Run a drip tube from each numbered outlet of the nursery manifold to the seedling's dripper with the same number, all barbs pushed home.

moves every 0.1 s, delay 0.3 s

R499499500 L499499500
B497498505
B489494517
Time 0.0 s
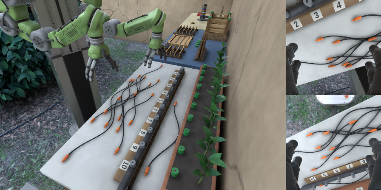C537 R449596422500600500573500569126t518426647i518574647m482574647r482426647e380561444 L519608480500600500427500432126t518574647i518426647m482426647r482574647e451566510

R498500501 L498499501 B479488534
B469482550
B462477562
B457473570
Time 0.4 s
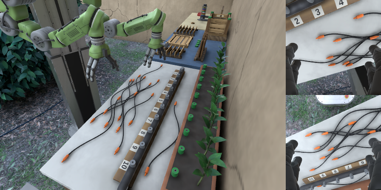C537 R449596425499600500570500572126t518426647i518574647m482574647r482426647e378561445 L516609487499600501430500428126t518574647i518426647m482426647r482574647e445566514

B455472573
B457473571
B462476564
B469481553
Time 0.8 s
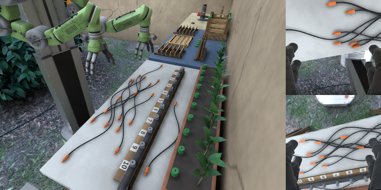C537 R440595444500600500555500584126t518426647i518574647m482574647r482426647e369561449 L495608517500600500445500416126t518574647i518426647m482426647r482574647e422566530

B477487538
B488493520
hold
hold
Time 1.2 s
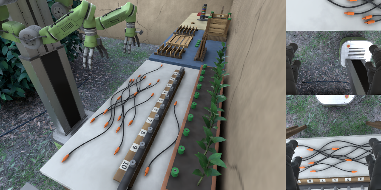C537 R432595456500600500541500591126t518426647i518574647m482574647r482426647e362561450 L475608536500600500459500409126t518574647i518426647m482426647r482574647e401566539

hold
hold
hold
hold
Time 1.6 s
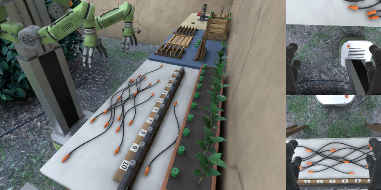C537 R434596457500600500540500592126t518426647i518574647m482574647r482426647e361561450 L475609537500600500460500409126t518574647i518426647m482426647r482574647e400566539

hold
hold
hold
hold
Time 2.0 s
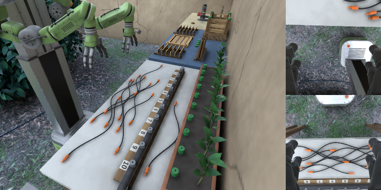C537 R432596457500600500540500592126t518426647i518574647m482574647r482426647e361561450 L474608538500600500460500409126t518574647i518426647m482426647r482574647e400566539

R499499500 L499499500
R498493500e500494500 L498493500e500494500
R498486500e500486500 L498485500e500486500
R498480500e500481500 L498479500e501481500
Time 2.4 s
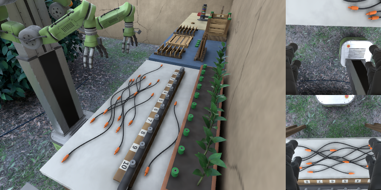C537 R433596457500600500540500592126t518426647i518574647m482574647r482426647e361561450 L475608538500600500460500409126t518574647i518426647m482426647r482574647e400566539

R498481500e500482500 L499481500e500482500
R499488500e501488500 L499488500e500488500
hold
hold
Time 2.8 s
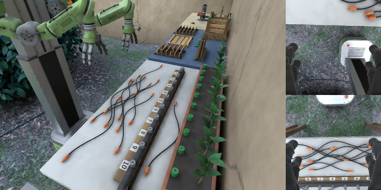C537 R432589457500600500540500592126t518426647i518574647m482574647r482426647e361554450 L474601538500600500460500409126t518574647i518426647m482426647r482574647e400560539

hold
hold
L499499500
L503498498499500499500
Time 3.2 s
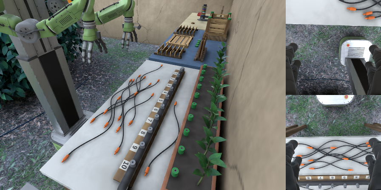C537 R433588457500600500540500592126t518426647i518574647m482574647r482426647e361553450 L474601538500600500460500409126t518574647i518426647m482426647r482574647e400558539

L512496493497500497500
L525494486494499493500e513496499
L539490479492499489500e518493499
L553483475490499485500e523490499
Re500501500 L563475473489499481500e527487498
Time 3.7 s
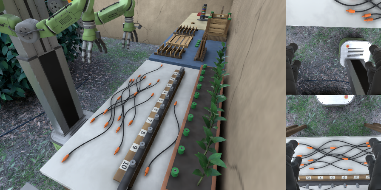C537 R433588457500600500540500592126t518426647i518574647m482574647r482426647e361553450 L478600536502600497460499408126t518574647i518426647m482426647r482574647e403558539

L569467474489499478500
L571461476490499476500
L568458480492499476500
L561456485494499476500
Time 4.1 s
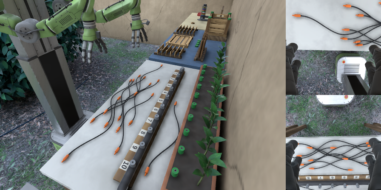C537 R433588457500600500540500592126t518426647i518574647m482574647r482426647e361553450 L501592525523596484460494408126t518574647i518426647m482426647r482574647e414553538

L549460489496500479500
L535467493497500484500
L519479496498500490500
L507490498
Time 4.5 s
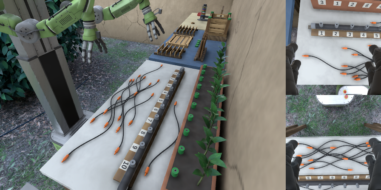C537 R433588457500600500540500592126t518426647i518574647m482574647r482426647e361553450 L529576518551582475460497408126t518574647i518426647m482426647r482574647e425551537

hold
hold
L498499500500500499500
L499499500
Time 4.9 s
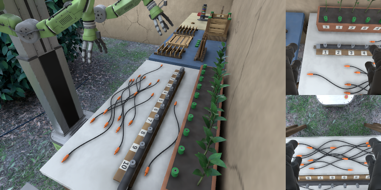C537 R433588457500600500540500592126t518426647i518574647m482574647r482426647e361553450 L537569516560576473459500409126t518574647i518426647m482426647r482574647e427550537

R499500498499500500500
R500500493497500499500
R502501487495501499500
R503501479492501499500
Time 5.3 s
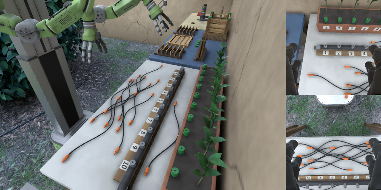C537 R433588457500600500540500592126t518426647i518574647m482574647r482426647e361553450 L537569516560575473459500409126t518574647i518426647m482426647r482574647e427551537

R505501472489501498500
R506501464486502498500e503501499
R507499457483502497500e503500499
R507496450480502497500e503499498
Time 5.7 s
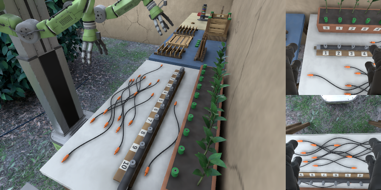C537 R434589450501600491541507591126t518426647i518574647m482574647r482426647e362554450 L537569516560575473459500409126t518574647i518426647m482426647r482574647e427551537

R507492445477501497500e502500498
R507487440474501498500e503500498 Le501500500
R507482437471501498500e504502498
R508475435469500498500e504503498
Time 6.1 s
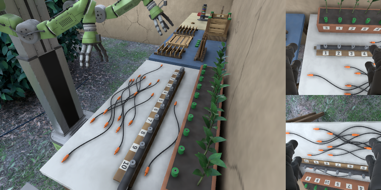C537 R438588432504595468544527585126t518426647i518574647m482574647r482426647e362553449 L537569516560575473459500409126t518574647i518426647m482426647r482574647e427550537

R508467435467499498500e504502497
R509460436465497499500e503500497 Le501500500
R510453440463495501500e504502497
R512447447462494503500e505503496
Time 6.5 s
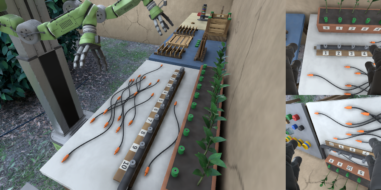C537 R441579405505575434545557568126t518426647i518574647m482574647r482426647e364554448 L537569516560575473459500409126t518574647i518426647m482426647r482574647e427550537

R515443454461492504500e505503496
R520442463461490506500e503502495
R525443473462487509500e503501495
R530447483463485512500e503501495 Le501500500
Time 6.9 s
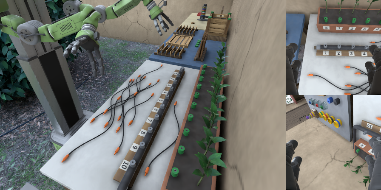C537 R446559381509534406540585534126t518426647i518574647m482574647r482426647e366554446 L537569516560575473459500409126t518574647i518426647m482426647r482574647e427551537

R536453493463484515500e503502494
R541464502465482518500e503502494 Le501502500
R545477509468481522500e503503493
R548491513470480525500e503502493
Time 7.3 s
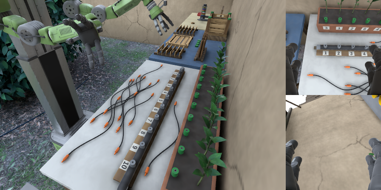C537 R458535370525486404525597492126t518426647i518574647m482574647r482426647e367554444 L537569516560575473459500409126t518574647i518426647m482426647r482574647e427551537

R549507516473480528500e503502492
R546521515477480530500e503500492 Le501500500
R541531512481481532500
R533537507484483533500
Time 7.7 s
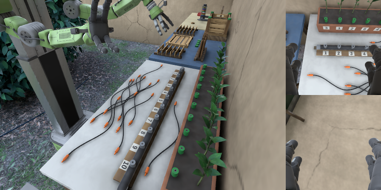C537 R481528375560461430499587450126t518426647i518574647m482574647r482426647e369555441 L537569516560575473459500409126t518574647i518426647m482426647r482574647e427551537

R525539502487485533500
R516538496489487531500
R508532492491489530500e506494488 Le501501500
R501528488492490529500e505494488
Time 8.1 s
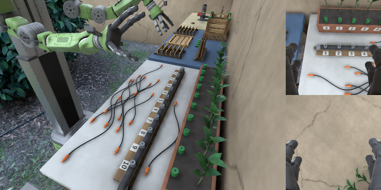C537 R495540379585477452480569431126t518426647i518574647m482574647r482426647e370554438 L537569516560575473459500409126t518574647i518426647m482426647r482574647e427551537

R494522484493492527500e506491487
R489519483494493525500e505492487
R484515482495493523500
R480514482496494523500
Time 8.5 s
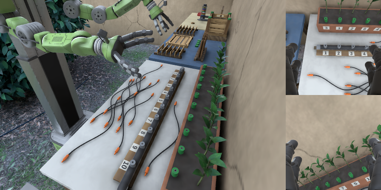C537 R499554376594508466467548419126t518426647i518574647m482574647r482426647e372552433 L537569516560575473459500409126t518574647i518426647m482426647r482574647e427552537

R477511481496495522500e504492488 Le500496499
R474511481496496521500
R472509482496497519500
R471508483497497518500e502492490
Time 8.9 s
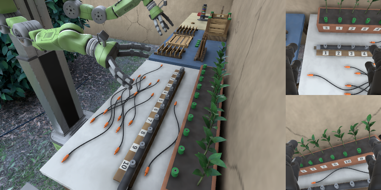C537 R492561369589536473461530413126t518426647i518574647m482574647r482426647e373549429 L537569516560575473459500409126t518574647i518426647m482426647r482574647e427551537

R471506484497498517500e503494490
R472505485498498516500e503495490
R474503487498498514500e502494492
R476503488498499512500e502495493
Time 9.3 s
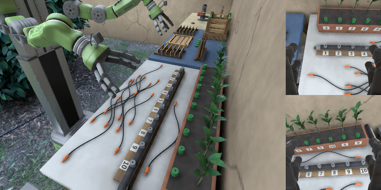C537 R481566361578557474459515410126t518426647i518574647m482574647r482426647e373546425 L537569516560575473459500409126t518574647i518426647m482426647r482574647e427551537

R478502490498499511500e502495494
R481500492499500509500e502496495
R485500494499500507500
R489500496500500504500
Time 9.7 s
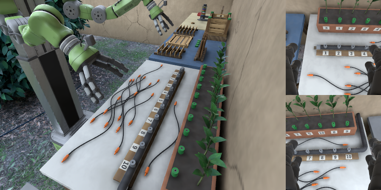C537 R471568356567569474459505409126t518426647i518574647m482574647r482426647e373544422 L537569516560575473459500409126t518574647i518426647m482426647r482574647e427551537

R493500498500500503500
hold
hold
hold
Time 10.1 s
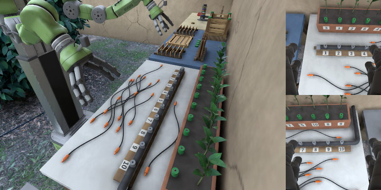C537 R465569353561575473460501409126t518426647i518574647m482574647r482426647e373543421 L537569516560575473459500409126t518574647i518426647m482426647r482574647e427551537

hold
R499499501
R498498501
hold
R498499501
hold
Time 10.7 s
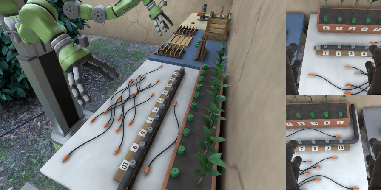C537 R465568353560575473459500409126t518426647i518574647m482574647r482426647e373543421 L537569516560575473459500409126t518574647i518426647m482426647r482574647e427551537

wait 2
R499503501 L499503500
R499509501e501511499 L499509500e500507499
R499517501e501518499 L498517500e500515499
R499523500e501523499 L498523501e500521500
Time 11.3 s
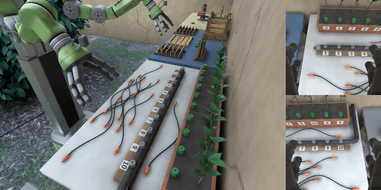C537 R465569353560575473459500409126t518426647i518574647m482574647r482426647e373543421 L537569516560575473459500409126t518574647i518426647m482426647r482574647e427551537

R499523500e500522499 L499523501e500522500
R499523500e500522500 L500523501e501522500
R499521501e500521500 L499521500e501521499
R499519501e501520499 L499518500e501520499
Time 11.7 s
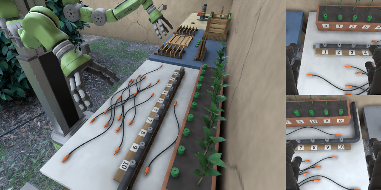C537 R465578353560575473459500409126t518426647i518574647m482574647r482426647e373552421 L536578516560575473459500409126t518574647i518426647m482426647r482574647e427559537

R499518501e501520499 L498518500e501519499
R498519500e501520499 L499518501e501520500
R498520500e501520499 L499520501e502520500
R499520500e501520499 L499519501e502520499
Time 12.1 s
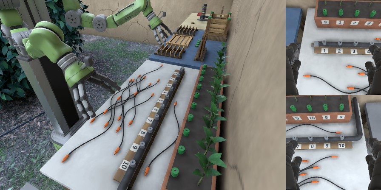C537 R465585353560575473459500409126t518426647i518574647m482574647r482426647e373560422 L537585516560575473459500409126t518574647i518426647m482426647r482574647e427567537

R499519501e501520499 L499519500e501520499
R499519501e501520499 L499519500e501520499
R499516501e501519499 L499516500e502518499
R499509500e502514498 L499510501e503514499
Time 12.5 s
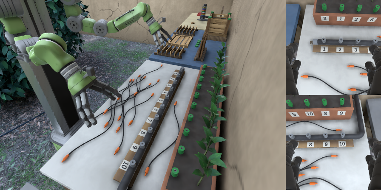C537 R465594353560575473459500409126t518426647i518574647m482574647r482426647e373568422 L536594516560575473459500409126t518574647i518426647m482426647r482574647e427576537

hold
R499499500
hold
L498500500
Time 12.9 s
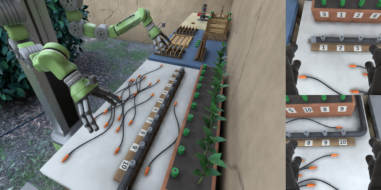C537 R465599353560575473459500409126t518426647i518574647m482574647r482426647e373574421 L537600516560575473459500409126t518574647i518426647m482426647r482574647e427581537

hold
R499500502500499500500t500505500i500495500m500495500r500505500 L498500499501501500500t500494500i500506500m500506500r500494500
R500502504499497501500t500511500i500489500m500489500r500511500 L497501496502502501500t500489500i500511500m500511500r500489500
R500504507499494503500t500511500i500489500m500489500r500511500 L494504492503505502500t500489500i500512500m500512500r500488500
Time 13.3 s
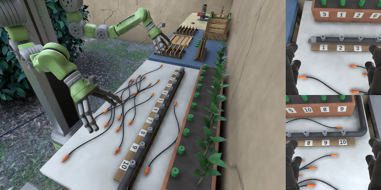C537 R464599353560575473459500409126t518426647i518574647m482574647r482426647e373574421 L536599516560575473459500409126t518574647i518426647m482426647r482574647e427581537

R500507510499491505500t500509500i500489500m500489500r500511500 L490506487504509502500t500491500i500511500m500511500r500489500
R501509514498488507500t500507500i500489500m500489500r500511500 L487509483506513503500t500494500i500511500m500511500r500489500
R501511517498485509500t500505500i500489500m500489500r500511500 L484511479508515504500t500495500i500511500m500511500r500489500
R502511518497483509500t500505500i500489500m500489500r500511500 L484512477509516505500t500495500i500511500m500511500r500489500
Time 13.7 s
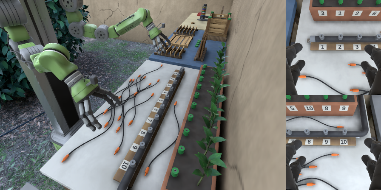C537 R465600355559577476465498406109t518437647i518562647m482562647r482438647e374574421 L535601514558577473455502411108t518562647i518438647m482438647r482562647e427581536

R502512518498483509500t500506500i500489500m500489500r500511500 L483512476509517505500t500493500i500511500m500511500r500489500
R502512519498483510500t500508500i500489500m500489500r500511500 L483512476509517505500t500492500i500511500m500511500r500489500
R501512519497483510500t500509500i500489500m500489500r500511500 L483512476508517504500t500491500i500512500m500512500r500489500
R501512519497484509500t500509500i500489500m500489500r500511500 L483512476508517505500t500491500i500512500m500512500r500488500
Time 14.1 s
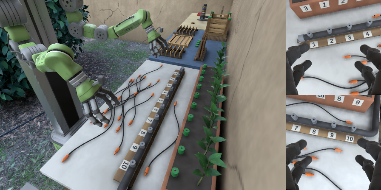C537 R466605362554583485486491401089t518445647i518549647m482549647r482451647e376573421 L529605505547583471437509423088t518555647i518451647m482451647r482549647e428580533

R502513520498484509500t500509500i500488500m500488500r500512500 L483512476509517505500t500491500i500512500m500512500r500488500
R502512519498484510500t500508500i500488500m500488500r500512500 L483512477509516505500t500492500i500512500m500512500r500488500
R502512519498483510500t500510500i500487500m500487500r500513500 L483512476509516504500t500490500i500512500m500512500r500487500
R502512519497483510500t500512499i500494499m500494499r500506499 L483513476508517505500t500488500i500506500m500506500r500494500
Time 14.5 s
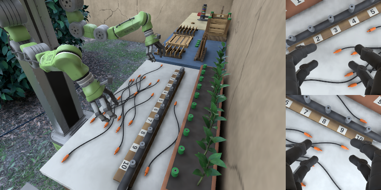C537 R466611371544590494513487402061t518457647i518534647m482534647r482466647e380572421 L521612494533590472418513444060t518543647i518467647m482467647r482534647e429579529

R503512520497483509500t500512499i500494499m500494499r500506499 L483512476508517505500t500488500i500505500m500505500r500495500
R502513520498484509500t500512500i500497500 L483512476509517505500t500491500i500502500m500502500
R502512519498484509500t500510497i500482494m500482494r500518494 L483512476509517504500t500489496i500519493m500519493r500481493
R502512519497483510500t500501500i500499500m500499500r500501500 L483512476509517504500t500497500i500501500m500501500r500499500
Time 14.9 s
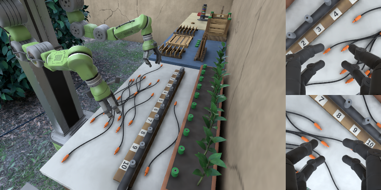C537 R467616378533595499535487407039t518469647i518524647m482524647r482476647e385570422 L515616485522595476408513464038t518531647i518476647m482476647r482523647e430577523

R502512519497483510500t500501500i500500501m500500501r500500501 L483513476508516505500t500493498i500508497m500508497r500492497
R502512520498483510500t500515495i500484493m500484493r500516493 L483513475508516505500t500500502i500492503m500492503r500508503
R502512520498484509500t500500501i500504501m500504501r500496501 L483513475509517505500t500500501
R502512519497485509500t500497502 L484511477508516504500
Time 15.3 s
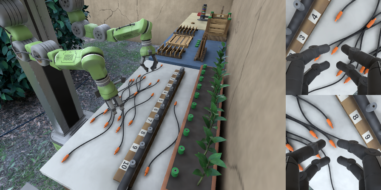C537 R468623386517598502560491421024t518477646i518517646m482517645r482483645e390569423 L507623474510598486401509491020t518521646i518485645m482485645r482515645e432575516

R502511517497486508500 L485509480507514504500e505497481
R501508514498489506500 L488507484505511503500
R500504510499493504500 L491505489504508502500
R500501506500496502500 L495502494502504501500
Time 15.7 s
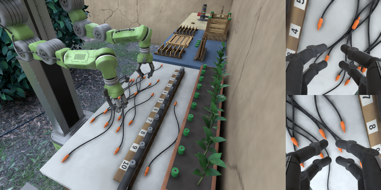C537 R469628394504600501577497436024t518479647i518519646m482519646r482481646e396569426 L501628464502600496401503514025t518521647i518480647m482480647r482520647e434573508

R499501503500498501500
hold
hold
hold
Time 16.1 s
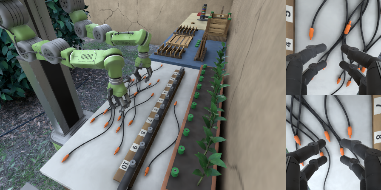C537 R470629396500600500581500442026t518479647i518521646m482521646r482479646e398569427 L498630461500600500402499521025t518521647i518479647m482479647r482520647e435572505

hold
hold
L498498501
hold
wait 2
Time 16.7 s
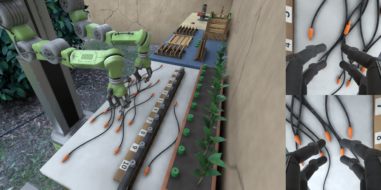C537 R470629396500600500581500442026t518479647i518521646m482521646r482479646e398569427 L498629461500600500402500521025t518521647i518479647m482479647r482520647e435572505

hold
B504498500
B511495500
B521490500
B529486500
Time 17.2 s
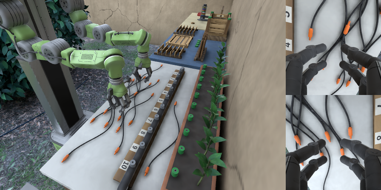C537 R470629396500600500581500442026t518479647i518521646m482521646r482479646e398569426 L498629461500600500402500521025t518521647i518479647m482479647r482520647e435572505

B536483500
B542480499
B548474495
B551469495
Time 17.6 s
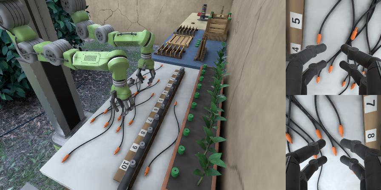C537 R478629389500600500582500443026t518479647i518521646m482521646r482479646e407569418 L506629454500600500402500521025t518521647i518479647m482479647r482521647e443572497

B551471500
B553476502
B551479502
B548480501
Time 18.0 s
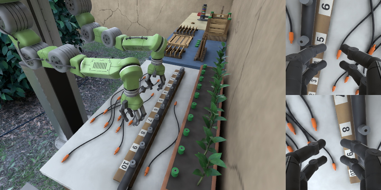C537 R495630366500600500581500442026t518479647i518521646m482521646r482479646e420569399 L524630431499600500402499522025t518521647i518479647m482479647r482521647e457572478

B544481501
B540483500
B534486500
B526488500
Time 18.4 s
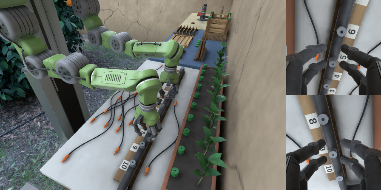C537 R506629353501600500581499442026t518479647i518521646m482521646r482479646e434569383 L535629418500600500402500522025t518521647i518479647m482479647r482521647e471572462

L498498502 B518491500
B509495500
hold
hold
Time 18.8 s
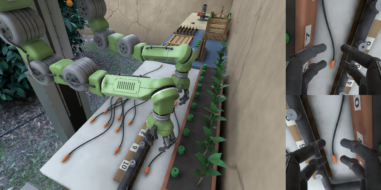C537 R515630343500600500581500442026t518479647i518521646m482521646r482479646e442569374 L544630408499600500402499522025t518521647i518479647m482479647r482521647e480572452

hold
hold
hold
hold
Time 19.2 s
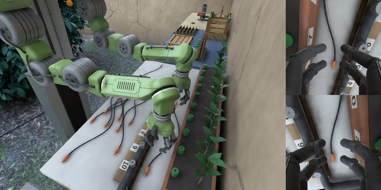C537 R514629343500600500581499442026t518479647i518521646m482521646r482479646e443569373 L543629408500600500402500522025t518521647i518479647m482479647r482521647e480572452

hold
hold
hold
hold
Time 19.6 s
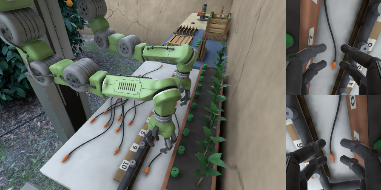C537 R515630343500600500581500442026t518479647i518521646m482521646r482479646e443569373 L544629408500600500402499522025t518521647i518479647m482479647r482521647e480572452

R498506503 L499507505
R498515506 L498515509
R497526507 L497526510
R498531505 L498532507
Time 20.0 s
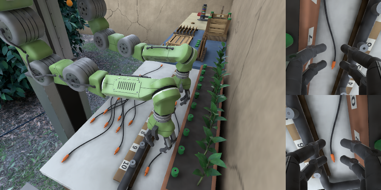C537 R515630343500600500581500442026t518479647i518521646m482521646r482479646e443569373 L544630408500600500402500522025t518521647i518479647m482479647r482521647e480573452

R498535503 L499536504
R499533501 L499533501
R499526501 L499525501
R499517500 L499517501
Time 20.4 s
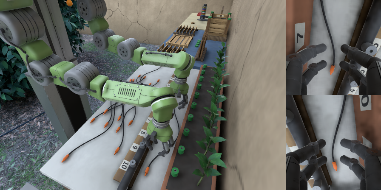C537 R514642345500600500581500442026t518479647i518521646m482521646r482479646e443575374 L543642411499600500402499522025t518521647i518479647m482479647r482521647e479579454

R499509501 L499510501
R497508501 L499506501
Rr500498501
hold
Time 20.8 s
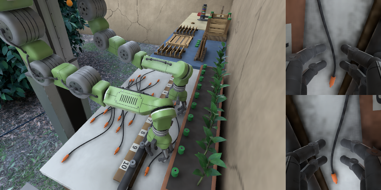C537 R515650345500600500581500442026t518479647i518521646m482521646r482481646e443577374 L543651411499600500402499522025t518521647i518479647m482479647r482521647e479582454

Rr500497501 Li500499500m500499500
Rt500506500i500495500m500496500r500505500 Lt500495500i500505500m500505500r500495500
hold
Rt500506500m500496500r500505500 Lt500495500i500505500m500505500r500494500
Rt500506500i500495500m500496500r500505500 L499501500t500495500i500505500m500505500r500494500
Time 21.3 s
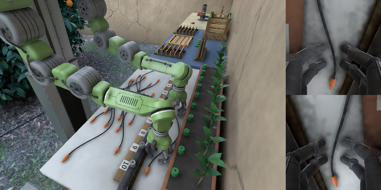C537 R515651345500600500581500442026t518479647i518521646m482521646r482481647e443578374 L544651411500600500402500522025t518520647i518480647m482480647r482521647e479582454

Rt500506500i500495500m500496500r500505500 Lt500495500i500505500m500505500r500495500
Rt500506500m500496500r500505500 Lt500495500i500505500m500505500r500495500
Rt500506500i500495500m500496500r500505500 Lt500495500i500505500m500505500r500494500
Rt500506500i500495500m500496500r500505500 Lt500495500i500505500m500505500r500495500
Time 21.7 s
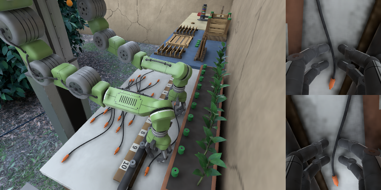C537 R514651345500600500581500442011t518488647i518514647m482515646r482488647e443578374 L543651411500600500402500522010t518512647i518486647m482486647r482514647e479582454

Rt500506500i500495500m500496500r500505500 Lt500495500i500505500m500505500r500494500
Rt500506500i500495500m500496500r500506500 Lt500495500i500506500m500505500r500494500
Rt500506500i500494500m500496501r500506500 Lt500495500i500506500m500505500r500494500
Rt500505499i500493499m500495500r500506499 Lt500494499i500507499m500506499r500493499
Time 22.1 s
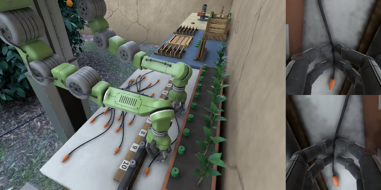C537 R514651345500600500581500442000t518494647i518510647m482511646r482492647e443578374 L543651411500600500402500522000t518507647i518491647m482491647r482509647e479582454

Ri500492499m500494500r500505499 L499502501500501500500i500508499m500507499r500493499
Ri500496498m500493499 Lt500489495i500516493m500515493r500484493
Rm500492499 Lt500481489i500528484m500527484r500472484
Rt500509496i500488495m500490495r500511495 Lt500475484i500537475m500535475r500464475
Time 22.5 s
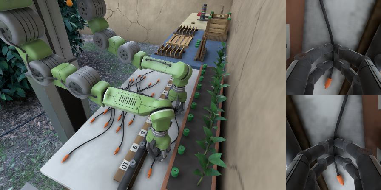C537 R514651345501600500581499442000t518496648i518508648m482508648r482496648e443578374 L544651411500600500402500522000t518504648i518492648m482493648r482507648e479582454

Rt500517491i500476488m500479488r500523487 L498502501i500536476m500535476r500465476
Rt500524485i500465479m500469479r500533478
Rt500525485i500464477m500467478r500535476
Rt500524485m500467478
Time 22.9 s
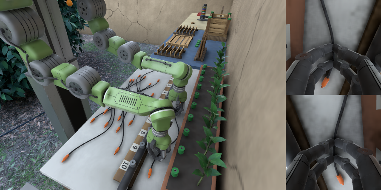C537 R514651345501600500581499442000t518497648i518508648m482506648r482495648e443578374 L544651411500600500403500522000t518503647i518493648m482494648r482505648e479582454

hold
hold
hold
R498500501 L498499501
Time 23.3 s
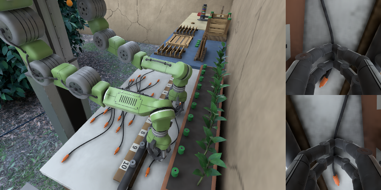C537 R514651345501600500581499442000t518498647i518508648m482506647r482496648e443578374 L544651411500600499403500522000t518502647i518493648m482495648r482505648e479582454

R498496501 L498496501
R499487501 L498487501
R500476501 L499476500t500476486
R499465501 L499465500
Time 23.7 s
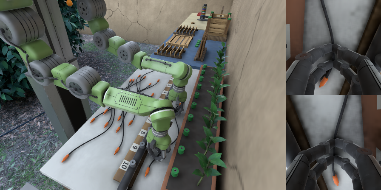C537 R514651345501600500581500442000t518498647i518508648m482506647r482496648e443578374 L543651411500600500403500522000t518502647i518493648m482495648r482505648e479582454

R498459502 L498459501
R496457505 L496457504
R493460510 L493460508
R488469519 L487469515e492495508
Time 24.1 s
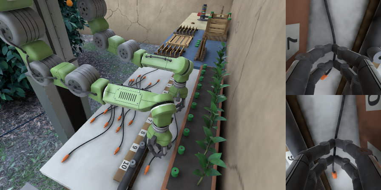C537 R514638345501600500581499442000t518499647i518508648m482506647r482496648e442573374 L543638411500600500403500522000t518502647i518493648m482495648r482505648e478577454

R483478527 L482478520
R480487531e483504515 L480488524
R480494531 L480494524
R484498524 L484498518
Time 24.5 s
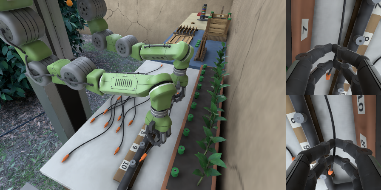C537 R511626350501600500581499442000t518499647i518508648m482506647r482496648e437568379 L540626415500600500403500522000t518502647i518493648m482495648r482505648e474575458

R490499516 L489499512
R495500508
L498500502
hold
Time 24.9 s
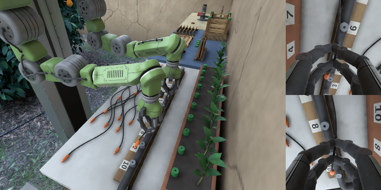C537 R504623361501600499581499442000t518499647i518508648m482506647r482496648e430570384 L533623423500600499403501522000t518502647i518493648m482495648r482505648e468576463

hold
hold
hold
B498500500
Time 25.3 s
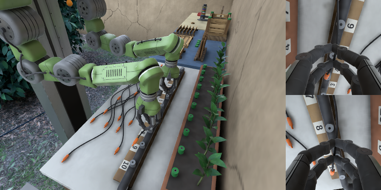C537 R504624362500600500581500442000t518499647i518508648m482506647r482496648e430570384 L532624424500600500403500522000t518502647i518493648m482495648r482505648e467576463

B489498500
B474496500
B458493500
B447492500
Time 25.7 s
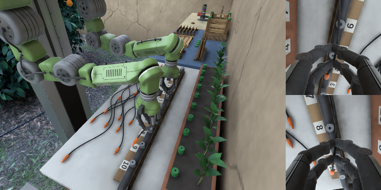C537 R503624362500600500581500442000t518499647i518508648m482506647r482496648e428570384 L532624424500600500403500522000t518502647i518493648m482495648r482505648e466576464

B441491500
B443491500
B452492500
B466495500
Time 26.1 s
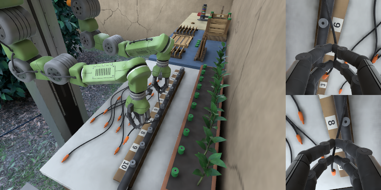C537 R486623367500600500581500442000t518499647i518508648m482506647r482496648e409570390 L515624429500600500403500522000t518502647i518493648m482495648r482505648e446576469

B483498499
hold
hold
hold
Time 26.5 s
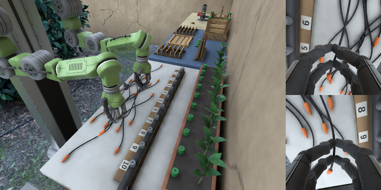C537 R467623372501600500581499442000t518499647i518508648m482506647r482496648e394570393 L496623434501600500403501522000t518502647i518493648m482495648r482505648e432576473

hold
hold
hold
hold
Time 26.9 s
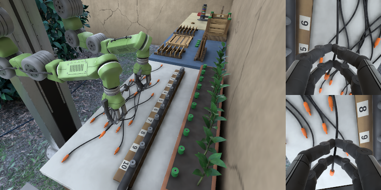C537 R470624371500600500581500441000t518499647i518508648m482506647r482496648e395570393 L498624433499600500403499522000t518502647i518493648m482495648r482505648e433576473

hold
hold
hold
hold
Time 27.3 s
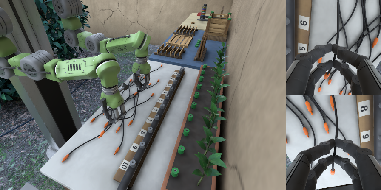C537 R468623372500600500581500442000t518499647i518508648m482506647r482496648e395570393 L497623433500600500403500523000t518502647i518493648m482495648r482505648e432576473

hold
hold
hold
hold
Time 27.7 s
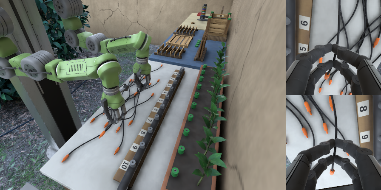C537 R469624371500600500581500442000t518499647i518508648m482506647r482496648e394570393 L497624433500600500403500522000t518502647i518493648m482495648r482505648e432576473

hold
hold
hold
hold
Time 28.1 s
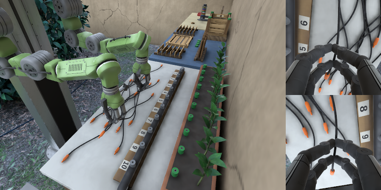C537 R468624371500600500581500442000t518499647i518508648m482506647r482496648e395570393 L497624433500600500403500523000t518502647i518493648m482495648r482505648e432576473

hold
R497507501500496500500 L498507502
R494517501500492500500 L496517503500499500500
R490529502500487500500 L494528505500498500500
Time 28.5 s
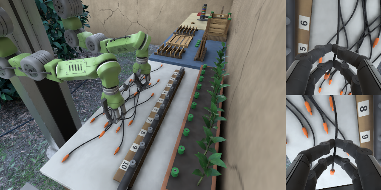C537 R468624371500600500581500442000t518499647i518508648m482506647r482496648e394570393 L497624433500600500403500523000t518502647i518493648m482495648r482505648e432576473

R488535502500483500500 L493534506500498500500
R488536502500484500500 L493536506500498500500
R491532502500487499500 L494532504
R494525502500492499500 L496526503500499499500
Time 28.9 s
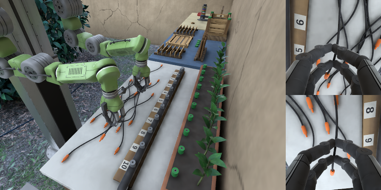C537 R466632372500600500588500453000t518499647i518508648m482506647r482496648e391577394 L496632435500600500402500521000t518502647i518493648m482495648r482505648e430582475

R497519501 L498519501
R499513501 L499512500
R499509500 L499508500
R499504500 L499504500
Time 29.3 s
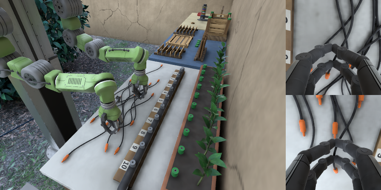C537 R463645372500600500595500468000t518499647i518508648m482506647r482496648e389582395 L494645436500600500402500519000t518502647i518493648m482495648r482505648e428587476

hold
hold
hold
hold
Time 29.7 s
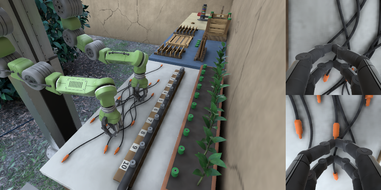C537 R463648372501600500595500468000t518499647i518508648m482506647r482496648e389583395 L494648436500600500402500519000t518502647i518493648m482495648r482505648e428588476

hold
Rt500518488i500469481m500473482r500529481 Lt500481488i500531480m500529481r500471481
Rt500504495i500486491m500489492r500511491 Lt500496495i500513491m500511491r500488491
Rt500489500i500503498m500506499r500493498 Lt500510499i500496497m500494498r500506498
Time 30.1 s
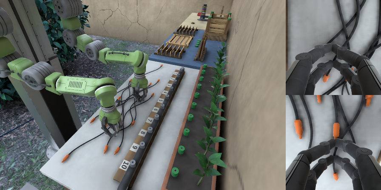C537 R463648372501600500595499467000t518499647i518508648m482506647r482496648e388583395 L494648436500600500402500519000t518502647i518493648m482495648r482505648e428588476

Rt500487500i500509499m500510500r500488499 Lt500513500i500491499m500489499r500511499
Rm500511501r500487501 Lm500488500r500512500
Rm500507501r500492501 Lm500492501r500508501
Rm500502500r500497500 Lm500498500r500502500
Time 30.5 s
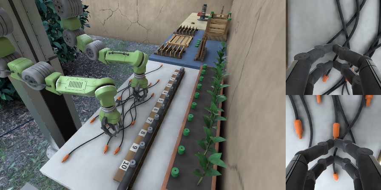C537 R463648372501600500595499467000t518492646i518508646m482508646r482493645e388583395 L494648436500600500402500519000t518508645i518492646m482492646r482507646e428588476

hold
R499497501 L499497501m500501500r500499500
R499494501 L499494501
R499488499 L500488502
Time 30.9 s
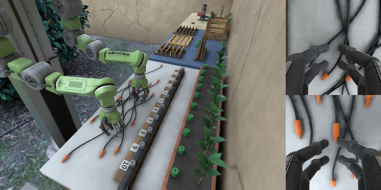C537 R463648372501600500595499467016t518484646i518516646m482516647r482484646e388583395 L494648436500600500402500519015t518516646i518484647m482483646r482517646e428588476

R498481497 L501482503
R497473495 L502473506
R495468492 L502468509
R495469491 L503468509
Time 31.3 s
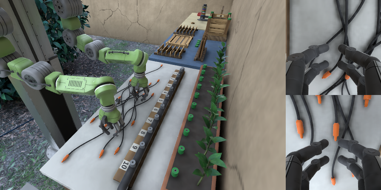C537 R463643372501600500595499468016t518484646i518516646m482516647r482484646e388582395 L494643437500600500402500519016t518516646i518484647m482484646r482516646e428586476

R496475493 L503475507
R497485496 L501485504
L500493502
R499498500
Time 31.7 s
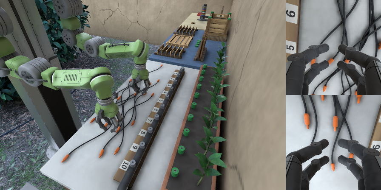C537 R461633369501600500595499467016t518484646i518516646m482516647r482484646e388577394 L496633440501600500402501519016t518516646i518484647m482484646r482516646e429581477

hold
hold
hold
hold
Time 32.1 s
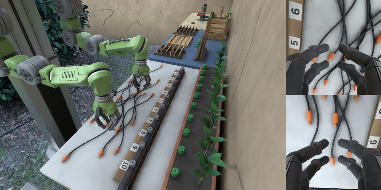C537 R461630368501600500595499467016t518484646i518516646m482516647r482484646e388576394 L496630440500600500402500519016t518516646i518484647m482484646r482516646e429580477

hold
Lt500503501i500497501m500497501r500503501
Lt500517505i500483505m500483505r500517505
Lt500534505i500463505m500463505r500537505
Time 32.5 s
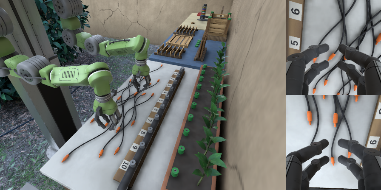C537 R461630368501600500595499468016t518484646i518516646m482516647r482484646e388576394 L496630440500600500402500519016t518516646i518484647m482484646r482516646e429580477

Lt500548500i500451500m500451500r500549500
Lt500537496i500458495m500458495r500541495
Lt500524495r500525494
Lt500510497
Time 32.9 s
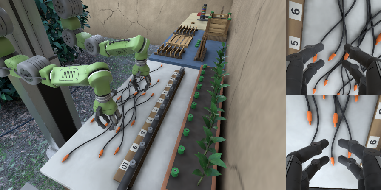C537 R461630368501600500595499467016t518484646i518516646m482516647r482484646e388576394 L496630440500600500402500519066t518541652i518459653m482459652r482541652e429580477

hold
Lm500499500
hold
hold
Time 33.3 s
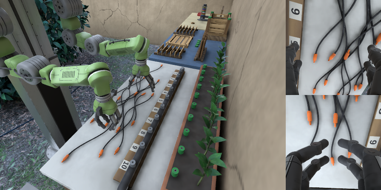C537 R461630368501600500595499467016t518484646i518516646m482516647r482484646e388576394 L496630440500600500402500519126t518573647i518426647m482426646r482574647e429580477

Rt500495502i500505502m500505502r500496502
Rt500479505i500520505m500521505r500480505
Rt500463504i500541504m500541504r500459504
Rt500456500i500549499m500549499r500451499
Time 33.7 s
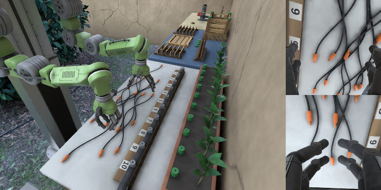C537 R461630368501600500595499467017t518484646i518516646m482516647r482484646e388576394 L496630440500600500402500519126t518574647i518426647m482426647r482574646e429580477

Rt500463495i500539495m500538495r500461495
Rt500478495
hold
hold
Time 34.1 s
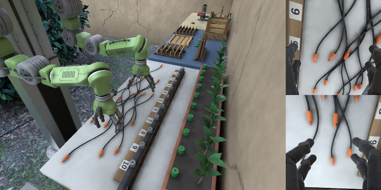C537 R461630368501600500595499467103t518441651i518560651m482560651r482440651e388576394 L496630440500600500402500519126t518574647i518426647m482426647r482574646e429580477

Rr500499500
Rt500502500i500499500m500500499r500501500 Lt500499500i500501500m500501500r500498500
R499500500t500512500i500493500m500494500r500507500 L499500501t500493500i500507500m500507500r500493500
Rt500513500i500488500m500488500r500512500 L499500501500501500500t500488500i500512500m500512500r500488500
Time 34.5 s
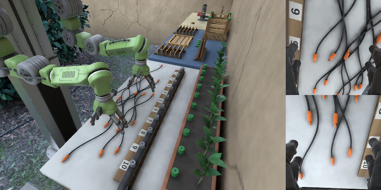C537 R461630368501600500595499467126t518426646i518574647m482573647r482426646e388576394 L496630440500600500402500519126t518574647i518426647m482426647r482574646e429580477

R498500498t500510500i500489500m500488500r500511500 L499500502500502500500t500489500i500511500m500511500r500488500
R497500497500499500500t500506500i500490500m500489500r500511500 L499500502500503500500t500491500i500510500m500510500r500489500
R497500496t500505500i500490500m500489500r500511500e501500499 L499500503500504500500t500494500i500510500m500511500r500489500e501505501
R497500496t500505500i500490500m500489500r500511500e501503498 L499500504500506500500t500495500i500510500m500511500r500488500e501503500
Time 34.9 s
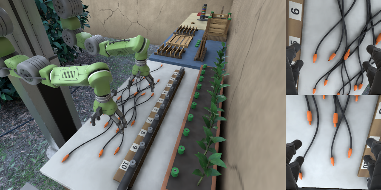C537 R461630368501600500595499468110t518438647i518564647m482564647r482435647e388576394 L496630440500600500402500520112t518564647i518436647m482436647r482564647e429580477

R497500495500499500500t500505500i500490500m500489500r500511500 L499500504500506500500t500495500i500510500m500511500r500489500
R496501496t500506500i500489499m500489497r500511497 L499500504500505500500t500493500i500510499m500511498r500488496
R497501496500499500500t500507500i500489495m500489492r500511493 L498501504500505500500t500492499i500510495m500511493r500488490
R496501496500499500500t500508500i500489490m500488487r500512487 L498501505500506500500t500492500i500511490m500512488r500487485
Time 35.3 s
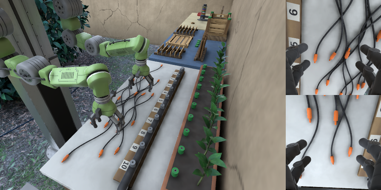C537 R460631366500600500595500468092t518445647i518552647m482551647r482449647e388577393 L496630442500600500404500526092t518556647i518448647m482448647r482550647e429581478

R497500495t500509497i500488485m500489487r500512487 L499501504500506500500t500492497i500513485m500512486r500489488
R496500495500499500500t500509493i500489488m500489491r500511491 L499501504500505500500t500491493i500511488m500511490r500490493
R497500495t500509490i500490493m500490496r500510496 L499501504500505500500t500491490i500510493m500510495r500490498
R497501495500499500500t500511487i500490498m500491499r500509499 L499500504500506500500t500489487i500510498m500509498r500494499
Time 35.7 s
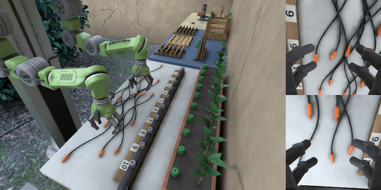C537 R459631364500600500595500470068t518454647i518537640m482535637r482464637e387577392 L496631443500600500406500534068t518546647i518462640m482464638r482533635e428582478

R497501495500499500500t500510491i500495500m500495500 L499500504500506500500t500489491i500505500m500505500r500495500
R496501496500499500500t500508495i500495500m500495500r500505500 L499500504500505500500t500491495i500505500m500505500r500496500
R496500496499499500500t500506498i500496500 L499501504500505500500t500493498i500504500m500504500r500496500
R496500495499499500500t500507499 L499501504500506500500t500494499i500504500
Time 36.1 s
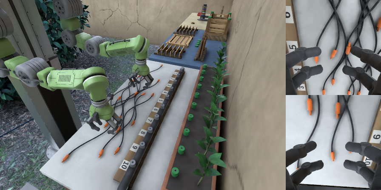C537 R458632362500600500596500471039t518469633i518524631m482523631r482477631e387577392 L496632445500600500409500542038t518531633i518476631m482477631r482523631e428583479

R497500495500499500500t500506500 L498501504500506500500t500495500
R497501495500499500500t500505500 L498501504500506500500t500496500
R497501496500498500500t500501499i500496499m500496499r500504498 L499501504500505500500t500499499i500503499m500503499r500497499
R497501496t500500499i500499500m500499500r500501500 L499500504500505500500t500500499i500501500m500500501r500500501
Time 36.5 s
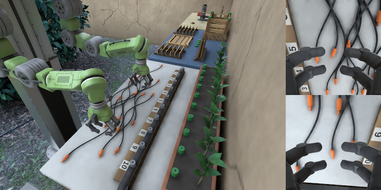C537 R457632360500600500596500473028t518477631i518520631m482520631r482480631e387578391 L496632446500600500412500548027t518523631i518480631m482480630r482520631e427584480

R496500495t500501500m500501500 L499500504500505500500t500499500i500499500m500499500r500501500
R496500495500499500500m500502500 L499500504500506500500i500499500
R496500495i500501500m500501500r500499500 L499501504500506500500
R497501496500499500500 L499501503500506500500
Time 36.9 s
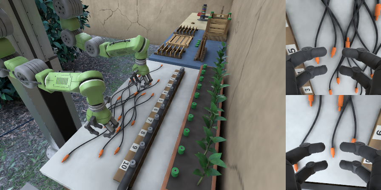C537 R456633358500600500597500474023t518479630i518518630m482518630r482482631e386578390 L495633448500600500417500556024t518521630i518481631m482481631r482519631e427584480

R497501496500499500500 L499501503500505500500
R497501496 L499501504500505500500
R497505496500499500500 L499505504500505500500
R497512496 L499512503500505500500
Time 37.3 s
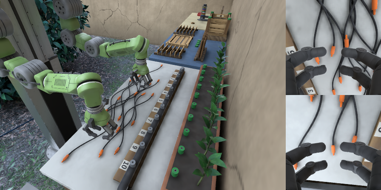C537 R455633356500600500597500476023t518480631i518519630m482519630r482481631e386578390 L495633449499600500422500562023t518520631i518481630m482480630r482520630e427585481

R497518497500499500500 L499518502500505500500
R498521498 L499522502500504499500
R499521500499499500500 L499520501500503499500
R499516501 L498516501500502500500
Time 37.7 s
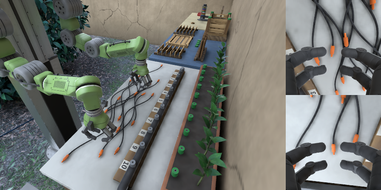C537 R454638354500600501597500477023t518480631i518519630m482519630r482481631e386581389 L495638450499600500426499568023t518520631i518481630m482480630r482520630e426588481

R499509501 L499509500
hold
hold
hold
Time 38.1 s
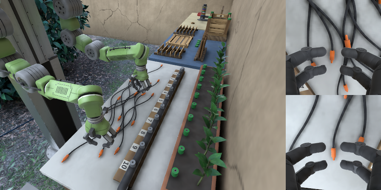C537 R454644354499600500598500478023t518480631i518519630m482519630r482481631e386584389 L495644450499600500429499570023t518520631i518481630m482480630r482520630e425591482

R499505500 L499504499499501499500
R499511500 L499509498499502499500
R499517499501499499500 L499516497500502500500
R499518499 L500518496500502500500
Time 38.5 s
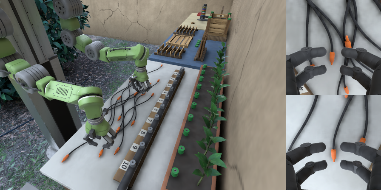C537 R454645354500600500598500478023t518480631i518519630m482519630r482481631e386584389 L495645450500600500429500570023t518520631i518481630m482480630r482520630e425591482

R499517499 L500516496
R499513500 L500512497
R499508501 L502508497
R499505501 L503506497
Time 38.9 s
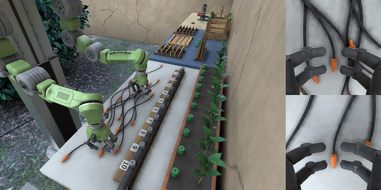C537 R454653353500600501598500479023t518480631i518519630m482519630r482481631e385587389 L495652448500600500431500572023t518520631i518481630m482480630r482520630e425594481

R500502500 L503504497t500499500
R500502500 L502505497
hold
hold
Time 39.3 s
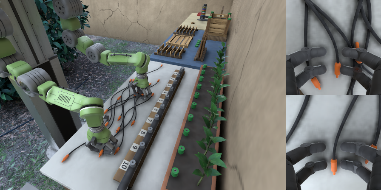C537 R454655353501600501598500479023t518480631i518519630m482519630r482481631e386588389 L497654447500600500431500572023t518520630i518481630m482480630r482520630e427594480

hold
Rt500503500i500497500m500498500r500502500 Lt500498501i500503500m500503500r500497500
Rt500505500i500495500m500495500r500505500 Lt500496500i500505500m500505500r500495500
Lt500496500
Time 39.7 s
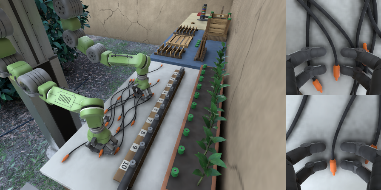C537 R454656353500600500598500479023t518481631i518519630m482519630r482481630e386588389 L497656446500600500431500572022t518519630i518481630m482480630r482520630e427594480

Rt500503500i500495500m500495500r500505500 Lt500496500i500505500m500505500r500495500
Rt500503500i500495500m500495500r500505500 Lt500497500i500505500m500505500r500495500
Ri500495500 Lt500497500i500505500m500505500r500495500
Rt500503500i500495500m500495500r500502500 Lt500497500i500505500m500505500r500495500
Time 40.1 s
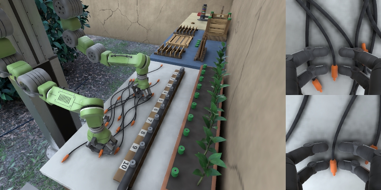C537 R454656353500600501598500479013t518485630i518514630m482515630r482485630e385588389 L497655446500600499431500572013t518514631i518486630m482485630r482515630e427594480

Rt500503500i500495500m500501500r500499500 Lt500497500i500505500m500499500r500501500
Rt500504500i500495500m500501500 Lt500496500i500505500m500499500r500501500
Rt500504500i500495500 Lt500496500i500506500
Rt500504500i500495500 Lt500496500i500506500
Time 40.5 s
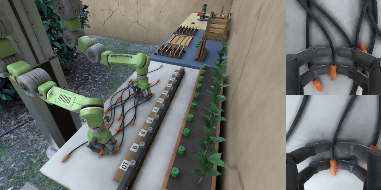C537 R454656353500600500598500479003t518489631i518508631m482512631r482487630e385588389 L497655446500600499431501572003t518510631i518491631m482488631r482513631e427594480

Rt500505500i500494500 Lt500495499i500507499
Rt500505496i500492494m500492496r500507496 Lt500495496i500509494m500508496r500492496
Rt500515488i500477481m500477485r500523485 Lt500484487i500524480m500524484r500476484
Rt500524478i500466465m500467471r500533472 Lt500476477i500534464m500534470r500466470
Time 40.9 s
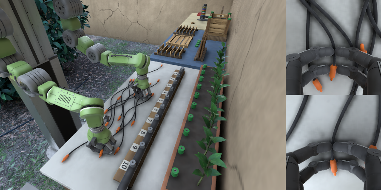C537 R454655353501600501598499479000t518491632i518507632m482513631r482486630e385588389 L497655446500600499431501572000t518509632i518493633m482487631r482514631e427594480

Rt500526476i500464461m500466468r500534468 Lt500474475i500536459m500535466r500465466
Ri500464462r500534469 Li500536460
Rm500467469 Li500536461m500535467r500466467
Rt501525478i500464463 Lt501474477i500536462
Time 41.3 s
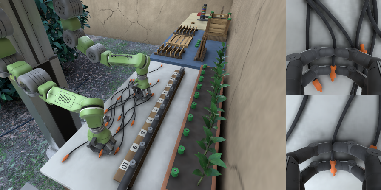C537 R454656353500600501598500479000t518493630i518507631m482509628r482489628e385588389 L497656446500600499431500572000t518508630i518494631m482490629r482510629e427594480

hold
Lt500474477
Rt499525477
hold
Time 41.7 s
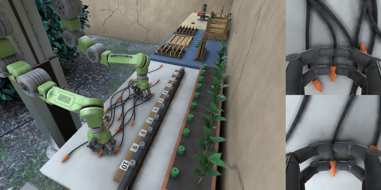C537 R454656353500600501598500479000t519492630i518506630m482509628r482489628e385588389 L497655446500600499431501572000t519508630i518494631m482490629r482510629e427594480

hold
Li500536460
Rt499525476i500464461
Ri500463461m500466469r500535469
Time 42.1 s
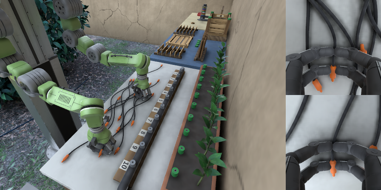C537 R454655353501600501598500479000t520493631i518507631m482509629r482489629e385588389 L497655446500600499431501572000t518507631i518494632m482490629r482510629e427594480

hold
hold
Rt499525476
Rm500466468
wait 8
Rt499526475
hold
hold
R499498501 L499497500
R499495501 L499493500
R500486501 L499486500
R501478502 L498479499
R501471505 L498471498499499500500e502495499
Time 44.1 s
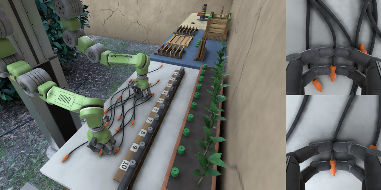C537 R454655353500600501598500479000t520493631i518507631m482509629r482489629e385588389 L497655446500600499431501572000t518507631i518494632m482490629r482510629e427594480

R502468507501502499500 L499467499498497500500
R504468508503504497500 L501468502496494500500
R506471510505507495500 L502472504493492501500
R507477512506509493500 L503478507491489501500
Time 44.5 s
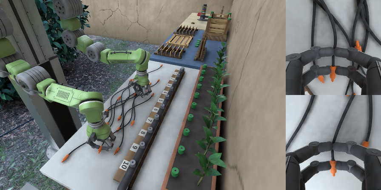C537 R455646354501600500598499479000t520493631i518507631m482509629r482489629e385584390 L497646446500600498430501571000t518507631i518494632m482490629r482510629e427592480

R508481513507510492500 L505481509489486501500
R508484513507511491500 L506484511488484501500
R509484513508511491500 L506484511488484501500
R509484513508511491500 L506485511488485501500
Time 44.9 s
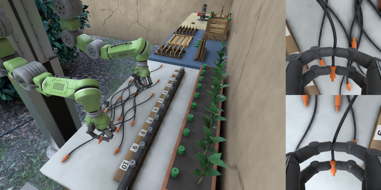C537 R458634359511599508594492467000t520493631i518507631m482509629r482489629e383580390 L498634448501599486420509559000t518507631i518494632m482490629r482510629e427588483

R509484513508511490500 L506484510488485500500
R508485513507511491500 L506484510488485500500
R508485513507511491500 L505484510489485500500
R507486512507510492500 L505486509490486501500
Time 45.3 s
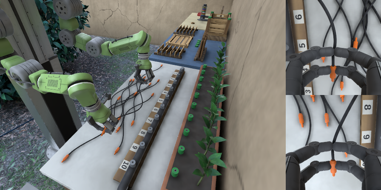C537 R462629364523596514587486453000t520493631i518507631m482509629r482489629e379579392 L501629451504596472410515540000t518507631i518494632m482490629r482510629e426587488

R506489510506508493500 L504489508491488501500
R504491507504506494500 L503491506493491500500
R502495505503504496500 L501495504495494500500
R501497502 L500497501
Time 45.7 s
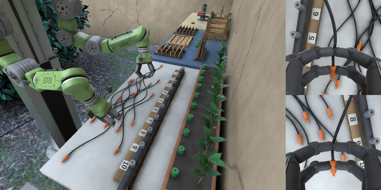C537 R466622370538590519576481438000t520493631i518507631m482509629r482489629e375579394 L504622455511590458403519516000t518507631i518494632m482490629r482510629e423586491

hold
hold
hold
hold
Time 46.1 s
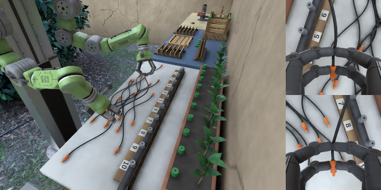C537 R467621371542588520573480435000t520493631i518507631m482509629r482489629e374579395 L504621455513588455402520510000t518507631i518494632m482490629r482510629e422586492

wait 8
Rt499526474
Ri500463460
hold
hold
hold
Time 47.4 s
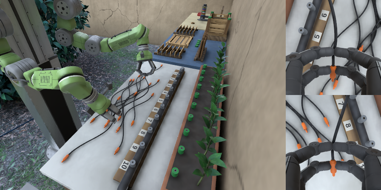C537 R467621371542588520573480435000t519493632i518506631m482509629r482489629e374579395 L505621455513588455402520510000t518507631i518494632m482490629r482510629e422586492

Rr500536468
hold
hold
Rm500465467
hold
hold
hold
Rt499527473
hold
Rr500536467
hold
hold
Ri500462460
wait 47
B501500500
B503501500
R499499500 B505501500
B506502500
B508502501
B509503501
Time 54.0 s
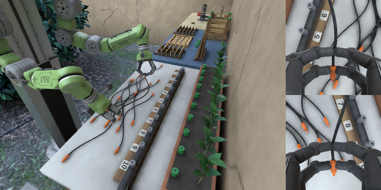C537 R468621371542588520573480435000t519493633i518506631m482510629r482489629e375579395 L505621455513588455403520510000t518507631i518494632m482490629r482510629e424586492

L499499501 B510503501
B510503500
B510503500
B510502500
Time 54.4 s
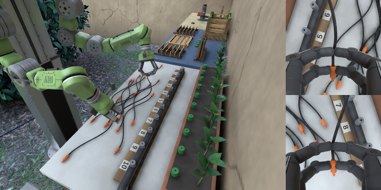C537 R472621371542588520573480435000t519493633i518506631m482510629r482489629e379579394 L509621455513588455402520510000t518507631i518494632m482490629r482510629e427586492

B509502501
B509502501
B507503501
B506502500
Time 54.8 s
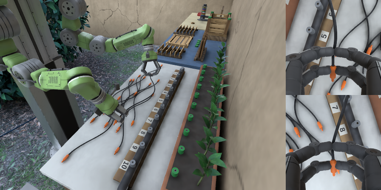C537 R476621370542589520573480435000t519493633i518506631m482510629r482489629e383579393 L513621455513588455402520510000t518507631i518494632m482490629r482510629e431586491

B504501500
hold
hold
hold
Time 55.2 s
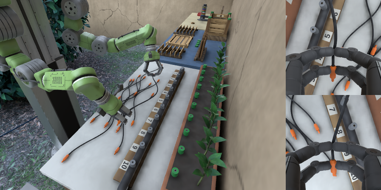C537 R479621370542589521574480435000t519493633i518506631m482510629r482489629e386579393 L516621454513588455402520510000t518507631i518494632m482490629r482510629e434586491

hold
hold
hold
hold
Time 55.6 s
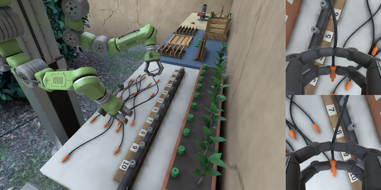C537 R479621370542588521574480435000t519493633i518506631m482510629r482489629e386579393 L516621454513588455402520510000t518507631i518494632m482490629r482510629e434586491

hold
R501498502501501499500 L500498498498499500500
R504498503503501497500e501506499 L501496496496498499500e501499500
R508497506505502494500e502505499 L503494492493496499500e499503501
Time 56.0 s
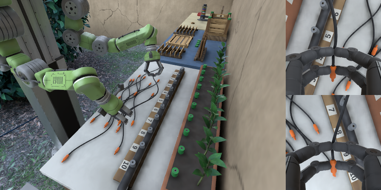C537 R479621370542589521574480435000t519493633i518506631m482510629r482489629e386579393 L516621454513588455402520510000t518507631i518494632m482490629r482510629e434586491

R512496508508503492500e499502500 L505493489489495499500e498505501
R517493511510504490500 L507491485486493498500
R519494513511504488500 L508491483484492497500
R520494514512505487500 L508490481483492497500
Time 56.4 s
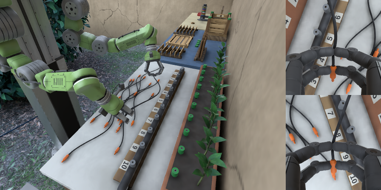C537 R482620371547585524571480433000t519493633i518506631m482510629r482489629e386580393 L517619452516585449402521505000t518507631i518494632m482490629r482510629e433587491

R519494514512505487500 L508490482483492498500
R520493514512505488500 L508489482483492498500
R520493514512504488500 L508490482483492498500
R520493514512504487500i500462459 L508490481483492497500t500475475
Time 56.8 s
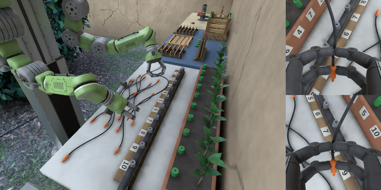C537 R492617378563570534562481424000t519493633i518506631m482510629r482489629e385583393 L522615443526569432404523487000t518507631i518494632m482490629r482510629e431590492

R520494513512505487500 L508490481483491497500
R520495514512505487500 L508490481483491497500
R520494514512505487500 L508490481483492498500t501474476i500536461
R519495513512505488500 L510491480484492498500i500536462r500466468
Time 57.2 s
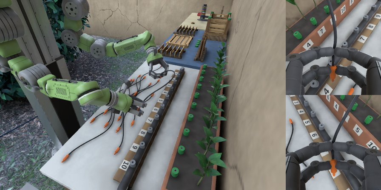C537 R499615383574554540556484419000t519493632i518506632m482510629r482489629e385587394 L525611436534553423406521473000t518507631i518494631m482490629r482510629e428594492

R518496512511506488500 L512491478484491497500
R516500511510507488500 L517494475485490497500
R513503508510508488500 L522496473485490497500
R509508505509510489500 L528497468486489497500
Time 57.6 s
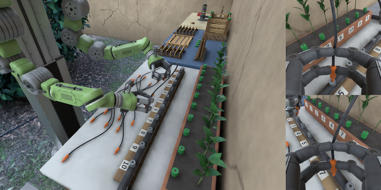C537 R508612388584534542547489413000t519493632i518506632m482510629r482489629e385591395 L530607428545534417411516458000t519507631i518494631m482490629r482510629e426597491

R507511503508511489500i500462458 L532499465487488497500
R505512503508511490500 L535500464488488497500
R505512502507511490500 L535501464489488498500
R505514502506511492500 L533502466491490498500
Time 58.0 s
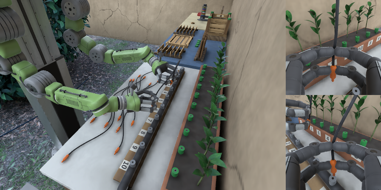C537 R514613391593515534535495406000t519493632i518506632m482510629r482489629e384598397 L541605416558515420418509443000t519507631i518494631m482490629r482510629e431600486

R505516502505510494500 L529504469493492498500
R504514502503508496500 L523505476495495499500t499474477
R503512501501507497500 L517505482497497499500
R501509501500505499500 L511503488
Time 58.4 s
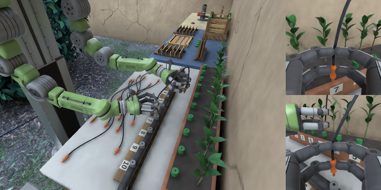C537 R517619391598501520520501402000t519493632i518506632m482510629r482489629e382605399 L555605402569502428428501431000t519507631i518494631m482490629r482510629e442600477

R500506502500503500500 L506502493i500536461
L502500497t501474476
hold
R499499500
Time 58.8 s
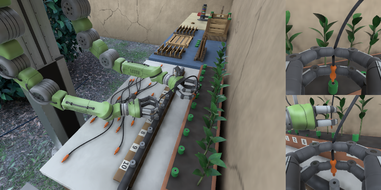C537 R518624391599498511511502401000t519493632i518506632m482510629r482489629e382609400 L562608395572499431431500428000t517507631i518494631m482490629r482510629e448600473

L499499500
hold
Li500536460
hold
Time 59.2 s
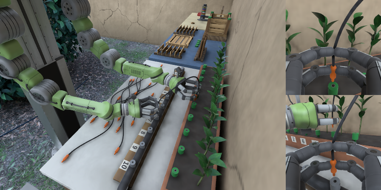C537 R518624391599498511511502401000t519493632i518506632m482510629r482489629e382609400 L563608394572499431431500428000t518507631i518494632m482490629r482510629e449600473

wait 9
R500501500 L499501500
R500504500 L499504499
R499507500 L500507498
R499508500500500499500 L501508498500499500500
R499508500 L500508499
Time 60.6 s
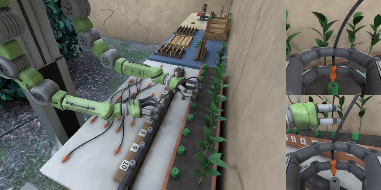C537 R519625391599497511511502401000t519493632i518507632m482510629r482489629e382609400 L563608394572499431431500428000t518507631i518494632m482490629r482510629e449600472

R499507500 L499507500
R498507500 L498506500
R499506500 L498506500m500534468
R499506500 L499506500
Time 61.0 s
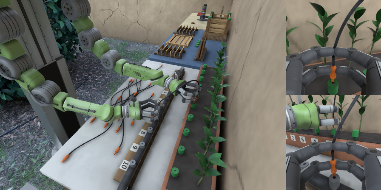C537 R519628391599497511511502401000t519493632i518507632m482510629r482489629e383611400 L563612394573499431431500427000t518507631i518494632m482490629r482510629e450601472

R499507500 L499507500
L499507500
hold
hold
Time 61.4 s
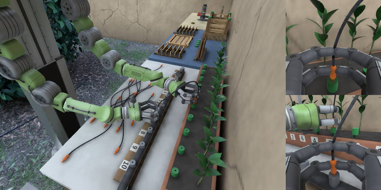C537 R518630391599496511511502401000t519493632i518507632m482510629r482489629e383612400 L563613394573499431431500427000t518507631i518494632m482490629r482510629e450602472

R499507500 L499508501
R499509500 L498511501
R498512500 L498514501
R498514500 L498516501
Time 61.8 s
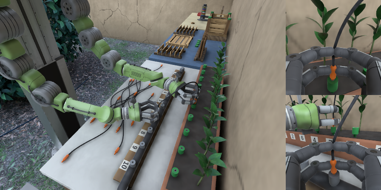C537 R518630391599496511511502401000t519493632i518507632m482510629r482489629e384612400 L563613394573499431431500427000t518507631i518494632m482490629r482510629e450602471

R498516500 L498519501501500502500
R498518500m500464466 L498522501
R499517500r500536466 L498521501
R498519500 L497523502
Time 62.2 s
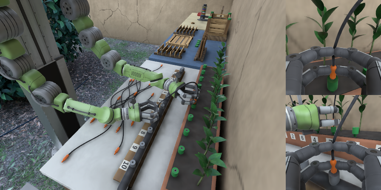C537 R518631391599495511511502401000t519493632i518507632m482510629r482490629e384612400 L563614394573498431431500427000t518507631i518494632m482490629r482510629e451602471

hold
R498519500
hold
hold
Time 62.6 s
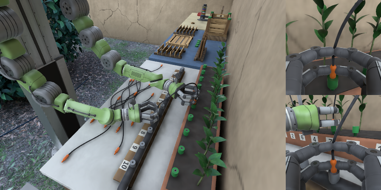C537 R518631391599494511511501401000t519493632i518507632m482510630r482490630e385613399 L563615394572497431431500427000t518507631i518494632m482490629r482510629e451602471

R498515500 L498519501
R499512500 L499515501
R500508500 L499510500
R500504500 L499506500
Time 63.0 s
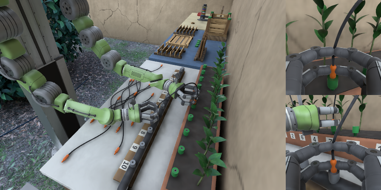C537 R518631391599495511511502401000t519493632i518507632m482510630r482490630e385613400 L563615394573498431431500427000t518507631i518494632m482490629r482510629e451602471

R500500500 L500501500
R501497500 L500497500
L500496500
R500497500
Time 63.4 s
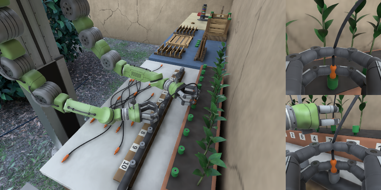C537 R518631391599497511511502401000t519493632i518507632m482510630r482490630e384612400 L563615394573500431431500427000t518507631i518494632m482490629r482510629e450602471

hold
hold
R500498500 L499498500
R500500500i500462459m500465467r500536467 L499499500t500475476i500536461r500466469
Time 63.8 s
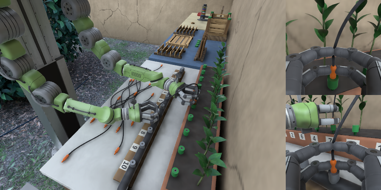C537 R518631391599497511511502401000t519493632i518507632m482510630r482490630e383612400 L563615394573501431431499427000t518507631i518494632m482490629r482510629e450602472

Rt499519482i500471472m500473478r500528478 L499500500t500483484i500527474m500526479r500474479
Rt499501494i500493491m500493494r500508494 Lt501500494i500505491m500506494r500493494
Rt500487499i500513498m500510500r500491500 Lt501513499i500487499m500490501r500510501
Rt500484500i500517499m500513501r500488501 Lt501515500i500483500m500487502r500513502
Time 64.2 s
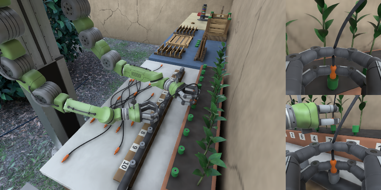C537 R518631391599497511511502401000t519493632i518507632m482510630r482490630e383612400 L563615394573500431431499427000t518507631i518494632m482490629r482510629e450602472

Rt500485501i500519501m500514502r500487502 Lt500514502i500482502m500487502r500514502
Rt500495500i500509501m500507501r500492501 Lt500505501i500492501m500493501r500507501
Ri500502500m500502500r500498500 Lm500499500r500501500
Rm500499500r500501500 Li500501500
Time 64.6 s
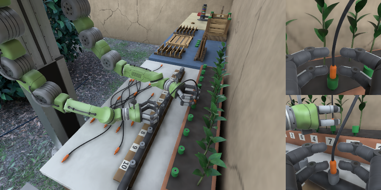C537 R519631391599497511511502401027t519478631i518520630m482521630r482479630e384612400 L563615393573500431431500427026t519522630i518480630m482479630r482521630e450602472

Rt500501500 Lt500499500
Ri500499500
R496499500500499500500 L497499502
R492498499500497500500 L493498506501500501500
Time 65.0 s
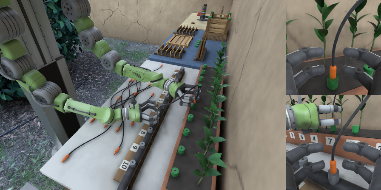C537 R519631391599497511511502401029t519478630i518523630m482522630r482478630e383612400 L563615394573500431431500427028t519522631i518478630m482478630r482522630e450602472

R487496498499495502500 L486496513502501501500
R485492498498493503500 L479494519503503501500
R484489499496491505500e492494498 L472492526505505501500
R485487499494489508500 L468490532507507501500
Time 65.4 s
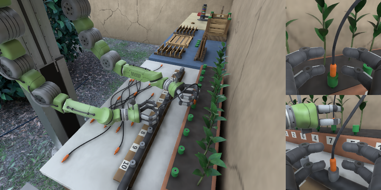C537 R516631390599498514514502401029t519478630i518522630m482522630r482478630e381611400 L561615396572502431431500428028t519522631i518478630m482478630r482522630e447603474

R488484498491488510500 L464489536508509501500
R491484497490488512500 L462490538510511502500
R492482497490488513500 L462488537511512502500
R492483497490488513500t500502500i500498500m500497500r500503500 L463489537511512502500t500498500i500503500m500503500r500498500
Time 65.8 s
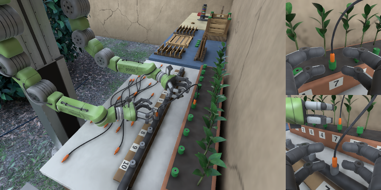C537 R510626390596509528528496404029t519478630i518522630m482522630r482478630e379607399 L548612408566509425425505434028t519522631i518478630m482478630r482522630e435602483

R490487496490489513500t500502499i500496499m500496499r500504499 L468492534512511502500t500498499i500504499m500504499r500496499
R488489493490491513500t500510495i500485493m500485493r500515493 L473495531514511502500t500490495i500515493m500515493r500485493
R484493491489493512500t500501499i500497499m500497499r500503499 L479500527515511502500t500499499i500503499m500503499r500497499
R482496489489494512500t500507497i500489495m500489495r500511495 L484504524516511503500t500493497i500511495m500511495r500489495
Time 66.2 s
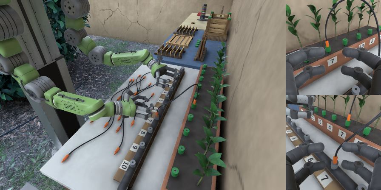C537 R506620389585533541546489412024t519480630i518519630m482519630r482481630e382601396 L532608424552526419415513449023t519520630i518481630m482481630r482520630e425601490

R480498488489495512500t500496503i500507504m500507504r500493504 L487507522518510503500t500504503i500493504m500493504r500507504
R480499487489496511500 L489507521518510502500
R480500487489496511500 L490507521518510502500r500508504
R480500487489496511500 L490507521518510502500
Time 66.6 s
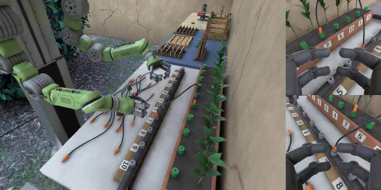C537 R498619384575553540555484418014t519484629i518514628m482514628r482486628e384597395 L526611434540547421408519465014t519516629i518487628m482487628r482514628e425598492

R480500487488496512500 L490508520518510503500
R480500487488495512500 L489508520518510503500
R480499487489495511500 L490507520518509503500
R480499486489496511500 L489508519518509502500
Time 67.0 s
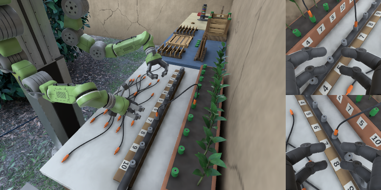C537 R491620379565568535561481423023t519480631i518519630m482519631r482481631e384594394 L522614442529564429404523481022t519520631i518481630m482481631r482519630e429594492

R479501485489496512500 L488509516518509502500
R479502483489495512500 L487509511518509503500
R478505477489493512500 L484511501518509503500
R477509470490491512500 L482512490517509503500
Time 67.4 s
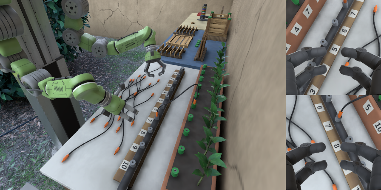C537 R481621372549583525570480431024t519480631i518519630m482519631r482481631e386590393 L517619451518583446402522502023t519520631i518481631m482481631r482519630e432590492

R475512462490489512500 L478515477516508502500
R475515457490488511500 L475515468515507502500
R474517455491487512500 L473516463515507502500
R474517456491487512500 L474517463514507503500
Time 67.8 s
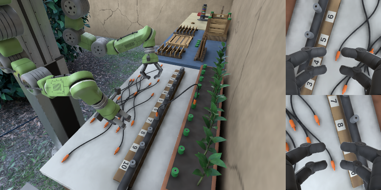C537 R473625361534592519580482442024t519480631i518520630m482519631r482481631e389587389 L510624447510593463403517516023t519520631i518481631m482481631r482519630e432589488

R477520461490488512500 L477521467514508503500e503502479
R482525468490489511500e510503489 L481525472514508503500e506503479
R488528478491490511500e506500495 L486527481512507502500e507505482
R493525487492492509500 L492525488510506502500
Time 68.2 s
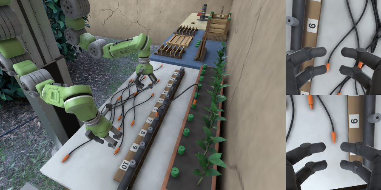C537 R462632343516598511591490460024t519480631i518520630m482519631r482481631e393586383 L500632433504598483405509529023t519520631i518481631m482481631r482519630e432589480

R496522496494495506500 L495522496507504502500
R499515500496497504500 L498515499505503501500
R500507501 L499508501
Re501508500
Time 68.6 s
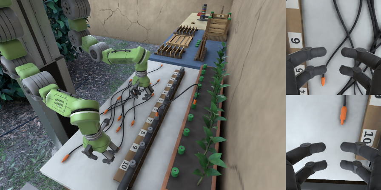C537 R459643336502600503596499471024t519480631i518520630m482519631r482481631e396587381 L496642428500600498407500538023t519520631i518481631m482481631r482519630e434590474

R499500502
R499499502499500500500
R499500501
hold
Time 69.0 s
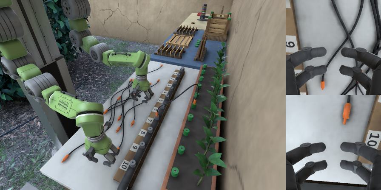C537 R459645336500600501596500472024t519480631i518520630m482519631r482481631e397589381 L496645428499600500408499539023t519520631i518481631m482481631r482519630e435591473

hold
B500506500
B500517500
B501531500
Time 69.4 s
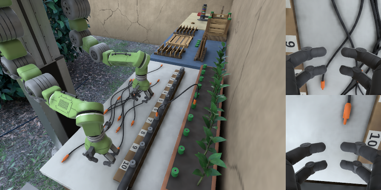C537 R459645336500600500596500472024t519480631i518520630m482519631r482481631e397589381 L496645428500600500408499539023t519520631i518481631m482481631r482519630e435591473

L501500505 B501543500
R502497506 B501553501
B501560501
B501564500
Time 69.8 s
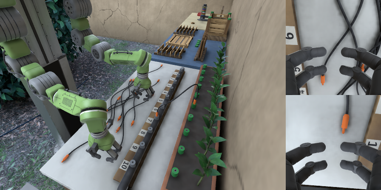C537 R464646347500600500596500472024t519480631i518520630m482519631r482481631e401589391 L502644439500600501408500539023t519520631i518481631m482481631r482519630e439591483

B501565500
B501564500
B501560501
B501555500
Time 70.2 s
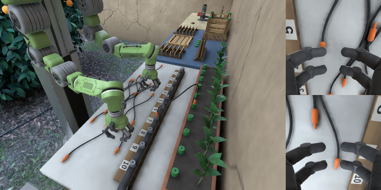C537 R475645372500600500596500472024t519480631i518520630m482519631r482481631e412589414 L513645464499600500408499539023t519520631i518481631m482481631r482519630e450591506

B501547500
B501536500
B500524501
hold
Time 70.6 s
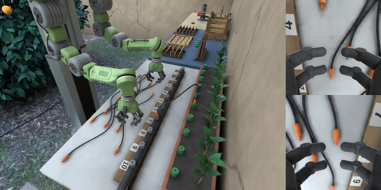C537 R484645390500600500596500472024t519480631i518520630m482519631r482481631e421589435 L521645482499600500408499539023t519520631i518481631m482481631r482519630e459591527

hold
hold
hold
hold
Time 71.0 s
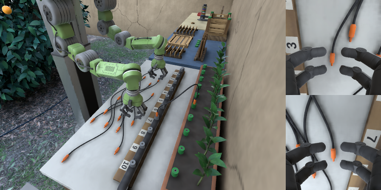C537 R486645396500600500596500473024t519480631i518520630m482519631r482481631e424589441 L524645488499600500408499539023t519520631i518481631m482481631r482519630e462591533

hold
hold
hold
hold
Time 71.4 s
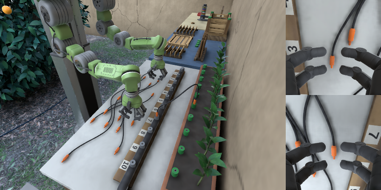C537 R486645395500600500596500473024t519480631i518520630m482519631r482481631e424589441 L523645487500600500408499539023t519520631i518481631m482481631r482519630e462591532

hold
R499504501 L500505501500501500500
R500510502 L500511502
R501516503500499500500 L501517503500502500500
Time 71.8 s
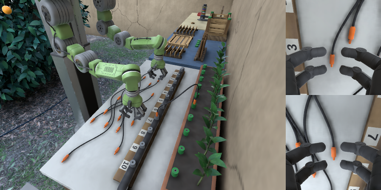C537 R486645395500600500596500473024t519480631i518520630m482519631r482481631e424589441 L523645487500600500408499539023t519520631i518481631m482481631r482519630e462591533

R501518503 L501520502500503499500
R500517502 L500519501
R499514501 L499515501
R499509501 L499509501
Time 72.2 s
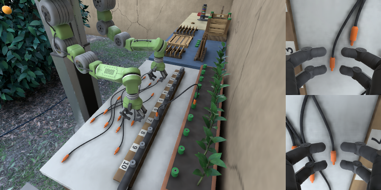C537 R487651396500600500596500473024t519480631i518520630m482519631r482481631e424591441 L524651488500600501409499541023t519520631i518481631m482481631r482519630e462593533

R499505501 L499506501
R499502501
hold
hold
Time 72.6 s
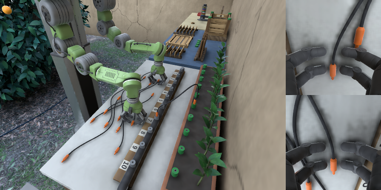C537 R487656396500600500596500473024t519480631i518520630m482519630r482481631e424593441 L524656488500600501409500542023t519520631i518481631m482481631r482519630e461595533

Rt500504500i500497500m500497500r500503500 Lt500496500i500503500m500503500r500497500
Rt500507500i500495500m500495500r500505500 Lt500493500i500505500m500505500r500495500
Lt500494500
Ri500495500m500495500r500505500 Li500505500m500505500r500495500
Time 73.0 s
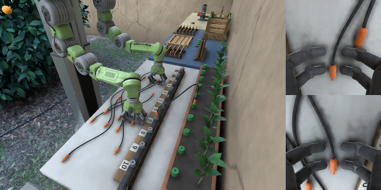C537 R487656396500600500596500473022t519481630i518519630m482519630r482481630e424593441 L524656488500600500409500542021t519519630i518481630m482481631r482519630e461595533

Rt500502500i500495500m500496500r500505500 Lt500498500i500505500m500505500r500495500
Rm500496500 Lt500498500i500505500m500505500r500495500
Rt500503500i500496500m500498500r500500501 Lt500497500i500505500m500500501r500500501
Rt500503500i500496500m500501500 Lt500497500i500505500m500499500r500501500
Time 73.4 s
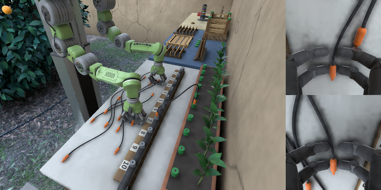C537 R487656396500600500596500473010t519487630i518513630m482513630r482487630e424593441 L524656488500600500409500542009t519513630i518487630m482487631r482513630e461595533

Rt500504500i500496500r500499500 Lt500496500i500505500
Rt500504500i500496500 Lt500496500i500505500
Ri500495500 Lt500496500i500505500
Rt500504500 Lt500495500i500506500
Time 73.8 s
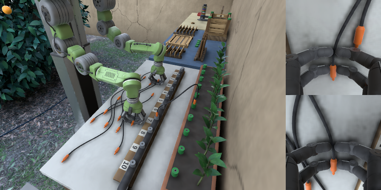C537 R487656396500600500596500473002t519491630i518509630m482513630r482487630e424593441 L524656488500600500409500542001t519509631i518493631m482487631r482513631e461595533

Rt500499500i500499500 Lt500495496i500508495m500508496r500492496
Rt500510493i500484489m500484491r500516491 Lt500485488i500523481m500523484r500477484
Rt500519484i500471475m500471478r500529478 L500502501t500476478i500533465m500533471r500467471
Rt500525477i500465463m500466468r500534467 Lt500474475i500535461m500534467r500466467
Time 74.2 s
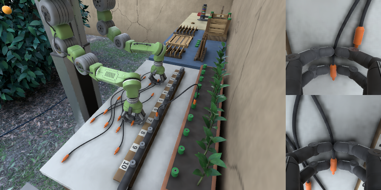C537 R487655396500600500596500473001t519492631i518509631m482514630r482486630e424593441 L524655488500600500409500542000t519509632i518493632m482488630r482512630e461595533

Ri500466465m500467470r500534469 Lt499475477i500535463m500534468r500466468
R499500501t500524479i500466466 Lm500534469r500467469
Ri500466467r500533470 Lt499474478
Li500535464
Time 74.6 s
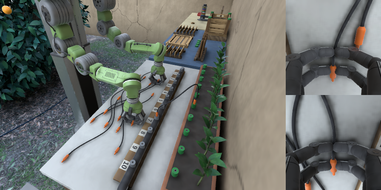C537 R487656396500600500596500473000t519494629i518507628m482510628r482490628e424593441 L524656488500600500409500542000t519508630i518494630m482490629r482510629e461595533

Rt499523480
hold
hold
hold
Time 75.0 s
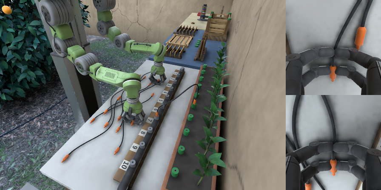C537 R486656396500600500596500473000t519494629i518507629m482510628r482490628e424593441 L524656488500600500409500542000t518508630i518494630m482490629r482510629e461595533

Rt499523478i500466465r500534470
Ri500465465
Rt500524478
hold
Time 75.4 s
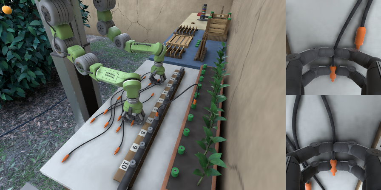C537 R487656396500600500596500473000t519494630i518507630m482510628r482490628e424593441 L524656488500600500409500542000t518508630i518494630m482490629r482510629e461595533

Rt501525479
Ri500465464
hold
Rt500524477
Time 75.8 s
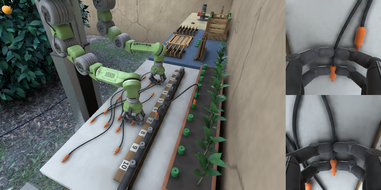C537 R486656396500600500596500473000t518494630i518507630m482510628r482490628e424593441 L524656488500600500409500542000t518508630i518494630m482490629r482510629e461595533

Rm500467470
hold
hold
hold
Rt500524477
Ri500464463m500466470
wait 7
R499498501 L499498501
R500495501 L499494501
R500487502 L499487499
R501479503 L499479498
R501471504500501499500 L499472499499500500500
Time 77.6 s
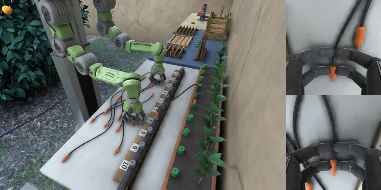C537 R487655396500600500596500473000t518494630i518507630m482510628r482490628e424593441 L524654488500600500409500542000t518508631i518494630m482490629r482510629e461595533

R502467505501502498500 L499467499497499500500
R504466507503504496500 L502467500495497499500
R506469509505506494500 L505470502492495499500
R507474509507509492500 L508474505489494499500
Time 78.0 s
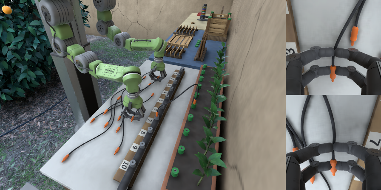C537 R487645397502600500596499472000t518494630i518507630m482510628r482490628e423589442 L524645487500600499409501541000t517508631i518494630m482490629r482510629e461591533

R508478509509511490500 L510478508487493499500
R508481510509512489500 L511480509486492498500
R509480510509512488500 L511480509486491498500
R509481510509512488500 L511481509486491498500
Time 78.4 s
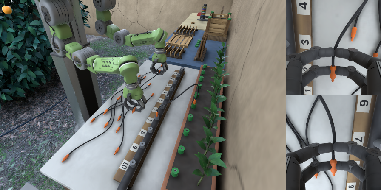C537 R491633401515598510591490459000t518494630i518507630m482510628r482490628e422585442 L528633488503598482406509531000t517508631i518494630m482490629r482510629e460588537

R509481510509512489500 L511482508486492498500
R507483509508510490500 L510484507487493498500
R506486508507509491500e495499502 L508486506489494498500e498506508
R505490506505507493500e495504502 L506490505492495499500e499504504
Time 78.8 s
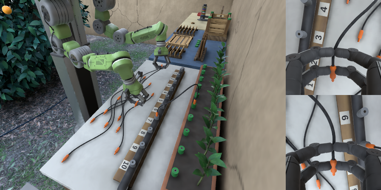C537 R495626405531594517581483444000t518494630i518507630m482510628r482490628e418583443 L532626491509594466403516519000t517508631i518494630m482490629r482510629e459589542

R503493504503504495500 L503493504495497499500
R501496502502502497500 L501495502497499499500
hold
hold
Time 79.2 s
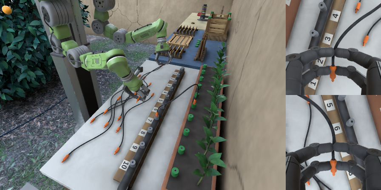C537 R498621407542589520574480435000t518494630i518507630m482510628r482490628e415584444 L535622492513589456402519510000t517508631i518494630m482490629r482510629e458590545

hold
hold
hold
hold
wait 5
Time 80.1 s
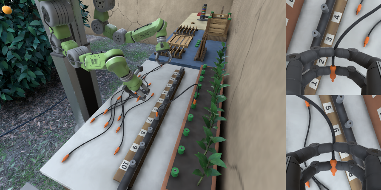C537 R498621408543588521573480434000t518494630i518507630m482510628r482490628e415584444 L535621492513588455403520510000t517508631i518494630m482490629r482510629e457590545

hold
hold
hold
hold
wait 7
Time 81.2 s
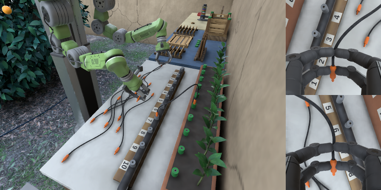C537 R498621408543588521573480434000t518494630i518507630m482510628r482490628e415584444 L535621492513588455403520510000t517508631i518494630m482490629r482510629e457590545

hold
hold
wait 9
Lt502475477
hold
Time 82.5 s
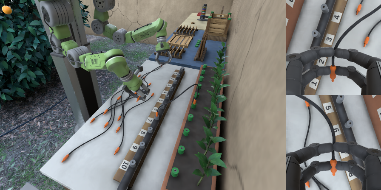C537 R498621408543588521573480434000t518494630i518507630m482510628r482490628e415584444 L535621492513588455403520510000t517508631i518494630m482490629r482510629e457590545

hold
Lt501475476
Li500535462
hold
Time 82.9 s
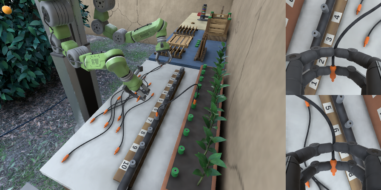C537 R498621408543588521573480434000t518494630i518507630m482510628r482490628e415584444 L535621492513588455403520510000t517507631i518494631m482490629r482510629e457590545

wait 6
R501498501501501499500 L500499498498499500500
R504496502502502497500 L501498495496498500500
R508495504504503494500 L501497490493498500500
R512494506506505491500 L502495486489497500500
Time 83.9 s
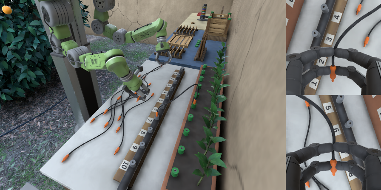C537 R498621408543588521573480434000t518494630i518507630m482510628r482490628e415584444 L535621492514588454402520509000t517507631i518494631m482490629r482510629e457590545

R516492507508507488500 L502494482486496500500
R518490507509508487500 L503494479484496500500
R518490508510508486500 L503494477484496500500
R519491508510508486500 L503493477483496500500
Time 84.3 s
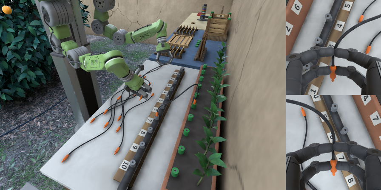C537 R505618410556579525564477427000t518494630i518507630m482510628r482490628e414586445 L536619485516579441402521501000t517507631i518494631m482490629r482510629e457592545

R519491508509508486500 L503493477483495500500
R519491508509508486500 L503494477483495500500
R519490508510508486500 L503494477483495500500
R519490508510508486500 L502494477483496500500
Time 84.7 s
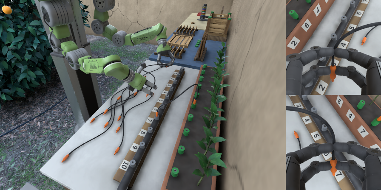C537 R512615413571565527553477418000t518494630i518507630m482510628r482490628e412589447 L538617476519566427402519492000t517507631i518494631m482490629r482510629e455595546

R519490509509509486500 L502493477483496500500
R519491509509509486500 L503494477483496500500
R521492508509509486500 L503495478483495499500
R524492507509509486500 L503496479484494499500
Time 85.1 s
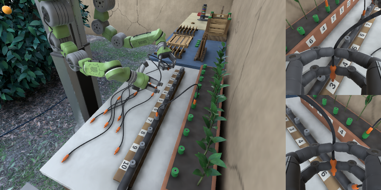C537 R521610416585547526538480410000t518494630i518507630m482510628r482490628e410593449 L539614466523548415403516482000t517507631i518494631m482490629r482510629e454598546

R530493505508509486500t501525478 L502500482485493499500
R536495503508510487500 L502503486485492499500
R542498501507511488500 L502508490486491499500
R547500501506512489500t500525477r500534469 L502510493487489499500
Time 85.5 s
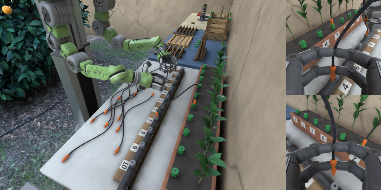C537 R533606418595524518522487403000t518494630i518507631m482510628r482490628e410596451 L541612456532526409405510470000t517507631i518494631m482490629r482510629e452602545

R550501500506512489500 L502512495488489499500
R550501499506511490500 L502513495489489499500
R547503499505510492500i500464462 L503514495490489499500
R542503499503508493500t500525476r500535469 L502515495492490499500r500466469
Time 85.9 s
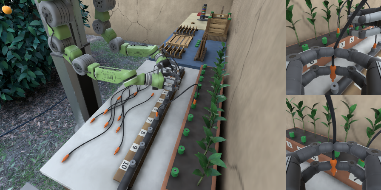C537 R550606418599510506507493400000t518494630i518507631m482510628r482490628e419599450 L543616453543511411410505457000t517507631i518494631m482490629r482510629e447607546

R534505499502505496500 L501514496495492499500
R526505499501503498500m500466469 L501512497497493499500
R517503500 L500509498499495500500
R509502501i500463461 L499507499500497500500
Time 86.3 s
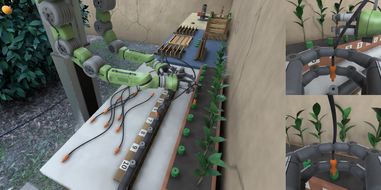C537 R568608416600500495495499400000t518494631i518508631m482510629r482490629e433600447 L544622451555501417417501445000t517507631i518494631m482490629r482510629e445612545

R503500501r500535468 Lt502475475
R500500501 L499500500i500536461
Lt502474475i500537460m500535468r500465468
Lt503474475i500538460m500536467
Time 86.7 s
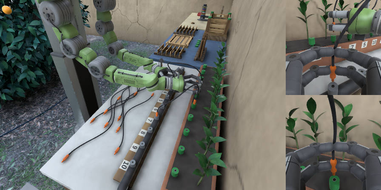C537 R573609416600500494494500400000t518494631i518508631m482510629r482490629e438600446 L545625451560500420420501440000t517507631i518493631m482490629r482510629e445613545

Lm500537467r500464467
hold
Lt504474475i500539459
Lm500538466r500464466
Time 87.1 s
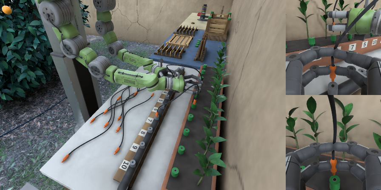C537 R573609416600500494494499400000t518494631i518508631m482510629r482490629e438600446 L545625450559500420420501441000t515505630i518494631m482489629r482510629e445613545

Li500539458m500538465r500463465
Lt504474474
hold
Li500539457m500538464
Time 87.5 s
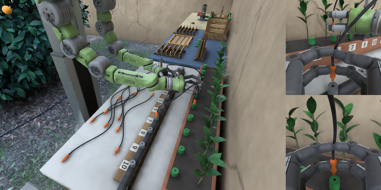C537 R573609416600500494494499400000t518494631i518508631m482510629r482490629e438600446 L545625450559500420420501441000t515505630i518494632m482489630r482510630e445613545

Lt504473472i500539456
R499500500 L499500501
R500502500500500499500 L499502500
R500504500500501499500 L499505500t505472471m500539463r500462463
R500507500 L499507500500500499500
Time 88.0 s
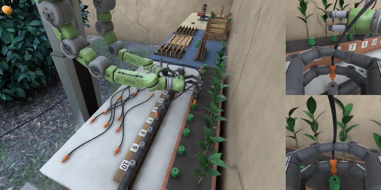C537 R573609416600500494494499400000t518494631i518508631m482510629r482490629e438600446 L545625450559500420420501441000t515506632i518495633m482489630r482509630e445613545

R500508500 L499508500
R499508500 L499508500
R499505500500500499500 L499507501
R498507500 L499507501
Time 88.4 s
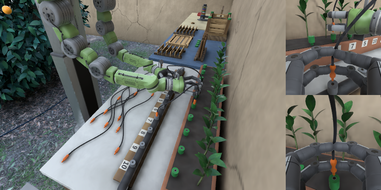C537 R574612416600499493493500400000t518494631i518508631m482510629r482490629e439602446 L545627450559500420420501441000t515505631i518495633m482489630r482509630e445615545

R498509500 L499509501
R499511500 L499511501
L499511501
hold
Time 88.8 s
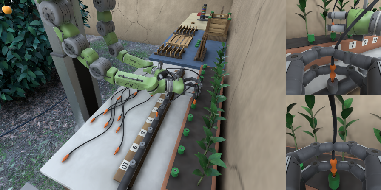C537 R573613416600497493493500400000t518494631i518508631m482510629r482490629e440602446 L545628450559498420420502441000t515505631i518495633m482489631r482509631e446615544

R499511500
hold
hold
hold
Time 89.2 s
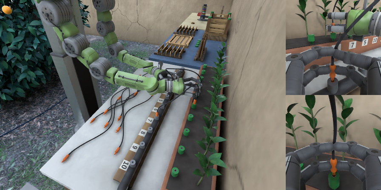C537 R573613416600497493493499400000t518494631i518508631m482510629r482490629e440602446 L545628450559498420420502441000t515505631i518495633m482489631r482509631e446615544

hold
R499509500 L499509501
R499507500 L499507501
R499503500 L499503501
R499499500 L499499501
R499494500 L500494501
R499491500 L499491501
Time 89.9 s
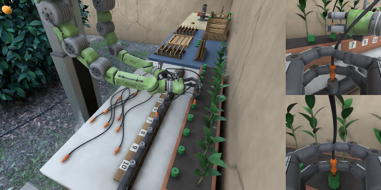C537 R573613416600498493493499400000t518494631i518508631m482510629r482490629e440602446 L545628450559499420420502441000t515505631i518495633m482489631r482509631e446615544

R498489501 L499489501
R497492502 L498492501
R498494501
L499499500
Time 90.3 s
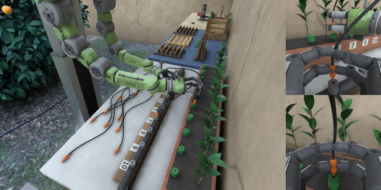C537 R574611416600499493493500400000t518494631i518508631m482510629r482490629e439601446 L545627450559500420420501441000t515505631i518495633m482489631r482509631e445614545

hold
hold
R499499501
hold
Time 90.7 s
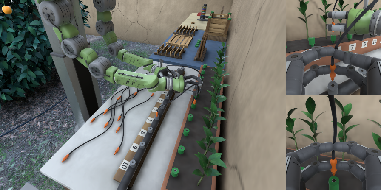C537 R574610416600498493493500400000t518494631i518508631m482510629r482490629e439601446 L545625450559500420420501441000t515505631i518495633m482489631r482509631e445614545

hold
R499501501500500501500 L498502501
R499505501 L498505501
R499508501 L498507501501501501500
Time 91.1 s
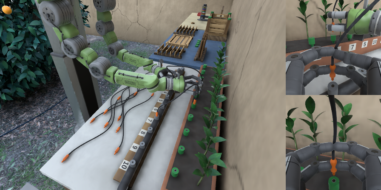C537 R574609416600498493493500400000t518494631i518508631m482510629r482490629e439601446 L545625450559500420420501441000t515505631i518495633m482489631r482509631e445614545

R499509501500500501500 L498508501
R499508501 L498509502
R499507501 L498508502
R498509501 L499507501
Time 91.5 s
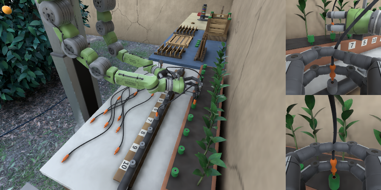C537 R574613416600500493493500400000t518494631i518508631m482510629r482490629e439602446 L544628450559501419419501441000t515505631i518495633m482489631r482509631e445614545

R498510501 L499508500
R499511501501500501500
hold
hold
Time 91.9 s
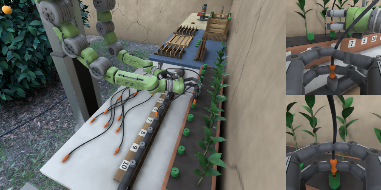C537 R574613416600499493493499400000t518494631i518508631m482510629r482490629e440602446 L544629451559500419419501441000t514505631i518495633m482489631r482509631e446615545

hold
R498508501
R498506501
R499502500
R499498500
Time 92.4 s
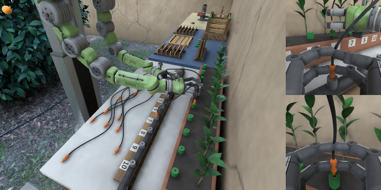C537 R574613416600499493493500400000t518494631i518508631m482510629r482490629e440602446 L544630451559500419419502441000t514505631i518495633m482489631r482509631e446615545

R499494501
R499490501
R499490500
R499493500
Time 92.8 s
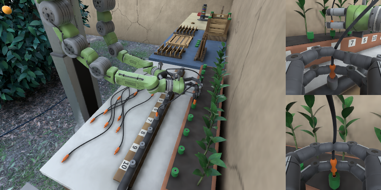C537 R574613416600500493493500400000t518494631i518508631m482510629r482490629e439601446 L544630451559500419419501441000t514505631i518495633m482489631r482509631e445615545

R499496500
hold
hold
hold
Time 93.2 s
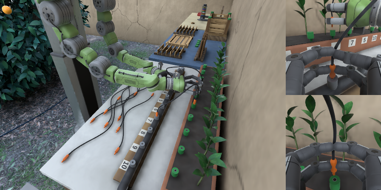C537 R574610416600500493493500400000t518494631i518508631m482510629r482490629e439600446 L544630451559500419419501441000t514505631i518495633m482489631r482509631e445615545

hold
R499501500
R499504500
R498507500
R498508499
R498508499
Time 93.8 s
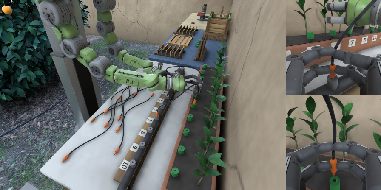C537 R573610416600500493493500400000t518494631i518508631m482510629r482490629e439600446 L544630451559500419419501441000t514505631i518495633m482489631r482509631e445615545

R499507500
R499506501
R499507501
R499508500
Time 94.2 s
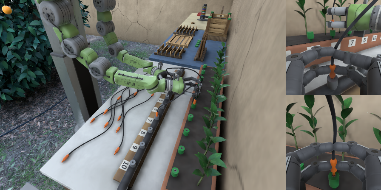C537 R573613416600500493493500400000t518494631i518508631m482510629r482490629e439602446 L544630451559500419419501441000t514505631i518495633m482489631r482509631e445615545

R499509500
R499508500500500501500
hold
hold
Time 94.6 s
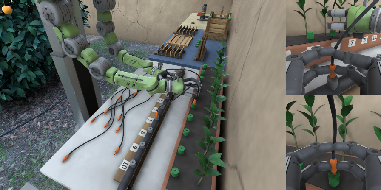C537 R573614416600499493493500400000t518494631i518508631m482510629r482490629e439602446 L544630451559500419419501441000t514505631i518495633m482489631r482509631e446615545

R498511501 L499507501
R497514501 L498509501
R498515501 L498512501
R497518500 L498514501
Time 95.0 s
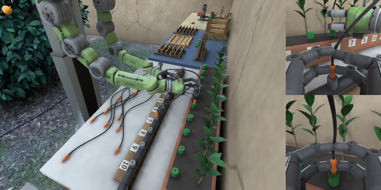C537 R573614416600500493493500400000t518494631i518508631m482510629r482490629e439602446 L544630451559500419419501441000t514505631i518495633m482489631r482509631e446615545

R497520501 L498517502
R497523501e498500500 L498519502
R497526500e498500501 L498521502
R496528500e498503501 L498519502m500540461
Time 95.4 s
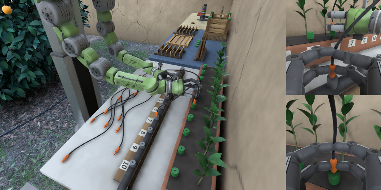C537 R573615416600498493493499400000t518494631i518508631m482510629r482490629e440603446 L544630451559499419419502441000t514505631i518495633m482489631r482509631e446616544

R497528500e497506501 Lr500463461
Rm500465467e496505501 Lt505473472
hold
L499520502
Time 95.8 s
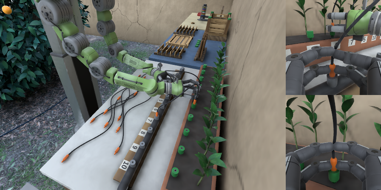C537 R573616416600498494493499400000t518494631i518508631m482510629r482490629e440602445 L544631451559498419419502441000t514505631i518495633m482489632r482508631e446616544

hold
hold
R498519500 L499516501
R499515500 L499512501
R499510500 L500508501
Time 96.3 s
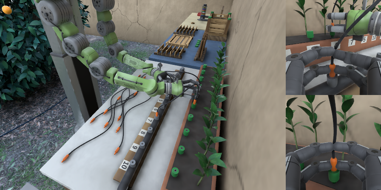C537 R573616416600498493493499400000t518494631i518508631m482510629r482490629e441602445 L544631451559498419419502441000t514505631i518495633m482489632r482508631e447616544

R499506500 L500504500
R500501500 L500500500
R500497500 L500497500
Rm500465468 L500497500
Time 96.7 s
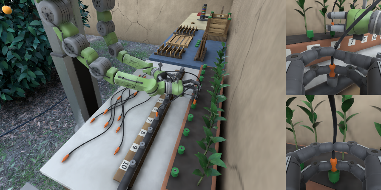C537 R573616416600499493493499400000t518494631i518508631m482510629r482490629e440602446 L544631451559500419419502441000t514505631i518495633m482489631r482509631e446615545

R499497500
hold
hold
R500498500 L499498500
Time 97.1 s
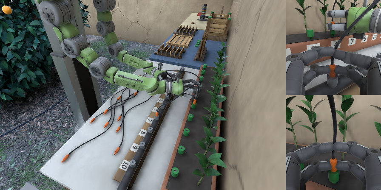C537 R573616416600501493493500400000t518494631i518508631m482510629r482490629e439601446 L544631451559501419419501441000t514505631i518495633m482489631r482509631e445615545

R500500500i500463461m500466468r500535468 L499500500t505474475i500538457m500539462r500463462
Rt500517484i500472474m500474479r500527479 Lt505479480i500529471m500531474r500471474
Rt500499495i500493492m500493495r500507495 Lt504495492i500506490m500510491r500493491
Rt500485501i500512499m500510501r500490501 Lt504513498i500486496m500492498r500511498
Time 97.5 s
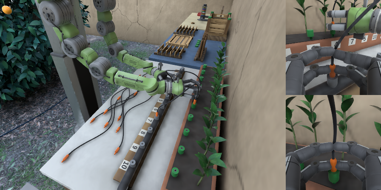C537 R573616416600501493493500400000t518494631i518508631m482510629r482490629e439601446 L544631451559501419419501441000t514505631i518495633m482489631r482509631e445615545

Rt500484502i500516500m500513502r500488502 Lt503519498i500483496m500489499r500514499
Rt500485502i500518502m500514503r500487502 Lt502521501i500481499m500488501r500515501
Rt500495500i500508501m500507501r500493501 L499501501t501510501i500491501m500493501r500508501
Rt500500499i500502500m500501500r500498500 Lt500501500i500498501m500498501r500502501
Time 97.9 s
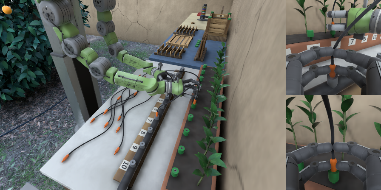C537 R573616416600500493493500400009t519486630i518511629m482514629r482486629e439601446 L544631451559501419419501441005t517510629i518490629m482486629r482513629e445615545

Ri500499500r500501500 Lt500497500
R498499501 Lm500501500r500499500
L499500501i500501500r500499500
R495499501 L497499503500501500500
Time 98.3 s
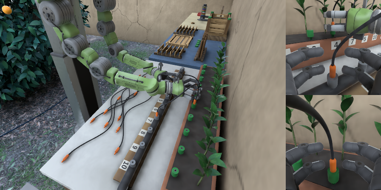C537 R573616416600500493493500400030t519477631i518523631m482523631r482477631e439601446 L544631451559501419419501441031t519524631i518477630m482477631r482523631e445615545

R490497501 L495498506500503500500
R482495501500499501500e484506503 L493496510501505500500
R475491502499498502500 L491493512503506500500
R468486502497496504500 L491490512506508501500
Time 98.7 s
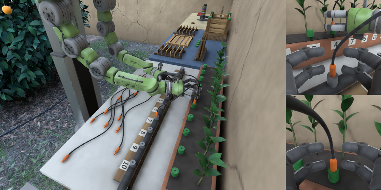C537 R572616416600501493493500400029t519478631i518522631m482522631r482478631e437602447 L544631451558501418418501442028t519522631i518478631m482478631r482522631e445615546

R463481502496494506500 L491488511509510501500
R461475502496491507500 L494485510512512501500
R460473501495490508500 L495484509514512501500
R460472501494489509500 L497483507515512501500
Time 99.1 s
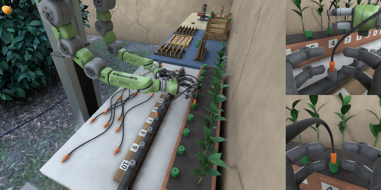C537 R562612417600505497497497400029t519478631i518522631m482522631r482478631e426602449 L540628456550506413413503450028t519522631i518478631m482478631r482522631e443612548

R461473501494489510500t500502500i500497500m500497500r500503500 L497484507516511501500t500498500i500503500m500503500r500497500
R463476500494489511500t500502499i500495498m500496498r500505498 L497485509516511501500t500498499i500505498m500505498r500495498
R464481499493489511500t500509496i500485493m500485493r500515493 L497488512516509501500t500491495i500515493m500515493r500485493
R467489497492490512500t500500499i500498499m500498499r500502499 L497492516515508501500t500499499i500502499m500502499r500498499
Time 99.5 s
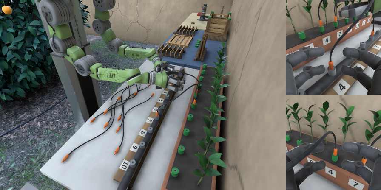C537 R546602417598517510511491401029t519478631i518522631m482522631r482478631e416598450 L538623459535524409406511467028t519522631i518478631m482478631r482522631e447607547

R470495495491490513500t500506497i500491496m500490496r500509496 L497495518515506501500t500494497i500509496m500509496r500491496
R473500494491490514500t500497502i500507504m500507504r500493504 L498498520515505500500t500503503i500493504m500493504r500507504
R474503493490490514500 L498499521515504500500
R474505493490490515500 L498500522515504500500
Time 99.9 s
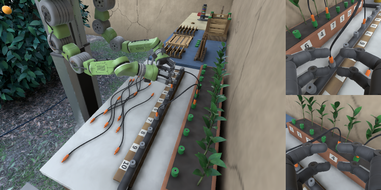C537 R530597416591536520528483406015t519483628i518513627m482513627r482487627e413593448 L537619465523546414403515482014t519517628i518487627m482487627r482513627e451603546

R474505493490490515500 L498499521515504499500
R474505493490490515500 L498500521515504499500
R474504493490490514500 L498500522515504500500
R474504494490490514500 L499500522515504500500
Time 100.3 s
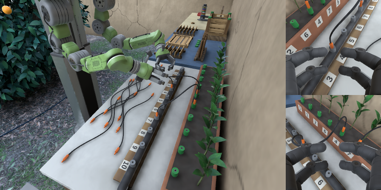C537 R521599414580554525542478412022t519481630i518519630m482519630r482481630e414589445 L536620473519561423402518490021t519519631i518481630m482481630r482519630e454600546

R474505494490490515500 L499500522515504500500
R475506494490491515500 L498500521515504500500
R476507495490491515500 L498501522515504500500
R480512500490491515500 L500503523515505500500
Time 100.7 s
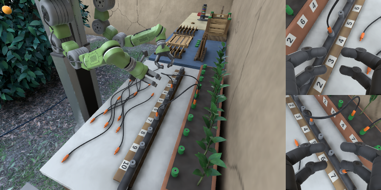C537 R510602411564572525558476422023t519481630i518519631m482519630r482481631e416584443 L536620482516576437402520500022t519519631i518481631m482481631r482519631e457596545

R485519505490491515500e507499501 L501507525515506500500
R492528512491491515500e508505505 L503511527516507501500
R497535517491491514500e508508508 L505515529517508502500
R501540522490491514500e510512510 L507517530517509503500e510495497
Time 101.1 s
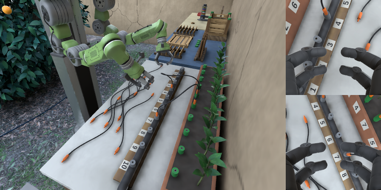C537 R500607409545587521571479433023t519481630i518519631m482519630r482481631e418581443 L536622492512587453402519510022t519519631i518481631m482481631r482519631e459593545

R503543524490492514500e506508507 L506520530517509503500e514498496
R503543522491492514500 L505523527517509502500
R502543518492492513500 L504526522516508502500
R502540512493493511500 L503528514514507502500
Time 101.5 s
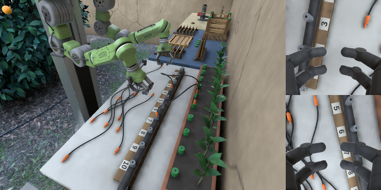C537 R499622416524596513582487445023t519481630i518519631m482519630r482481631e421585447 L538629504505596473404513525022t519519631i518481631m482481631r482519631e465591543

R501534507493494509500 L502526507512506501500
R500525504495496506500 L500521503508504500500
R499516502497497504500 L498515501505502500500
R499507501 L498507500
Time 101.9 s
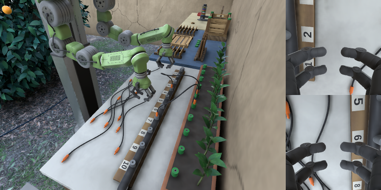C537 R500641422504600502590498456023t519481630i518519631m482519630r482481631e426588449 L540641513500600495408502539022t519519631i518481631m482481631r482519631e468593541

L499502500
Re503507498
Re503507498
hold
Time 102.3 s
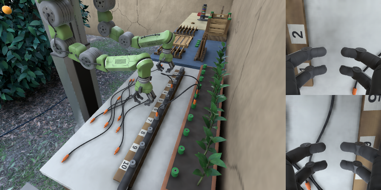C537 R500645422500600500591500458023t519481630i518519631m482519630r482481631e428589450 L540645513500600500409500540022t519519631i518481631m482481631r482519631e468594540

hold
L499499500500501500500
B500494500
B500484500
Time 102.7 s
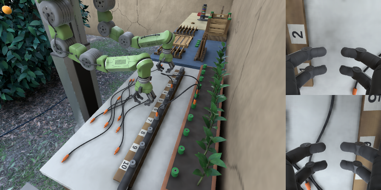C537 R500645422500600500591500458023t519481630i518519631m482519630r482481631e428590450 L540645513500600500408500540022t519519631i518481631m482481631r482519631e468594540

B499471500
R497501496 B499461500
B499451500
L497498498 B499443500
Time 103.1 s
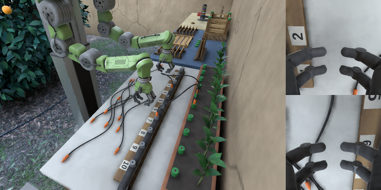C537 R499645420500600499591500458023t519481630i518519631m482519630r482481631e425590445 L539646511499600499409500541022t519519631i518481631m482481631r482519631e466594535

B498438500
B498435500
B499435500
B499436500
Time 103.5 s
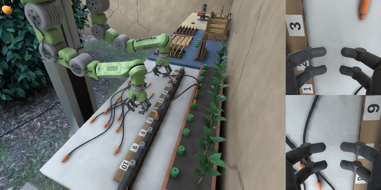C537 R489645400500600500591500458023t519481630i518519631m482519630r482481631e416591425 L529645491500600500409500541022t519519631i518481631m482481631r482519631e456594515

B499441500
B498446500
B499455499
B499464499
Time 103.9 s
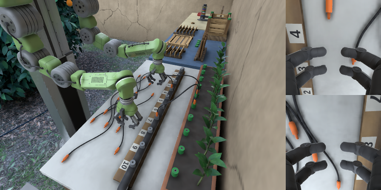C537 R477645373500600500591500458023t519481630i518519631m482519630r482481631e405591401 L517645464500600500409500541022t519519631i518481631m482481631r482519631e446594491

B500476500
B500488501
hold
hold
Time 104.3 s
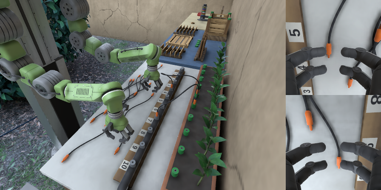C537 R470645359501600500591500458023t519481630i518519631m482519630r482481631e398590387 L510645450500600500409500541022t519519631i518481631m482481631r482519631e439594477

hold
hold
hold
hold
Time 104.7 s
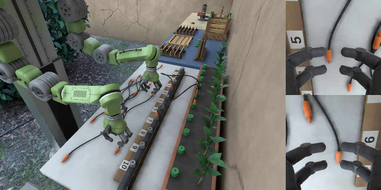C537 R471645359500600500591500458023t519481630i518519631m482519630r482481631e398590386 L511645450500600500409500541022t519519631i518481631m482481631r482519631e439594477

hold
hold
hold
R501504498 L500504498
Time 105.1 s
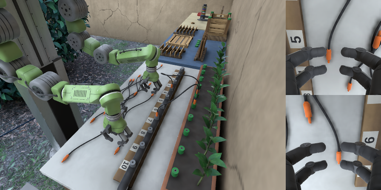C537 R470645359500600500591500458023t519481630i518519631m482519630r482481631e398591386 L510645449500600500409500541022t519519631i518481631m482481631r482519631e439594477

R502510495 L501510495
R504516492500501500500 L502516493500501500500
R504519492 L503519492
R503518495 L502518495500501499500
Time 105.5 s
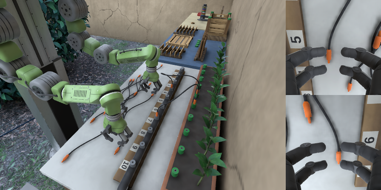C537 R471647358500600500591500458023t519481630i518519631m482519630r482481631e399591386 L510646449500600500409500541022t519519631i518481631m482481631r482519631e439595476

R501515498 L501514498
R500509500 L499509500
R499505501 L498505500
R499503501 L499502500
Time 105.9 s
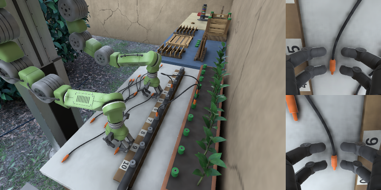C537 R472654355500600500590500457023t519481630i518519631m482519630r482481631e401593384 L512654447500600500409500542022t519519631i518481631m482481631r482519631e440597475

hold
hold
Rt500504500i500498500m500498500r500502500 Lt500496500i500503500m500503500r500497500
Rt500506500i500496500m500495500r500505500 Lt500494500i500505500m500505500r500495500
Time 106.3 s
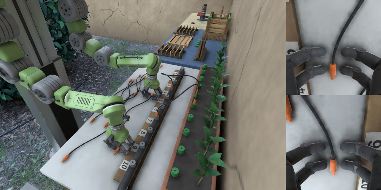C537 R472656355501600500590499457022t519481630i518519630m482519630r482481630e401593384 L512656447500600500409500542022t519519630i518481631m482481631r482519630e440597475

Ri500496500
Rt500503501i500496501m500496501r500504501 Lt500497500i500505500m500505500r500495500
Rt500502501i500496501m500496501r500504501 Lt500498500i500505500m500505500r500495500
Rt500502501i500496501m500496501r500504501 Lt500498500i500505500m500505500
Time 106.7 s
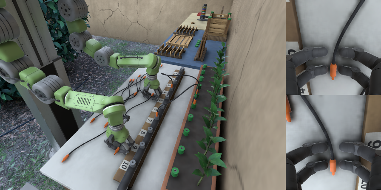C537 R473656355500600500590499457014t519486630i518516630m482516630r482484630e401593384 L512656446500600500409500542013t519514630i518485630m482485630r482516630e440597475

R498502501t500503500i500495500m500495500r500505500 Lt500497500i500505500m500500501r500500501
Rt500504500i500495500m500499500r500501500 Lt500497500i500505500m500499500r500501500
Rt500504500i500495500 Lt500496500i500505500
Rt500504500i500495500r500499500 Lt500496500i500505500
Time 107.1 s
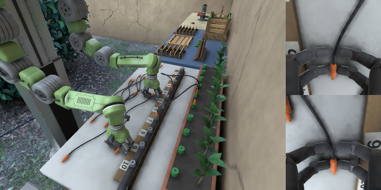C537 R473655355501600500590499457007t519488631i518511631m482513631r482488631e401593384 L512656447500600500409500542005t519512630i518490630m482488631r482513631e440597475

Rt500504500i500495500 Lt500496500i500505500
Rt500504500i500494500 Lt500496500i500506500
Rt500504497i500492495m500492496r500508496 Lt500495497i500509495m500508496r500492496
Rt500515488i500477482m500477484r500524484 Lt500485488i500523481m500523484r500477484
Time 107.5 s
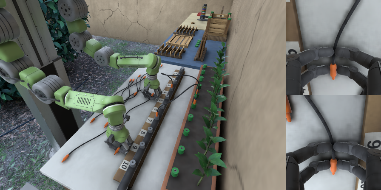C537 R473655355501600500590499457001t519491631i518508631m482513631r482487631e401593384 L512656446501600500409501542000t519509631i518493631m482487631r482514630e440597475

Rt500523479i500467466m500467470r500534470 Lt500476478i500533465m500533471r500467471
Rt500525477i500465463m500465467r500535466 Lt500475476i500535461m500534467r500466468
Rm500466468r500535467 Lt499476478i500535463m500534469r500467470
Rm500466469r500534469 Lt499476479i500535465m500533470
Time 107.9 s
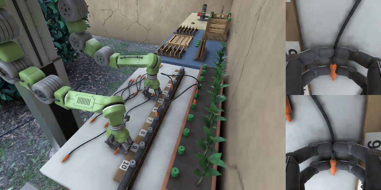C537 R473656355501600500590500457000t519493630i518507630m482510629r482489629e401593384 L512656446500600500409500542000t519507629i518494630m482490628r482510628e440597475

Rt499524479i500465465 Lt499475480i500535466r500467471
hold
Lt499475479i500535465
Lt499475477i500535463
Lt500476477
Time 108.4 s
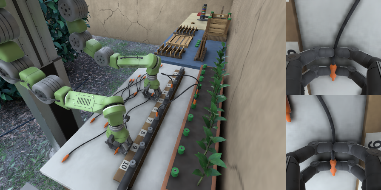C537 R473656355501600500590500457000t520493629i518507629m482510629r482489629e401594384 L512656446500600500409500542000t519508630i518494630m482490628r482510628e440598475

Lt501476478i500535464
hold
hold
Li500535463
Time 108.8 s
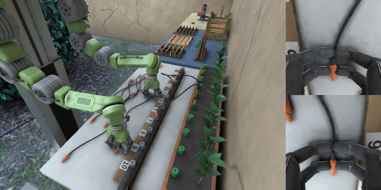C537 R472656355501600500591500457000t520493630i518507630m482510629r482489629e400594384 L512656446500600500409500542000t517507630i518494630m482490628r482510628e440598475

Lt501476477m500534470r500466470
Lt501475477i500536462
hold
Li500536463
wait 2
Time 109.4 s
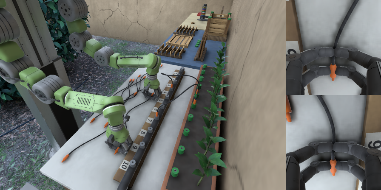C537 R472656355501600500591500457000t520493630i518507630m482510629r482489629e400594384 L512656447500600500409500542000t519507630i518494630m482490628r482510628e440598475

Lm500534469
hold
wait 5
Lt498475477
R499500500 L499499500
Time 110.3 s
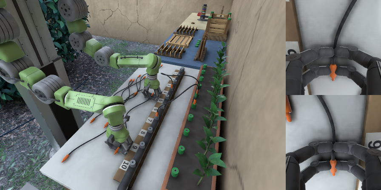C537 R472656355501600500591500457000t520493630i518507630m482510629r482489629e400594384 L512656447500600500409500542000t520507630i518494630m482490628r482510628e440597475

R499498500 L499498500
R499493501 L499492500
R499485502i500465464 L499485499t501474477
R500477503 L499477499
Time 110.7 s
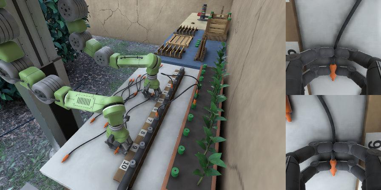C537 R472655355500600500591500457000t520493630i518507630m482510629r482489629e401593384 L512656446500600500409500542000t517508630i518494630m482490628r482510628e440597475

R501470505 L498471499499500500500
R503467508502502498500 L499467501497498500500i500536462
R504468512503503495500 L502467505495497500500t501475475i500536460
R506472516505504493500 L505471511492495499500t501474475m500535469
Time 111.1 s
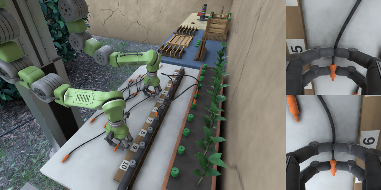C537 R473646357501600500590499457000t520493630i518507630m482510629r482489629e401590385 L511646446501600499409501542000t518507631i518494632m482490628r482510628e440595475

R508475520507506491500 L507475517488493498500
R509477522508507489500 L508478521486492498500t500474477i500536462
R508479523508507488500 L509479523485492498500r500466469
R508480523508507487500 L509480523485491498500
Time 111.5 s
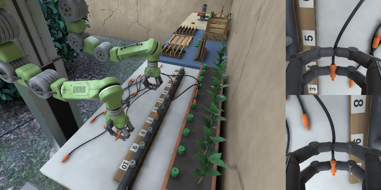C537 R476636363510599506588494452000t520493630i518507630m482510629r482489629e398587386 L513636449502599488407506536000t519508631i518494631m482490629r482510628e440591479

R509481524509507487500 L509481523485491499500t500474476i500536461
R509482522508507488500 L509481521486492498500e502499515
R508484520508506490500 L508483519488493498500e501500513
R505488515506505492500 L506487514491494499500e501500510
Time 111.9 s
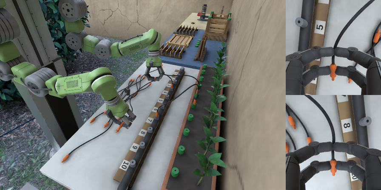C537 R480628372528595515580485442000t520493630i518507630m482510629r482489629e392587389 L518627458508595468404515522000t519507631i518494631m482490629r482510629e439589486

R504490510504503494500 L504490510493496499500
R502495506502502496500 L502495505496497499500
hold
R499499501501500499500 L499499500500500500500
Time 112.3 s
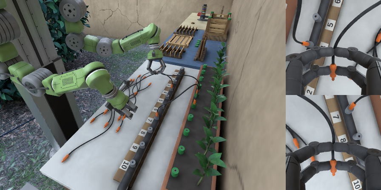C537 R483622379540589520574481435000t520493630i518507630m482510629r482489629e388589391 L521622464512589456402519511000t519507631i518494631m482490629r482510629e439589490

hold
hold
hold
R501499499501501499500 L500499498498499500500
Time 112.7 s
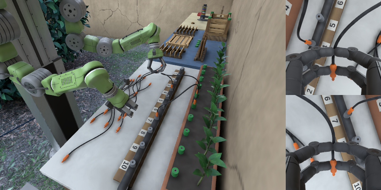C537 R484621380542588521573481435000t520493630i518507630m482510629r482489629e388589391 L521621464513588455402520510000t519507631i518494631m482490629r482510629e439589490

R503497497503502497500 L501498495496498500500
R507494496505503494500 L502496491492497500500
R511492495507504491500 L503495487488496499500
R515491494510506488500 L505495483484495499500
R517490492512507486500 L506494480482495499500
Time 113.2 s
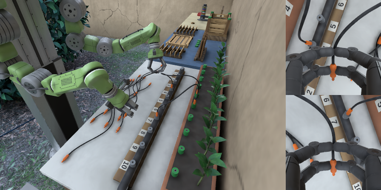C537 R485621379545587523572481433000t520493630i518507630m482510629r482489629e388590390 L522621463514586452402520507000t519507631i518494631m482490629r482510629e439589491

R518489492512507485500 L506493479481494499500
R518489492511507485500 L506493479481494499500
R517489492511507485500 L506494479481494499500
R518489493512507485500 L506493479481494499500
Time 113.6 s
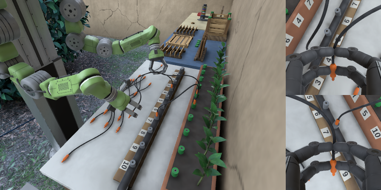C537 R492617377560574530562480425000t520493630i518507630m482510629r482489629e387592389 L524618455518574435402521496000t519507631i518494631m482490629r482510629e438592492

R518490493512507485500 L506494479481494499500
R518490493512507486500 L506494479481494499500
R519490493512507486500 L506495479481494498500
R522490494511507486500 L506495480482493498500
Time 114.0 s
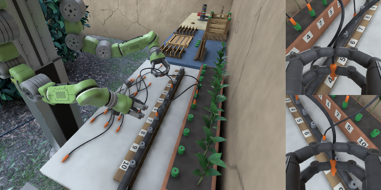C537 R501612374576555534551481416000t520493630i518507630m482510629r482489629e386596388 L528615446525554420403519482000t519507631i518494631m482490629r482510629e436596491

R526492496510508486500 L505498482483492498500
R532494499510509486500 L504501485484491499500
R541497502509510487500 L503506489484490498500
R547499505508510489500 L503510492485489498500
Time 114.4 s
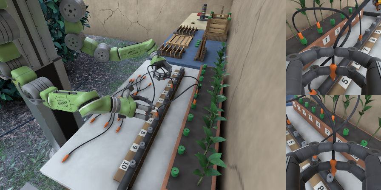C537 R510607371588534533539487409000t520493630i518507630m482510629r482489629e388599387 L531613438534532411406514470000t519507631i518494631m482490629r482510629e432600490

R551500507507511490500 L503513493487488498500
R552501508507511490500 L503514493488487498500
R549503508506510491500 L502515495489488498500
R545504507505508493500 L502515495491489498500
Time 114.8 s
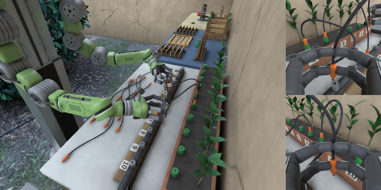C537 R528606372596515524525493403000t519493630i518507630m482510629r482489629e398600386 L533615433547512412412508454000t519507631i518494631m482490629r482510629e426605489

R536505506503505495500 L502514495494491499500
R527505505501503497500 L502513496497492499500
R517505504 L500510498499495500500
R510502503t499524478 L499507499500497500500
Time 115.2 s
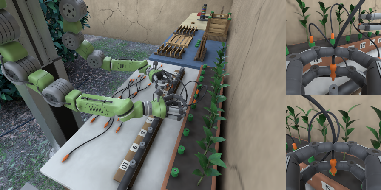C537 R548607374599502512512500401000t519493630i518507630m482510629r482489629e412599386 L535621431560500420420503440000t519507630i518494631m482490629r482510629e421609488

R504500502
hold
Ri500464463
hold
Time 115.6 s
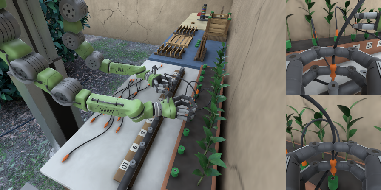C537 R555609375599500511511500401000t519493630i518507630m482510629r482489629e418598386 L536625430566498425425502434000t519507630i518494631m482490629r482510629e419610487

hold
Rr500535468 L499500500
R499500500 L499501500
R499502500t499525477 L499503499499500500500
R499505501i500464462 L500505499
R500508501 L500507499
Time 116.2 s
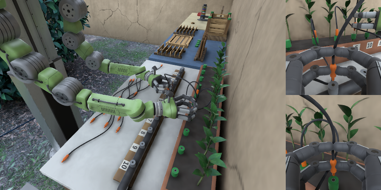C537 R555609375599500511511500401000t519493630i518507631m482510629r482490629e418598386 L536626430566498425425502434000t519507631i518494631m482490629r482510629e420610487

R500507501500500499500m500465468 L500507499499500499500
R499507501 L499508499
R498506500 L499506500
R498506500i500463461 L498507501
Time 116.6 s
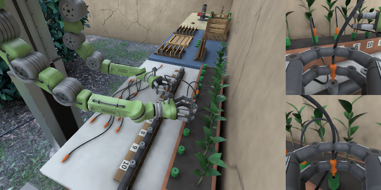C537 R555612375599500511511500401000t519494631i518507631m482510629r482490629e419598386 L536628430566498425425501434000t519507631i518494631m482490629r482510629e420611487

R499507500 L498509500
R500509500 L499509500
R499509500t499525476 L500508499
R499508500501500501500
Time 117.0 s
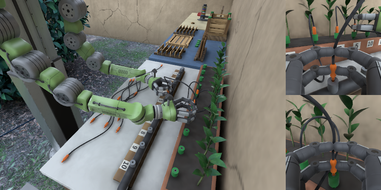C537 R555613375599499511511499401000t519494631i518507631m482510629r482490629e419598386 L536630430566496425425502434000t519507631i518494631m482490629r482510629e421611487

hold
hold
hold
R498511500 L499508499
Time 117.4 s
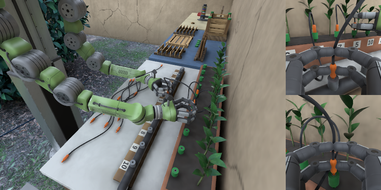C537 R555613375599499511511500401000t519494631i518507631m482510629r482490629e420598386 L536631430566496425425502434000t519507631i518494631m482490629r482510628e422612487

R498514500 L499510500
R498515500 L498513500
R497518500 L498515500
R497521500 L498517499
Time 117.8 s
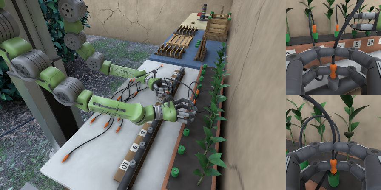C537 R555614375599498511511500401000t519494631i518507631m482510629r482490629e420598386 L536631430566496425425502434000t519507631i518494631m482490629r482510629e422612487

R498523500 L498520500
R498526500e500499500 L499522500
R497528500 L499523499
R497528500 L499520499m500535468r500466468
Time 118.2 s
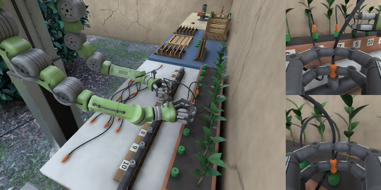C537 R555615375599497511511499401000t519494631i518507631m482510629r482490629e421597385 L535631430566495425425503434000t519507631i518494631m482490629r482510629e423612487

Rr500535468
hold
hold
R499519500 L499516499
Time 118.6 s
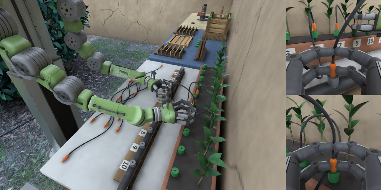C537 R554616375599497511511499401000t519494631i518507631m482510629r482490629e422596385 L536633430566495425425503434000t519507631i518494631m482490629r482510629e423612487

R499515500 L499512499
R500510500 L500508499
R500506500 L500504499500500502500
R500501500 L500501499
R500497500 L501498499
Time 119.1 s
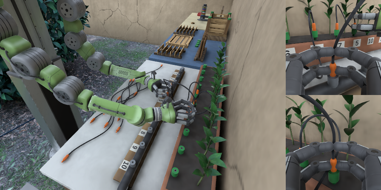C537 R555616375599498511511499401000t519494631i518507631m482510629r482490629e421597385 L536633430566496425425503434000t519507631i518494631m482490629r482510629e423612487

R500497500 L501497499
hold
hold
R500499500 L500499499
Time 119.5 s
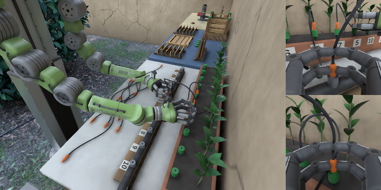C537 R555616375599500511511500401000t519494631i518507631m482510629r482490629e419598386 L536632430566498425425501434000t519507631i518494631m482490629r482510629e421611487

R500500501i500463461m500465468 L500500499t499475477i500536462m500534469r500466469
Rt499517484i500472474m500473479r500527479 Lt499482484i500527474m500527479r500474479
Rt499499496i500494492m500493495r500507495 Lt500500495i500505492m500507495r500494495
Rt499486500i500512499m500510501r500491501 Lt500513499i500487498m500490501r500510501
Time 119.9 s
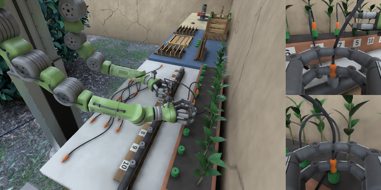C537 R555616375599500511511500401000t519494631i518507631m482510629r482490629e419598386 L536632430566497425425501434000t519507631i518494631m482490629r482510629e421611487

Rt499484500i500517499m500513501r500488501 Lt500515501i500483500m500488502r500513502
Rt500484501i500518502m500514502r500487502 Lt500514503i500482502m500487503r500513503
Rt500494500i500508501m500507501r500489502 Lt500505501i500491501m500491501r500507501
Rt500500501m500501501r500495501 Li500498500m500494500r500501500
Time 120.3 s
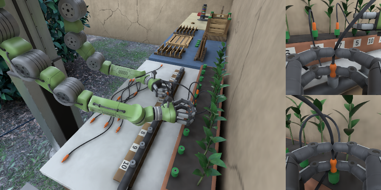C537 R555616375599500511511500401009t518486630i518511629m482514629r482486629e420598386 L536632430566497425425501434009t518514629i518490628m482486629r482514629e422611487

Rt500502500 Lt500498500i500501500r500499500
Rt500502500i500499500r500501500 Lt500499500
Lm500500501
R494499499r500502500 L497499502500501500500
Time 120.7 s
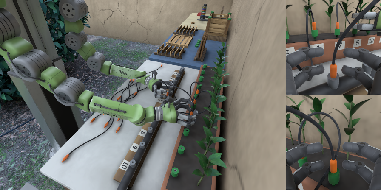C537 R555616375599500511511500401030t518477631i518523630m482523631r482475631e420598386 L536632430566497425425501434030t518523631i518477630m482475630r482523630e422611487

R489498498500500501500r500502500 L494498505500502501500m500501500
R481495498499499501500r500502500 L492496509502504501500m500502500
R474491497499498501500r500502500 L490493511503506500500m500502500
R468487496498496503500 L490491512506509500500m500502500
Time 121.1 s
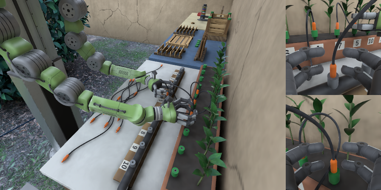C537 R554616375599500511511500401028t518478631i518522630m482522631r482476631e418599386 L536632430565497424424501435028t518522631i518478630m482475631r482522631e421611487

R464482496497495505500e470508500 L490489511508511501500
R462476496495493506500e471503499 L493485509512512501500m500501500e506495502
R462475495494492507500 L495484507514512502500
R463472494494491508500 L496483506515512502500
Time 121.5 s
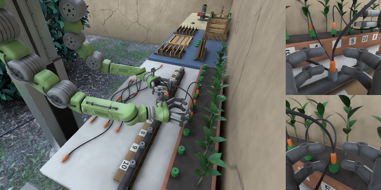C537 R544612374599504514515498401028t518478631i518522630m482522631r482478631e406602386 L532630434557502418418504443028t518522631i518478630m482477631r482522631e421610489

R463473495494491509500t500502500i500498501m500497500r500502500 L496484506515512502500t500498500i500502500m500503500r500497500
R464476496493492509500t500504498i500493498m500492497r500507497 L496485507515512502500t500497499i500504499m500505498r500496498
R465481498493492510500t500501500i500498500m500498500r500502500 L495487509515511502500t500491496i500514494m500514493r500486493
R469487501492491511500t500505498i500492497m500492497r500508497 L495491512516509502500t500499499i500503499m500503499r500497499
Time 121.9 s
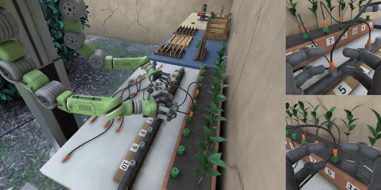C537 R527601372595518525527492404027t518479631i518522630m482522631r482479631e396601386 L529624438541522412409512461027t518522631i518478630m482478631r482522631e426607490

R471493504491491512500t500500501i500502501m500502501r500498501 L495493514516507501500t500494497i500510496m500510496r500490496
R474499506489492513500t500499501i500502501 L495496515516506501500t500503503i500494504m500493504r500506504
R475503506489492514500r500496502 L494498516516506501500t500503502i500494503
R476505507489492515500 L494499517516506500500
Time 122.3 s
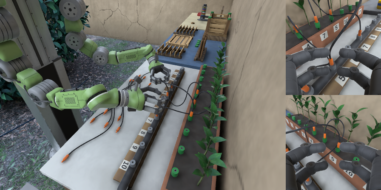C537 R515596372589532531537487408018t518483629i518516629m482515629r482484629e392598385 L527620442530540413405516474014t518517628i518486627m482486627r482514627e432602491

R475506507488492515500 L495499518516505500500m500497501
R475506508488492514500 L495499518516505501500
R476506508489492514500 L495499518516505501500r500501500
R476505508489492514500 L494499517516505500500
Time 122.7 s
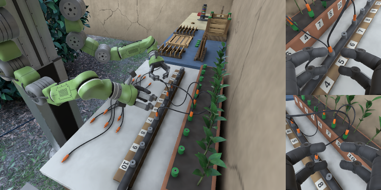C537 R505598374578554532549481415023t518480631i518519630m482519630r482481631e392595385 L525621449523558422403520486021t518519630i518482630m482481631r482518630e435598492

R476506508488492515500 L494499517516505500500
R476507507488492515500 L494499517516505501500
R477508506489491514500 L495498517517505501500
R478514502489491514500 L496496516517506501500
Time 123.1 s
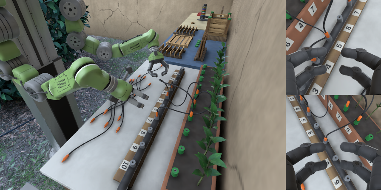C537 R494602377563572529560478423023t518480631i518519630m482519630r482481631e392591387 L523621456518574436402522497022t518520630i518481630m482481631r482519630e438595492

R480520497490491514500 L497494515516507501500
R483529490490491514500 L499491513516508502500
R485536485490490514500 L500489512517508502500
R486541482490490514500 L501486512517508502500
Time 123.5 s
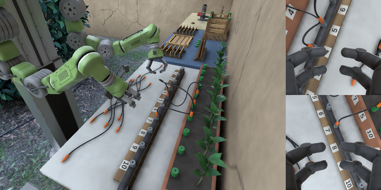C537 R485607378544587522573480434023t518480631i518519630m482519630r482481631e393588388 L522620464513587453402520510022t518520630i518481630m482481631r482519630e441590490

R487541482491490514500 L501486512516508502500
R488543484491491514500 L501487511516508502500
R490543487491491513500 L500489508515508503500
R494539491492492511500 L499493505514507503500
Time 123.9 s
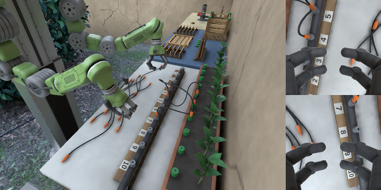C537 R478622371523596514584487447023t518480631i518519630m482519630r482481631e396589387 L522616470506596473404513525022t518520630i518481630m482481631r482519630e446583488

R496534494493494509500 L499495503512506502500
R498524498495496506500 L499498501508505501500
R498516500496497503500 L499499500505503500500
hold
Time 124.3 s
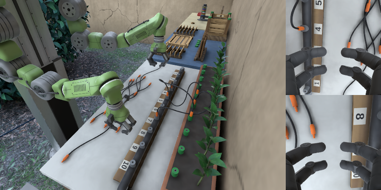C537 R475641366503600503592499460023t518480631i518519630m482519630r482481631e400592387 L522613474501600495407503537022t518520630i518481630m482481631r482519630e450577484

R499502500 L498499500501500500500
hold
hold
R499499500
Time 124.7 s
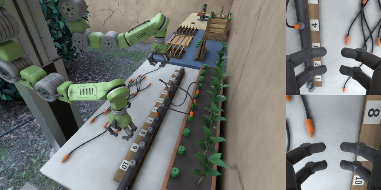C537 R474645366500600500593500462023t518480631i518519630m482519630r482481631e401593388 L522613474500600500408501540022t518520630i518481630m482481631r482519630e450577483

hold
hold
L499499499
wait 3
L498499500 B496502500
B486508500
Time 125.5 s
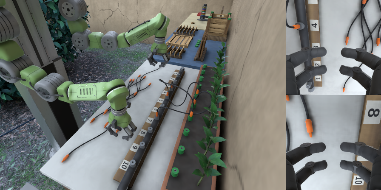C537 R474645366500600500593500462023t518480631i518519630m482519630r482481631e401593388 L522613473500600500408500540022t518520630i518481630m482481631r482519630e450577483

B472516500
B460524500
B453528500
B453528500
B459524499
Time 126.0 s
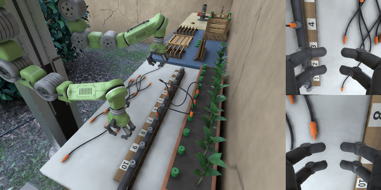C537 R470646371500600501593501462023t518480631i518519630m482519630r482481631e394593397 L518613479500600500408500540022t518520630i518481630m482481631r482519630e443577492

B471518499
B485509500
hold
hold
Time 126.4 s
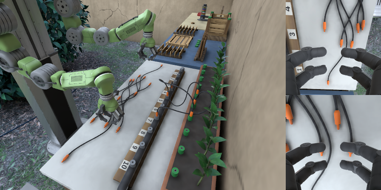C537 R456644390501600499592499462023t518480631i518519630m482519630r482481631e383593412 L504612498501600499408501540022t518520630i518481630m482481631r482519630e433577507

hold
hold
hold
hold
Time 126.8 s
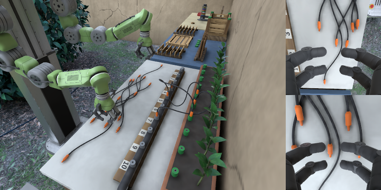C537 R455645390500600500593500462023t518480631i518519630m482519630r482481631e383593413 L503612497500600500408500540022t518520630i518481630m482481631r482519630e432577508

hold
hold
hold
hold
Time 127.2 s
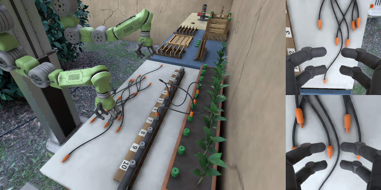C537 R455644391501600500593499462023t518480631i518519630m482519630r482481631e383593413 L502612499501600500408501540022t518520630i518481630m482481631r482519630e432577509

R505501499
R510501498
R518501494
R524502491
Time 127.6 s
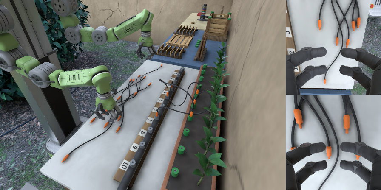C537 R455645391500600500593500462023t518480631i518519630m482519630r482481631e384593413 L503612498500600500408501540022t518520630i518481630m482481631r482519630e433577509

R527502489
R527501490
R521501493
R515501496
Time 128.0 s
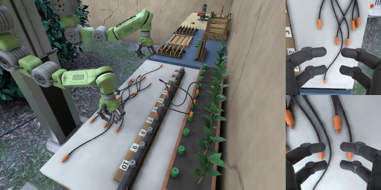C537 R462645388500600500593500462023t518480631i518519630m482519630r482481631e392590411 L503612499500600500408501540022t518520630i518481630m482481631r482519630e433577509

R507501498
hold
hold
hold
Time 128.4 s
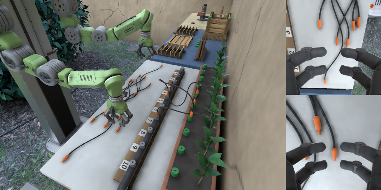C537 R470645385500600500593500462023t518480631i518519630m482519630r482481631e398587409 L503612499500600500408501540022t518520630i518481630m482481631r482519630e433577509

hold
hold
R502502500
R503503500
R503503500
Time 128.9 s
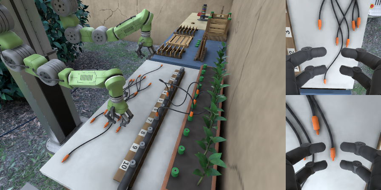C537 R470645385500600500593500462023t518480631i518519630m482519630r482481631e397587409 L503612499500600500408501540022t518520630i518481630m482481631r482519630e433577509

hold
hold
hold
R501506501
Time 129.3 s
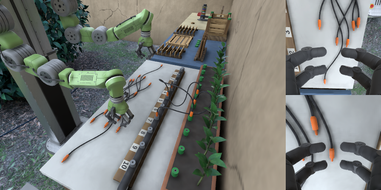C537 R470646385500600500593500462023t518480631i518519630m482519630r482481631e398587408 L503612499500600500408501540022t518520630i518481630m482481631r482519630e433577509

R500512501500500501500
R499518502
R500520502
R500519502
R501515501
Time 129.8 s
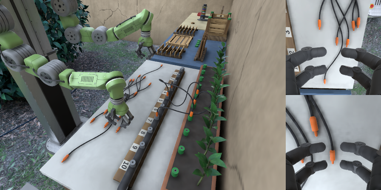C537 R470649385500600500593500462023t518480631i518519630m482519630r482481631e398588409 L503612499500600500408501540022t518520630i518481630m482481631r482519630e433577509

R501510500
R501507500
hold
hold
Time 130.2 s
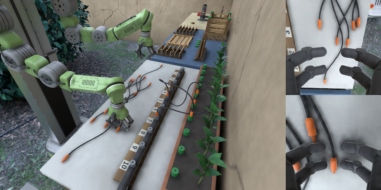C537 R470656385500600500593500462023t518480631i518519630m482519630r482481631e398590409 L503612499500600500408501540022t518520630i518481630m482481631r482519630e433577509

Rt500504500i500498500m500498500r500503500
Rt500506500i500495500m500495500r500505500
hold
Rt500503500i500496500m500496500r500505500
Rt500502500i500496500m500496500r500505500
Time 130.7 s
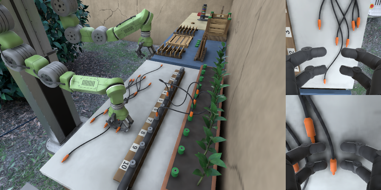C537 R470656385500600500593500462020t518483630i518518630m482518630r482482630e397590409 L503612499500600500408501540022t518520630i518481630m482481631r482519630e433577509

Rt500502501i500496501m500496501
Rt500503501i500496501m500496501r500502501
Rt500503500i500496500m500501500r500499500
Rt500504500i500495500
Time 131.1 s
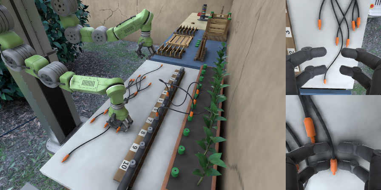C537 R470656385500600500593500462009t518487630i518512630m482513630r482488630e397590409 L503612499500600500408501540022t518520630i518481630m482481631r482519630e433577509

Rt500504500i500495500
Rt500504500i500495500
Rt500504500i500495500
Rt500500499i500498499m500499500r500501500
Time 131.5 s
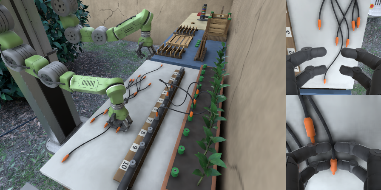C537 R470656385500600500593500462002t518491631i518509630m482514630r482487630e397590409 L503612499500600500408501540022t518520630i518481630m482481631r482519630e433577509

Rt500510492i500483488m500484490r500516490
Rt500520483i500471474m500471477r500529477
Rt500525477i500465463m500466468r500534467
Ri500466465m500467470r500533469
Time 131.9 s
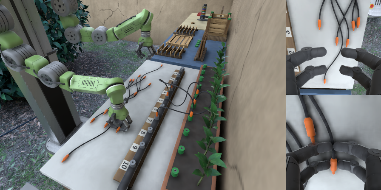C537 R470655385500600500593500462001t518491631i518508631m482513630r482487630e397590409 L503612499500600500408501540022t518520630i518481630m482481631r482519630e433577509

Rt500523479m500467471r500533471
Rt500523479i500466466
hold
hold
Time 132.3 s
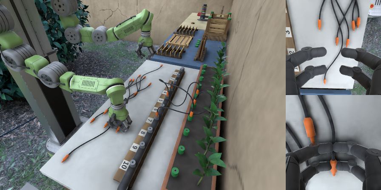C537 R469656385500600500593500462000t518494629i518506629m482510628r482490628e397590409 L503612499500600500408501540022t518520630i518481630m482481631r482519630e433577509

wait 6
Ri500465466
Rt500523479
Rr500534471
Rt500524479
hold
hold
Ri500465464r500533470
hold
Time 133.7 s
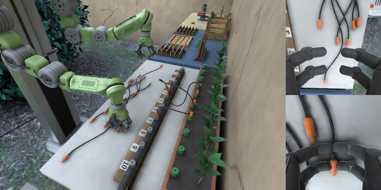C537 R470656385500600500593500462000t518493629i518507630m482510628r482490628e397590409 L503612499500600500408501540022t518520630i518481630m482481631r482519630e433577509

R501502500
R501500500
R500495496499500500500
R499488490499500499500 L503502500
R498481480499500497500e495500496 Le497494499
R496477471498500496500e490502489
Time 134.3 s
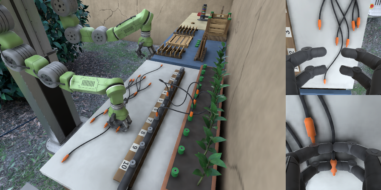C537 R469655385500600500593500462000t518493630i518507630m482510628r482490628e397590409 L503612499500600500408501540022t518520630i518481630m482481631r482519630e433577509

R494473464497500495500i500465463e489501487 L503501500
R492470460497501494500e489499485 L503502500
R493466459497501493500e488495485
R493463461497501492500e493497490 L503502501e497494499
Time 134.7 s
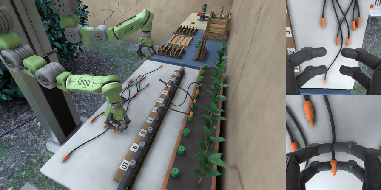C537 R468647376504600498593495462000t518493630i518507630m482510628r482490628e394590405 L503612499500600500408500540022t518520630i518481630m482481631r482519630e433576509

R494460465496500492500e494501491 L504502500e497492498
R494457469496500492500e495502491 Le497494498
R496455474496501492500 L503501500
R497452478496501491500 L503501501
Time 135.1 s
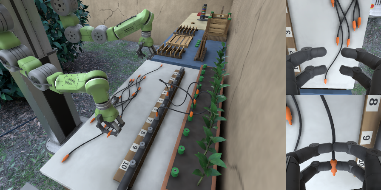C537 R465632360515599494591484462000t518493630i518507630m482510628r482490628e390589400 L504612498500600500408500540022t518520630i518481630m482481631r482519630e433574509

R498450484496501491500e495493494 L503502501e498495498
R499449490497501490500e498495494 L503502500e497494498
R501449497501501490500e492472495 Le498494497
R503452503505500491500t501525478 L503501500
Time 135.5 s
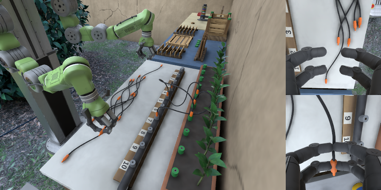C537 R463613349528595488588470462000t518493630i518507630m482510628r482490628e389586396 L504612498500600500408500540022t518520630i518481630m482481631r482519630e433573509

R505455511509500492500 L503502500
R508457517513500492500e499486494 L504502500e498494498
R511459522516500492500
R513461525517500493500
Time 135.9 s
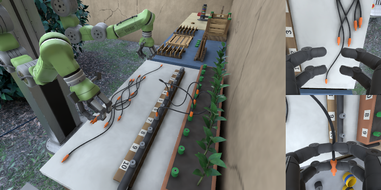C537 R463592348540591490582459461000t518493630i518507631m482510628r482490628e387575394 L505612498500600500408500540022t518520630i518481630m482481631r482519630e433572509

R513463530518500493500 L503502500
R514464535517500493500t499524478
R515465537516500493500 L503502501
R517467539515500493500 L503502501
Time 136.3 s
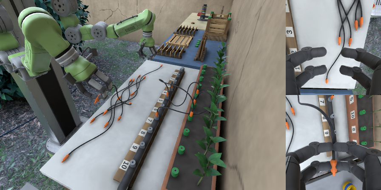C537 R467575358550586509578460451000t519494630i518507631m482510628r482490628e388566392 L505612498500600500408500540022t518520630i518481630m482481631r482519630e433570509

R517468540515500494500 L503502500
R517468541514500494500e499484507 L503502499e498500498
R517468541512500495500e497491504 L503502500e499498498
R518469543510499496500e501497503 L503501500e499498498
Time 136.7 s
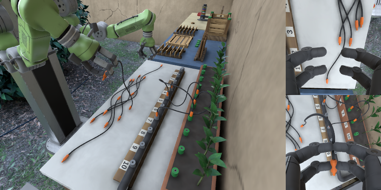C537 R473561374558577527574464443000t519493630i518507631m482510628r482490628e389559394 L506612498500600500408501540022t518520630i518481630m482481631r482519630e434570509

R518470544507499497500 L503502501
R519470544504500498500 L504502500
R518472541503500499500
R515476537502500499500 L503501500
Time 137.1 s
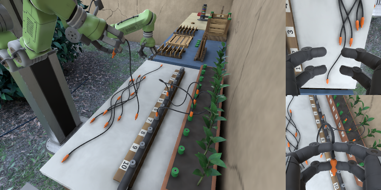C537 R479547391563568539572469438000t519493630i518507631m482510628r482490628e392555398 L506612498500600500408500540022t518520630i518481630m482481631r482519630e434570509

R512481529502500499500
R509487520
R506493511501500499500
R504498505
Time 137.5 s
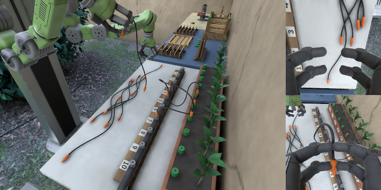C537 R485536407564565541571470437000t519493630i518507631m482510628r482490628e397549404 L507612497500600500408501540022t518520630i518481630m482481631r482519630e435570508

hold
hold
hold
hold
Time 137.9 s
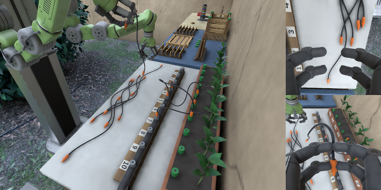C537 R487533411564564541571470436000t519493630i518507631m482510628r482490628e398548405 L507612497500600500408501540022t518520630i518481630m482481631r482519630e435570508

L502502501
L503503501
L504504501
hold
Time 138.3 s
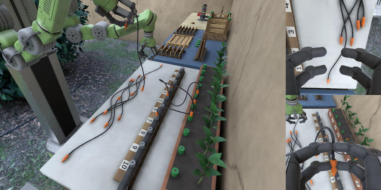C537 R487533411564564542571470436000t519493630i518507631m482510628r482490628e398548405 L507612497500600500408501540022t518520630i518481630m482481631r482519630e435570509

hold
hold
hold
hold
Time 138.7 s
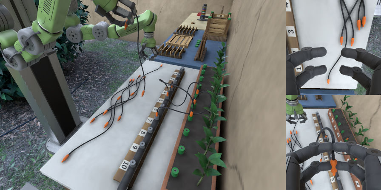C537 R487533411564564542571470436000t519493630i518507631m482510628r482490628e398548405 L508613498500600500408500540022t518520630i518481630m482481631r482519630e435570509

hold
hold
hold
hold
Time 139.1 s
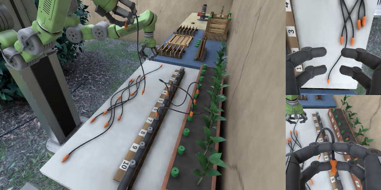C537 R487533411564564542571470436000t519493630i518507631m482510628r482490628e398548405 L508613498500600500408501540022t518520630i518481630m482481631r482519630e435570509

hold
hold
hold
hold
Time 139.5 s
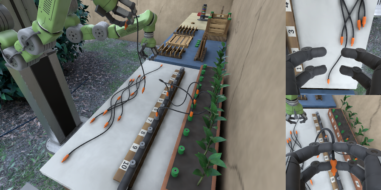C537 R487533411564564542571470436000t519493630i518507631m482510628r482490628e398548405 L508613498500600500408501540022t518520630i518481630m482481631r482519630e435570509

hold
hold
hold
hold
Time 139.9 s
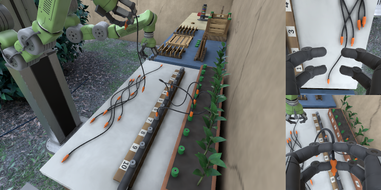C537 R487533411564564542571470436000t519493630i518507631m482510628r482490628e398548405 L508613498500600500408501540022t518520630i518481630m482481631r482519630e435570509

hold
hold
hold
hold
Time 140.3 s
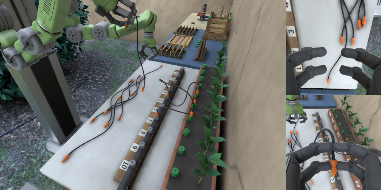C537 R487533411564564542571470436000t519493630i518507631m482510628r482490628e398548405 L508613498500600500408501540022t518520630i518481630m482481631r482519630e435570509

hold
hold
hold
hold
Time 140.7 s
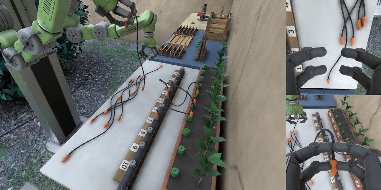C537 R487533411564564542571470436000t519493630i518507631m482510628r482490628e398548405 L508613498500600500408501540022t518520630i518481630m482481631r482519630e435570509

hold
hold
hold
hold
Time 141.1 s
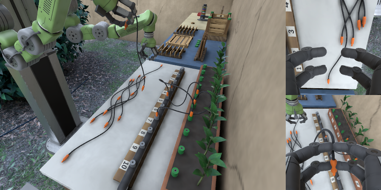C537 R487533411564564542571470436000t519493630i518507631m482510628r482490628e398548405 L508613498500600500408501540022t518520630i518481630m482481631r482519630e435570509

hold
hold
hold
hold
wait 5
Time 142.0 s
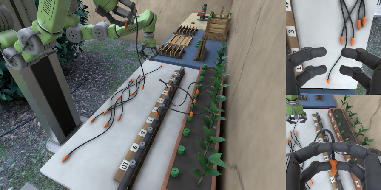C537 R487533411564564542571470436000t519493630i518507631m482510628r482490628e398548405 L508613498500600500408501540022t518520630i518481630m482481631r482519630e435570509

hold
hold
hold
hold
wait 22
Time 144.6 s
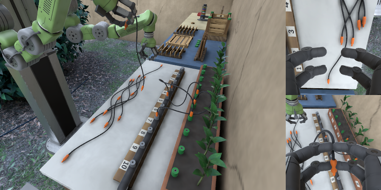C537 R487533411564564542571470436000t519493631i518507631m482510628r482490628e398548405 L508613498500600500408501540022t518520630i518481630m482481631r482519630e435570509

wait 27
R502507500 L502502499
R502515500 L501503497
R501527499 L500503494
R500536497e490529498 L498504491e496499497
R498545493e493519498 L497505488e495501493
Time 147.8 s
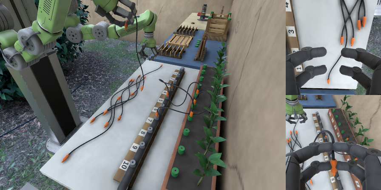C537 R487535411564564541571470436000t519493631i518507631m482510628r482490628e397550405 L508613497500600500408500540022t518520630i518481630m482481631r482519630e435570508

R496549488e488512499 L497506486e495502493
R493548481e482510499 L498504485e496501492
R489546475e483511498 L497505486500500501500e496501493
R486541468t500525477 L496505486
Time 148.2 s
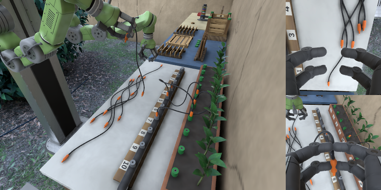C537 R486549409564565542571470437000t519493631i518507631m482510628r482490628e392560406 L506614493500600500408500540022t518520630i518481630m482481631r482519630e434571506

R484539464 L497505486
R484536461 L497506485
R485535460 L497507483500501500500
R485535460t499525477 L496508478
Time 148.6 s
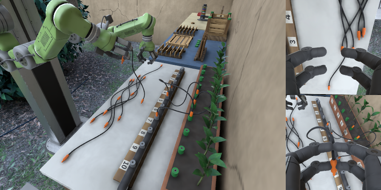C537 R481567398565564542571470436000t519493631i518507631m482510628r482490628e383567404 L504615487500600500408500540022t518520630i518481630m482481631r482519630e433571504

R484536461 L495508472500500500500
R484537462 L494510464
R484537463t499525476r500534470 L493511458
R485538463i500464462m500466470 L492512453
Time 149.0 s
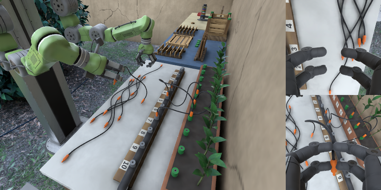C537 R474581381565564542571470436000t519493631i518507631m482510628r482490628e378572399 L502618479500600500409500541022t518520630i518481630m482481631r482519630e432572501

R485538463 L492512451
R485539463e496505490 L491513450e500502475
R486540465e495501491 L492513450e500502474
R486541466r500534469e496498490 L492512451e501500473
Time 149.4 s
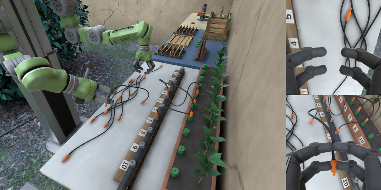C537 R466596366564564542571470436000t518493630i518507631m482510628r482490628e376576393 L499622461500600500409500540022t518520630i518481630m482481631r482519630e432572493

R487541468t501526477 L492512452
R488537471 L492511456
R490533476 L493510462
R494525484 L496507473
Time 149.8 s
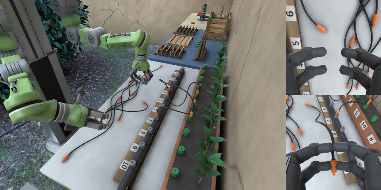C537 R460612351565564542571470436000t518493630i518506630m482510628r482490628e374576386 L495626441500600501409499540022t518520630i518481630m482481631r482519630e433572483

R496516490 L498505483
R499507496 L500503493
hold
L501502501
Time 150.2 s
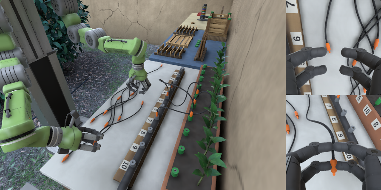C537 R456624342564564542571470436000t519493631i518507631m482510628r482490628e375578381 L492630426500600501409499540022t518520630i518481630m482481631r482519630e434571476

R501501501 L501501500
hold
hold
hold
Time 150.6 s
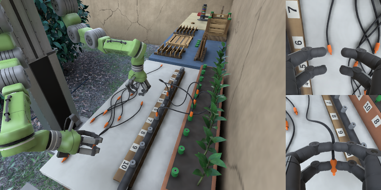C537 R456625341564564541571470436000t519493631i518507631m482510628r482490628e375579381 L492630425500600500409500540022t518520630i518481630m482481631r482519630e434571475

L501501500
hold
hold
Re500525496
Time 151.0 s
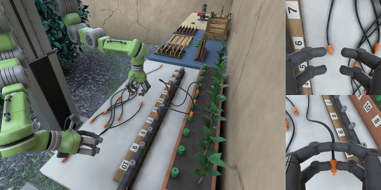C537 R456625341564564541571470436000t519493631i518507631m482510628r482490628e375579381 L492630425500600500409500540022t518520630i518481630m482481631r482519630e434571475

Re500525496
hold
hold
hold
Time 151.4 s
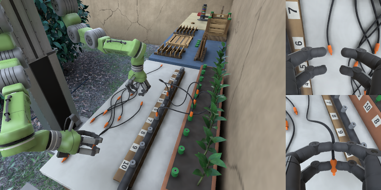C537 R456625341564564541571470436000t519493631i518507631m482510628r482490628e375579381 L492630425500600500409500540022t518520630i518481630m482481631r482519630e434571475

hold
Rt499526475
hold
hold
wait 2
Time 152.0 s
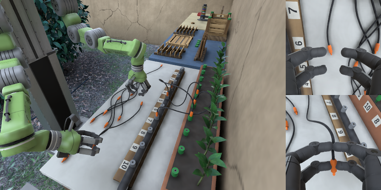C537 R456625341564564541571470436000t519493632i518507631m482510628r482490628e375579381 L492630425500600500409500540022t518520630i518481630m482481631r482519630e434571475

hold
hold
hold
hold
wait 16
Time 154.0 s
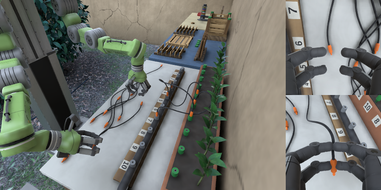C537 R456625341564564541571470436000t519493632i518507631m482510628r482490628e375579381 L492630425500600500409500540022t518520630i518481630m482481631r482519630e434571475

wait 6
L502504501500498500500
L503507500500496500500
L506511500500493500500
L508514499500491500500
L508519499500489500500
L508523499500488500500
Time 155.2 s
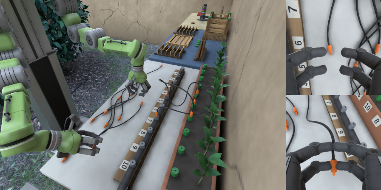C537 R456625341564564541571470436000t519493632i518507631m482510628r482490628e375579381 L492631425500600500407500537022t518520630i518481630m482481631r482519630e434571475

L507524500500490500500
L505522500500494500500
L503517500499497500500
L502512500
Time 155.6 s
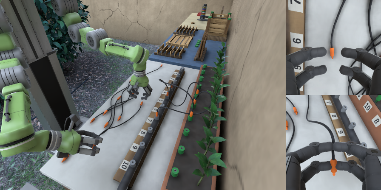C537 R456625341564564541571470436000t519493632i518507631m482510628r482490628e375579381 L495640424500600501402499521022t518520630i518481630m482481631r482519630e437572473

hold
L501503501
hold
L501502501
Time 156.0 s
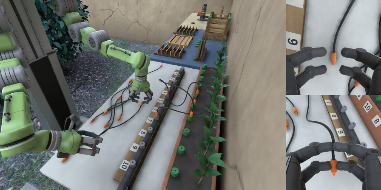C537 R456625341564564541571470436000t519493632i518507631m482510628r482490628e375579381 L496645424499600500402499518022t518520630i518481630m482481631r482519630e438573473

hold
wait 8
L501506501
L500512501500501500500
L500519500
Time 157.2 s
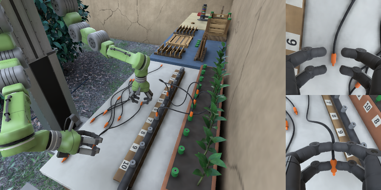C537 R456625341564564541571470436000t519493632i518507631m482510628r482490628e375579381 L496645424500600500402500518022t518520630i518481630m482481631r482519630e438573473

L501522500500501499500
L501521500
L501516500
L501510500
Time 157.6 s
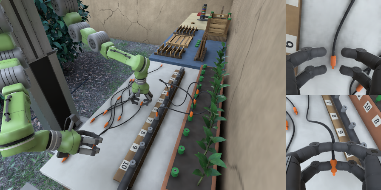C537 R456625341564564541571470436000t519493632i518507631m482510628r482490628e375579381 L495650424500600500402500519022t518520630i518481630m482481631r482519630e438575473

L501507501
L501504500
hold
Lt500500501
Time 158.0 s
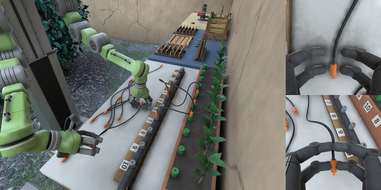C537 R456625341564564541571470436000t519493632i518507631m482510628r482490628e375579381 L495656424500600500402500520022t518520630i518481630m482481630r482519630e438577473

Lt500497501i500502501m500502501r500498501
Lt500495500i500504500m500505500r500496500
Li500505500r500495500
Lt500497500i500505500m500505500r500495500
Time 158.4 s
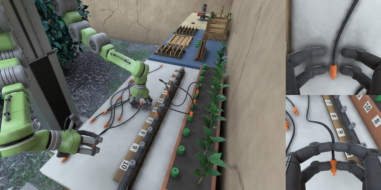C537 R456625341564564541571470436000t519493632i518507631m482510628r482490628e375579381 L495656424501600500402501520021t518519630i518481630m482481630r482519630e438577473

Lt500498500i500505500m500505500r500496500
Lt500498501i500504501r500496501
Lt500497501i500504501m500505501r500496501
Lt500497500i500505500m500499500r500501500
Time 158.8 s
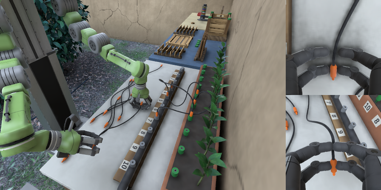C537 R456625341564564541571470436000t519493632i518507631m482510628r482490628e375579381 L495656424501600500402501520011t518514630i518487630m482487630r482514630e438577472

Lt500496500i500505500
Lt500496500i500505500
Lt500496500i500505500
Lt500496500i500505500
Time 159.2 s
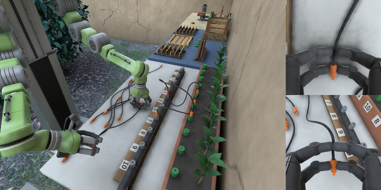C537 R456625341564564541571470436000t519493632i518507631m482510628r482490628e375579381 L495656424501600500402501520003t518511630i518492631m482487630r482514630e438577472

Lt500496497i500508495m500508496r500492496
Lt500485489i500523482m500523485r500477485
Lt500477480i500533467m500532472r500467472
Lt500476478i500535463m500534468r500467469
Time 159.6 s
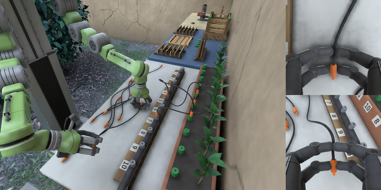C537 R456625341564564541571470436000t519493632i518507631m482510628r482490628e375579381 L496656424501600500402501520000t518509631i518493631m482488630r482513630e438577473

Li500535464m500533469r500467470
Lt501477481i500534466m500533471r500467471
Li500533468
Li500533468
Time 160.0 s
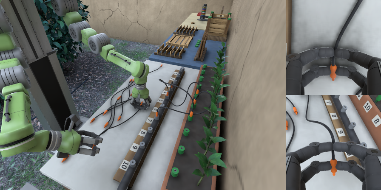C537 R456625341564564541571470436000t519493632i518507631m482510628r482490628e375579381 L495656424501600500402501520000t517508628i518495628m482490628r482511628e438577473

L501502501
Li500534467
Li500534465
Lt500477480
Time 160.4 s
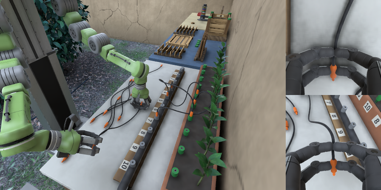C537 R456625341564564541571470436000t519493632i518507631m482510628r482490628e375579381 L495656424501600500402501520000t519507629i518494629m482490628r482511628e438577473

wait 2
R501500503500500501500 L501500501i500534466
R500500507499501502500 L501496501
R499499512498501504500 L501489500
R498498517497501505500 L500481499
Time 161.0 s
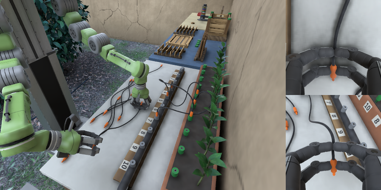C537 R456625341564564541571470436000t519493632i518507631m482510628r482490628e375579381 L495656424501600500402501520000t519507628i518494629m482490628r482511628e438577473

R498497521496501506500 L499474501499500500500
R497498524496502507500 L498468504498500500500
R497498525495502508500 L497468512494500499500
R497498525495502508500i500464461 L495469520491499498500e479512526
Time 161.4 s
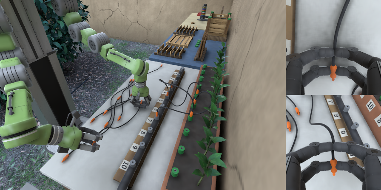C537 R455624346561569538571472436000t519493632i518507631m482510628r482490628e373580387 L495650424501600500402501520000t519507628i518494629m482490628r482511628e437575474

R497497525495502508500 L493473532487498498500
R497497525496502508500 L492475539484498497500
R497498524496502508500e494504516 L491478544483498496500
R497498524496502508500e495507515 L492478544483498496500
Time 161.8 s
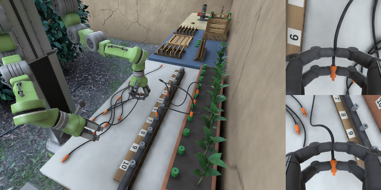C537 R453623355555578531572475436000t519493632i518507631m482510628r482490628e370580397 L493637429504599490402505519000t519507628i518494629m482490628r482511628e429579485

R497498521496502507500e496509513 L493480540484499497500e480507522
R498498518496501506500e496506510 L494483534486499498500e474505526
R500500513497501505500e497504506 L496489525490499498500
R500501509e498501504 L498494516494499498500
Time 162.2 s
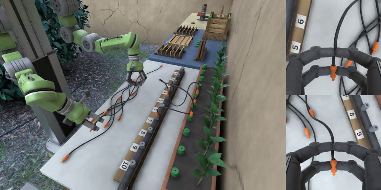C537 R451622365547585524573479435000t519494632i518507631m482510628r482490628e368582404 L489627446510594467402515513000t519507628i518494629m482490628r482511628e416586501

Re498500501 L500498508497500500500
hold
R502501501
hold
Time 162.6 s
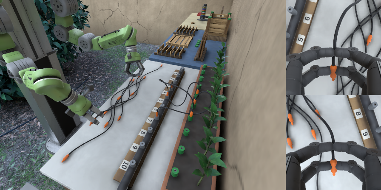C537 R449621370543588521573480434000t519494632i518507631m482510628r482490628e367583406 L487621454514589456403520510000t519507628i518494629m482490628r482511628e410587507

hold
hold
L502501501
L502502501
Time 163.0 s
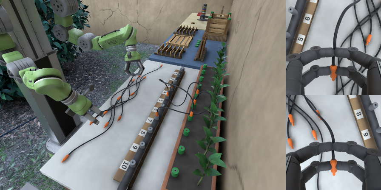C537 R450621370543588521573480434000t519494632i518507631m482510628r482490628e367583407 L487621455513588455402519510000t519507628i518494629m482490628r482511628e410587507

L502502501
hold
hold
hold
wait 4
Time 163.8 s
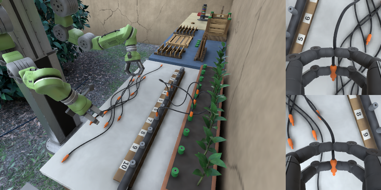C537 R450621370543588521573480434000t519494632i518507631m482510628r482490628e367583406 L487622455513589455402519510000t519507628i518494629m482490628r482511628e410587507

hold
hold
hold
hold
hold
hold
hold
hold
hold
Rm500466469
hold
Rr500535469
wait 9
Ri500463461r500535468
Rt499526474
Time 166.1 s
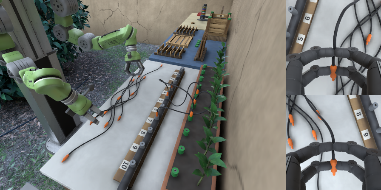C537 R450621370543588521573480434000t518494632i518507631m482510629r482490629e367583406 L487622455513589455402519510000t519507628i518494629m482490628r482511628e410587507

Rm500465469
hold
hold
Rt501526475
hold
Rt500527475
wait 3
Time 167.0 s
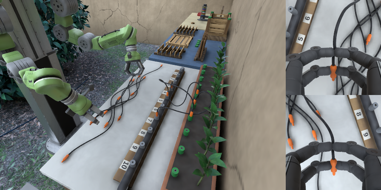C537 R450621370543588521573480434000t519493631i518507631m482510629r482490629e367583406 L487622455513589455402519510000t519507628i518494629m482490628r482511628e410587507

Ri500463460m500465468
Rt500526474
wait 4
Rt499527474
hold
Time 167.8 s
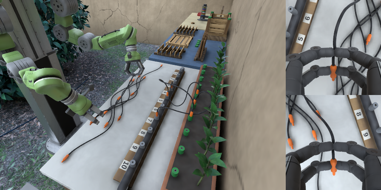C537 R450621370543588521573480434000t519494632i518507632m482510629r482490629e367583406 L487622455513589455402519510000t519507628i518494629m482490628r482511628e410587507

hold
hold
hold
hold
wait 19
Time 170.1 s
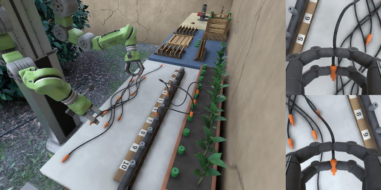C537 R450621370543588521573480434000t519494632i518507632m482510629r482490629e367583406 L487622455513589455402519510000t519507628i518494629m482490628r482511628e410587507

hold
hold
hold
hold
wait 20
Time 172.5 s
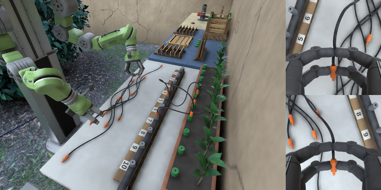C537 R450621370543588521573480434000t519494632i518507632m482510629r482490629e367583406 L487622455513589455402519510000t519507628i518494629m482490628r482511628e410587507

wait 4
B501498500
B506492500
B515481499
B526469499
B533457498
R499503492 B537450498
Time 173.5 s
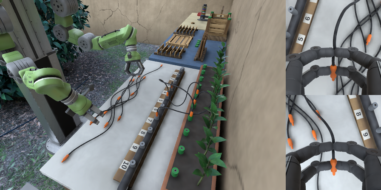C537 R450621369543588521573480435000t519494632i518507632m482510629r482490629e369583403 L488622454513588455402519510000t519507628i518494629m482490628r482511628e411587503

R496501493501500500500 B538448497
R496499498 B536451497
B532458498
B525469499
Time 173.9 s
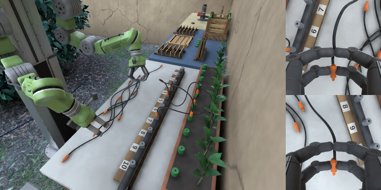C537 R458622343542588521573481434000t519494632i518507632m482510629r482490629e374583380 L496622428512589455402519511000t519507628i518494629m482490628r482511628e417587481

B515481500
hold
hold
hold
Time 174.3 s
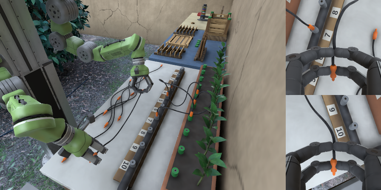C537 R461622326542588521573481434000t519494632i518507632m482510629r482490629e378583364 L499622411512589456402519511000t519507628i518494629m482490628r482511628e421587464

hold
hold
hold
hold
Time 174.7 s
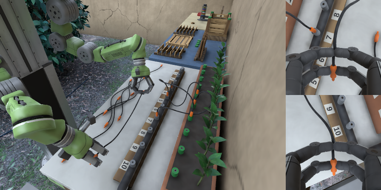C537 R461621328543588520573480434000t519494632i518507632m482510629r482490629e378583364 L499622412512588455402519511000t519507628i518494629m482490628r482511628e421587464

hold
hold
hold
hold
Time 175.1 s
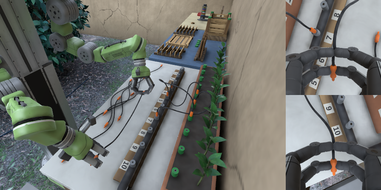C537 R462622326542588521573481434000t519494632i518507632m482510629r482490629e378583363 L500622411512589455402519511000t519507628i518494629m482490628r482511628e421587464

hold
R502499501501501499500 L500499497498500500500
R504497502502502497500e500505499 L500498494496499500500e501500500
R508495504504504493500e500504499 L501496490493498500500e500503501
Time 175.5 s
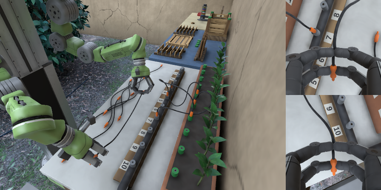C537 R461622327542588521573481434000t519494632i518507632m482510629r482490629e378583363 L499622411512589455402519511000t519507628i518494629m482490628r482511628e421587464

R511493505506505491500 L501495486490497500500
R515491506508507488500 L502494482486496500500
R517491507509508487500 L502494479484495500500
R519491508510508486500 L502494477484495500500
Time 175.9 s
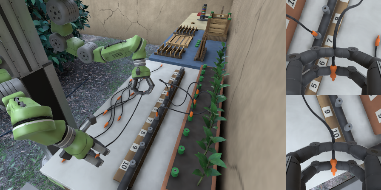C537 R464620327548585523569479430000t519494632i518507632m482510629r482490629e377584364 L500621408513585449402519508000t519507628i518494629m482490628r482511628e421588464

R519490508509508486500 L502494476484496500500
R519490507509508486500 L503493476483496500500
R518490508509508486500 L503493476483495500500
R519490508510508485500 L502494476483495500500
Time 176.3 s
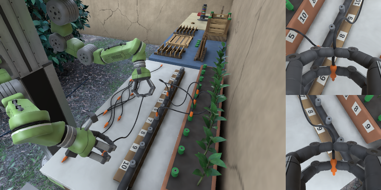C537 R472616330565571527557478421000t519494632i518507632m482510629r482490629e375587365 L501619398516573434402520497000t519507628i518494629m482490628r482511628e420591464

R519490508510509485500 L502494477484495500500
R519490508510509486500 L502494477484496499500
R519490508509508486500 L502494477483496499500
R521491507509508486500 L502495477483495500500t499477482
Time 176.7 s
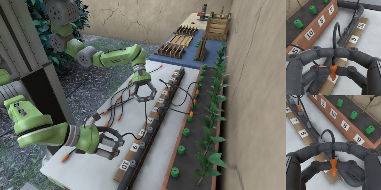C537 R481612333580553527543479412000t519494632i518507632m482510629r482490629e373591368 L503616388521556420402517487000t519507628i518494629m482490628r482511628e418594464

R524492507509509486500 L502497479484494500500
R529494505508510487500 L502500482485493499500t500477481
R535496503507510487500 L502504486486492499500i500534465
R542498501507511488500 L502507490487490499500
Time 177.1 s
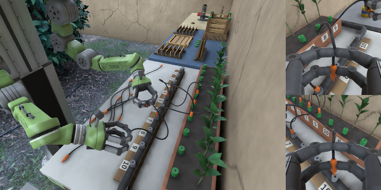C537 R490608336591534522529485405000t519494632i518507632m482510629r482490629e372595370 L504613378526537411404513477000t518507629i518494630m482490628r482510628e417598464

R548499500507512489500 L502510492487489499500t500477480
R551500499506512489500 L502512494488489499500
R550501499505511490500 L502513495489489499500m500533470
R547503499504510492500 L502514496490489499500t501477480
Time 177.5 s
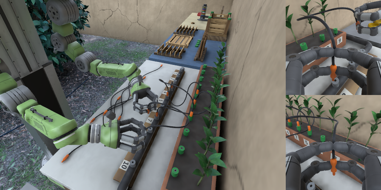C537 R506606336598516511512492401000t519494632i518507632m482510629r482490629e379598369 L506615372538519409407508463000t518506629i518494630m482490628r482510628e413603464

R542503499504508493500 L502515496492490499500
R534504499503506495500 L501514496495492499500
R525504499 L501512496497493499500i500534465
R516503500 L500509498499495499500
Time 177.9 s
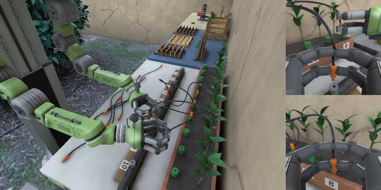C537 R526607335600503497497498400000t519494632i518507632m482510629r482490629e394600367 L507620370551506414414503449000t518506629i518494630m482490628r482511628e410609464

R509502500 L499506499500497500500
R504501501 L499502500
L499501500
hold
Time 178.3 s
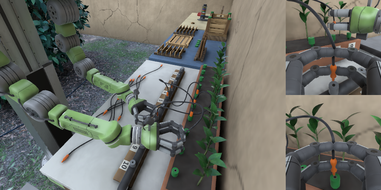C537 R536609334600499493493501400000t519494632i518507632m482510629r482490629e401600365 L508625369559502419419502441000t519506629i518495630m482490628r482511628e409611464

hold
hold
hold
R498497501 L498497500
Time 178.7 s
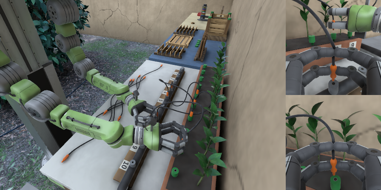C537 R536609334600500494494500400000t519494632i518507632m482510629r482490629e402600365 L508626368559503419419501441000t519506629i518495629m482490628r482511628e409612464

R497496501 L497496500
hold
R498498500
hold
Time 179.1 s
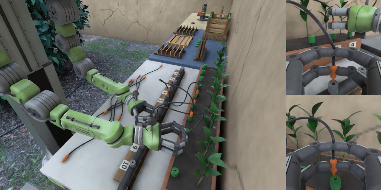C537 R536609334600500494494500400000t519494632i518507632m482510629r482490629e401600365 L508625368559503419419502441000t519506629i518495629m482490628r482511628e409611464

hold
hold
hold
hold
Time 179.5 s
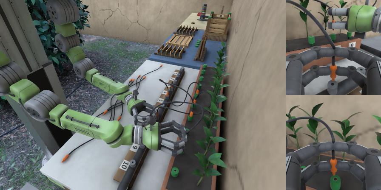C537 R536609334600500494494500400000t519494632i518507632m482510629r482490629e401600365 L508625368559503419419501441000t519507629i518494630m482490628r482511628e409611464

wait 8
R500501500 L500501500
R500504500 L501504499499500499500
R501507500 L501507499
R502508499499500499500 L501509499499500499500
R501509499 L501509500
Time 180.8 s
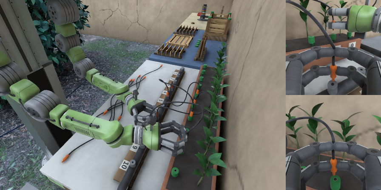C537 R536609334600500494494500400000t519494632i518507632m482510629r482490629e402600365 L508625368559502419419501441000t519507629i518494630m482490628r482511628e409612463

R500507500 L500508500
R499506501 L499506501
R498508501 L498507501
R499509500 L500507500
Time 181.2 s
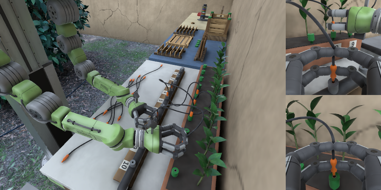C537 R537613334600499494494499400000t519494632i518507632m482510629r482490629e403602365 L509629368559501419419502441000t519507629i518494630m482490628r482511628e410614463

R500508500 L500508500
hold
hold
hold
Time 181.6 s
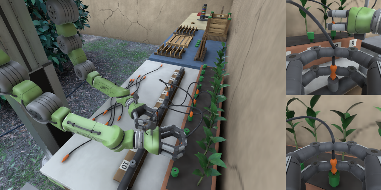C537 R537614334600498494494499400000t519494632i518507632m482510629r482490629e403602364 L509630368559500419419502441000t519507629i518494630m482490628r482511628e411614463

hold
R499509501 L500507501
R499512501 L499510501
R499514501 L499512501
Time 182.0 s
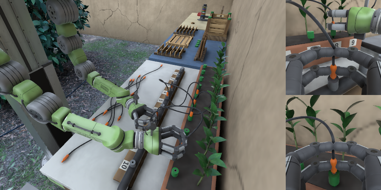C537 R537614334600498494494499400000t519494632i518507632m482510629r482490629e403602364 L509631368559500419419502441000t519507629i518494630m482490628r482511628e411615462

R498517501 L499515501500500501500
R498520500 L499517501
R498521500 L499519502
R498521501i500463459 L499517501
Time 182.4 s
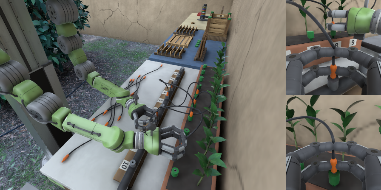C537 R537615334600497494494499400000t519494632i518507632m482510629r482490629e404602364 L508631368559500419419502441000t519507629i518494630m482490628r482510628e411615462

R498524501r500535467 L499519502
R498525501 L499520502
hold
hold
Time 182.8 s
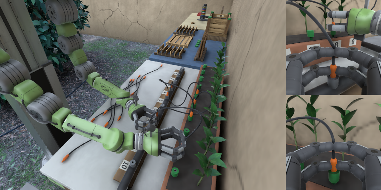C537 R536616334600496494493499400000t519494632i518507632m482510629r482490629e404603364 L508632368559499419419502441000t519507629i518494630m482490628r482510628e412615462

hold
hold
R499520500 L499516501
R499515500 L500512501
R500510500 L500508501
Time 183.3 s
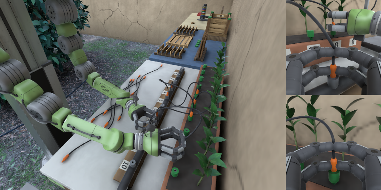C537 R536616334600496494494499400000t519494632i518507632m482511629r482490629e405602364 L508632368559498419419502441000t519507629i518494630m482490628r482510628e412616462

R501506500 L500504500
R501501500 L501500500
R501497500 L501497500
R501496500
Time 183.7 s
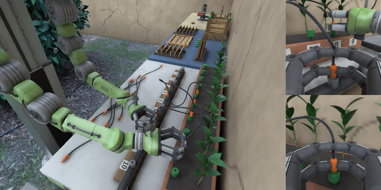C537 R536616334600498494494499400000t519494632i518507632m482510629r482490629e404603364 L508632368559500419419502441000t519507629i518494630m482490628r482510628e411615462

L500497500
hold
hold
L500497500
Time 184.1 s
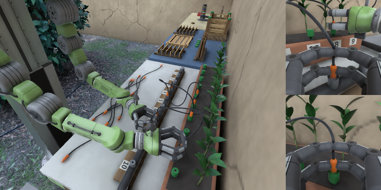C537 R537616334600500494494500400000t519494632i518507632m482510629r482490629e403602364 L509632368559501419419501441000t519507629i518494630m482490628r482511628e410615463

hold
hold
hold
hold
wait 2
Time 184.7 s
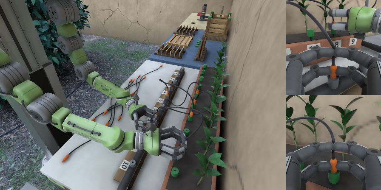C537 R537616334600499494494500400000t519494632i518507632m482510629r482490629e403602365 L509632368559501419419501441000t519507629i518494630m482490628r482511628e410615463

hold
hold
hold
hold
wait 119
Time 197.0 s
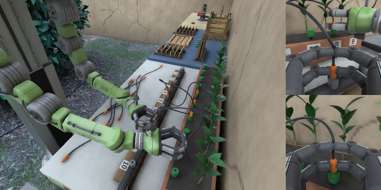C537 R537616334600499494494500400000t519494632i518507632m482510629r482490629e403602365 L509632368559501419419501441000t519507629i518494630m482490628r482511628e410615463

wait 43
R500498501 L500499500
R500500501i500463460r500535468 L500500500i500534465m500533471
Rt499518482i500471473m500473479r500527479 Lt499484486i500526477m500525481r500475481
Rt500500493i500494491m500493495r500507495 Lt499501497i500504494m500506496r500494496
Rt500486498i500513498m500510501r500490501 Lt500513500i500486500m500490502r500509502
Rt500485499i500517499m500513501r500487501 Lt500514500i500483500m500487502r500512502
Rt500485501i500518502m500513502r500486502 Lt500514502i500481502m500486503r500512503
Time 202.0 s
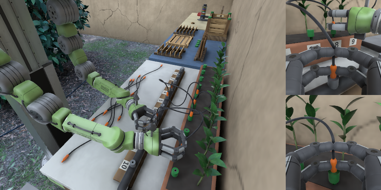C537 R537616334600499494493499400000t518492631i518507631m482510629r482490629e403603365 L509632368559500419419501441000t518509630i518494630m482490628r482511628e410615463

Rt500495500i500508501m500507501r500493501 Lt500505501i500492501m500493501r500507501
Rt500500501i500502501m500501501r500499501 L498501501t500500501m500498501r500502501
Rr500501500 Lt500498500i500501500m500501500r500499500
R495497500i500499500 L497499504500501500500
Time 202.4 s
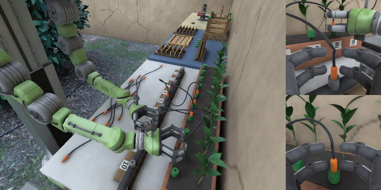C537 R537616334600499494494500400030t519477630i518522630m482522630r482477630e403603365 L509632368559500419419501441030t518523630i518477630m482478630r482522631e411615463

R490497500500500501500i500499500m500499500r500501500 L495498507501503500500
R481497501499499502500 L492496510502505500500
R473495502499498502500 L491493512503507500500
R463492503498495504500 L491489513506509501500
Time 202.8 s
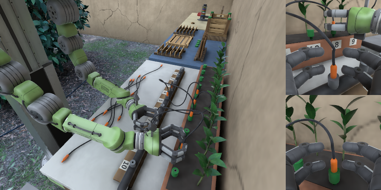C537 R536616334600499494494500400029t519478631i518523631m482522631r482477630e401603365 L509632368558501419419501442028t518522630i518477630m482478631r482522631e410615463

R455490503496493506500 L492486512510511501500
R450489503495491508500 L493484510513511501500
R447489503495489508500 L495483508514512501500
R447489502494489509500 L497483507515512501500
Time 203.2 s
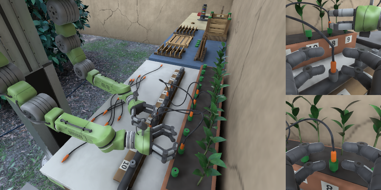C537 R524614335600504498498497400028t519478631i518522631m482522631r482478631e389604367 L505629373549507413413504451028t518522630i518477630m482478631r482522631e408612466

R448490502494489510500t500502500i500497500m500497500r500502500 L497483508516511502500t500498500i500502500m500503500r500497500
R454492501493489511500t500505498i500493497m500492497r500507497 L496486511516510502500t500498499i500504499m500504498r500495498
R459495500493489511500t500502500i500498500m500498500r500502500 L496489514515509501500t500491495i500515493m500515492r500485492
R466499498492489512500t500505498i500492497m500492497r500508497 L497493517515507500500t500500499i500502500m500502500r500498500
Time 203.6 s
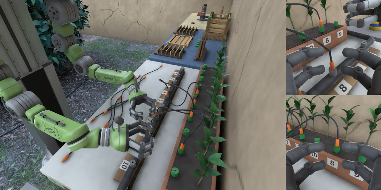C537 R503610336598517510512490401028t519478631i518522631m482522631r482478631e375603370 L503623376535525410406512467028t518522630i518477630m482478631r482522631e412606465

R472503496491489513500t500499500i500502501m500502501r500498501 L497496520515506500500t500494498i500510496m500510496r500490496
R477506495490490514500i500502501r500498501 L497498522515505500500t500503503i500494504m500493504r500507504
R479508494490491515500i500504502 L497499523515504500500
R479507494490491515500t500499501 L497499524515504500500
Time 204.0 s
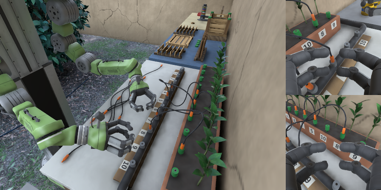C537 R486610335590536522530482406017t519483630i518515629m482515629r482484629e371600370 L501620383524547415403516482015t518517628i518486628m482487628r482513628e415602465

R479507494490490515500 L497499524515504500500t500502501
R480508495490491515500 L497500524515504500500
R480507494490491515500 L497500524515504500500
R479507495490491515500 L497500524515504500500
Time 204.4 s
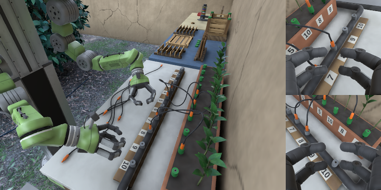C537 R478614333580555526544478413023t519480631i518519630m482519630r482481630e373596367 L500620392520562424402519490021t518519630i518481630m482481630r482519630e417598465

R480508495490491515500 L497500523515504500500
R481508496490491514500 L498500524515504500500
R482508497490491514500 L499499525515504500500
R486509503490491514500 L501497529515505500500
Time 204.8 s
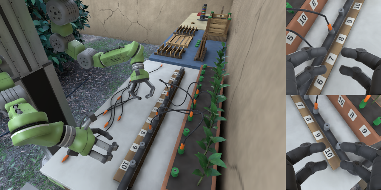C537 R469617331563573526559477423023t519480631i518519630m482519630r482481630e376592365 L499621402516576437402521500022t518520631i518481631m482481630r482519630e419595465

R492510509490491513500 L505495534514505500500
R499511518491491512500e510500504 L511493540513506501500
R505512525492491511500e512502506 L515491545513506502500
R508513529492490510500 L518490548513506502500
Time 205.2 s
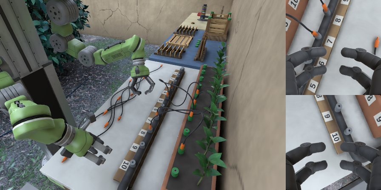C537 R463622330544587521572479434023t519480631i518519630m482519630r482481630e379589365 L499621413513587453403520510022t518520631i518481631m482481630r482519630e422590465

R510513531492490510500 L518489550513507502500
R509514532492490510500 L518489550513507502500
R510515531493490510500 L518489548513507502500
R508519527493490510500 L516490542513507501500
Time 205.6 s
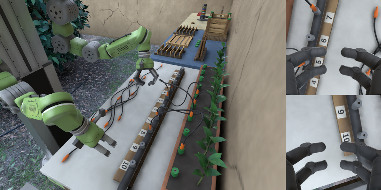C537 R464627340528595515583484447023t519480631i518519630m482519630r482481630e383590368 L506618432507595468403515522022t518520631i518481631m482481630r482519630e431583466

R507522522493491510500 L513492534513507501500
R504525515493492509500 L508494523513506501500e513486498
R502525509494493508500 L504496513511505501500e508487496
R500521504496495506500 L501497505508503500500e505492496
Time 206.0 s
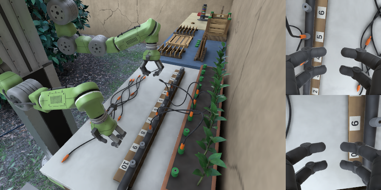C537 R468635351512599508592492461023t519480631i518519630m482519630r482481630e390590371 L513614452502599485406507533022t518520631i518481631m482481630r482519630e439576468

R499515502497497503500 L499499501505502500500e502497496
R499507500 L498499499503501500500
R499502500500499500500
L499499500
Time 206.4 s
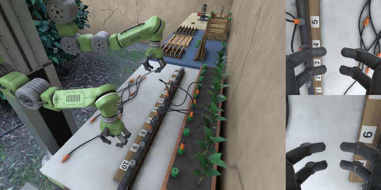C537 R469644355501600501595500469023t519480631i518519630m482519630r482481630e394591373 L515613457500600498408501540022t518520631i518481631m482481630r482519630e441572467

R499499500500500500500 L499499500
hold
B497507500
B492519500
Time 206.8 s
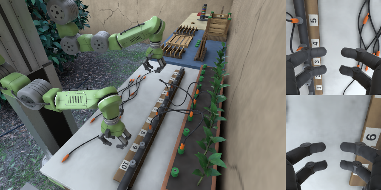C537 R469646355500600500595500470023t519480631i518519630m482519630r482481630e394591373 L515613457500600500409500540022t518520631i518481631m482481630r482519630e441572466

B486533499
B480544499
B476552500
B474557500
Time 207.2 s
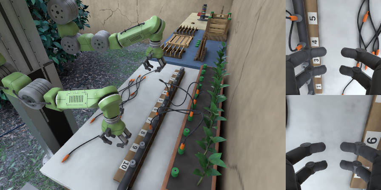C537 R469646360500600501595500470023t519480631i518519630m482519630r482481630e394591380 L515612462500600501409500541022t518520631i518481631m482481630r482519630e441572473

B475558500
B476555499
B479547500
B483537500
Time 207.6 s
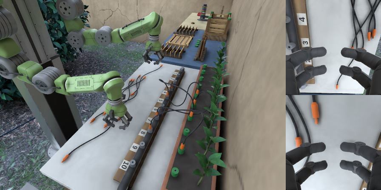C537 R469645390500600500595499470023t519480631i518519630m482519630r482481630e394591405 L515613492500600500409500541022t518520631i518481631m482481630r482519630e441572498

B488525501
B491512503
hold
hold
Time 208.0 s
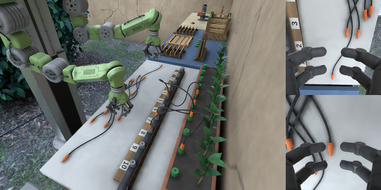C537 R468645403501600500595499469023t519480631i518519630m482519630r482481630e395591421 L515612505501600500409501541022t518520631i518481631m482481630r482519630e443572515

hold
hold
hold
hold
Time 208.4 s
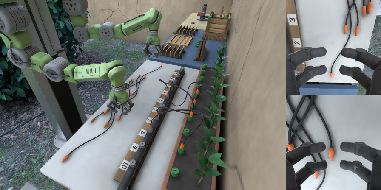C537 R469645404501600500595500469023t519480631i518519630m482519630r482481630e395591423 L515612506500600500409500541022t518520631i518481631m482481630r482519630e443572516

hold
hold
hold
hold
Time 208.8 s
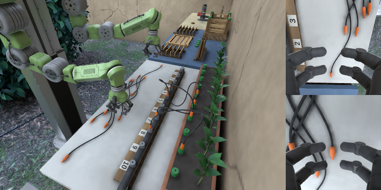C537 R468645403501600500595499469023t519480631i518519630m482519630r482481630e395591423 L515612505500600500409500541022t518520631i518481631m482481630r482519630e443572516

R501506502 B500500500
R501512504500499500500
R502518504
R503522502500499500500
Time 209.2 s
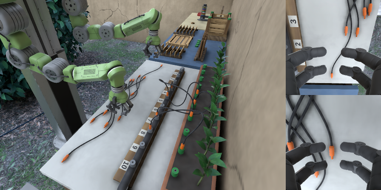C537 R469646403501600500595499469023t519480631i518519630m482519630r482481630e395591422 L515612505500600500409500541022t518520631i518481631m482481630r482519630e443572516

R502521501
R502518500
R502513500
R501509501
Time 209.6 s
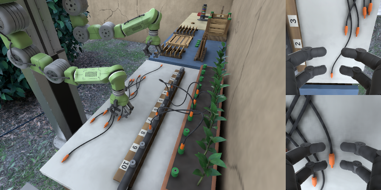C537 R469654404500600500596500470023t519480631i518519630m482519630r482481630e395594423 L515612505500600500409500541022t518520631i518481631m482481630r482519630e443572515

hold
R500505501500500501500
Rt500505501i500496501m500496501r500504501
hold
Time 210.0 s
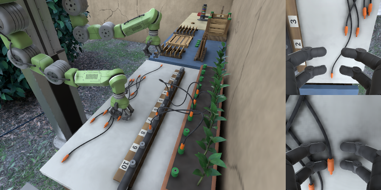C537 R469656404501600500595499470023t519481630i518519630m482519630r482481630e395595422 L515612505500600500409500541022t518520631i518481631m482481630r482519630e443572515

Ri500495500m500495500r500504500
R500506501t500503500i500495500m500495500r500505500
Ri500495500m500495500r500505500
Rt500502500i500496500m500495500
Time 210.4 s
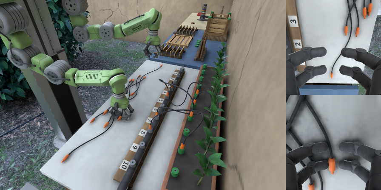C537 R469656404500600500596500470015t519485630i518515630m482515630r482484630e395595422 L515612505500600500409500541022t518520631i518481631m482481630r482519630e443572515

Rt500503500i500496500m500498500r500502500
Ri500496500m500501500r500499500
Rt500504500i500496500
Ri500496501
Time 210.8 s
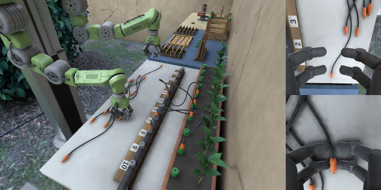C537 R469656404500600499596500470007t519488630i518510630m482512630r482486630e395595422 L515612505500600500409500541022t518520631i518481631m482481630r482519630e443572515

Rt500503501i500496501
Rt500504501i500496501
Rt500499500i500498500
Rt500509494i500485490m500485492r500515492
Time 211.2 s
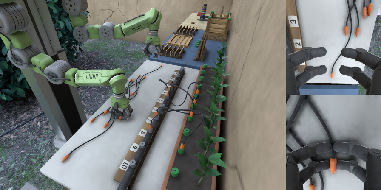C537 R469656404500600500596500470001t519490630i518507630m482513630r482486630e395595422 L515612505500600500409500541022t518520631i518481631m482481630r482519630e443572515

Rt500519485i500472476m500472479r500528479
Rt500525478i500466464m500466467r500535467
Ri500466465m500468469r500534469
Rt500523480i500466466r500534471
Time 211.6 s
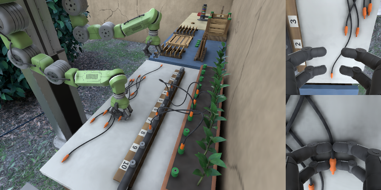C537 R469656404500600500595500470000t519492629i518506629m482509628r482488629e395595422 L515612505500600500409500541022t518520631i518481631m482481630r482519630e443572515

Rt501524479i500465465m500467470r500535471
hold
Rt500525478
Rr500535470
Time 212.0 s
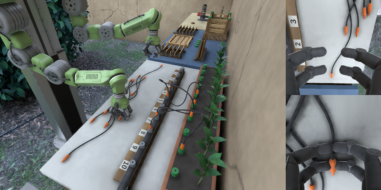C537 R469656404500600500596500470000t518493629i518506629m482509628r482488628e396595422 L515612505500600500409500541022t518520631i518481631m482481630r482519630e443572515

Rt499525479
Rt499525478m500466469
Ri500464463
hold
Rt499525477
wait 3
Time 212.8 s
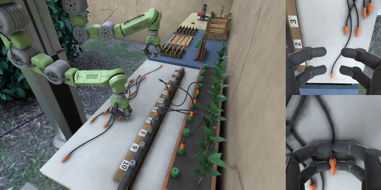C537 R469656404500600500596500470000t519493630i518506630m482509628r482489628e395595422 L515612505500600500409500541022t518520631i518481631m482481630r482519630e443572515

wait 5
R501503500
R500500499
R498496493500500500500 L503502500
R496490485500500499500
R492485474499500497500
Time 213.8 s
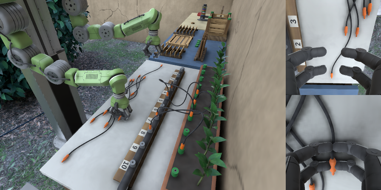C537 R469656404500600500596500470000t519493630i518506630m482509628r482489628e395594422 L515612505500600500409500541022t518520631i518481631m482481630r482519630e443572515

R489484465499501497500i500464462 L502501501
R486484457498501497500 Le499496498
R486484453498501496500 L503502501
R485484452498501496500e490501485
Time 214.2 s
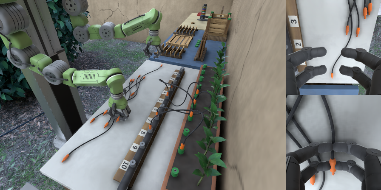C537 R467651396503600499595497470000t519493630i518506631m482509628r482489628e392594420 L516612505500600500409500541022t518520631i518481631m482481630r482519630e443572515

R485483452498501496500e493502484 L503503500e498497499
R485479452498502496500 L503502500
R486476454498502495500 L503501500
R486474456497502495500 L503502501
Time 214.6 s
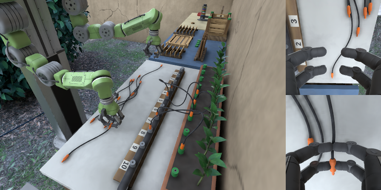C537 R460644377508600497595491469000t519493630i518506631m482509628r482489628e388594414 L516612505500600500409500541022t518520631i518481631m482481630r482519630e444571515

R486472458497501495500 L503502501
R487470459497501494500
R488468460497502494500 L503502501
R489464464497502493500 L503502500
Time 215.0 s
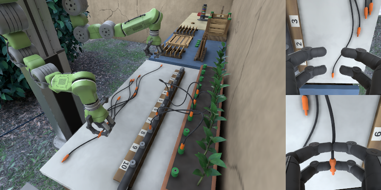C537 R454634358516599494593483467000t519493630i518506631m482509628r482489628e387591408 L517612505500600500409500541022t518520631i518481631m482481630r482519630e444570515

R490461469497503493500 L503502500
R492456476497503492500 L503502500500499500500
R494453481497503491500
R497453489500502490500 L503502501
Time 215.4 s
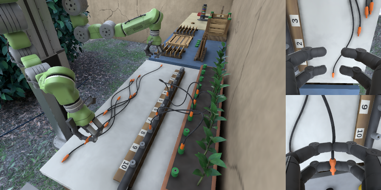C537 R449619342525596490590473466000t519493630i518506631m482509628r482489628e385586401 L517612505500600500409500541022t518520631i518481631m482481630r482519630e444570515

R501453496503502491500
R506455505507502492500e500477486
R510457513511501492500 L503502500
R513459520515500492500
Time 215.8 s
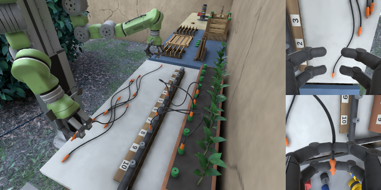C537 R447600335537592488584461463000t519493630i518506631m482509628r482489628e384578397 L518612505500600500409500540022t518520631i518481631m482481630r482519630e445570515

R515462524517500493500 L503502500
R517463528517500493500e502473493 L503502501
R519465531516500493500 L503502501
R520467534515500493500e505488495
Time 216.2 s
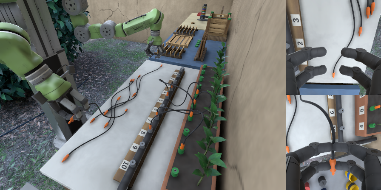C537 R450582341547588502579459455000t519493630i518506631m482509628r482489628e384566394 L518612504500600500409500540022t518520631i518481631m482481630r482519630e445570515

R521469537515500494500e507493496 L502502501
R523469538514500494500e508495497 L503502500
R523469538514500494500e508494500
R524471539513499494500e508496502 L503502500
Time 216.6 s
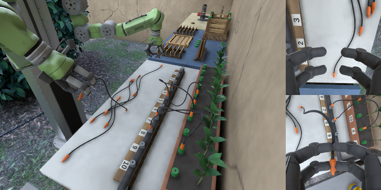C537 R458567355555581520575462446000t518493630i518506631m482509628r482489628e387560394 L518613505500600500409500540022t518520631i518481631m482481630r482519630e446570515

R524471539511499495500e510499501 Le499498498
R524472540509500496500e512497504 L503502501
R524472541507500497500e512495505
R524472542505500498500 L503502500
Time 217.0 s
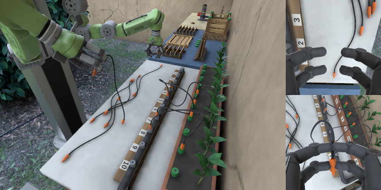C537 R467554370561571535573467440000t518493631i518506630m482509628r482489628e391558395 L519612504500600500409500540022t518520631i518481631m482481630r482519630e446570515

R524473541503500498500 L503502500
R522476537502500499500
R519480532502500499500
R514486523
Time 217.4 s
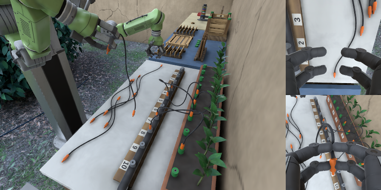C537 R476542387563566540572470437000t518493631i518506630m482509628r482489628e397555399 L520613504500600500409500540022t518520631i518481631m482481630r482519630e447570515

R510491515 L502502500
R506496507
hold
hold
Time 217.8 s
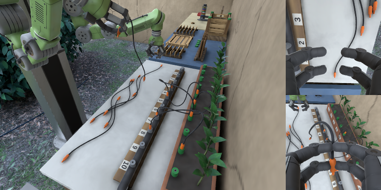C537 R482534399564564542571470436000t518493631i518506630m482509628r482489628e401551403 L520613504500600500409500540022t518520631i518481631m482481630r482519630e447570515

hold
hold
hold
R503502502 L502503502
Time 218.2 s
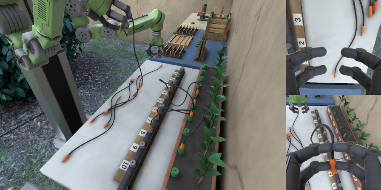C537 R483534400564564542571470436000t518493631i518506630m482509628r482489628e401551403 L520613504500600500409500540022t518520631i518481631m482481630r482519630e447570515

R503503502 L503504502
R503503502
hold
hold
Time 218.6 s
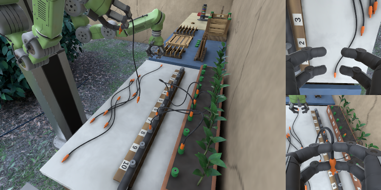C537 R483534400564564542571470436000t517493631i518506630m482509628r482489628e401551403 L520613505500600500409500540022t518520631i518481631m482481630r482519630e447570515

hold
L501502501
hold
hold
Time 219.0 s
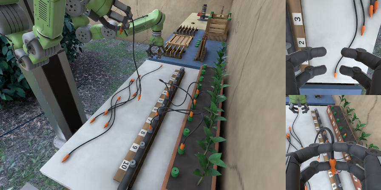C537 R483534400564564542571470436000t517493631i518506631m482509628r482489628e402551403 L520613505500600500409500540022t518520631i518481631m482481630r482519630e447570515

hold
hold
hold
hold
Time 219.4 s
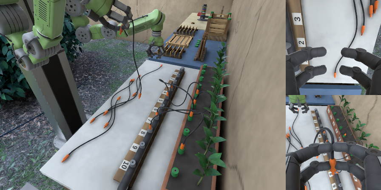C537 R483534400564564542571470436000t517493631i518506631m482509628r482489628e401551403 L520613505501600500409500540022t518520631i518481631m482481630r482519630e447570515

hold
hold
hold
hold
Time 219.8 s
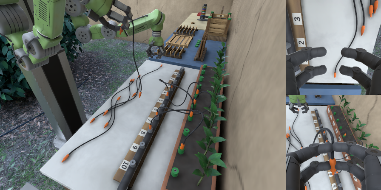C537 R483534400564564542571470436000t517493631i518506631m482509628r482489628e401551403 L520613505500600500409500540022t518520631i518481631m482481630r482519630e447570515

hold
hold
hold
hold
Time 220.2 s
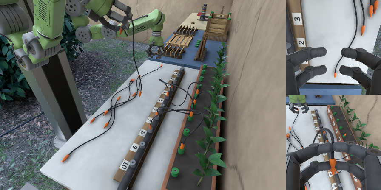C537 R483534400564564542571470436000t517493631i518506631m482509628r482489628e401551403 L520613505500600500409500540022t518520631i518481631m482481630r482519630e447570515

hold
hold
hold
hold
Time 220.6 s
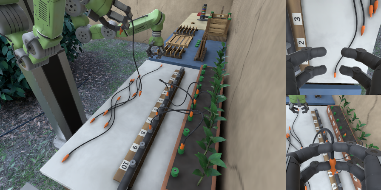C537 R483534400564564542571470436000t517493631i518506631m482509628r482489628e401551403 L520613505500600500409500540022t518520631i518481631m482481630r482519630e447570515

hold
hold
hold
hold
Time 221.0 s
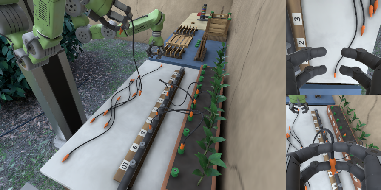C537 R483534400564564542571470436000t517493631i518506630m482509628r482489628e401551403 L520613505500600500409500540022t518520631i518481631m482481630r482519630e447570515

hold
hold
hold
hold
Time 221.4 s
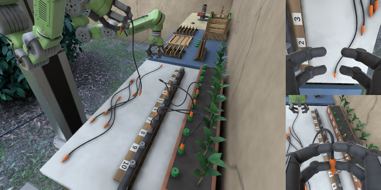C537 R483534400564564542571470436000t517493631i518506630m482509628r482489628e401551403 L520613505500600500409500540022t518520631i518481631m482481630r482519630e447570515

hold
hold
hold
hold
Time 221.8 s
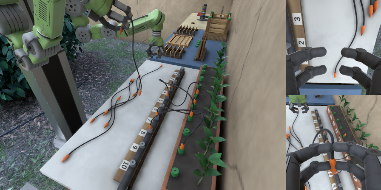C537 R483534400564564542571470436000t517493631i518506630m482509628r482489628e401551403 L520613505500600500409500540022t518520631i518481631m482481630r482519630e447570515

hold
hold
hold
hold
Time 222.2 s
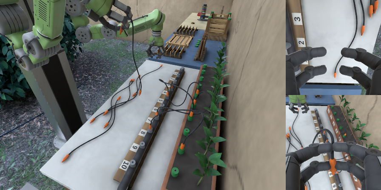C537 R483534400564564542571470436000t517493631i518506630m482509628r482489628e401551403 L520613505500600500409500540022t518520631i518481631m482481630r482519630e447570515

hold
hold
hold
hold
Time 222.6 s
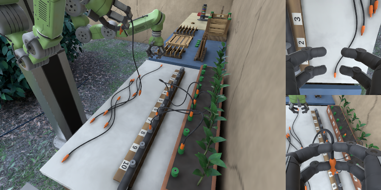C537 R483534400564564542571470436000t517493631i518506630m482509628r482489628e401551403 L520613505500600500409500540022t518520631i518481631m482481630r482519630e447570515

hold
hold
hold
hold
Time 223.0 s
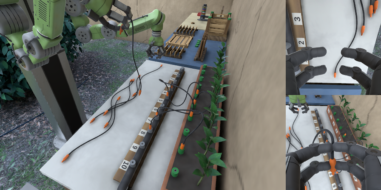C537 R483534400564564542571470436000t517493631i518506630m482509628r482489628e401551403 L520613505500600500409500540022t518520631i518481631m482481630r482519630e447570515

hold
hold
hold
hold
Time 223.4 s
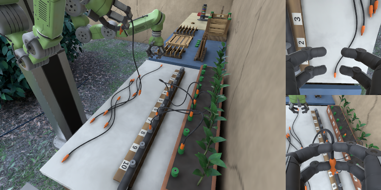C537 R483534400564564542571470436000t517493631i518506630m482509628r482489628e401551403 L520613505500600500409500540022t518520631i518481631m482481630r482519630e447570515

hold
hold
hold
hold
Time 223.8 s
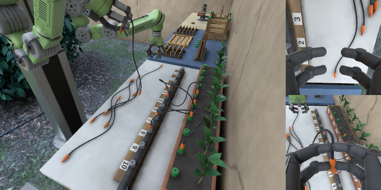C537 R483534400564564542571470436000t517493631i518506630m482509628r482489628e401551403 L520613505500600500409500540022t518520631i518481631m482481630r482519630e447570515

hold
hold
hold
hold
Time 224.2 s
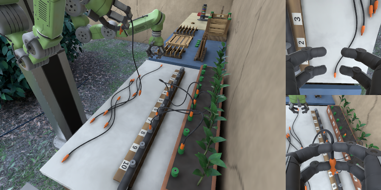C537 R483534400564564542571470436000t517493631i518506630m482509628r482489628e401551403 L520613505500600500409500540022t518520631i518481631m482481630r482519630e447570515

hold
hold
hold
hold
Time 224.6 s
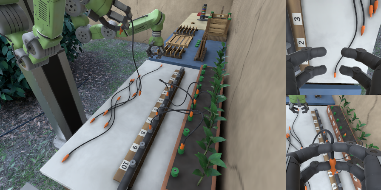C537 R483534400564564542571470436000t517493631i518506630m482509628r482489628e401551403 L520613505500600500409500540022t518520631i518481631m482481630r482519630e447570515

hold
hold
hold
R502502501 L502502500
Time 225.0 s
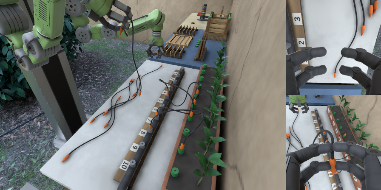C537 R483534400564564542571470436000t517493631i518506630m482509628r482489628e401551403 L520613505500600500409500540022t518520631i518481631m482481630r482519630e447570515

R502507501 L501502498
R502513500 L501503496
R501524499 L499503493500499501500
R500533498 L498504490
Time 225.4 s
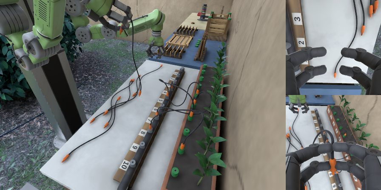C537 R483534400564564542571470436000t517493631i518506630m482509628r482489628e401552403 L520613505500600500409500540022t518520631i518481631m482481630r482519630e447570515

R499541495 L497505487
R498545491 L497506485
R495546485 L497506485
R492543478 L497505484
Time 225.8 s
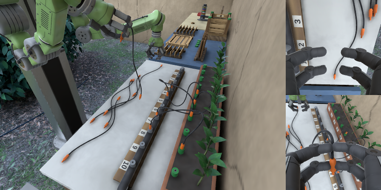C537 R483547399565564542571470436000t517493631i518506630m482509628r482489628e398561404 L519614500500600500408500540022t518520631i518481631m482481630r482519630e446570513

R489538472 L497505484
R487535468 L496505483
R486533465 L495506481
R486532464 L494507478
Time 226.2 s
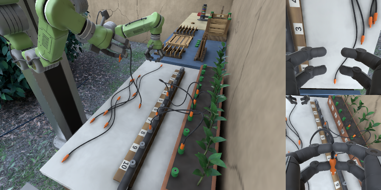C537 R480562392565564542571470436000t517493631i518506630m482509628r482489628e393571403 L517616495500600500408500540022t518520631i518481631m482481630r482519630e445571511

R486532464 L492508471
R486532465e494504491 L489509464e493505485
R486532465 L486509457
R486533465 L484510452
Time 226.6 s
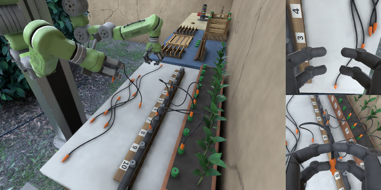C537 R473577376564564542571470436000t517493631i518506630m482509628r482489628e388576399 L514618484500600500408500540022t518520631i518481631m482481630r482519630e443572507

R486534466 L483510449
R486535467 L483510448
R487535467 L483510448
R487535467 L482511449
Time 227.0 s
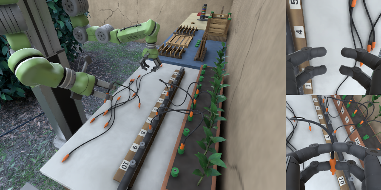C537 R467588363564564542571470436000t517493631i518506630m482509628r482489628e385578394 L508621468500600501408500540022t518520631i518481631m482481630r482519630e441573500

R487535468 L482510449
R487537469 L482510449
R487538471 L483510449
R488538472 L483510449
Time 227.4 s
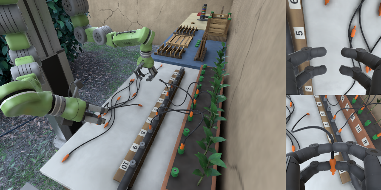C537 R461602349564564542571470436000t517493631i518506630m482509628r482489628e384580387 L500625446500600501408499540022t518520631i518481631m482481630r482519630e439572491

R489534476 L485508455
R491530479 L486507461
R494522486 L490506473
R496514492 L494504483
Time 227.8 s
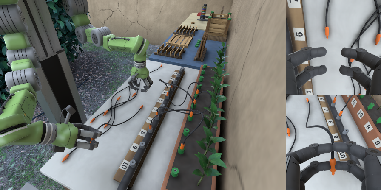C537 R456617336564564543571471436000t517493631i518506630m482509628r482489628e383582379 L493628425500600501408499540022t518520631i518481631m482481630r482519630e440570479

R498506498 L497501494
L499500499
hold
hold
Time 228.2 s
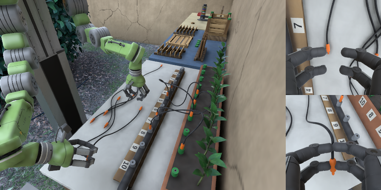C537 R453626330564564542571471436000t517493631i518506630m482509628r482489628e382582376 L489630414500600501408499540022t518520631i518481631m482481630r482519630e440568474

hold
hold
R500500501 L500501501
L499500502
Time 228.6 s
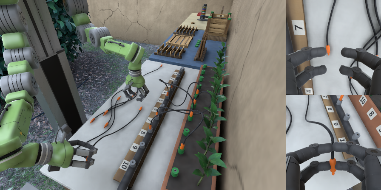C537 R453625330564564542571470436000t517493631i518506630m482509628r482489628e382582376 L489630414500600500408500540022t518520631i518481631m482481630r482519630e440568474

R499499502
hold
hold
L500501501
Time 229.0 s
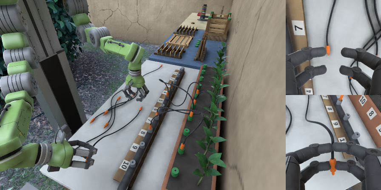C537 R453626330564564542571470436000t517493631i518506630m482509628r482489628e382582376 L489630414500600500408500540022t518520631i518481631m482481630r482519630e440568474

hold
L502503500500499500500
L504507500500498500500
Re500497495 L507514500500496500500e504508493
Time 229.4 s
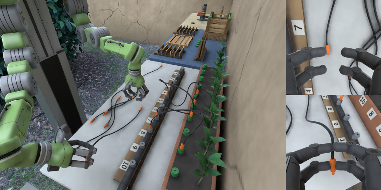C537 R453625330564564542571470436000t517493631i518506630m482509628r482489628e382582376 L489630414500600500408500540022t518520631i518481631m482481630r482519630e440568474

L509522499500495500500
L510527499499495500500
L509527499499495499500
L506525500
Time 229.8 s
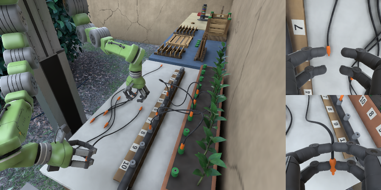C537 R453625330564564542571470436000t517493631i518506630m482509628r482489628e382582376 L491635413499600501406499535022t518520631i518481631m482481630r482519630e442571473

L503518501500498500500
L501509501
hold
hold
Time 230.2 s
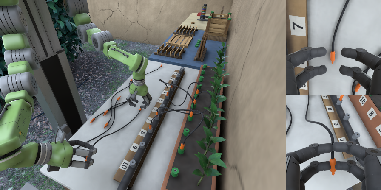C537 R453625330564564542571470436000t517493631i518506630m482509628r482489628e382582376 L494644413500600500405500531022t518520631i518481631m482481630r482519630e444573471

hold
hold
hold
hold
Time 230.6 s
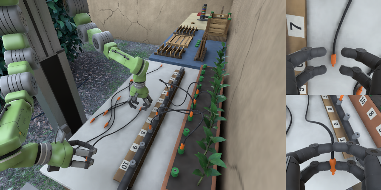C537 R453625330564564542571470436000t517493631i518506630m482509628r482489628e382582376 L494645413500600500405500530022t518520631i518481631m482481630r482519630e444573471

hold
L499506503
L499512503
L499518503500501500500
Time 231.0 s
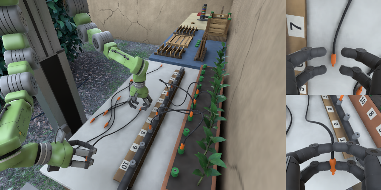C537 R453625330564564542571470436000t517493631i518506630m482509628r482489628e382582376 L494645413500600500405500530022t518520631i518481631m482481630r482519630e444573471

L500520502499501499500
L499519502
L500516502
L500510501500501500500
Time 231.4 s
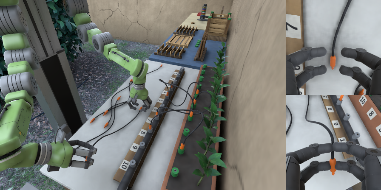C537 R453625330564564542571470436000t517493631i518506630m482509628r482489628e382582376 L494650413500600500405499531022t518520631i518481631m482481630r482519630e444576471

L500507501
hold
hold
hold
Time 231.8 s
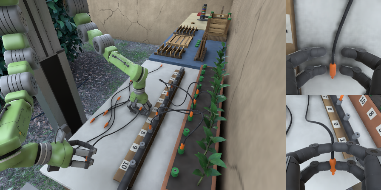C537 R453625330564564542571470436000t517493631i518506630m482509628r482489628e382582376 L494656413500600500405500532022t518520630i518481630m482481630r482519630e444577471

Lt500496500i500502500m500502500r500498500
Lt500494500i500505500m500505500r500496500
hold
Li500504501m500504501r500496501
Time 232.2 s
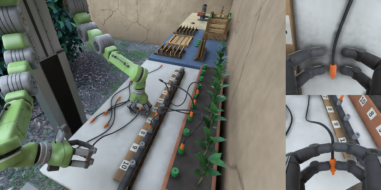C537 R453625330564564542571470436000t517493631i518506630m482509628r482489628e382582376 L494656413500600500405500532022t518519630i518481630m482480630r482519630e444577471

Lt500498501i500504501m500504501r500496501
Li500505500m500504500r500496500
Lt500497500i500505500m500505500r500495500
Lt500497500i500505500m500501500r500500501
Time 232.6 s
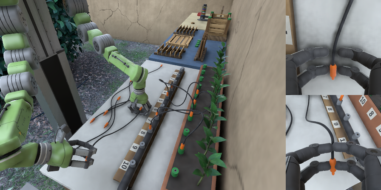C537 R453625330564564542571470436000t517493631i518506630m482509628r482489628e382582376 L494656413500600500405500532012t518514630i518486630m482485630r482515630e444577471

Lt500496500i500505500
Lt500496500i500505500r500501500
Lt500496500i500505500
Lt500496500i500506500
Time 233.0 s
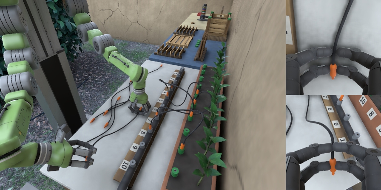C537 R453625330564564542571470436000t517493631i518506630m482509628r482489628e382582376 L494656413500600500405500532003t518511631i518491631m482488631r482513631e444577471

Lt500496497i500508495m500508496r500492496
Lt500485488i500523482m500523484r500476484
Lt500477479i500533466m500533470r500466470
Lt500475477i500535463m500534466r500465466
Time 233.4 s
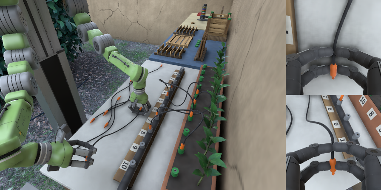C537 R453625330564564542571470436000t517493631i518506630m482509628r482489628e382582376 L494655413500600499405501532000t518509632i518492632m482487631r482514631e444577471

Lt500477479i500533466m500534469r500466468
Lt501478482i500531469m500533472r500466470
hold
hold
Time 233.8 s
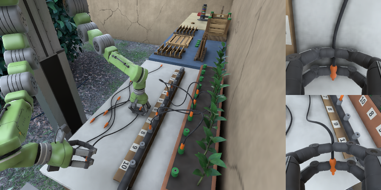C537 R453625330564564542571470436000t517493631i518506631m482509628r482489628e382582376 L494656413500600500405500532000t517505628i518497628m482491627r482511628e444577471

Li500532468
Lt500479481
hold
R501500504 L500499501
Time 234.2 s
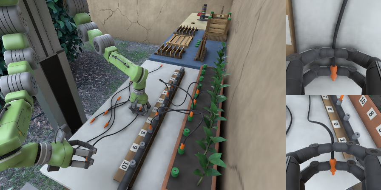C537 R453625330564564542571470436000t517493631i518506631m482509628r482489628e382582376 L494656413500600500405500532000t519505628i518496628m482491627r482511628e444577471

R501499508499500502500 L500495501t500479481
R501499514498501504500 L499488501r500465470
R502497519497502505500 L498480501i500533467
R502497524496502506500 L498472503498499500500
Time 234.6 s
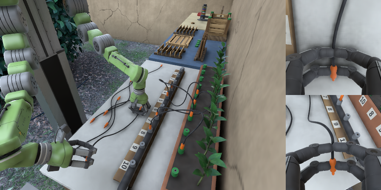C537 R453625331564564542571470436000t517493631i518506631m482509628r482489628e382583377 L494656413500600500405500532000t519504628i518496629m482491627r482511628e444577471

R502496527495501507500 L498466506496498499500e492499508
R502497528495501508500e499509519 L498466516493497499500
R503496528495502508500 L498468525490497498500
R503497528496502507500 L499474536487495498500
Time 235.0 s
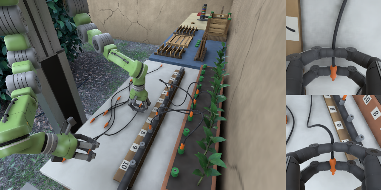C537 R454624338560571537572473436000t517493631i518506631m482509628r482489628e382586386 L493647413500600498405501531000t519504628i518496629m482490627r482511628e442576474

R503496527496502507500 L500476543485494497500
R503497527495502508500 L500478548483493497500
R503497526495502508500 L500479547483494497500
R503498524496501507500 L500481543485494498500
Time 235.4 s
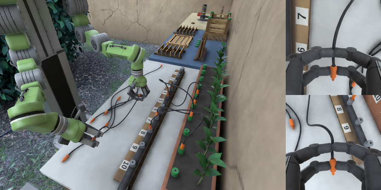C537 R455623349553579530573476436000t517493631i518506631m482509628r482489628e381589396 L493634424505598483404509525000t519504628i518496629m482490627r482511628e433582491

R504499520497501506500 L501485536487495498500
R504500514498501504500 L502490525490496499500
R503500508499501503500 L503495516494498500500
R502501504 L503498508497499500500
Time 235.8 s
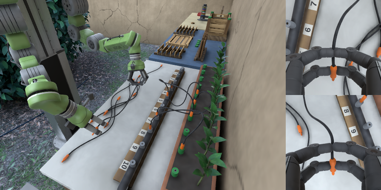C537 R455621359545586523573479435000t517493631i518506631m482509628r482489628e381589403 L492624441512592462403518513000t519504628i518496629m482490627r482511628e422587507

hold
hold
hold
hold
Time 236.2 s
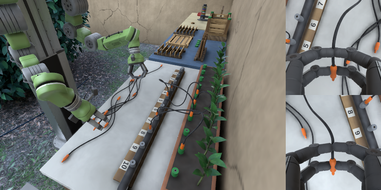C537 R456621362542588522573481435000t517493631i518506631m482509628r482489628e381589405 L492621447514588454402520509000t519505628i518496628m482490627r482511628e419588511

R501501501499500500500
hold
L502503500
hold
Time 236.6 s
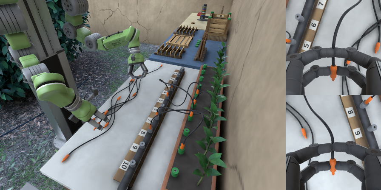C537 R456621362543588522573481435000t517493631i518506631m482509628r482489628e381589405 L492621447514588455402520509000t519505628i518496628m482490627r482511628e419588511

hold
hold
hold
B500503500
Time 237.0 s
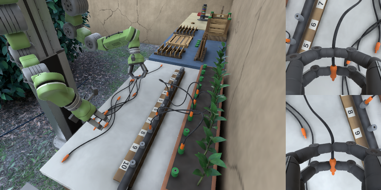C537 R456621362543588521573480435000t517493631i518506631m482509628r482489628e381589405 L493622447514588455402520509000t519505628i518496628m482490627r482511628e419588511

B503512501
B508526501
R503500503 B514540500
B521551499
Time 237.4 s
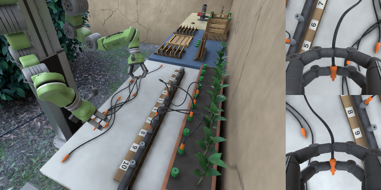C537 R456621363543588521573480435000t517493631i518506631m482509628r482489628e382589406 L493622447514588455402520509000t519505628i518496628m482490627r482511628e420588512

B524559499
B525562500
B524562500
B522558501
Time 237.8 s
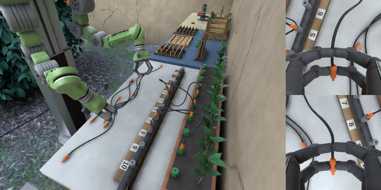C537 R471621380542588521574480436000t517493631i518506631m482509628r482489628e396589421 L507622465514588455402520508000t519505628i518496628m482490627r482511628e433588527

B518551501
B514541501
B510529501
B505514501
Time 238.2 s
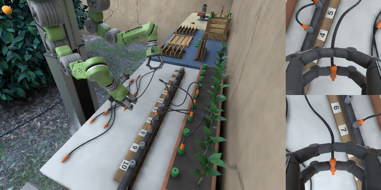C537 R488622396542588521574480436000t517493631i518506631m482509628r482489628e413589439 L524623481514588455402520508000t519505628i518496628m482490627r482511628e450588545

hold
hold
hold
hold
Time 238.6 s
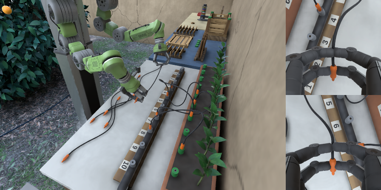C537 R496621405542588521574480436000t517493631i518506631m482509628r482489628e419589445 L532623490514588454402520508000t519505628i518496628m482490627r482511628e456588551

hold
hold
hold
hold
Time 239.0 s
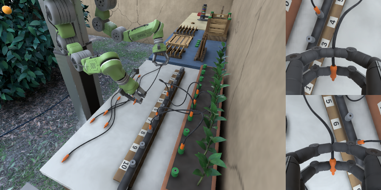C537 R494622403542588522574480436000t517493631i518506631m482509628r482489628e419589445 L530622488514588455402520508000t519505628i518496628m482490627r482511628e456588551

hold
hold
hold
R502499502501501499500 L502498500498499500500
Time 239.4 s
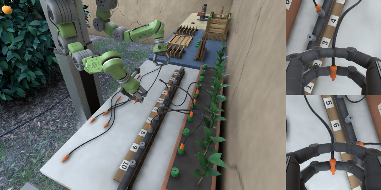C537 R495622403542588521574480436000t517493631i518506631m482509628r482489628e419589445 L531622489514588455402520508000t519505628i518496628m482490627r482511628e456588551

R504498502503502497500 L504497498496498500500
R508496503506503493500 L508495495492497500500
R511495503508504491500 L510492492489496499500
R514494505510505489500 L513490489485495499500
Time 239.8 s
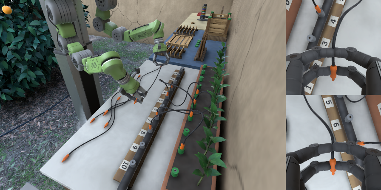C537 R495622404543587522573480435000t517493631i518506631m482509628r482489628e419589445 L531622488515587454402520507000t519505628i518496628m482490627r482511628e456588551

R516493505511506487500 L515489488483494499500
R517493506512506486500 L517489488482493499500
R517493506512506485500 L517488488482493499500
R517494506512507485500 L517488487482493499500
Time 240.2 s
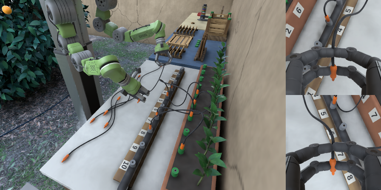C537 R501620405555578529567479428000t517493631i518506631m482509628r482489628e418591444 L536619484518578441402521497000t519505628i518496628m482490627r482511628e457590552

R517494505512507486500 L517488487482493499500
R517493505512506486500 L516489487482493499500
R518494506512506486500 L516489486482493499500
R517494506512507486500 L517490486482493498500
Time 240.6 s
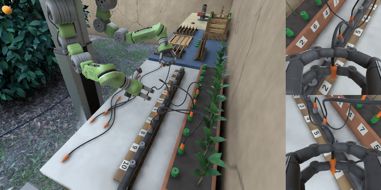C537 R509617407572560535555480419000t517493631i518506631m482509628r482489628e416594445 L544614478525562425403519483000t519505628i518496629m482490627r482511628e458593553

R517495506512507486500 L518490484483493498500
R514498505511508486500 L520492480484492498500
R513503505510509487500 L522494474484491499500
R510507504509511488500 L525497467485490499500
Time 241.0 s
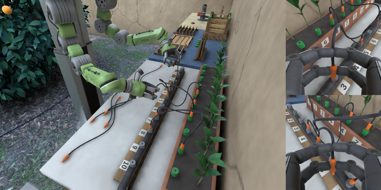C537 R516614409585538536545485412000t517493631i518506631m482509628r482489628e415598447 L551609471534541415406514470000t519505628i518496629m482490627r482511628e459596552

R508509503508512489500 L528498461487490498500
R506512502508513489500 L530500457488489498500
R506514502507513490500 L530501457489489498500
R506515502506512491500 L527502459490491499500
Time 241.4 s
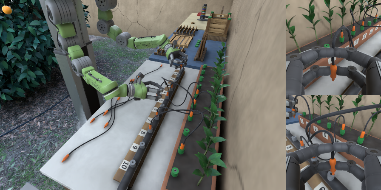C537 R522615410594518528530491405000t517493631i518506631m482509628r482489628e412603452 L561607460545523413411507456000t519505628i518496629m482490627r482511628e465597547

R505514502505511493500 L524503463492493499500
R504515502503509495500 L520505470495495499500
R503513503501507497500 L515505478497497499500
R502510502500505499500 L509504485
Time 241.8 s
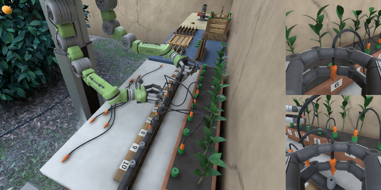C537 R525620410599503513513498401000t517493631i518506631m482509628r482489628e409607458 L574607443556509418417501444000t519505628i518496629m482490627r482511628e475596535

R501506502500503500500 L505502491500499500500
R500502501500502500500 L501501497
R500500501
L499499501
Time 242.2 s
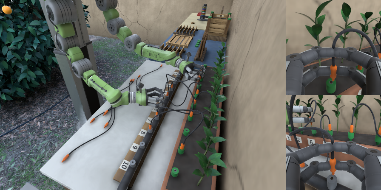C537 R527626410600500503503500400000t517493631i518506631m482509628r482489628e408609460 L581609434559505420420500441000t519505628i518496629m482490627r482511628e481595529

hold
hold
hold
hold
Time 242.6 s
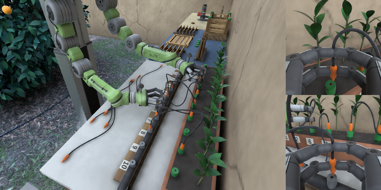C537 R527626410600500502502500400000t517493631i518506631m482509628r482489628e408609460 L581610433559506420420500440000t519505628i518496629m482490627r482511628e481595529

L498497501
R499498501 L498496501
hold
L498498501
hold
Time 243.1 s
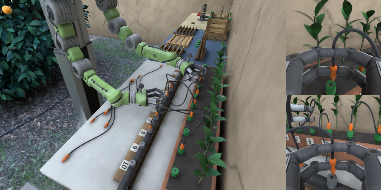C537 R527626410600500502502500400000t517493631i518506631m482509628r482489628e408609460 L581609433559505420420500440000t519505628i518496629m482490627r482511628e481594529

hold
R500501501 L500501501
R501503502500500499500 L501504501
R502506503 L502507502
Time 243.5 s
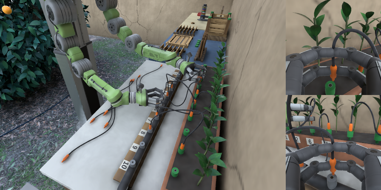C537 R527626410600500502502500400000t517493631i518506631m482509628r482489628e408609460 L580609433559506420420500440000t519505628i518496629m482490627r482511628e481594529

R503508503 L503509502
R503507502 L502509502
R501507502 L501507502
R499506501 L499506502
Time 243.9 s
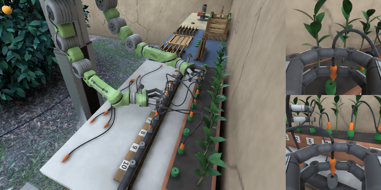C537 R527628411600499502502500400000t517493631i518506631m482509628r482489628e409610459 L581611433559505420420500440000t519505628i518496629m482490627r482511628e482595528

R499506501 L498507501t499478480
R500507501 L499508501
R500508501 L500508501
L499508501t501478480
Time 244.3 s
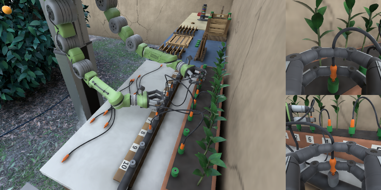C537 R528630411600499502502500400000t517493631i518506631m482509629r482489628e410610459 L582614434559505420420500440000t519505628i518496629m482490627r482511628e483595528

Lt502478481
hold
hold
hold
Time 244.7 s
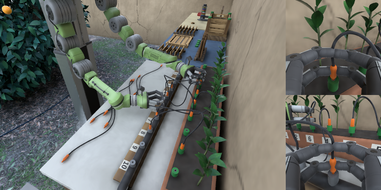C537 R528630411600499502502499400000t517493631i518506631m482509629r482489628e410610459 L582614434559505420420500440000t517505628i518496629m482490627r482511628e483595528

L499505501t499478480
R499505501 L499506501
R499508501 L499509501
R499510501 L498512501
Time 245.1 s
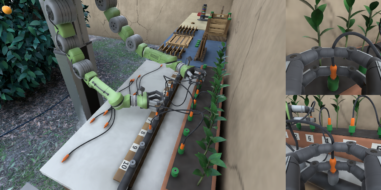C537 R528631411600499502502499400000t517493631i518506631m482509629r482489628e410610459 L582615434559505420420500440000t519505629i518496629m482490627r482511628e483595528

R499513501 L498515502
R499515501 L498518502
R498517501 L498521502500500501500
R498520502 L498524502
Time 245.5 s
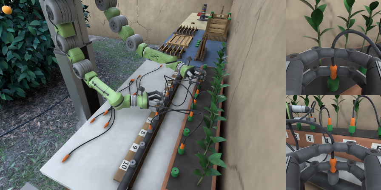C537 R528631411600498502502499400000t517493631i518506631m482509629r482489628e410610458 L582615434559505420420500440000t518505629i518496629m482490627r482511628e484595527

R499522502 L498526502
R499523501 L498528502
R499519501m500466467 Lm500534471
Rr500535468
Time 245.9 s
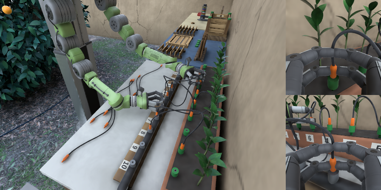C537 R527632411600498502502498400000t517493631i518506631m482509629r482489629e411611458 L581616434559503420420500441000t518505629i518496629m482490628r482511629e485595527

Lr500465469
hold
R499518501 L498522502
R499514501 L498518502
R500510501 L499513501
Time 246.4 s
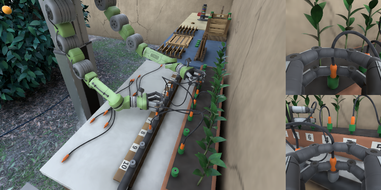C537 R528633411600498502502498400000t517493631i518506631m482509629r482489629e411611458 L582616434559503420420500441000t518505629i518496629m482490627r482511629e485594526

R500506501 L499509501
R500503501 L499504501
R501499500 L500500501
R501497500 L500497501
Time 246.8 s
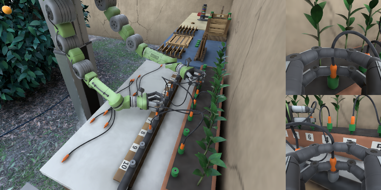C537 R528632411600499502502499400000t517493631i518506631m482509629r482489629e410611458 L582616434559504420420500441000t518505629i518496629m482490627r482511628e484595527

R501496500m500466468 L500496501
R500496500500500499500
hold
hold
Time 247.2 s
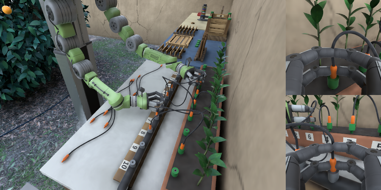C537 R528632411600500503503500400000t517493631i518506631m482509629r482489629e410611459 L582616434559506420420499441000t518505629i518496629m482491627r482511628e483596528

R500498501 L499498500
R501499501i500465463r500534469 L499499500m500533472r500466469
R501500501t501517484i500473475m500474479r500527479 L499500500t501486487i500524479m500525482r500473480
Rt501500495i500495493m500494495r500507495 Lt501503497i500502495m500506497r500493495
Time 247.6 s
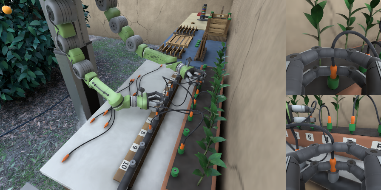C537 R528632411600499502502500400000t517493631i518506631m482509629r482489629e409611459 L582616434559506420420499440000t518505629i518496629m482491627r482511628e483596528

Rt501487499i500514499m500511501r500491501 Lt500516503i500484502m500490503r500509502
Rt501486501i500518501m500513502r500488502 L500500500t500517504i500480503m500487503r500512502
Rt501486502i500518502m500514502r500487502 Lt500516504i500480503m500486504r500513503
Rt500494501i500508501m500507501r500493501 Lt500505500i500484502m500493502r500507501
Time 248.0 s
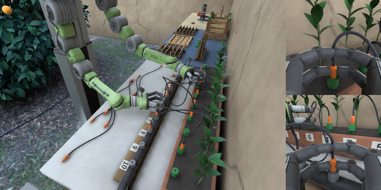C537 R528632411600499503502500400000t518490629i518506629m482510629r482488629e410611459 L582616434559505420420500440000t519508627i518496627m482489627r482512629e483596528

R498500501t500499500m500502500r500499500 Li500486502m500498500r500502500
Rt500502500i500499500m500499500 Lt500498499i500491502m500501500r500499500
Li500502501
L498498502i500506500m500501500
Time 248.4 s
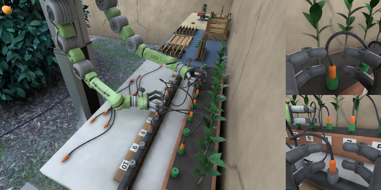C537 R528632411600499503503500400031t518476630i518523630m482523631r482476630e410611459 L582616433559505420420500440033t519523631i518474630m482477631r482523631e483596528

R495499501500499500500 L496498505i500506500
R491498500500497501500 L493497509501500500500i500504499
R487496500499495502500 L489494515502501500500
R485493500498493503500 L485490521502502500500
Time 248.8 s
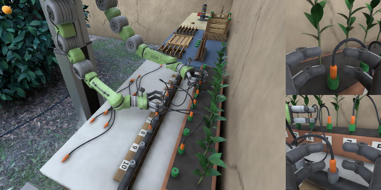C537 R528632411600499503503500400028t518478630i518522630m482522630r482478630e410611459 L582616434559505420420499440031t519522630i518475631m482478631r482522631e483596528

R485490500496491505500 L481486527503504501500
R486487499495489507500 L478481530505506501500
R488485499493488510500 L477476532508507501500
R491484500492488511500 L477473532510508500500
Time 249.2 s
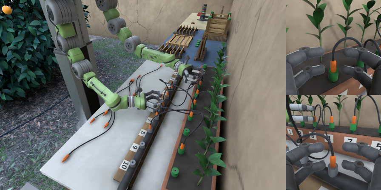C537 R523631411599502510510498401028t519478630i518522630m482522630r482478630e408610458 L577614440558508419419501442028t519522630i518478630m482478631r482522631e476600535

R493483499491487512500 L477471532510509501500
R492483499491487513500t500502500i500498500m500497500r500502500 L477473531510510501500t500498500i500502500m500503500r500497500
R491485498491488513500t500502499i500496499m500496499r500504499 L477476530512510501500t500498499i500504499m500505498r500495498
R490488498490490513500t500509496i500485493m500485493r500515493 L477482527513509501500t500491495i500515493m500516492r500484492
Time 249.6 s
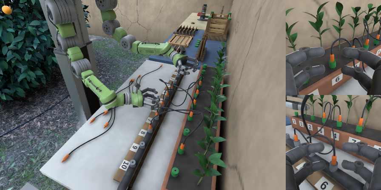C537 R518625411595517525527491404028t519478630i518522630m482522630r482478630e410606454 L568605452550518415413506450028t519522630i518478630m482478631r482522631e469599544

R487492496490491513500t500501499i500497499m500497499r500503499 L477489524515509501500t500500499i500502500m500502499r500498499
R485494495489492513500t500508497i500489495m500488495r500512495 L477496522516509501500t500494498i500510496m500509496r500490496
R484497495489493512500t500496503i500507504m500507504r500493504 L477501519517509501500t500503503i500494504m500492504r500507504
R484498495489494512500 L477505518518509501500
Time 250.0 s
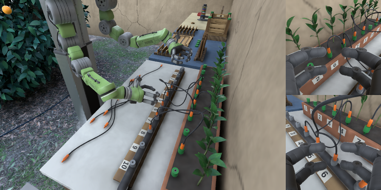C537 R514621410585538536544485411014t518484628i518514627m482514627r482486627e414600448 L559597464539533414408512462014t519516628i518486627m482487627r482513627e465596549

R483499494489495513500i500508504r500492504 L477506517519509501500
R483499494489495513500 L476506517519508501500
R483499495489494513500 L476505517519508501500
R483499495489494513500 L476506517519509501500i500499500e501493497
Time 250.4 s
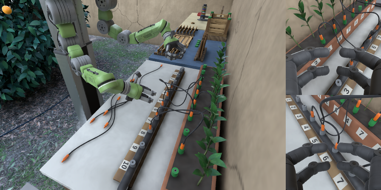C537 R508620408574557536555481418021t519481631i518518630m482517630r482482630e415596446 L549599472530554421404518477019t519518630i518483630m482482630r482517630e464592550

R483499494488494513500 L476506516519509501500
R483499494488494512500 L477507517519509501500
R484498494489495512500 L480510519518509502500
R485497494490495512500 L485514521518509502500
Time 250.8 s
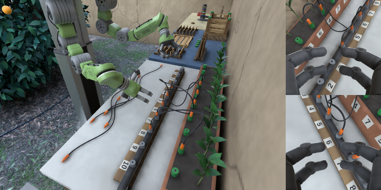C537 R500621405559575530564479426023t519480631i518519630m482519631r482481631e417593445 L540602480522573435403522492022t519519630i518481631m482480630r482519630e463589549

R488494493490494513500 L492520526517509502500
R490492492491493512500 L500525531516508502500
R492490492492493512500 L508531535515508503500
R493488492492493512500 L512535538514508503500
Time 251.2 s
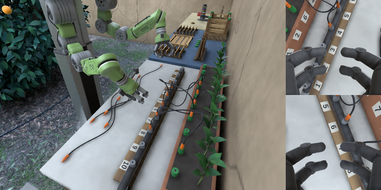C537 R493620401541589521574480436023t519480631i518519630m482519631r482481631e419589444 L533608490513589456402520510022t519519630i518481631m482480630r482519630e462586549

R494487491492493512500 L514537539514507503500
R494488492492493512500 L514536538514507502500
R494489493492493512500e513482497 L512537534514507502500
R495491495492493511500e512482500 L509538528514507501500
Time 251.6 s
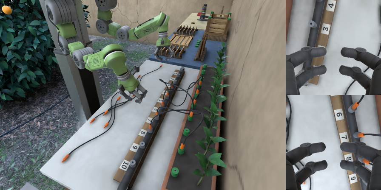C537 R490617398526596514582486445023t519480631i518519630m482519631r482481631e424582441 L536620503506596471404513523022t519519630i518481631m482480630r482519630e466587549

R496493496493493510500e511484501 L506536519512506501500
R497497499494494509500e510487502 L503532511510505501500
R499498500496496507500 L501524505508504500500
R500499501497497504500 L500516502506503500500
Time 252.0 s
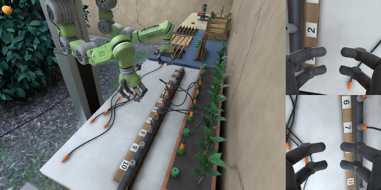C537 R488613394508600504589495455023t519480631i518519630m482519631r482481631e429575441 L541638518501600492406504535022t519519630i518481631m482480630r482519630e470591549

L500507500
L499502500
hold
hold
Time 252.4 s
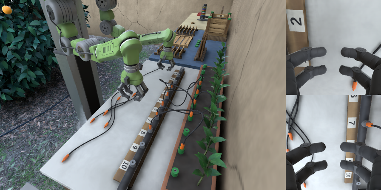C537 R487613394501600500591500460023t519480631i518519630m482519631r482481631e431573442 L542645519500600500408500539022t519519630i518481631m482480630r482519630e471593547

R499499501
hold
L500500500
hold
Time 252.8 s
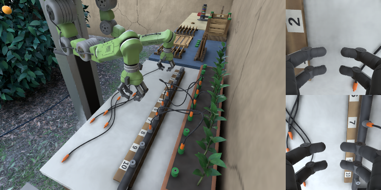C537 R487613394501600500591499460023t519480631i518519630m482519631r482481631e431573442 L542645519500600500408500539022t519519630i518481631m482480630r482519630e471593548

L499500500
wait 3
B493505500
B481514501
B467524501
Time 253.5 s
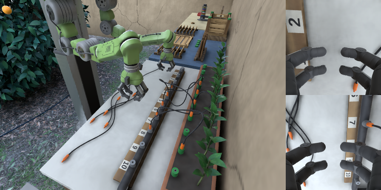C537 R487613394501600500591499460023t519480631i518519630m482519631r482481631e431573442 L542646519500600500408500539022t519519630i518481631m482480630r482519630e471593547

R496494507499500500500 B458530502
B453533502
B454533502
B459530501
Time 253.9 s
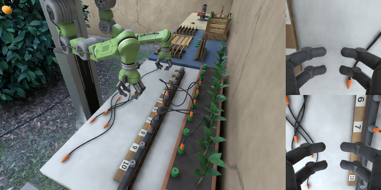C537 R479612409500600500592500460023t519480631i518519630m482519631r482481631e423573454 L533646534500600500408500539022t519519630i518481631m482480630r482519630e463593560

B465526499
B471523496
hold
hold
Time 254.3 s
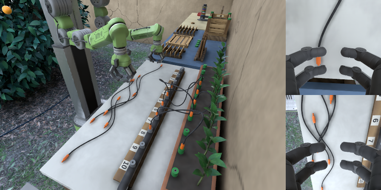C537 R471608426501600498592498461023t519480631i518519630m482519631r482481631e418573465 L524644551501600498407501538022t519519630i518481631m482480630r482519630e457593572

hold
hold
hold
hold
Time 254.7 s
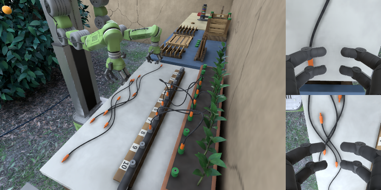C537 R466612426501600500591500459023t519480631i518519630m482519631r482481631e411574472 L521645551500600500408500539022t519519630i518481631m482480630r482519630e451593579

hold
hold
hold
hold
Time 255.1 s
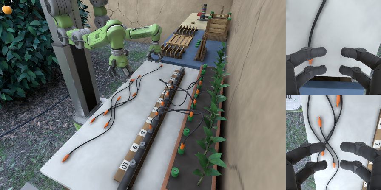C537 R469612428500600500591500460023t519480631i518519630m482519631r482481631e414573471 L523646552500600500408500539022t519519630i518481631m482480630r482519630e454593578

R499500499 L502499499 B501501501
L508501496
L516502494
L521502496500499500500
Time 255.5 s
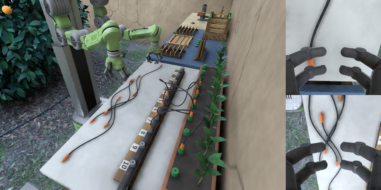C537 R464612425501600500591499458023t519480631i518519630m482519631r482481631e410573471 L520645549500600500408500540022t519519630i518481631m482480630r482519630e452593577

L523502494
L521501492
L516500492500499500500
L510500493
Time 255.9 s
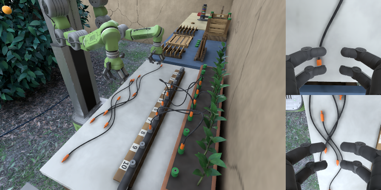C537 R465612426500600500591500458023t519480631i518519630m482519631r482481631e410573472 L529645547500600500408500540022t519519630i518481631m482480630r482519630e458590575

L505500495
L502501497500500499500
hold
hold
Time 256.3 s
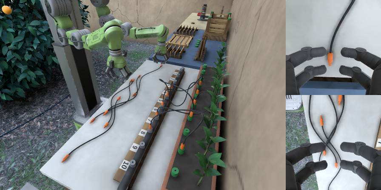C537 R467612428500600500591500459023t519480631i518519630m482519631r482481631e412573474 L535645548500600500408500538022t519519630i518481631m482480630r482519630e464587575

hold
hold
L502503497
L502504496
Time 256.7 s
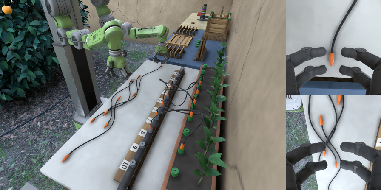C537 R466611427500600500591500459023t519480631i518519630m482519631r482481631e412573473 L534645547501600500408501538022t519519630i518481631m482480630r482519630e464588574

L502505495
L502504496
hold
hold
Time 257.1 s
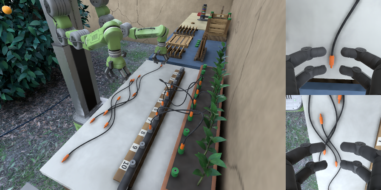C537 R466612427500600500591500459023t519480631i518519630m482519631r482481631e412573472 L534645545500600500408500538022t519519630i518481631m482480630r482519630e464588573

hold
L501507500500501500500
L502513502500502500500
L503519503500502501500
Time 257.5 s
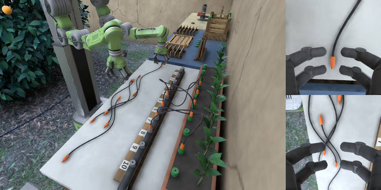C537 R466612427500600500591500459023t519480631i518519630m482519631r482481631e412573473 L534645545500600500408500538022t519519630i518481631m482480630r482519630e464588574

L504521503500502500500
L503520502500502500500
L501517501
L501512499
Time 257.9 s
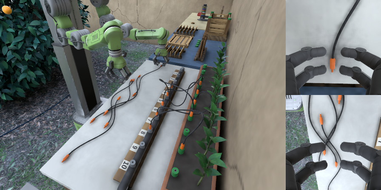C537 R466612427500600500591500459023t519480631i518519630m482519631r482481631e412573473 L535651547500600500409500541022t519519630i518481631m482480630r482519630e465589574

L501508499
L501505499
R501503498
Lm500500501r500501501
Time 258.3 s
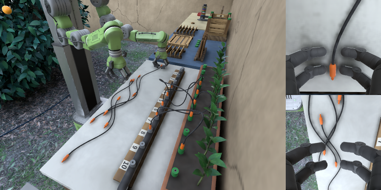C537 R466611427500600500591500459023t519480631i518519630m482519631r482481631e412573473 L535656547500600500409500542022t519519630i518481630m482480630r482519630e465591574

Lt500498501i500502501m500502501r500498501
Lt500495500i500505500m500505500r500496500
hold
Li500505500m500505500r500495500
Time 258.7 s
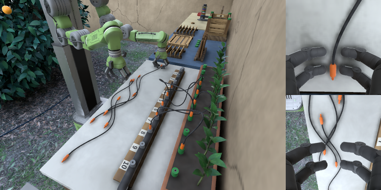C537 R466612427500600500591500459023t519480631i518519630m482519631r482481631e412573473 L535656547501600500409501542020t519518630i518482631m482481631r482518630e465591574

Lt500498501i500505501m500504501r500496501
Lt500498501m500504501r500496501
Lt500497500i500505500m500505500r500496500
Lt500496500i500505500m500501500r500500501
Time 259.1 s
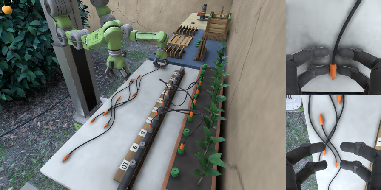C537 R466612427500600500591500459023t519480631i518519630m482519631r482481631e412573473 L535656547500600500409501542011t519514630i518487630m482486630r482514630e465591574

Lt500496500i500505500r500501500
Lt500496500i500505500m500499500
Lt500496500i500505500
Lt500496500i500505500
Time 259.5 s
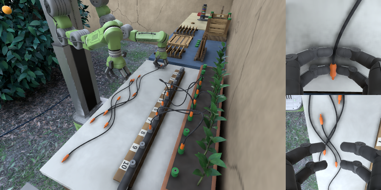C537 R466612427500600500591500459023t519480631i518519630m482519631r482481631e412573473 L535656547501600500409501542001t519510631i518492631m482487631r482513630e465591574

Lt500501500i500501499m500501500
Lt500490493i500516489m500516491r500484491
Lt500481484i500529474m500529477r500471477
Lt500475477i500535462m500535466r500465466
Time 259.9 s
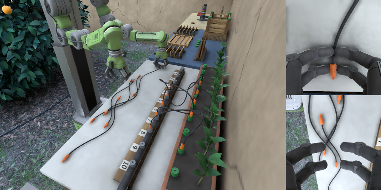C537 R466612427500600500591500459023t519480631i518519630m482519631r482481631e412573473 L535656547501600499409501542000t519509631i518493631m482487631r482513631e465591574

Li500535464m500534468r500467469
Lt499477480m500533470
Lt499477482i500534468r500467471
hold
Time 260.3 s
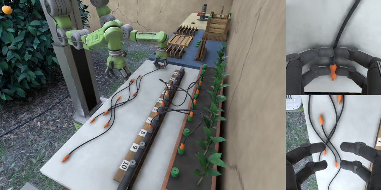C537 R466612427500600500591500459023t519480631i518519630m482519631r482481631e412573473 L535656547500600499409500542000t520507628i518494628m482490628r482510628e465591574

Li500534466
Lt499477480
hold
Lt499477479i500535464m500533470
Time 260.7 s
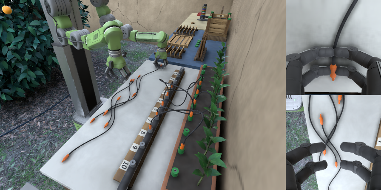C537 R466612427500600500591500459023t519480631i518519630m482519631r482481631e412573473 L535656547500600499409501542000t519507629i518494630m482490628r482510628e465591574

Lt499476478
Lm500534470r500466470
L500503499
L500501498
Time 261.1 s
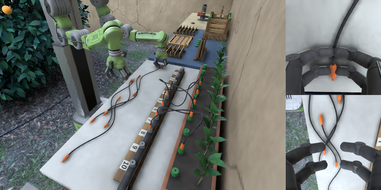C537 R466612427500600500591500459023t519480631i518519630m482519631r482481631e412573473 L535656547500600499409501542000t518506629i518494630m482490628r482510628e465591574

L500495498499500500500t501476479
R502503498e496494508 L501485497497499500500e495503507
R502503498 L501474496494498500500e494499510
R502502498 L500464495490498500500t500476478
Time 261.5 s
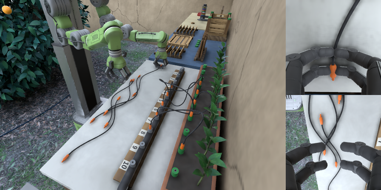C537 R466612427500600500591500459023t519480631i518519630m482519631r482481631e412573473 L535655547500600499409501542000t518507629i518494630m482490628r482510628e464591575

R503502498 L499457493487497499500i500536462
R503503498e498495507 L498453490485496499500e494497511
R503503498 L498451487484496499500
R503503498 L498451483483497500500
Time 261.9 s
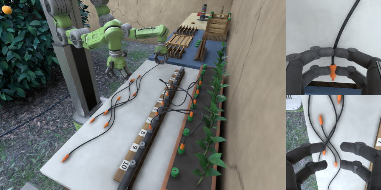C537 R467612427500600500591500459023t519480631i518519630m482519631r482481631e412572473 L535641545502599486408507538000t518507630i518494631m482490628r482510628e463589578

R504503498 L497452480484497500500
R504503498 L497453476485497500500
L496455474485497500500
R503503498500499500500 L495456472485497500500
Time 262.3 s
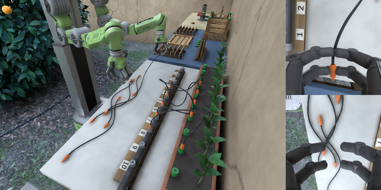C537 R468612427500600500591500459023t519480631i518519630m482519631r482481631e412571473 L533620539505593464406516531000t518507630i518494631m482490628r482510628e461585580

R503503498 L494457471486497499500
R503503499 L495457470486497499500
R503503499 L495458469486498499500
R503503498 L495459468487498500500i500535462
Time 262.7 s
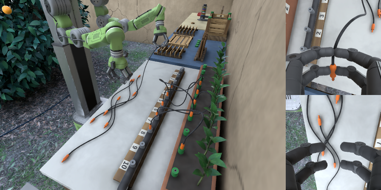C537 R468612427500600500591500460023t519480631i518519630m482519631r482481631e413571473 L531601528508584447405523522000t518507630i518494631m482490628r482510628e460581580

R504502498 L495459469489498500500
R504502498 L495458468490498500500
R503503498 L494458469492498499500
R503504498 L494457468494499499500
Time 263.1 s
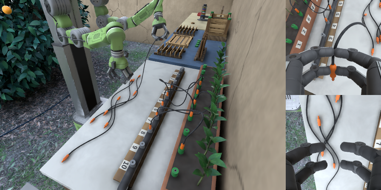C537 R469612428500600500591500460023t519480631i518519630m482519631r482481631e413571473 L528581514511572432405528514000t518507630i518494631m482490628r482510628e461576578

R503503498 L495457469496499500500
R503503498 L495456471496499500500
R503503499 L496455473
R503503499 L497454476498500500500
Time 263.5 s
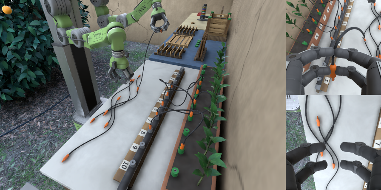C537 R470612428500600500591500460023t519480631i518519630m482519631r482481631e414571473 L526564503512567427405529511000t518507630i518494631m482490628r482510628e463568572

R503502498 L497454478
R503503498 L498459482
L499466486
L499476490
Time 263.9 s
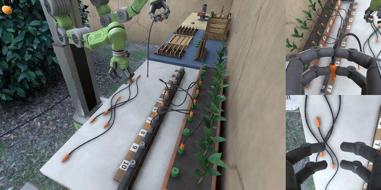C537 R470613428500600500591500460023t519480631i518519630m482519631r482481631e414570473 L524545494512565425405529509000t517507630i518494631m482490628r482510628e466556566

R502502498 L500486493
L501495496
L502499497499499500500
hold
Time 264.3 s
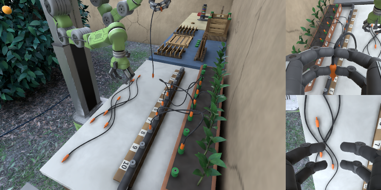C537 R471613428500600500591500460023t519480631i518519630m482519631r482481631e414571473 L523534490513565425405529509000t517507630i518494631m482490628r482510628e468547563

hold
L501502498
hold
R502503497
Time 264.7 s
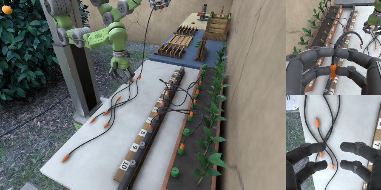C537 R471613428500600500591500460023t519480631i518519630m482519631r482481631e414570473 L523533490513564425405529508000t517507630i518494631m482490628r482510628e468547563

R503505496
R503505495
hold
hold
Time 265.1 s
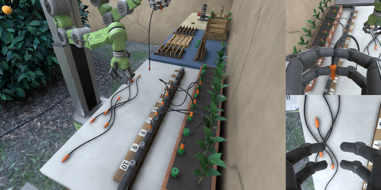C537 R471613427500600500591500460023t519480631i518519630m482519631r482481631e414571472 L523533490513564424405529508000t517507630i518494631m482490628r482510628e468547563

R501503498
hold
hold
hold
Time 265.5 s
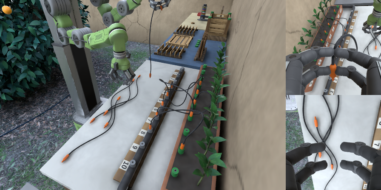C537 R472613427500600500591500460023t519480631i518519630m482519631r482481631e415571472 L523533490513564424405529508000t517507630i518494631m482490628r482510628e468547563

hold
hold
hold
hold
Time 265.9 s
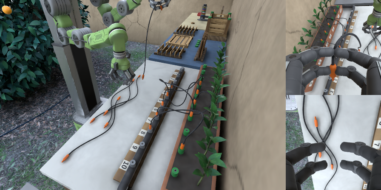C537 R471614427500600500591500460023t519480631i518519630m482519631r482481631e415571472 L523533490513564424405529508000t517507630i518494631m482490628r482510628e468547563

hold
hold
hold
hold
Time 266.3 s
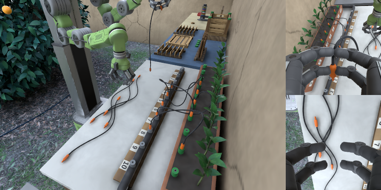C537 R471614427500600500591500460023t519480631i518519630m482519631r482481631e415571472 L523533490513564424405529508000t517507630i518494631m482490628r482510628e468547563

hold
hold
hold
hold
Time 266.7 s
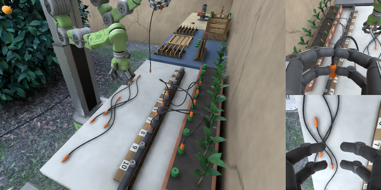C537 R471614427500600500591500460023t519480631i518519630m482519631r482481631e415571472 L523533490513564424405529508000t517507630i518494631m482490628r482510628e468547563

hold
hold
hold
hold
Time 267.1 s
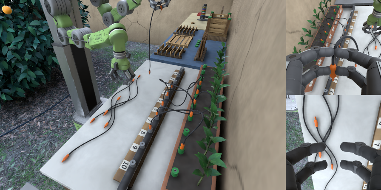C537 R471614427500600500591500460023t519480631i518519630m482519631r482481631e415571472 L523533490513564424405529508000t517507630i518494631m482490628r482510628e468547563

hold
hold
hold
hold
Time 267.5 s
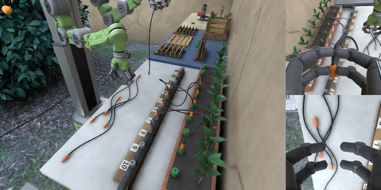C537 R471614427500600500591500460023t519480631i518519630m482519631r482481631e415571472 L523533490513564424405529508000t517507630i518494631m482490628r482510628e468547563

hold
hold
hold
hold
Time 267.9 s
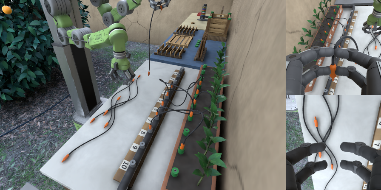C537 R471614427500600500591500460023t519480631i518519630m482519631r482481631e415571472 L523533490513564424405529508000t517507630i518494631m482490628r482510628e468547563

hold
hold
hold
hold
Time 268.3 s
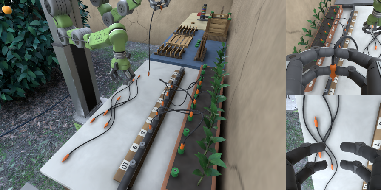C537 R471614427500600500591500460023t519480631i518519630m482519631r482481631e415571472 L523533490513564424405529508000t517507630i518494631m482490628r482510628e468547563

hold
hold
hold
hold
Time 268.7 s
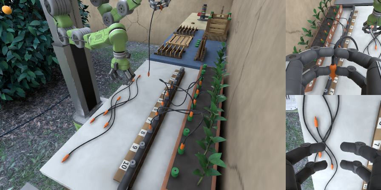C537 R471614427500600500591500460023t519480631i518519630m482519631r482481631e415571472 L523533490513564424405529508000t517507630i518494631m482490628r482510628e468547563

hold
hold
hold
R502503499 L501507496
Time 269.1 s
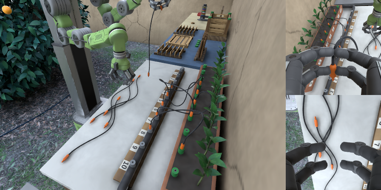C537 R471614427500600500591500460023t519480631i518519630m482519631r482481631e415571472 L523533490513564424405529508000t517507630i518494631m482490628r482510628e468547563

R503503501 L500515494
R504504504 L499526492500501500500
R505504506 L498535493
R507505508501499501500 L500544497
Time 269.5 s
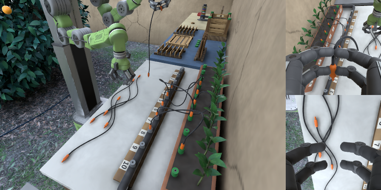C537 R472614427500600500591500460023t519480631i518519630m482519631r482481631e415571472 L523536489513564425405529508000t517507630i518494631m482490628r482510628e467549563

R508505510 L502549502
R508505511 L507549512
R508506511 L512546522
R509505510 L516541530
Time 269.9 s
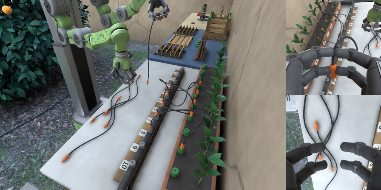C537 R474615431500600500592501460023t519480631i518519630m482519631r482481631e416571474 L522552488513564424405530509000t517507630i518494631m482490628r482510628e464560565

R508505510 L517538534501500500500
R508505510 L518536537
R508506511 L519535538e497520526
R509507512e498501510 L519535538e499520525
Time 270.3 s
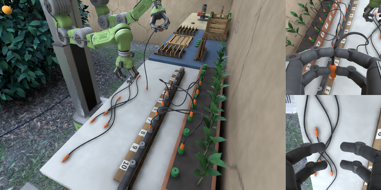C537 R477616436500600500592501460023t519480631i518519630m482519631r482481631e416571476 L527568500513564424405530509000t517507630i518494631m482490628r482510628e462570573

R511507513e500502513 L519536537e499511516
R516508516 L518537537
R520510520 L518538537
R525513525 L518539537500500500500
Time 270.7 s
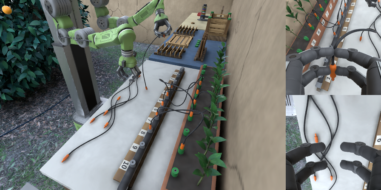C537 R481618443500600500592501460023t519480631i518519630m482519631r482481631e417572479 L535584518513565425405530509000t517507630i518494631m482490628r482510628e462577581

R529514528 L518538536
R531515530 L517540535
R532516530 L517540534
R532515530 L516542533
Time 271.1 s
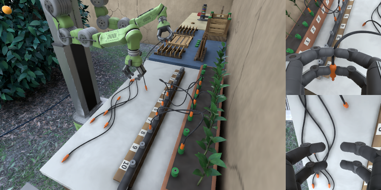C537 R489621452499600500592501460023t519480631i518519630m482519631r482481631e422573482 L541597532513564424405530509000t517507630i518494631m482490628r482510628e462582588

R531515530 L515542531
R528513528 L513539527
R524512523 L510534522
R517509516 L507525515
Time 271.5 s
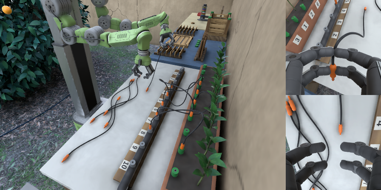C537 R502627465499600500592501460023t519480631i518519630m482519631r482481631e430572486 L548613546512564424405530510000t517507630i518494631m482490628r482510628e464585593

R511507510 L505516510
R506504504 L503508504
Le500506505
hold
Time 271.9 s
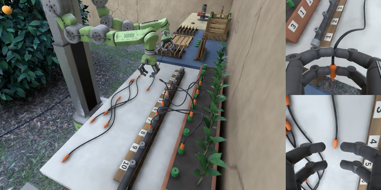C537 R509630473499600500592501460023t519480631i518519630m482519631r482481631e435571489 L551624554512564424405530510000t517507630i518494631m482490628r482510628e467587596

hold
hold
hold
hold
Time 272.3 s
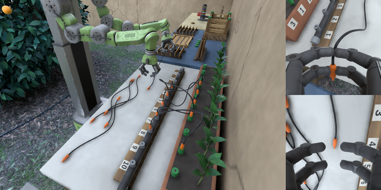C537 R509630474500600500592501460023t519480631i518519630m482519631r482481631e435571489 L551624555513564424405530509000t517507630i518494631m482490628r482510628e467588596

R502506499500501500500
R503512499500502500500
R504520499500503500500 L500502499
R504526498499504500500
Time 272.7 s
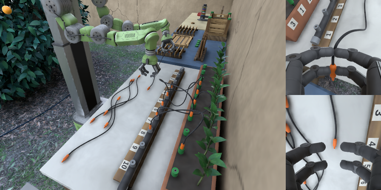C537 R509631474500600500592501460023t519480631i518519630m482519631r482481631e435572489 L551624554513564425405530509000t517507630i518494631m482490628r482510628e467588596

R504529498499504500500
R504527499500503499500e501513506 Le501499505
R503521499
R501515499
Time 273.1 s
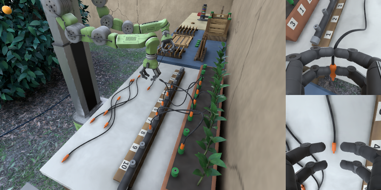C537 R511640474499600500589500455023t519480631i518519630m482519631r482481631e437574489 L551624555513564425405530509000t517507630i518494631m482490628r482510628e467588596

hold
R500504499
hold
hold
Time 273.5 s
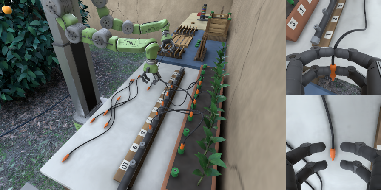C537 R511645474500600500589500454023t519480631i518519630m482519631r482481631e437578489 L551624555513564425405530509000t517507630i518494631m482490628r482510628e467588596

hold
hold
R502502499
hold
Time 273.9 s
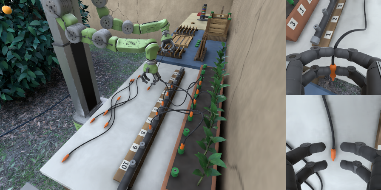C537 R511645474500600500589500454023t519480631i518519630m482519631r482481631e437578489 L551624555513564425405530509000t517507630i518494631m482490628r482510628e467588596

hold
hold
R501508499500501500500
R500514498
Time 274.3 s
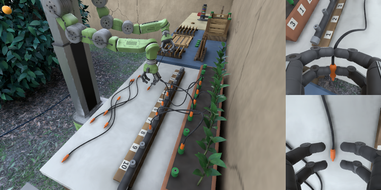C537 R511645474500600500589500454023t519480631i518519630m482519631r482481631e437578489 L551624555513564425405530509000t517507630i518494631m482490628r482510628e467588596

R500520498500502501500
R500522497
R501521498
R501517498
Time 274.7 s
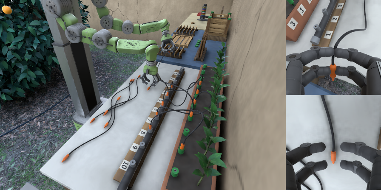C537 R511649474500600500588500453023t519480631i518519630m482519631r482481631e437579489 L551624555513564425405530509000t517507630i518494631m482490628r482510628e467588596

R501512499
R501508499
R501506499
hold
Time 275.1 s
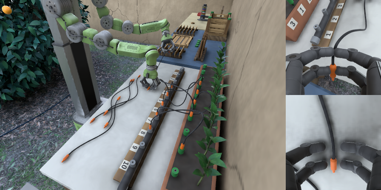C537 R511656474500600500588500452023t519480631i518519630m482519630r482481631e438580489 L551624555513564425405530510000t517507630i518494631m482490628r482510628e467588596

Rr500499500
Rt500504500i500498500m500498500r500502500
Rt500506500i500496500m500495500r500505500
hold
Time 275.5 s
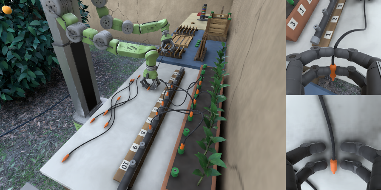C537 R511656474500600500588500452023t518480630i518519630m482519630r482481630e438580489 L551624555513564424405530509000t517507630i518494631m482490628r482510628e467588596

Ri500496501m500496501r500504501
Rt500502501i500496501m500496501r500504501
Rt500502501i500496501m500496501r500504501
R500506499t500503500i500495500m500495500r500505500
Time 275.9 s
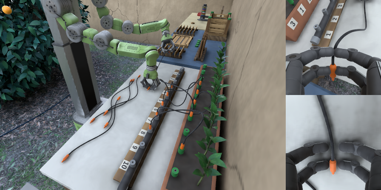C537 R511656474500600500588500452014t518486630i518515630m482515630r482485630e438580489 L551624555513564425405530509000t517507630i518494631m482490628r482510628e467588596

Rt500503500i500495500m500501500r500499500
Rt500504500i500495500m500501500r500499500
Rt500504500i500495500
Ri500495500
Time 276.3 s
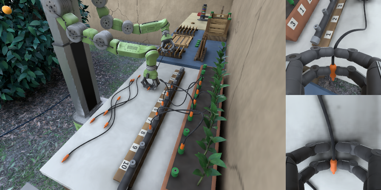C537 R511656474500600500588500452005t518489630i518510630m482512631r482487631e438580489 L551624555513564424405530509000t517507630i518494631m482490628r482510628e467588596

Rt500504500i500495500
Rt500500499i500499500m500499500r500501500
Rt500510493i500484489m500483490r500516490
Rt500519484i500471475m500471477r500529477
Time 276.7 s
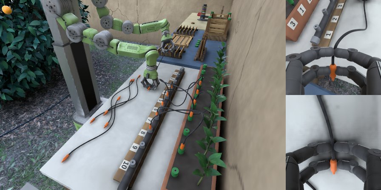C537 R511655474500600500588500452002t519491631i518508631m482513631r482487631e438580489 L551624555513564425405530509000t517507630i518494631m482490628r482510628e467588596

Rt500525478i500465464m500465466r500535467
Ri500465465m500467468r500534469
Rt500524481i500465468m500467470r500533472
Rt499523482r500532473
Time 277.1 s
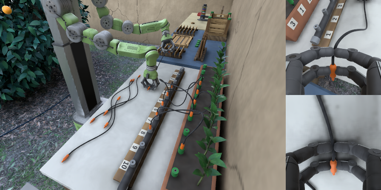C537 R511656474500600500588500452000t519493628i518508628m482511628r482490627e438580489 L551624555513564425405530509000t517507630i518494631m482490628r482510628e467588596

hold
hold
Rt501521484i500469471
Ri500469470
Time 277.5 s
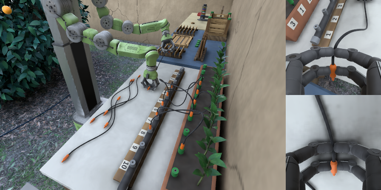C537 R511656474500600500588500452000t518495627i518505627m482511628r482490627e438580489 L551624555513564424405530509000t517507630i518494631m482490628r482510628e467588596

R500502498 L499501497
R500499499t499520483 L496501494502499500500
R501493499 L490500490503499501500
R503484500 L484500487505499501500
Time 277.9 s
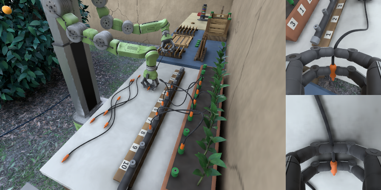C537 R511656474500600500588500452000t520496627i518505628m482511628r482490627e438580489 L551624554513564425405530509000t517507630i518494631m482490628r482510628e466588596

R501476499501501499500i500468469 L479499484506499501500
R498470498 L476500481507499501500e478508494
R491469492502502497500i500468468 L474499479507498502500e479510494
R485471485504502495500e474505500 L474499478507498502500e479508494
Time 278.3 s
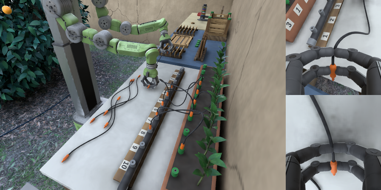C537 R511650474500600500588500452000t518496627i518505628m482510628r482490627e437579489 L545624550514569429405529510000t517507630i518494631m482490628r482510628e460590594

R475477476506504492500 L474500478508498502500
R469480469507505490500 L474499477508499502500
R464483464508505489500 L474498477508499502500
R463484463508505488500 L475499478507498502500
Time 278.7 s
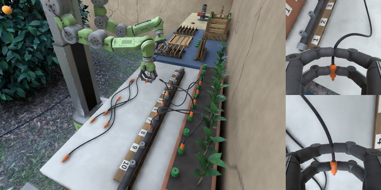C537 R503636468510599505585494448000t518496627i518505628m482510628r482490627e427580487 L533623542514577438404525509000t517507630i518494631m482490628r482510628e452593590

R463484463508505488500 L475500479507498501500
R464484464508505489500 L475500479507498502500
R467486467507505490500 L477500480507499502500
R471488471506504491500 L481500482506499502500
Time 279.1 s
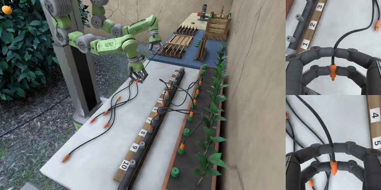C537 R490629456526596513580486442000t518496627i518505628m482510628r482490627e410584484 L523622535515583446403523509000t517507630i518494631m482490628r482510628e445593586

R479492477505503493500 L486501487505499501500
R487495484504502495500 L491501491503499501500
R493499491 L495502494502500501500
R498501495501501499500
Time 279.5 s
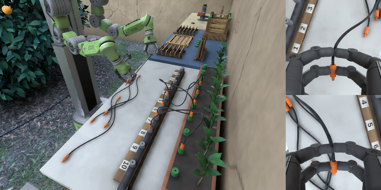C537 R477622444541589520574481436000t518496627i518505628m482510628r482490627e400585481 L514621528514588454403521509000t517507630i518494631m482490628r482510628e441592584

R501502498
hold
hold
hold
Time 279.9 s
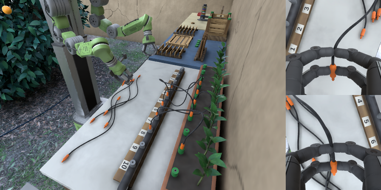C537 R476622442543588521573480435000t518496627i518505628m482510628r482490627e399585481 L513621527513588455402520509000t517507630i518494631m482490628r482510628e440592583

L501501499
R500503497 L501501500
L502501500
hold
hold
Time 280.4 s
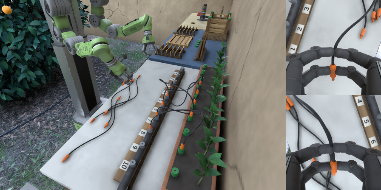C537 R476622442543588521573480435000t518496627i518505628m482510628r482490627e399585481 L513621527513588455402520509000t517507630i518494631m482490628r482510628e440592584

hold
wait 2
B502502500
B503503501
B505505501
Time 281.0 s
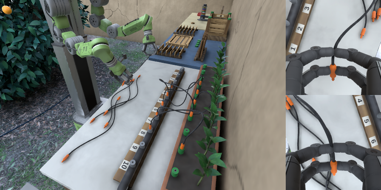C537 R476622442542588521573480435000t518496627i518505628m482510628r482490627e399585481 L513621528513588455402520509000t517507630i518494631m482490628r482510628e440592584

B505505500
B506506499
B506506499
B506506499
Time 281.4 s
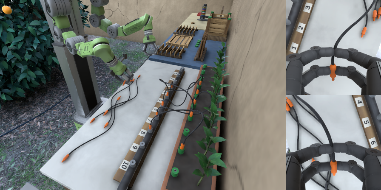C537 R478622444543588521573480435000t518496627i518505628m482510628r482490627e402585482 L515621529514588455402520509000t517507630i518494631m482490628r482510628e443592585

B505505498
B504505497
B504506498
B504507499
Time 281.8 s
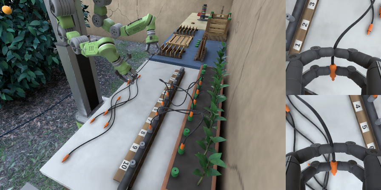C537 R484623445542588521574481435000t518496627i518505628m482510628r482490627e406585484 L521622531514588455402519509000t517507630i518494631m482490628r482510628e446592587

B504508500
R501500501 B504508501
B504508502
B504508502
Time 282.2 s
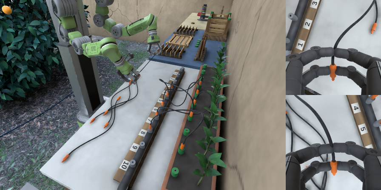C537 R486622445542588521573480435000t518496627i518505628m482510628r482490627e407585486 L523622531514588455402520509000t517507630i518494631m482490628r482510628e448592588

B503507502
hold
B502503501
B508509501
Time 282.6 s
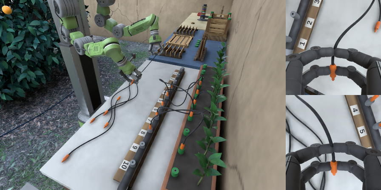C537 R489623447542588521573481435000t518496627i518505628m482510628r482490627e410585488 L526622532513588455402519509000t517507630i518494631m482490628r482510628e451592590

B518520502
B528532503
B536540503
B539544504
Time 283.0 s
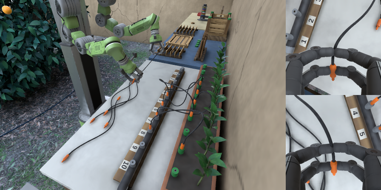C537 R491622448543588522573480435000t518496627i518505628m482510628r482490627e415585490 L528621534514588455402520509000t517507630i518494631m482490628r482510628e455592593

B537541504
B531535503
B521523502
B510511501
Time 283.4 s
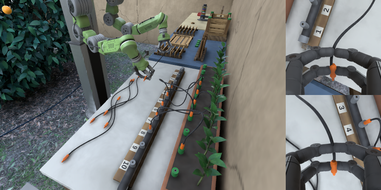C537 R514623460542588522574481436000t518496627i518505628m482510628r482490627e436585500 L550622545514588455402519508000t517507630i518494631m482490628r482510628e475592603

hold
hold
hold
hold
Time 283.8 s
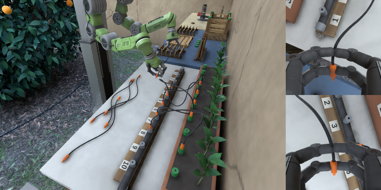C537 R524623465542588522575481436000t518496627i518505628m482510628r482490627e443585503 L560622551514588455402519507000t517507630i518494631m482490628r482510628e482592607

hold
hold
hold
hold
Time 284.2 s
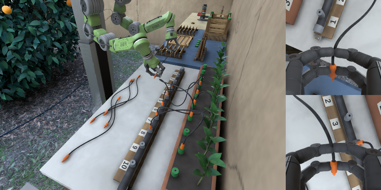C537 R523623464542588522574481436000t518496627i518505628m482510628r482490627e443585503 L558622550514588455402520507000t517507630i518494631m482490628r482510628e483592606

hold
hold
hold
hold
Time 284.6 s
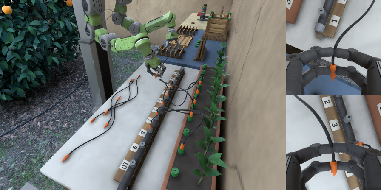C537 R523622464542588522575481436000t518496627i518505628m482510628r482490627e443585503 L559622550514588455402519507000t517507630i518494631m482490628r482510628e483592606

R502498502501501499500 L500499498498500500500
R505496504502502497500 L501497495495499500500
R510494506505505494500 L502496490492498500500
R514492508507507491500 L503495486488497499500
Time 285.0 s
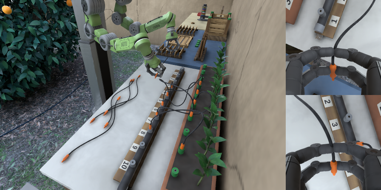C537 R523623464542588522574481436000t518496627i518505628m482510628r482490627e443585503 L559622550514588455402519507000t517507630i518494631m482490628r482510628e483592606

R519491510508508489500 L505494482485496499500
R522489512509509487500 L505494479483496500500
R524489513510510486500 L506493478481495500500
R524489513510510486500 L506493477481495499500
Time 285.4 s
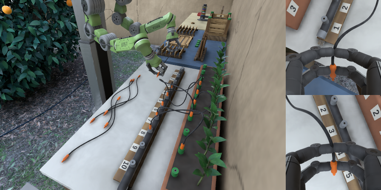C537 R529620466552582525568479429000t518496627i518505628m482511628r482490627e443586504 L560620545516582445402520502000t517507630i518494631m482490628r482510628e482594607

R523489513510510486500 L505494478481495499500
R523488513510510486500 L505493477481496499500
R523489513510510486500 L505493477481496499500
R524489513510510486500 L506493477481495499500
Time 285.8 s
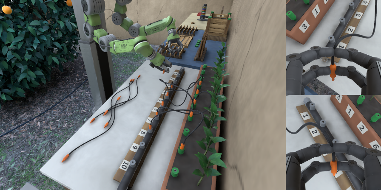C537 R539615472569567527553478418000t518496627i518505628m482511628r482490627e441589507 L563617535521565427402520490000t517507630i518494631m482490628r482510628e481598608

R525490513510510486500 L506494477481495499500
R526490512510511487500 L505495478482495499500
R531492510509511487500 L504498481483494499500
R536493507508511487500 L504502484483492499500
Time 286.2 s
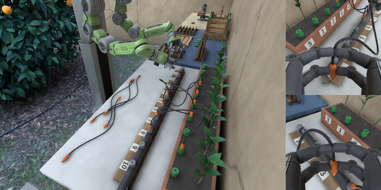C537 R550611477584549525537482409000t518496627i518505628m482511628r482490627e439593511 L566614525526544414404516479000t517507630i518494631m482490628r482510628e480601608

R543497504507512488500 L503506488485491499500
R549498501507513489500 L503510491486490498500
R552499500506513490500m500466470 L502512494487489498500
R552500499506513491500 L502514495487488498500
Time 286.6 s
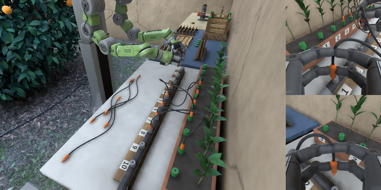C537 R564607480594531516520489403000t518496627i518505628m482511628r482490627e442596512 L568614517534523409406511467000t517507630i518494631m482490628r482510628e477605607

R549502499505511492500 L502514495489489499500i500535463
R545504499504509493500 L502515495492490499500
R536505499502506496500 L502514496495491499500
R527505499501504498500 L502514497497493499500
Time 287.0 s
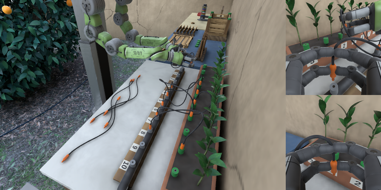C537 R585607479599517501502497400000t518496627i518505628m482510628r482490627e455596510 L570618514548506413413506452000t517507630i518494631m482490628r482510628e473610608

R517503500 L500510498498495500500
R510503500 L499506499499497500500
R504501500 L499502499
hold
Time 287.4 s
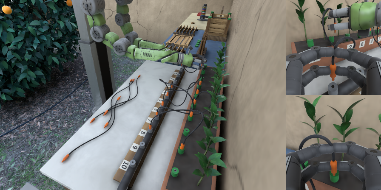C537 R599609478599512494494500400000t518496627i518505628m482510628r482490627e465595508 L572625512558500418419503442000t517507630i518494631m482490628r482510628e472614607

R499499501
hold
hold
hold
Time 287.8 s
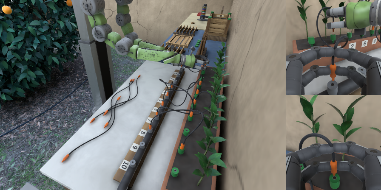C537 R601610478599512494494500400000t518496627i518505628m482510628r482490627e467594508 L572626512559500420420502441000t517507630i518494631m482490628r482510628e472614607

R499498501 L499499501
R498497502 L498498502
R497496503 L498497503
L498497502
hold
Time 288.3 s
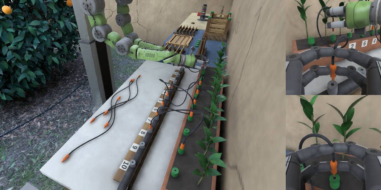C537 R601609478599512494494500400000t518496627i518505628m482510628r482490627e467594508 L572625512559500420420502441000t517507630i518494631m482490628r482510628e472614607

R499499501
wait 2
R500501500 L500501500
R501504500500500499500 L500504499
R502507499 L501508498500499499500
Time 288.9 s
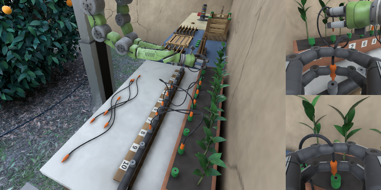C537 R601609478599512494494500400000t518496627i518505628m482510628r482490627e466594508 L571625513559500420420502441000t517507630i518494631m482490628r482510628e472614607

R502509498 L502510498
R502508498 L502509499
R500508500 L501507500
R499507501 L499507500
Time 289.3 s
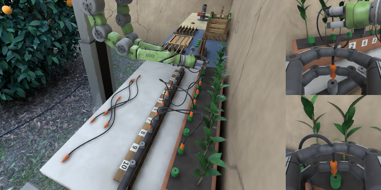C537 R602611478599511494494500400000t518496627i518505628m482510628r482490627e467596508 L572627512560499420420503440000t517507630i518494631m482490628r482510628e473615607

R498509501 L498508501
R499511501 L500508500
R499512501500500501500 L500508500
L500506500
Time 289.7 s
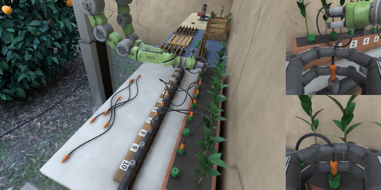C537 R602613478599510494494500400000t518496627i518505628m482510628r482490627e468597507 L572630512560499420420503440000t517507630i518494631m482490628r482510628e473616606

R498512501500500501500m500466471
L500506500
hold
hold
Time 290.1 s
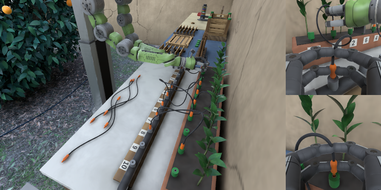C537 R602613478599510494494500400000t518496627i518505628m482510628r482490627e469597507 L572631512560499420420503440000t517507630i518494631m482490628r482510628e474616606

R499510501
R499508501
R499504501
R499500500
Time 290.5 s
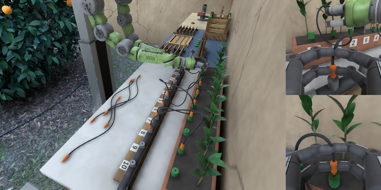C537 R602613478599510494494499400000t518496627i518505628m482510628r482490627e469597507 L572631512560499420420503440000t517507630i518494631m482490628r482510628e474616606

R499496500
R499492500m500466470
R499490501
R500493501
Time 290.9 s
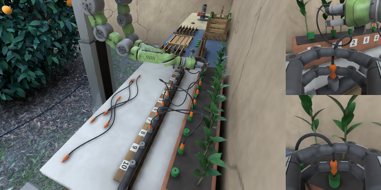C537 R602613478599511494494500400000t518496627i518505628m482510628r482490627e468596508 L572631512560499420420503440000t517507630i518494631m482490628r482510628e474616606

hold
R500498500
hold
hold
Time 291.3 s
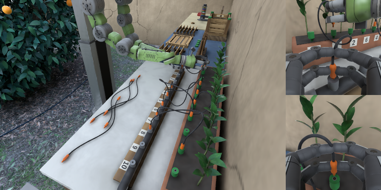C537 R602610478599511494494500400000t518496627i518505628m482510628r482490627e468595508 L572631512560499420420503440000t517507630i518494631m482490628r482510628e474616606

hold
hold
hold
R501500499
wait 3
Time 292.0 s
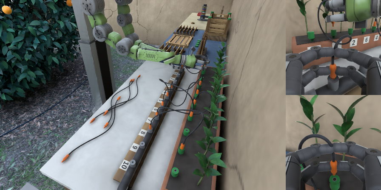C537 R602610478599511494494500400000t518496627i518505628m482510628r482490627e468595508 L572631512560499420420503440000t517507630i518494631m482490628r482510628e474616606

R500502500
R500505500
R500507500
R499509500
R500508500
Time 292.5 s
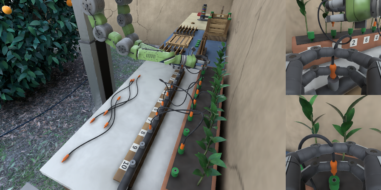C537 R603611478599511494494500400000t518496627i518505628m482510628r482490627e468595508 L572631512560499420420503440000t517507630i518494631m482490628r482510628e474616606

R500507500
R499508500
R499510500
R499512500
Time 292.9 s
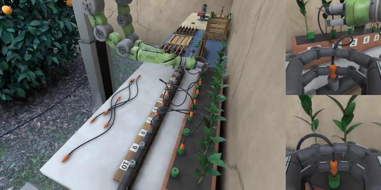C537 R603613478599510494494500400000t518496627i518505628m482510628r482490627e469597507 L572631512560499420420503440000t517507630i518494631m482490628r482510628e474616606

R499513501
hold
hold
R499511500
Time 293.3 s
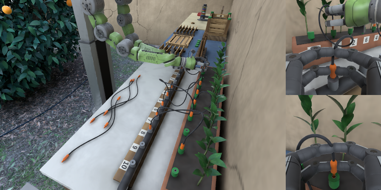C537 R603613478599510494494499400000t518496627i518505628m482510628r482490627e469597507 L572631512560499420420503440000t517507630i518494631m482490628r482510628e474616606

R499508500
R499505500
R499501500
R499496500
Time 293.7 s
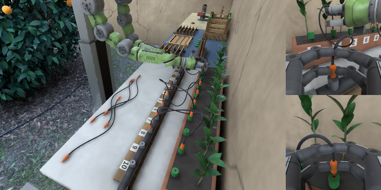C537 R603613478599510494494500400000t518496627i518505628m482510628r482490627e469597507 L572631512560499420420503440000t517507630i518494631m482490628r482510628e474616606

R499493500
R500491501
R500493501
R500496500
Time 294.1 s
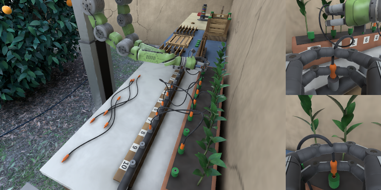C537 R603613477599511494494500400000t518496627i518505628m482510628r482490627e468596507 L573631512560499420420503440000t517507630i518494631m482490628r482510628e474616606

hold
R499500500
hold
hold
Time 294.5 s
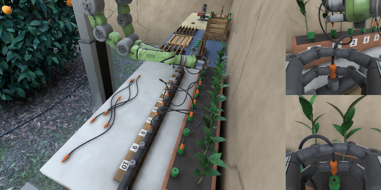C537 R602610478599511494494500400000t518496627i518505628m482510628r482490627e468595507 L572631512560499420420503440000t517507630i518494631m482490628r482510628e474616606

R499502500
R499506500
R498509500
R498509501
R499509500
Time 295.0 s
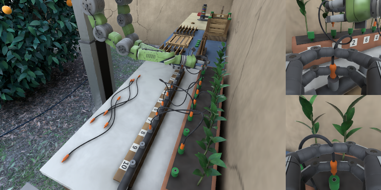C537 R602611478599511494494500400000t518496627i518505628m482510628r482490627e468596508 L572631512560499420420503440000t517507630i518494631m482490628r482510628e474616606

R500508500
R500509500
R499509501
R499509501
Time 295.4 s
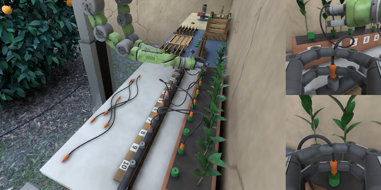C537 R602614478599510494494500400000t518496627i518505628m482510628r482490627e468597508 L572631512560499420420503440000t517507630i518494631m482490628r482510628e474616606

hold
hold
hold
R499510501 L499507501
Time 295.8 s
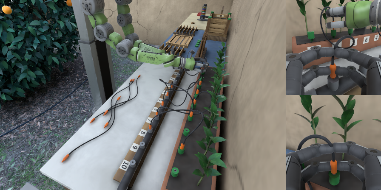C537 R602615478599510494494500400000t518496627i518505628m482510628r482490627e468598508 L572631512560499420420503440000t517507630i518494631m482490628r482510628e474616606

R499513501 L499510501
R498515501 L499513501
R498518501501500501500 L499515501
R498521501 L499517501
R498524501 L500516501
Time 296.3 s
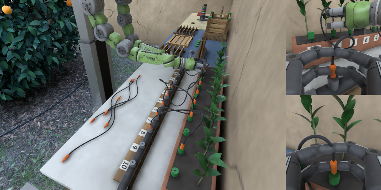C537 R602615478599510494494499400000t518496627i518505628m482510628r482490627e469598507 L572631512560498420420504440000t517507630i518494631m482490628r482510628e474616606

R497526501 L499519501
R498524501 L499521501
R498525501
hold
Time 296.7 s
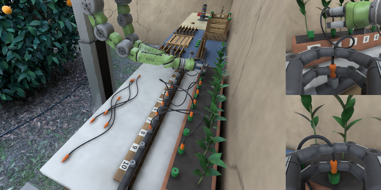C537 R602616478599509494494500400000t518496627i518505628m482510628r482490627e469599507 L572632512560497420420504440000t517507630i518494631m482490628r482510628e475616605

hold
R498520501 L500517501
R499516501 L500513501
R500511501 L500509501
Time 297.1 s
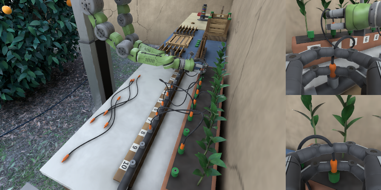C537 R602616478599509494494499400000t518496627i518505628m482511628r482490627e469599507 L572632512560497420420504440000t517507630i518494631m482489629r482509628e475616605

R500506501 L501505500
R500502500 L501501500
R500498500 L501497500
R500497500
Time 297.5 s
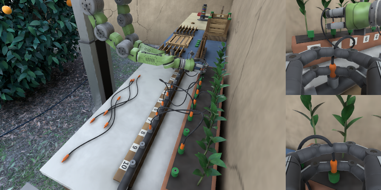C537 R602616478599510494494500400000t518496627i518505628m482510628r482490627e469598507 L572632512560498420420504440000t517507630i518494631m482489629r482510628e474616606

hold
hold
R500499501 L500499500
R500500501t501520483i500468469m500467471 L500500499m500534470r500467471
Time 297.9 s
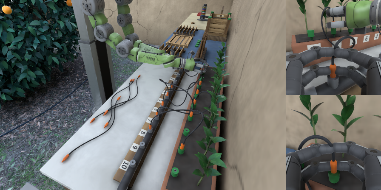C537 R602616478599512494494500400000t518496627i518505628m482510628r482490627e468598508 L572632512560500420420503440000t517507630i518494631m482490628r482510628e473616606

Rt501513489i500477480m500474481r500525483 Lt501483485i500526475m500526480r500475480
Rt500496499i500498496m500494496r500506497 Lt501500496i500505493m500507496r500494496
Rt500484504i500515502m500509502r500490503 Lt501513500i500486500m500491502r500510502
R501501500t500482505i500519503m500512502r500487503 Lt501515501i500482500m500488502r500513502
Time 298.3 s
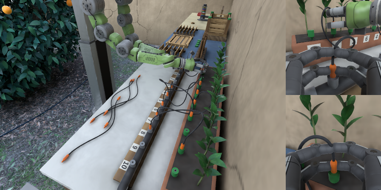C537 R602616478599511494494500400000t518496628i518505628m482510628r482490627e468598508 L572632512560499420420503440000t517507630i518494631m482489628r482510628e473616606

Rt500485502i500520503m500513502r500486503 Lt501515502i500481502m500487502r500514503
Rt500495500i500509501m500507501r500493502 Lt500506501i500492501m500493501r500507502
R498498501i500502500m500501500r500498500 Lt500501500m500498500r500502500
Ri500498500r500501500 L498499502t500498500i500501500m500501500r500499500
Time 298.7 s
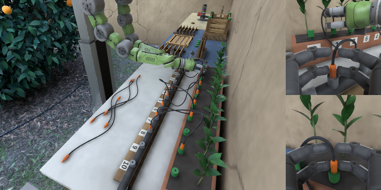C537 R602617478599511494494500400023t518480632i518518630m482519630r482481630e468598508 L573632511560499420420503440022t518520630i518482630m482481630r482519630e474616606

Rt500501499 Li500501500
R498499501m500499500 Li500501500
R495499501 L498499503500501500500
R490497501500500501500 L495498506501502500500
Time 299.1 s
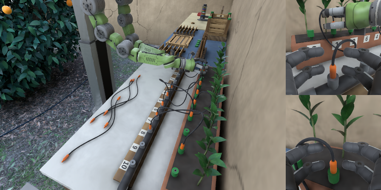C537 R602617477599511494494500400030t518477631i518523630m482523630r482477630e468598508 L572632512560499420420503440029t519523631i518477631m482477631r482523631e474616606

R482495501 L492496510502504500500
R475492502499498502500 L491493512503506500500
R468487503498496503500t500500501 L491490513505508501500
R465481502497494505500 L491488511508510501500
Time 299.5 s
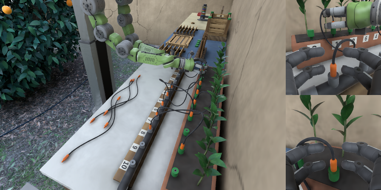C537 R600616478599512494494500400028t518478630i518522630m482522630r482478630e464599509 L572632513559500419419503441028t519522631i518478630m482478631r482522631e472616608

R462478502496492506500 L493486509511511501500
R462474502495490507500 L495484508514511502500
R461472501495489508500 L497483507515511502500
R462472501495489509500t500503500i500498500m500498500r500503500 L497483507515511502500t500498500i500503500m500503500r500497500
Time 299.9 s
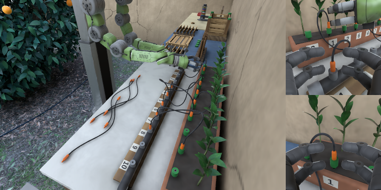C537 R587611478599517499500497400028t518478631i518522630m482522630r482478630e453598510 L568628518548508413413507452028t519522631i518478630m482478631r482522631e471613610

R462476499494489509500t500503499i500496499m500496499r500504499 L496485508515511502500t500498498i500504498m500504498r500495498
R464481497493489510500t500509496i500487494m500487494r500513494 L496488510516510502500t500491495i500515493m500515493r500485493
R465488494493489511500t500501499i500496499m500497499r500504499 L495492512516508501500t500499499i500503499m500503499r500497499
R467494492492489512500t500506497i500490496m500490496r500510496 L495494514515506501500t500493498i500510496m500511496r500490496
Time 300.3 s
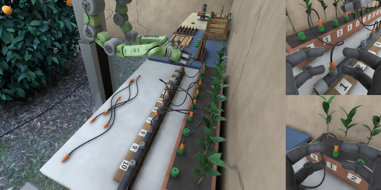C537 R571600479595529511515491402026t518480631i518521630m482521630r482479630e445595510 L566622520534527410406513468026t519521631i518479630m482479630r482521631e475608609

R468500489491489512500t500496502i500506503m500506503r500494503 L494497516515505501500t500503503i500493504m500493504r500507504
R468504488491489513500m500506503r500494503 L494498517516505500500
R468505487490489514500 L494499517516504500500
R469505487490489514500 L494500517516504500500
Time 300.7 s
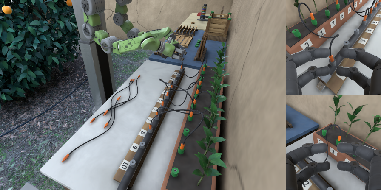C537 R557597477587544521530484406011t518485628i518512627m482512627r482488627e443591508 L564620526525547415403517481010t519515628i518489627m482489627r482511627e479605608

R469505487490489514500 L494500517516504500500
R469506487491490514500 L495499518516504500500
R469506487490490514500 L495499517515504501500
R470505488490489513500 L494500517515504501500
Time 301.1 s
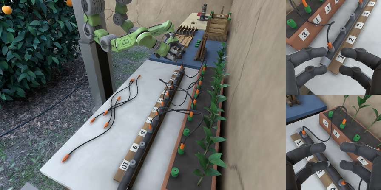C537 R544600471574562525547479414023t518481630i518519630m482519630r482481630e444586504 L562621533520565426403521491022t519519631i518481630m482481630r482519631e481601607

R470505488490489513500 L494500516516504500500
R471506488491490514500 L494501515516504500500
R473507487490490514500 L494503512516505501500
R477507486490490514500 L493507508516505502500
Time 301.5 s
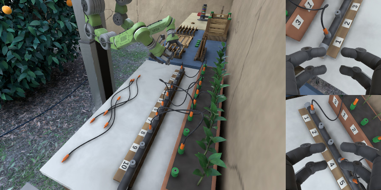C537 R531603466558578524562478425023t518480630i518519630m482519630r482481630e444581501 L560621540516579441402521501022t519519631i518481630m482481630r482519631e483597606

R481509485490490514500 L492512501516506502500
R485509485490491515500 L492515497516507502500
R487510485491491515500 L492518494516507503500
R488509485491491514500 L492519493516507503500
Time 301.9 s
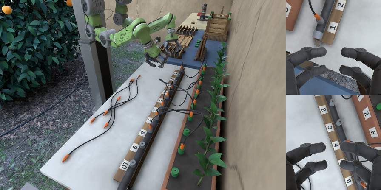C537 R521606460539590520575481437023t518480630i518519630m482519630r482481630e447577499 L557624545512590459402518512022t519519631i518481630m482481630r482519631e486594602

R490508487491491513500 L492522494516507503500
R492506490491492512500 L493525495515506503500
R494504495492493511500 L495527497513505503500
R496502498493494509500e510495502 L497526498510505502500
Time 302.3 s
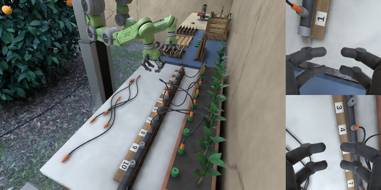C537 R515611453518598511586490450023t518480630i518519630m482519630r482481630e451574496 L554631543505598480404510525022t519519631i518481630m482481630r482519631e489591596

R498501500495495507500e508494502 L498521499507504501500
R500499501497497504500 L499515500505503500500
L499507501
hold
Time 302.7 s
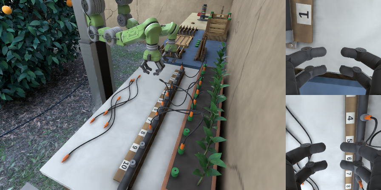C537 R513613450503600502591498459023t518480630i518519630m482519630r482481630e455573497 L552643542500600497406501533022t519519631i518481630m482481630r482519631e492592590

R499499502500500500500 L499500501
hold
R499500501
B497495500
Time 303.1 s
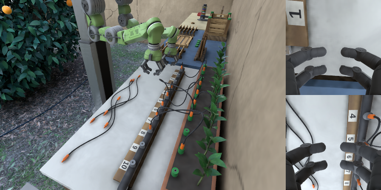C537 R513613450500600500592500461023t518480630i518519630m482519630r482481630e455572497 L552645542500600500406500535022t519519631i518481630m482481630r482519631e492592590

B490486500
B482475500
B475466499
B469457499
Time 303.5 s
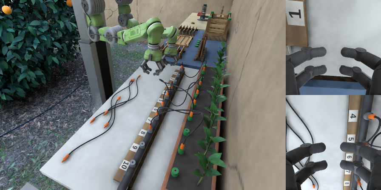C537 R512613450500600500592500461023t518480630i518519630m482519630r482481630e453572496 L552646541500600500406500535022t519519631i518481630m482481630r482519631e490592588

B464451499
B461447499
B460445499
B460444499
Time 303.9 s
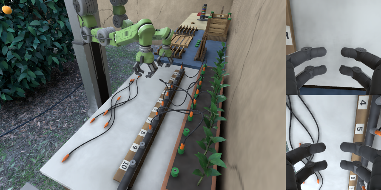C537 R496613440500600500592500460023t518480630i518519630m482519630r482481630e435572485 L535645532500600500406500535022t519519631i518481630m482481630r482519631e472592578

B461446499
R504501501 B460446491
B465451490
B477459502
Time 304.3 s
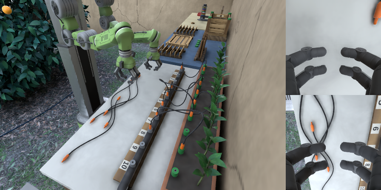C537 R474611429500600500592500462023t518480630i518519630m482519630r482481630e414572471 L512644521501600500406501534022t519519631i518481630m482481630r482519631e450592565

L503502493 B484470504
B489484502
B494497501
hold
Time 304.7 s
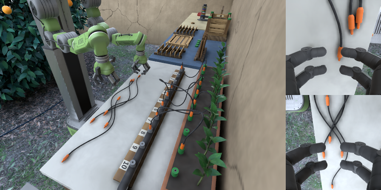C537 R450616407500600503591501459023t518480630i518519630m482519630r482481630e394573459 L492646499501600502407500537022t519519631i518481630m482481630r482519631e432592551

hold
hold
hold
hold
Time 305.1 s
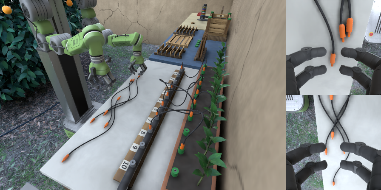C537 R449611416500600499592499460023t518480630i518519630m482519630r482481630e392572460 L490645507500600499407501536022t519519631i518481630m482481630r482519631e430592553

hold
hold
hold
hold
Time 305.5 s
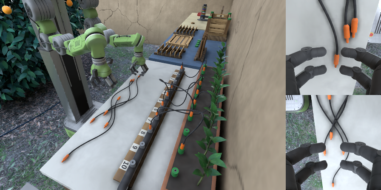C537 R449613411500600501591500460023t518480630i518519630m482519630r482481630e392572460 L490646502500600501407500536022t519519631i518481630m482481630r482519631e430592552

hold
L499505499500501500500
L498511501500503500500
L497517503500504500500
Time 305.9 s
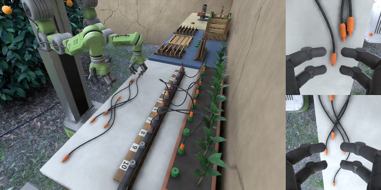C537 R449612413500600500592500460023t518480630i518519630m482519630r482481630e392572460 L490645504500600500407500536022t519519631i518481630m482481630r482519631e430592552

L498519503500504500500
L499519503500503500500
L500515502
L500510501
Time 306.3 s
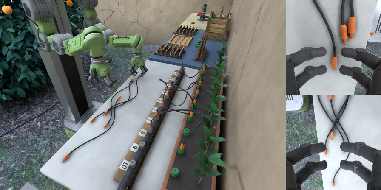C537 R449613412500600500592500460023t518480630i518519630m482519630r482481630e392572460 L489652504500600500408500540022t519519631i518481630m482481630r482519631e429595553

R499499501 L499506500
hold
hold
Lt500494501i500504501m500505501r500496501
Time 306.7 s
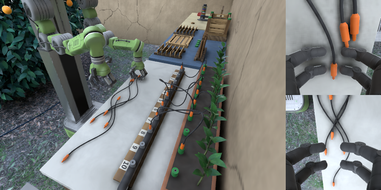C537 R449613412500600500592500460023t518480630i518519630m482519630r482481630e392572460 L489656504500600500409500542022t519519630i518481630m482481630r482519630e429596553

hold
Li500505500m500505500r500495500
Lt500497500i500505500m500505500r500495500
Li500505500m500505500r500495500
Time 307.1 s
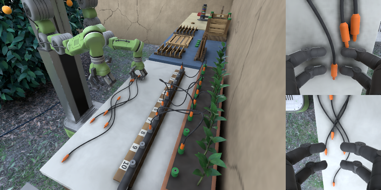C537 R449613412500600500592500460023t518480630i518519630m482519630r482481630e392572460 L489656504500600500409500542017t519516630i518482630m482483630r482518630e430596553

Lt500498500i500504500m500505500r500495500
Lt500498500i500504500m500499500r500501500
Lt500497500i500504500m500499500
Lt500497500i500504500
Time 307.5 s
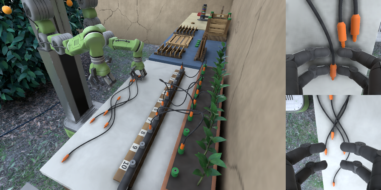C537 R449613412500600500592500460023t518480630i518519630m482519630r482481630e392572460 L489656504500600500409500542008t519512630i518488630m482488630r482513630e429596553

Lt500497501i500504501
Lt500497501i500504501
Lt500496501i500505501
Lt500496500i500505500
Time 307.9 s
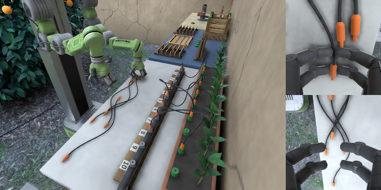C537 R449613412500600500592500460023t518480630i518519630m482519630r482481630e392572460 L489656504500600500409500542001t519509630i518491630m482487630r482514630e429596553

Lt500495496i500509495m500508496r500492496
Lt500485488i500523481m500523484r500477485
Lt500477479i500533467m500533471r500468472
Lt500475478i500535464m500533469r500467470
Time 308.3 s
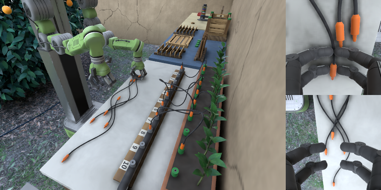C537 R449613412500600500592500460023t518480630i518519630m482519630r482481630e392572460 L489656504500600500409500542000t519508631i518492632m482487630r482514630e430596553

Li500535465m500533470
hold
hold
hold
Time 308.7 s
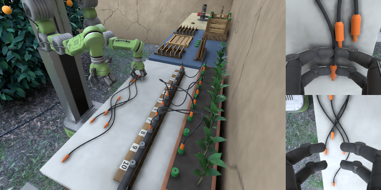C537 R449613412500600500592500460023t518480630i518519630m482519630r482481630e392572460 L489656504500600500409500542000t519507629i518492629m482490628r482511628e429596553

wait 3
L499500502
L499497504
R500499501 L502491509500500499500
R500499501 L505484516499500498500
R500499501e501496500 L510477525498500497500e499500506
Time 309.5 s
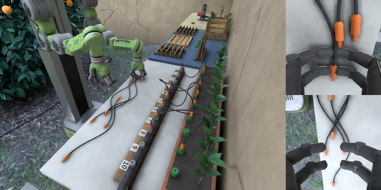C537 R449613412500600500592500460023t518480630i518519630m482519630r482481630e392572460 L489656504500600500409500542000t519507629i518492630m482490628r482511628e429596553

R501499501e501496500 L513473534498500495500e496501516
Re502496499 L516470540498500494500e497501510
R501499501 L517469542497500493500
L517465540497499493500
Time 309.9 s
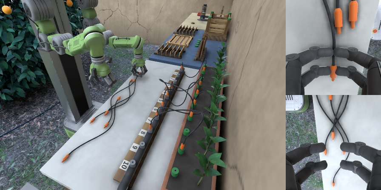C537 R449613412500600500592500460023t518480630i518519630m482519630r482481630e392571460 L493649511503600498409504541000t519507629i518492630m482490628r482511628e428596558

R501499500 L515462538497499493500
R501499500 L514457534497500492500
R501499500 L512455531497500491500
R501499500 L510452526497499491500
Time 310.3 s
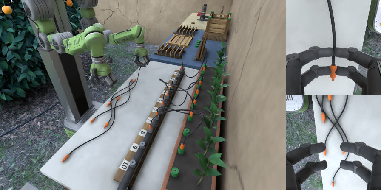C537 R450613412500600500592500460023t518480630i518519630m482519630r482481630e393571459 L500636527513599494410514540000t519507629i518492630m482490628r482511628e425596565

L508450521496499491500
R501499500 L506448516495499491500
L504448511494499492500
R501500501 L502448503492499495500
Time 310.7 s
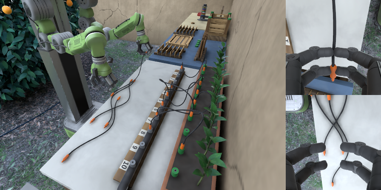C537 R451612412500600500592500460023t518480630i518519630m482519630r482481630e393570459 L505614540527596488413529539000t519507629i518492630m482490628r482511628e425592569

L502450497490499498500
R501500500 L501454491486500502500
L501456486484500505500e520476502
R501499500 L500458481482500507500e525480500
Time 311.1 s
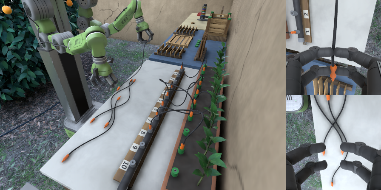C537 R451613412500600500592500460023t518480630i518519630m482519630r482481630e394570459 L507593541534591478415540534000t519507629i518492630m482490628r482511628e426583571

L501458477482500508500
R501498500 L500458473482500508500e522479499
R500499500 L499459469482500507500
R501499500 L499459465482500507500e522486495
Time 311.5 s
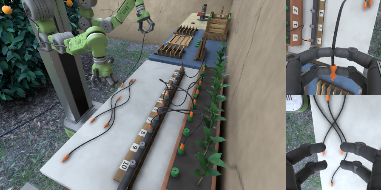C537 R452613411500600500592500460023t518480630i518519630m482519630r482481630e394570458 L508576533527586457411539524000t519507629i518492630m482490628r482511628e434573571

L500459463482500507500e522487493
R500500500500499500500 L500460462484500506500
R501500500 L500461461487500505500
R501499500 L499461460490500504500
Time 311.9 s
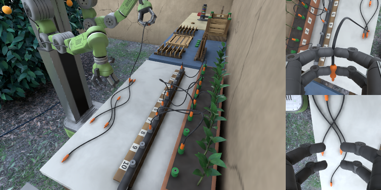C537 R453612411500600500592500460023t518480630i518519630m482519630r482481630e395570458 L508561521519577440408535516000t519507629i518492630m482490628r482511628e443566569

L499462460493500502500
R500499500 L499466463495500501500
R500499500 L499471468496500500500
L499479477
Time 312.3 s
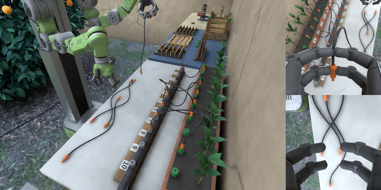C537 R454613411500600500592500461023t518480630i518519630m482519630r482481630e395570458 L508545504513568428405530511000t519507629i518492630m482490628r482511628e449557563

L499486486498499500500
L499494494
L499497499
Lr500467471
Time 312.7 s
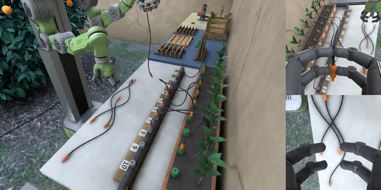C537 R454613411500600500592500461023t518480630i518519630m482519630r482481630e396570458 L508534491513565425405529509000t519507629i518492630m482490628r482511628e452551557

hold
hold
Li500536464
L498500501
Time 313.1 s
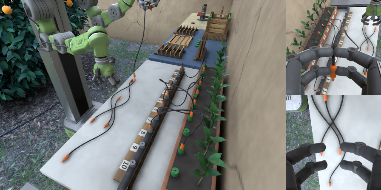C537 R454613411500600500592500461023t518480630i518519630m482519630r482481630e396570458 L508533491513564425405529509000t519507629i518492630m482490628r482510628e452551557

R498499501
L498500501m500533470
hold
hold
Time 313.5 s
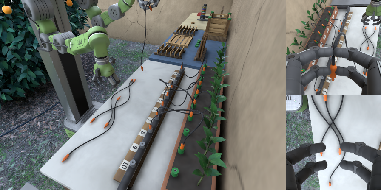C537 R454613411500600500592500461023t518480630i518519630m482519630r482481630e395570458 L508534491513564425405529509000t519507630i518492630m482490628r482510628e452551557

hold
hold
hold
hold
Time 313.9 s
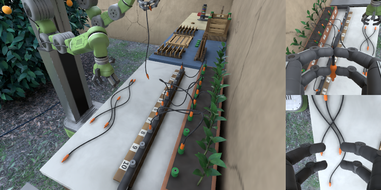C537 R454613411500600500592500461023t518480630i518519630m482519630r482481630e395570458 L508534491513564425405529509000t519507630i518493630m482490628r482510628e452551557

hold
hold
Li500536463
hold
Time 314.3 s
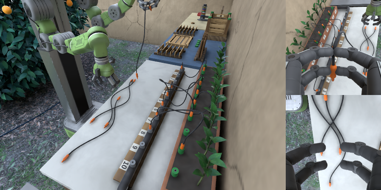C537 R454613411500600500592500461023t518480630i518519630m482519630r482481630e395570458 L508534491513564425405529509000t519507630i518493630m482490628r482510628e452551557

hold
hold
hold
hold
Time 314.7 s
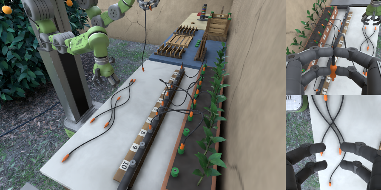C537 R454613411500600500592500461023t518480630i518519630m482519630r482481630e395570458 L508534491513564425405529509000t519507630i518493630m482490628r482510628e452551557

hold
hold
hold
hold
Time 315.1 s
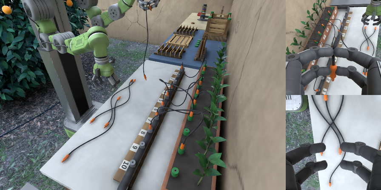C537 R454613411500600500592500461023t518480630i518519630m482519630r482481630e395570458 L508534491513564425405529509000t519507630i518493630m482490628r482510628e452551557

hold
hold
hold
hold
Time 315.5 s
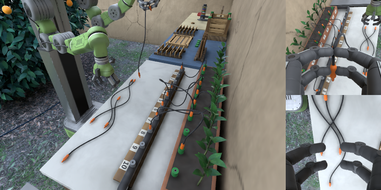C537 R454613411500600500592500461023t518480630i518519630m482519630r482481630e395570458 L508534491513564425405529509000t519507630i518493631m482490628r482510628e452551557

hold
Lt500475478
hold
hold
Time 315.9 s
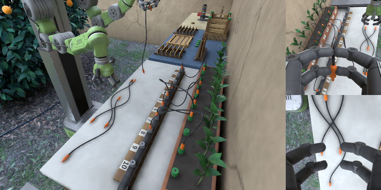C537 R454613411500600500592500461023t518480630i518519630m482519630r482481630e395570458 L508534491513564425405529509000t519507630i518493631m482490628r482510628e452551557

hold
hold
hold
hold
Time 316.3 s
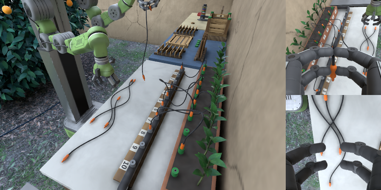C537 R454613411500600500592500461023t518480630i518519630m482519630r482481630e395570458 L508534491513564425405529509000t519507630i518493630m482490628r482510628e452551557

hold
hold
hold
hold
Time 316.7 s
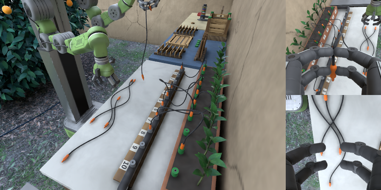C537 R454613411500600500592500461023t518480630i518519630m482519630r482481630e395570458 L508534491513564425405529509000t519507630i518493630m482490628r482510628e452551557

hold
hold
hold
hold
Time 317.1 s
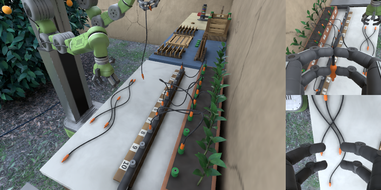C537 R454613411500600500592500461023t518480630i518519630m482519630r482481630e395570458 L508534491513564425405529509000t519507630i518493630m482490628r482510628e452551557

hold
hold
hold
hold
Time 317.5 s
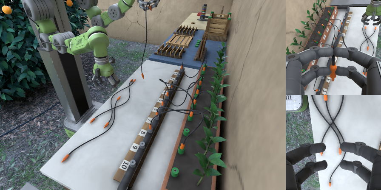C537 R454613411500600500592500461023t518480630i518519630m482519630r482481630e395570458 L508534491513564425405529509000t519507630i518493630m482490628r482510628e452551557

hold
hold
hold
hold
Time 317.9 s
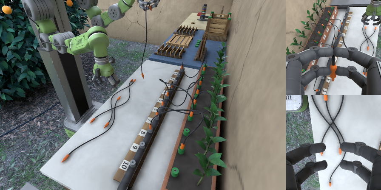C537 R454613411500600500592500461023t518480630i518519630m482519630r482481630e395570458 L508534491513564425405529509000t519507630i518493630m482490628r482510628e452551557

hold
hold
hold
R500499503 L499505502
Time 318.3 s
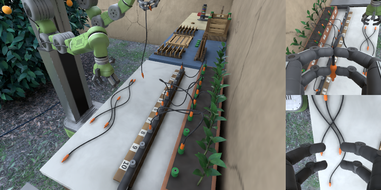C537 R454613411500600500592500461023t518480630i518519630m482519630r482481630e395570458 L508534491513564425405529509000t519507630i518493630m482490628r482510628e452551557

R502500504 L499513502
R503501507 L499524503
R505502510 L500534505
R507503513 L502543509500500499500
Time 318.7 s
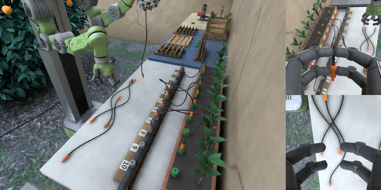C537 R454613411500600500592500461023t518480630i518519630m482519630r482481630e396570458 L508535491513564425405529508000t519507630i518493630m482490628r482510628e451553557

R508504514 L504547514
R508504515 L508546522
R508504515 L511543529
R508504515 L514538535
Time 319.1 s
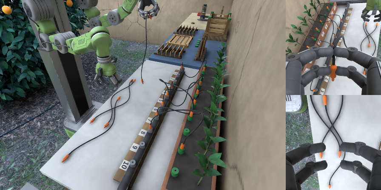C537 R457614416500600500592500461023t518480630i518519630m482519630r482481630e396571460 L509552494514564425405530508000t519507630i518493630m482490628r482510628e448565560

R508504515 L515536538
R509504516 L516533540
R511505519e503500503 L516533540e504515518
R514506525499500500500e507505509 L517532540e504509510
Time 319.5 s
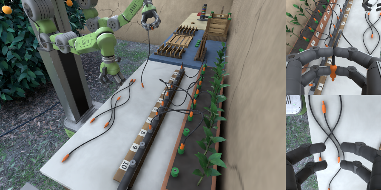C537 R460616421500600500592500461023t518480630i518519630m482519630r482481630e397571462 L514567505514564424405530509000t519507630i518493630m482490628r482510628e445575568

R518507531 L517533540
R523508537 L516534540500500500500
R526509542 L515535539
R527510545 L515535538
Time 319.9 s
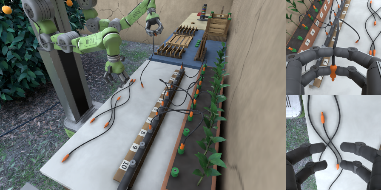C537 R467619431500600499592500460023t518480630i518519630m482519630r482481630e400573466 L522583523513564424405530509000t519507630i518493630m482490628r482510628e446579575

R527510546 L515536537
R528510546 L514537536
R528510545 L514537535
R527510545 L514538534
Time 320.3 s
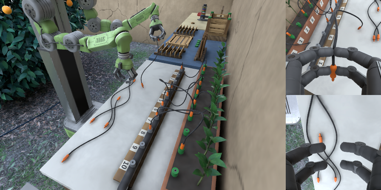C537 R476622447499600499592500461023t518480630i518519630m482519630r482481630e405573473 L528596537513564424405530509000t519507630i518493630m482490628r482510628e447583582

R527510544 L513539533
R524509540 L511536529
R520507533 L508531523
R514504524 L505522516
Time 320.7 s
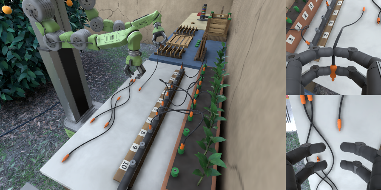C537 R488627466499600499592500460023t518480630i518519630m482519630r482481630e414571479 L534612552513564424405530509000t519507630i518493630m482490628r482510628e451585588

R508502516 L503514510
R503501507 L501506505
L499501501
hold
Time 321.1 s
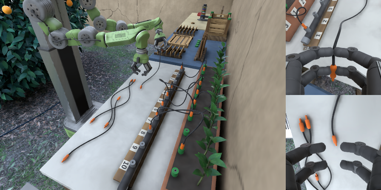C537 R497630478499600499592500460023t518480630i518519630m482519630r482481630e420570484 L538624561513564424405530509000t519507630i518493630m482490628r482510628e454586591

hold
hold
hold
L499498499
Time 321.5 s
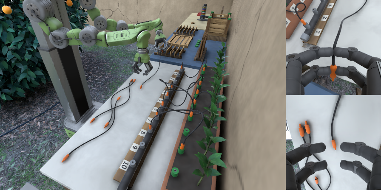C537 R497630479500600499592500461023t518480630i518519630m482519630r482481630e420570484 L538625561513564424405530509000t519507630i518493630m482490628r482510628e454586591

R498499498 L498497498
hold
hold
L499499499
hold
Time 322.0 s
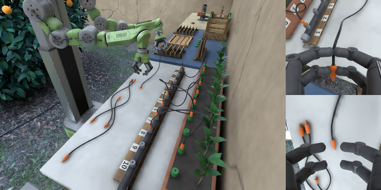C537 R497630479500600499592500460023t518480630i518519630m482519630r482481630e420570484 L538625561513564424405530509000t519507630i518493630m482490628r482510628e454586591

hold
hold
hold
hold
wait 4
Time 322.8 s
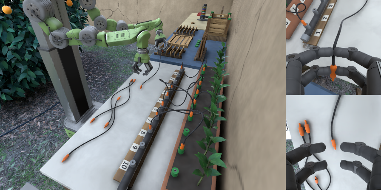C537 R497630479500600499592500461023t518480630i518519630m482519630r482481630e420570484 L538625561513564424405530509000t519507630i518493630m482490628r482510628e454586591

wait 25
R499501500500499499500
R499504500500496499500
R498509500501493500500
R497513500501490500500
R498518499500489500500
R498522500500489500500
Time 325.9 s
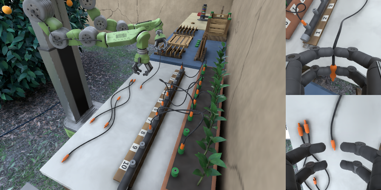C537 R497632479500600500594500465023t518480630i518519630m482519630r482481630e420571484 L538625561513564424405530509000t519507630i518493630m482490628r482510628e454586591

R498522500500491500500
R498520500500494499500
R499514500500497499500
R498510499
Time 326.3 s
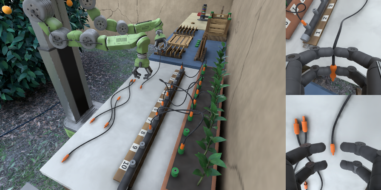C537 R497641479500600500598500479023t518480630i518519630m482519630r482481630e420575484 L538625561513564424405530509000t519507630i518493630m482490628r482510628e454586591

hold
hold
R499499500
hold
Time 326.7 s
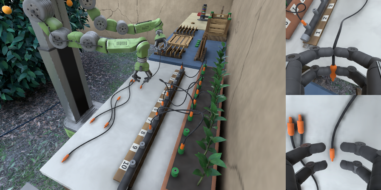C537 R497645479500600500598500482023t518480630i518519630m482519630r482481630e419578484 L538625561513564424405530509000t519507630i518493630m482490628r482510628e454586591

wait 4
R498505499
R497511499
R496517499
R496519499
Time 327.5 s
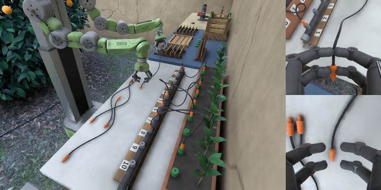C537 R497646479500600500598500482023t518480630i518519630m482519630r482481630e419578484 L538625561513564424405530509000t519507630i518493630m482490628r482510628e454586591

R497518500
R498514500
R498509500
R499505499
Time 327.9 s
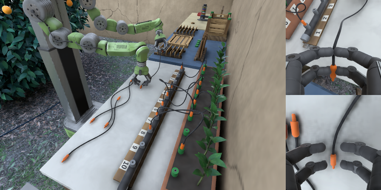C537 R496654479500600500598500482023t518480630i518519630m482519630r482481630e419581484 L538625561513564424405530509000t519507630i518493630m482490628r482511628e454586591

R498503500
Rt500500501
Ri500500501e502504499
Rt500504501i500498501m500498501r500502501
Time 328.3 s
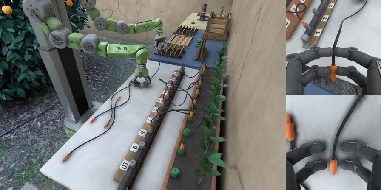C537 R496656479501600500598499482023t518481630i518519630m482519630r482481630e420581484 L538624561513564424405530509000t519507630i518493630m482490628r482511628e454586591

Rt500505501i500496501m500496501r500504501
Ri500495500m500496500
Rt500503500i500495500m500495500r500505500
R498503499t500502500i500495500m500495500r500505500
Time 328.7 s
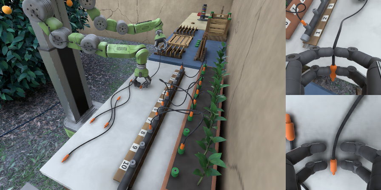C537 R496656479501600500598499482016t518485630i518517630m482517630r482483630e419582484 L538625561513564424405530509000t519507630i518493630m482490628r482511628e454586591

Rt500502500i500496500
Rt500503501i500496501m500496501r500504501
Ri500496501m500501501r500499501
Rt500503500i500495500m500501500
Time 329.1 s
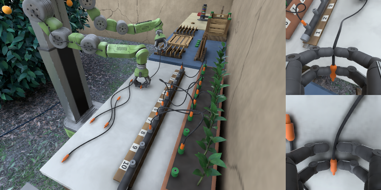C537 R497656479501600500598499482009t518487630i518512630m482513630r482487630e420582484 L538625561513564424405530509000t519507630i518493630m482490628r482511628e454586591

Rt500504500i500495500r500499500
Rt500504500i500495500
Ri500495500
Rt500504500i500495500
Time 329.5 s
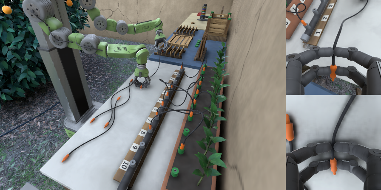C537 R497656479501600500598499482002t518490630i518508630m482513630r482487630e420582484 L538625561513564424405530509000t519507630i518493630m482490628r482511628e454586591

R497504500500500501500t500505497i500492495m500492496r500508496
Rt500515488i500477482m500477484r500523484
Rt500523479i500467467m500467471r500533471
Rt500525478i500465464m500467469r500534468
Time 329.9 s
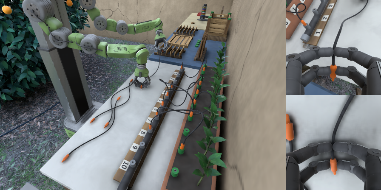C537 R497655479501600500598499482000t518492631i518507631m482513630r482487630e420581484 L538625561513564424405530509000t519507630i518493630m482490628r482511628e454586591

Rt501524479m500467470r500533470
Rt501523481i500466467m500467471r500533471
hold
Rt500523480
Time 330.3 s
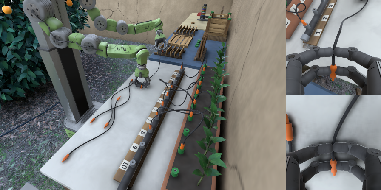C537 R497656479500600500598500482000t518493629i518506629m482510628r482490628e420581484 L538625561513564424405530509000t519507630i518493630m482490628r482511628e454586591

Ri500466466
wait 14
R497499500 L496499496501500500500
R497496500 L492498492
R498487501 L487498485503499500500
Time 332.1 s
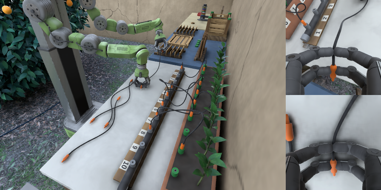C537 R497656479500600500598500482000t518494629i518506629m482510628r482490628e420581484 L538625561513564424405530509000t519507630i518493630m482490628r482511628e454586591

R499478501e500496500 L482497479504499500500
R498471499501501499500 L478497474505499501500
R495468495502502498500 L475497470505499501500
R489469486502504497500 L474497468506499501500
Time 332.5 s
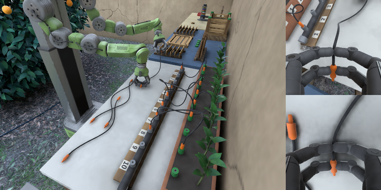C537 R496650480500600500598500482000t518494629i518506629m482510628r482490628e419581484 L533624554514568428405529509000t519507630i518493630m482490628r482511628e449589588

R482473477503505496500 L474497468506499501500
R476478466505508495500 L474497468505499502500
R471483459507509494500 L474497468505499502500
R469486456507510493500 L474497468506499501500
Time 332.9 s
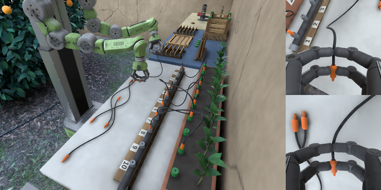C537 R493640475505600503597496477000t518494629i518506629m482510628r482490628e413580481 L524624544514573433404527509000t519507630i518493630m482490628r482511628e439593581

R468487455506510493500e468510484 L474497468506499501500
R468487455506510493500e471509485 L474497469505499501500
R468487456507510493500 L475497469505499501500
R469487456507510493500 L475497469506499501500
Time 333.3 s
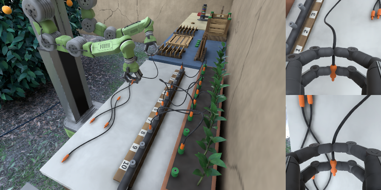C537 R481633458516598511593489464000t518494629i518506629m482510628r482490628e399583475 L514623531514579440404525509000t519507630i518493630m482490628r482511628e431595575

R469487456506510493500 L475497469506499502500
R469487455506510493500 L474497469505499502500
R469487456506510493500 L475498469505499501500
R472488461506509493500 L477498472505499501500
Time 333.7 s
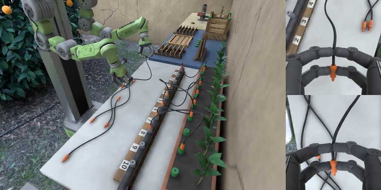C537 R469628439528595517585484450000t518494629i518506629m482510628r482490628e388585469 L504622518514584447403522510000t519507630i518493630m482490628r482511628e425595571

R476490467505508494500 L481498477504499501500
R483493476503506496500 L486498484503499501500
R489495485502503498500 L491499490
R494497494 L495500495501500500500
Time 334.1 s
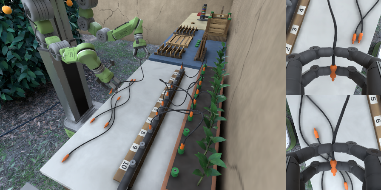C537 R458623423540589521576481438000t518494629i518506629m482510628r482490628e381584464 L495621507514587453403520509000t519507630i518493630m482490628r482511628e421594567

hold
R499499501 L499499501
hold
hold
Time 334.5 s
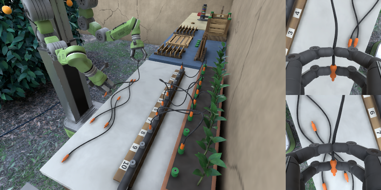C537 R455622419542588521574481435000t518494629i518506629m482510628r482490628e380583463 L493621504514588455402520509000t519507630i518493630m482490628r482511628e420594566

hold
R500499502 L500500502
hold
R500499502
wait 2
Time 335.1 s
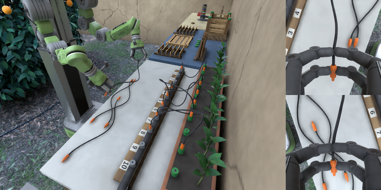C537 R455622419542588521574481435000t518494629i518506629m482510628r482490628e380583463 L493621504514588455402520509000t519507630i518493630m482490628r482511628e420594566

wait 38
B501501500
B505507500
B512517500
R501499502500501500500 B519528500
R504499504 B526537501
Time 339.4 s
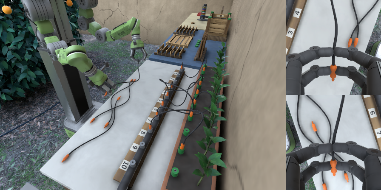C537 R456622419542588521574481435000t518494629i518506629m482510628r482490628e381583463 L493621504514588455402520509000t519507630i518493630m482490628r482511628e421594567

B531545501
B535551501
R498501498 B539558506
B543562511
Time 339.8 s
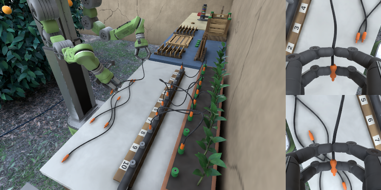C537 R468622427542588521573481435000t518494629i518506629m482510628r482490628e394583472 L505621512514588455402520509000t519507630i518493630m482490628r482511628e435594575

B545555503
B542551496
B535547497
B527543499
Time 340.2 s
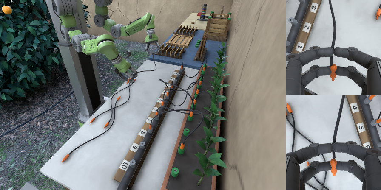C537 R492621445542588521574480436000t518494629i518506629m482510628r482490628e422583486 L528621530515588455402520508000t519507630i518493630m482490628r482511628e461594590

B519537502
B514528502
B510518500
hold
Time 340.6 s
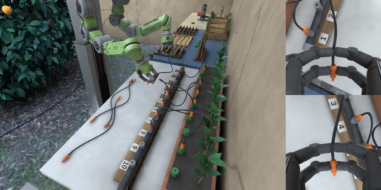C537 R513622454542588521574481435000t518494629i518506629m482510628r482490628e438583500 L550621540514588455402520509000t519507630i518493630m482490628r482511628e478594603

hold
hold
hold
hold
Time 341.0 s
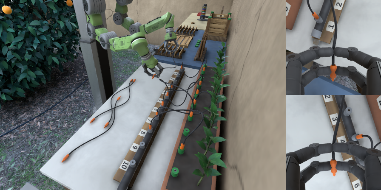C537 R520622459541589521574481435000t518494629i518506629m482510628r482490628e443583502 L557622544514588455402519508000t519507630i518493630m482490628r482511628e483594606

hold
hold
hold
hold
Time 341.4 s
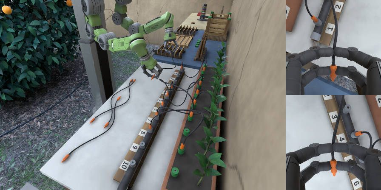C537 R518621459542588521574481435000t518494629i518506629m482510628r482490628e443583502 L555621544514588455402520508000t519507630i518493630m482490628r482511628e483594606

hold
hold
hold
hold
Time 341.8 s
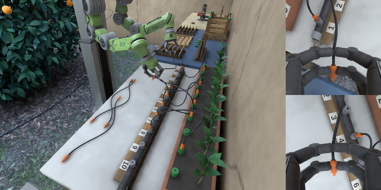C537 R519622459542588521574481435000t518494629i518506629m482510628r482490628e443583502 L556622544514588455402520509000t519507630i518493630m482490628r482511628e483594606

R502499501501501499500 L501499497498500500500
R504497502502503497500 L500498493496499500500
R507495503504505493500 L500497488493498500500
R510493504505507491500 L500496483490498501500
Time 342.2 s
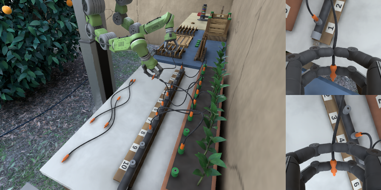C537 R519622459542588522573481435000t518494629i518506629m482510628r482490628e443583502 L556621544514588454402520508000t519507630i518493630m482490628r482511628e483594606

R513492506507508489500 L501494478486498501500
R516490506508510487500 L501493474484497501500
R517490506509511486500 L501494472483497500500
R517490507509511486500 L501493472483497500500
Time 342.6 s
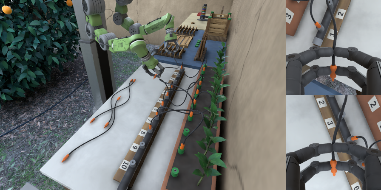C537 R523620460552583523566478429000t518494629i518506629m482510628r482490628e441585503 L556620538514583446402520504000t519507630i518493630m482490628r482511628e483595606

R517490507509510485500 L501493472483497501500
R517490507508510485500 L502493472484497501500
R517490507508511486500 L502494472484497501500
R517491507509511486500 L501495473483496500500
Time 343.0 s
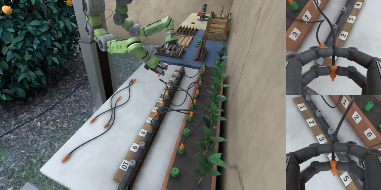C537 R531615462569568523551477417000t518494629i518506629m482510628r482490628e438588506 L557617525516569429402519495000t519507630i518493630m482490628r482511628e482598605

R517490507509511486500 L501494472483496500500
R517490507508511486500 L501494472483497501500
R518490507508511486500 L501494472483497501500
R520492506508511485500 L501497474483496500500
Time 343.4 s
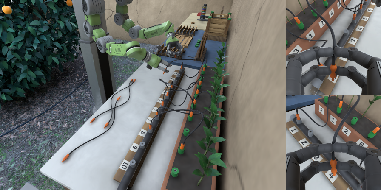C537 R539611465584550519533480408000t518494629i518506629m482510628r482490628e435592511 L558615513519551416402515487000t519507630i518493630m482490628r482511628e482601604

R526494503508511486500 L501499477484495500500
R532495499507512487500 L501502481485493500500
R541496495506513487500 L501507486486492500500
R547498493506514487500 L501510491486490499500
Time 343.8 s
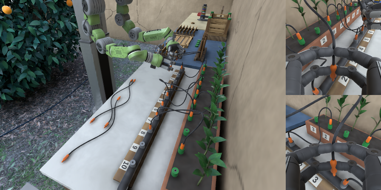C537 R547607467595531510515486402000t518494629i518506629m482510628r482490628e434596515 L559612501523531408403510479000t519507630i518493630m482490628r482511628e481604603

R550499491506515488500 L502512493487489499500
R551501490506514489500 L502514495488489499500
R549502491505512491500 L502514495489490499500
R544503491504510493500 L502515495491490499500
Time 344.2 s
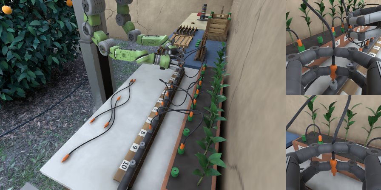C537 R565606464599514495495495400000t518494629i518506629m482510628r482490628e442599512 L560615496534513407406505466000t519507630i518493630m482490628r482511628e478609603

R535504493502507495500 L502514496494491499500
R527504495501504497500 L501514497497493500500
R518504497500502499500 L500511499499495500500
R511502499 L499508501m500533470
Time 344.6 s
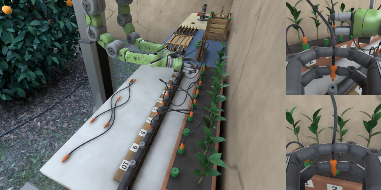C537 R584607459598503480480503402000t518494629i518506629m482510628r482490628e456600508 L562621493547500412412500453000t519507630i518493630m482490628r482511628e477613602

L499504502
hold
hold
R500499501
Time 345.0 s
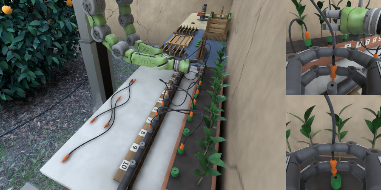C537 R591609457597501477477504403000t518494629i518506629m482510628r482490628e461600507 L562625492552499415415500448000t519507630i518493630m482490628r482511628e476615601

hold
hold
hold
hold
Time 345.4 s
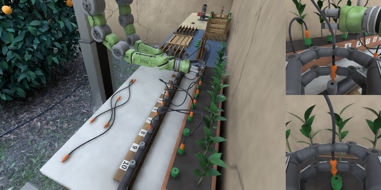C537 R591609457597501477477504403000t518494629i518506629m482510628r482490628e461600507 L562625492552499415415500448000t519507630i518493630m482490628r482511628e476615601

hold
R499498502
hold
hold
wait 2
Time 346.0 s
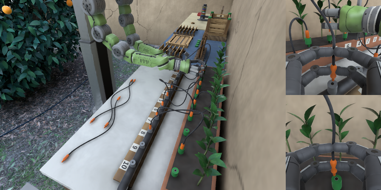C537 R591609458597501477477504403000t518494629i518506629m482510628r482490628e461600507 L562625492552499415415500448000t519507630i518493630m482490628r482511628e476615601

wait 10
R500501500 L500501500
R501504499 L501503499499499500500
R502507498 L501506498
R503508498 L501509498
R501509499 L501508499
R500507500 L501506500
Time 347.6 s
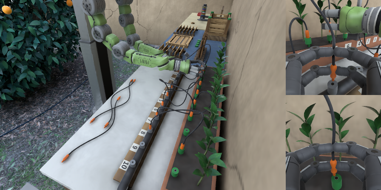C537 R591610457597502477477504403000t518494629i518506629m482510628r482490628e462601506 L563626492553498415415500447000t519507630i518493630m482490628r482511628e477616600

R499507501 L500505501
R498509501 L499506502
R499511501 L500507501
R499512500500500501500 L500508500
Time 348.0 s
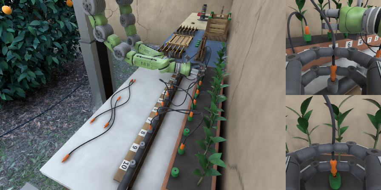C537 R592613456597501477477504403000t518494629i518506629m482510628r482490628e463602506 L563629491553498415415500447000t519507630i518493631m482490628r482511628e478616599

hold
hold
hold
hold
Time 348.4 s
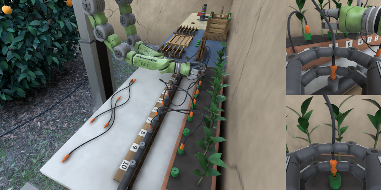C537 R592613456597500477477503403000t518494629i518506629m482510628r482490628e463603505 L563630492553497415415500447000t519507630i518493631m482490628r482511628e478616599

R498512501
R498511501
R499509501
R499506500
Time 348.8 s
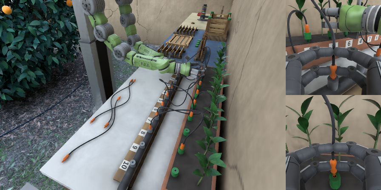C537 R592613456597500477477503403000t518494629i518506629m482510628r482490628e463603505 L563630492553497415415500447000t519507630i518493631m482490628r482511628e478616599

R499502500
R499498500
R499494501
R499491501
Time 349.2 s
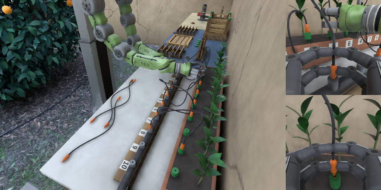C537 R592613456597501477477503403000t518494629i518506629m482510628r482490628e463602505 L563630491553498415415500447000t519507630i518493631m482490628r482511628e478616599

R499490501
R499494500
R500497500
hold
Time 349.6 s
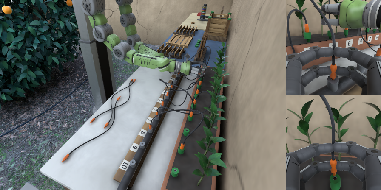C537 R592610457597501477477503403000t518494629i518506629m482510628r482490628e463601506 L563631491553498415415500447000t519507630i518493631m482490628r482511628e478616599

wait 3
R500500500
R500501499
hold
hold
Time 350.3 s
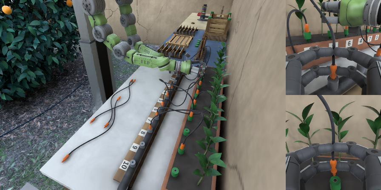C537 R592610456597501477477503403000t518494629i518506629m482510628r482490628e463601506 L563631491553498415415500447000t519507630i518493631m482490628r482511628e478616599

hold
R500502501
R500505501
R500508500
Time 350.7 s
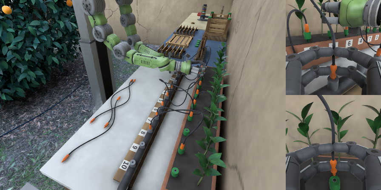C537 R592610456597501477477503403000t518494629i518506629m482510628r482490628e463601505 L563631491553498415415500447000t519507630i518493631m482490628r482511628e478616599

R500509500500500501500
R500509500
R500509501
R499511501
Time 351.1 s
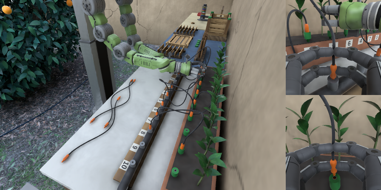C537 R592613456597502477477503403000t518494629i518506629m482510628r482490628e463602505 L563631491553498415415500447000t519507630i518493631m482490628r482511628e478616599

R499512501
hold
hold
hold
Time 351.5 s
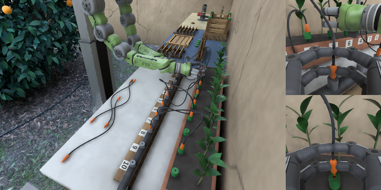C537 R593613456597501477477503403000t518494629i518506629m482510628r482490628e464602505 L563631491553498415415500447000t519507630i518493631m482490628r482511628e478616599

R498510501
R498508501
R499504501
R499500500
R499496500
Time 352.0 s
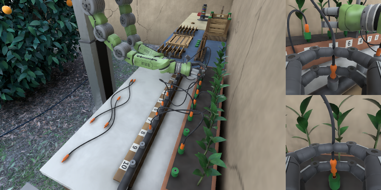C537 R593613456597502477477503403000t518494629i518506629m482510628r482490628e464602505 L563631491553498415415500447000t519507630i518493631m482490628r482511628e478616599

R499492501
R499490501
R499493501
hold
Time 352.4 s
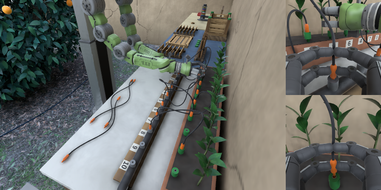C537 R593612456597503477477503403000t518494629i518506629m482510628r482490628e463601505 L563631491553498415415500447000t519507630i518493631m482490628r482511628e478616599

R500498500
hold
hold
hold
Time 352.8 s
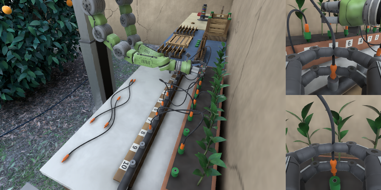C537 R592610456597502477477503403000t518494629i518506629m482510628r482490628e463600505 L563631491553498415415500447000t519507630i518493631m482490628r482511628e478616599

R499502500
R498505501
R498508501
R498509501499500499500
R499510500
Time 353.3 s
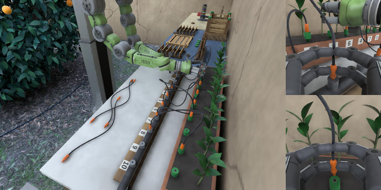C537 R592611456597502477477503403000t518494629i518506629m482510628r482490628e463601505 L563631491553498415415500447000t519507630i518493631m482490628r482511628e478616599

R499509500
R499508500
R500509500
hold
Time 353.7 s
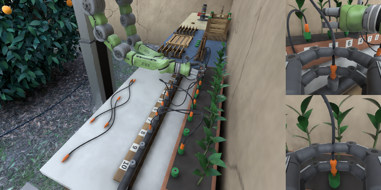C537 R592613456597501477477502403000t518494629i518506629m482510628r482490628e463603505 L563631491553498415415500447000t519507630i518493631m482490628r482511628e478616599

hold
hold
R498509501 L499506501
R498512501 L499509501
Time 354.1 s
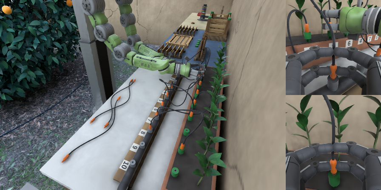C537 R592614456597501477477502403000t518494629i518506629m482510628r482490628e463603505 L563631491553498415415500447000t519507630i518493631m482490628r482511628e478616599

R498515501 L499512501
R498518501 L499514502
R498521501 L499517502
R498523500 L499519502501500502500
R497526501 L499521502
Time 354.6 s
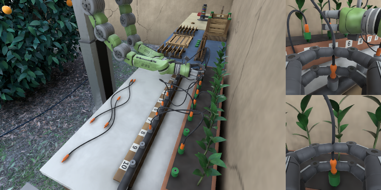C537 R592614456597500477477502403000t518494629i518506629m482510628r482490628e463604505 L563631491553497415415500447000t519507630i518493631m482490628r482511628e479616599

R498526501 L500520501r500467470
R498524501 L499519502m500534469
hold
hold
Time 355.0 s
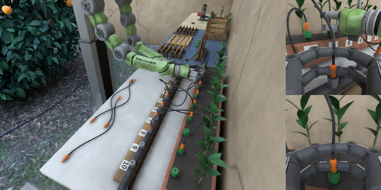C537 R591616456597499477477502403000t518494629i518506629m482510628r482490628e464604505 L563632492553496415415500447000t519507630i518493631m482490629r482510629e479616598

hold
R498520501 L500515502
R499515500 L500511501
R499510500 L500507501
R500506500 L500504501
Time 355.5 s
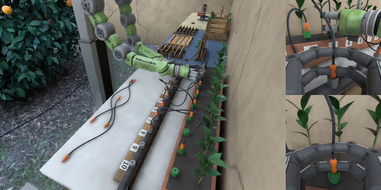C537 R591616456597499477477502403000t518494629i518506629m482510628r482490628e464604505 L563632492553496415415500447000t519507630i518493631m482490629r482510629e479616598

R500501500 L501500500
R500497500 L501496500
R500496500
L500496500
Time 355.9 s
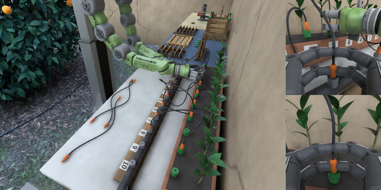C537 R592616456597501477477502403000t518494629i518506629m482510628r482490628e463604505 L563632492553498415415499447000t519507630i518493631m482490629r482510629e478616599

hold
hold
R500498500 L500497500
R500500500i500467467m500468472r500533472 L500499500t499476478i500535464m500533470
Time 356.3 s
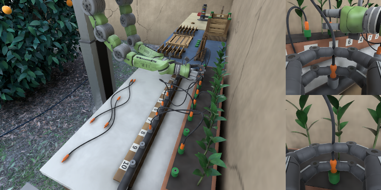C537 R592616456597502477477502403000t518494629i518506629m482510628r482490628e462604506 L563632491553499415415499447000t519507630i518493631m482490629r482510629e478616599

Rt501515487i500475479m500476482r500525482 Lt499483485i500527475m500525480r500475480
Rt501499497i500496495m500494496r500506496 Lt500501496i500506493m500506495r500494495
Rt501486501i500514501m500510502r500490502 Lt501514501i500487500m500490501r500510501
Rt500485502i500517502m500513503r500488503 Lt501515502i500483501m500487502r500512502
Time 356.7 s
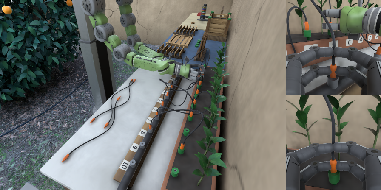C537 R592616456597501477477502403000t518494629i518506629m482510628r482490628e463604506 L563632492553498415415499447000t518507630i518493630m482490629r482510629e478616599

Rt500485502i500518502m500514503r500487503 Lt500514502i500481502m500486503r500513503
Rt500495501i500508501m500507502r500493502 Lt500505501i500490501m500493502r500507502
Ri500502500m500502500r500499500 Li500494501m500498501r500501501
Rt500502500i500499500m500499500 L498500503t500499500m500501500r500499500
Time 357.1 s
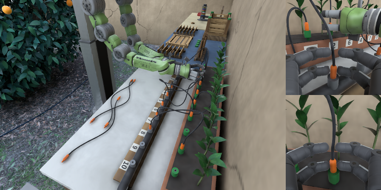C537 R592616456597502477477502403023t519480630i518518630m482519630r482481630e463604505 L563632491553498415415499447021t519520630i518482630m482481629r482519630e478616599

R499498502 Lt500499500
R499499502i500499500 Li500498500
R496498502 L498499505i500499500
R490497503 L496498509500502501500
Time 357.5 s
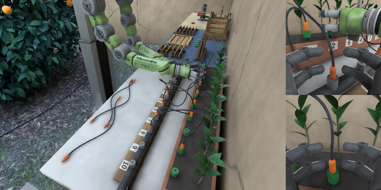C537 R592616456597501477477502403030t519477631i518523630m482523631r482477631e463604505 L563632491553498415415499447030t519523631i518476631m482477631r482523631e478616599

R482494505499499501500 L494496513501504501500
R474491507499497503500 L492493515503506500500i500499500
R467485509498495504500 L492489516506509500500i500499500
R463479510496492506500 L493486515509511501500
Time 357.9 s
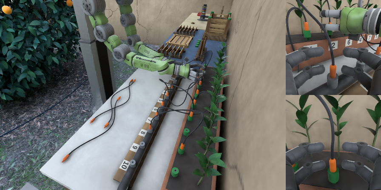C537 R590616456597502477477502403028t519478631i518522630m482522630r482478630e459605507 L562631492551499414414499449029t519522631i518477631m482477631r482523631e477616601

R461474510495490508500 L495484513513511501500i500501500
R460471509495488510500 L496483510515511501500
R460472508495487510500 L497482509516511501500i500502500
R460472508494487510500t500502500i500498500m500497500r500503500 L497483509517511501500t500498500i500503500m500503500r500497500
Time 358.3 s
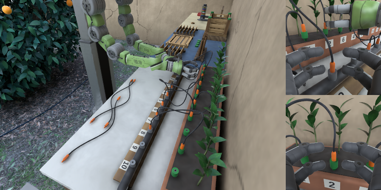C537 R576609460599508485485497401028t519478631i518522630m482522630r482478630e447603510 L559627498540508409408503460030t519522631i518476631m482478631r482523631e475614605

R463477506494487511500t500502499i500496499m500496499r500504499 L497486512517510500500t500498499i500504498m500504498r500496498
R466483504493487512500t500509495i500485493m500485493r500515493 L498489516516508500500t500491495i500514493m500514493r500486493e512493496
R469491500492487513500t500501499i500497499m500497499r500503499 L498493521515506500500t500499499i500503499m500503499r500497499e509496498
R472499498492488514500t500507497i500489495m500489495r500511495 L498496524515505500500t500493497i500511496m500510496r500489496
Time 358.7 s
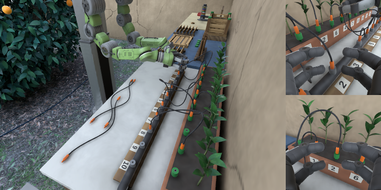C537 R560599463598522500503488401027t519479631i518521630m482521630r482479630e440599512 L557621501526530408403510476026t519521631i518479631m482479630r482521631e479610604

R474502496492488515500t500497503i500507504m500507504r500493504 L498498526515504499500t500503503i500494504m500494504r500506504
R475504496491488515500 L498500527515504499500
R476504496491487515500 L498500527515503499500m500492504
R476505496491488515500 L497500527515503499500
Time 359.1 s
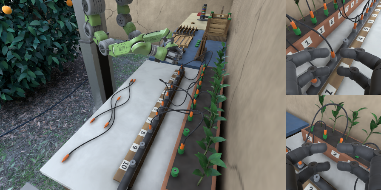C537 R546598463589543513524480405011t519485628i518511627m482511627r482489627e439594508 L557620512519551416402515487011t518515628i518488627m482488627r482512627e482608604

R476504495491488515500 L497500527515503499500
R475504495491488514500 L498500527515504500500
R475504495491488514500 L498500526515503500500
R476505496492489515500 L498501526515503499500
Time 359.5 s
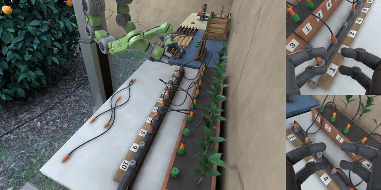C537 R537600461578560519541475412022t519481631i518519631m482519631r482481631e442589503 L556620522517565426402518493022t519519631i518481631m482481631r482519631e483606605

R477505497492489515500 L497500527515503499500
R478506499491489515500 L498499527515504499500
R483510506491490514500 L499498524514504500500
R490515514492491514500 L499497521514505501500
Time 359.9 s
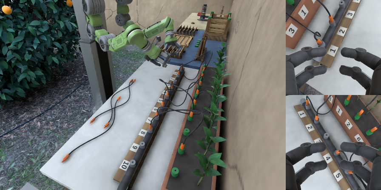C537 R526603459558578522561476425023t519481631i518519631m482519631r482480631e444583500 L555621534515580442402520502022t519519631i518481631m482481631r482519631e484603604

R499522524492492513500 L500494519514505501500
R506526533492493512500 L501491516513506501500
R511531540492493511500 L502490514513507502500
R514532543493494511500 L503489514513507503500
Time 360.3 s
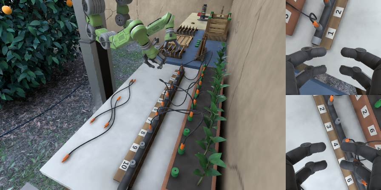C537 R521608462542589520573480435023t519481631i518519631m482519631r482480631e446582502 L555620543512589456402518511022t519519631i518481631m482481631r482519631e487598603

R516533544493494511500 L503488513513507503500
R516533544493494511500 L503489513513507502500
R514535539493494510500 L502490511513507502500
R511536532493494510500 L501492509513507502500
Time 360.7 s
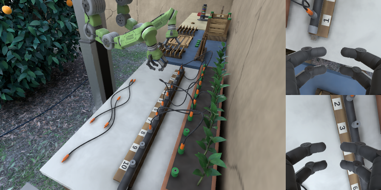C537 R525621478525596513582486444023t519481631i518519631m482519631r482480631e449586510 L556617549506596472403513523022t519519631i518481631m482481631r482519631e493590600

R507535523494494510500 L500494505512506502500
R505531514495494508500 L500496503510505501500
R502524507497495506500 L499498502508504500500
R500516502498497504500 L499499501505503500500
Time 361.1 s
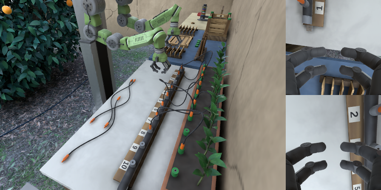C537 R530636492509600504588494452023t519481631i518519631m482519631r482480631e454590515 L557613554501599489406505534022t519519631i518481631m482481631r482519631e496581596

R499507500499498502500 L499499500503501500500
hold
hold
R499499501 Le497491503
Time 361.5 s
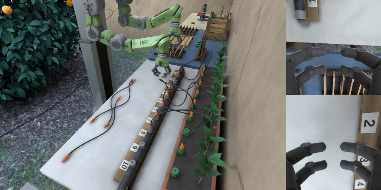C537 R531645494500600500591500458023t519481631i518519631m482519631r482480631e457591516 L557613554500600499408500539022t519519631i518481631m482481631r482519631e497578594

hold
hold
hold
B499496500
B496490500
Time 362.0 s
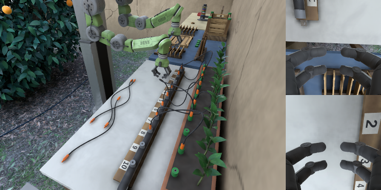C537 R531646495500600500591500458023t519481631i518519631m482519631r482480631e457591516 L557613554500600500408500539022t519519631i518481631m482481631r482519631e497578594

L498499500 B492482500
B489474500
B486466499
B483459499
B480453499
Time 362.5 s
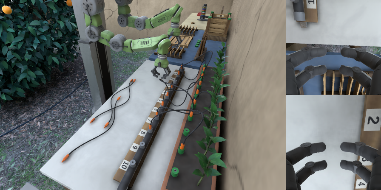C537 R528646491500600500591500458023t519481631i518519631m482519631r482480631e452591511 L554613551500600499408500539022t519519631i518481631m482481631r482519631e492578589

B478447500
B476442499
B474438499
B473435499
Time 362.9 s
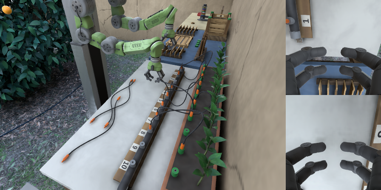C537 R514646478500600500591500458023t519481631i518519631m482519631r482480631e438591497 L540613538500600500408500539022t519519631i518481631m482481631r482519631e478578575

B472433499
B469431497
B468431498
B470429500
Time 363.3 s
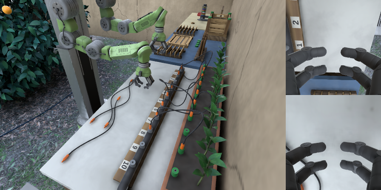C537 R495645459500600500591500458023t519481631i518519631m482519631r482480631e418591477 L521612519500600499408500539022t519519631i518481631m482481631r482519631e458578554

B472431500
B473433500
B475437499
B476440499
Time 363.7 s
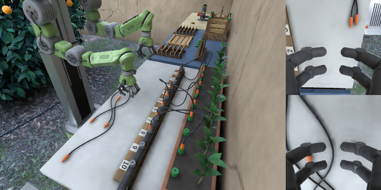C537 R471646436500600500591500458023t519481631i518519631m482519631r482480631e394591456 L497613495500600500408500540022t519519631i518481631m482481631r482519631e435578533

B478445499
B479449500
B482455500
B484462500
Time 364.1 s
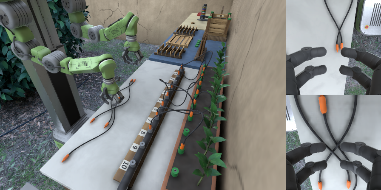C537 R451646417500600500590500457023t519481631i518519631m482519631r482480631e375591437 L478613476500600500408500540022t519519631i518481631m482481631r482519631e416578514

B487469499
B490477499
B494484500
B497492500
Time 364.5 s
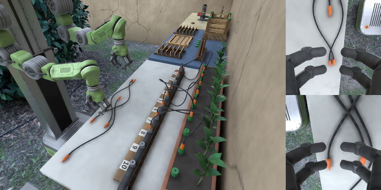C537 R437645403500600500590500457023t519481631i518519631m482519631r482480631e362591425 L463612463500600500408500540022t519519631i518481631m482481631r482519631e403578502

hold
hold
hold
hold
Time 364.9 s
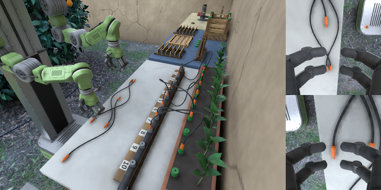C537 R432646399500600500590500457023t519481631i518519631m482519631r482480631e359591421 L459612458500600500408500540022t519519631i518481631m482481631r482519631e400578499

hold
hold
hold
hold
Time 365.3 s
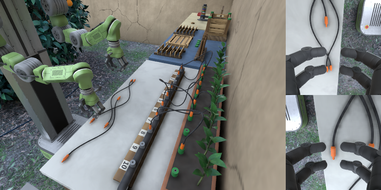C537 R433645399500600500590500457023t519481631i518519631m482519631r482480631e359591422 L460613459500600500408500540022t519519631i518481631m482481631r482519631e400578499

hold
R500504502
R500510503
R501516504
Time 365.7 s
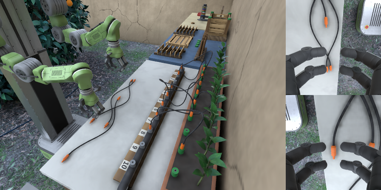C537 R433646399500600500590500457023t519481631i518519631m482519631r482480631e359591422 L460613458500600500408500540022t519519631i518481631m482481631r482519631e400578499

R501519504
R501518503
R500514502
R499509501
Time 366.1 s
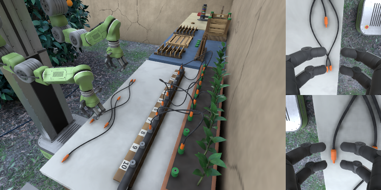C537 R433650400500600500590500457023t519481631i518519631m482519631r482480631e359593422 L460613459500600500408500540022t519519631i518481631m482481631r482519631e400578499

R499506500
hold
hold
hold
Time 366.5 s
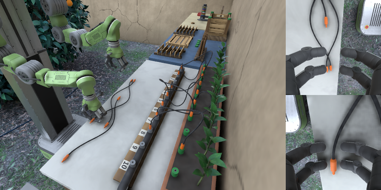C537 R434656401500600500590500457023t519481630i518519630m482519630r482480630e359594422 L460612459500600500408500540022t519519631i518481631m482481631r482519631e400578499

Rt500504500i500498500m500498500r500502500
Rt500506500i500496500m500495500r500505500
Ri500496500
Ri500496501m500496501r500504501
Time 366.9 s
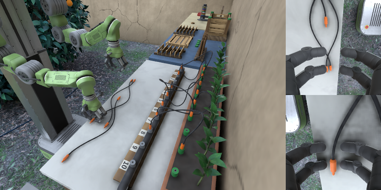C537 R434656401500600500590500457020t519483630i518518630m482518630r482481630e359594422 L459613459500600500408500540022t519519631i518481631m482481631r482519631e400578499

Rt500502501i500496501m500496501r500504501
Ri500496501m500496501r500504501
Rt500503500i500495500m500495500r500505500
Rt500503500i500495500m500499500r500500501
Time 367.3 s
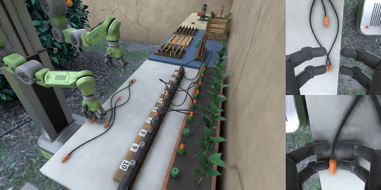C537 R434656401500600500590500457011t519487630i518514630m482513630r482486630e359594422 L459613459500600500408500540022t519519631i518481631m482481631r482519631e400578499

R498503501t500504500i500495500r500499500
Rt500504500i500495500m500501500
Ri500495500
Rt500504500i500495500
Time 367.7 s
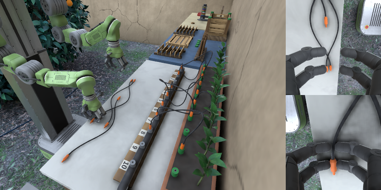C537 R434656401500600500590500457002t519491630i518509631m482512631r482487630e359594422 L460613459500600500408500540022t519519631i518481631m482481631r482519631e400578499

Ri500497500
Rt500505497i500491495m500491496r500509496
Rt500515488i500477482m500476484r500524484
Rt500523479i500467467m500467470r500533470
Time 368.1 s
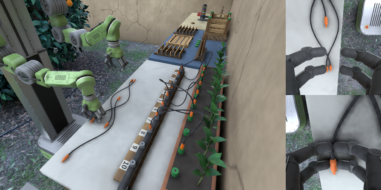C537 R434655401501600500590499457000t519492631i518508631m482513631r482486631e359594422 L459612459500600500408500540022t519519631i518481631m482481631r482519631e400578499

Rt500524477i500465463m500466466r500534467
Rt499524478i500465465m500467468r500534469
Rt499523480i500465467m500467470r500534470
hold
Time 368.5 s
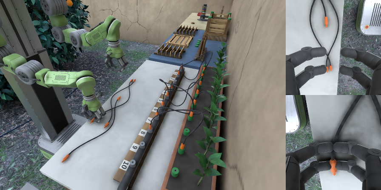C537 R434656401500600500590500457000t519494629i518507629m482509628r482489628e359595422 L460613459500600500408500540022t519519631i518481631m482481631r482519631e400578499

Rt500523481
Rt500523480
Ri500465466
R498499500t500523479i500465465 L500499502
R497497498t500523478 L501499503
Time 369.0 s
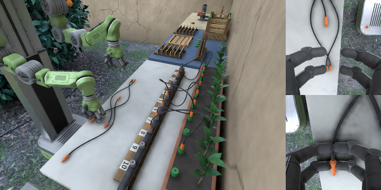C537 R434656401500600500590500457000t518494630i518507630m482509628r482489628e359595422 L459612459500600500408500540022t519519631i518481631m482481631r482519631e400578499

R495492492t500524477i500464463m500466469 L502500506
R492486485499500499500 L503500509
R487481475499500497500 L504499511
R482480466498500496500e493500495 L505499512e502496505
R479480458498500496500 L505499513
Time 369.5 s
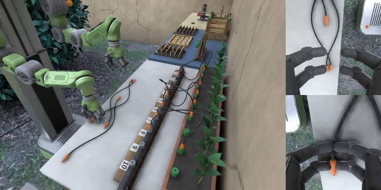C537 R433654399500600500590500457000t519494630i518508631m482509628r482489628e358594421 L460613460500600500408500540022t519519631i518481631m482481631r482519631e400578500

R477480454498500496500 L506500514
R477478453498500496500 L506499513
R477477454498499496500 L506499513
R478474455497499496500e496498492 L506499513e503496504
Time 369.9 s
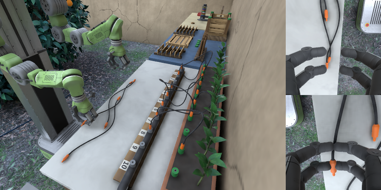C537 R426646384506600498590494457000t519494630i518508631m482509628r482489628e352594418 L463612465500600500408500540022t519519631i518481631m482481631r482519631e400577502

R478471457497500495500e494497487 L506500513e502497504
R479468459497500494500e495493486 L506500513e503497504
R479466460497500494500e497495491 L506499513e503497504
R481464463496500494500e499499491 L506499514e503497504
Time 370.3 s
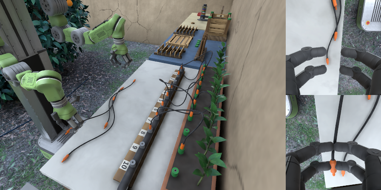C537 R417636365512599495590487459000t519494630i518508631m482509628r482489628e349593413 L466613470500600500408500540022t519519631i518481631m482481631r482519631e401576504

R482461465496499494500 L506500514e503498504
R485456470496499493500e500493489 L506499513e503498504
R488452476496500492500e501495490 L506499513e503497504
R490451483497500491500 L506500514
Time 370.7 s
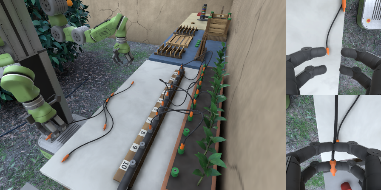C537 R408620347522597490588476460000t519494630i518508631m482509628r482489628e347590406 L469613476500600500408500540022t519519631i518481631m482481631r482519631e402575506

R493448488499499491500 L506499514
R496450496502499491500 L506499513
R500452504506500491500e499484494 L506499513e503496504
R505455512511500492500e502492491 L506499514e503495504
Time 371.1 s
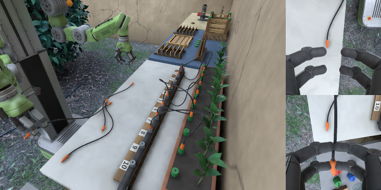C537 R405603339533593486585464462000t519494630i518508631m482509628r482489628e346584400 L472613480500600500408500540022t519519631i518481631m482481631r482519631e403574508

R509457518515500492500 L506500514
R513459523518500493500 L506500514
R514460529518500493500 L506499513
R515462533517500492500 L506499514
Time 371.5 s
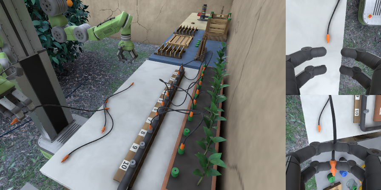C537 R406584342544589495580458458000t519494630i518508631m482509628r482489628e347575395 L474612486500600500408500540022t519519631i518481631m482481631r482519631e405573510

R513471528513500493500 L505499513
R508485516508500496500 L503500509
hold
hold
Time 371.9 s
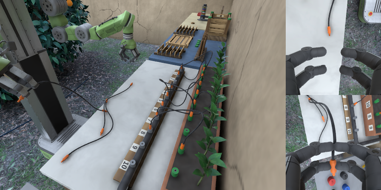C537 R412568353553583516576461448000t519494630i518508631m482509628r482489628e346561397 L477612491500600500408500540022t519519631i518481631m482481631r482519631e406572511

hold
hold
hold
hold
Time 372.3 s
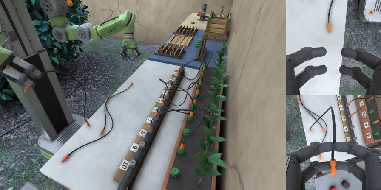C537 R414566356555581520575462446000t519494630i518508631m482509628r482489628e346560396 L478613492500600500408500540022t519519631i518481631m482481631r482519631e406573511

hold
hold
R502497505
R506494511501500499500
R512489519503500498500
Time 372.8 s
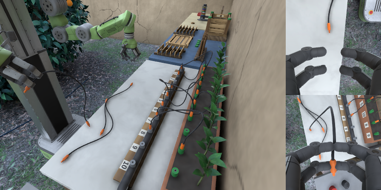C537 R414566356555581520575462446000t519494630i518508631m482509628r482489628e346561396 L478613492500600500408500540022t519519631i518481631m482481631r482519631e406573511

R517485525505500498500
R523481532506500498500e513498503
R527479536507500497500e517501501 Le499496500
R529477538508500496500e518500503
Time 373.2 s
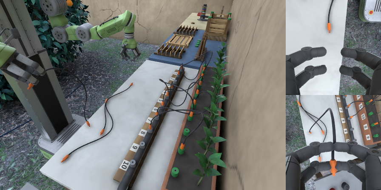C537 R419563362556580523575463445000t519494630i518508631m482509628r482489628e348560398 L478612492500600500408500540022t519519631i518481631m482481631r482519631e406573511

R528477538508500496500e518498504
R528477538508500496500e517497504
R528478538507499496500e519499504 Le501500500
R529479538506499497500e521498505 Le501498500
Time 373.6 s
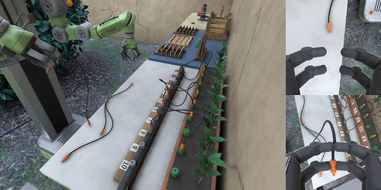C537 R429555375559575529573465442000t519494630i518508631m482509628r482489628e355560399 L478613492500600500408500540022t519519631i518481631m482481631r482519631e406571512

R529481538505500497500
R529482539504500497500
R530484540504500498500
R530484541
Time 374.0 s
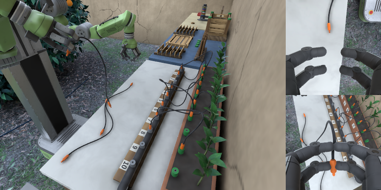C537 R441547391561570536573468439000t519494630i518508631m482509628r482489628e363558402 L478612492500600500408500540022t519519631i518481631m482481631r482519631e406571512

R530484541502500498500
R530485540502500498500
R529486538502501498500
R526487535
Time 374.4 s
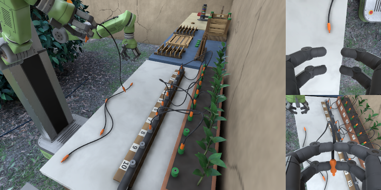C537 R454540407562567540572470438000t519494630i518508631m482509628r482489628e372556407 L478613492500600500408500540022t519519631i518481631m482481631r482519631e406571512

R522488530502500499500
R516491522
R510494514
hold
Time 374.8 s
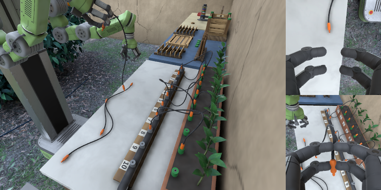C537 R466535422564566541571470437000t519494630i518508631m482509628r482489628e380552414 L478613492500600500408500540022t519519631i518481631m482481631r482519631e406571512

R499499502
R498499500
R498499500500500499500
hold
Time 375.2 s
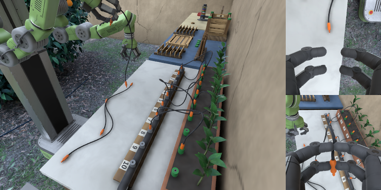C537 R471533427563565542572471437000t519494630i518508631m482509628r482489628e382550415 L478613492500600500408500540022t519519631i518481631m482481631r482519631e406571512

hold
hold
hold
R498499499
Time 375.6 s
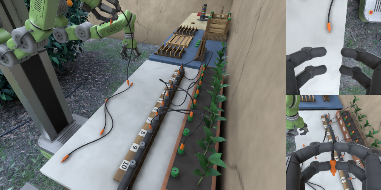C537 R470533428564565542571470437000t519494630i518508631m482509628r482489628e382551415 L478613492500600500408500540022t519519631i518481631m482481631r482519631e406571512

R498499498
hold
hold
R499500500
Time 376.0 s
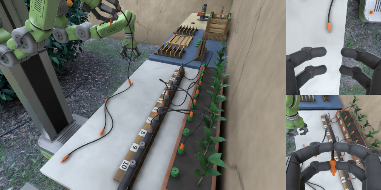C537 R470533427564565542571470437000t519494630i518508631m482509628r482489628e381551415 L478613492500600500408500540022t519519631i518481631m482481631r482519631e406571512

hold
hold
R498499500
hold
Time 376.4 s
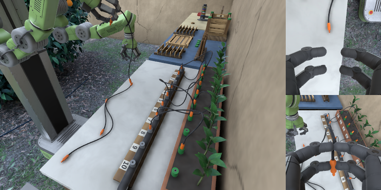C537 R471533427564565542571470437000t519494630i518508631m482509628r482489628e382551415 L478613492500600500408500540022t519519631i518481631m482481631r482519631e406571512

hold
hold
hold
hold
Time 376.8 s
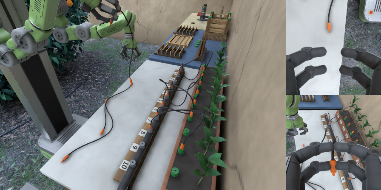C537 R470533427564565542571470437000t519494630i518508631m482509628r482489628e381551415 L478613492500600500408500540022t519519631i518481631m482481631r482519631e406571512

hold
hold
hold
hold
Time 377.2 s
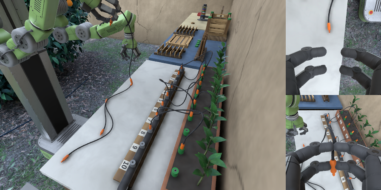C537 R470533427564565542571470437000t519494630i518508631m482509628r482489628e381551415 L478613492500600500408500540022t519519631i518481631m482481631r482519631e406571512

hold
R497505498 L499499499
R495512496 L499500499
R492523492 L499501498
R490532489 L500502498
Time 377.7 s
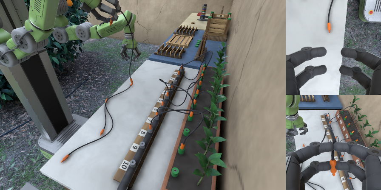C537 R470533427564565542571470437000t519494630i518508631m482509628r482489628e381551415 L478613492500600500408500540022t519519631i518481631m482481631r482519631e406571512

R488542484 L500503497
R487546480501500500500 L501503497
R486547476 L501503496
R486544472 L501503496
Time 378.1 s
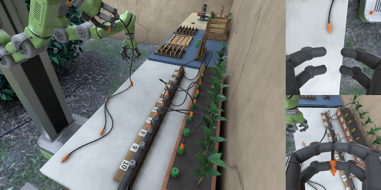C537 R467546422564564542571470437000t519494630i518508631m482509628r482489628e376561414 L478614491500600500408500540022t519519631i518481631m482481631r482519631e406572511

R484540467500500500500 L500504496
R482537463 L500503497
R481535461 L500503497
R481533460 L500503495
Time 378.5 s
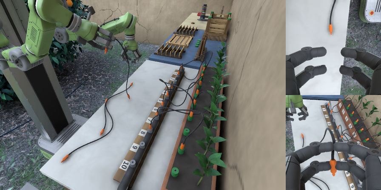C537 R462564411564564542571470436000t519494630i518508631m482509628r482489628e368574411 L479615490500600500408500540022t519519631i518481631m482481631r482519631e407572510

R481534460 L499505490
R482534460 L498506483
R482536461e494506492 L496507473e502506488
R482535461 L494508465
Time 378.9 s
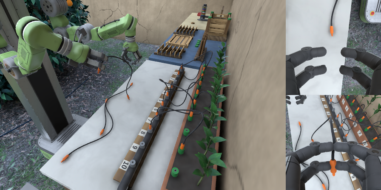C537 R455577397565564542571470436000t519494630i518508631m482509628r482489628e361580406 L480617488500600500408500540022t519519631i518481631m482481631r482519631e408573509

R482536462 L492510458
R482537463 L490511454
R483538464 L490512452
R483539465 L490511451500500499500
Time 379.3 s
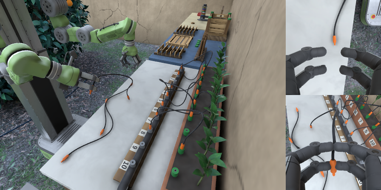C537 R447594379564564542571470436000t519494630i518508631m482509628r482489628e356584401 L478621474500600500408500540022t519519631i518481631m482481631r482519631e408575504

R484539466 L490511451
R484540468 L491510452
R486537472 L492510458
R488532477 L492508464
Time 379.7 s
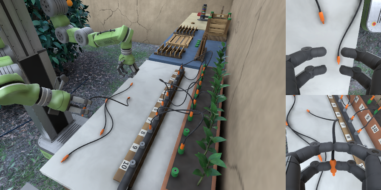C537 R441608365564564542571470436000t519494630i518508631m482509628r482489628e353588396 L474625456500600501408500540022t519519631i518481631m482481631r482519631e409575494

R491522484 L494506474
R494514490 L496503484
R497506496 L498501494
R499501500
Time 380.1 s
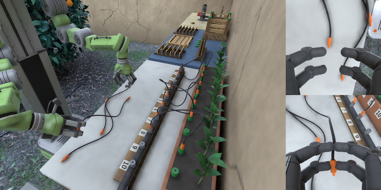C537 R436623354564564543571471436000t519494630i518508631m482509628r482489628e352590391 L471629439500600501408500540022t519519631i518481631m482481631r482519631e410573486

hold
hold
hold
Re501498499 Le502503499
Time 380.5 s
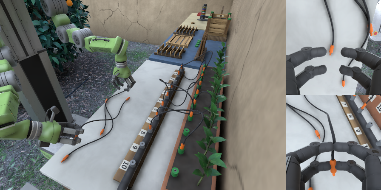C537 R435625352564564542571470436000t519494630i518508631m482509628r482489628e352590390 L471630436500600501408500540022t519519631i518481631m482481631r482519631e410573485

hold
hold
hold
L500503502500502500500
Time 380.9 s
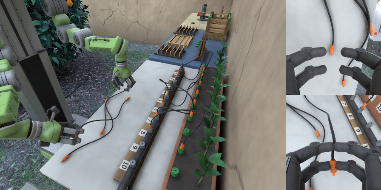C537 R435626352564564542571470436000t519494630i518508631m482509628r482489628e352590390 L471630436500600500408500540022t519519631i518481631m482481631r482519631e411574485

L500508502500505500500
L501516502500508500500
L502522503499509500500
L503526503499508500500
L502525503500507500500
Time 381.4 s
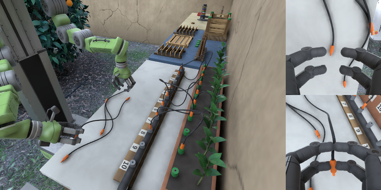C537 R435625352564564542571470436000t519494630i518508631m482509628r482489628e352589390 L471632436500600501410500544022t519519631i518481631m482481631r482519631e411575485

L501520502500505500500
L500513502
L500506501
hold
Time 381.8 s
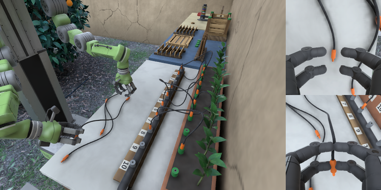C537 R435625352564564542571470436000t519494630i518508631m482509628r482489628e352589390 L472643437500600501416499554022t519519631i518481631m482481631r482519631e412579485

hold
L499499502
L499500502
L498504502500501500500
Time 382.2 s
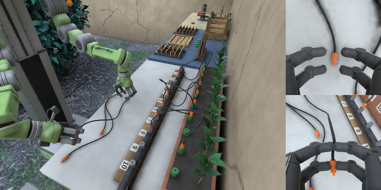C537 R435625352564564542571470436000t519494630i518508631m482509628r482489628e352589390 L472645436500600500416500555022t519519631i518481631m482481631r482519631e412580485

L498510501
L497516501500502500500
L497519501499503500500
L497518502
L498514502
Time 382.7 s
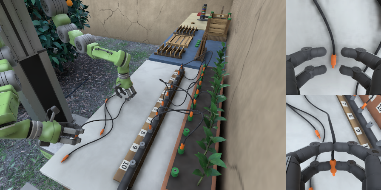C537 R435625352564564542571470436000t519494630i518508631m482509628r482489628e352589390 L472649436500600500417500556022t519519631i518481631m482481631r482519631e411581485

L499509501
L499506501
hold
L499502502
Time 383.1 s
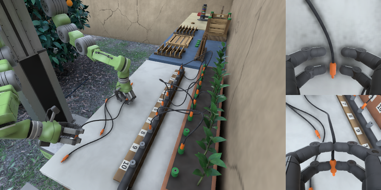C537 R435625352564564542571470436000t519494630i518508631m482509628r482489628e352589390 L471656437500600500418500558022t519519631i518481631m482481631r482519631e411584485

hold
Lt500496500i500503500m500502500r500498500
Lt500494500i500505500m500505500r500495500
hold
Lt500497500i500505500m500505500r500496500
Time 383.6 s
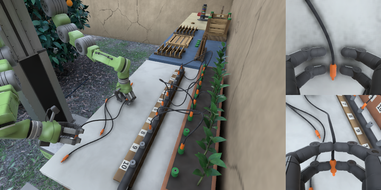C537 R435625352564564542571470436000t519494630i518508631m482509628r482489628e352589390 L471656436500600499418500558021t519518630i518481630m482481630r482519630e411584485

Lt500498500i500505500m500504500r500496500
Lm500504501r500496501
Lt500497501i500504501m500504501r500496501
Li500504500m500499500r500501500
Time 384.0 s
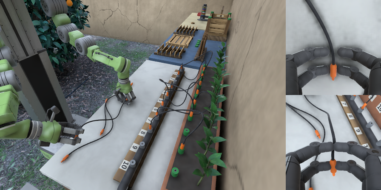C537 R435625352564564542571470436000t519494630i518508631m482509628r482489628e352589390 L472656436500600499418500558008t519513630i518488630m482487630r482513630e411584485

Lt500496500i500505500m500499500r500501500
Lt500496500i500505500
Lt500496500i500505500
Lt500496500i500505500
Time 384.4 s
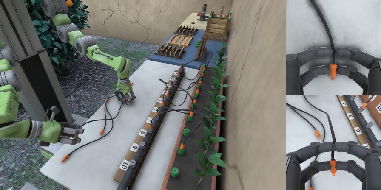C537 R435625352564564542571470436000t519494630i518508631m482509628r482489628e352589390 L471656436500600499418500558002t519510631i518492631m482487630r482513630e411584485

Lt500496496i500508495m500508496r500493496
Lt500485488i500523482m500523484r500477485
Lt500477479i500533467m500533471r500467472
Lt500475477i500535463m500534468r500466468
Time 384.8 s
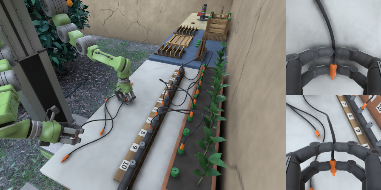C537 R435625352564564542571470436000t519494630i518508631m482509628r482489628e352589390 L472656436500600499418500558000t518509631i518493632m482488630r482513630e411584485

Lt500475478i500535464m500533470r500467470
hold
hold
hold
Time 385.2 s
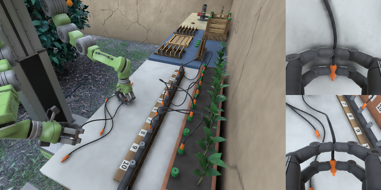C537 R435625352564564542571470436000t519494630i518508631m482509628r482489628e352589390 L472656436500600499418500558000t519507629i518493630m482490628r482510628e411584485

Li500535465
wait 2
R499498504 L498498502
R499498508499501501500 L498495502
R498497513498501503500 L499486500
R498497518497501504500 L499478500
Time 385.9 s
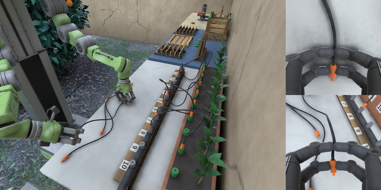C537 R435625352564564542571470436000t519494630i518508631m482509628r482489628e352590390 L471656437500600499418500558000t519507629i518494630m482490628r482510628e411584485

R497495521496501505500 L498470501499499500500
R497496524496502506500 L497467505498497500500
R497495526496502507500 L496467512495495500500
R497496527496502507500 L496470521492493500500
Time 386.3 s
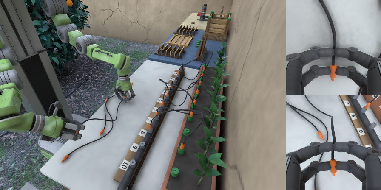C537 R435625358562569538571472436000t519494630i518508631m482509628r482489628e350591396 L471648436500600499418501557000t519507630i518494630m482490628r482510628e410582485

R497495526496501507500 L497474530489490499500e486511529
R498496526496501506500 L498478536487488499500
R498496526496502506500 L497481539486487500500
R497496526496502507500 L497481539486486500500
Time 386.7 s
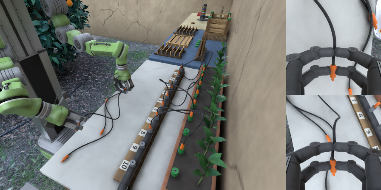C537 R433623369555578531572475436000t519494630i518508631m482509628r482489628e348593404 L470635445502599486412509546000t519507630i518494630m482490628r482510628e406583494

R497496526496501507500 L496481539486486500500
R497496525496501506500 L497482538487487500500
R497497522497501506500 L497484535488489500500
R498497519497501505500 L497486529489490499500
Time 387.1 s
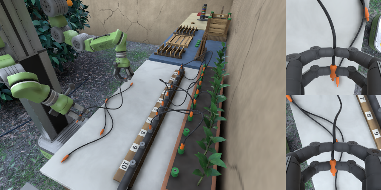C537 R433622378549583526573477435000t519494630i518508631m482509628r482489628e347593411 L469628458507595470405516528000t519507630i518494630m482490628r482510628e396587508

R499498514498501504500 L498490521492492500500
R499498509499501502500 L498494514495495500500
R499499504 L499497507
L499499502
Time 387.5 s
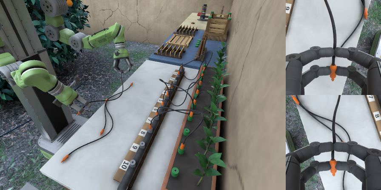C537 R432621386543588521573480435000t519494630i518508631m482509628r482489628e346592416 L468622470513589457403520512000t519507630i518494630m482490628r482510628e389589516

hold
hold
hold
R499499501
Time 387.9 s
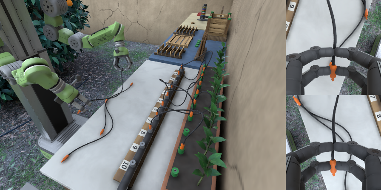C537 R432621387543588521573480434000t519494630i518508631m482509628r482489628e346592416 L468621471514588455403520510000t519507630i518494630m482490628r482510628e388589517

R499499502
hold
hold
R500499501
hold
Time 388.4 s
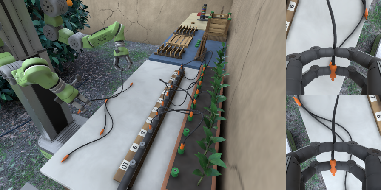C537 R432621387543588521573480434000t519494630i518508631m482509628r482489628e346592416 L468621471514589455403520510000t519507630i518494630m482490628r482510628e388589517

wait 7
Li500535464
hold
R499499500499500500500
hold
hold
hold
hold
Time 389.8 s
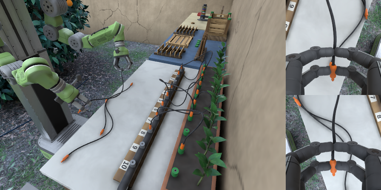C537 R432621387543588520573480435000t519494630i518508631m482509628r482489628e346592417 L468621471514589455403520510000t519507630i518494630m482490628r482510628e388589517

hold
Lr500467470
Lm500534470
hold
Lt500475477
Lr500466470
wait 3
Li500535464
hold
hold
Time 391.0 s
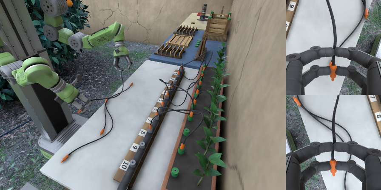C537 R432621387543588520573480435000t519495630i518508631m482509628r482489628e346592417 L468621471514589455403520510000t519508630i518494630m482490628r482510628e388589517

hold
hold
hold
hold
hold
hold
hold
hold
hold
hold
hold
hold
hold
hold
R499500501
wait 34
B501499500
B502498500
B504496500
B505495500
Rr500535470 B506494500
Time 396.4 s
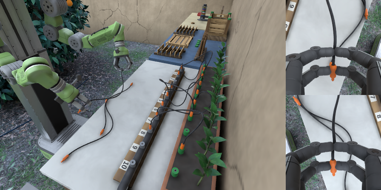C537 R432621387543588520573480435000t519495630i518508631m482509628r482489628e346592416 L468621471514588455403520510000t519508630i518494630m482490628r482510628e388589516

B506494500
B506493500
B507492500
Ri500463462r500535469 B508492500
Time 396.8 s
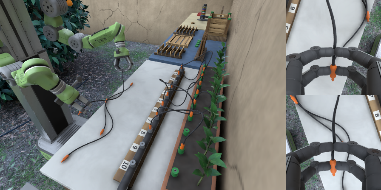C537 R433621383543588520573480435000t519495630i518508631m482509628r482489628e347592413 L470621468514589456402520510000t519508630i518494630m482490628r482510628e390589513

B508492500
B507492500
B507493500
B506494500
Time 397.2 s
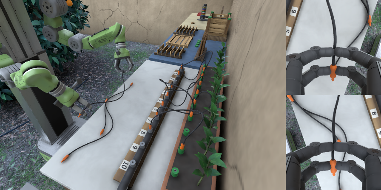C537 R435621380543588520573480435000t519495630i518508631m482509628r482489629e349592409 L471621464514588455403520510000t519508630i518494630m482490628r482510628e391589509

B505494500
B504495500
B504496500
hold
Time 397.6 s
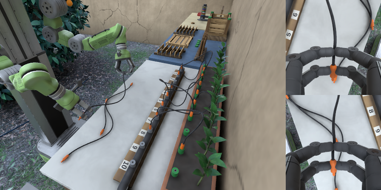C537 R436621376543588520573480435000t519495630i518508631m482509628r482489629e350592406 L472621460514589456402520510000t519508630i518494630m482490628r482510628e392589506

B502498500
B503497500
B510490500
B518481501
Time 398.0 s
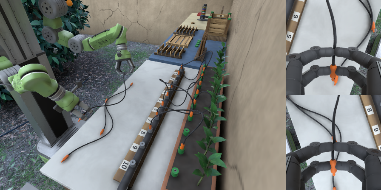C537 R436621375543588520573480435000t519495630i518508631m482509628r482489629e350592404 L473621459514589456403520510000t519508630i518494630m482490628r482510628e393589504

B528470501
B536462501
B542456500
B545453500
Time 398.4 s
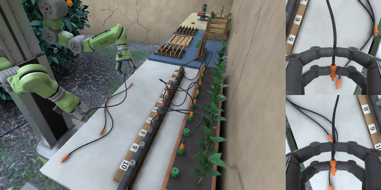C537 R440620365543588520573479435000t519495630i518508631m482509628r482489629e354592395 L477621449514588455403520509000t519508630i518494630m482490628r482510628e396589495

B546452500
R498498502500500500500 B544453501
Ri500463461 B541457501
B536462500
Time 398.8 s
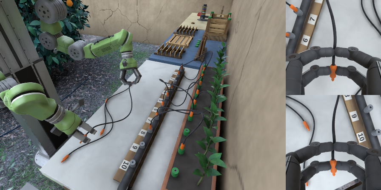C537 R449621341543588521573480435000t519495630i518508631m482509628r482489629e363592371 L485622425514589456402520510000t519508630i518494630m482490628r482510628e405589471

B529470500
L499499503 B520478500
B511489500
hold
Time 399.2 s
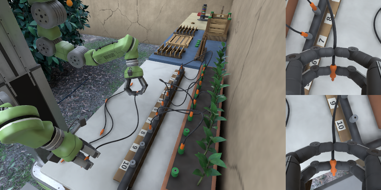C537 R456621320542588521573480435000t519495630i518508631m482510628r482489629e370592350 L492622405514589456402520510000t519508630i518494630m482490628r482510628e412589451

hold
hold
hold
hold
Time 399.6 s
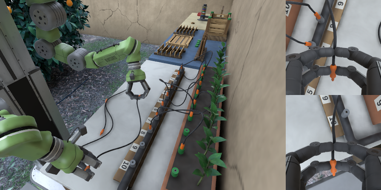C537 R457621318543588521573480435000t519495630i518508631m482509628r482489629e371592347 L494621402514589456402520510000t519508630i518494630m482490628r482510628e413589447

hold
hold
hold
hold
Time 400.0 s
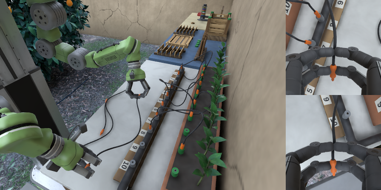C537 R458621317542588521573480435000t519495630i518508631m482509628r482489629e372592347 L494621402514589456402520510000t519508630i518494630m482490628r482510628e413589447

hold
hold
hold
R501499500501501498500 L499499496498500500500
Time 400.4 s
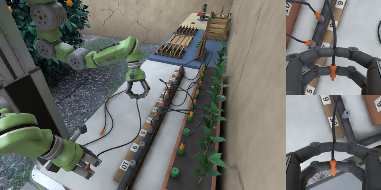C537 R457621318543588520573480435000t519495630i518508631m482510628r482489629e371592347 L494621402514588455402520510000t519508630i518494630m482490628r482510628e413589447

R503497500502502497500 L499498493496499500500
R506495500504504494500 L499497487493498500500
R510493500506505491500 L500495481489497500500
R513492500509507488500 L500495475486496500500
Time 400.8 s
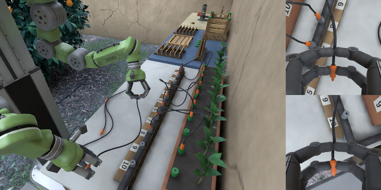C537 R458621317544587521572479433000t519495630i518508631m482510628r482489629e371592347 L494621401514587453402520509000t519508630i518494630m482490628r482510628e413589447

R515490500510508487500 L501494472484496500500
R515490500510508487500 L501494470483496500500
R516490500510508486500 L501493470483496500500
R515491500510508486500 L500494470483495500500
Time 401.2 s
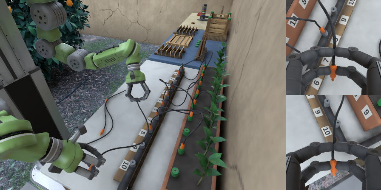C537 R464618317559577526562478425000t519495630i518508631m482510628r482489629e370594346 L494619391516578440402520500000t519508630i518494630m482490628r482510628e412591447

R515490500510509486500 L500494470483495500500
R516490500510509486500 L500494470483495500500
R516490501510509486500 L501494470483496500500t499475478
R516491501509508486500 L501494469483496500500
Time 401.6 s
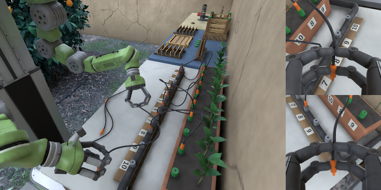C537 R471613317575561528549479415000t519495630i518508631m482510628r482489629e367598347 L495616378520562424402519489000t519508630i518494630m482490628r482510628e410594447

R517491501509508486500 L500494469483496500500
R519491500510509486500 L500495471483495500500
R521491500510509486500 L500497473483494500500t501475478
R526494500509510487500 L500500477484493500500
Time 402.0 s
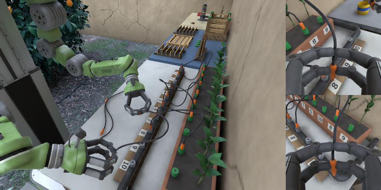C537 R479609317587541525535483408000t519495630i518508631m482510628r482489629e366601349 L496614364525543413403514480000t517508630i518494630m482490628r482510628e409598445

R533496500508511488500 L501504482485492499500
R541498499507511488500 L502507488486491499500
R547499499506512489500 L502511492487490499500
R550501499506512490500m500465468 L502512494487489499500
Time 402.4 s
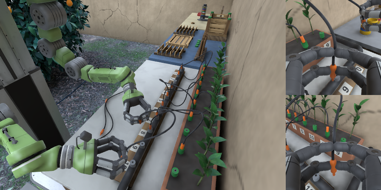C537 R490606317596522517519491402000t519495630i518508631m482510628r482489629e367604350 L497613354533523409406508468000t517507630i518494630m482490628r482510628e406602445

R550501500506512490500 L502513495488489499500
R547502499505510491500 L502514495490489499500
R542504499504508493500 L502515495492490499500
R535505499503506496500 L501515496495491499500
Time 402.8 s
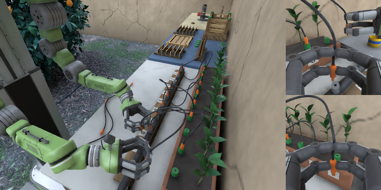C537 R510606315600506502503498400000t519495630i518508631m482509629r482489629e378604348 L498617351546507412411502454000t517507630i518494630m482490628r482510628e402608445

R526505500501503498500 L501512497497493499500
R517503501500501499500 L500509498499495499500
R509502501 L499506499
R504501501 L499503500500499500500
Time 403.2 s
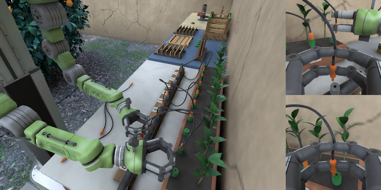C537 R525608314600500494494503400000t519495631i518508631m482509629r482489629e391603346 L500623349557500418418499443000t517507630i518494630m482490628r482510628e401612445

hold
L499499500
hold
hold
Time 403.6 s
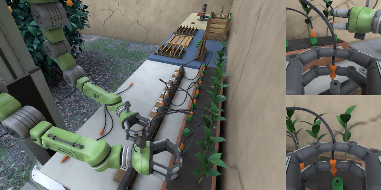C537 R528609314600499494494503400000t519495631i518508631m482509629r482489629e393602346 L500625349559499419419499441000t517507630i518494630m482490628r482510628e401613444

hold
R499498500
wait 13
R498501499 L499501499
R497503498 L499503498
R497506497499501501500 L498506497500500499500
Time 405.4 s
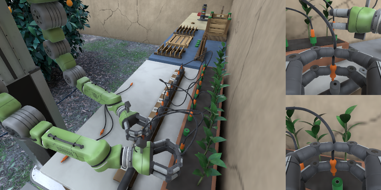C537 R528609314600499494494503400000t519495631i518508631m482509629r482489629e393602345 L500625349559499419419499441000t517507630i518494630m482490628r482510628e401613444

R497507497 L498507497
R498508498 L498508498
R498506500 L499507499
R498505501 L499507500
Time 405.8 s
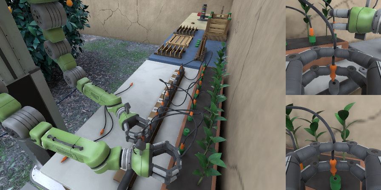C537 R527611313600500493493502400000t519495631i518508631m482509629r482489629e393603345 L500628348559499419419500441000t517507630i518494630m482490628r482510628e401615444

R498506501t499525476 L499507501
R499507500r500535468 L499507501
R499507500 L499508501
hold
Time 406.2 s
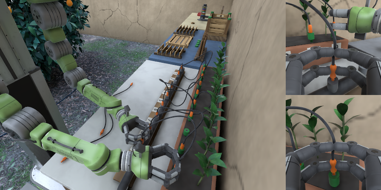C537 R527613313600500493493502400000t519495631i518507631m482509629r482489629e393604345 L499630347559499419419500441000t517507630i518494630m482490628r482510628e402615443

hold
hold
hold
R499506500
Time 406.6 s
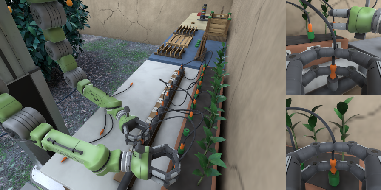C537 R527614313600499493493502400000t519495631i518507631m482509629r482489629e394604345 L499631347559499419419500441000t517507630i518494630m482490628r482510628e402616443

R499509500 L499507501
R498512501 L499510501
R497513501 L499512501
R497516501 L499515501
R498519500 L499517502
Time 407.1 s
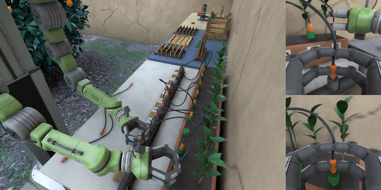C537 R527614313600499493493502400000t519495631i518507631m482509629r482489629e394604345 L499631347559498419419500441000t517507630i518494630m482490628r482510628e402616443

R498521500 L498519502
R497524501 L499521502
R497526501 L499523502
Rm500465466r500535467 Lm500535468
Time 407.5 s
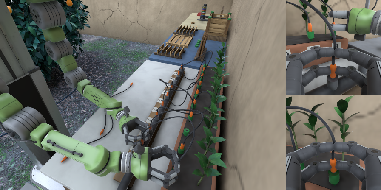C537 R527615313600498493493501400000t519495631i518507631m482509629r482489629e394604345 L499631348559497419419500441000t517507630i518494630m482490628r482510628e403616443

hold
hold
hold
R498516500 L499514501
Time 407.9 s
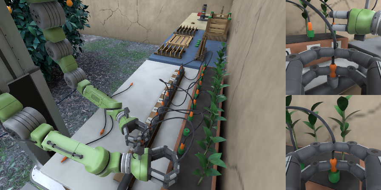C537 R527616313600498493493501400000t519495631i518507631m482510630r482490629e395604344 L499632348559497419419500441000t517507630i518494630m482490629r482510629e403616442

R499510500 L500508501
R500503500 L500502500
R500498500 L500497500
R500497500 L500496500m500534469
R499497500m500465467
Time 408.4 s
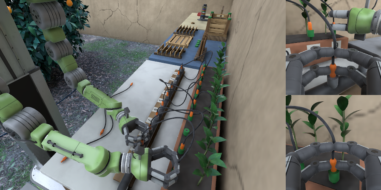C537 R527616313600499493493502400000t519495631i518507631m482509629r482489629e394604345 L499632348559498419419500441000t517507630i518494630m482490629r482510629e402616443

hold
hold
hold
R499498500 L500498500
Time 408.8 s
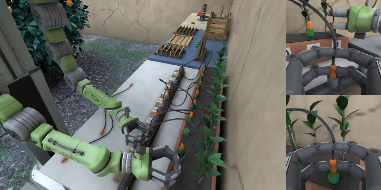C537 R527615313600501493493502400000t519495631i518507631m482509629r482489629e393604345 L499632347559500419419500441000t517507630i518494630m482490629r482510629e402616443

R499500500t500524477i500463462m500466468r500535469 L500500500m500534470r500467470
Rt500516484i500472474m500474479r500527479 Lt501483485i500526476m500526480r500475480
Rt499499495i500494492m500494494r500507494 Lt501500496i500505493m500507495r500494495
Rt499485500i500512499m500510501r500491501 Lt501513500i500486500m500490501r500510501
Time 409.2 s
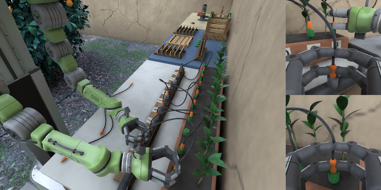C537 R527615313600500493493502400000t519495631i518507631m482509629r482489629e393604345 L499632348559499419419500441000t517507630i518494630m482490629r482510629e402616443

Rt499484501i500516500m500513501r500488501 Lt501515501i500482501m500487502r500512502
Rt500485502i500517502m500514502r500488502 Lt501514502i500481502m500486503r500513503
Rt500495500i500508501m500507501r500493501 Lt500505501i500491501m500493502r500507502
Ri500502500r500498500 Li500498500m500499500r500502500
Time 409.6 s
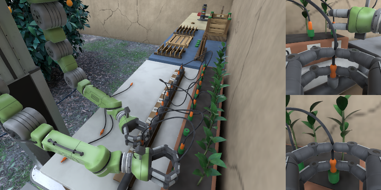C537 R527616313600500493493502400017t518482630i518515630m482516629r482483629e394604345 L500632347559499419419500441016t518518630i518485630m482484629r482517629e402616443

Rm500499500r500501500 Lt500499500i500502500r500499500
Rt500501500 Lt500499500
R498499501
R495498501 L497499503500501500500
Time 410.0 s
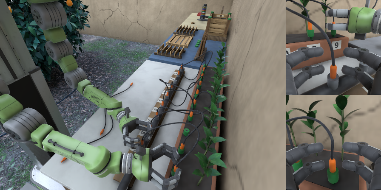C537 R527616312600500493493502400030t518477630i518523631m482523630r482477630e393604345 L500632347559499419419500441030t518523631i518476631m482477631r482523631e402616443

R490497501 L495497506501502500500
R482495502500499501500 L493495510502504500500
R475492503499498502500 L491493512503506500500
R468487503498496504500 L490491513506508501500
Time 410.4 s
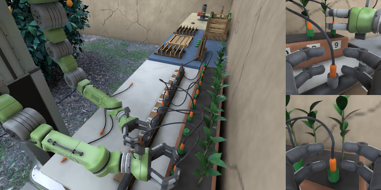C537 R526615313600500493493502400029t518478630i518523631m482522630r482478630e392605345 L499632348558500419419500442028t518522631i518478631m482478630r482522631e401616444

R464481502496494505500 L491488512508510501500
R462477502495492507500 L494485510511511501500
R461474501495490508500 L496484508514512501500
R461472501495489509500 L497483507515512501500
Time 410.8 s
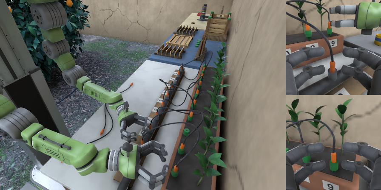C537 R512610314600506499499498400029t518478630i518522631m482522630r482478630e381606348 L495628353547508412412504453028t518522631i518478631m482478630r482522631e399613447

R462472502494489510500t500502500i500497500m500498500r500502500 L497484507516512501500t500498500i500503500m500503500r500497500
R464476502493489510500t500502499i500495498m500496498r500504498 L497485510516511501500t500498499i500505498m500504499r500495498
R466481502493489511500t500510496i500485493m500485493r500515493 L497488514515509501500t500491495i500515492m500515493r500485492
R469489502492490512500t500501500i500498500m500498500r500502500 L498492519515507501500t500500499i500502499m500502499r500498499
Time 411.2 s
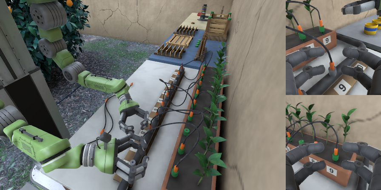C537 R496599315597520512514491401027t518479630i518521630m482521630r482479630e372604348 L493622356532528410405511470026t518521631i518479631m482479630r482521631e402607446

R473494503491490512500t500507497i500490496m500490496r500510496 L499495523515506501500t500494498i500509497m500510496r500491497
R475500503491490513500t500496503i500507504m500507504r500493504 L500497527515505500500t500503503i500493504m500493504r500507504
R476503502491490514500t500497502m500506503r500494503 L500498529515505500500
R477505502490490515500 L500499530515504500500
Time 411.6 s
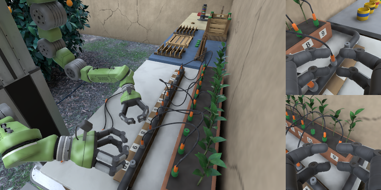C537 R485596315592535520527484405014t518484628i518513628m482514628r482486628e370600347 L492620363524544414403515480014t518517628i518487627m482487627r482513627e406603446

R478506502490490514500 L500499530515504500500
R477506502490490514500 L501500530515504500500
R477506502490490514500 L501499530515504499500
R477505502490490515500 L500499530515504499500
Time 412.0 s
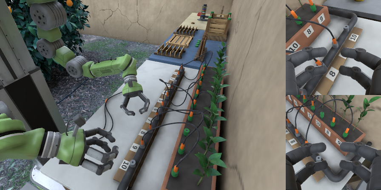C537 R475599316578557525544478413023t518481630i518519631m482519630r482481630e371596345 L493620377519563425402519491022t518519631i518481630m482481630r482519630e409599447

R478505503490490515500 L500500529515504500500
R478505503490490514500 L500500529515504500500
R478506503490491514500 L500500529515504500500
R480509504490491514500 L499501529515504500500
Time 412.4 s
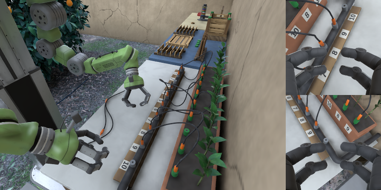C537 R466602317564573526558477422023t518481630i518519631m482519630r482481630e373591344 L493621388516576437402520499022t518519631i518481630m482480631r482519630e411595447

R484512506490490513500 L497503528514504501500
R490520508491488513500 L495507528514504501500
R495526511491488512500 L493511527514503502500
R499531513491487511500 L492513526514503503500
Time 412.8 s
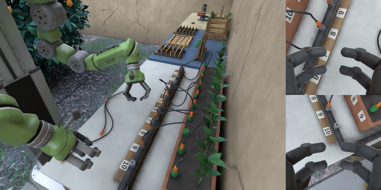C537 R458606318546586521572479433023t518481630i518520631m482519630r482481630e374587345 L493622400513587453402520509022t518519631i518481630m482480631r482519630e413592447

R501534514491487511500 L491515526514503504500
R503535515491487511500 L490515525514503503500
R503535515491487510500 L490516524514503503500
R502536514491487510500 L490520521513503503500
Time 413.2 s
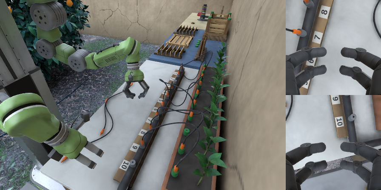C537 R457619322527595516585484450023t518481630i518520631m482519630r482481630e377589347 L490627412508595470402513516022t518519631i518481630m482480631r482519630e413591447

R502537511491488510500e513515507 L492524518513504503500e499502499
R502536508492490509500 L495526512512504503500
R501532505493492508500 L497525506511504502500
R500523503495494506500 L498521502508503501500
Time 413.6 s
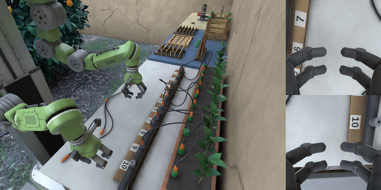C537 R458634327510599507594493468023t518481630i518520631m482519630r482481630e382593350 L486635421503599488403506523022t518519631i518481630m482480631r482519630e412591447

R499515501497496504500 L498515500505502501500
R499507500 L499507500
hold
L499499500500500499500
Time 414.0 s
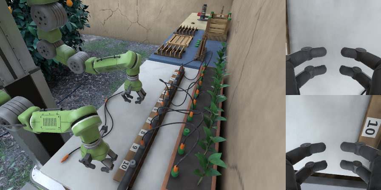C537 R458645329500600501597500477023t518481630i518520631m482519630r482481630e385596351 L486645423500600499404500527022t518519631i518481630m482480631r482519630e412594446

hold
hold
hold
hold
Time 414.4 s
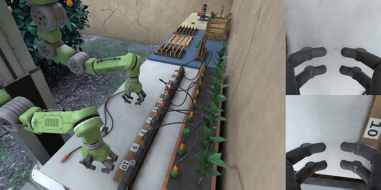C537 R458645329500600500597500477023t518481630i518520631m482519630r482481630e385597351 L486645423500600500404500528022t518519631i518481630m482480631r482519630e412594446

B498503500
B493511500
B485522499
B477534499
B470543499
B465550499
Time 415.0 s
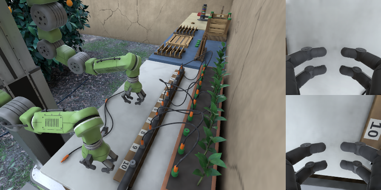C537 R458646330500600501597500477023t518481630i518520631m482519630r482481630e384597356 L485645425500600501404500528022t518519631i518481630m482480631r482519630e411594450

L499500503 B463554499
B463554499
B466550499
B470544499
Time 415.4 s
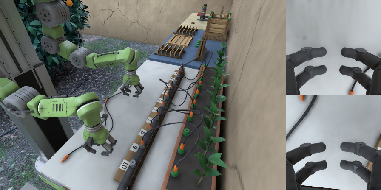C537 R453645353500600500597500477023t518481630i518520631m482519630r482481630e380597379 L481645447500600500404500528022t518519631i518481630m482480631r482519630e407594473

B476535499
B483524500
B491512500
hold
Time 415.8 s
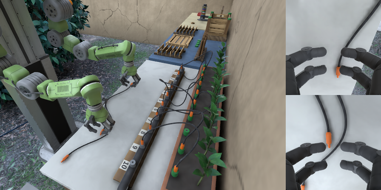C537 R448645377500600500597500477023t518481630i518520631m482519630r482481630e376597401 L477645471500600499404500528022t518519631i518481630m482480631r482519630e403594495

hold
hold
hold
hold
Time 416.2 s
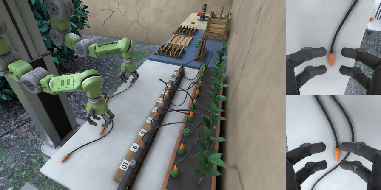C537 R447645382500600500597500477023t518481630i518520631m482519630r482481630e375597404 L475645476500600500404500528022t518519631i518481630m482480631r482519630e402594499

hold
hold
hold
hold
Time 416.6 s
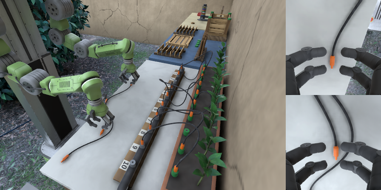C537 R447645381500600500597500477023t518481630i518520631m482519630r482481630e375597404 L475645476500600500404500528022t518519631i518481630m482480631r482519630e402594499

R500505500 L500505500500501500500
R501511501 L500511502
R503518501 L501518502500502500500
R504521501 L502520502500502500500
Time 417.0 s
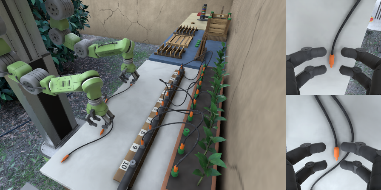C537 R447645381500600500597500477023t518481630i518520631m482519630r482481630e375597404 L476645476500600500404500528022t518519631i518481630m482480631r482519630e402594499

R502519500 L501518501
R500514500 L500513501
R499508500 L499509500
R498504500 L499505500
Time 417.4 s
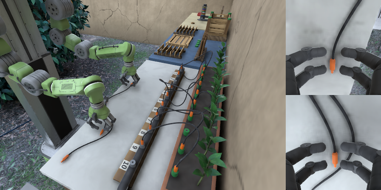C537 R449653382500600500597501477023t518481630i518520631m482519630r482481630e376599404 L476653476500600500405500531022t518519631i518481630m482480631r482519630e403597499

R498503501 L499503500
hold
hold
Rt500504501i500498501m500498501r500502501 Lt500496501i500502501m500502501r500498501
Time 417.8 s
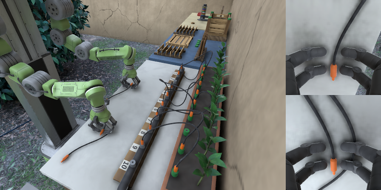C537 R449656381501600500597500477023t518481630i518520630m482520630r482481630e375600404 L477656476500600500405500531022t518519630i518481630m482480630r482519630e403598499

Rt500506500i500495500m500496500r500504500 Lt500494501i500504501m500505501r500496501
Rm500495500r500505500 Li500505500
Rt500503500i500495500m500495500r500505500 Lt500497500i500505500m500505500r500495500
Rt500502500i500495500m500495500r500505500 Lt500498500i500505500m500505500r500495500
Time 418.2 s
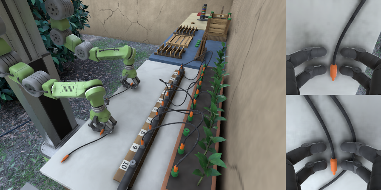C537 R449656382501600500597499477018t518484631i518518631m482519631r482482630e375600404 L477656476500600500405500531017t518516631i518482631m482482631r482518630e403598499

Ri500495500m500495500r500504500 Lt500498500i500505500m500505500r500495500
Rt500503500i500495500m500495500r500505500 Lt500497500i500505500m500505500r500495500
Ri500495500m500495500r500505500 Lt500497500i500505500m500499500r500501500
Rt500503500i500495500m500499500r500499500 Lt500497500i500505500
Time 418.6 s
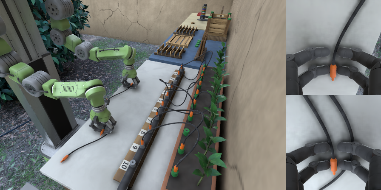C537 R449656381501600500597499477009t518488630i518512630m482515630r482488630e375600404 L477656476500600500405500531008t518512630i518488630m482487630r482513630e403598499

Rt500503500i500495500r500499500 Lt500496500i500505500
Rt500504500i500495500m500500499 Li500505500
Rt500504500i500495500 Lt500496500i500505500
R497504500t500504500i500499499 Lt500496497i500508495m500508496r500493496
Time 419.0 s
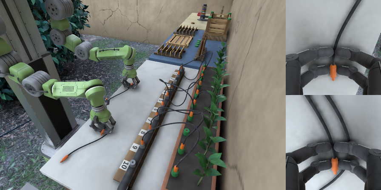C537 R449656382501600500597499477002t518491631i518508631m482515631r482489631e375600404 L477656476500600500405500531001t518509630i518493631m482487630r482513630e403598499

Rt500505497i500491495m500492497r500508496 Lt500486489i500522482m500523485r500477485
Rt500514489i500476482m500477486r500523484 Lt500477480i500533467m500532472r500467472
Rt500522479i500466467m500467472r500533470 L498502500501501500500t500475477i500535463m500533469r500466469
Rt500524477i500464463m500466469r500534467 Lt500475478r500467470
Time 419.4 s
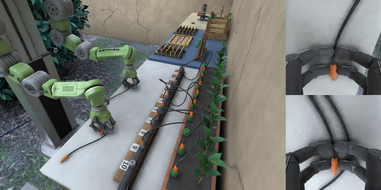C537 R449655382501600500597499477000t518493631i518509631m482514630r482489630e375600404 L477656476500600499405500531000t518509630i518493630m482489629r482511629e403598499

Lm500533470
Rm500466471r500533469 Lt500475478i500536463m500534470r500467470
Rt500523479i500465465 Li500537463r500466470
hold
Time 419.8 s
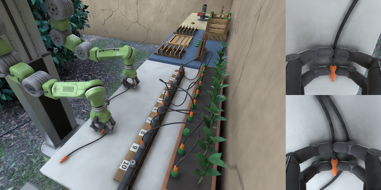C537 R449656381501600500597499477000t519494629i518507629m482512628r482492628e375600404 L477656476501600500405501532000t518507630i518492630m482490628r482510628e403598499

Lt501474478
Rt499524478
Lm500535469
Li500537463
Lr500466469
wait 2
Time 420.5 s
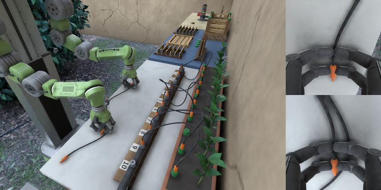C537 R449656382501600500597499477000t518493630i518507630m482512628r482491628e375600404 L477656476500600500405501532000t519507630i518493630m482490629r482510629e403598499

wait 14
R497501500 L498499500
R497497501 L498496500
R498489501 L498488499
R499480502 L499479498i500537462
R500471504501501499500 L500470498499499500500
R500467506502502498500 L501466498497499500500
R502467507503505496500 L504466498495498499500
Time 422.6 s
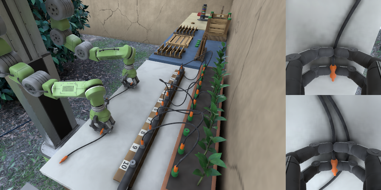C537 R449653382500600500597500477000t518494630i518507630m482512628r482491628e375599404 L476653476500600500405500532000t519507631i518493631m482490629r482510629e403597499

R503470507505507495500 L508470500493497499500
R504475507507510493500 L512475502490496498500
R505478508508512490500 L515478503487496498500
R504481508509513489500 L515481504486495497500
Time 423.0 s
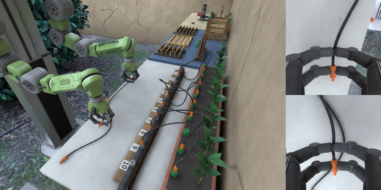C537 R450640384504600503596497472000t518493630i518507630m482512628r482491628e375594405 L478640475501600495404503529000t519507631i518493631m482490629r482510629e404591499

R503481509509513489500 L515481504486495497500
R503481509509513489500 L516481504486495497500
R503482508509513489500e487506501 L516481504486495497500
R504484507509511490500 L514484504487495497500
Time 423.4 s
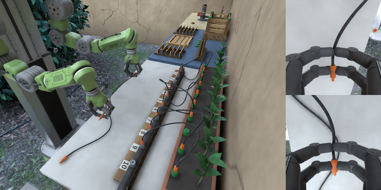C537 R452632388519597513589488456000t518493630i518507630m482512628r482491628e370593405 L484631476505597478403510522000t519507631i518493631m482490629r482510629e407588502

R503487507507509492500 L512486503489496498500
R502490505505507494500 L508489502492497498500
R501493503503505496500 L505493501495498499500
R500496501502503498500 L501496501497499499500
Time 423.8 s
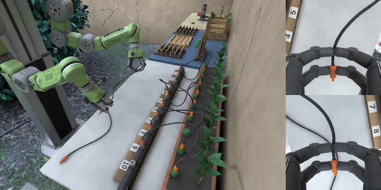C537 R455624391537591520577482439000t518493630i518507630m482512628r482491628e365595406 L491624477511591459402517512000t519507631i518493631m482490629r482510629e410587505

R499498500501501499500
hold
hold
hold
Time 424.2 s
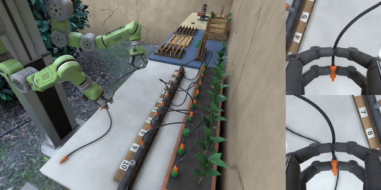C537 R455622392541589521573481434000t518493630i518507630m482512628r482491628e363596406 L493622477513588455402519509000t519507631i518493631m482490629r482510629e410587506

hold
R499500501
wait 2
R499500500
hold
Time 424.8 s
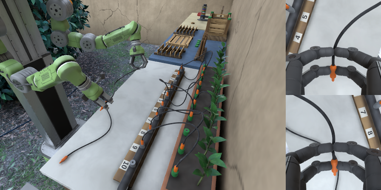C537 R455622392541589521573481434000t518493630i518507630m482512628r482491628e363596406 L493622477513588455402519509000t519507631i518493631m482490629r482510629e410587506

hold
hold
hold
hold
hold
hold
hold
hold
hold
hold
hold
hold
hold
hold
hold
hold
hold
hold
hold
hold
hold
hold
hold
hold
hold
hold
hold
hold
hold
hold
hold
hold
hold
hold
hold
hold
hold
hold
hold
hold
hold
hold
hold
Ri500464464
hold
hold
hold
hold
hold
hold
hold
hold
hold
hold
hold
hold
hold
hold
hold
hold
hold
hold
hold
hold
hold
hold
hold
hold
hold
hold
hold
hold
hold
hold
hold
hold
hold
hold
hold
hold
hold
hold
hold
hold
hold
hold
Ri500464463
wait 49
B502497500
B506488500
B511476500
B516465500
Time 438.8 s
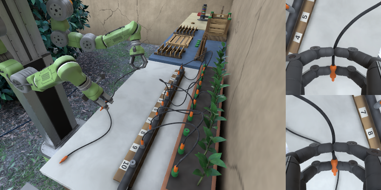C537 R455622392541589521573481434000t518494630i518507630m482512628r482491628e363596406 L493622477513588455402519509000t519507631i518493631m482490629r482510629e410587506

B521456499
B524448499
B527442499
B529438500
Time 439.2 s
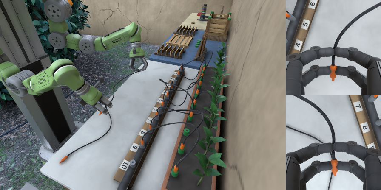C537 R456622378541589520573481434000t518494630i518507630m482512628r482491628e363596392 L493622463513588455402519509000t519507631i518493631m482490629r482510629e411587492

L499499501 B530438500
B529439500
B527442499
B525446499
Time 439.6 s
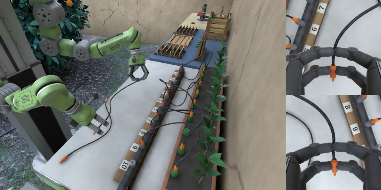C537 R456622351541589521573481434000t518494630i518507630m482512628r482491628e364596365 L494622435513588455402519509000t519507631i518493631m482490629r482510629e411587464

R498499501 B521454499
B517463500
B512474500
B507485500
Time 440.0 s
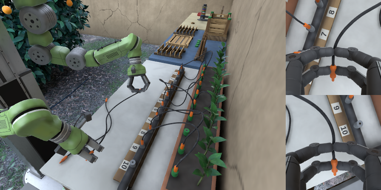C537 R456622325541589521573482434000t518494630i518507630m482512628r482491628e364596340 L494622410513588455402519510000t519507631i518493631m482490629r482510629e412587440

hold
hold
hold
hold
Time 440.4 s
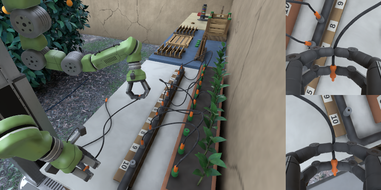C537 R456623317541589521573482434000t518494630i518507630m482512628r482491628e364596332 L494622402513588455402519510000t519507631i518493631m482490629r482510629e412587432

hold
hold
hold
hold
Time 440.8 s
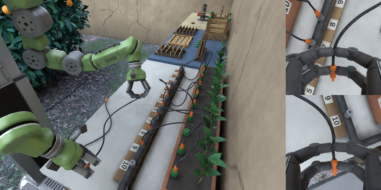C537 R456622318541589520573481434000t518494630i518507630m482512628r482491628e364596332 L494622403513588455402519510000t519507631i518493631m482490629r482510629e412587432

hold
hold
hold
hold
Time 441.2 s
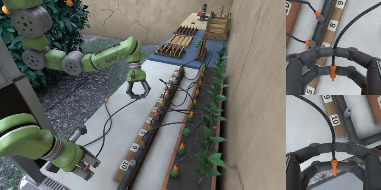C537 R456622318541589520573481434000t518494630i518507630m482512628r482491628e364596332 L494622402513588455402519510000t519507631i518493631m482490629r482510629e412587432

R501499500501501499500 L500498498498499500500
R504498502503501497500 L502496497496498499500
R507496503506502494500 L504494495492496498500
R511494505508503491500 L506493493489494498500
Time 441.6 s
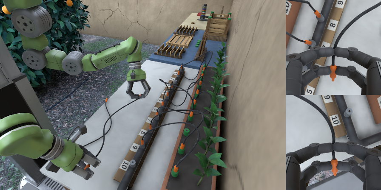C537 R457622318542588521572481433000t518494630i518507630m482512628r482491628e364596332 L495622402513588453402519508000t519507631i518493631m482490629r482510629e412587432

R514494506510504489500 L508491491486492497500
R517494507511505488500 L510489490484491497500
R518493507512505487500 L511489489483490496500
R518492508512505487500 L511490488482490496500
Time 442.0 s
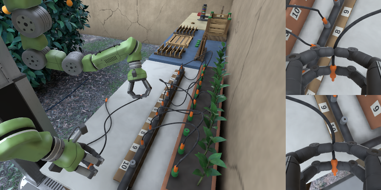C537 R461620320552581528568481429000t518493630i518507630m482512628r482491628e363598332 L497619399519580443403522498000t519507631i518493631m482490629r482510629e411589433

R517493508512504487500 L510490488482490496500
R517493508512505487500 L510489488482490496500
R518493507512505487500 L510489488483490496500
R518493508512505487500 L510489488482490496500
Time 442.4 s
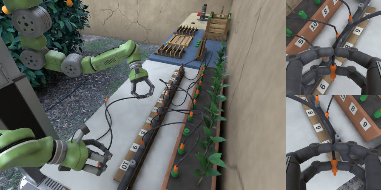C537 R470617324567565536560483422000t518493630i518507630m482512628r482491628e362601332 L503614394532563429405524479000t519507631i518493631m482490629r482510629e408592434

R518493508512505487500 L510490488482491497500
R517494508512505487500 L511490487482490497500
R516496507512506486500 L515490485483490496500
R515499507511507487500 L518493483484489496500
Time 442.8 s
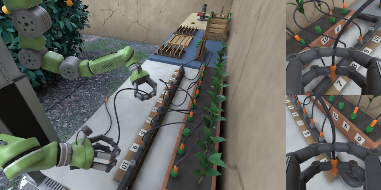C537 R478614327579546541551487415000t518493630i518507630m482512628r482491628e360604333 L508610389544543421410521461000t519507631i518493631m482490629r482510629e404596434

R513503506511508487500 L526494480484488496500
R511506504510510488500 L533496476485487496500
R508511503509512488500 L540498472486486495500i500537461
R507513502508513488500 L543500470487486496500
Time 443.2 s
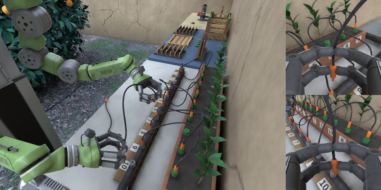C537 R485613330589524539541493409000t518493630i518507630m482512628r482491628e358608334 L516606382558522421418514444000t519507630i518493631m482490629r482510629e403600432

R505515502508512490500 L541502469488487496500
R505514502507511492500 L536502469490489497500
R504513502505509494500 L527504469493491498500
R503512501503508496500 L520503470495494498500
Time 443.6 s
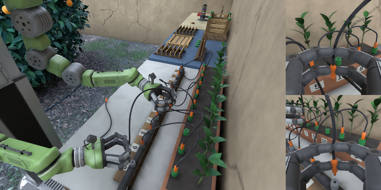C537 R489618330597505523523500403000t518493630i518507630m482512628r482491628e354613338 L536606369573503432432505427000t519507630i518493631m482490629r482510629e412602427

R502511501501506498500 L512504472
R501509501500505499500 L507503476
R501506501 L503503483
R500504500500502500500 L502501489
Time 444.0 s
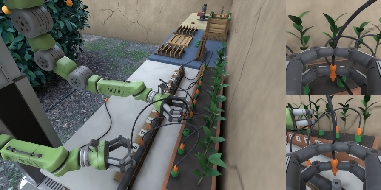C537 R491623330599499514514502401000t518493630i518507630m482512628r482491628e353616339 L544607359578498437437501422000t519507630i518493631m482490629r482510629e421602420

L500500494
hold
hold
hold
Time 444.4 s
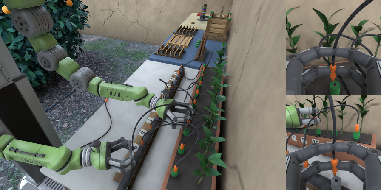C537 R491625330599499511511502401000t518493630i518507630m482512628r482491628e353617339 L545609353578498437437501422000t519507630i518493631m482490629r482510629e423602418

hold
hold
L499498500
hold
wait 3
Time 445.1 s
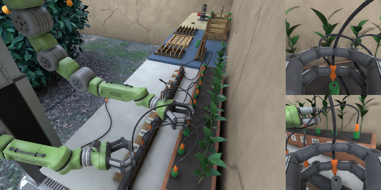C537 R491625330599499511511502401000t518493630i518507630m482512628r482491628e353617339 L545609353578498437437501422000t519507630i518493631m482490629r482510629e423602418

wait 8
R499501500 L499501499
R499504500500500499500 L499503498
R500506499 L499506498
R500507498 L499508498
R499507499 L499508499
R498507500 L498507499
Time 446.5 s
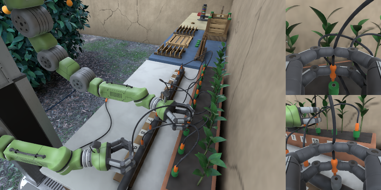C537 R491627330599499511511502401000t518493630i518507630m482512628r482491628e354618339 L545610353578498437437501422000t519507630i518493631m482490629r482510629e423603417

R499506500 L498507500
R499506500 L498506500
R499506500500499500500 L499507500500500501500
R499507500 L499508500
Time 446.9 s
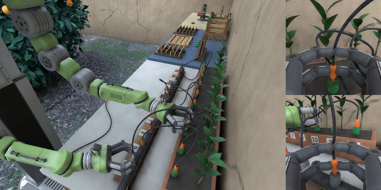C537 R491630330599498511511502401000t518493630i518507630m482512628r482491628e354619339 L545613352578498437437502422000t519507630i518493631m482490629r482510629e424604417

hold
hold
hold
R498508500 L498510500
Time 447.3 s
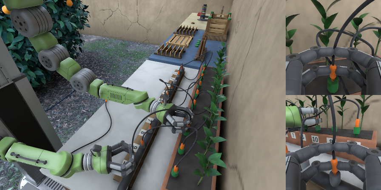C537 R491630330599497512512502401000t518493630i518507630m482512628r482491628e355619339 L545613353578498437437501422000t519507630i518493631m482490629r482510629e424604417

R498511500 L498513500
R498512500 L497515501
R497513500 L497517501
R497516500 L497520501
R498518500 L498522500
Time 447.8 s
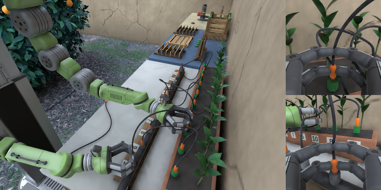C537 R491631330599497512512502401000t518493630i518507630m482512628r482491628e355619339 L545614353578497437437501422000t519507630i518493631m482490629r482510629e425604417

R498520500 L498525501
R498522500 L498527501
Rm500466470 L498527501
R497518500 Lr500466468
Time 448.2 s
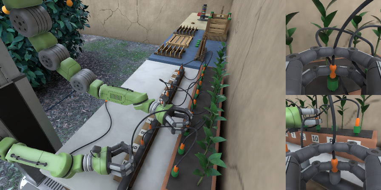C537 R491631330599496512512501401000t518493630i518507630m482512628r482492628e356619339 L544614353578496437437502422000t519507630i518493631m482490629r482510629e425605417

hold
hold
R498513500 L498516500
R499507500 L499509500
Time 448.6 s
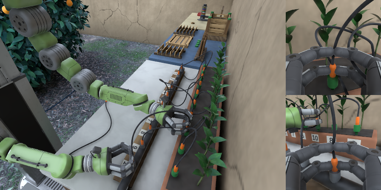C537 R491632330599496512512501401000t518493630i518507630m482512629r482492629e356619339 L544616353578496437437502422000t519507631i518493631m482489629r482510629e425605417

R500502500 L500503500
R500497500 L501497499
R500496500 L500496500m500535468
hold
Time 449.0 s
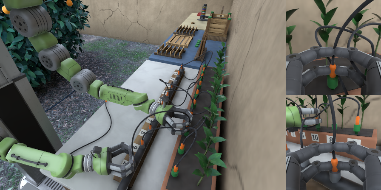C537 R491632330599498512512502401000t518493630i518507630m482512628r482492629e355619339 L545616353578498437437502422000t519507630i518493631m482489629r482510629e424605417

hold
R499498500 L499498500
R499500500i500465464m500467471r500533469 L499499500t500475477i500536462r500466469
Rt501516485i500473476m500474481r500525480 Lt500483484i500528474m500527479r500474479
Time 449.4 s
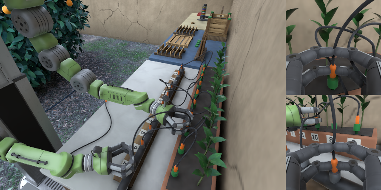C537 R491632330599499512512502401000t518493630i518507630m482512628r482491629e355619339 L545615353578499437437501422000t519507630i518493631m482490629r482510629e424604417

Rt501499496i500495493m500493495r500505495 Lt500500496i500506492m500507495r500494495
Rt500487500i500513499m500508501r500489501 Lt500513500i500487499m500491501r500510501
Rt500485501i500517501m500511502r500486502 Lt500515501i500483500m500488502r500513502
Rt500486502i500518502m500512502r500486502 Lt500514502i500482502m500487502r500514502
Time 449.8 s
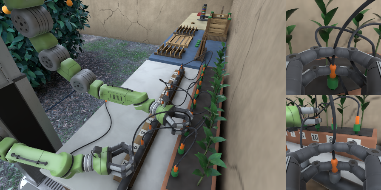C537 R491632330599498511512502401000t519492630i518507630m482512629r482491629e355619339 L545615353578499437437501422000t519509630i518494630m482489629r482510629e424604417

Rt500494501i500508502m500507502r500493502 L499500500t500505501i500492501m500493501r500508501
Rt500499500i500501500m500502500r500498500 Lm500498500r500502500
Rt500501500m500499500r500501500 Lt500499500i500501500r500499500
Ri500499500 Lm500501500r500498500
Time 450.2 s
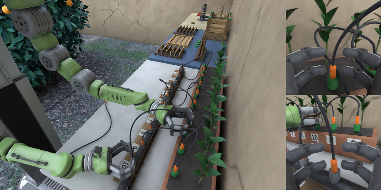C537 R492632330599498512512502401031t519477630i518523630m482523630r482477631e355619339 L545616352578498437437501422030t519523631i518477631m482477631r482524631e424604417

Rt500501500 L498499501
R496499500500499500500 L495498503
R493498500500497500500 L491497506501500501500
R488496499499495501500 L485496510502501501500
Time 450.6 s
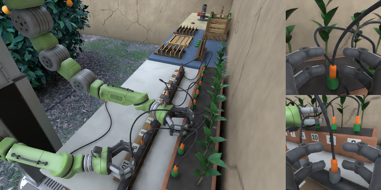C537 R491632330599498512512502401029t519478630i518522630m482522630r482478631e355619339 L545616352578498437437501422028t519522631i518478631m482478631r482522630e424604417

R485494498498494502500 L480492515502502501500
R484490498496492504500 L475488520504504501500
R486488498495490507500 L472482523506506501500
R489486498493489509500 L471476524508509501500
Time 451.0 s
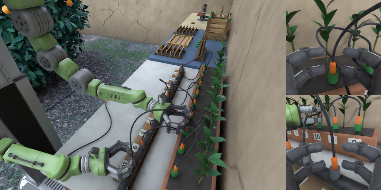C537 R488631330598500517517501402029t519478630i518522630m482522630r482478631e352619339 L540614356577501436436501423028t519522631i518478631m482478631r482522631e418605420

R491485498491489511500 L471473524509510502500
R493483498490488512500 L471471524510511502500e486484513
R493484497491489512500t500502500i500497500m500498500r500503500e514490491 L472473524511511503500t500498500i500503500m500503500r500497500
R492484497491489512500t500502499i500496498m500496498r500505498 L473475524511512503500t500498499i500504499m500504499r500496499
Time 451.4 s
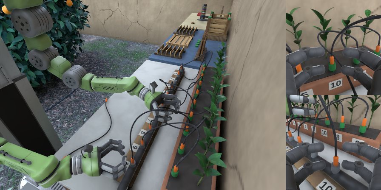C537 R483626329594513531532494405029t519478630i518522630m482522630r482478631e351616338 L528606366570510429429508430028t519522631i518478631m482478631r482522631e409602426

R489490497490491512500t500509496i500485493m500485493r500515493 L475483523512511503500t500491495i500515493m500515493r500485493
R489488496490492511500t500501499i500497499m500497499r500503499 L478485521513511502500t500499499i500502499m500502499r500498499
R487494496490493511500t500507497i500489495m500490496r500511495 L480493519515511503500t500494498i500510496m500510496r500490496
R486496494490495510500t500497503i500507504m500507504r500493504 L483499518516511503500t500503503i500493504m500493504r500507504
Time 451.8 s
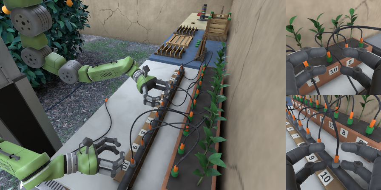C537 R479621328585533541547489412020t519481629i518517628m482517628r482484628e356612334 L517597375558524422419514443019t519519629i518484629m482483629r482516629e405597430

R486498494490496510500 L485502518516511503500
R486500494490496510500 L486503517516510503500
R486499494489496511500 L486504517517510504500
R485499494490496511500t500499500 L486505517517510504500
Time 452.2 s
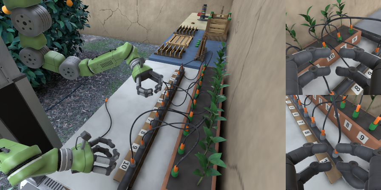C537 R474620326576551541555484418018t519483630i518516629m482516629r482484629e359609333 L510597383546543422411521459018t519518630i518484630m482484630r482516630e407593432

R485499494490496510500 L486504517517510503500
R485500494490496510500 L486505517517510503500
R485499494490497510500 L486505517516510503500
R485499494490497510500 L486504516516510504500
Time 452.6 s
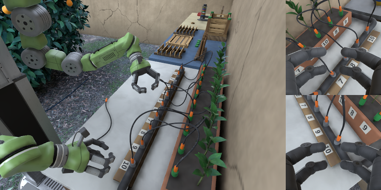C537 R468620323565567536562481424023t519481631i518519630m482519630r482481631e362606332 L504600390533562429406525477022t519519631i518481631m482481631r482519631e411588433

R485500494490496510500 L485505516517509504500
R486501494490496511500 L484507514517508503500e507495497
R487502494490496511500e507496499 L483511511516507504500e503500495
R488505493491496511500e507499499 L481516503516504504500e497503493
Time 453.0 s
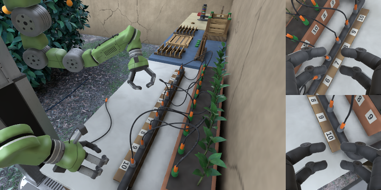C537 R462621320553580528568480429023t519481631i518519630m482519630r482481631e364603331 L499602397521578441403523496023t519519631i518481631m482481631r482519631e414582433

R489508493491497512500 L478522495515501505500e490505490
R490512492492497513500 L474530487515498506500
R491514492492497513500 L471535482515495506500
R491517492493497514500 L470539478514494506500
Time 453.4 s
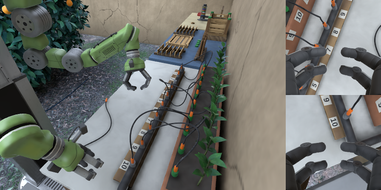C537 R456624317537591518575483436023t519481631i518519630m482519630r482481631e367601331 L490611399513591461402516506023t519519631i518481631m482481631r482519631e412584430

R492517492493497514500 L471539478514494505500
R493521493493496513500 L475540480514495505500
R494525495493496512500 L480540484513497505500
R496527497493496511500 L486538489511499505500
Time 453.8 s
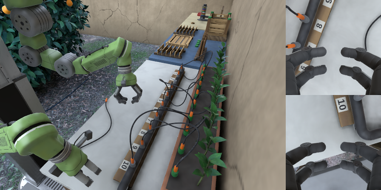C537 R452631313518598510580492441023t519481631i518519630m482519630r482481631e372597331 L478627391508598482400508501023t519519631i518481631m482481631r482519631e404589425

R498526499494497509500 L491532493509500505500
R499521500496497506500 L495524497507501503500
R499515500497498504500 L498516499504502502500
L499507500
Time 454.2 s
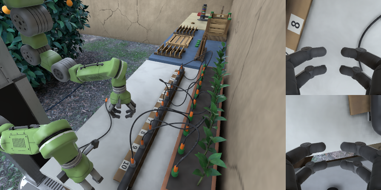C537 R451641312504600503584498446023t519481631i518519630m482519630r482481631e377598331 L473640388502600496400502500023t519519631i518481631m482481631r482519631e403592422

R499502501
hold
hold
hold
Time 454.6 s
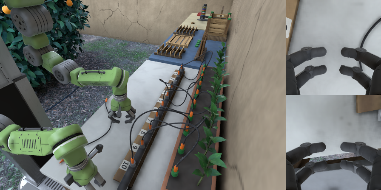C537 R451645312500600500585500447023t519481631i518519630m482519630r482481631e378599332 L473645387500600500400500501023t519519631i518481631m482481631r482519631e404593421

B494503500
B482509501
B469517501
B458523501
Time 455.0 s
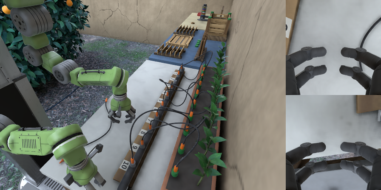C537 R451646312500600500585500447023t519481631i518519630m482519630r482481631e377599332 L473645388500600500400500501023t519519631i518481631m482481631r482519631e404593421

B450527501
L498499504500500500500 B444529502
B442530502
B444529502
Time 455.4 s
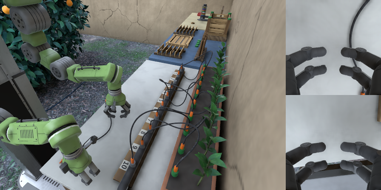C537 R440645327500600500585500447023t519481631i518519630m482519630r482481631e366599346 L462645402500600500400500501023t519519631i518481631m482481631r482519631e392593436

B450527502
L500500498 B459523502
B470517501
B482510500
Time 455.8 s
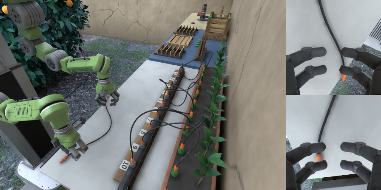C537 R424645348500600500585500448023t519481631i518519630m482519630r482481631e351599367 L446645424500600500400500501023t519519631i518481631m482481631r482519631e377593456

hold
hold
hold
hold
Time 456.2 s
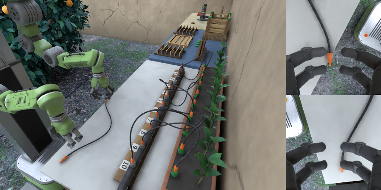C537 R418645357500600500585499448023t519481631i518519630m482519630r482481631e345599375 L439644432500600500400500500023t519519631i518481631m482481631r482519631e371593464

hold
hold
hold
hold
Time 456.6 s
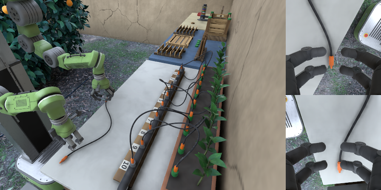C537 R419646355500600500585500448023t519481631i518519630m482519630r482481631e345599374 L440645431499600500400499500023t519519631i518481631m482481631r482519631e371593464

R500500499
hold
hold
R499499496 L500499500
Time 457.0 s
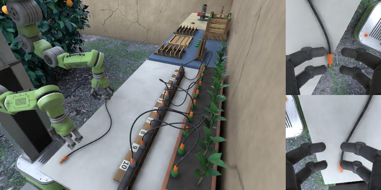C537 R419645356500600500585500448023t519481631i518519630m482519630r482481631e345599375 L440645431500600500400500500023t519519631i518481631m482481631r482519631e371593464

R499499490 L501499500
R499499483 L503500499
R499499479 L504501498
R499499479 L504501498
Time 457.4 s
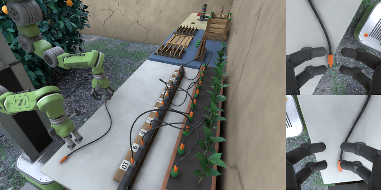C537 R419645354500600500585500448023t519481631i518519630m482519630r482481631e346599374 L441645431500600500400500500023t519519631i518481631m482481631r482519631e371593464

R499499482 L503500499
R499499490 L501499500
R499499496
hold
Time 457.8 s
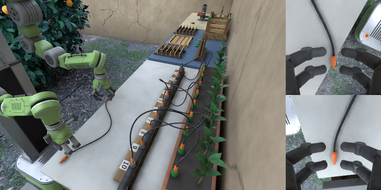C537 R419645346500600500585500448023t519481631i518519630m482519630r482481631e347598371 L442645430499600500400499500023t519519631i518481631m482481631r482519631e373593463

hold
R498504501 L499505502
R498510502 L498511503500500499500
R497517502 L497517505
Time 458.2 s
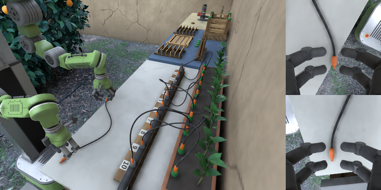C537 R419645344500600500585500448023t519481631i518519630m482519630r482481631e347598370 L443645430500600500400500500023t519519631i518481631m482481631r482519631e373593463

R497519502 L497519505
R497518501 L498518504
R498514501499500500500 L499515502
R499510500 L499510501
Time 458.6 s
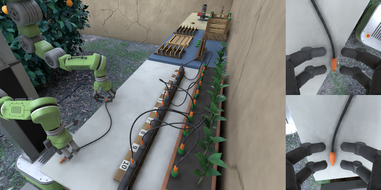C537 R418651345500600500585500448023t519481631i518519630m482519630r482481631e346600371 L442651432500600500400500501023t519519631i518481631m482481631r482519631e372596464

R499506500 L499506500
R499502500
hold
hold
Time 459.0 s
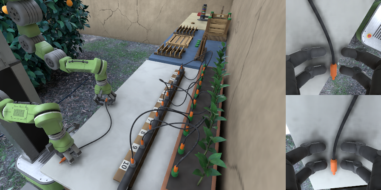C537 R418656345500600499585500448023t519481630i518519630m482519630r482481630e345602371 L442656432500600500400500500022t519519630i518481630m482481630r482519631e371597464

Rt500503500i500498500m500498500r500502500 Lt500496500i500503500m500503500r500497500
Rt500505500i500496500m500496500r500505500 Lt500494500i500505500m500505500r500495500
Rm500496500 Lr500495500
Rt500503501i500496501m500496501r500504501 Li500505501m500504501r500495500
Rt500502501i500496501m500496501r500504501 Lt500498501i500504501m500504501r500495500
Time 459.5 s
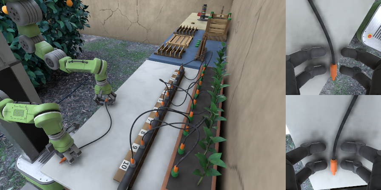C537 R418656345500600499585500448021t519482630i518519630m482519630r482482630e345602371 L442656432501600500400501500019t519517630i518482630m482482630r482518631e371597464

Rt500502501i500496501m500496501r500504501 Li500505501m500505501r500495500
Rt500503500i500495500m500495500r500505500 Lt500497500i500505500m500505500r500499500
Rt500503500i500495500m500499500r500501500 Lt500496500i500505500m500499500r500500499
Rt500504500i500495500 Lt500496500i500505500m500499500
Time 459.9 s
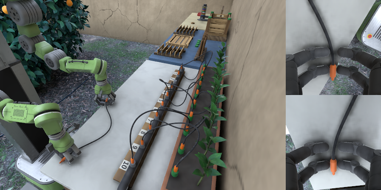C537 R418656345500600499585499448012t519487630i518514630m482514631r482487631e345602371 L442656432501600500400501500009t519513631i518487631m482487631r482513631e371597464

Rt500504500i500495500 Lt500496500i500505500
Rt500504500i500495500 Lt500496500i500505500
Rt500504500i500495500 Lt500496500i500506500
Rt500504500i500495500 Lt500495496i500509494m500509495r500491495
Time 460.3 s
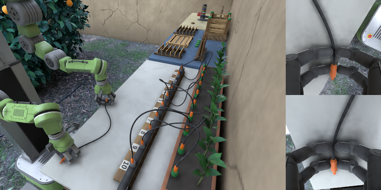C537 R418656345500600499585499448003t519491630i518509630m482513631r482488631e345602371 L442656432501600500400501500001t519509631i518492631m482487631r482513631e371597464

Rt500504497i500492496m500492496r500508496 Lt500485488i500524481m500524483r500476484
Rt500514489i500477483m500477484r500523484 Lt500476479i500534466m500534470r500467471
Rt500523479i500467467m500467470r500533470 Lt500475477i500535462m500535467r500466468
Rt500525477i500465463m500465466r500535466
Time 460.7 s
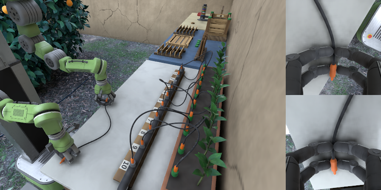C537 R418655345500600499585499448000t519492631i518508631m482513631r482488631e345602371 L442656432501600500400501500000t519508630i518493631m482489630r482511629e371597464

Ri500465464m500466468 Li500536463m500534469r500466469
Rt499524479i500465465m500466469r500534469 Lt499476479i500535465
Ri500465466
hold
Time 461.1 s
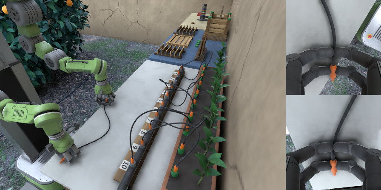C537 R418656345500600500585500448000t519493629i518507629m482510628r482490629e345602371 L442656432501600500400501500000t519507629i518493629m482490628r482510628e371597464

hold
Lt501476480
R499500501 L499500501
R499498501 L499497501
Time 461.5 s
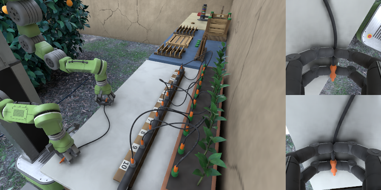C537 R418656345500600499585500448000t518494629i518507629m482510628r482490629e345602371 L442656432500600500400500500000t518507629i518494629m482490629r482510628e371597464

R499493501 L499493500i500535464
R500485501 L499485499t500476478
R500476501 L498476497i500536463
R498469500501501499500 L498469494498500499500
R495465495503501497500 L498465488496501498500
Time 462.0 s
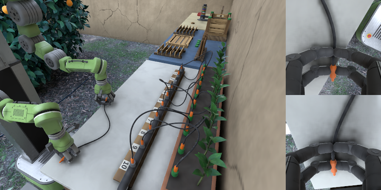C537 R418652345500600499585500448000t518494629i518507629m482510628r482490629e345601371 L442652432500600500400500500000t518506630i518494630m482490629r482510628e371596464

R491465486504502494500 L498465481493502498500
R487468477506503490500e487496489 L497467475490503497500t501475479
R483472468508504487500e482500485 L498471469486504495500
R480475463509505486500e480501483 L497475466484505494500
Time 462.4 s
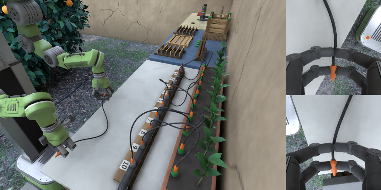C537 R416640343505600502584497447000t518494629i518507629m482510628r482490629e344597370 L441640427503600495400503502000t517507629i518494630m482490629r482510628e371591464

R478476460509505485500e480499482 L497476464483505494500t501475477i500535462
R479477461509505485500e482498482 L498477465484505494500i500536461
R482480465508504487500e485497483 L498480469485505495500t501475476i500536460m500535469
R485484472506503489500e490497487 L499484475487504496500
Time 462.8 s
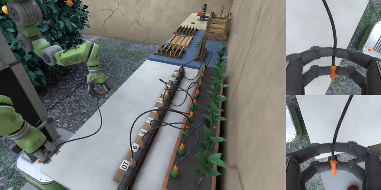C537 R408628327527595514578487439000t518494629i518507629m482510628r482490629e336597363 L441628411510595471401512507000t518506630i518493632m482490629r482510629e369591464

R489488481504503492500e493499490 L499488482491503497500t500476477e500501500
R493493489503502496500 L499492490494501498500r500465469
R496496496501501498500
L499499500i500536461
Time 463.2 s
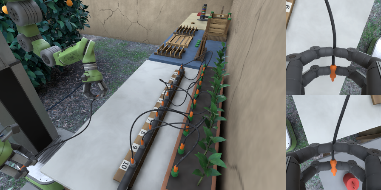C537 R404622317541589520574481435000t518494629i518507630m482510628r482490629e331596358 L441622402513590457402518510000t518506630i518493632m482490629r482510629e369592463

R499499501 Lt501475478m500535468
hold
hold
hold
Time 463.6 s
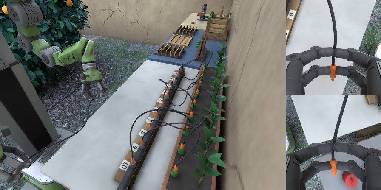C537 R403621316542588521573480434000t518494629i518507630m482510628r482490629e330596357 L440621400513588455402519509000t518506630i518494631m482490629r482510629e368592464

R500500502 L500500502
hold
L500500502
hold
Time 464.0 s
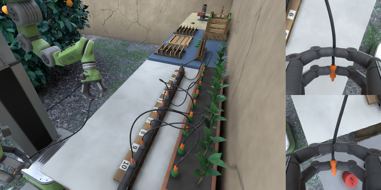C537 R403622316542588521573481434000t518494629i518507630m482510628r482490629e330596357 L440622400513588455402519509000t518506630i518494631m482490629r482510629e368592464

hold
hold
B500502500
B502507500
B504514500
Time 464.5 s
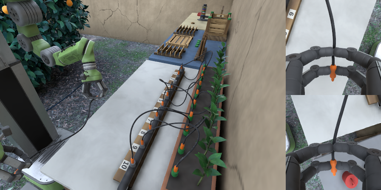C537 R403622316542588521573481434000t518494629i518507630m482510628r482490629e330596357 L441622401513588455402519509000t519506630i518493632m482490629r482510629e368592464

B506520500
B507526500
B508532500
B510538500
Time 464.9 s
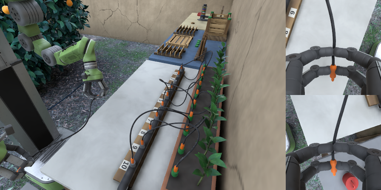C537 R406622319542588521573481434000t518494629i518507630m482510628r482490629e334596361 L443622404513588455402519509000t519506630i518493632m482490629r482510629e371592467

B512544501
B513549501
B514553500
B515557500
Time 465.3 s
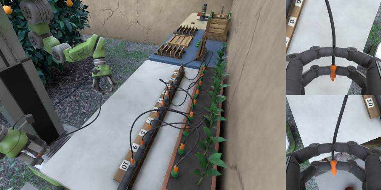C537 R416622332542588521573481434000t518494629i518507630m482510628r482490629e343596373 L453622416513588455402519509000t519506630i518493632m482490629r482510629e381592480

B517562500
B517566501
B518568500
B519570501
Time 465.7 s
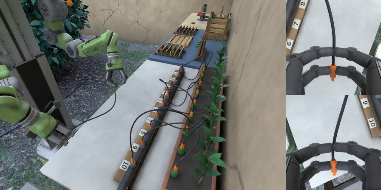C537 R431622350542588521573481434000t518494629i518507630m482510628r482490629e358596392 L468622435513588455402519509000t519506630i518493632m482490629r482510629e396592498

B522574500
B529577491
B528577493
B522577502
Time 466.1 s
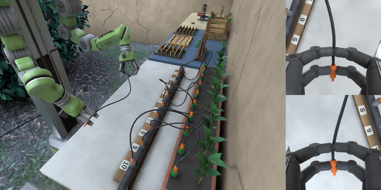C537 R446621374543587522573480435000t518494629i518507630m482510628r482490629e376596416 L482620459515588456403521508000t519506630i518493632m482490629r482510629e412592523

B518575504
B515573503
B514572502
R496498500 B515571501
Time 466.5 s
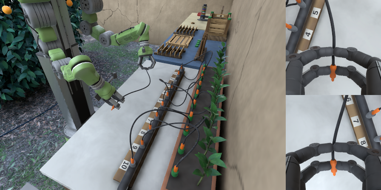C537 R473623399541589521573481434000t518494629i518507630m482510628r482490629e398596440 L511623484512588455402518509000t519506630i518493632m482490629r482510629e436592546

L504502502500500500500 B517569501
L506503501 B518568501
B518565501
B516560501
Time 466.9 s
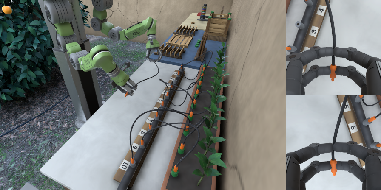C537 R488621423543588521573480435000t518494629i518507630m482510628r482490629e416596464 L525621508514588455402520509000t519506630i518493632m482490629r482510629e453592571

B515555500
B514551500
B512547500
B511541501
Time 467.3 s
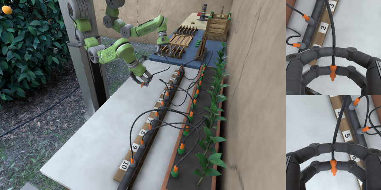C537 R506622444542588521573481435000t518494629i518507630m482510628r482490629e432596485 L542622529514588455402520508000t519506630i518493632m482490629r482510629e469592591

B510536500
B509530500
B506524500
B504518500
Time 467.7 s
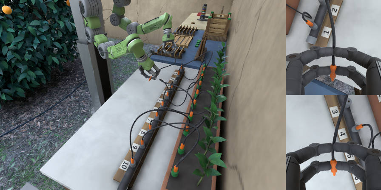C537 R517621458542588521573481435000t518494629i518507630m482510628r482490629e443596499 L554622543514588455402520508000t519506630i518493632m482490629r482510629e480592605

B503512500
hold
hold
hold
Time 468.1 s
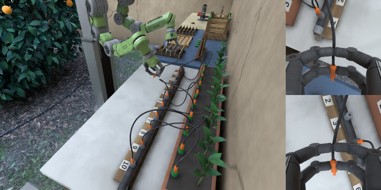C537 R522621465542588521573480435000t518494629i518507630m482510628r482490629e448596505 L558622550514588455402520508000t519506630i518493632m482490629r482510629e485592612

hold
hold
hold
R502498502501501499500 L502498501498499500500
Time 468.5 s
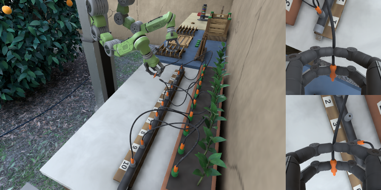C537 R522622464542588521573481435000t518494629i518507630m482510628r482490629e449596505 L558622549514588455402520508000t519506630i518493632m482490629r482510629e485592612

R504497502503502497500 L504497498495498500500
R507496503506503494500 L506494495491497499500
R510495504508504491500i500465465 L509492493488496499500
R513494505510505488500 L512490491485495499500
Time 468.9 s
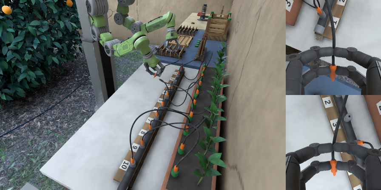C537 R523621465544587522572481433000t518494629i518507630m482510628r482490629e449596505 L559621549514587453402520507000t519506630i518493632m482490629r482510629e486592612

R516493506511506487500 L514489490482494499500
R517493506512507487500 L515489489481493499500
R517492507512507486500 L515490489481493499500
R517493507512507486500 L515489489481494499500
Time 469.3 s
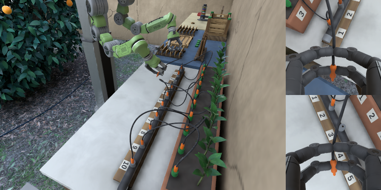C537 R528619466557576530565480426000t518494629i518507630m482510628r482490629e447598505 L564617545519576438402521496000t519506630i518493632m482490629r482510629e486595614

R517493506512506486500 L515489489481494499500i500537459
R517493506513506486500 L515489488481493499500
R517493506513507486500 L515489487481493499500
R516494507512507487500 L515489487481493499500
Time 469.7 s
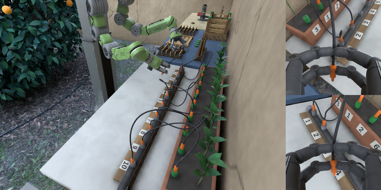C537 R537615469575556536552483417000t518494629i518507630m482510628r482490629e445601506 L572612538527555421404518480000t519506630i518493632m482490629r482510629e486598615

R515495507511507487500 L516490486481493498500
R514498506511508487500 L518492481482492498500
R513501505511510487500 L521494475483491498500
R511506504510511488500 L525496467484490498500
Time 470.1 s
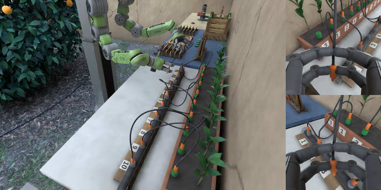C537 R544613472587535536541490410000t517494629i518507630m482510628r482490629e444604509 L579607532536532412407513467000t519506630i518493632m482490629r482510629e486601615

R508509503508512488500 L528499461486490498500
R507512502507513489500 L530500458487490499500
R506514502507513490500 L530500456487490499500
R506515502506512491500 L528502459489490498500
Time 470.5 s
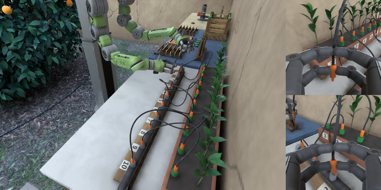C537 R549615472596516525526496403000t517494629i518507630m482510628r482490629e440609515 L590606518548513413412506453000t519506630i518493632m482490629r482510629e491603610

R505515502505512493500 L525504462492492498500
R504515502504510495500 L520505470495495499500
R503513502502508497500 L515505476497497500500
R502510502501505499500 L509505485498498500500
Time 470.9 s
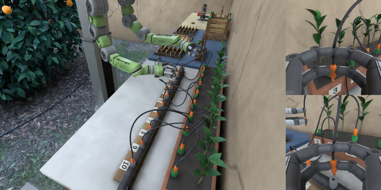C537 R552620472599505511511502401000t517494629i518507630m482510628r482490629e436613521 L601607504557501418418500443000t519506630i518493632m482490629r482510629e501603599

R501506502500503500500 L505502491
R500503502 L502500497
hold
hold
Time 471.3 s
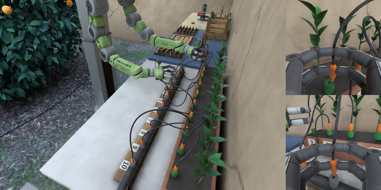C537 R553625472600502503503504400000t517494629i518507630m482510628r482490629e435614524 L606609496559498420420498441000t519506630i518493632m482490629r482510629e507601592

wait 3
R500498500
hold
hold
R499499501
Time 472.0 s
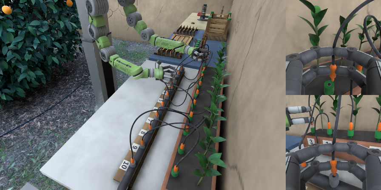C537 R553625472600502502502504400000t517494629i518507630m482510628r482490629e435615524 L607609496559498420420499441000t519506630i518493632m482490629r482510629e507601592

hold
L499499501
R500501501500500499500 L500501501
R502503502 L502503501
R504506503 L503506501
R505507503 L504507502500501499500
R503508503 L502507502
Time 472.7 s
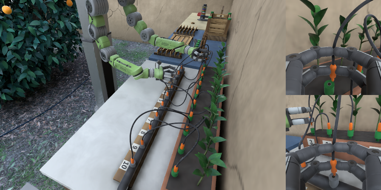C537 R554626472600501502502504400000t517494629i518507630m482510628r482490629e435615523 L607610496559498420420499441000t519506630i518493632m482490629r482510629e508601592

R501507502 L501506502
R499507501 L499506501
R499506501 L499506501
R499507501 L499507501
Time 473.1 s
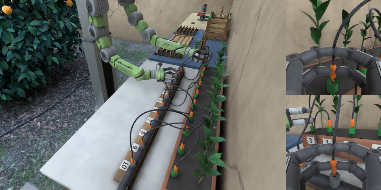C537 R555629473600501503502504400000t517494629i518507630m482510629r482490629e436615523 L608613496559497419419499441000t519506630i518493632m482490629r482510629e509601591

R499507501500500500500 L499508501
R499507501
hold
hold
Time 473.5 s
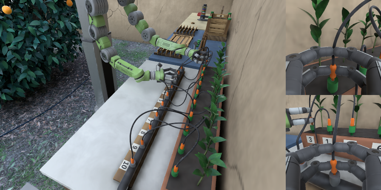C537 R555630473600500502502503400000t517494629i518507630m482510629r482490629e437615522 L608613496559497419419500441000t519506630i518493632m482490629r482510629e510600591

R499508501 L499510501
R499510501 L498513502
R498512502 L498515502
R498514502 L498516502
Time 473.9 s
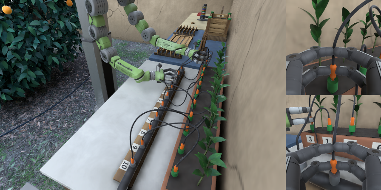C537 R555630473600500502502503400000t517494629i518507630m482510629r482490629e437616522 L608614496559497419419500441000t519506630i518493632m482490629r482510629e510600591

R498516502 L498519502
R498519502 L498522502
R498521502 L498525502
R498523502 L498527502
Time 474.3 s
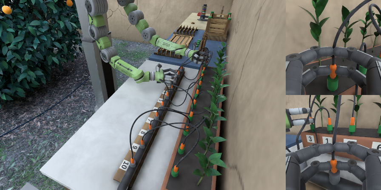C537 R555631473600499502502502400000t517494629i518507630m482510629r482490629e437616522 L608614496559495419419500441000t519506630i518493632m482490629r482510629e511600590

Lr500465468
Rr500534468 L498526502
hold
hold
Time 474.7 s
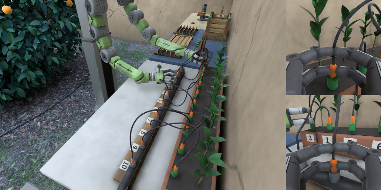C537 R555632473600499502502502400000t517494629i518507630m482510629r482490629e438616522 L608615497559494419419500441000t519506630i518493632m482490629r482510629e512599590

L498529502
L498531502
L498527502m500535466
Lm500535467r500465467
hold
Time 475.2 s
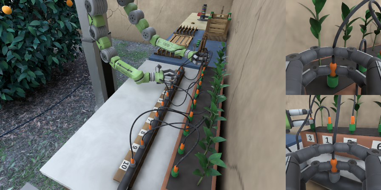C537 R555632473600499502502502400000t517494629i518507630m482511629r482490629e437616522 L608616497559495419419500441000t519506630i518493632m482490629r482510629e512599590

hold
R499515501 L498522502
R500511501 L499517501
R500508501 L499512501
R500504501 L499506500
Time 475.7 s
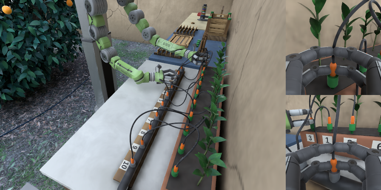C537 R555632473600499502502502400000t517494629i518507630m482511629r482490629e437616522 L608616497559495419419500441000t519506630i518493632m482490629r482510629e512599590

R500500501 L500501500
R501497500 L500497500
L499496500
R500497501
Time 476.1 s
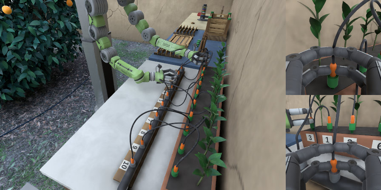C537 R555632473600501502502503400000t517494629i518507630m482511629r482490629e437616522 L608616496559497419419500441000t519506630i518493632m482490629r482510629e510601590

hold
hold
hold
R500498501 L499498501
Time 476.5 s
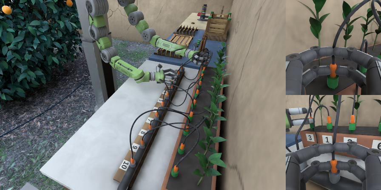C537 R555632473600501503502504400000t517494629i518507630m482510629r482490629e436616523 L608616496559498419419499441000t519506630i518493632m482490629r482510629e510601591

R500500501i500465465m500466469r500533469 L499499501i500536460m500535468r500466468
Rt501515487i500474477m500474480r500526480 Lt499484485i500528473m500527479r500473479
Rt501499497i500495494m500493495r500506495 L499500500t499501496i500506491m500507495r500493495
Rt501486501i500512500m500509501r500490501 L499500500499500500500t499515501i500487498m500490501r500510501
Rt501485501i500516500m500512501r500487501 Lt500516502i500484499m500487502r500512502
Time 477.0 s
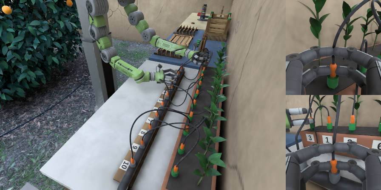C537 R555632473600501503503503400000t517494629i518507630m482510629r482490629e436616523 L608616496559498419419499441000t519506630i518493632m482490629r482510629e510601591

Rt500486502i500517502m500513502r500486502 Lt500515502i500482501m500486502r500513502
Rt500495501i500508501m500507501r500493501 Lt500505500i500492501m500493501r500507501
R498500501m500502500r500499500 Lm500499500r500502500
Rt500501500i500499500m500499500r500501500 Lt500498500i500501500
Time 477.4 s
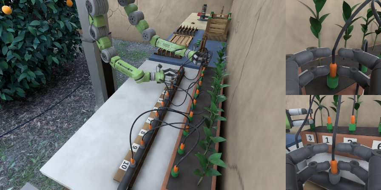C537 R556632473600501503503503400027t518478630i518521630m482521630r482479630e437616522 L609616496559497419419499441026t518522631i518480630m482479631r482520630e510601591

Rt500501500 Lr500499500
R499500501r500501500 L499499502
R496499501500499500500 L497498504501500500500
R492498501500498500500 L494497508501501500500
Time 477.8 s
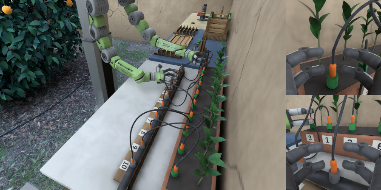C537 R555632473600501503502503400030t518477631i518523630m482523630r482477630e436616523 L608616496559497419419499441029t518522631i518477630m482477631r482523631e510601591

R488496500499496501500 L489494514502501500500
R486494500499494502500 L485492520502502500500
R485491500497491504500 L482487525504503500500
R486489500495489506500 L480482529505505501500
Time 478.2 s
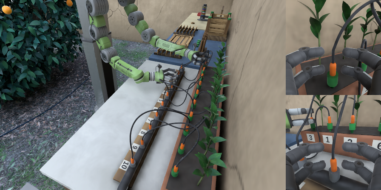C537 R554631473600501504504504400029t518478631i518522630m482522630r482478630e435616523 L607616498558498419419500442028t518522631i518477630m482478631r482522631e507603593

R489486499493488509500 L479477530508507501500
R492484499492488511500 L479475531509508501500
R493483499491488512500 L479473531510508501500
R493484499491488511500t500502500i500498500m500497500r500502500 L478474531510508501500t500498500i500502500m500503500r500497500
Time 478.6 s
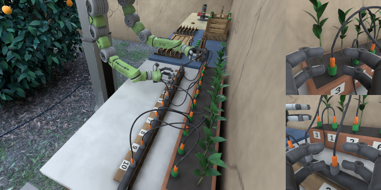C537 R548628473598508517517499401029t518478631i518522630m482522630r482478630e436614520 L600611508554504416416502446028t518522631i518478630m482478631r482522631e499606602

R491484498492488510500t500502499i500496499m500496499r500504499 L478476530511509501500t500498498i500504498m500505498r500496498
R489484498493490509500t500509495i500486493m500485493r500515493 L477481529512510501500t500491495i500515493m500515493r500485493
R487486497495493506500t500501499i500497499m500497499r500503499 L477489527513510502500t500499499i500503499m500503499r500497499
R484487495497495503500t500507497i500489495m500489495r500511495 L475496525513511502500t500493498i500510496m500510496r500489496
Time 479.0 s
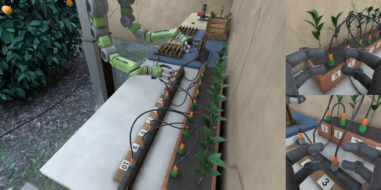C537 R545622473592526531534491406027t518479631i518521630m482521630r482479630e440609514 L591601520545517412411508456026t518521631i518478630m482479631r482521631e494605609

R481488493t500497503i500506504m500507504r500493504 L474503523514512502500t500504503i500494504m500493504r500507504
R479489493500499499500 L473508523515512501500
R478489493501500498500 L473511522515512501500
R478490493502500498500t500498501 L473512522515512502500
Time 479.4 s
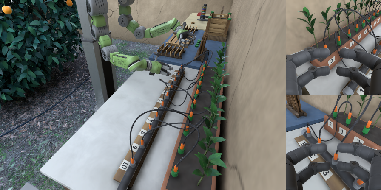C537 R539617471586535537543488410011t518485628i518512626m482511626r482489626e441607510 L581598531533534412405513470011t518515628i518488626m482489627r482511627e492602613

R478489492501500498500 L473512522516513502500
R479490492501500498500 L473512521515513502500
R481491493501500498500 L476511519514511502500
R483492494 L479509516512510502500
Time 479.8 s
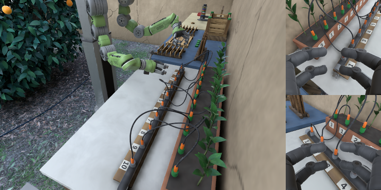C537 R530613468587532537543489410022t518481631i518519630m482519631r482481630e438606510 L570603540519553417402516488022t518520631i518481630m482481630r482519630e491600615

R487493496 L484506512509508501500
R492496498500500499500 L489505508506506501500
R496498500 L494503504
hold
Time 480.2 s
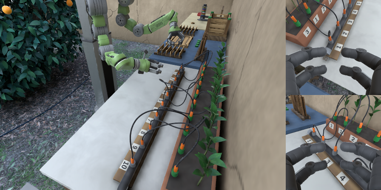C537 R523609465588530537542489410023t518481631i518519630m482519631r482481630e436606510 L561607548507567426401514504023t518520631i518481630m482481631r482519631e490597615

hold
hold
hold
hold
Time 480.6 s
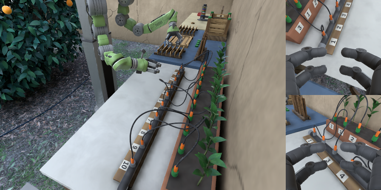C537 R521609464588529537542488410023t518481631i518519630m482519631r482481630e435606510 L559608549504570429401514508023t518520631i518481630m482481631r482519631e490597615

L498499500
hold
hold
hold
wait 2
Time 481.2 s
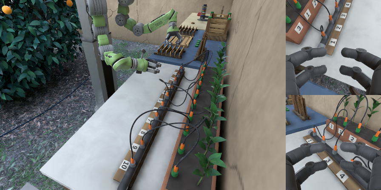C537 R521609464588529537542488410023t518481631i518519630m482519631r482481630e435606510 L558608549504570429401514508023t518520631i518481630m482481631r482519631e490597615

hold
hold
hold
hold
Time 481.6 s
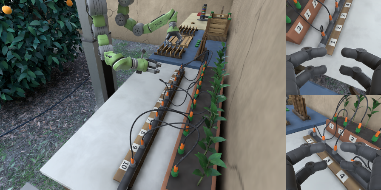C537 R521609464588529537542488410023t518481631i518519630m482519631r482481630e435606510 L558608549504570429401514508023t518520631i518481630m482481631r482519631e490597615

hold
hold
hold
hold
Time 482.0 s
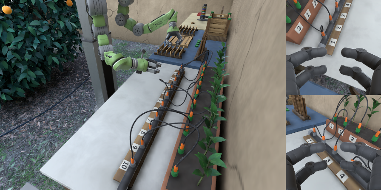C537 R521609464588529537542488410023t518481631i518519630m482519631r482481630e435606510 L558608549504570429401514508023t518520631i518481630m482481631r482519631e490597615

done
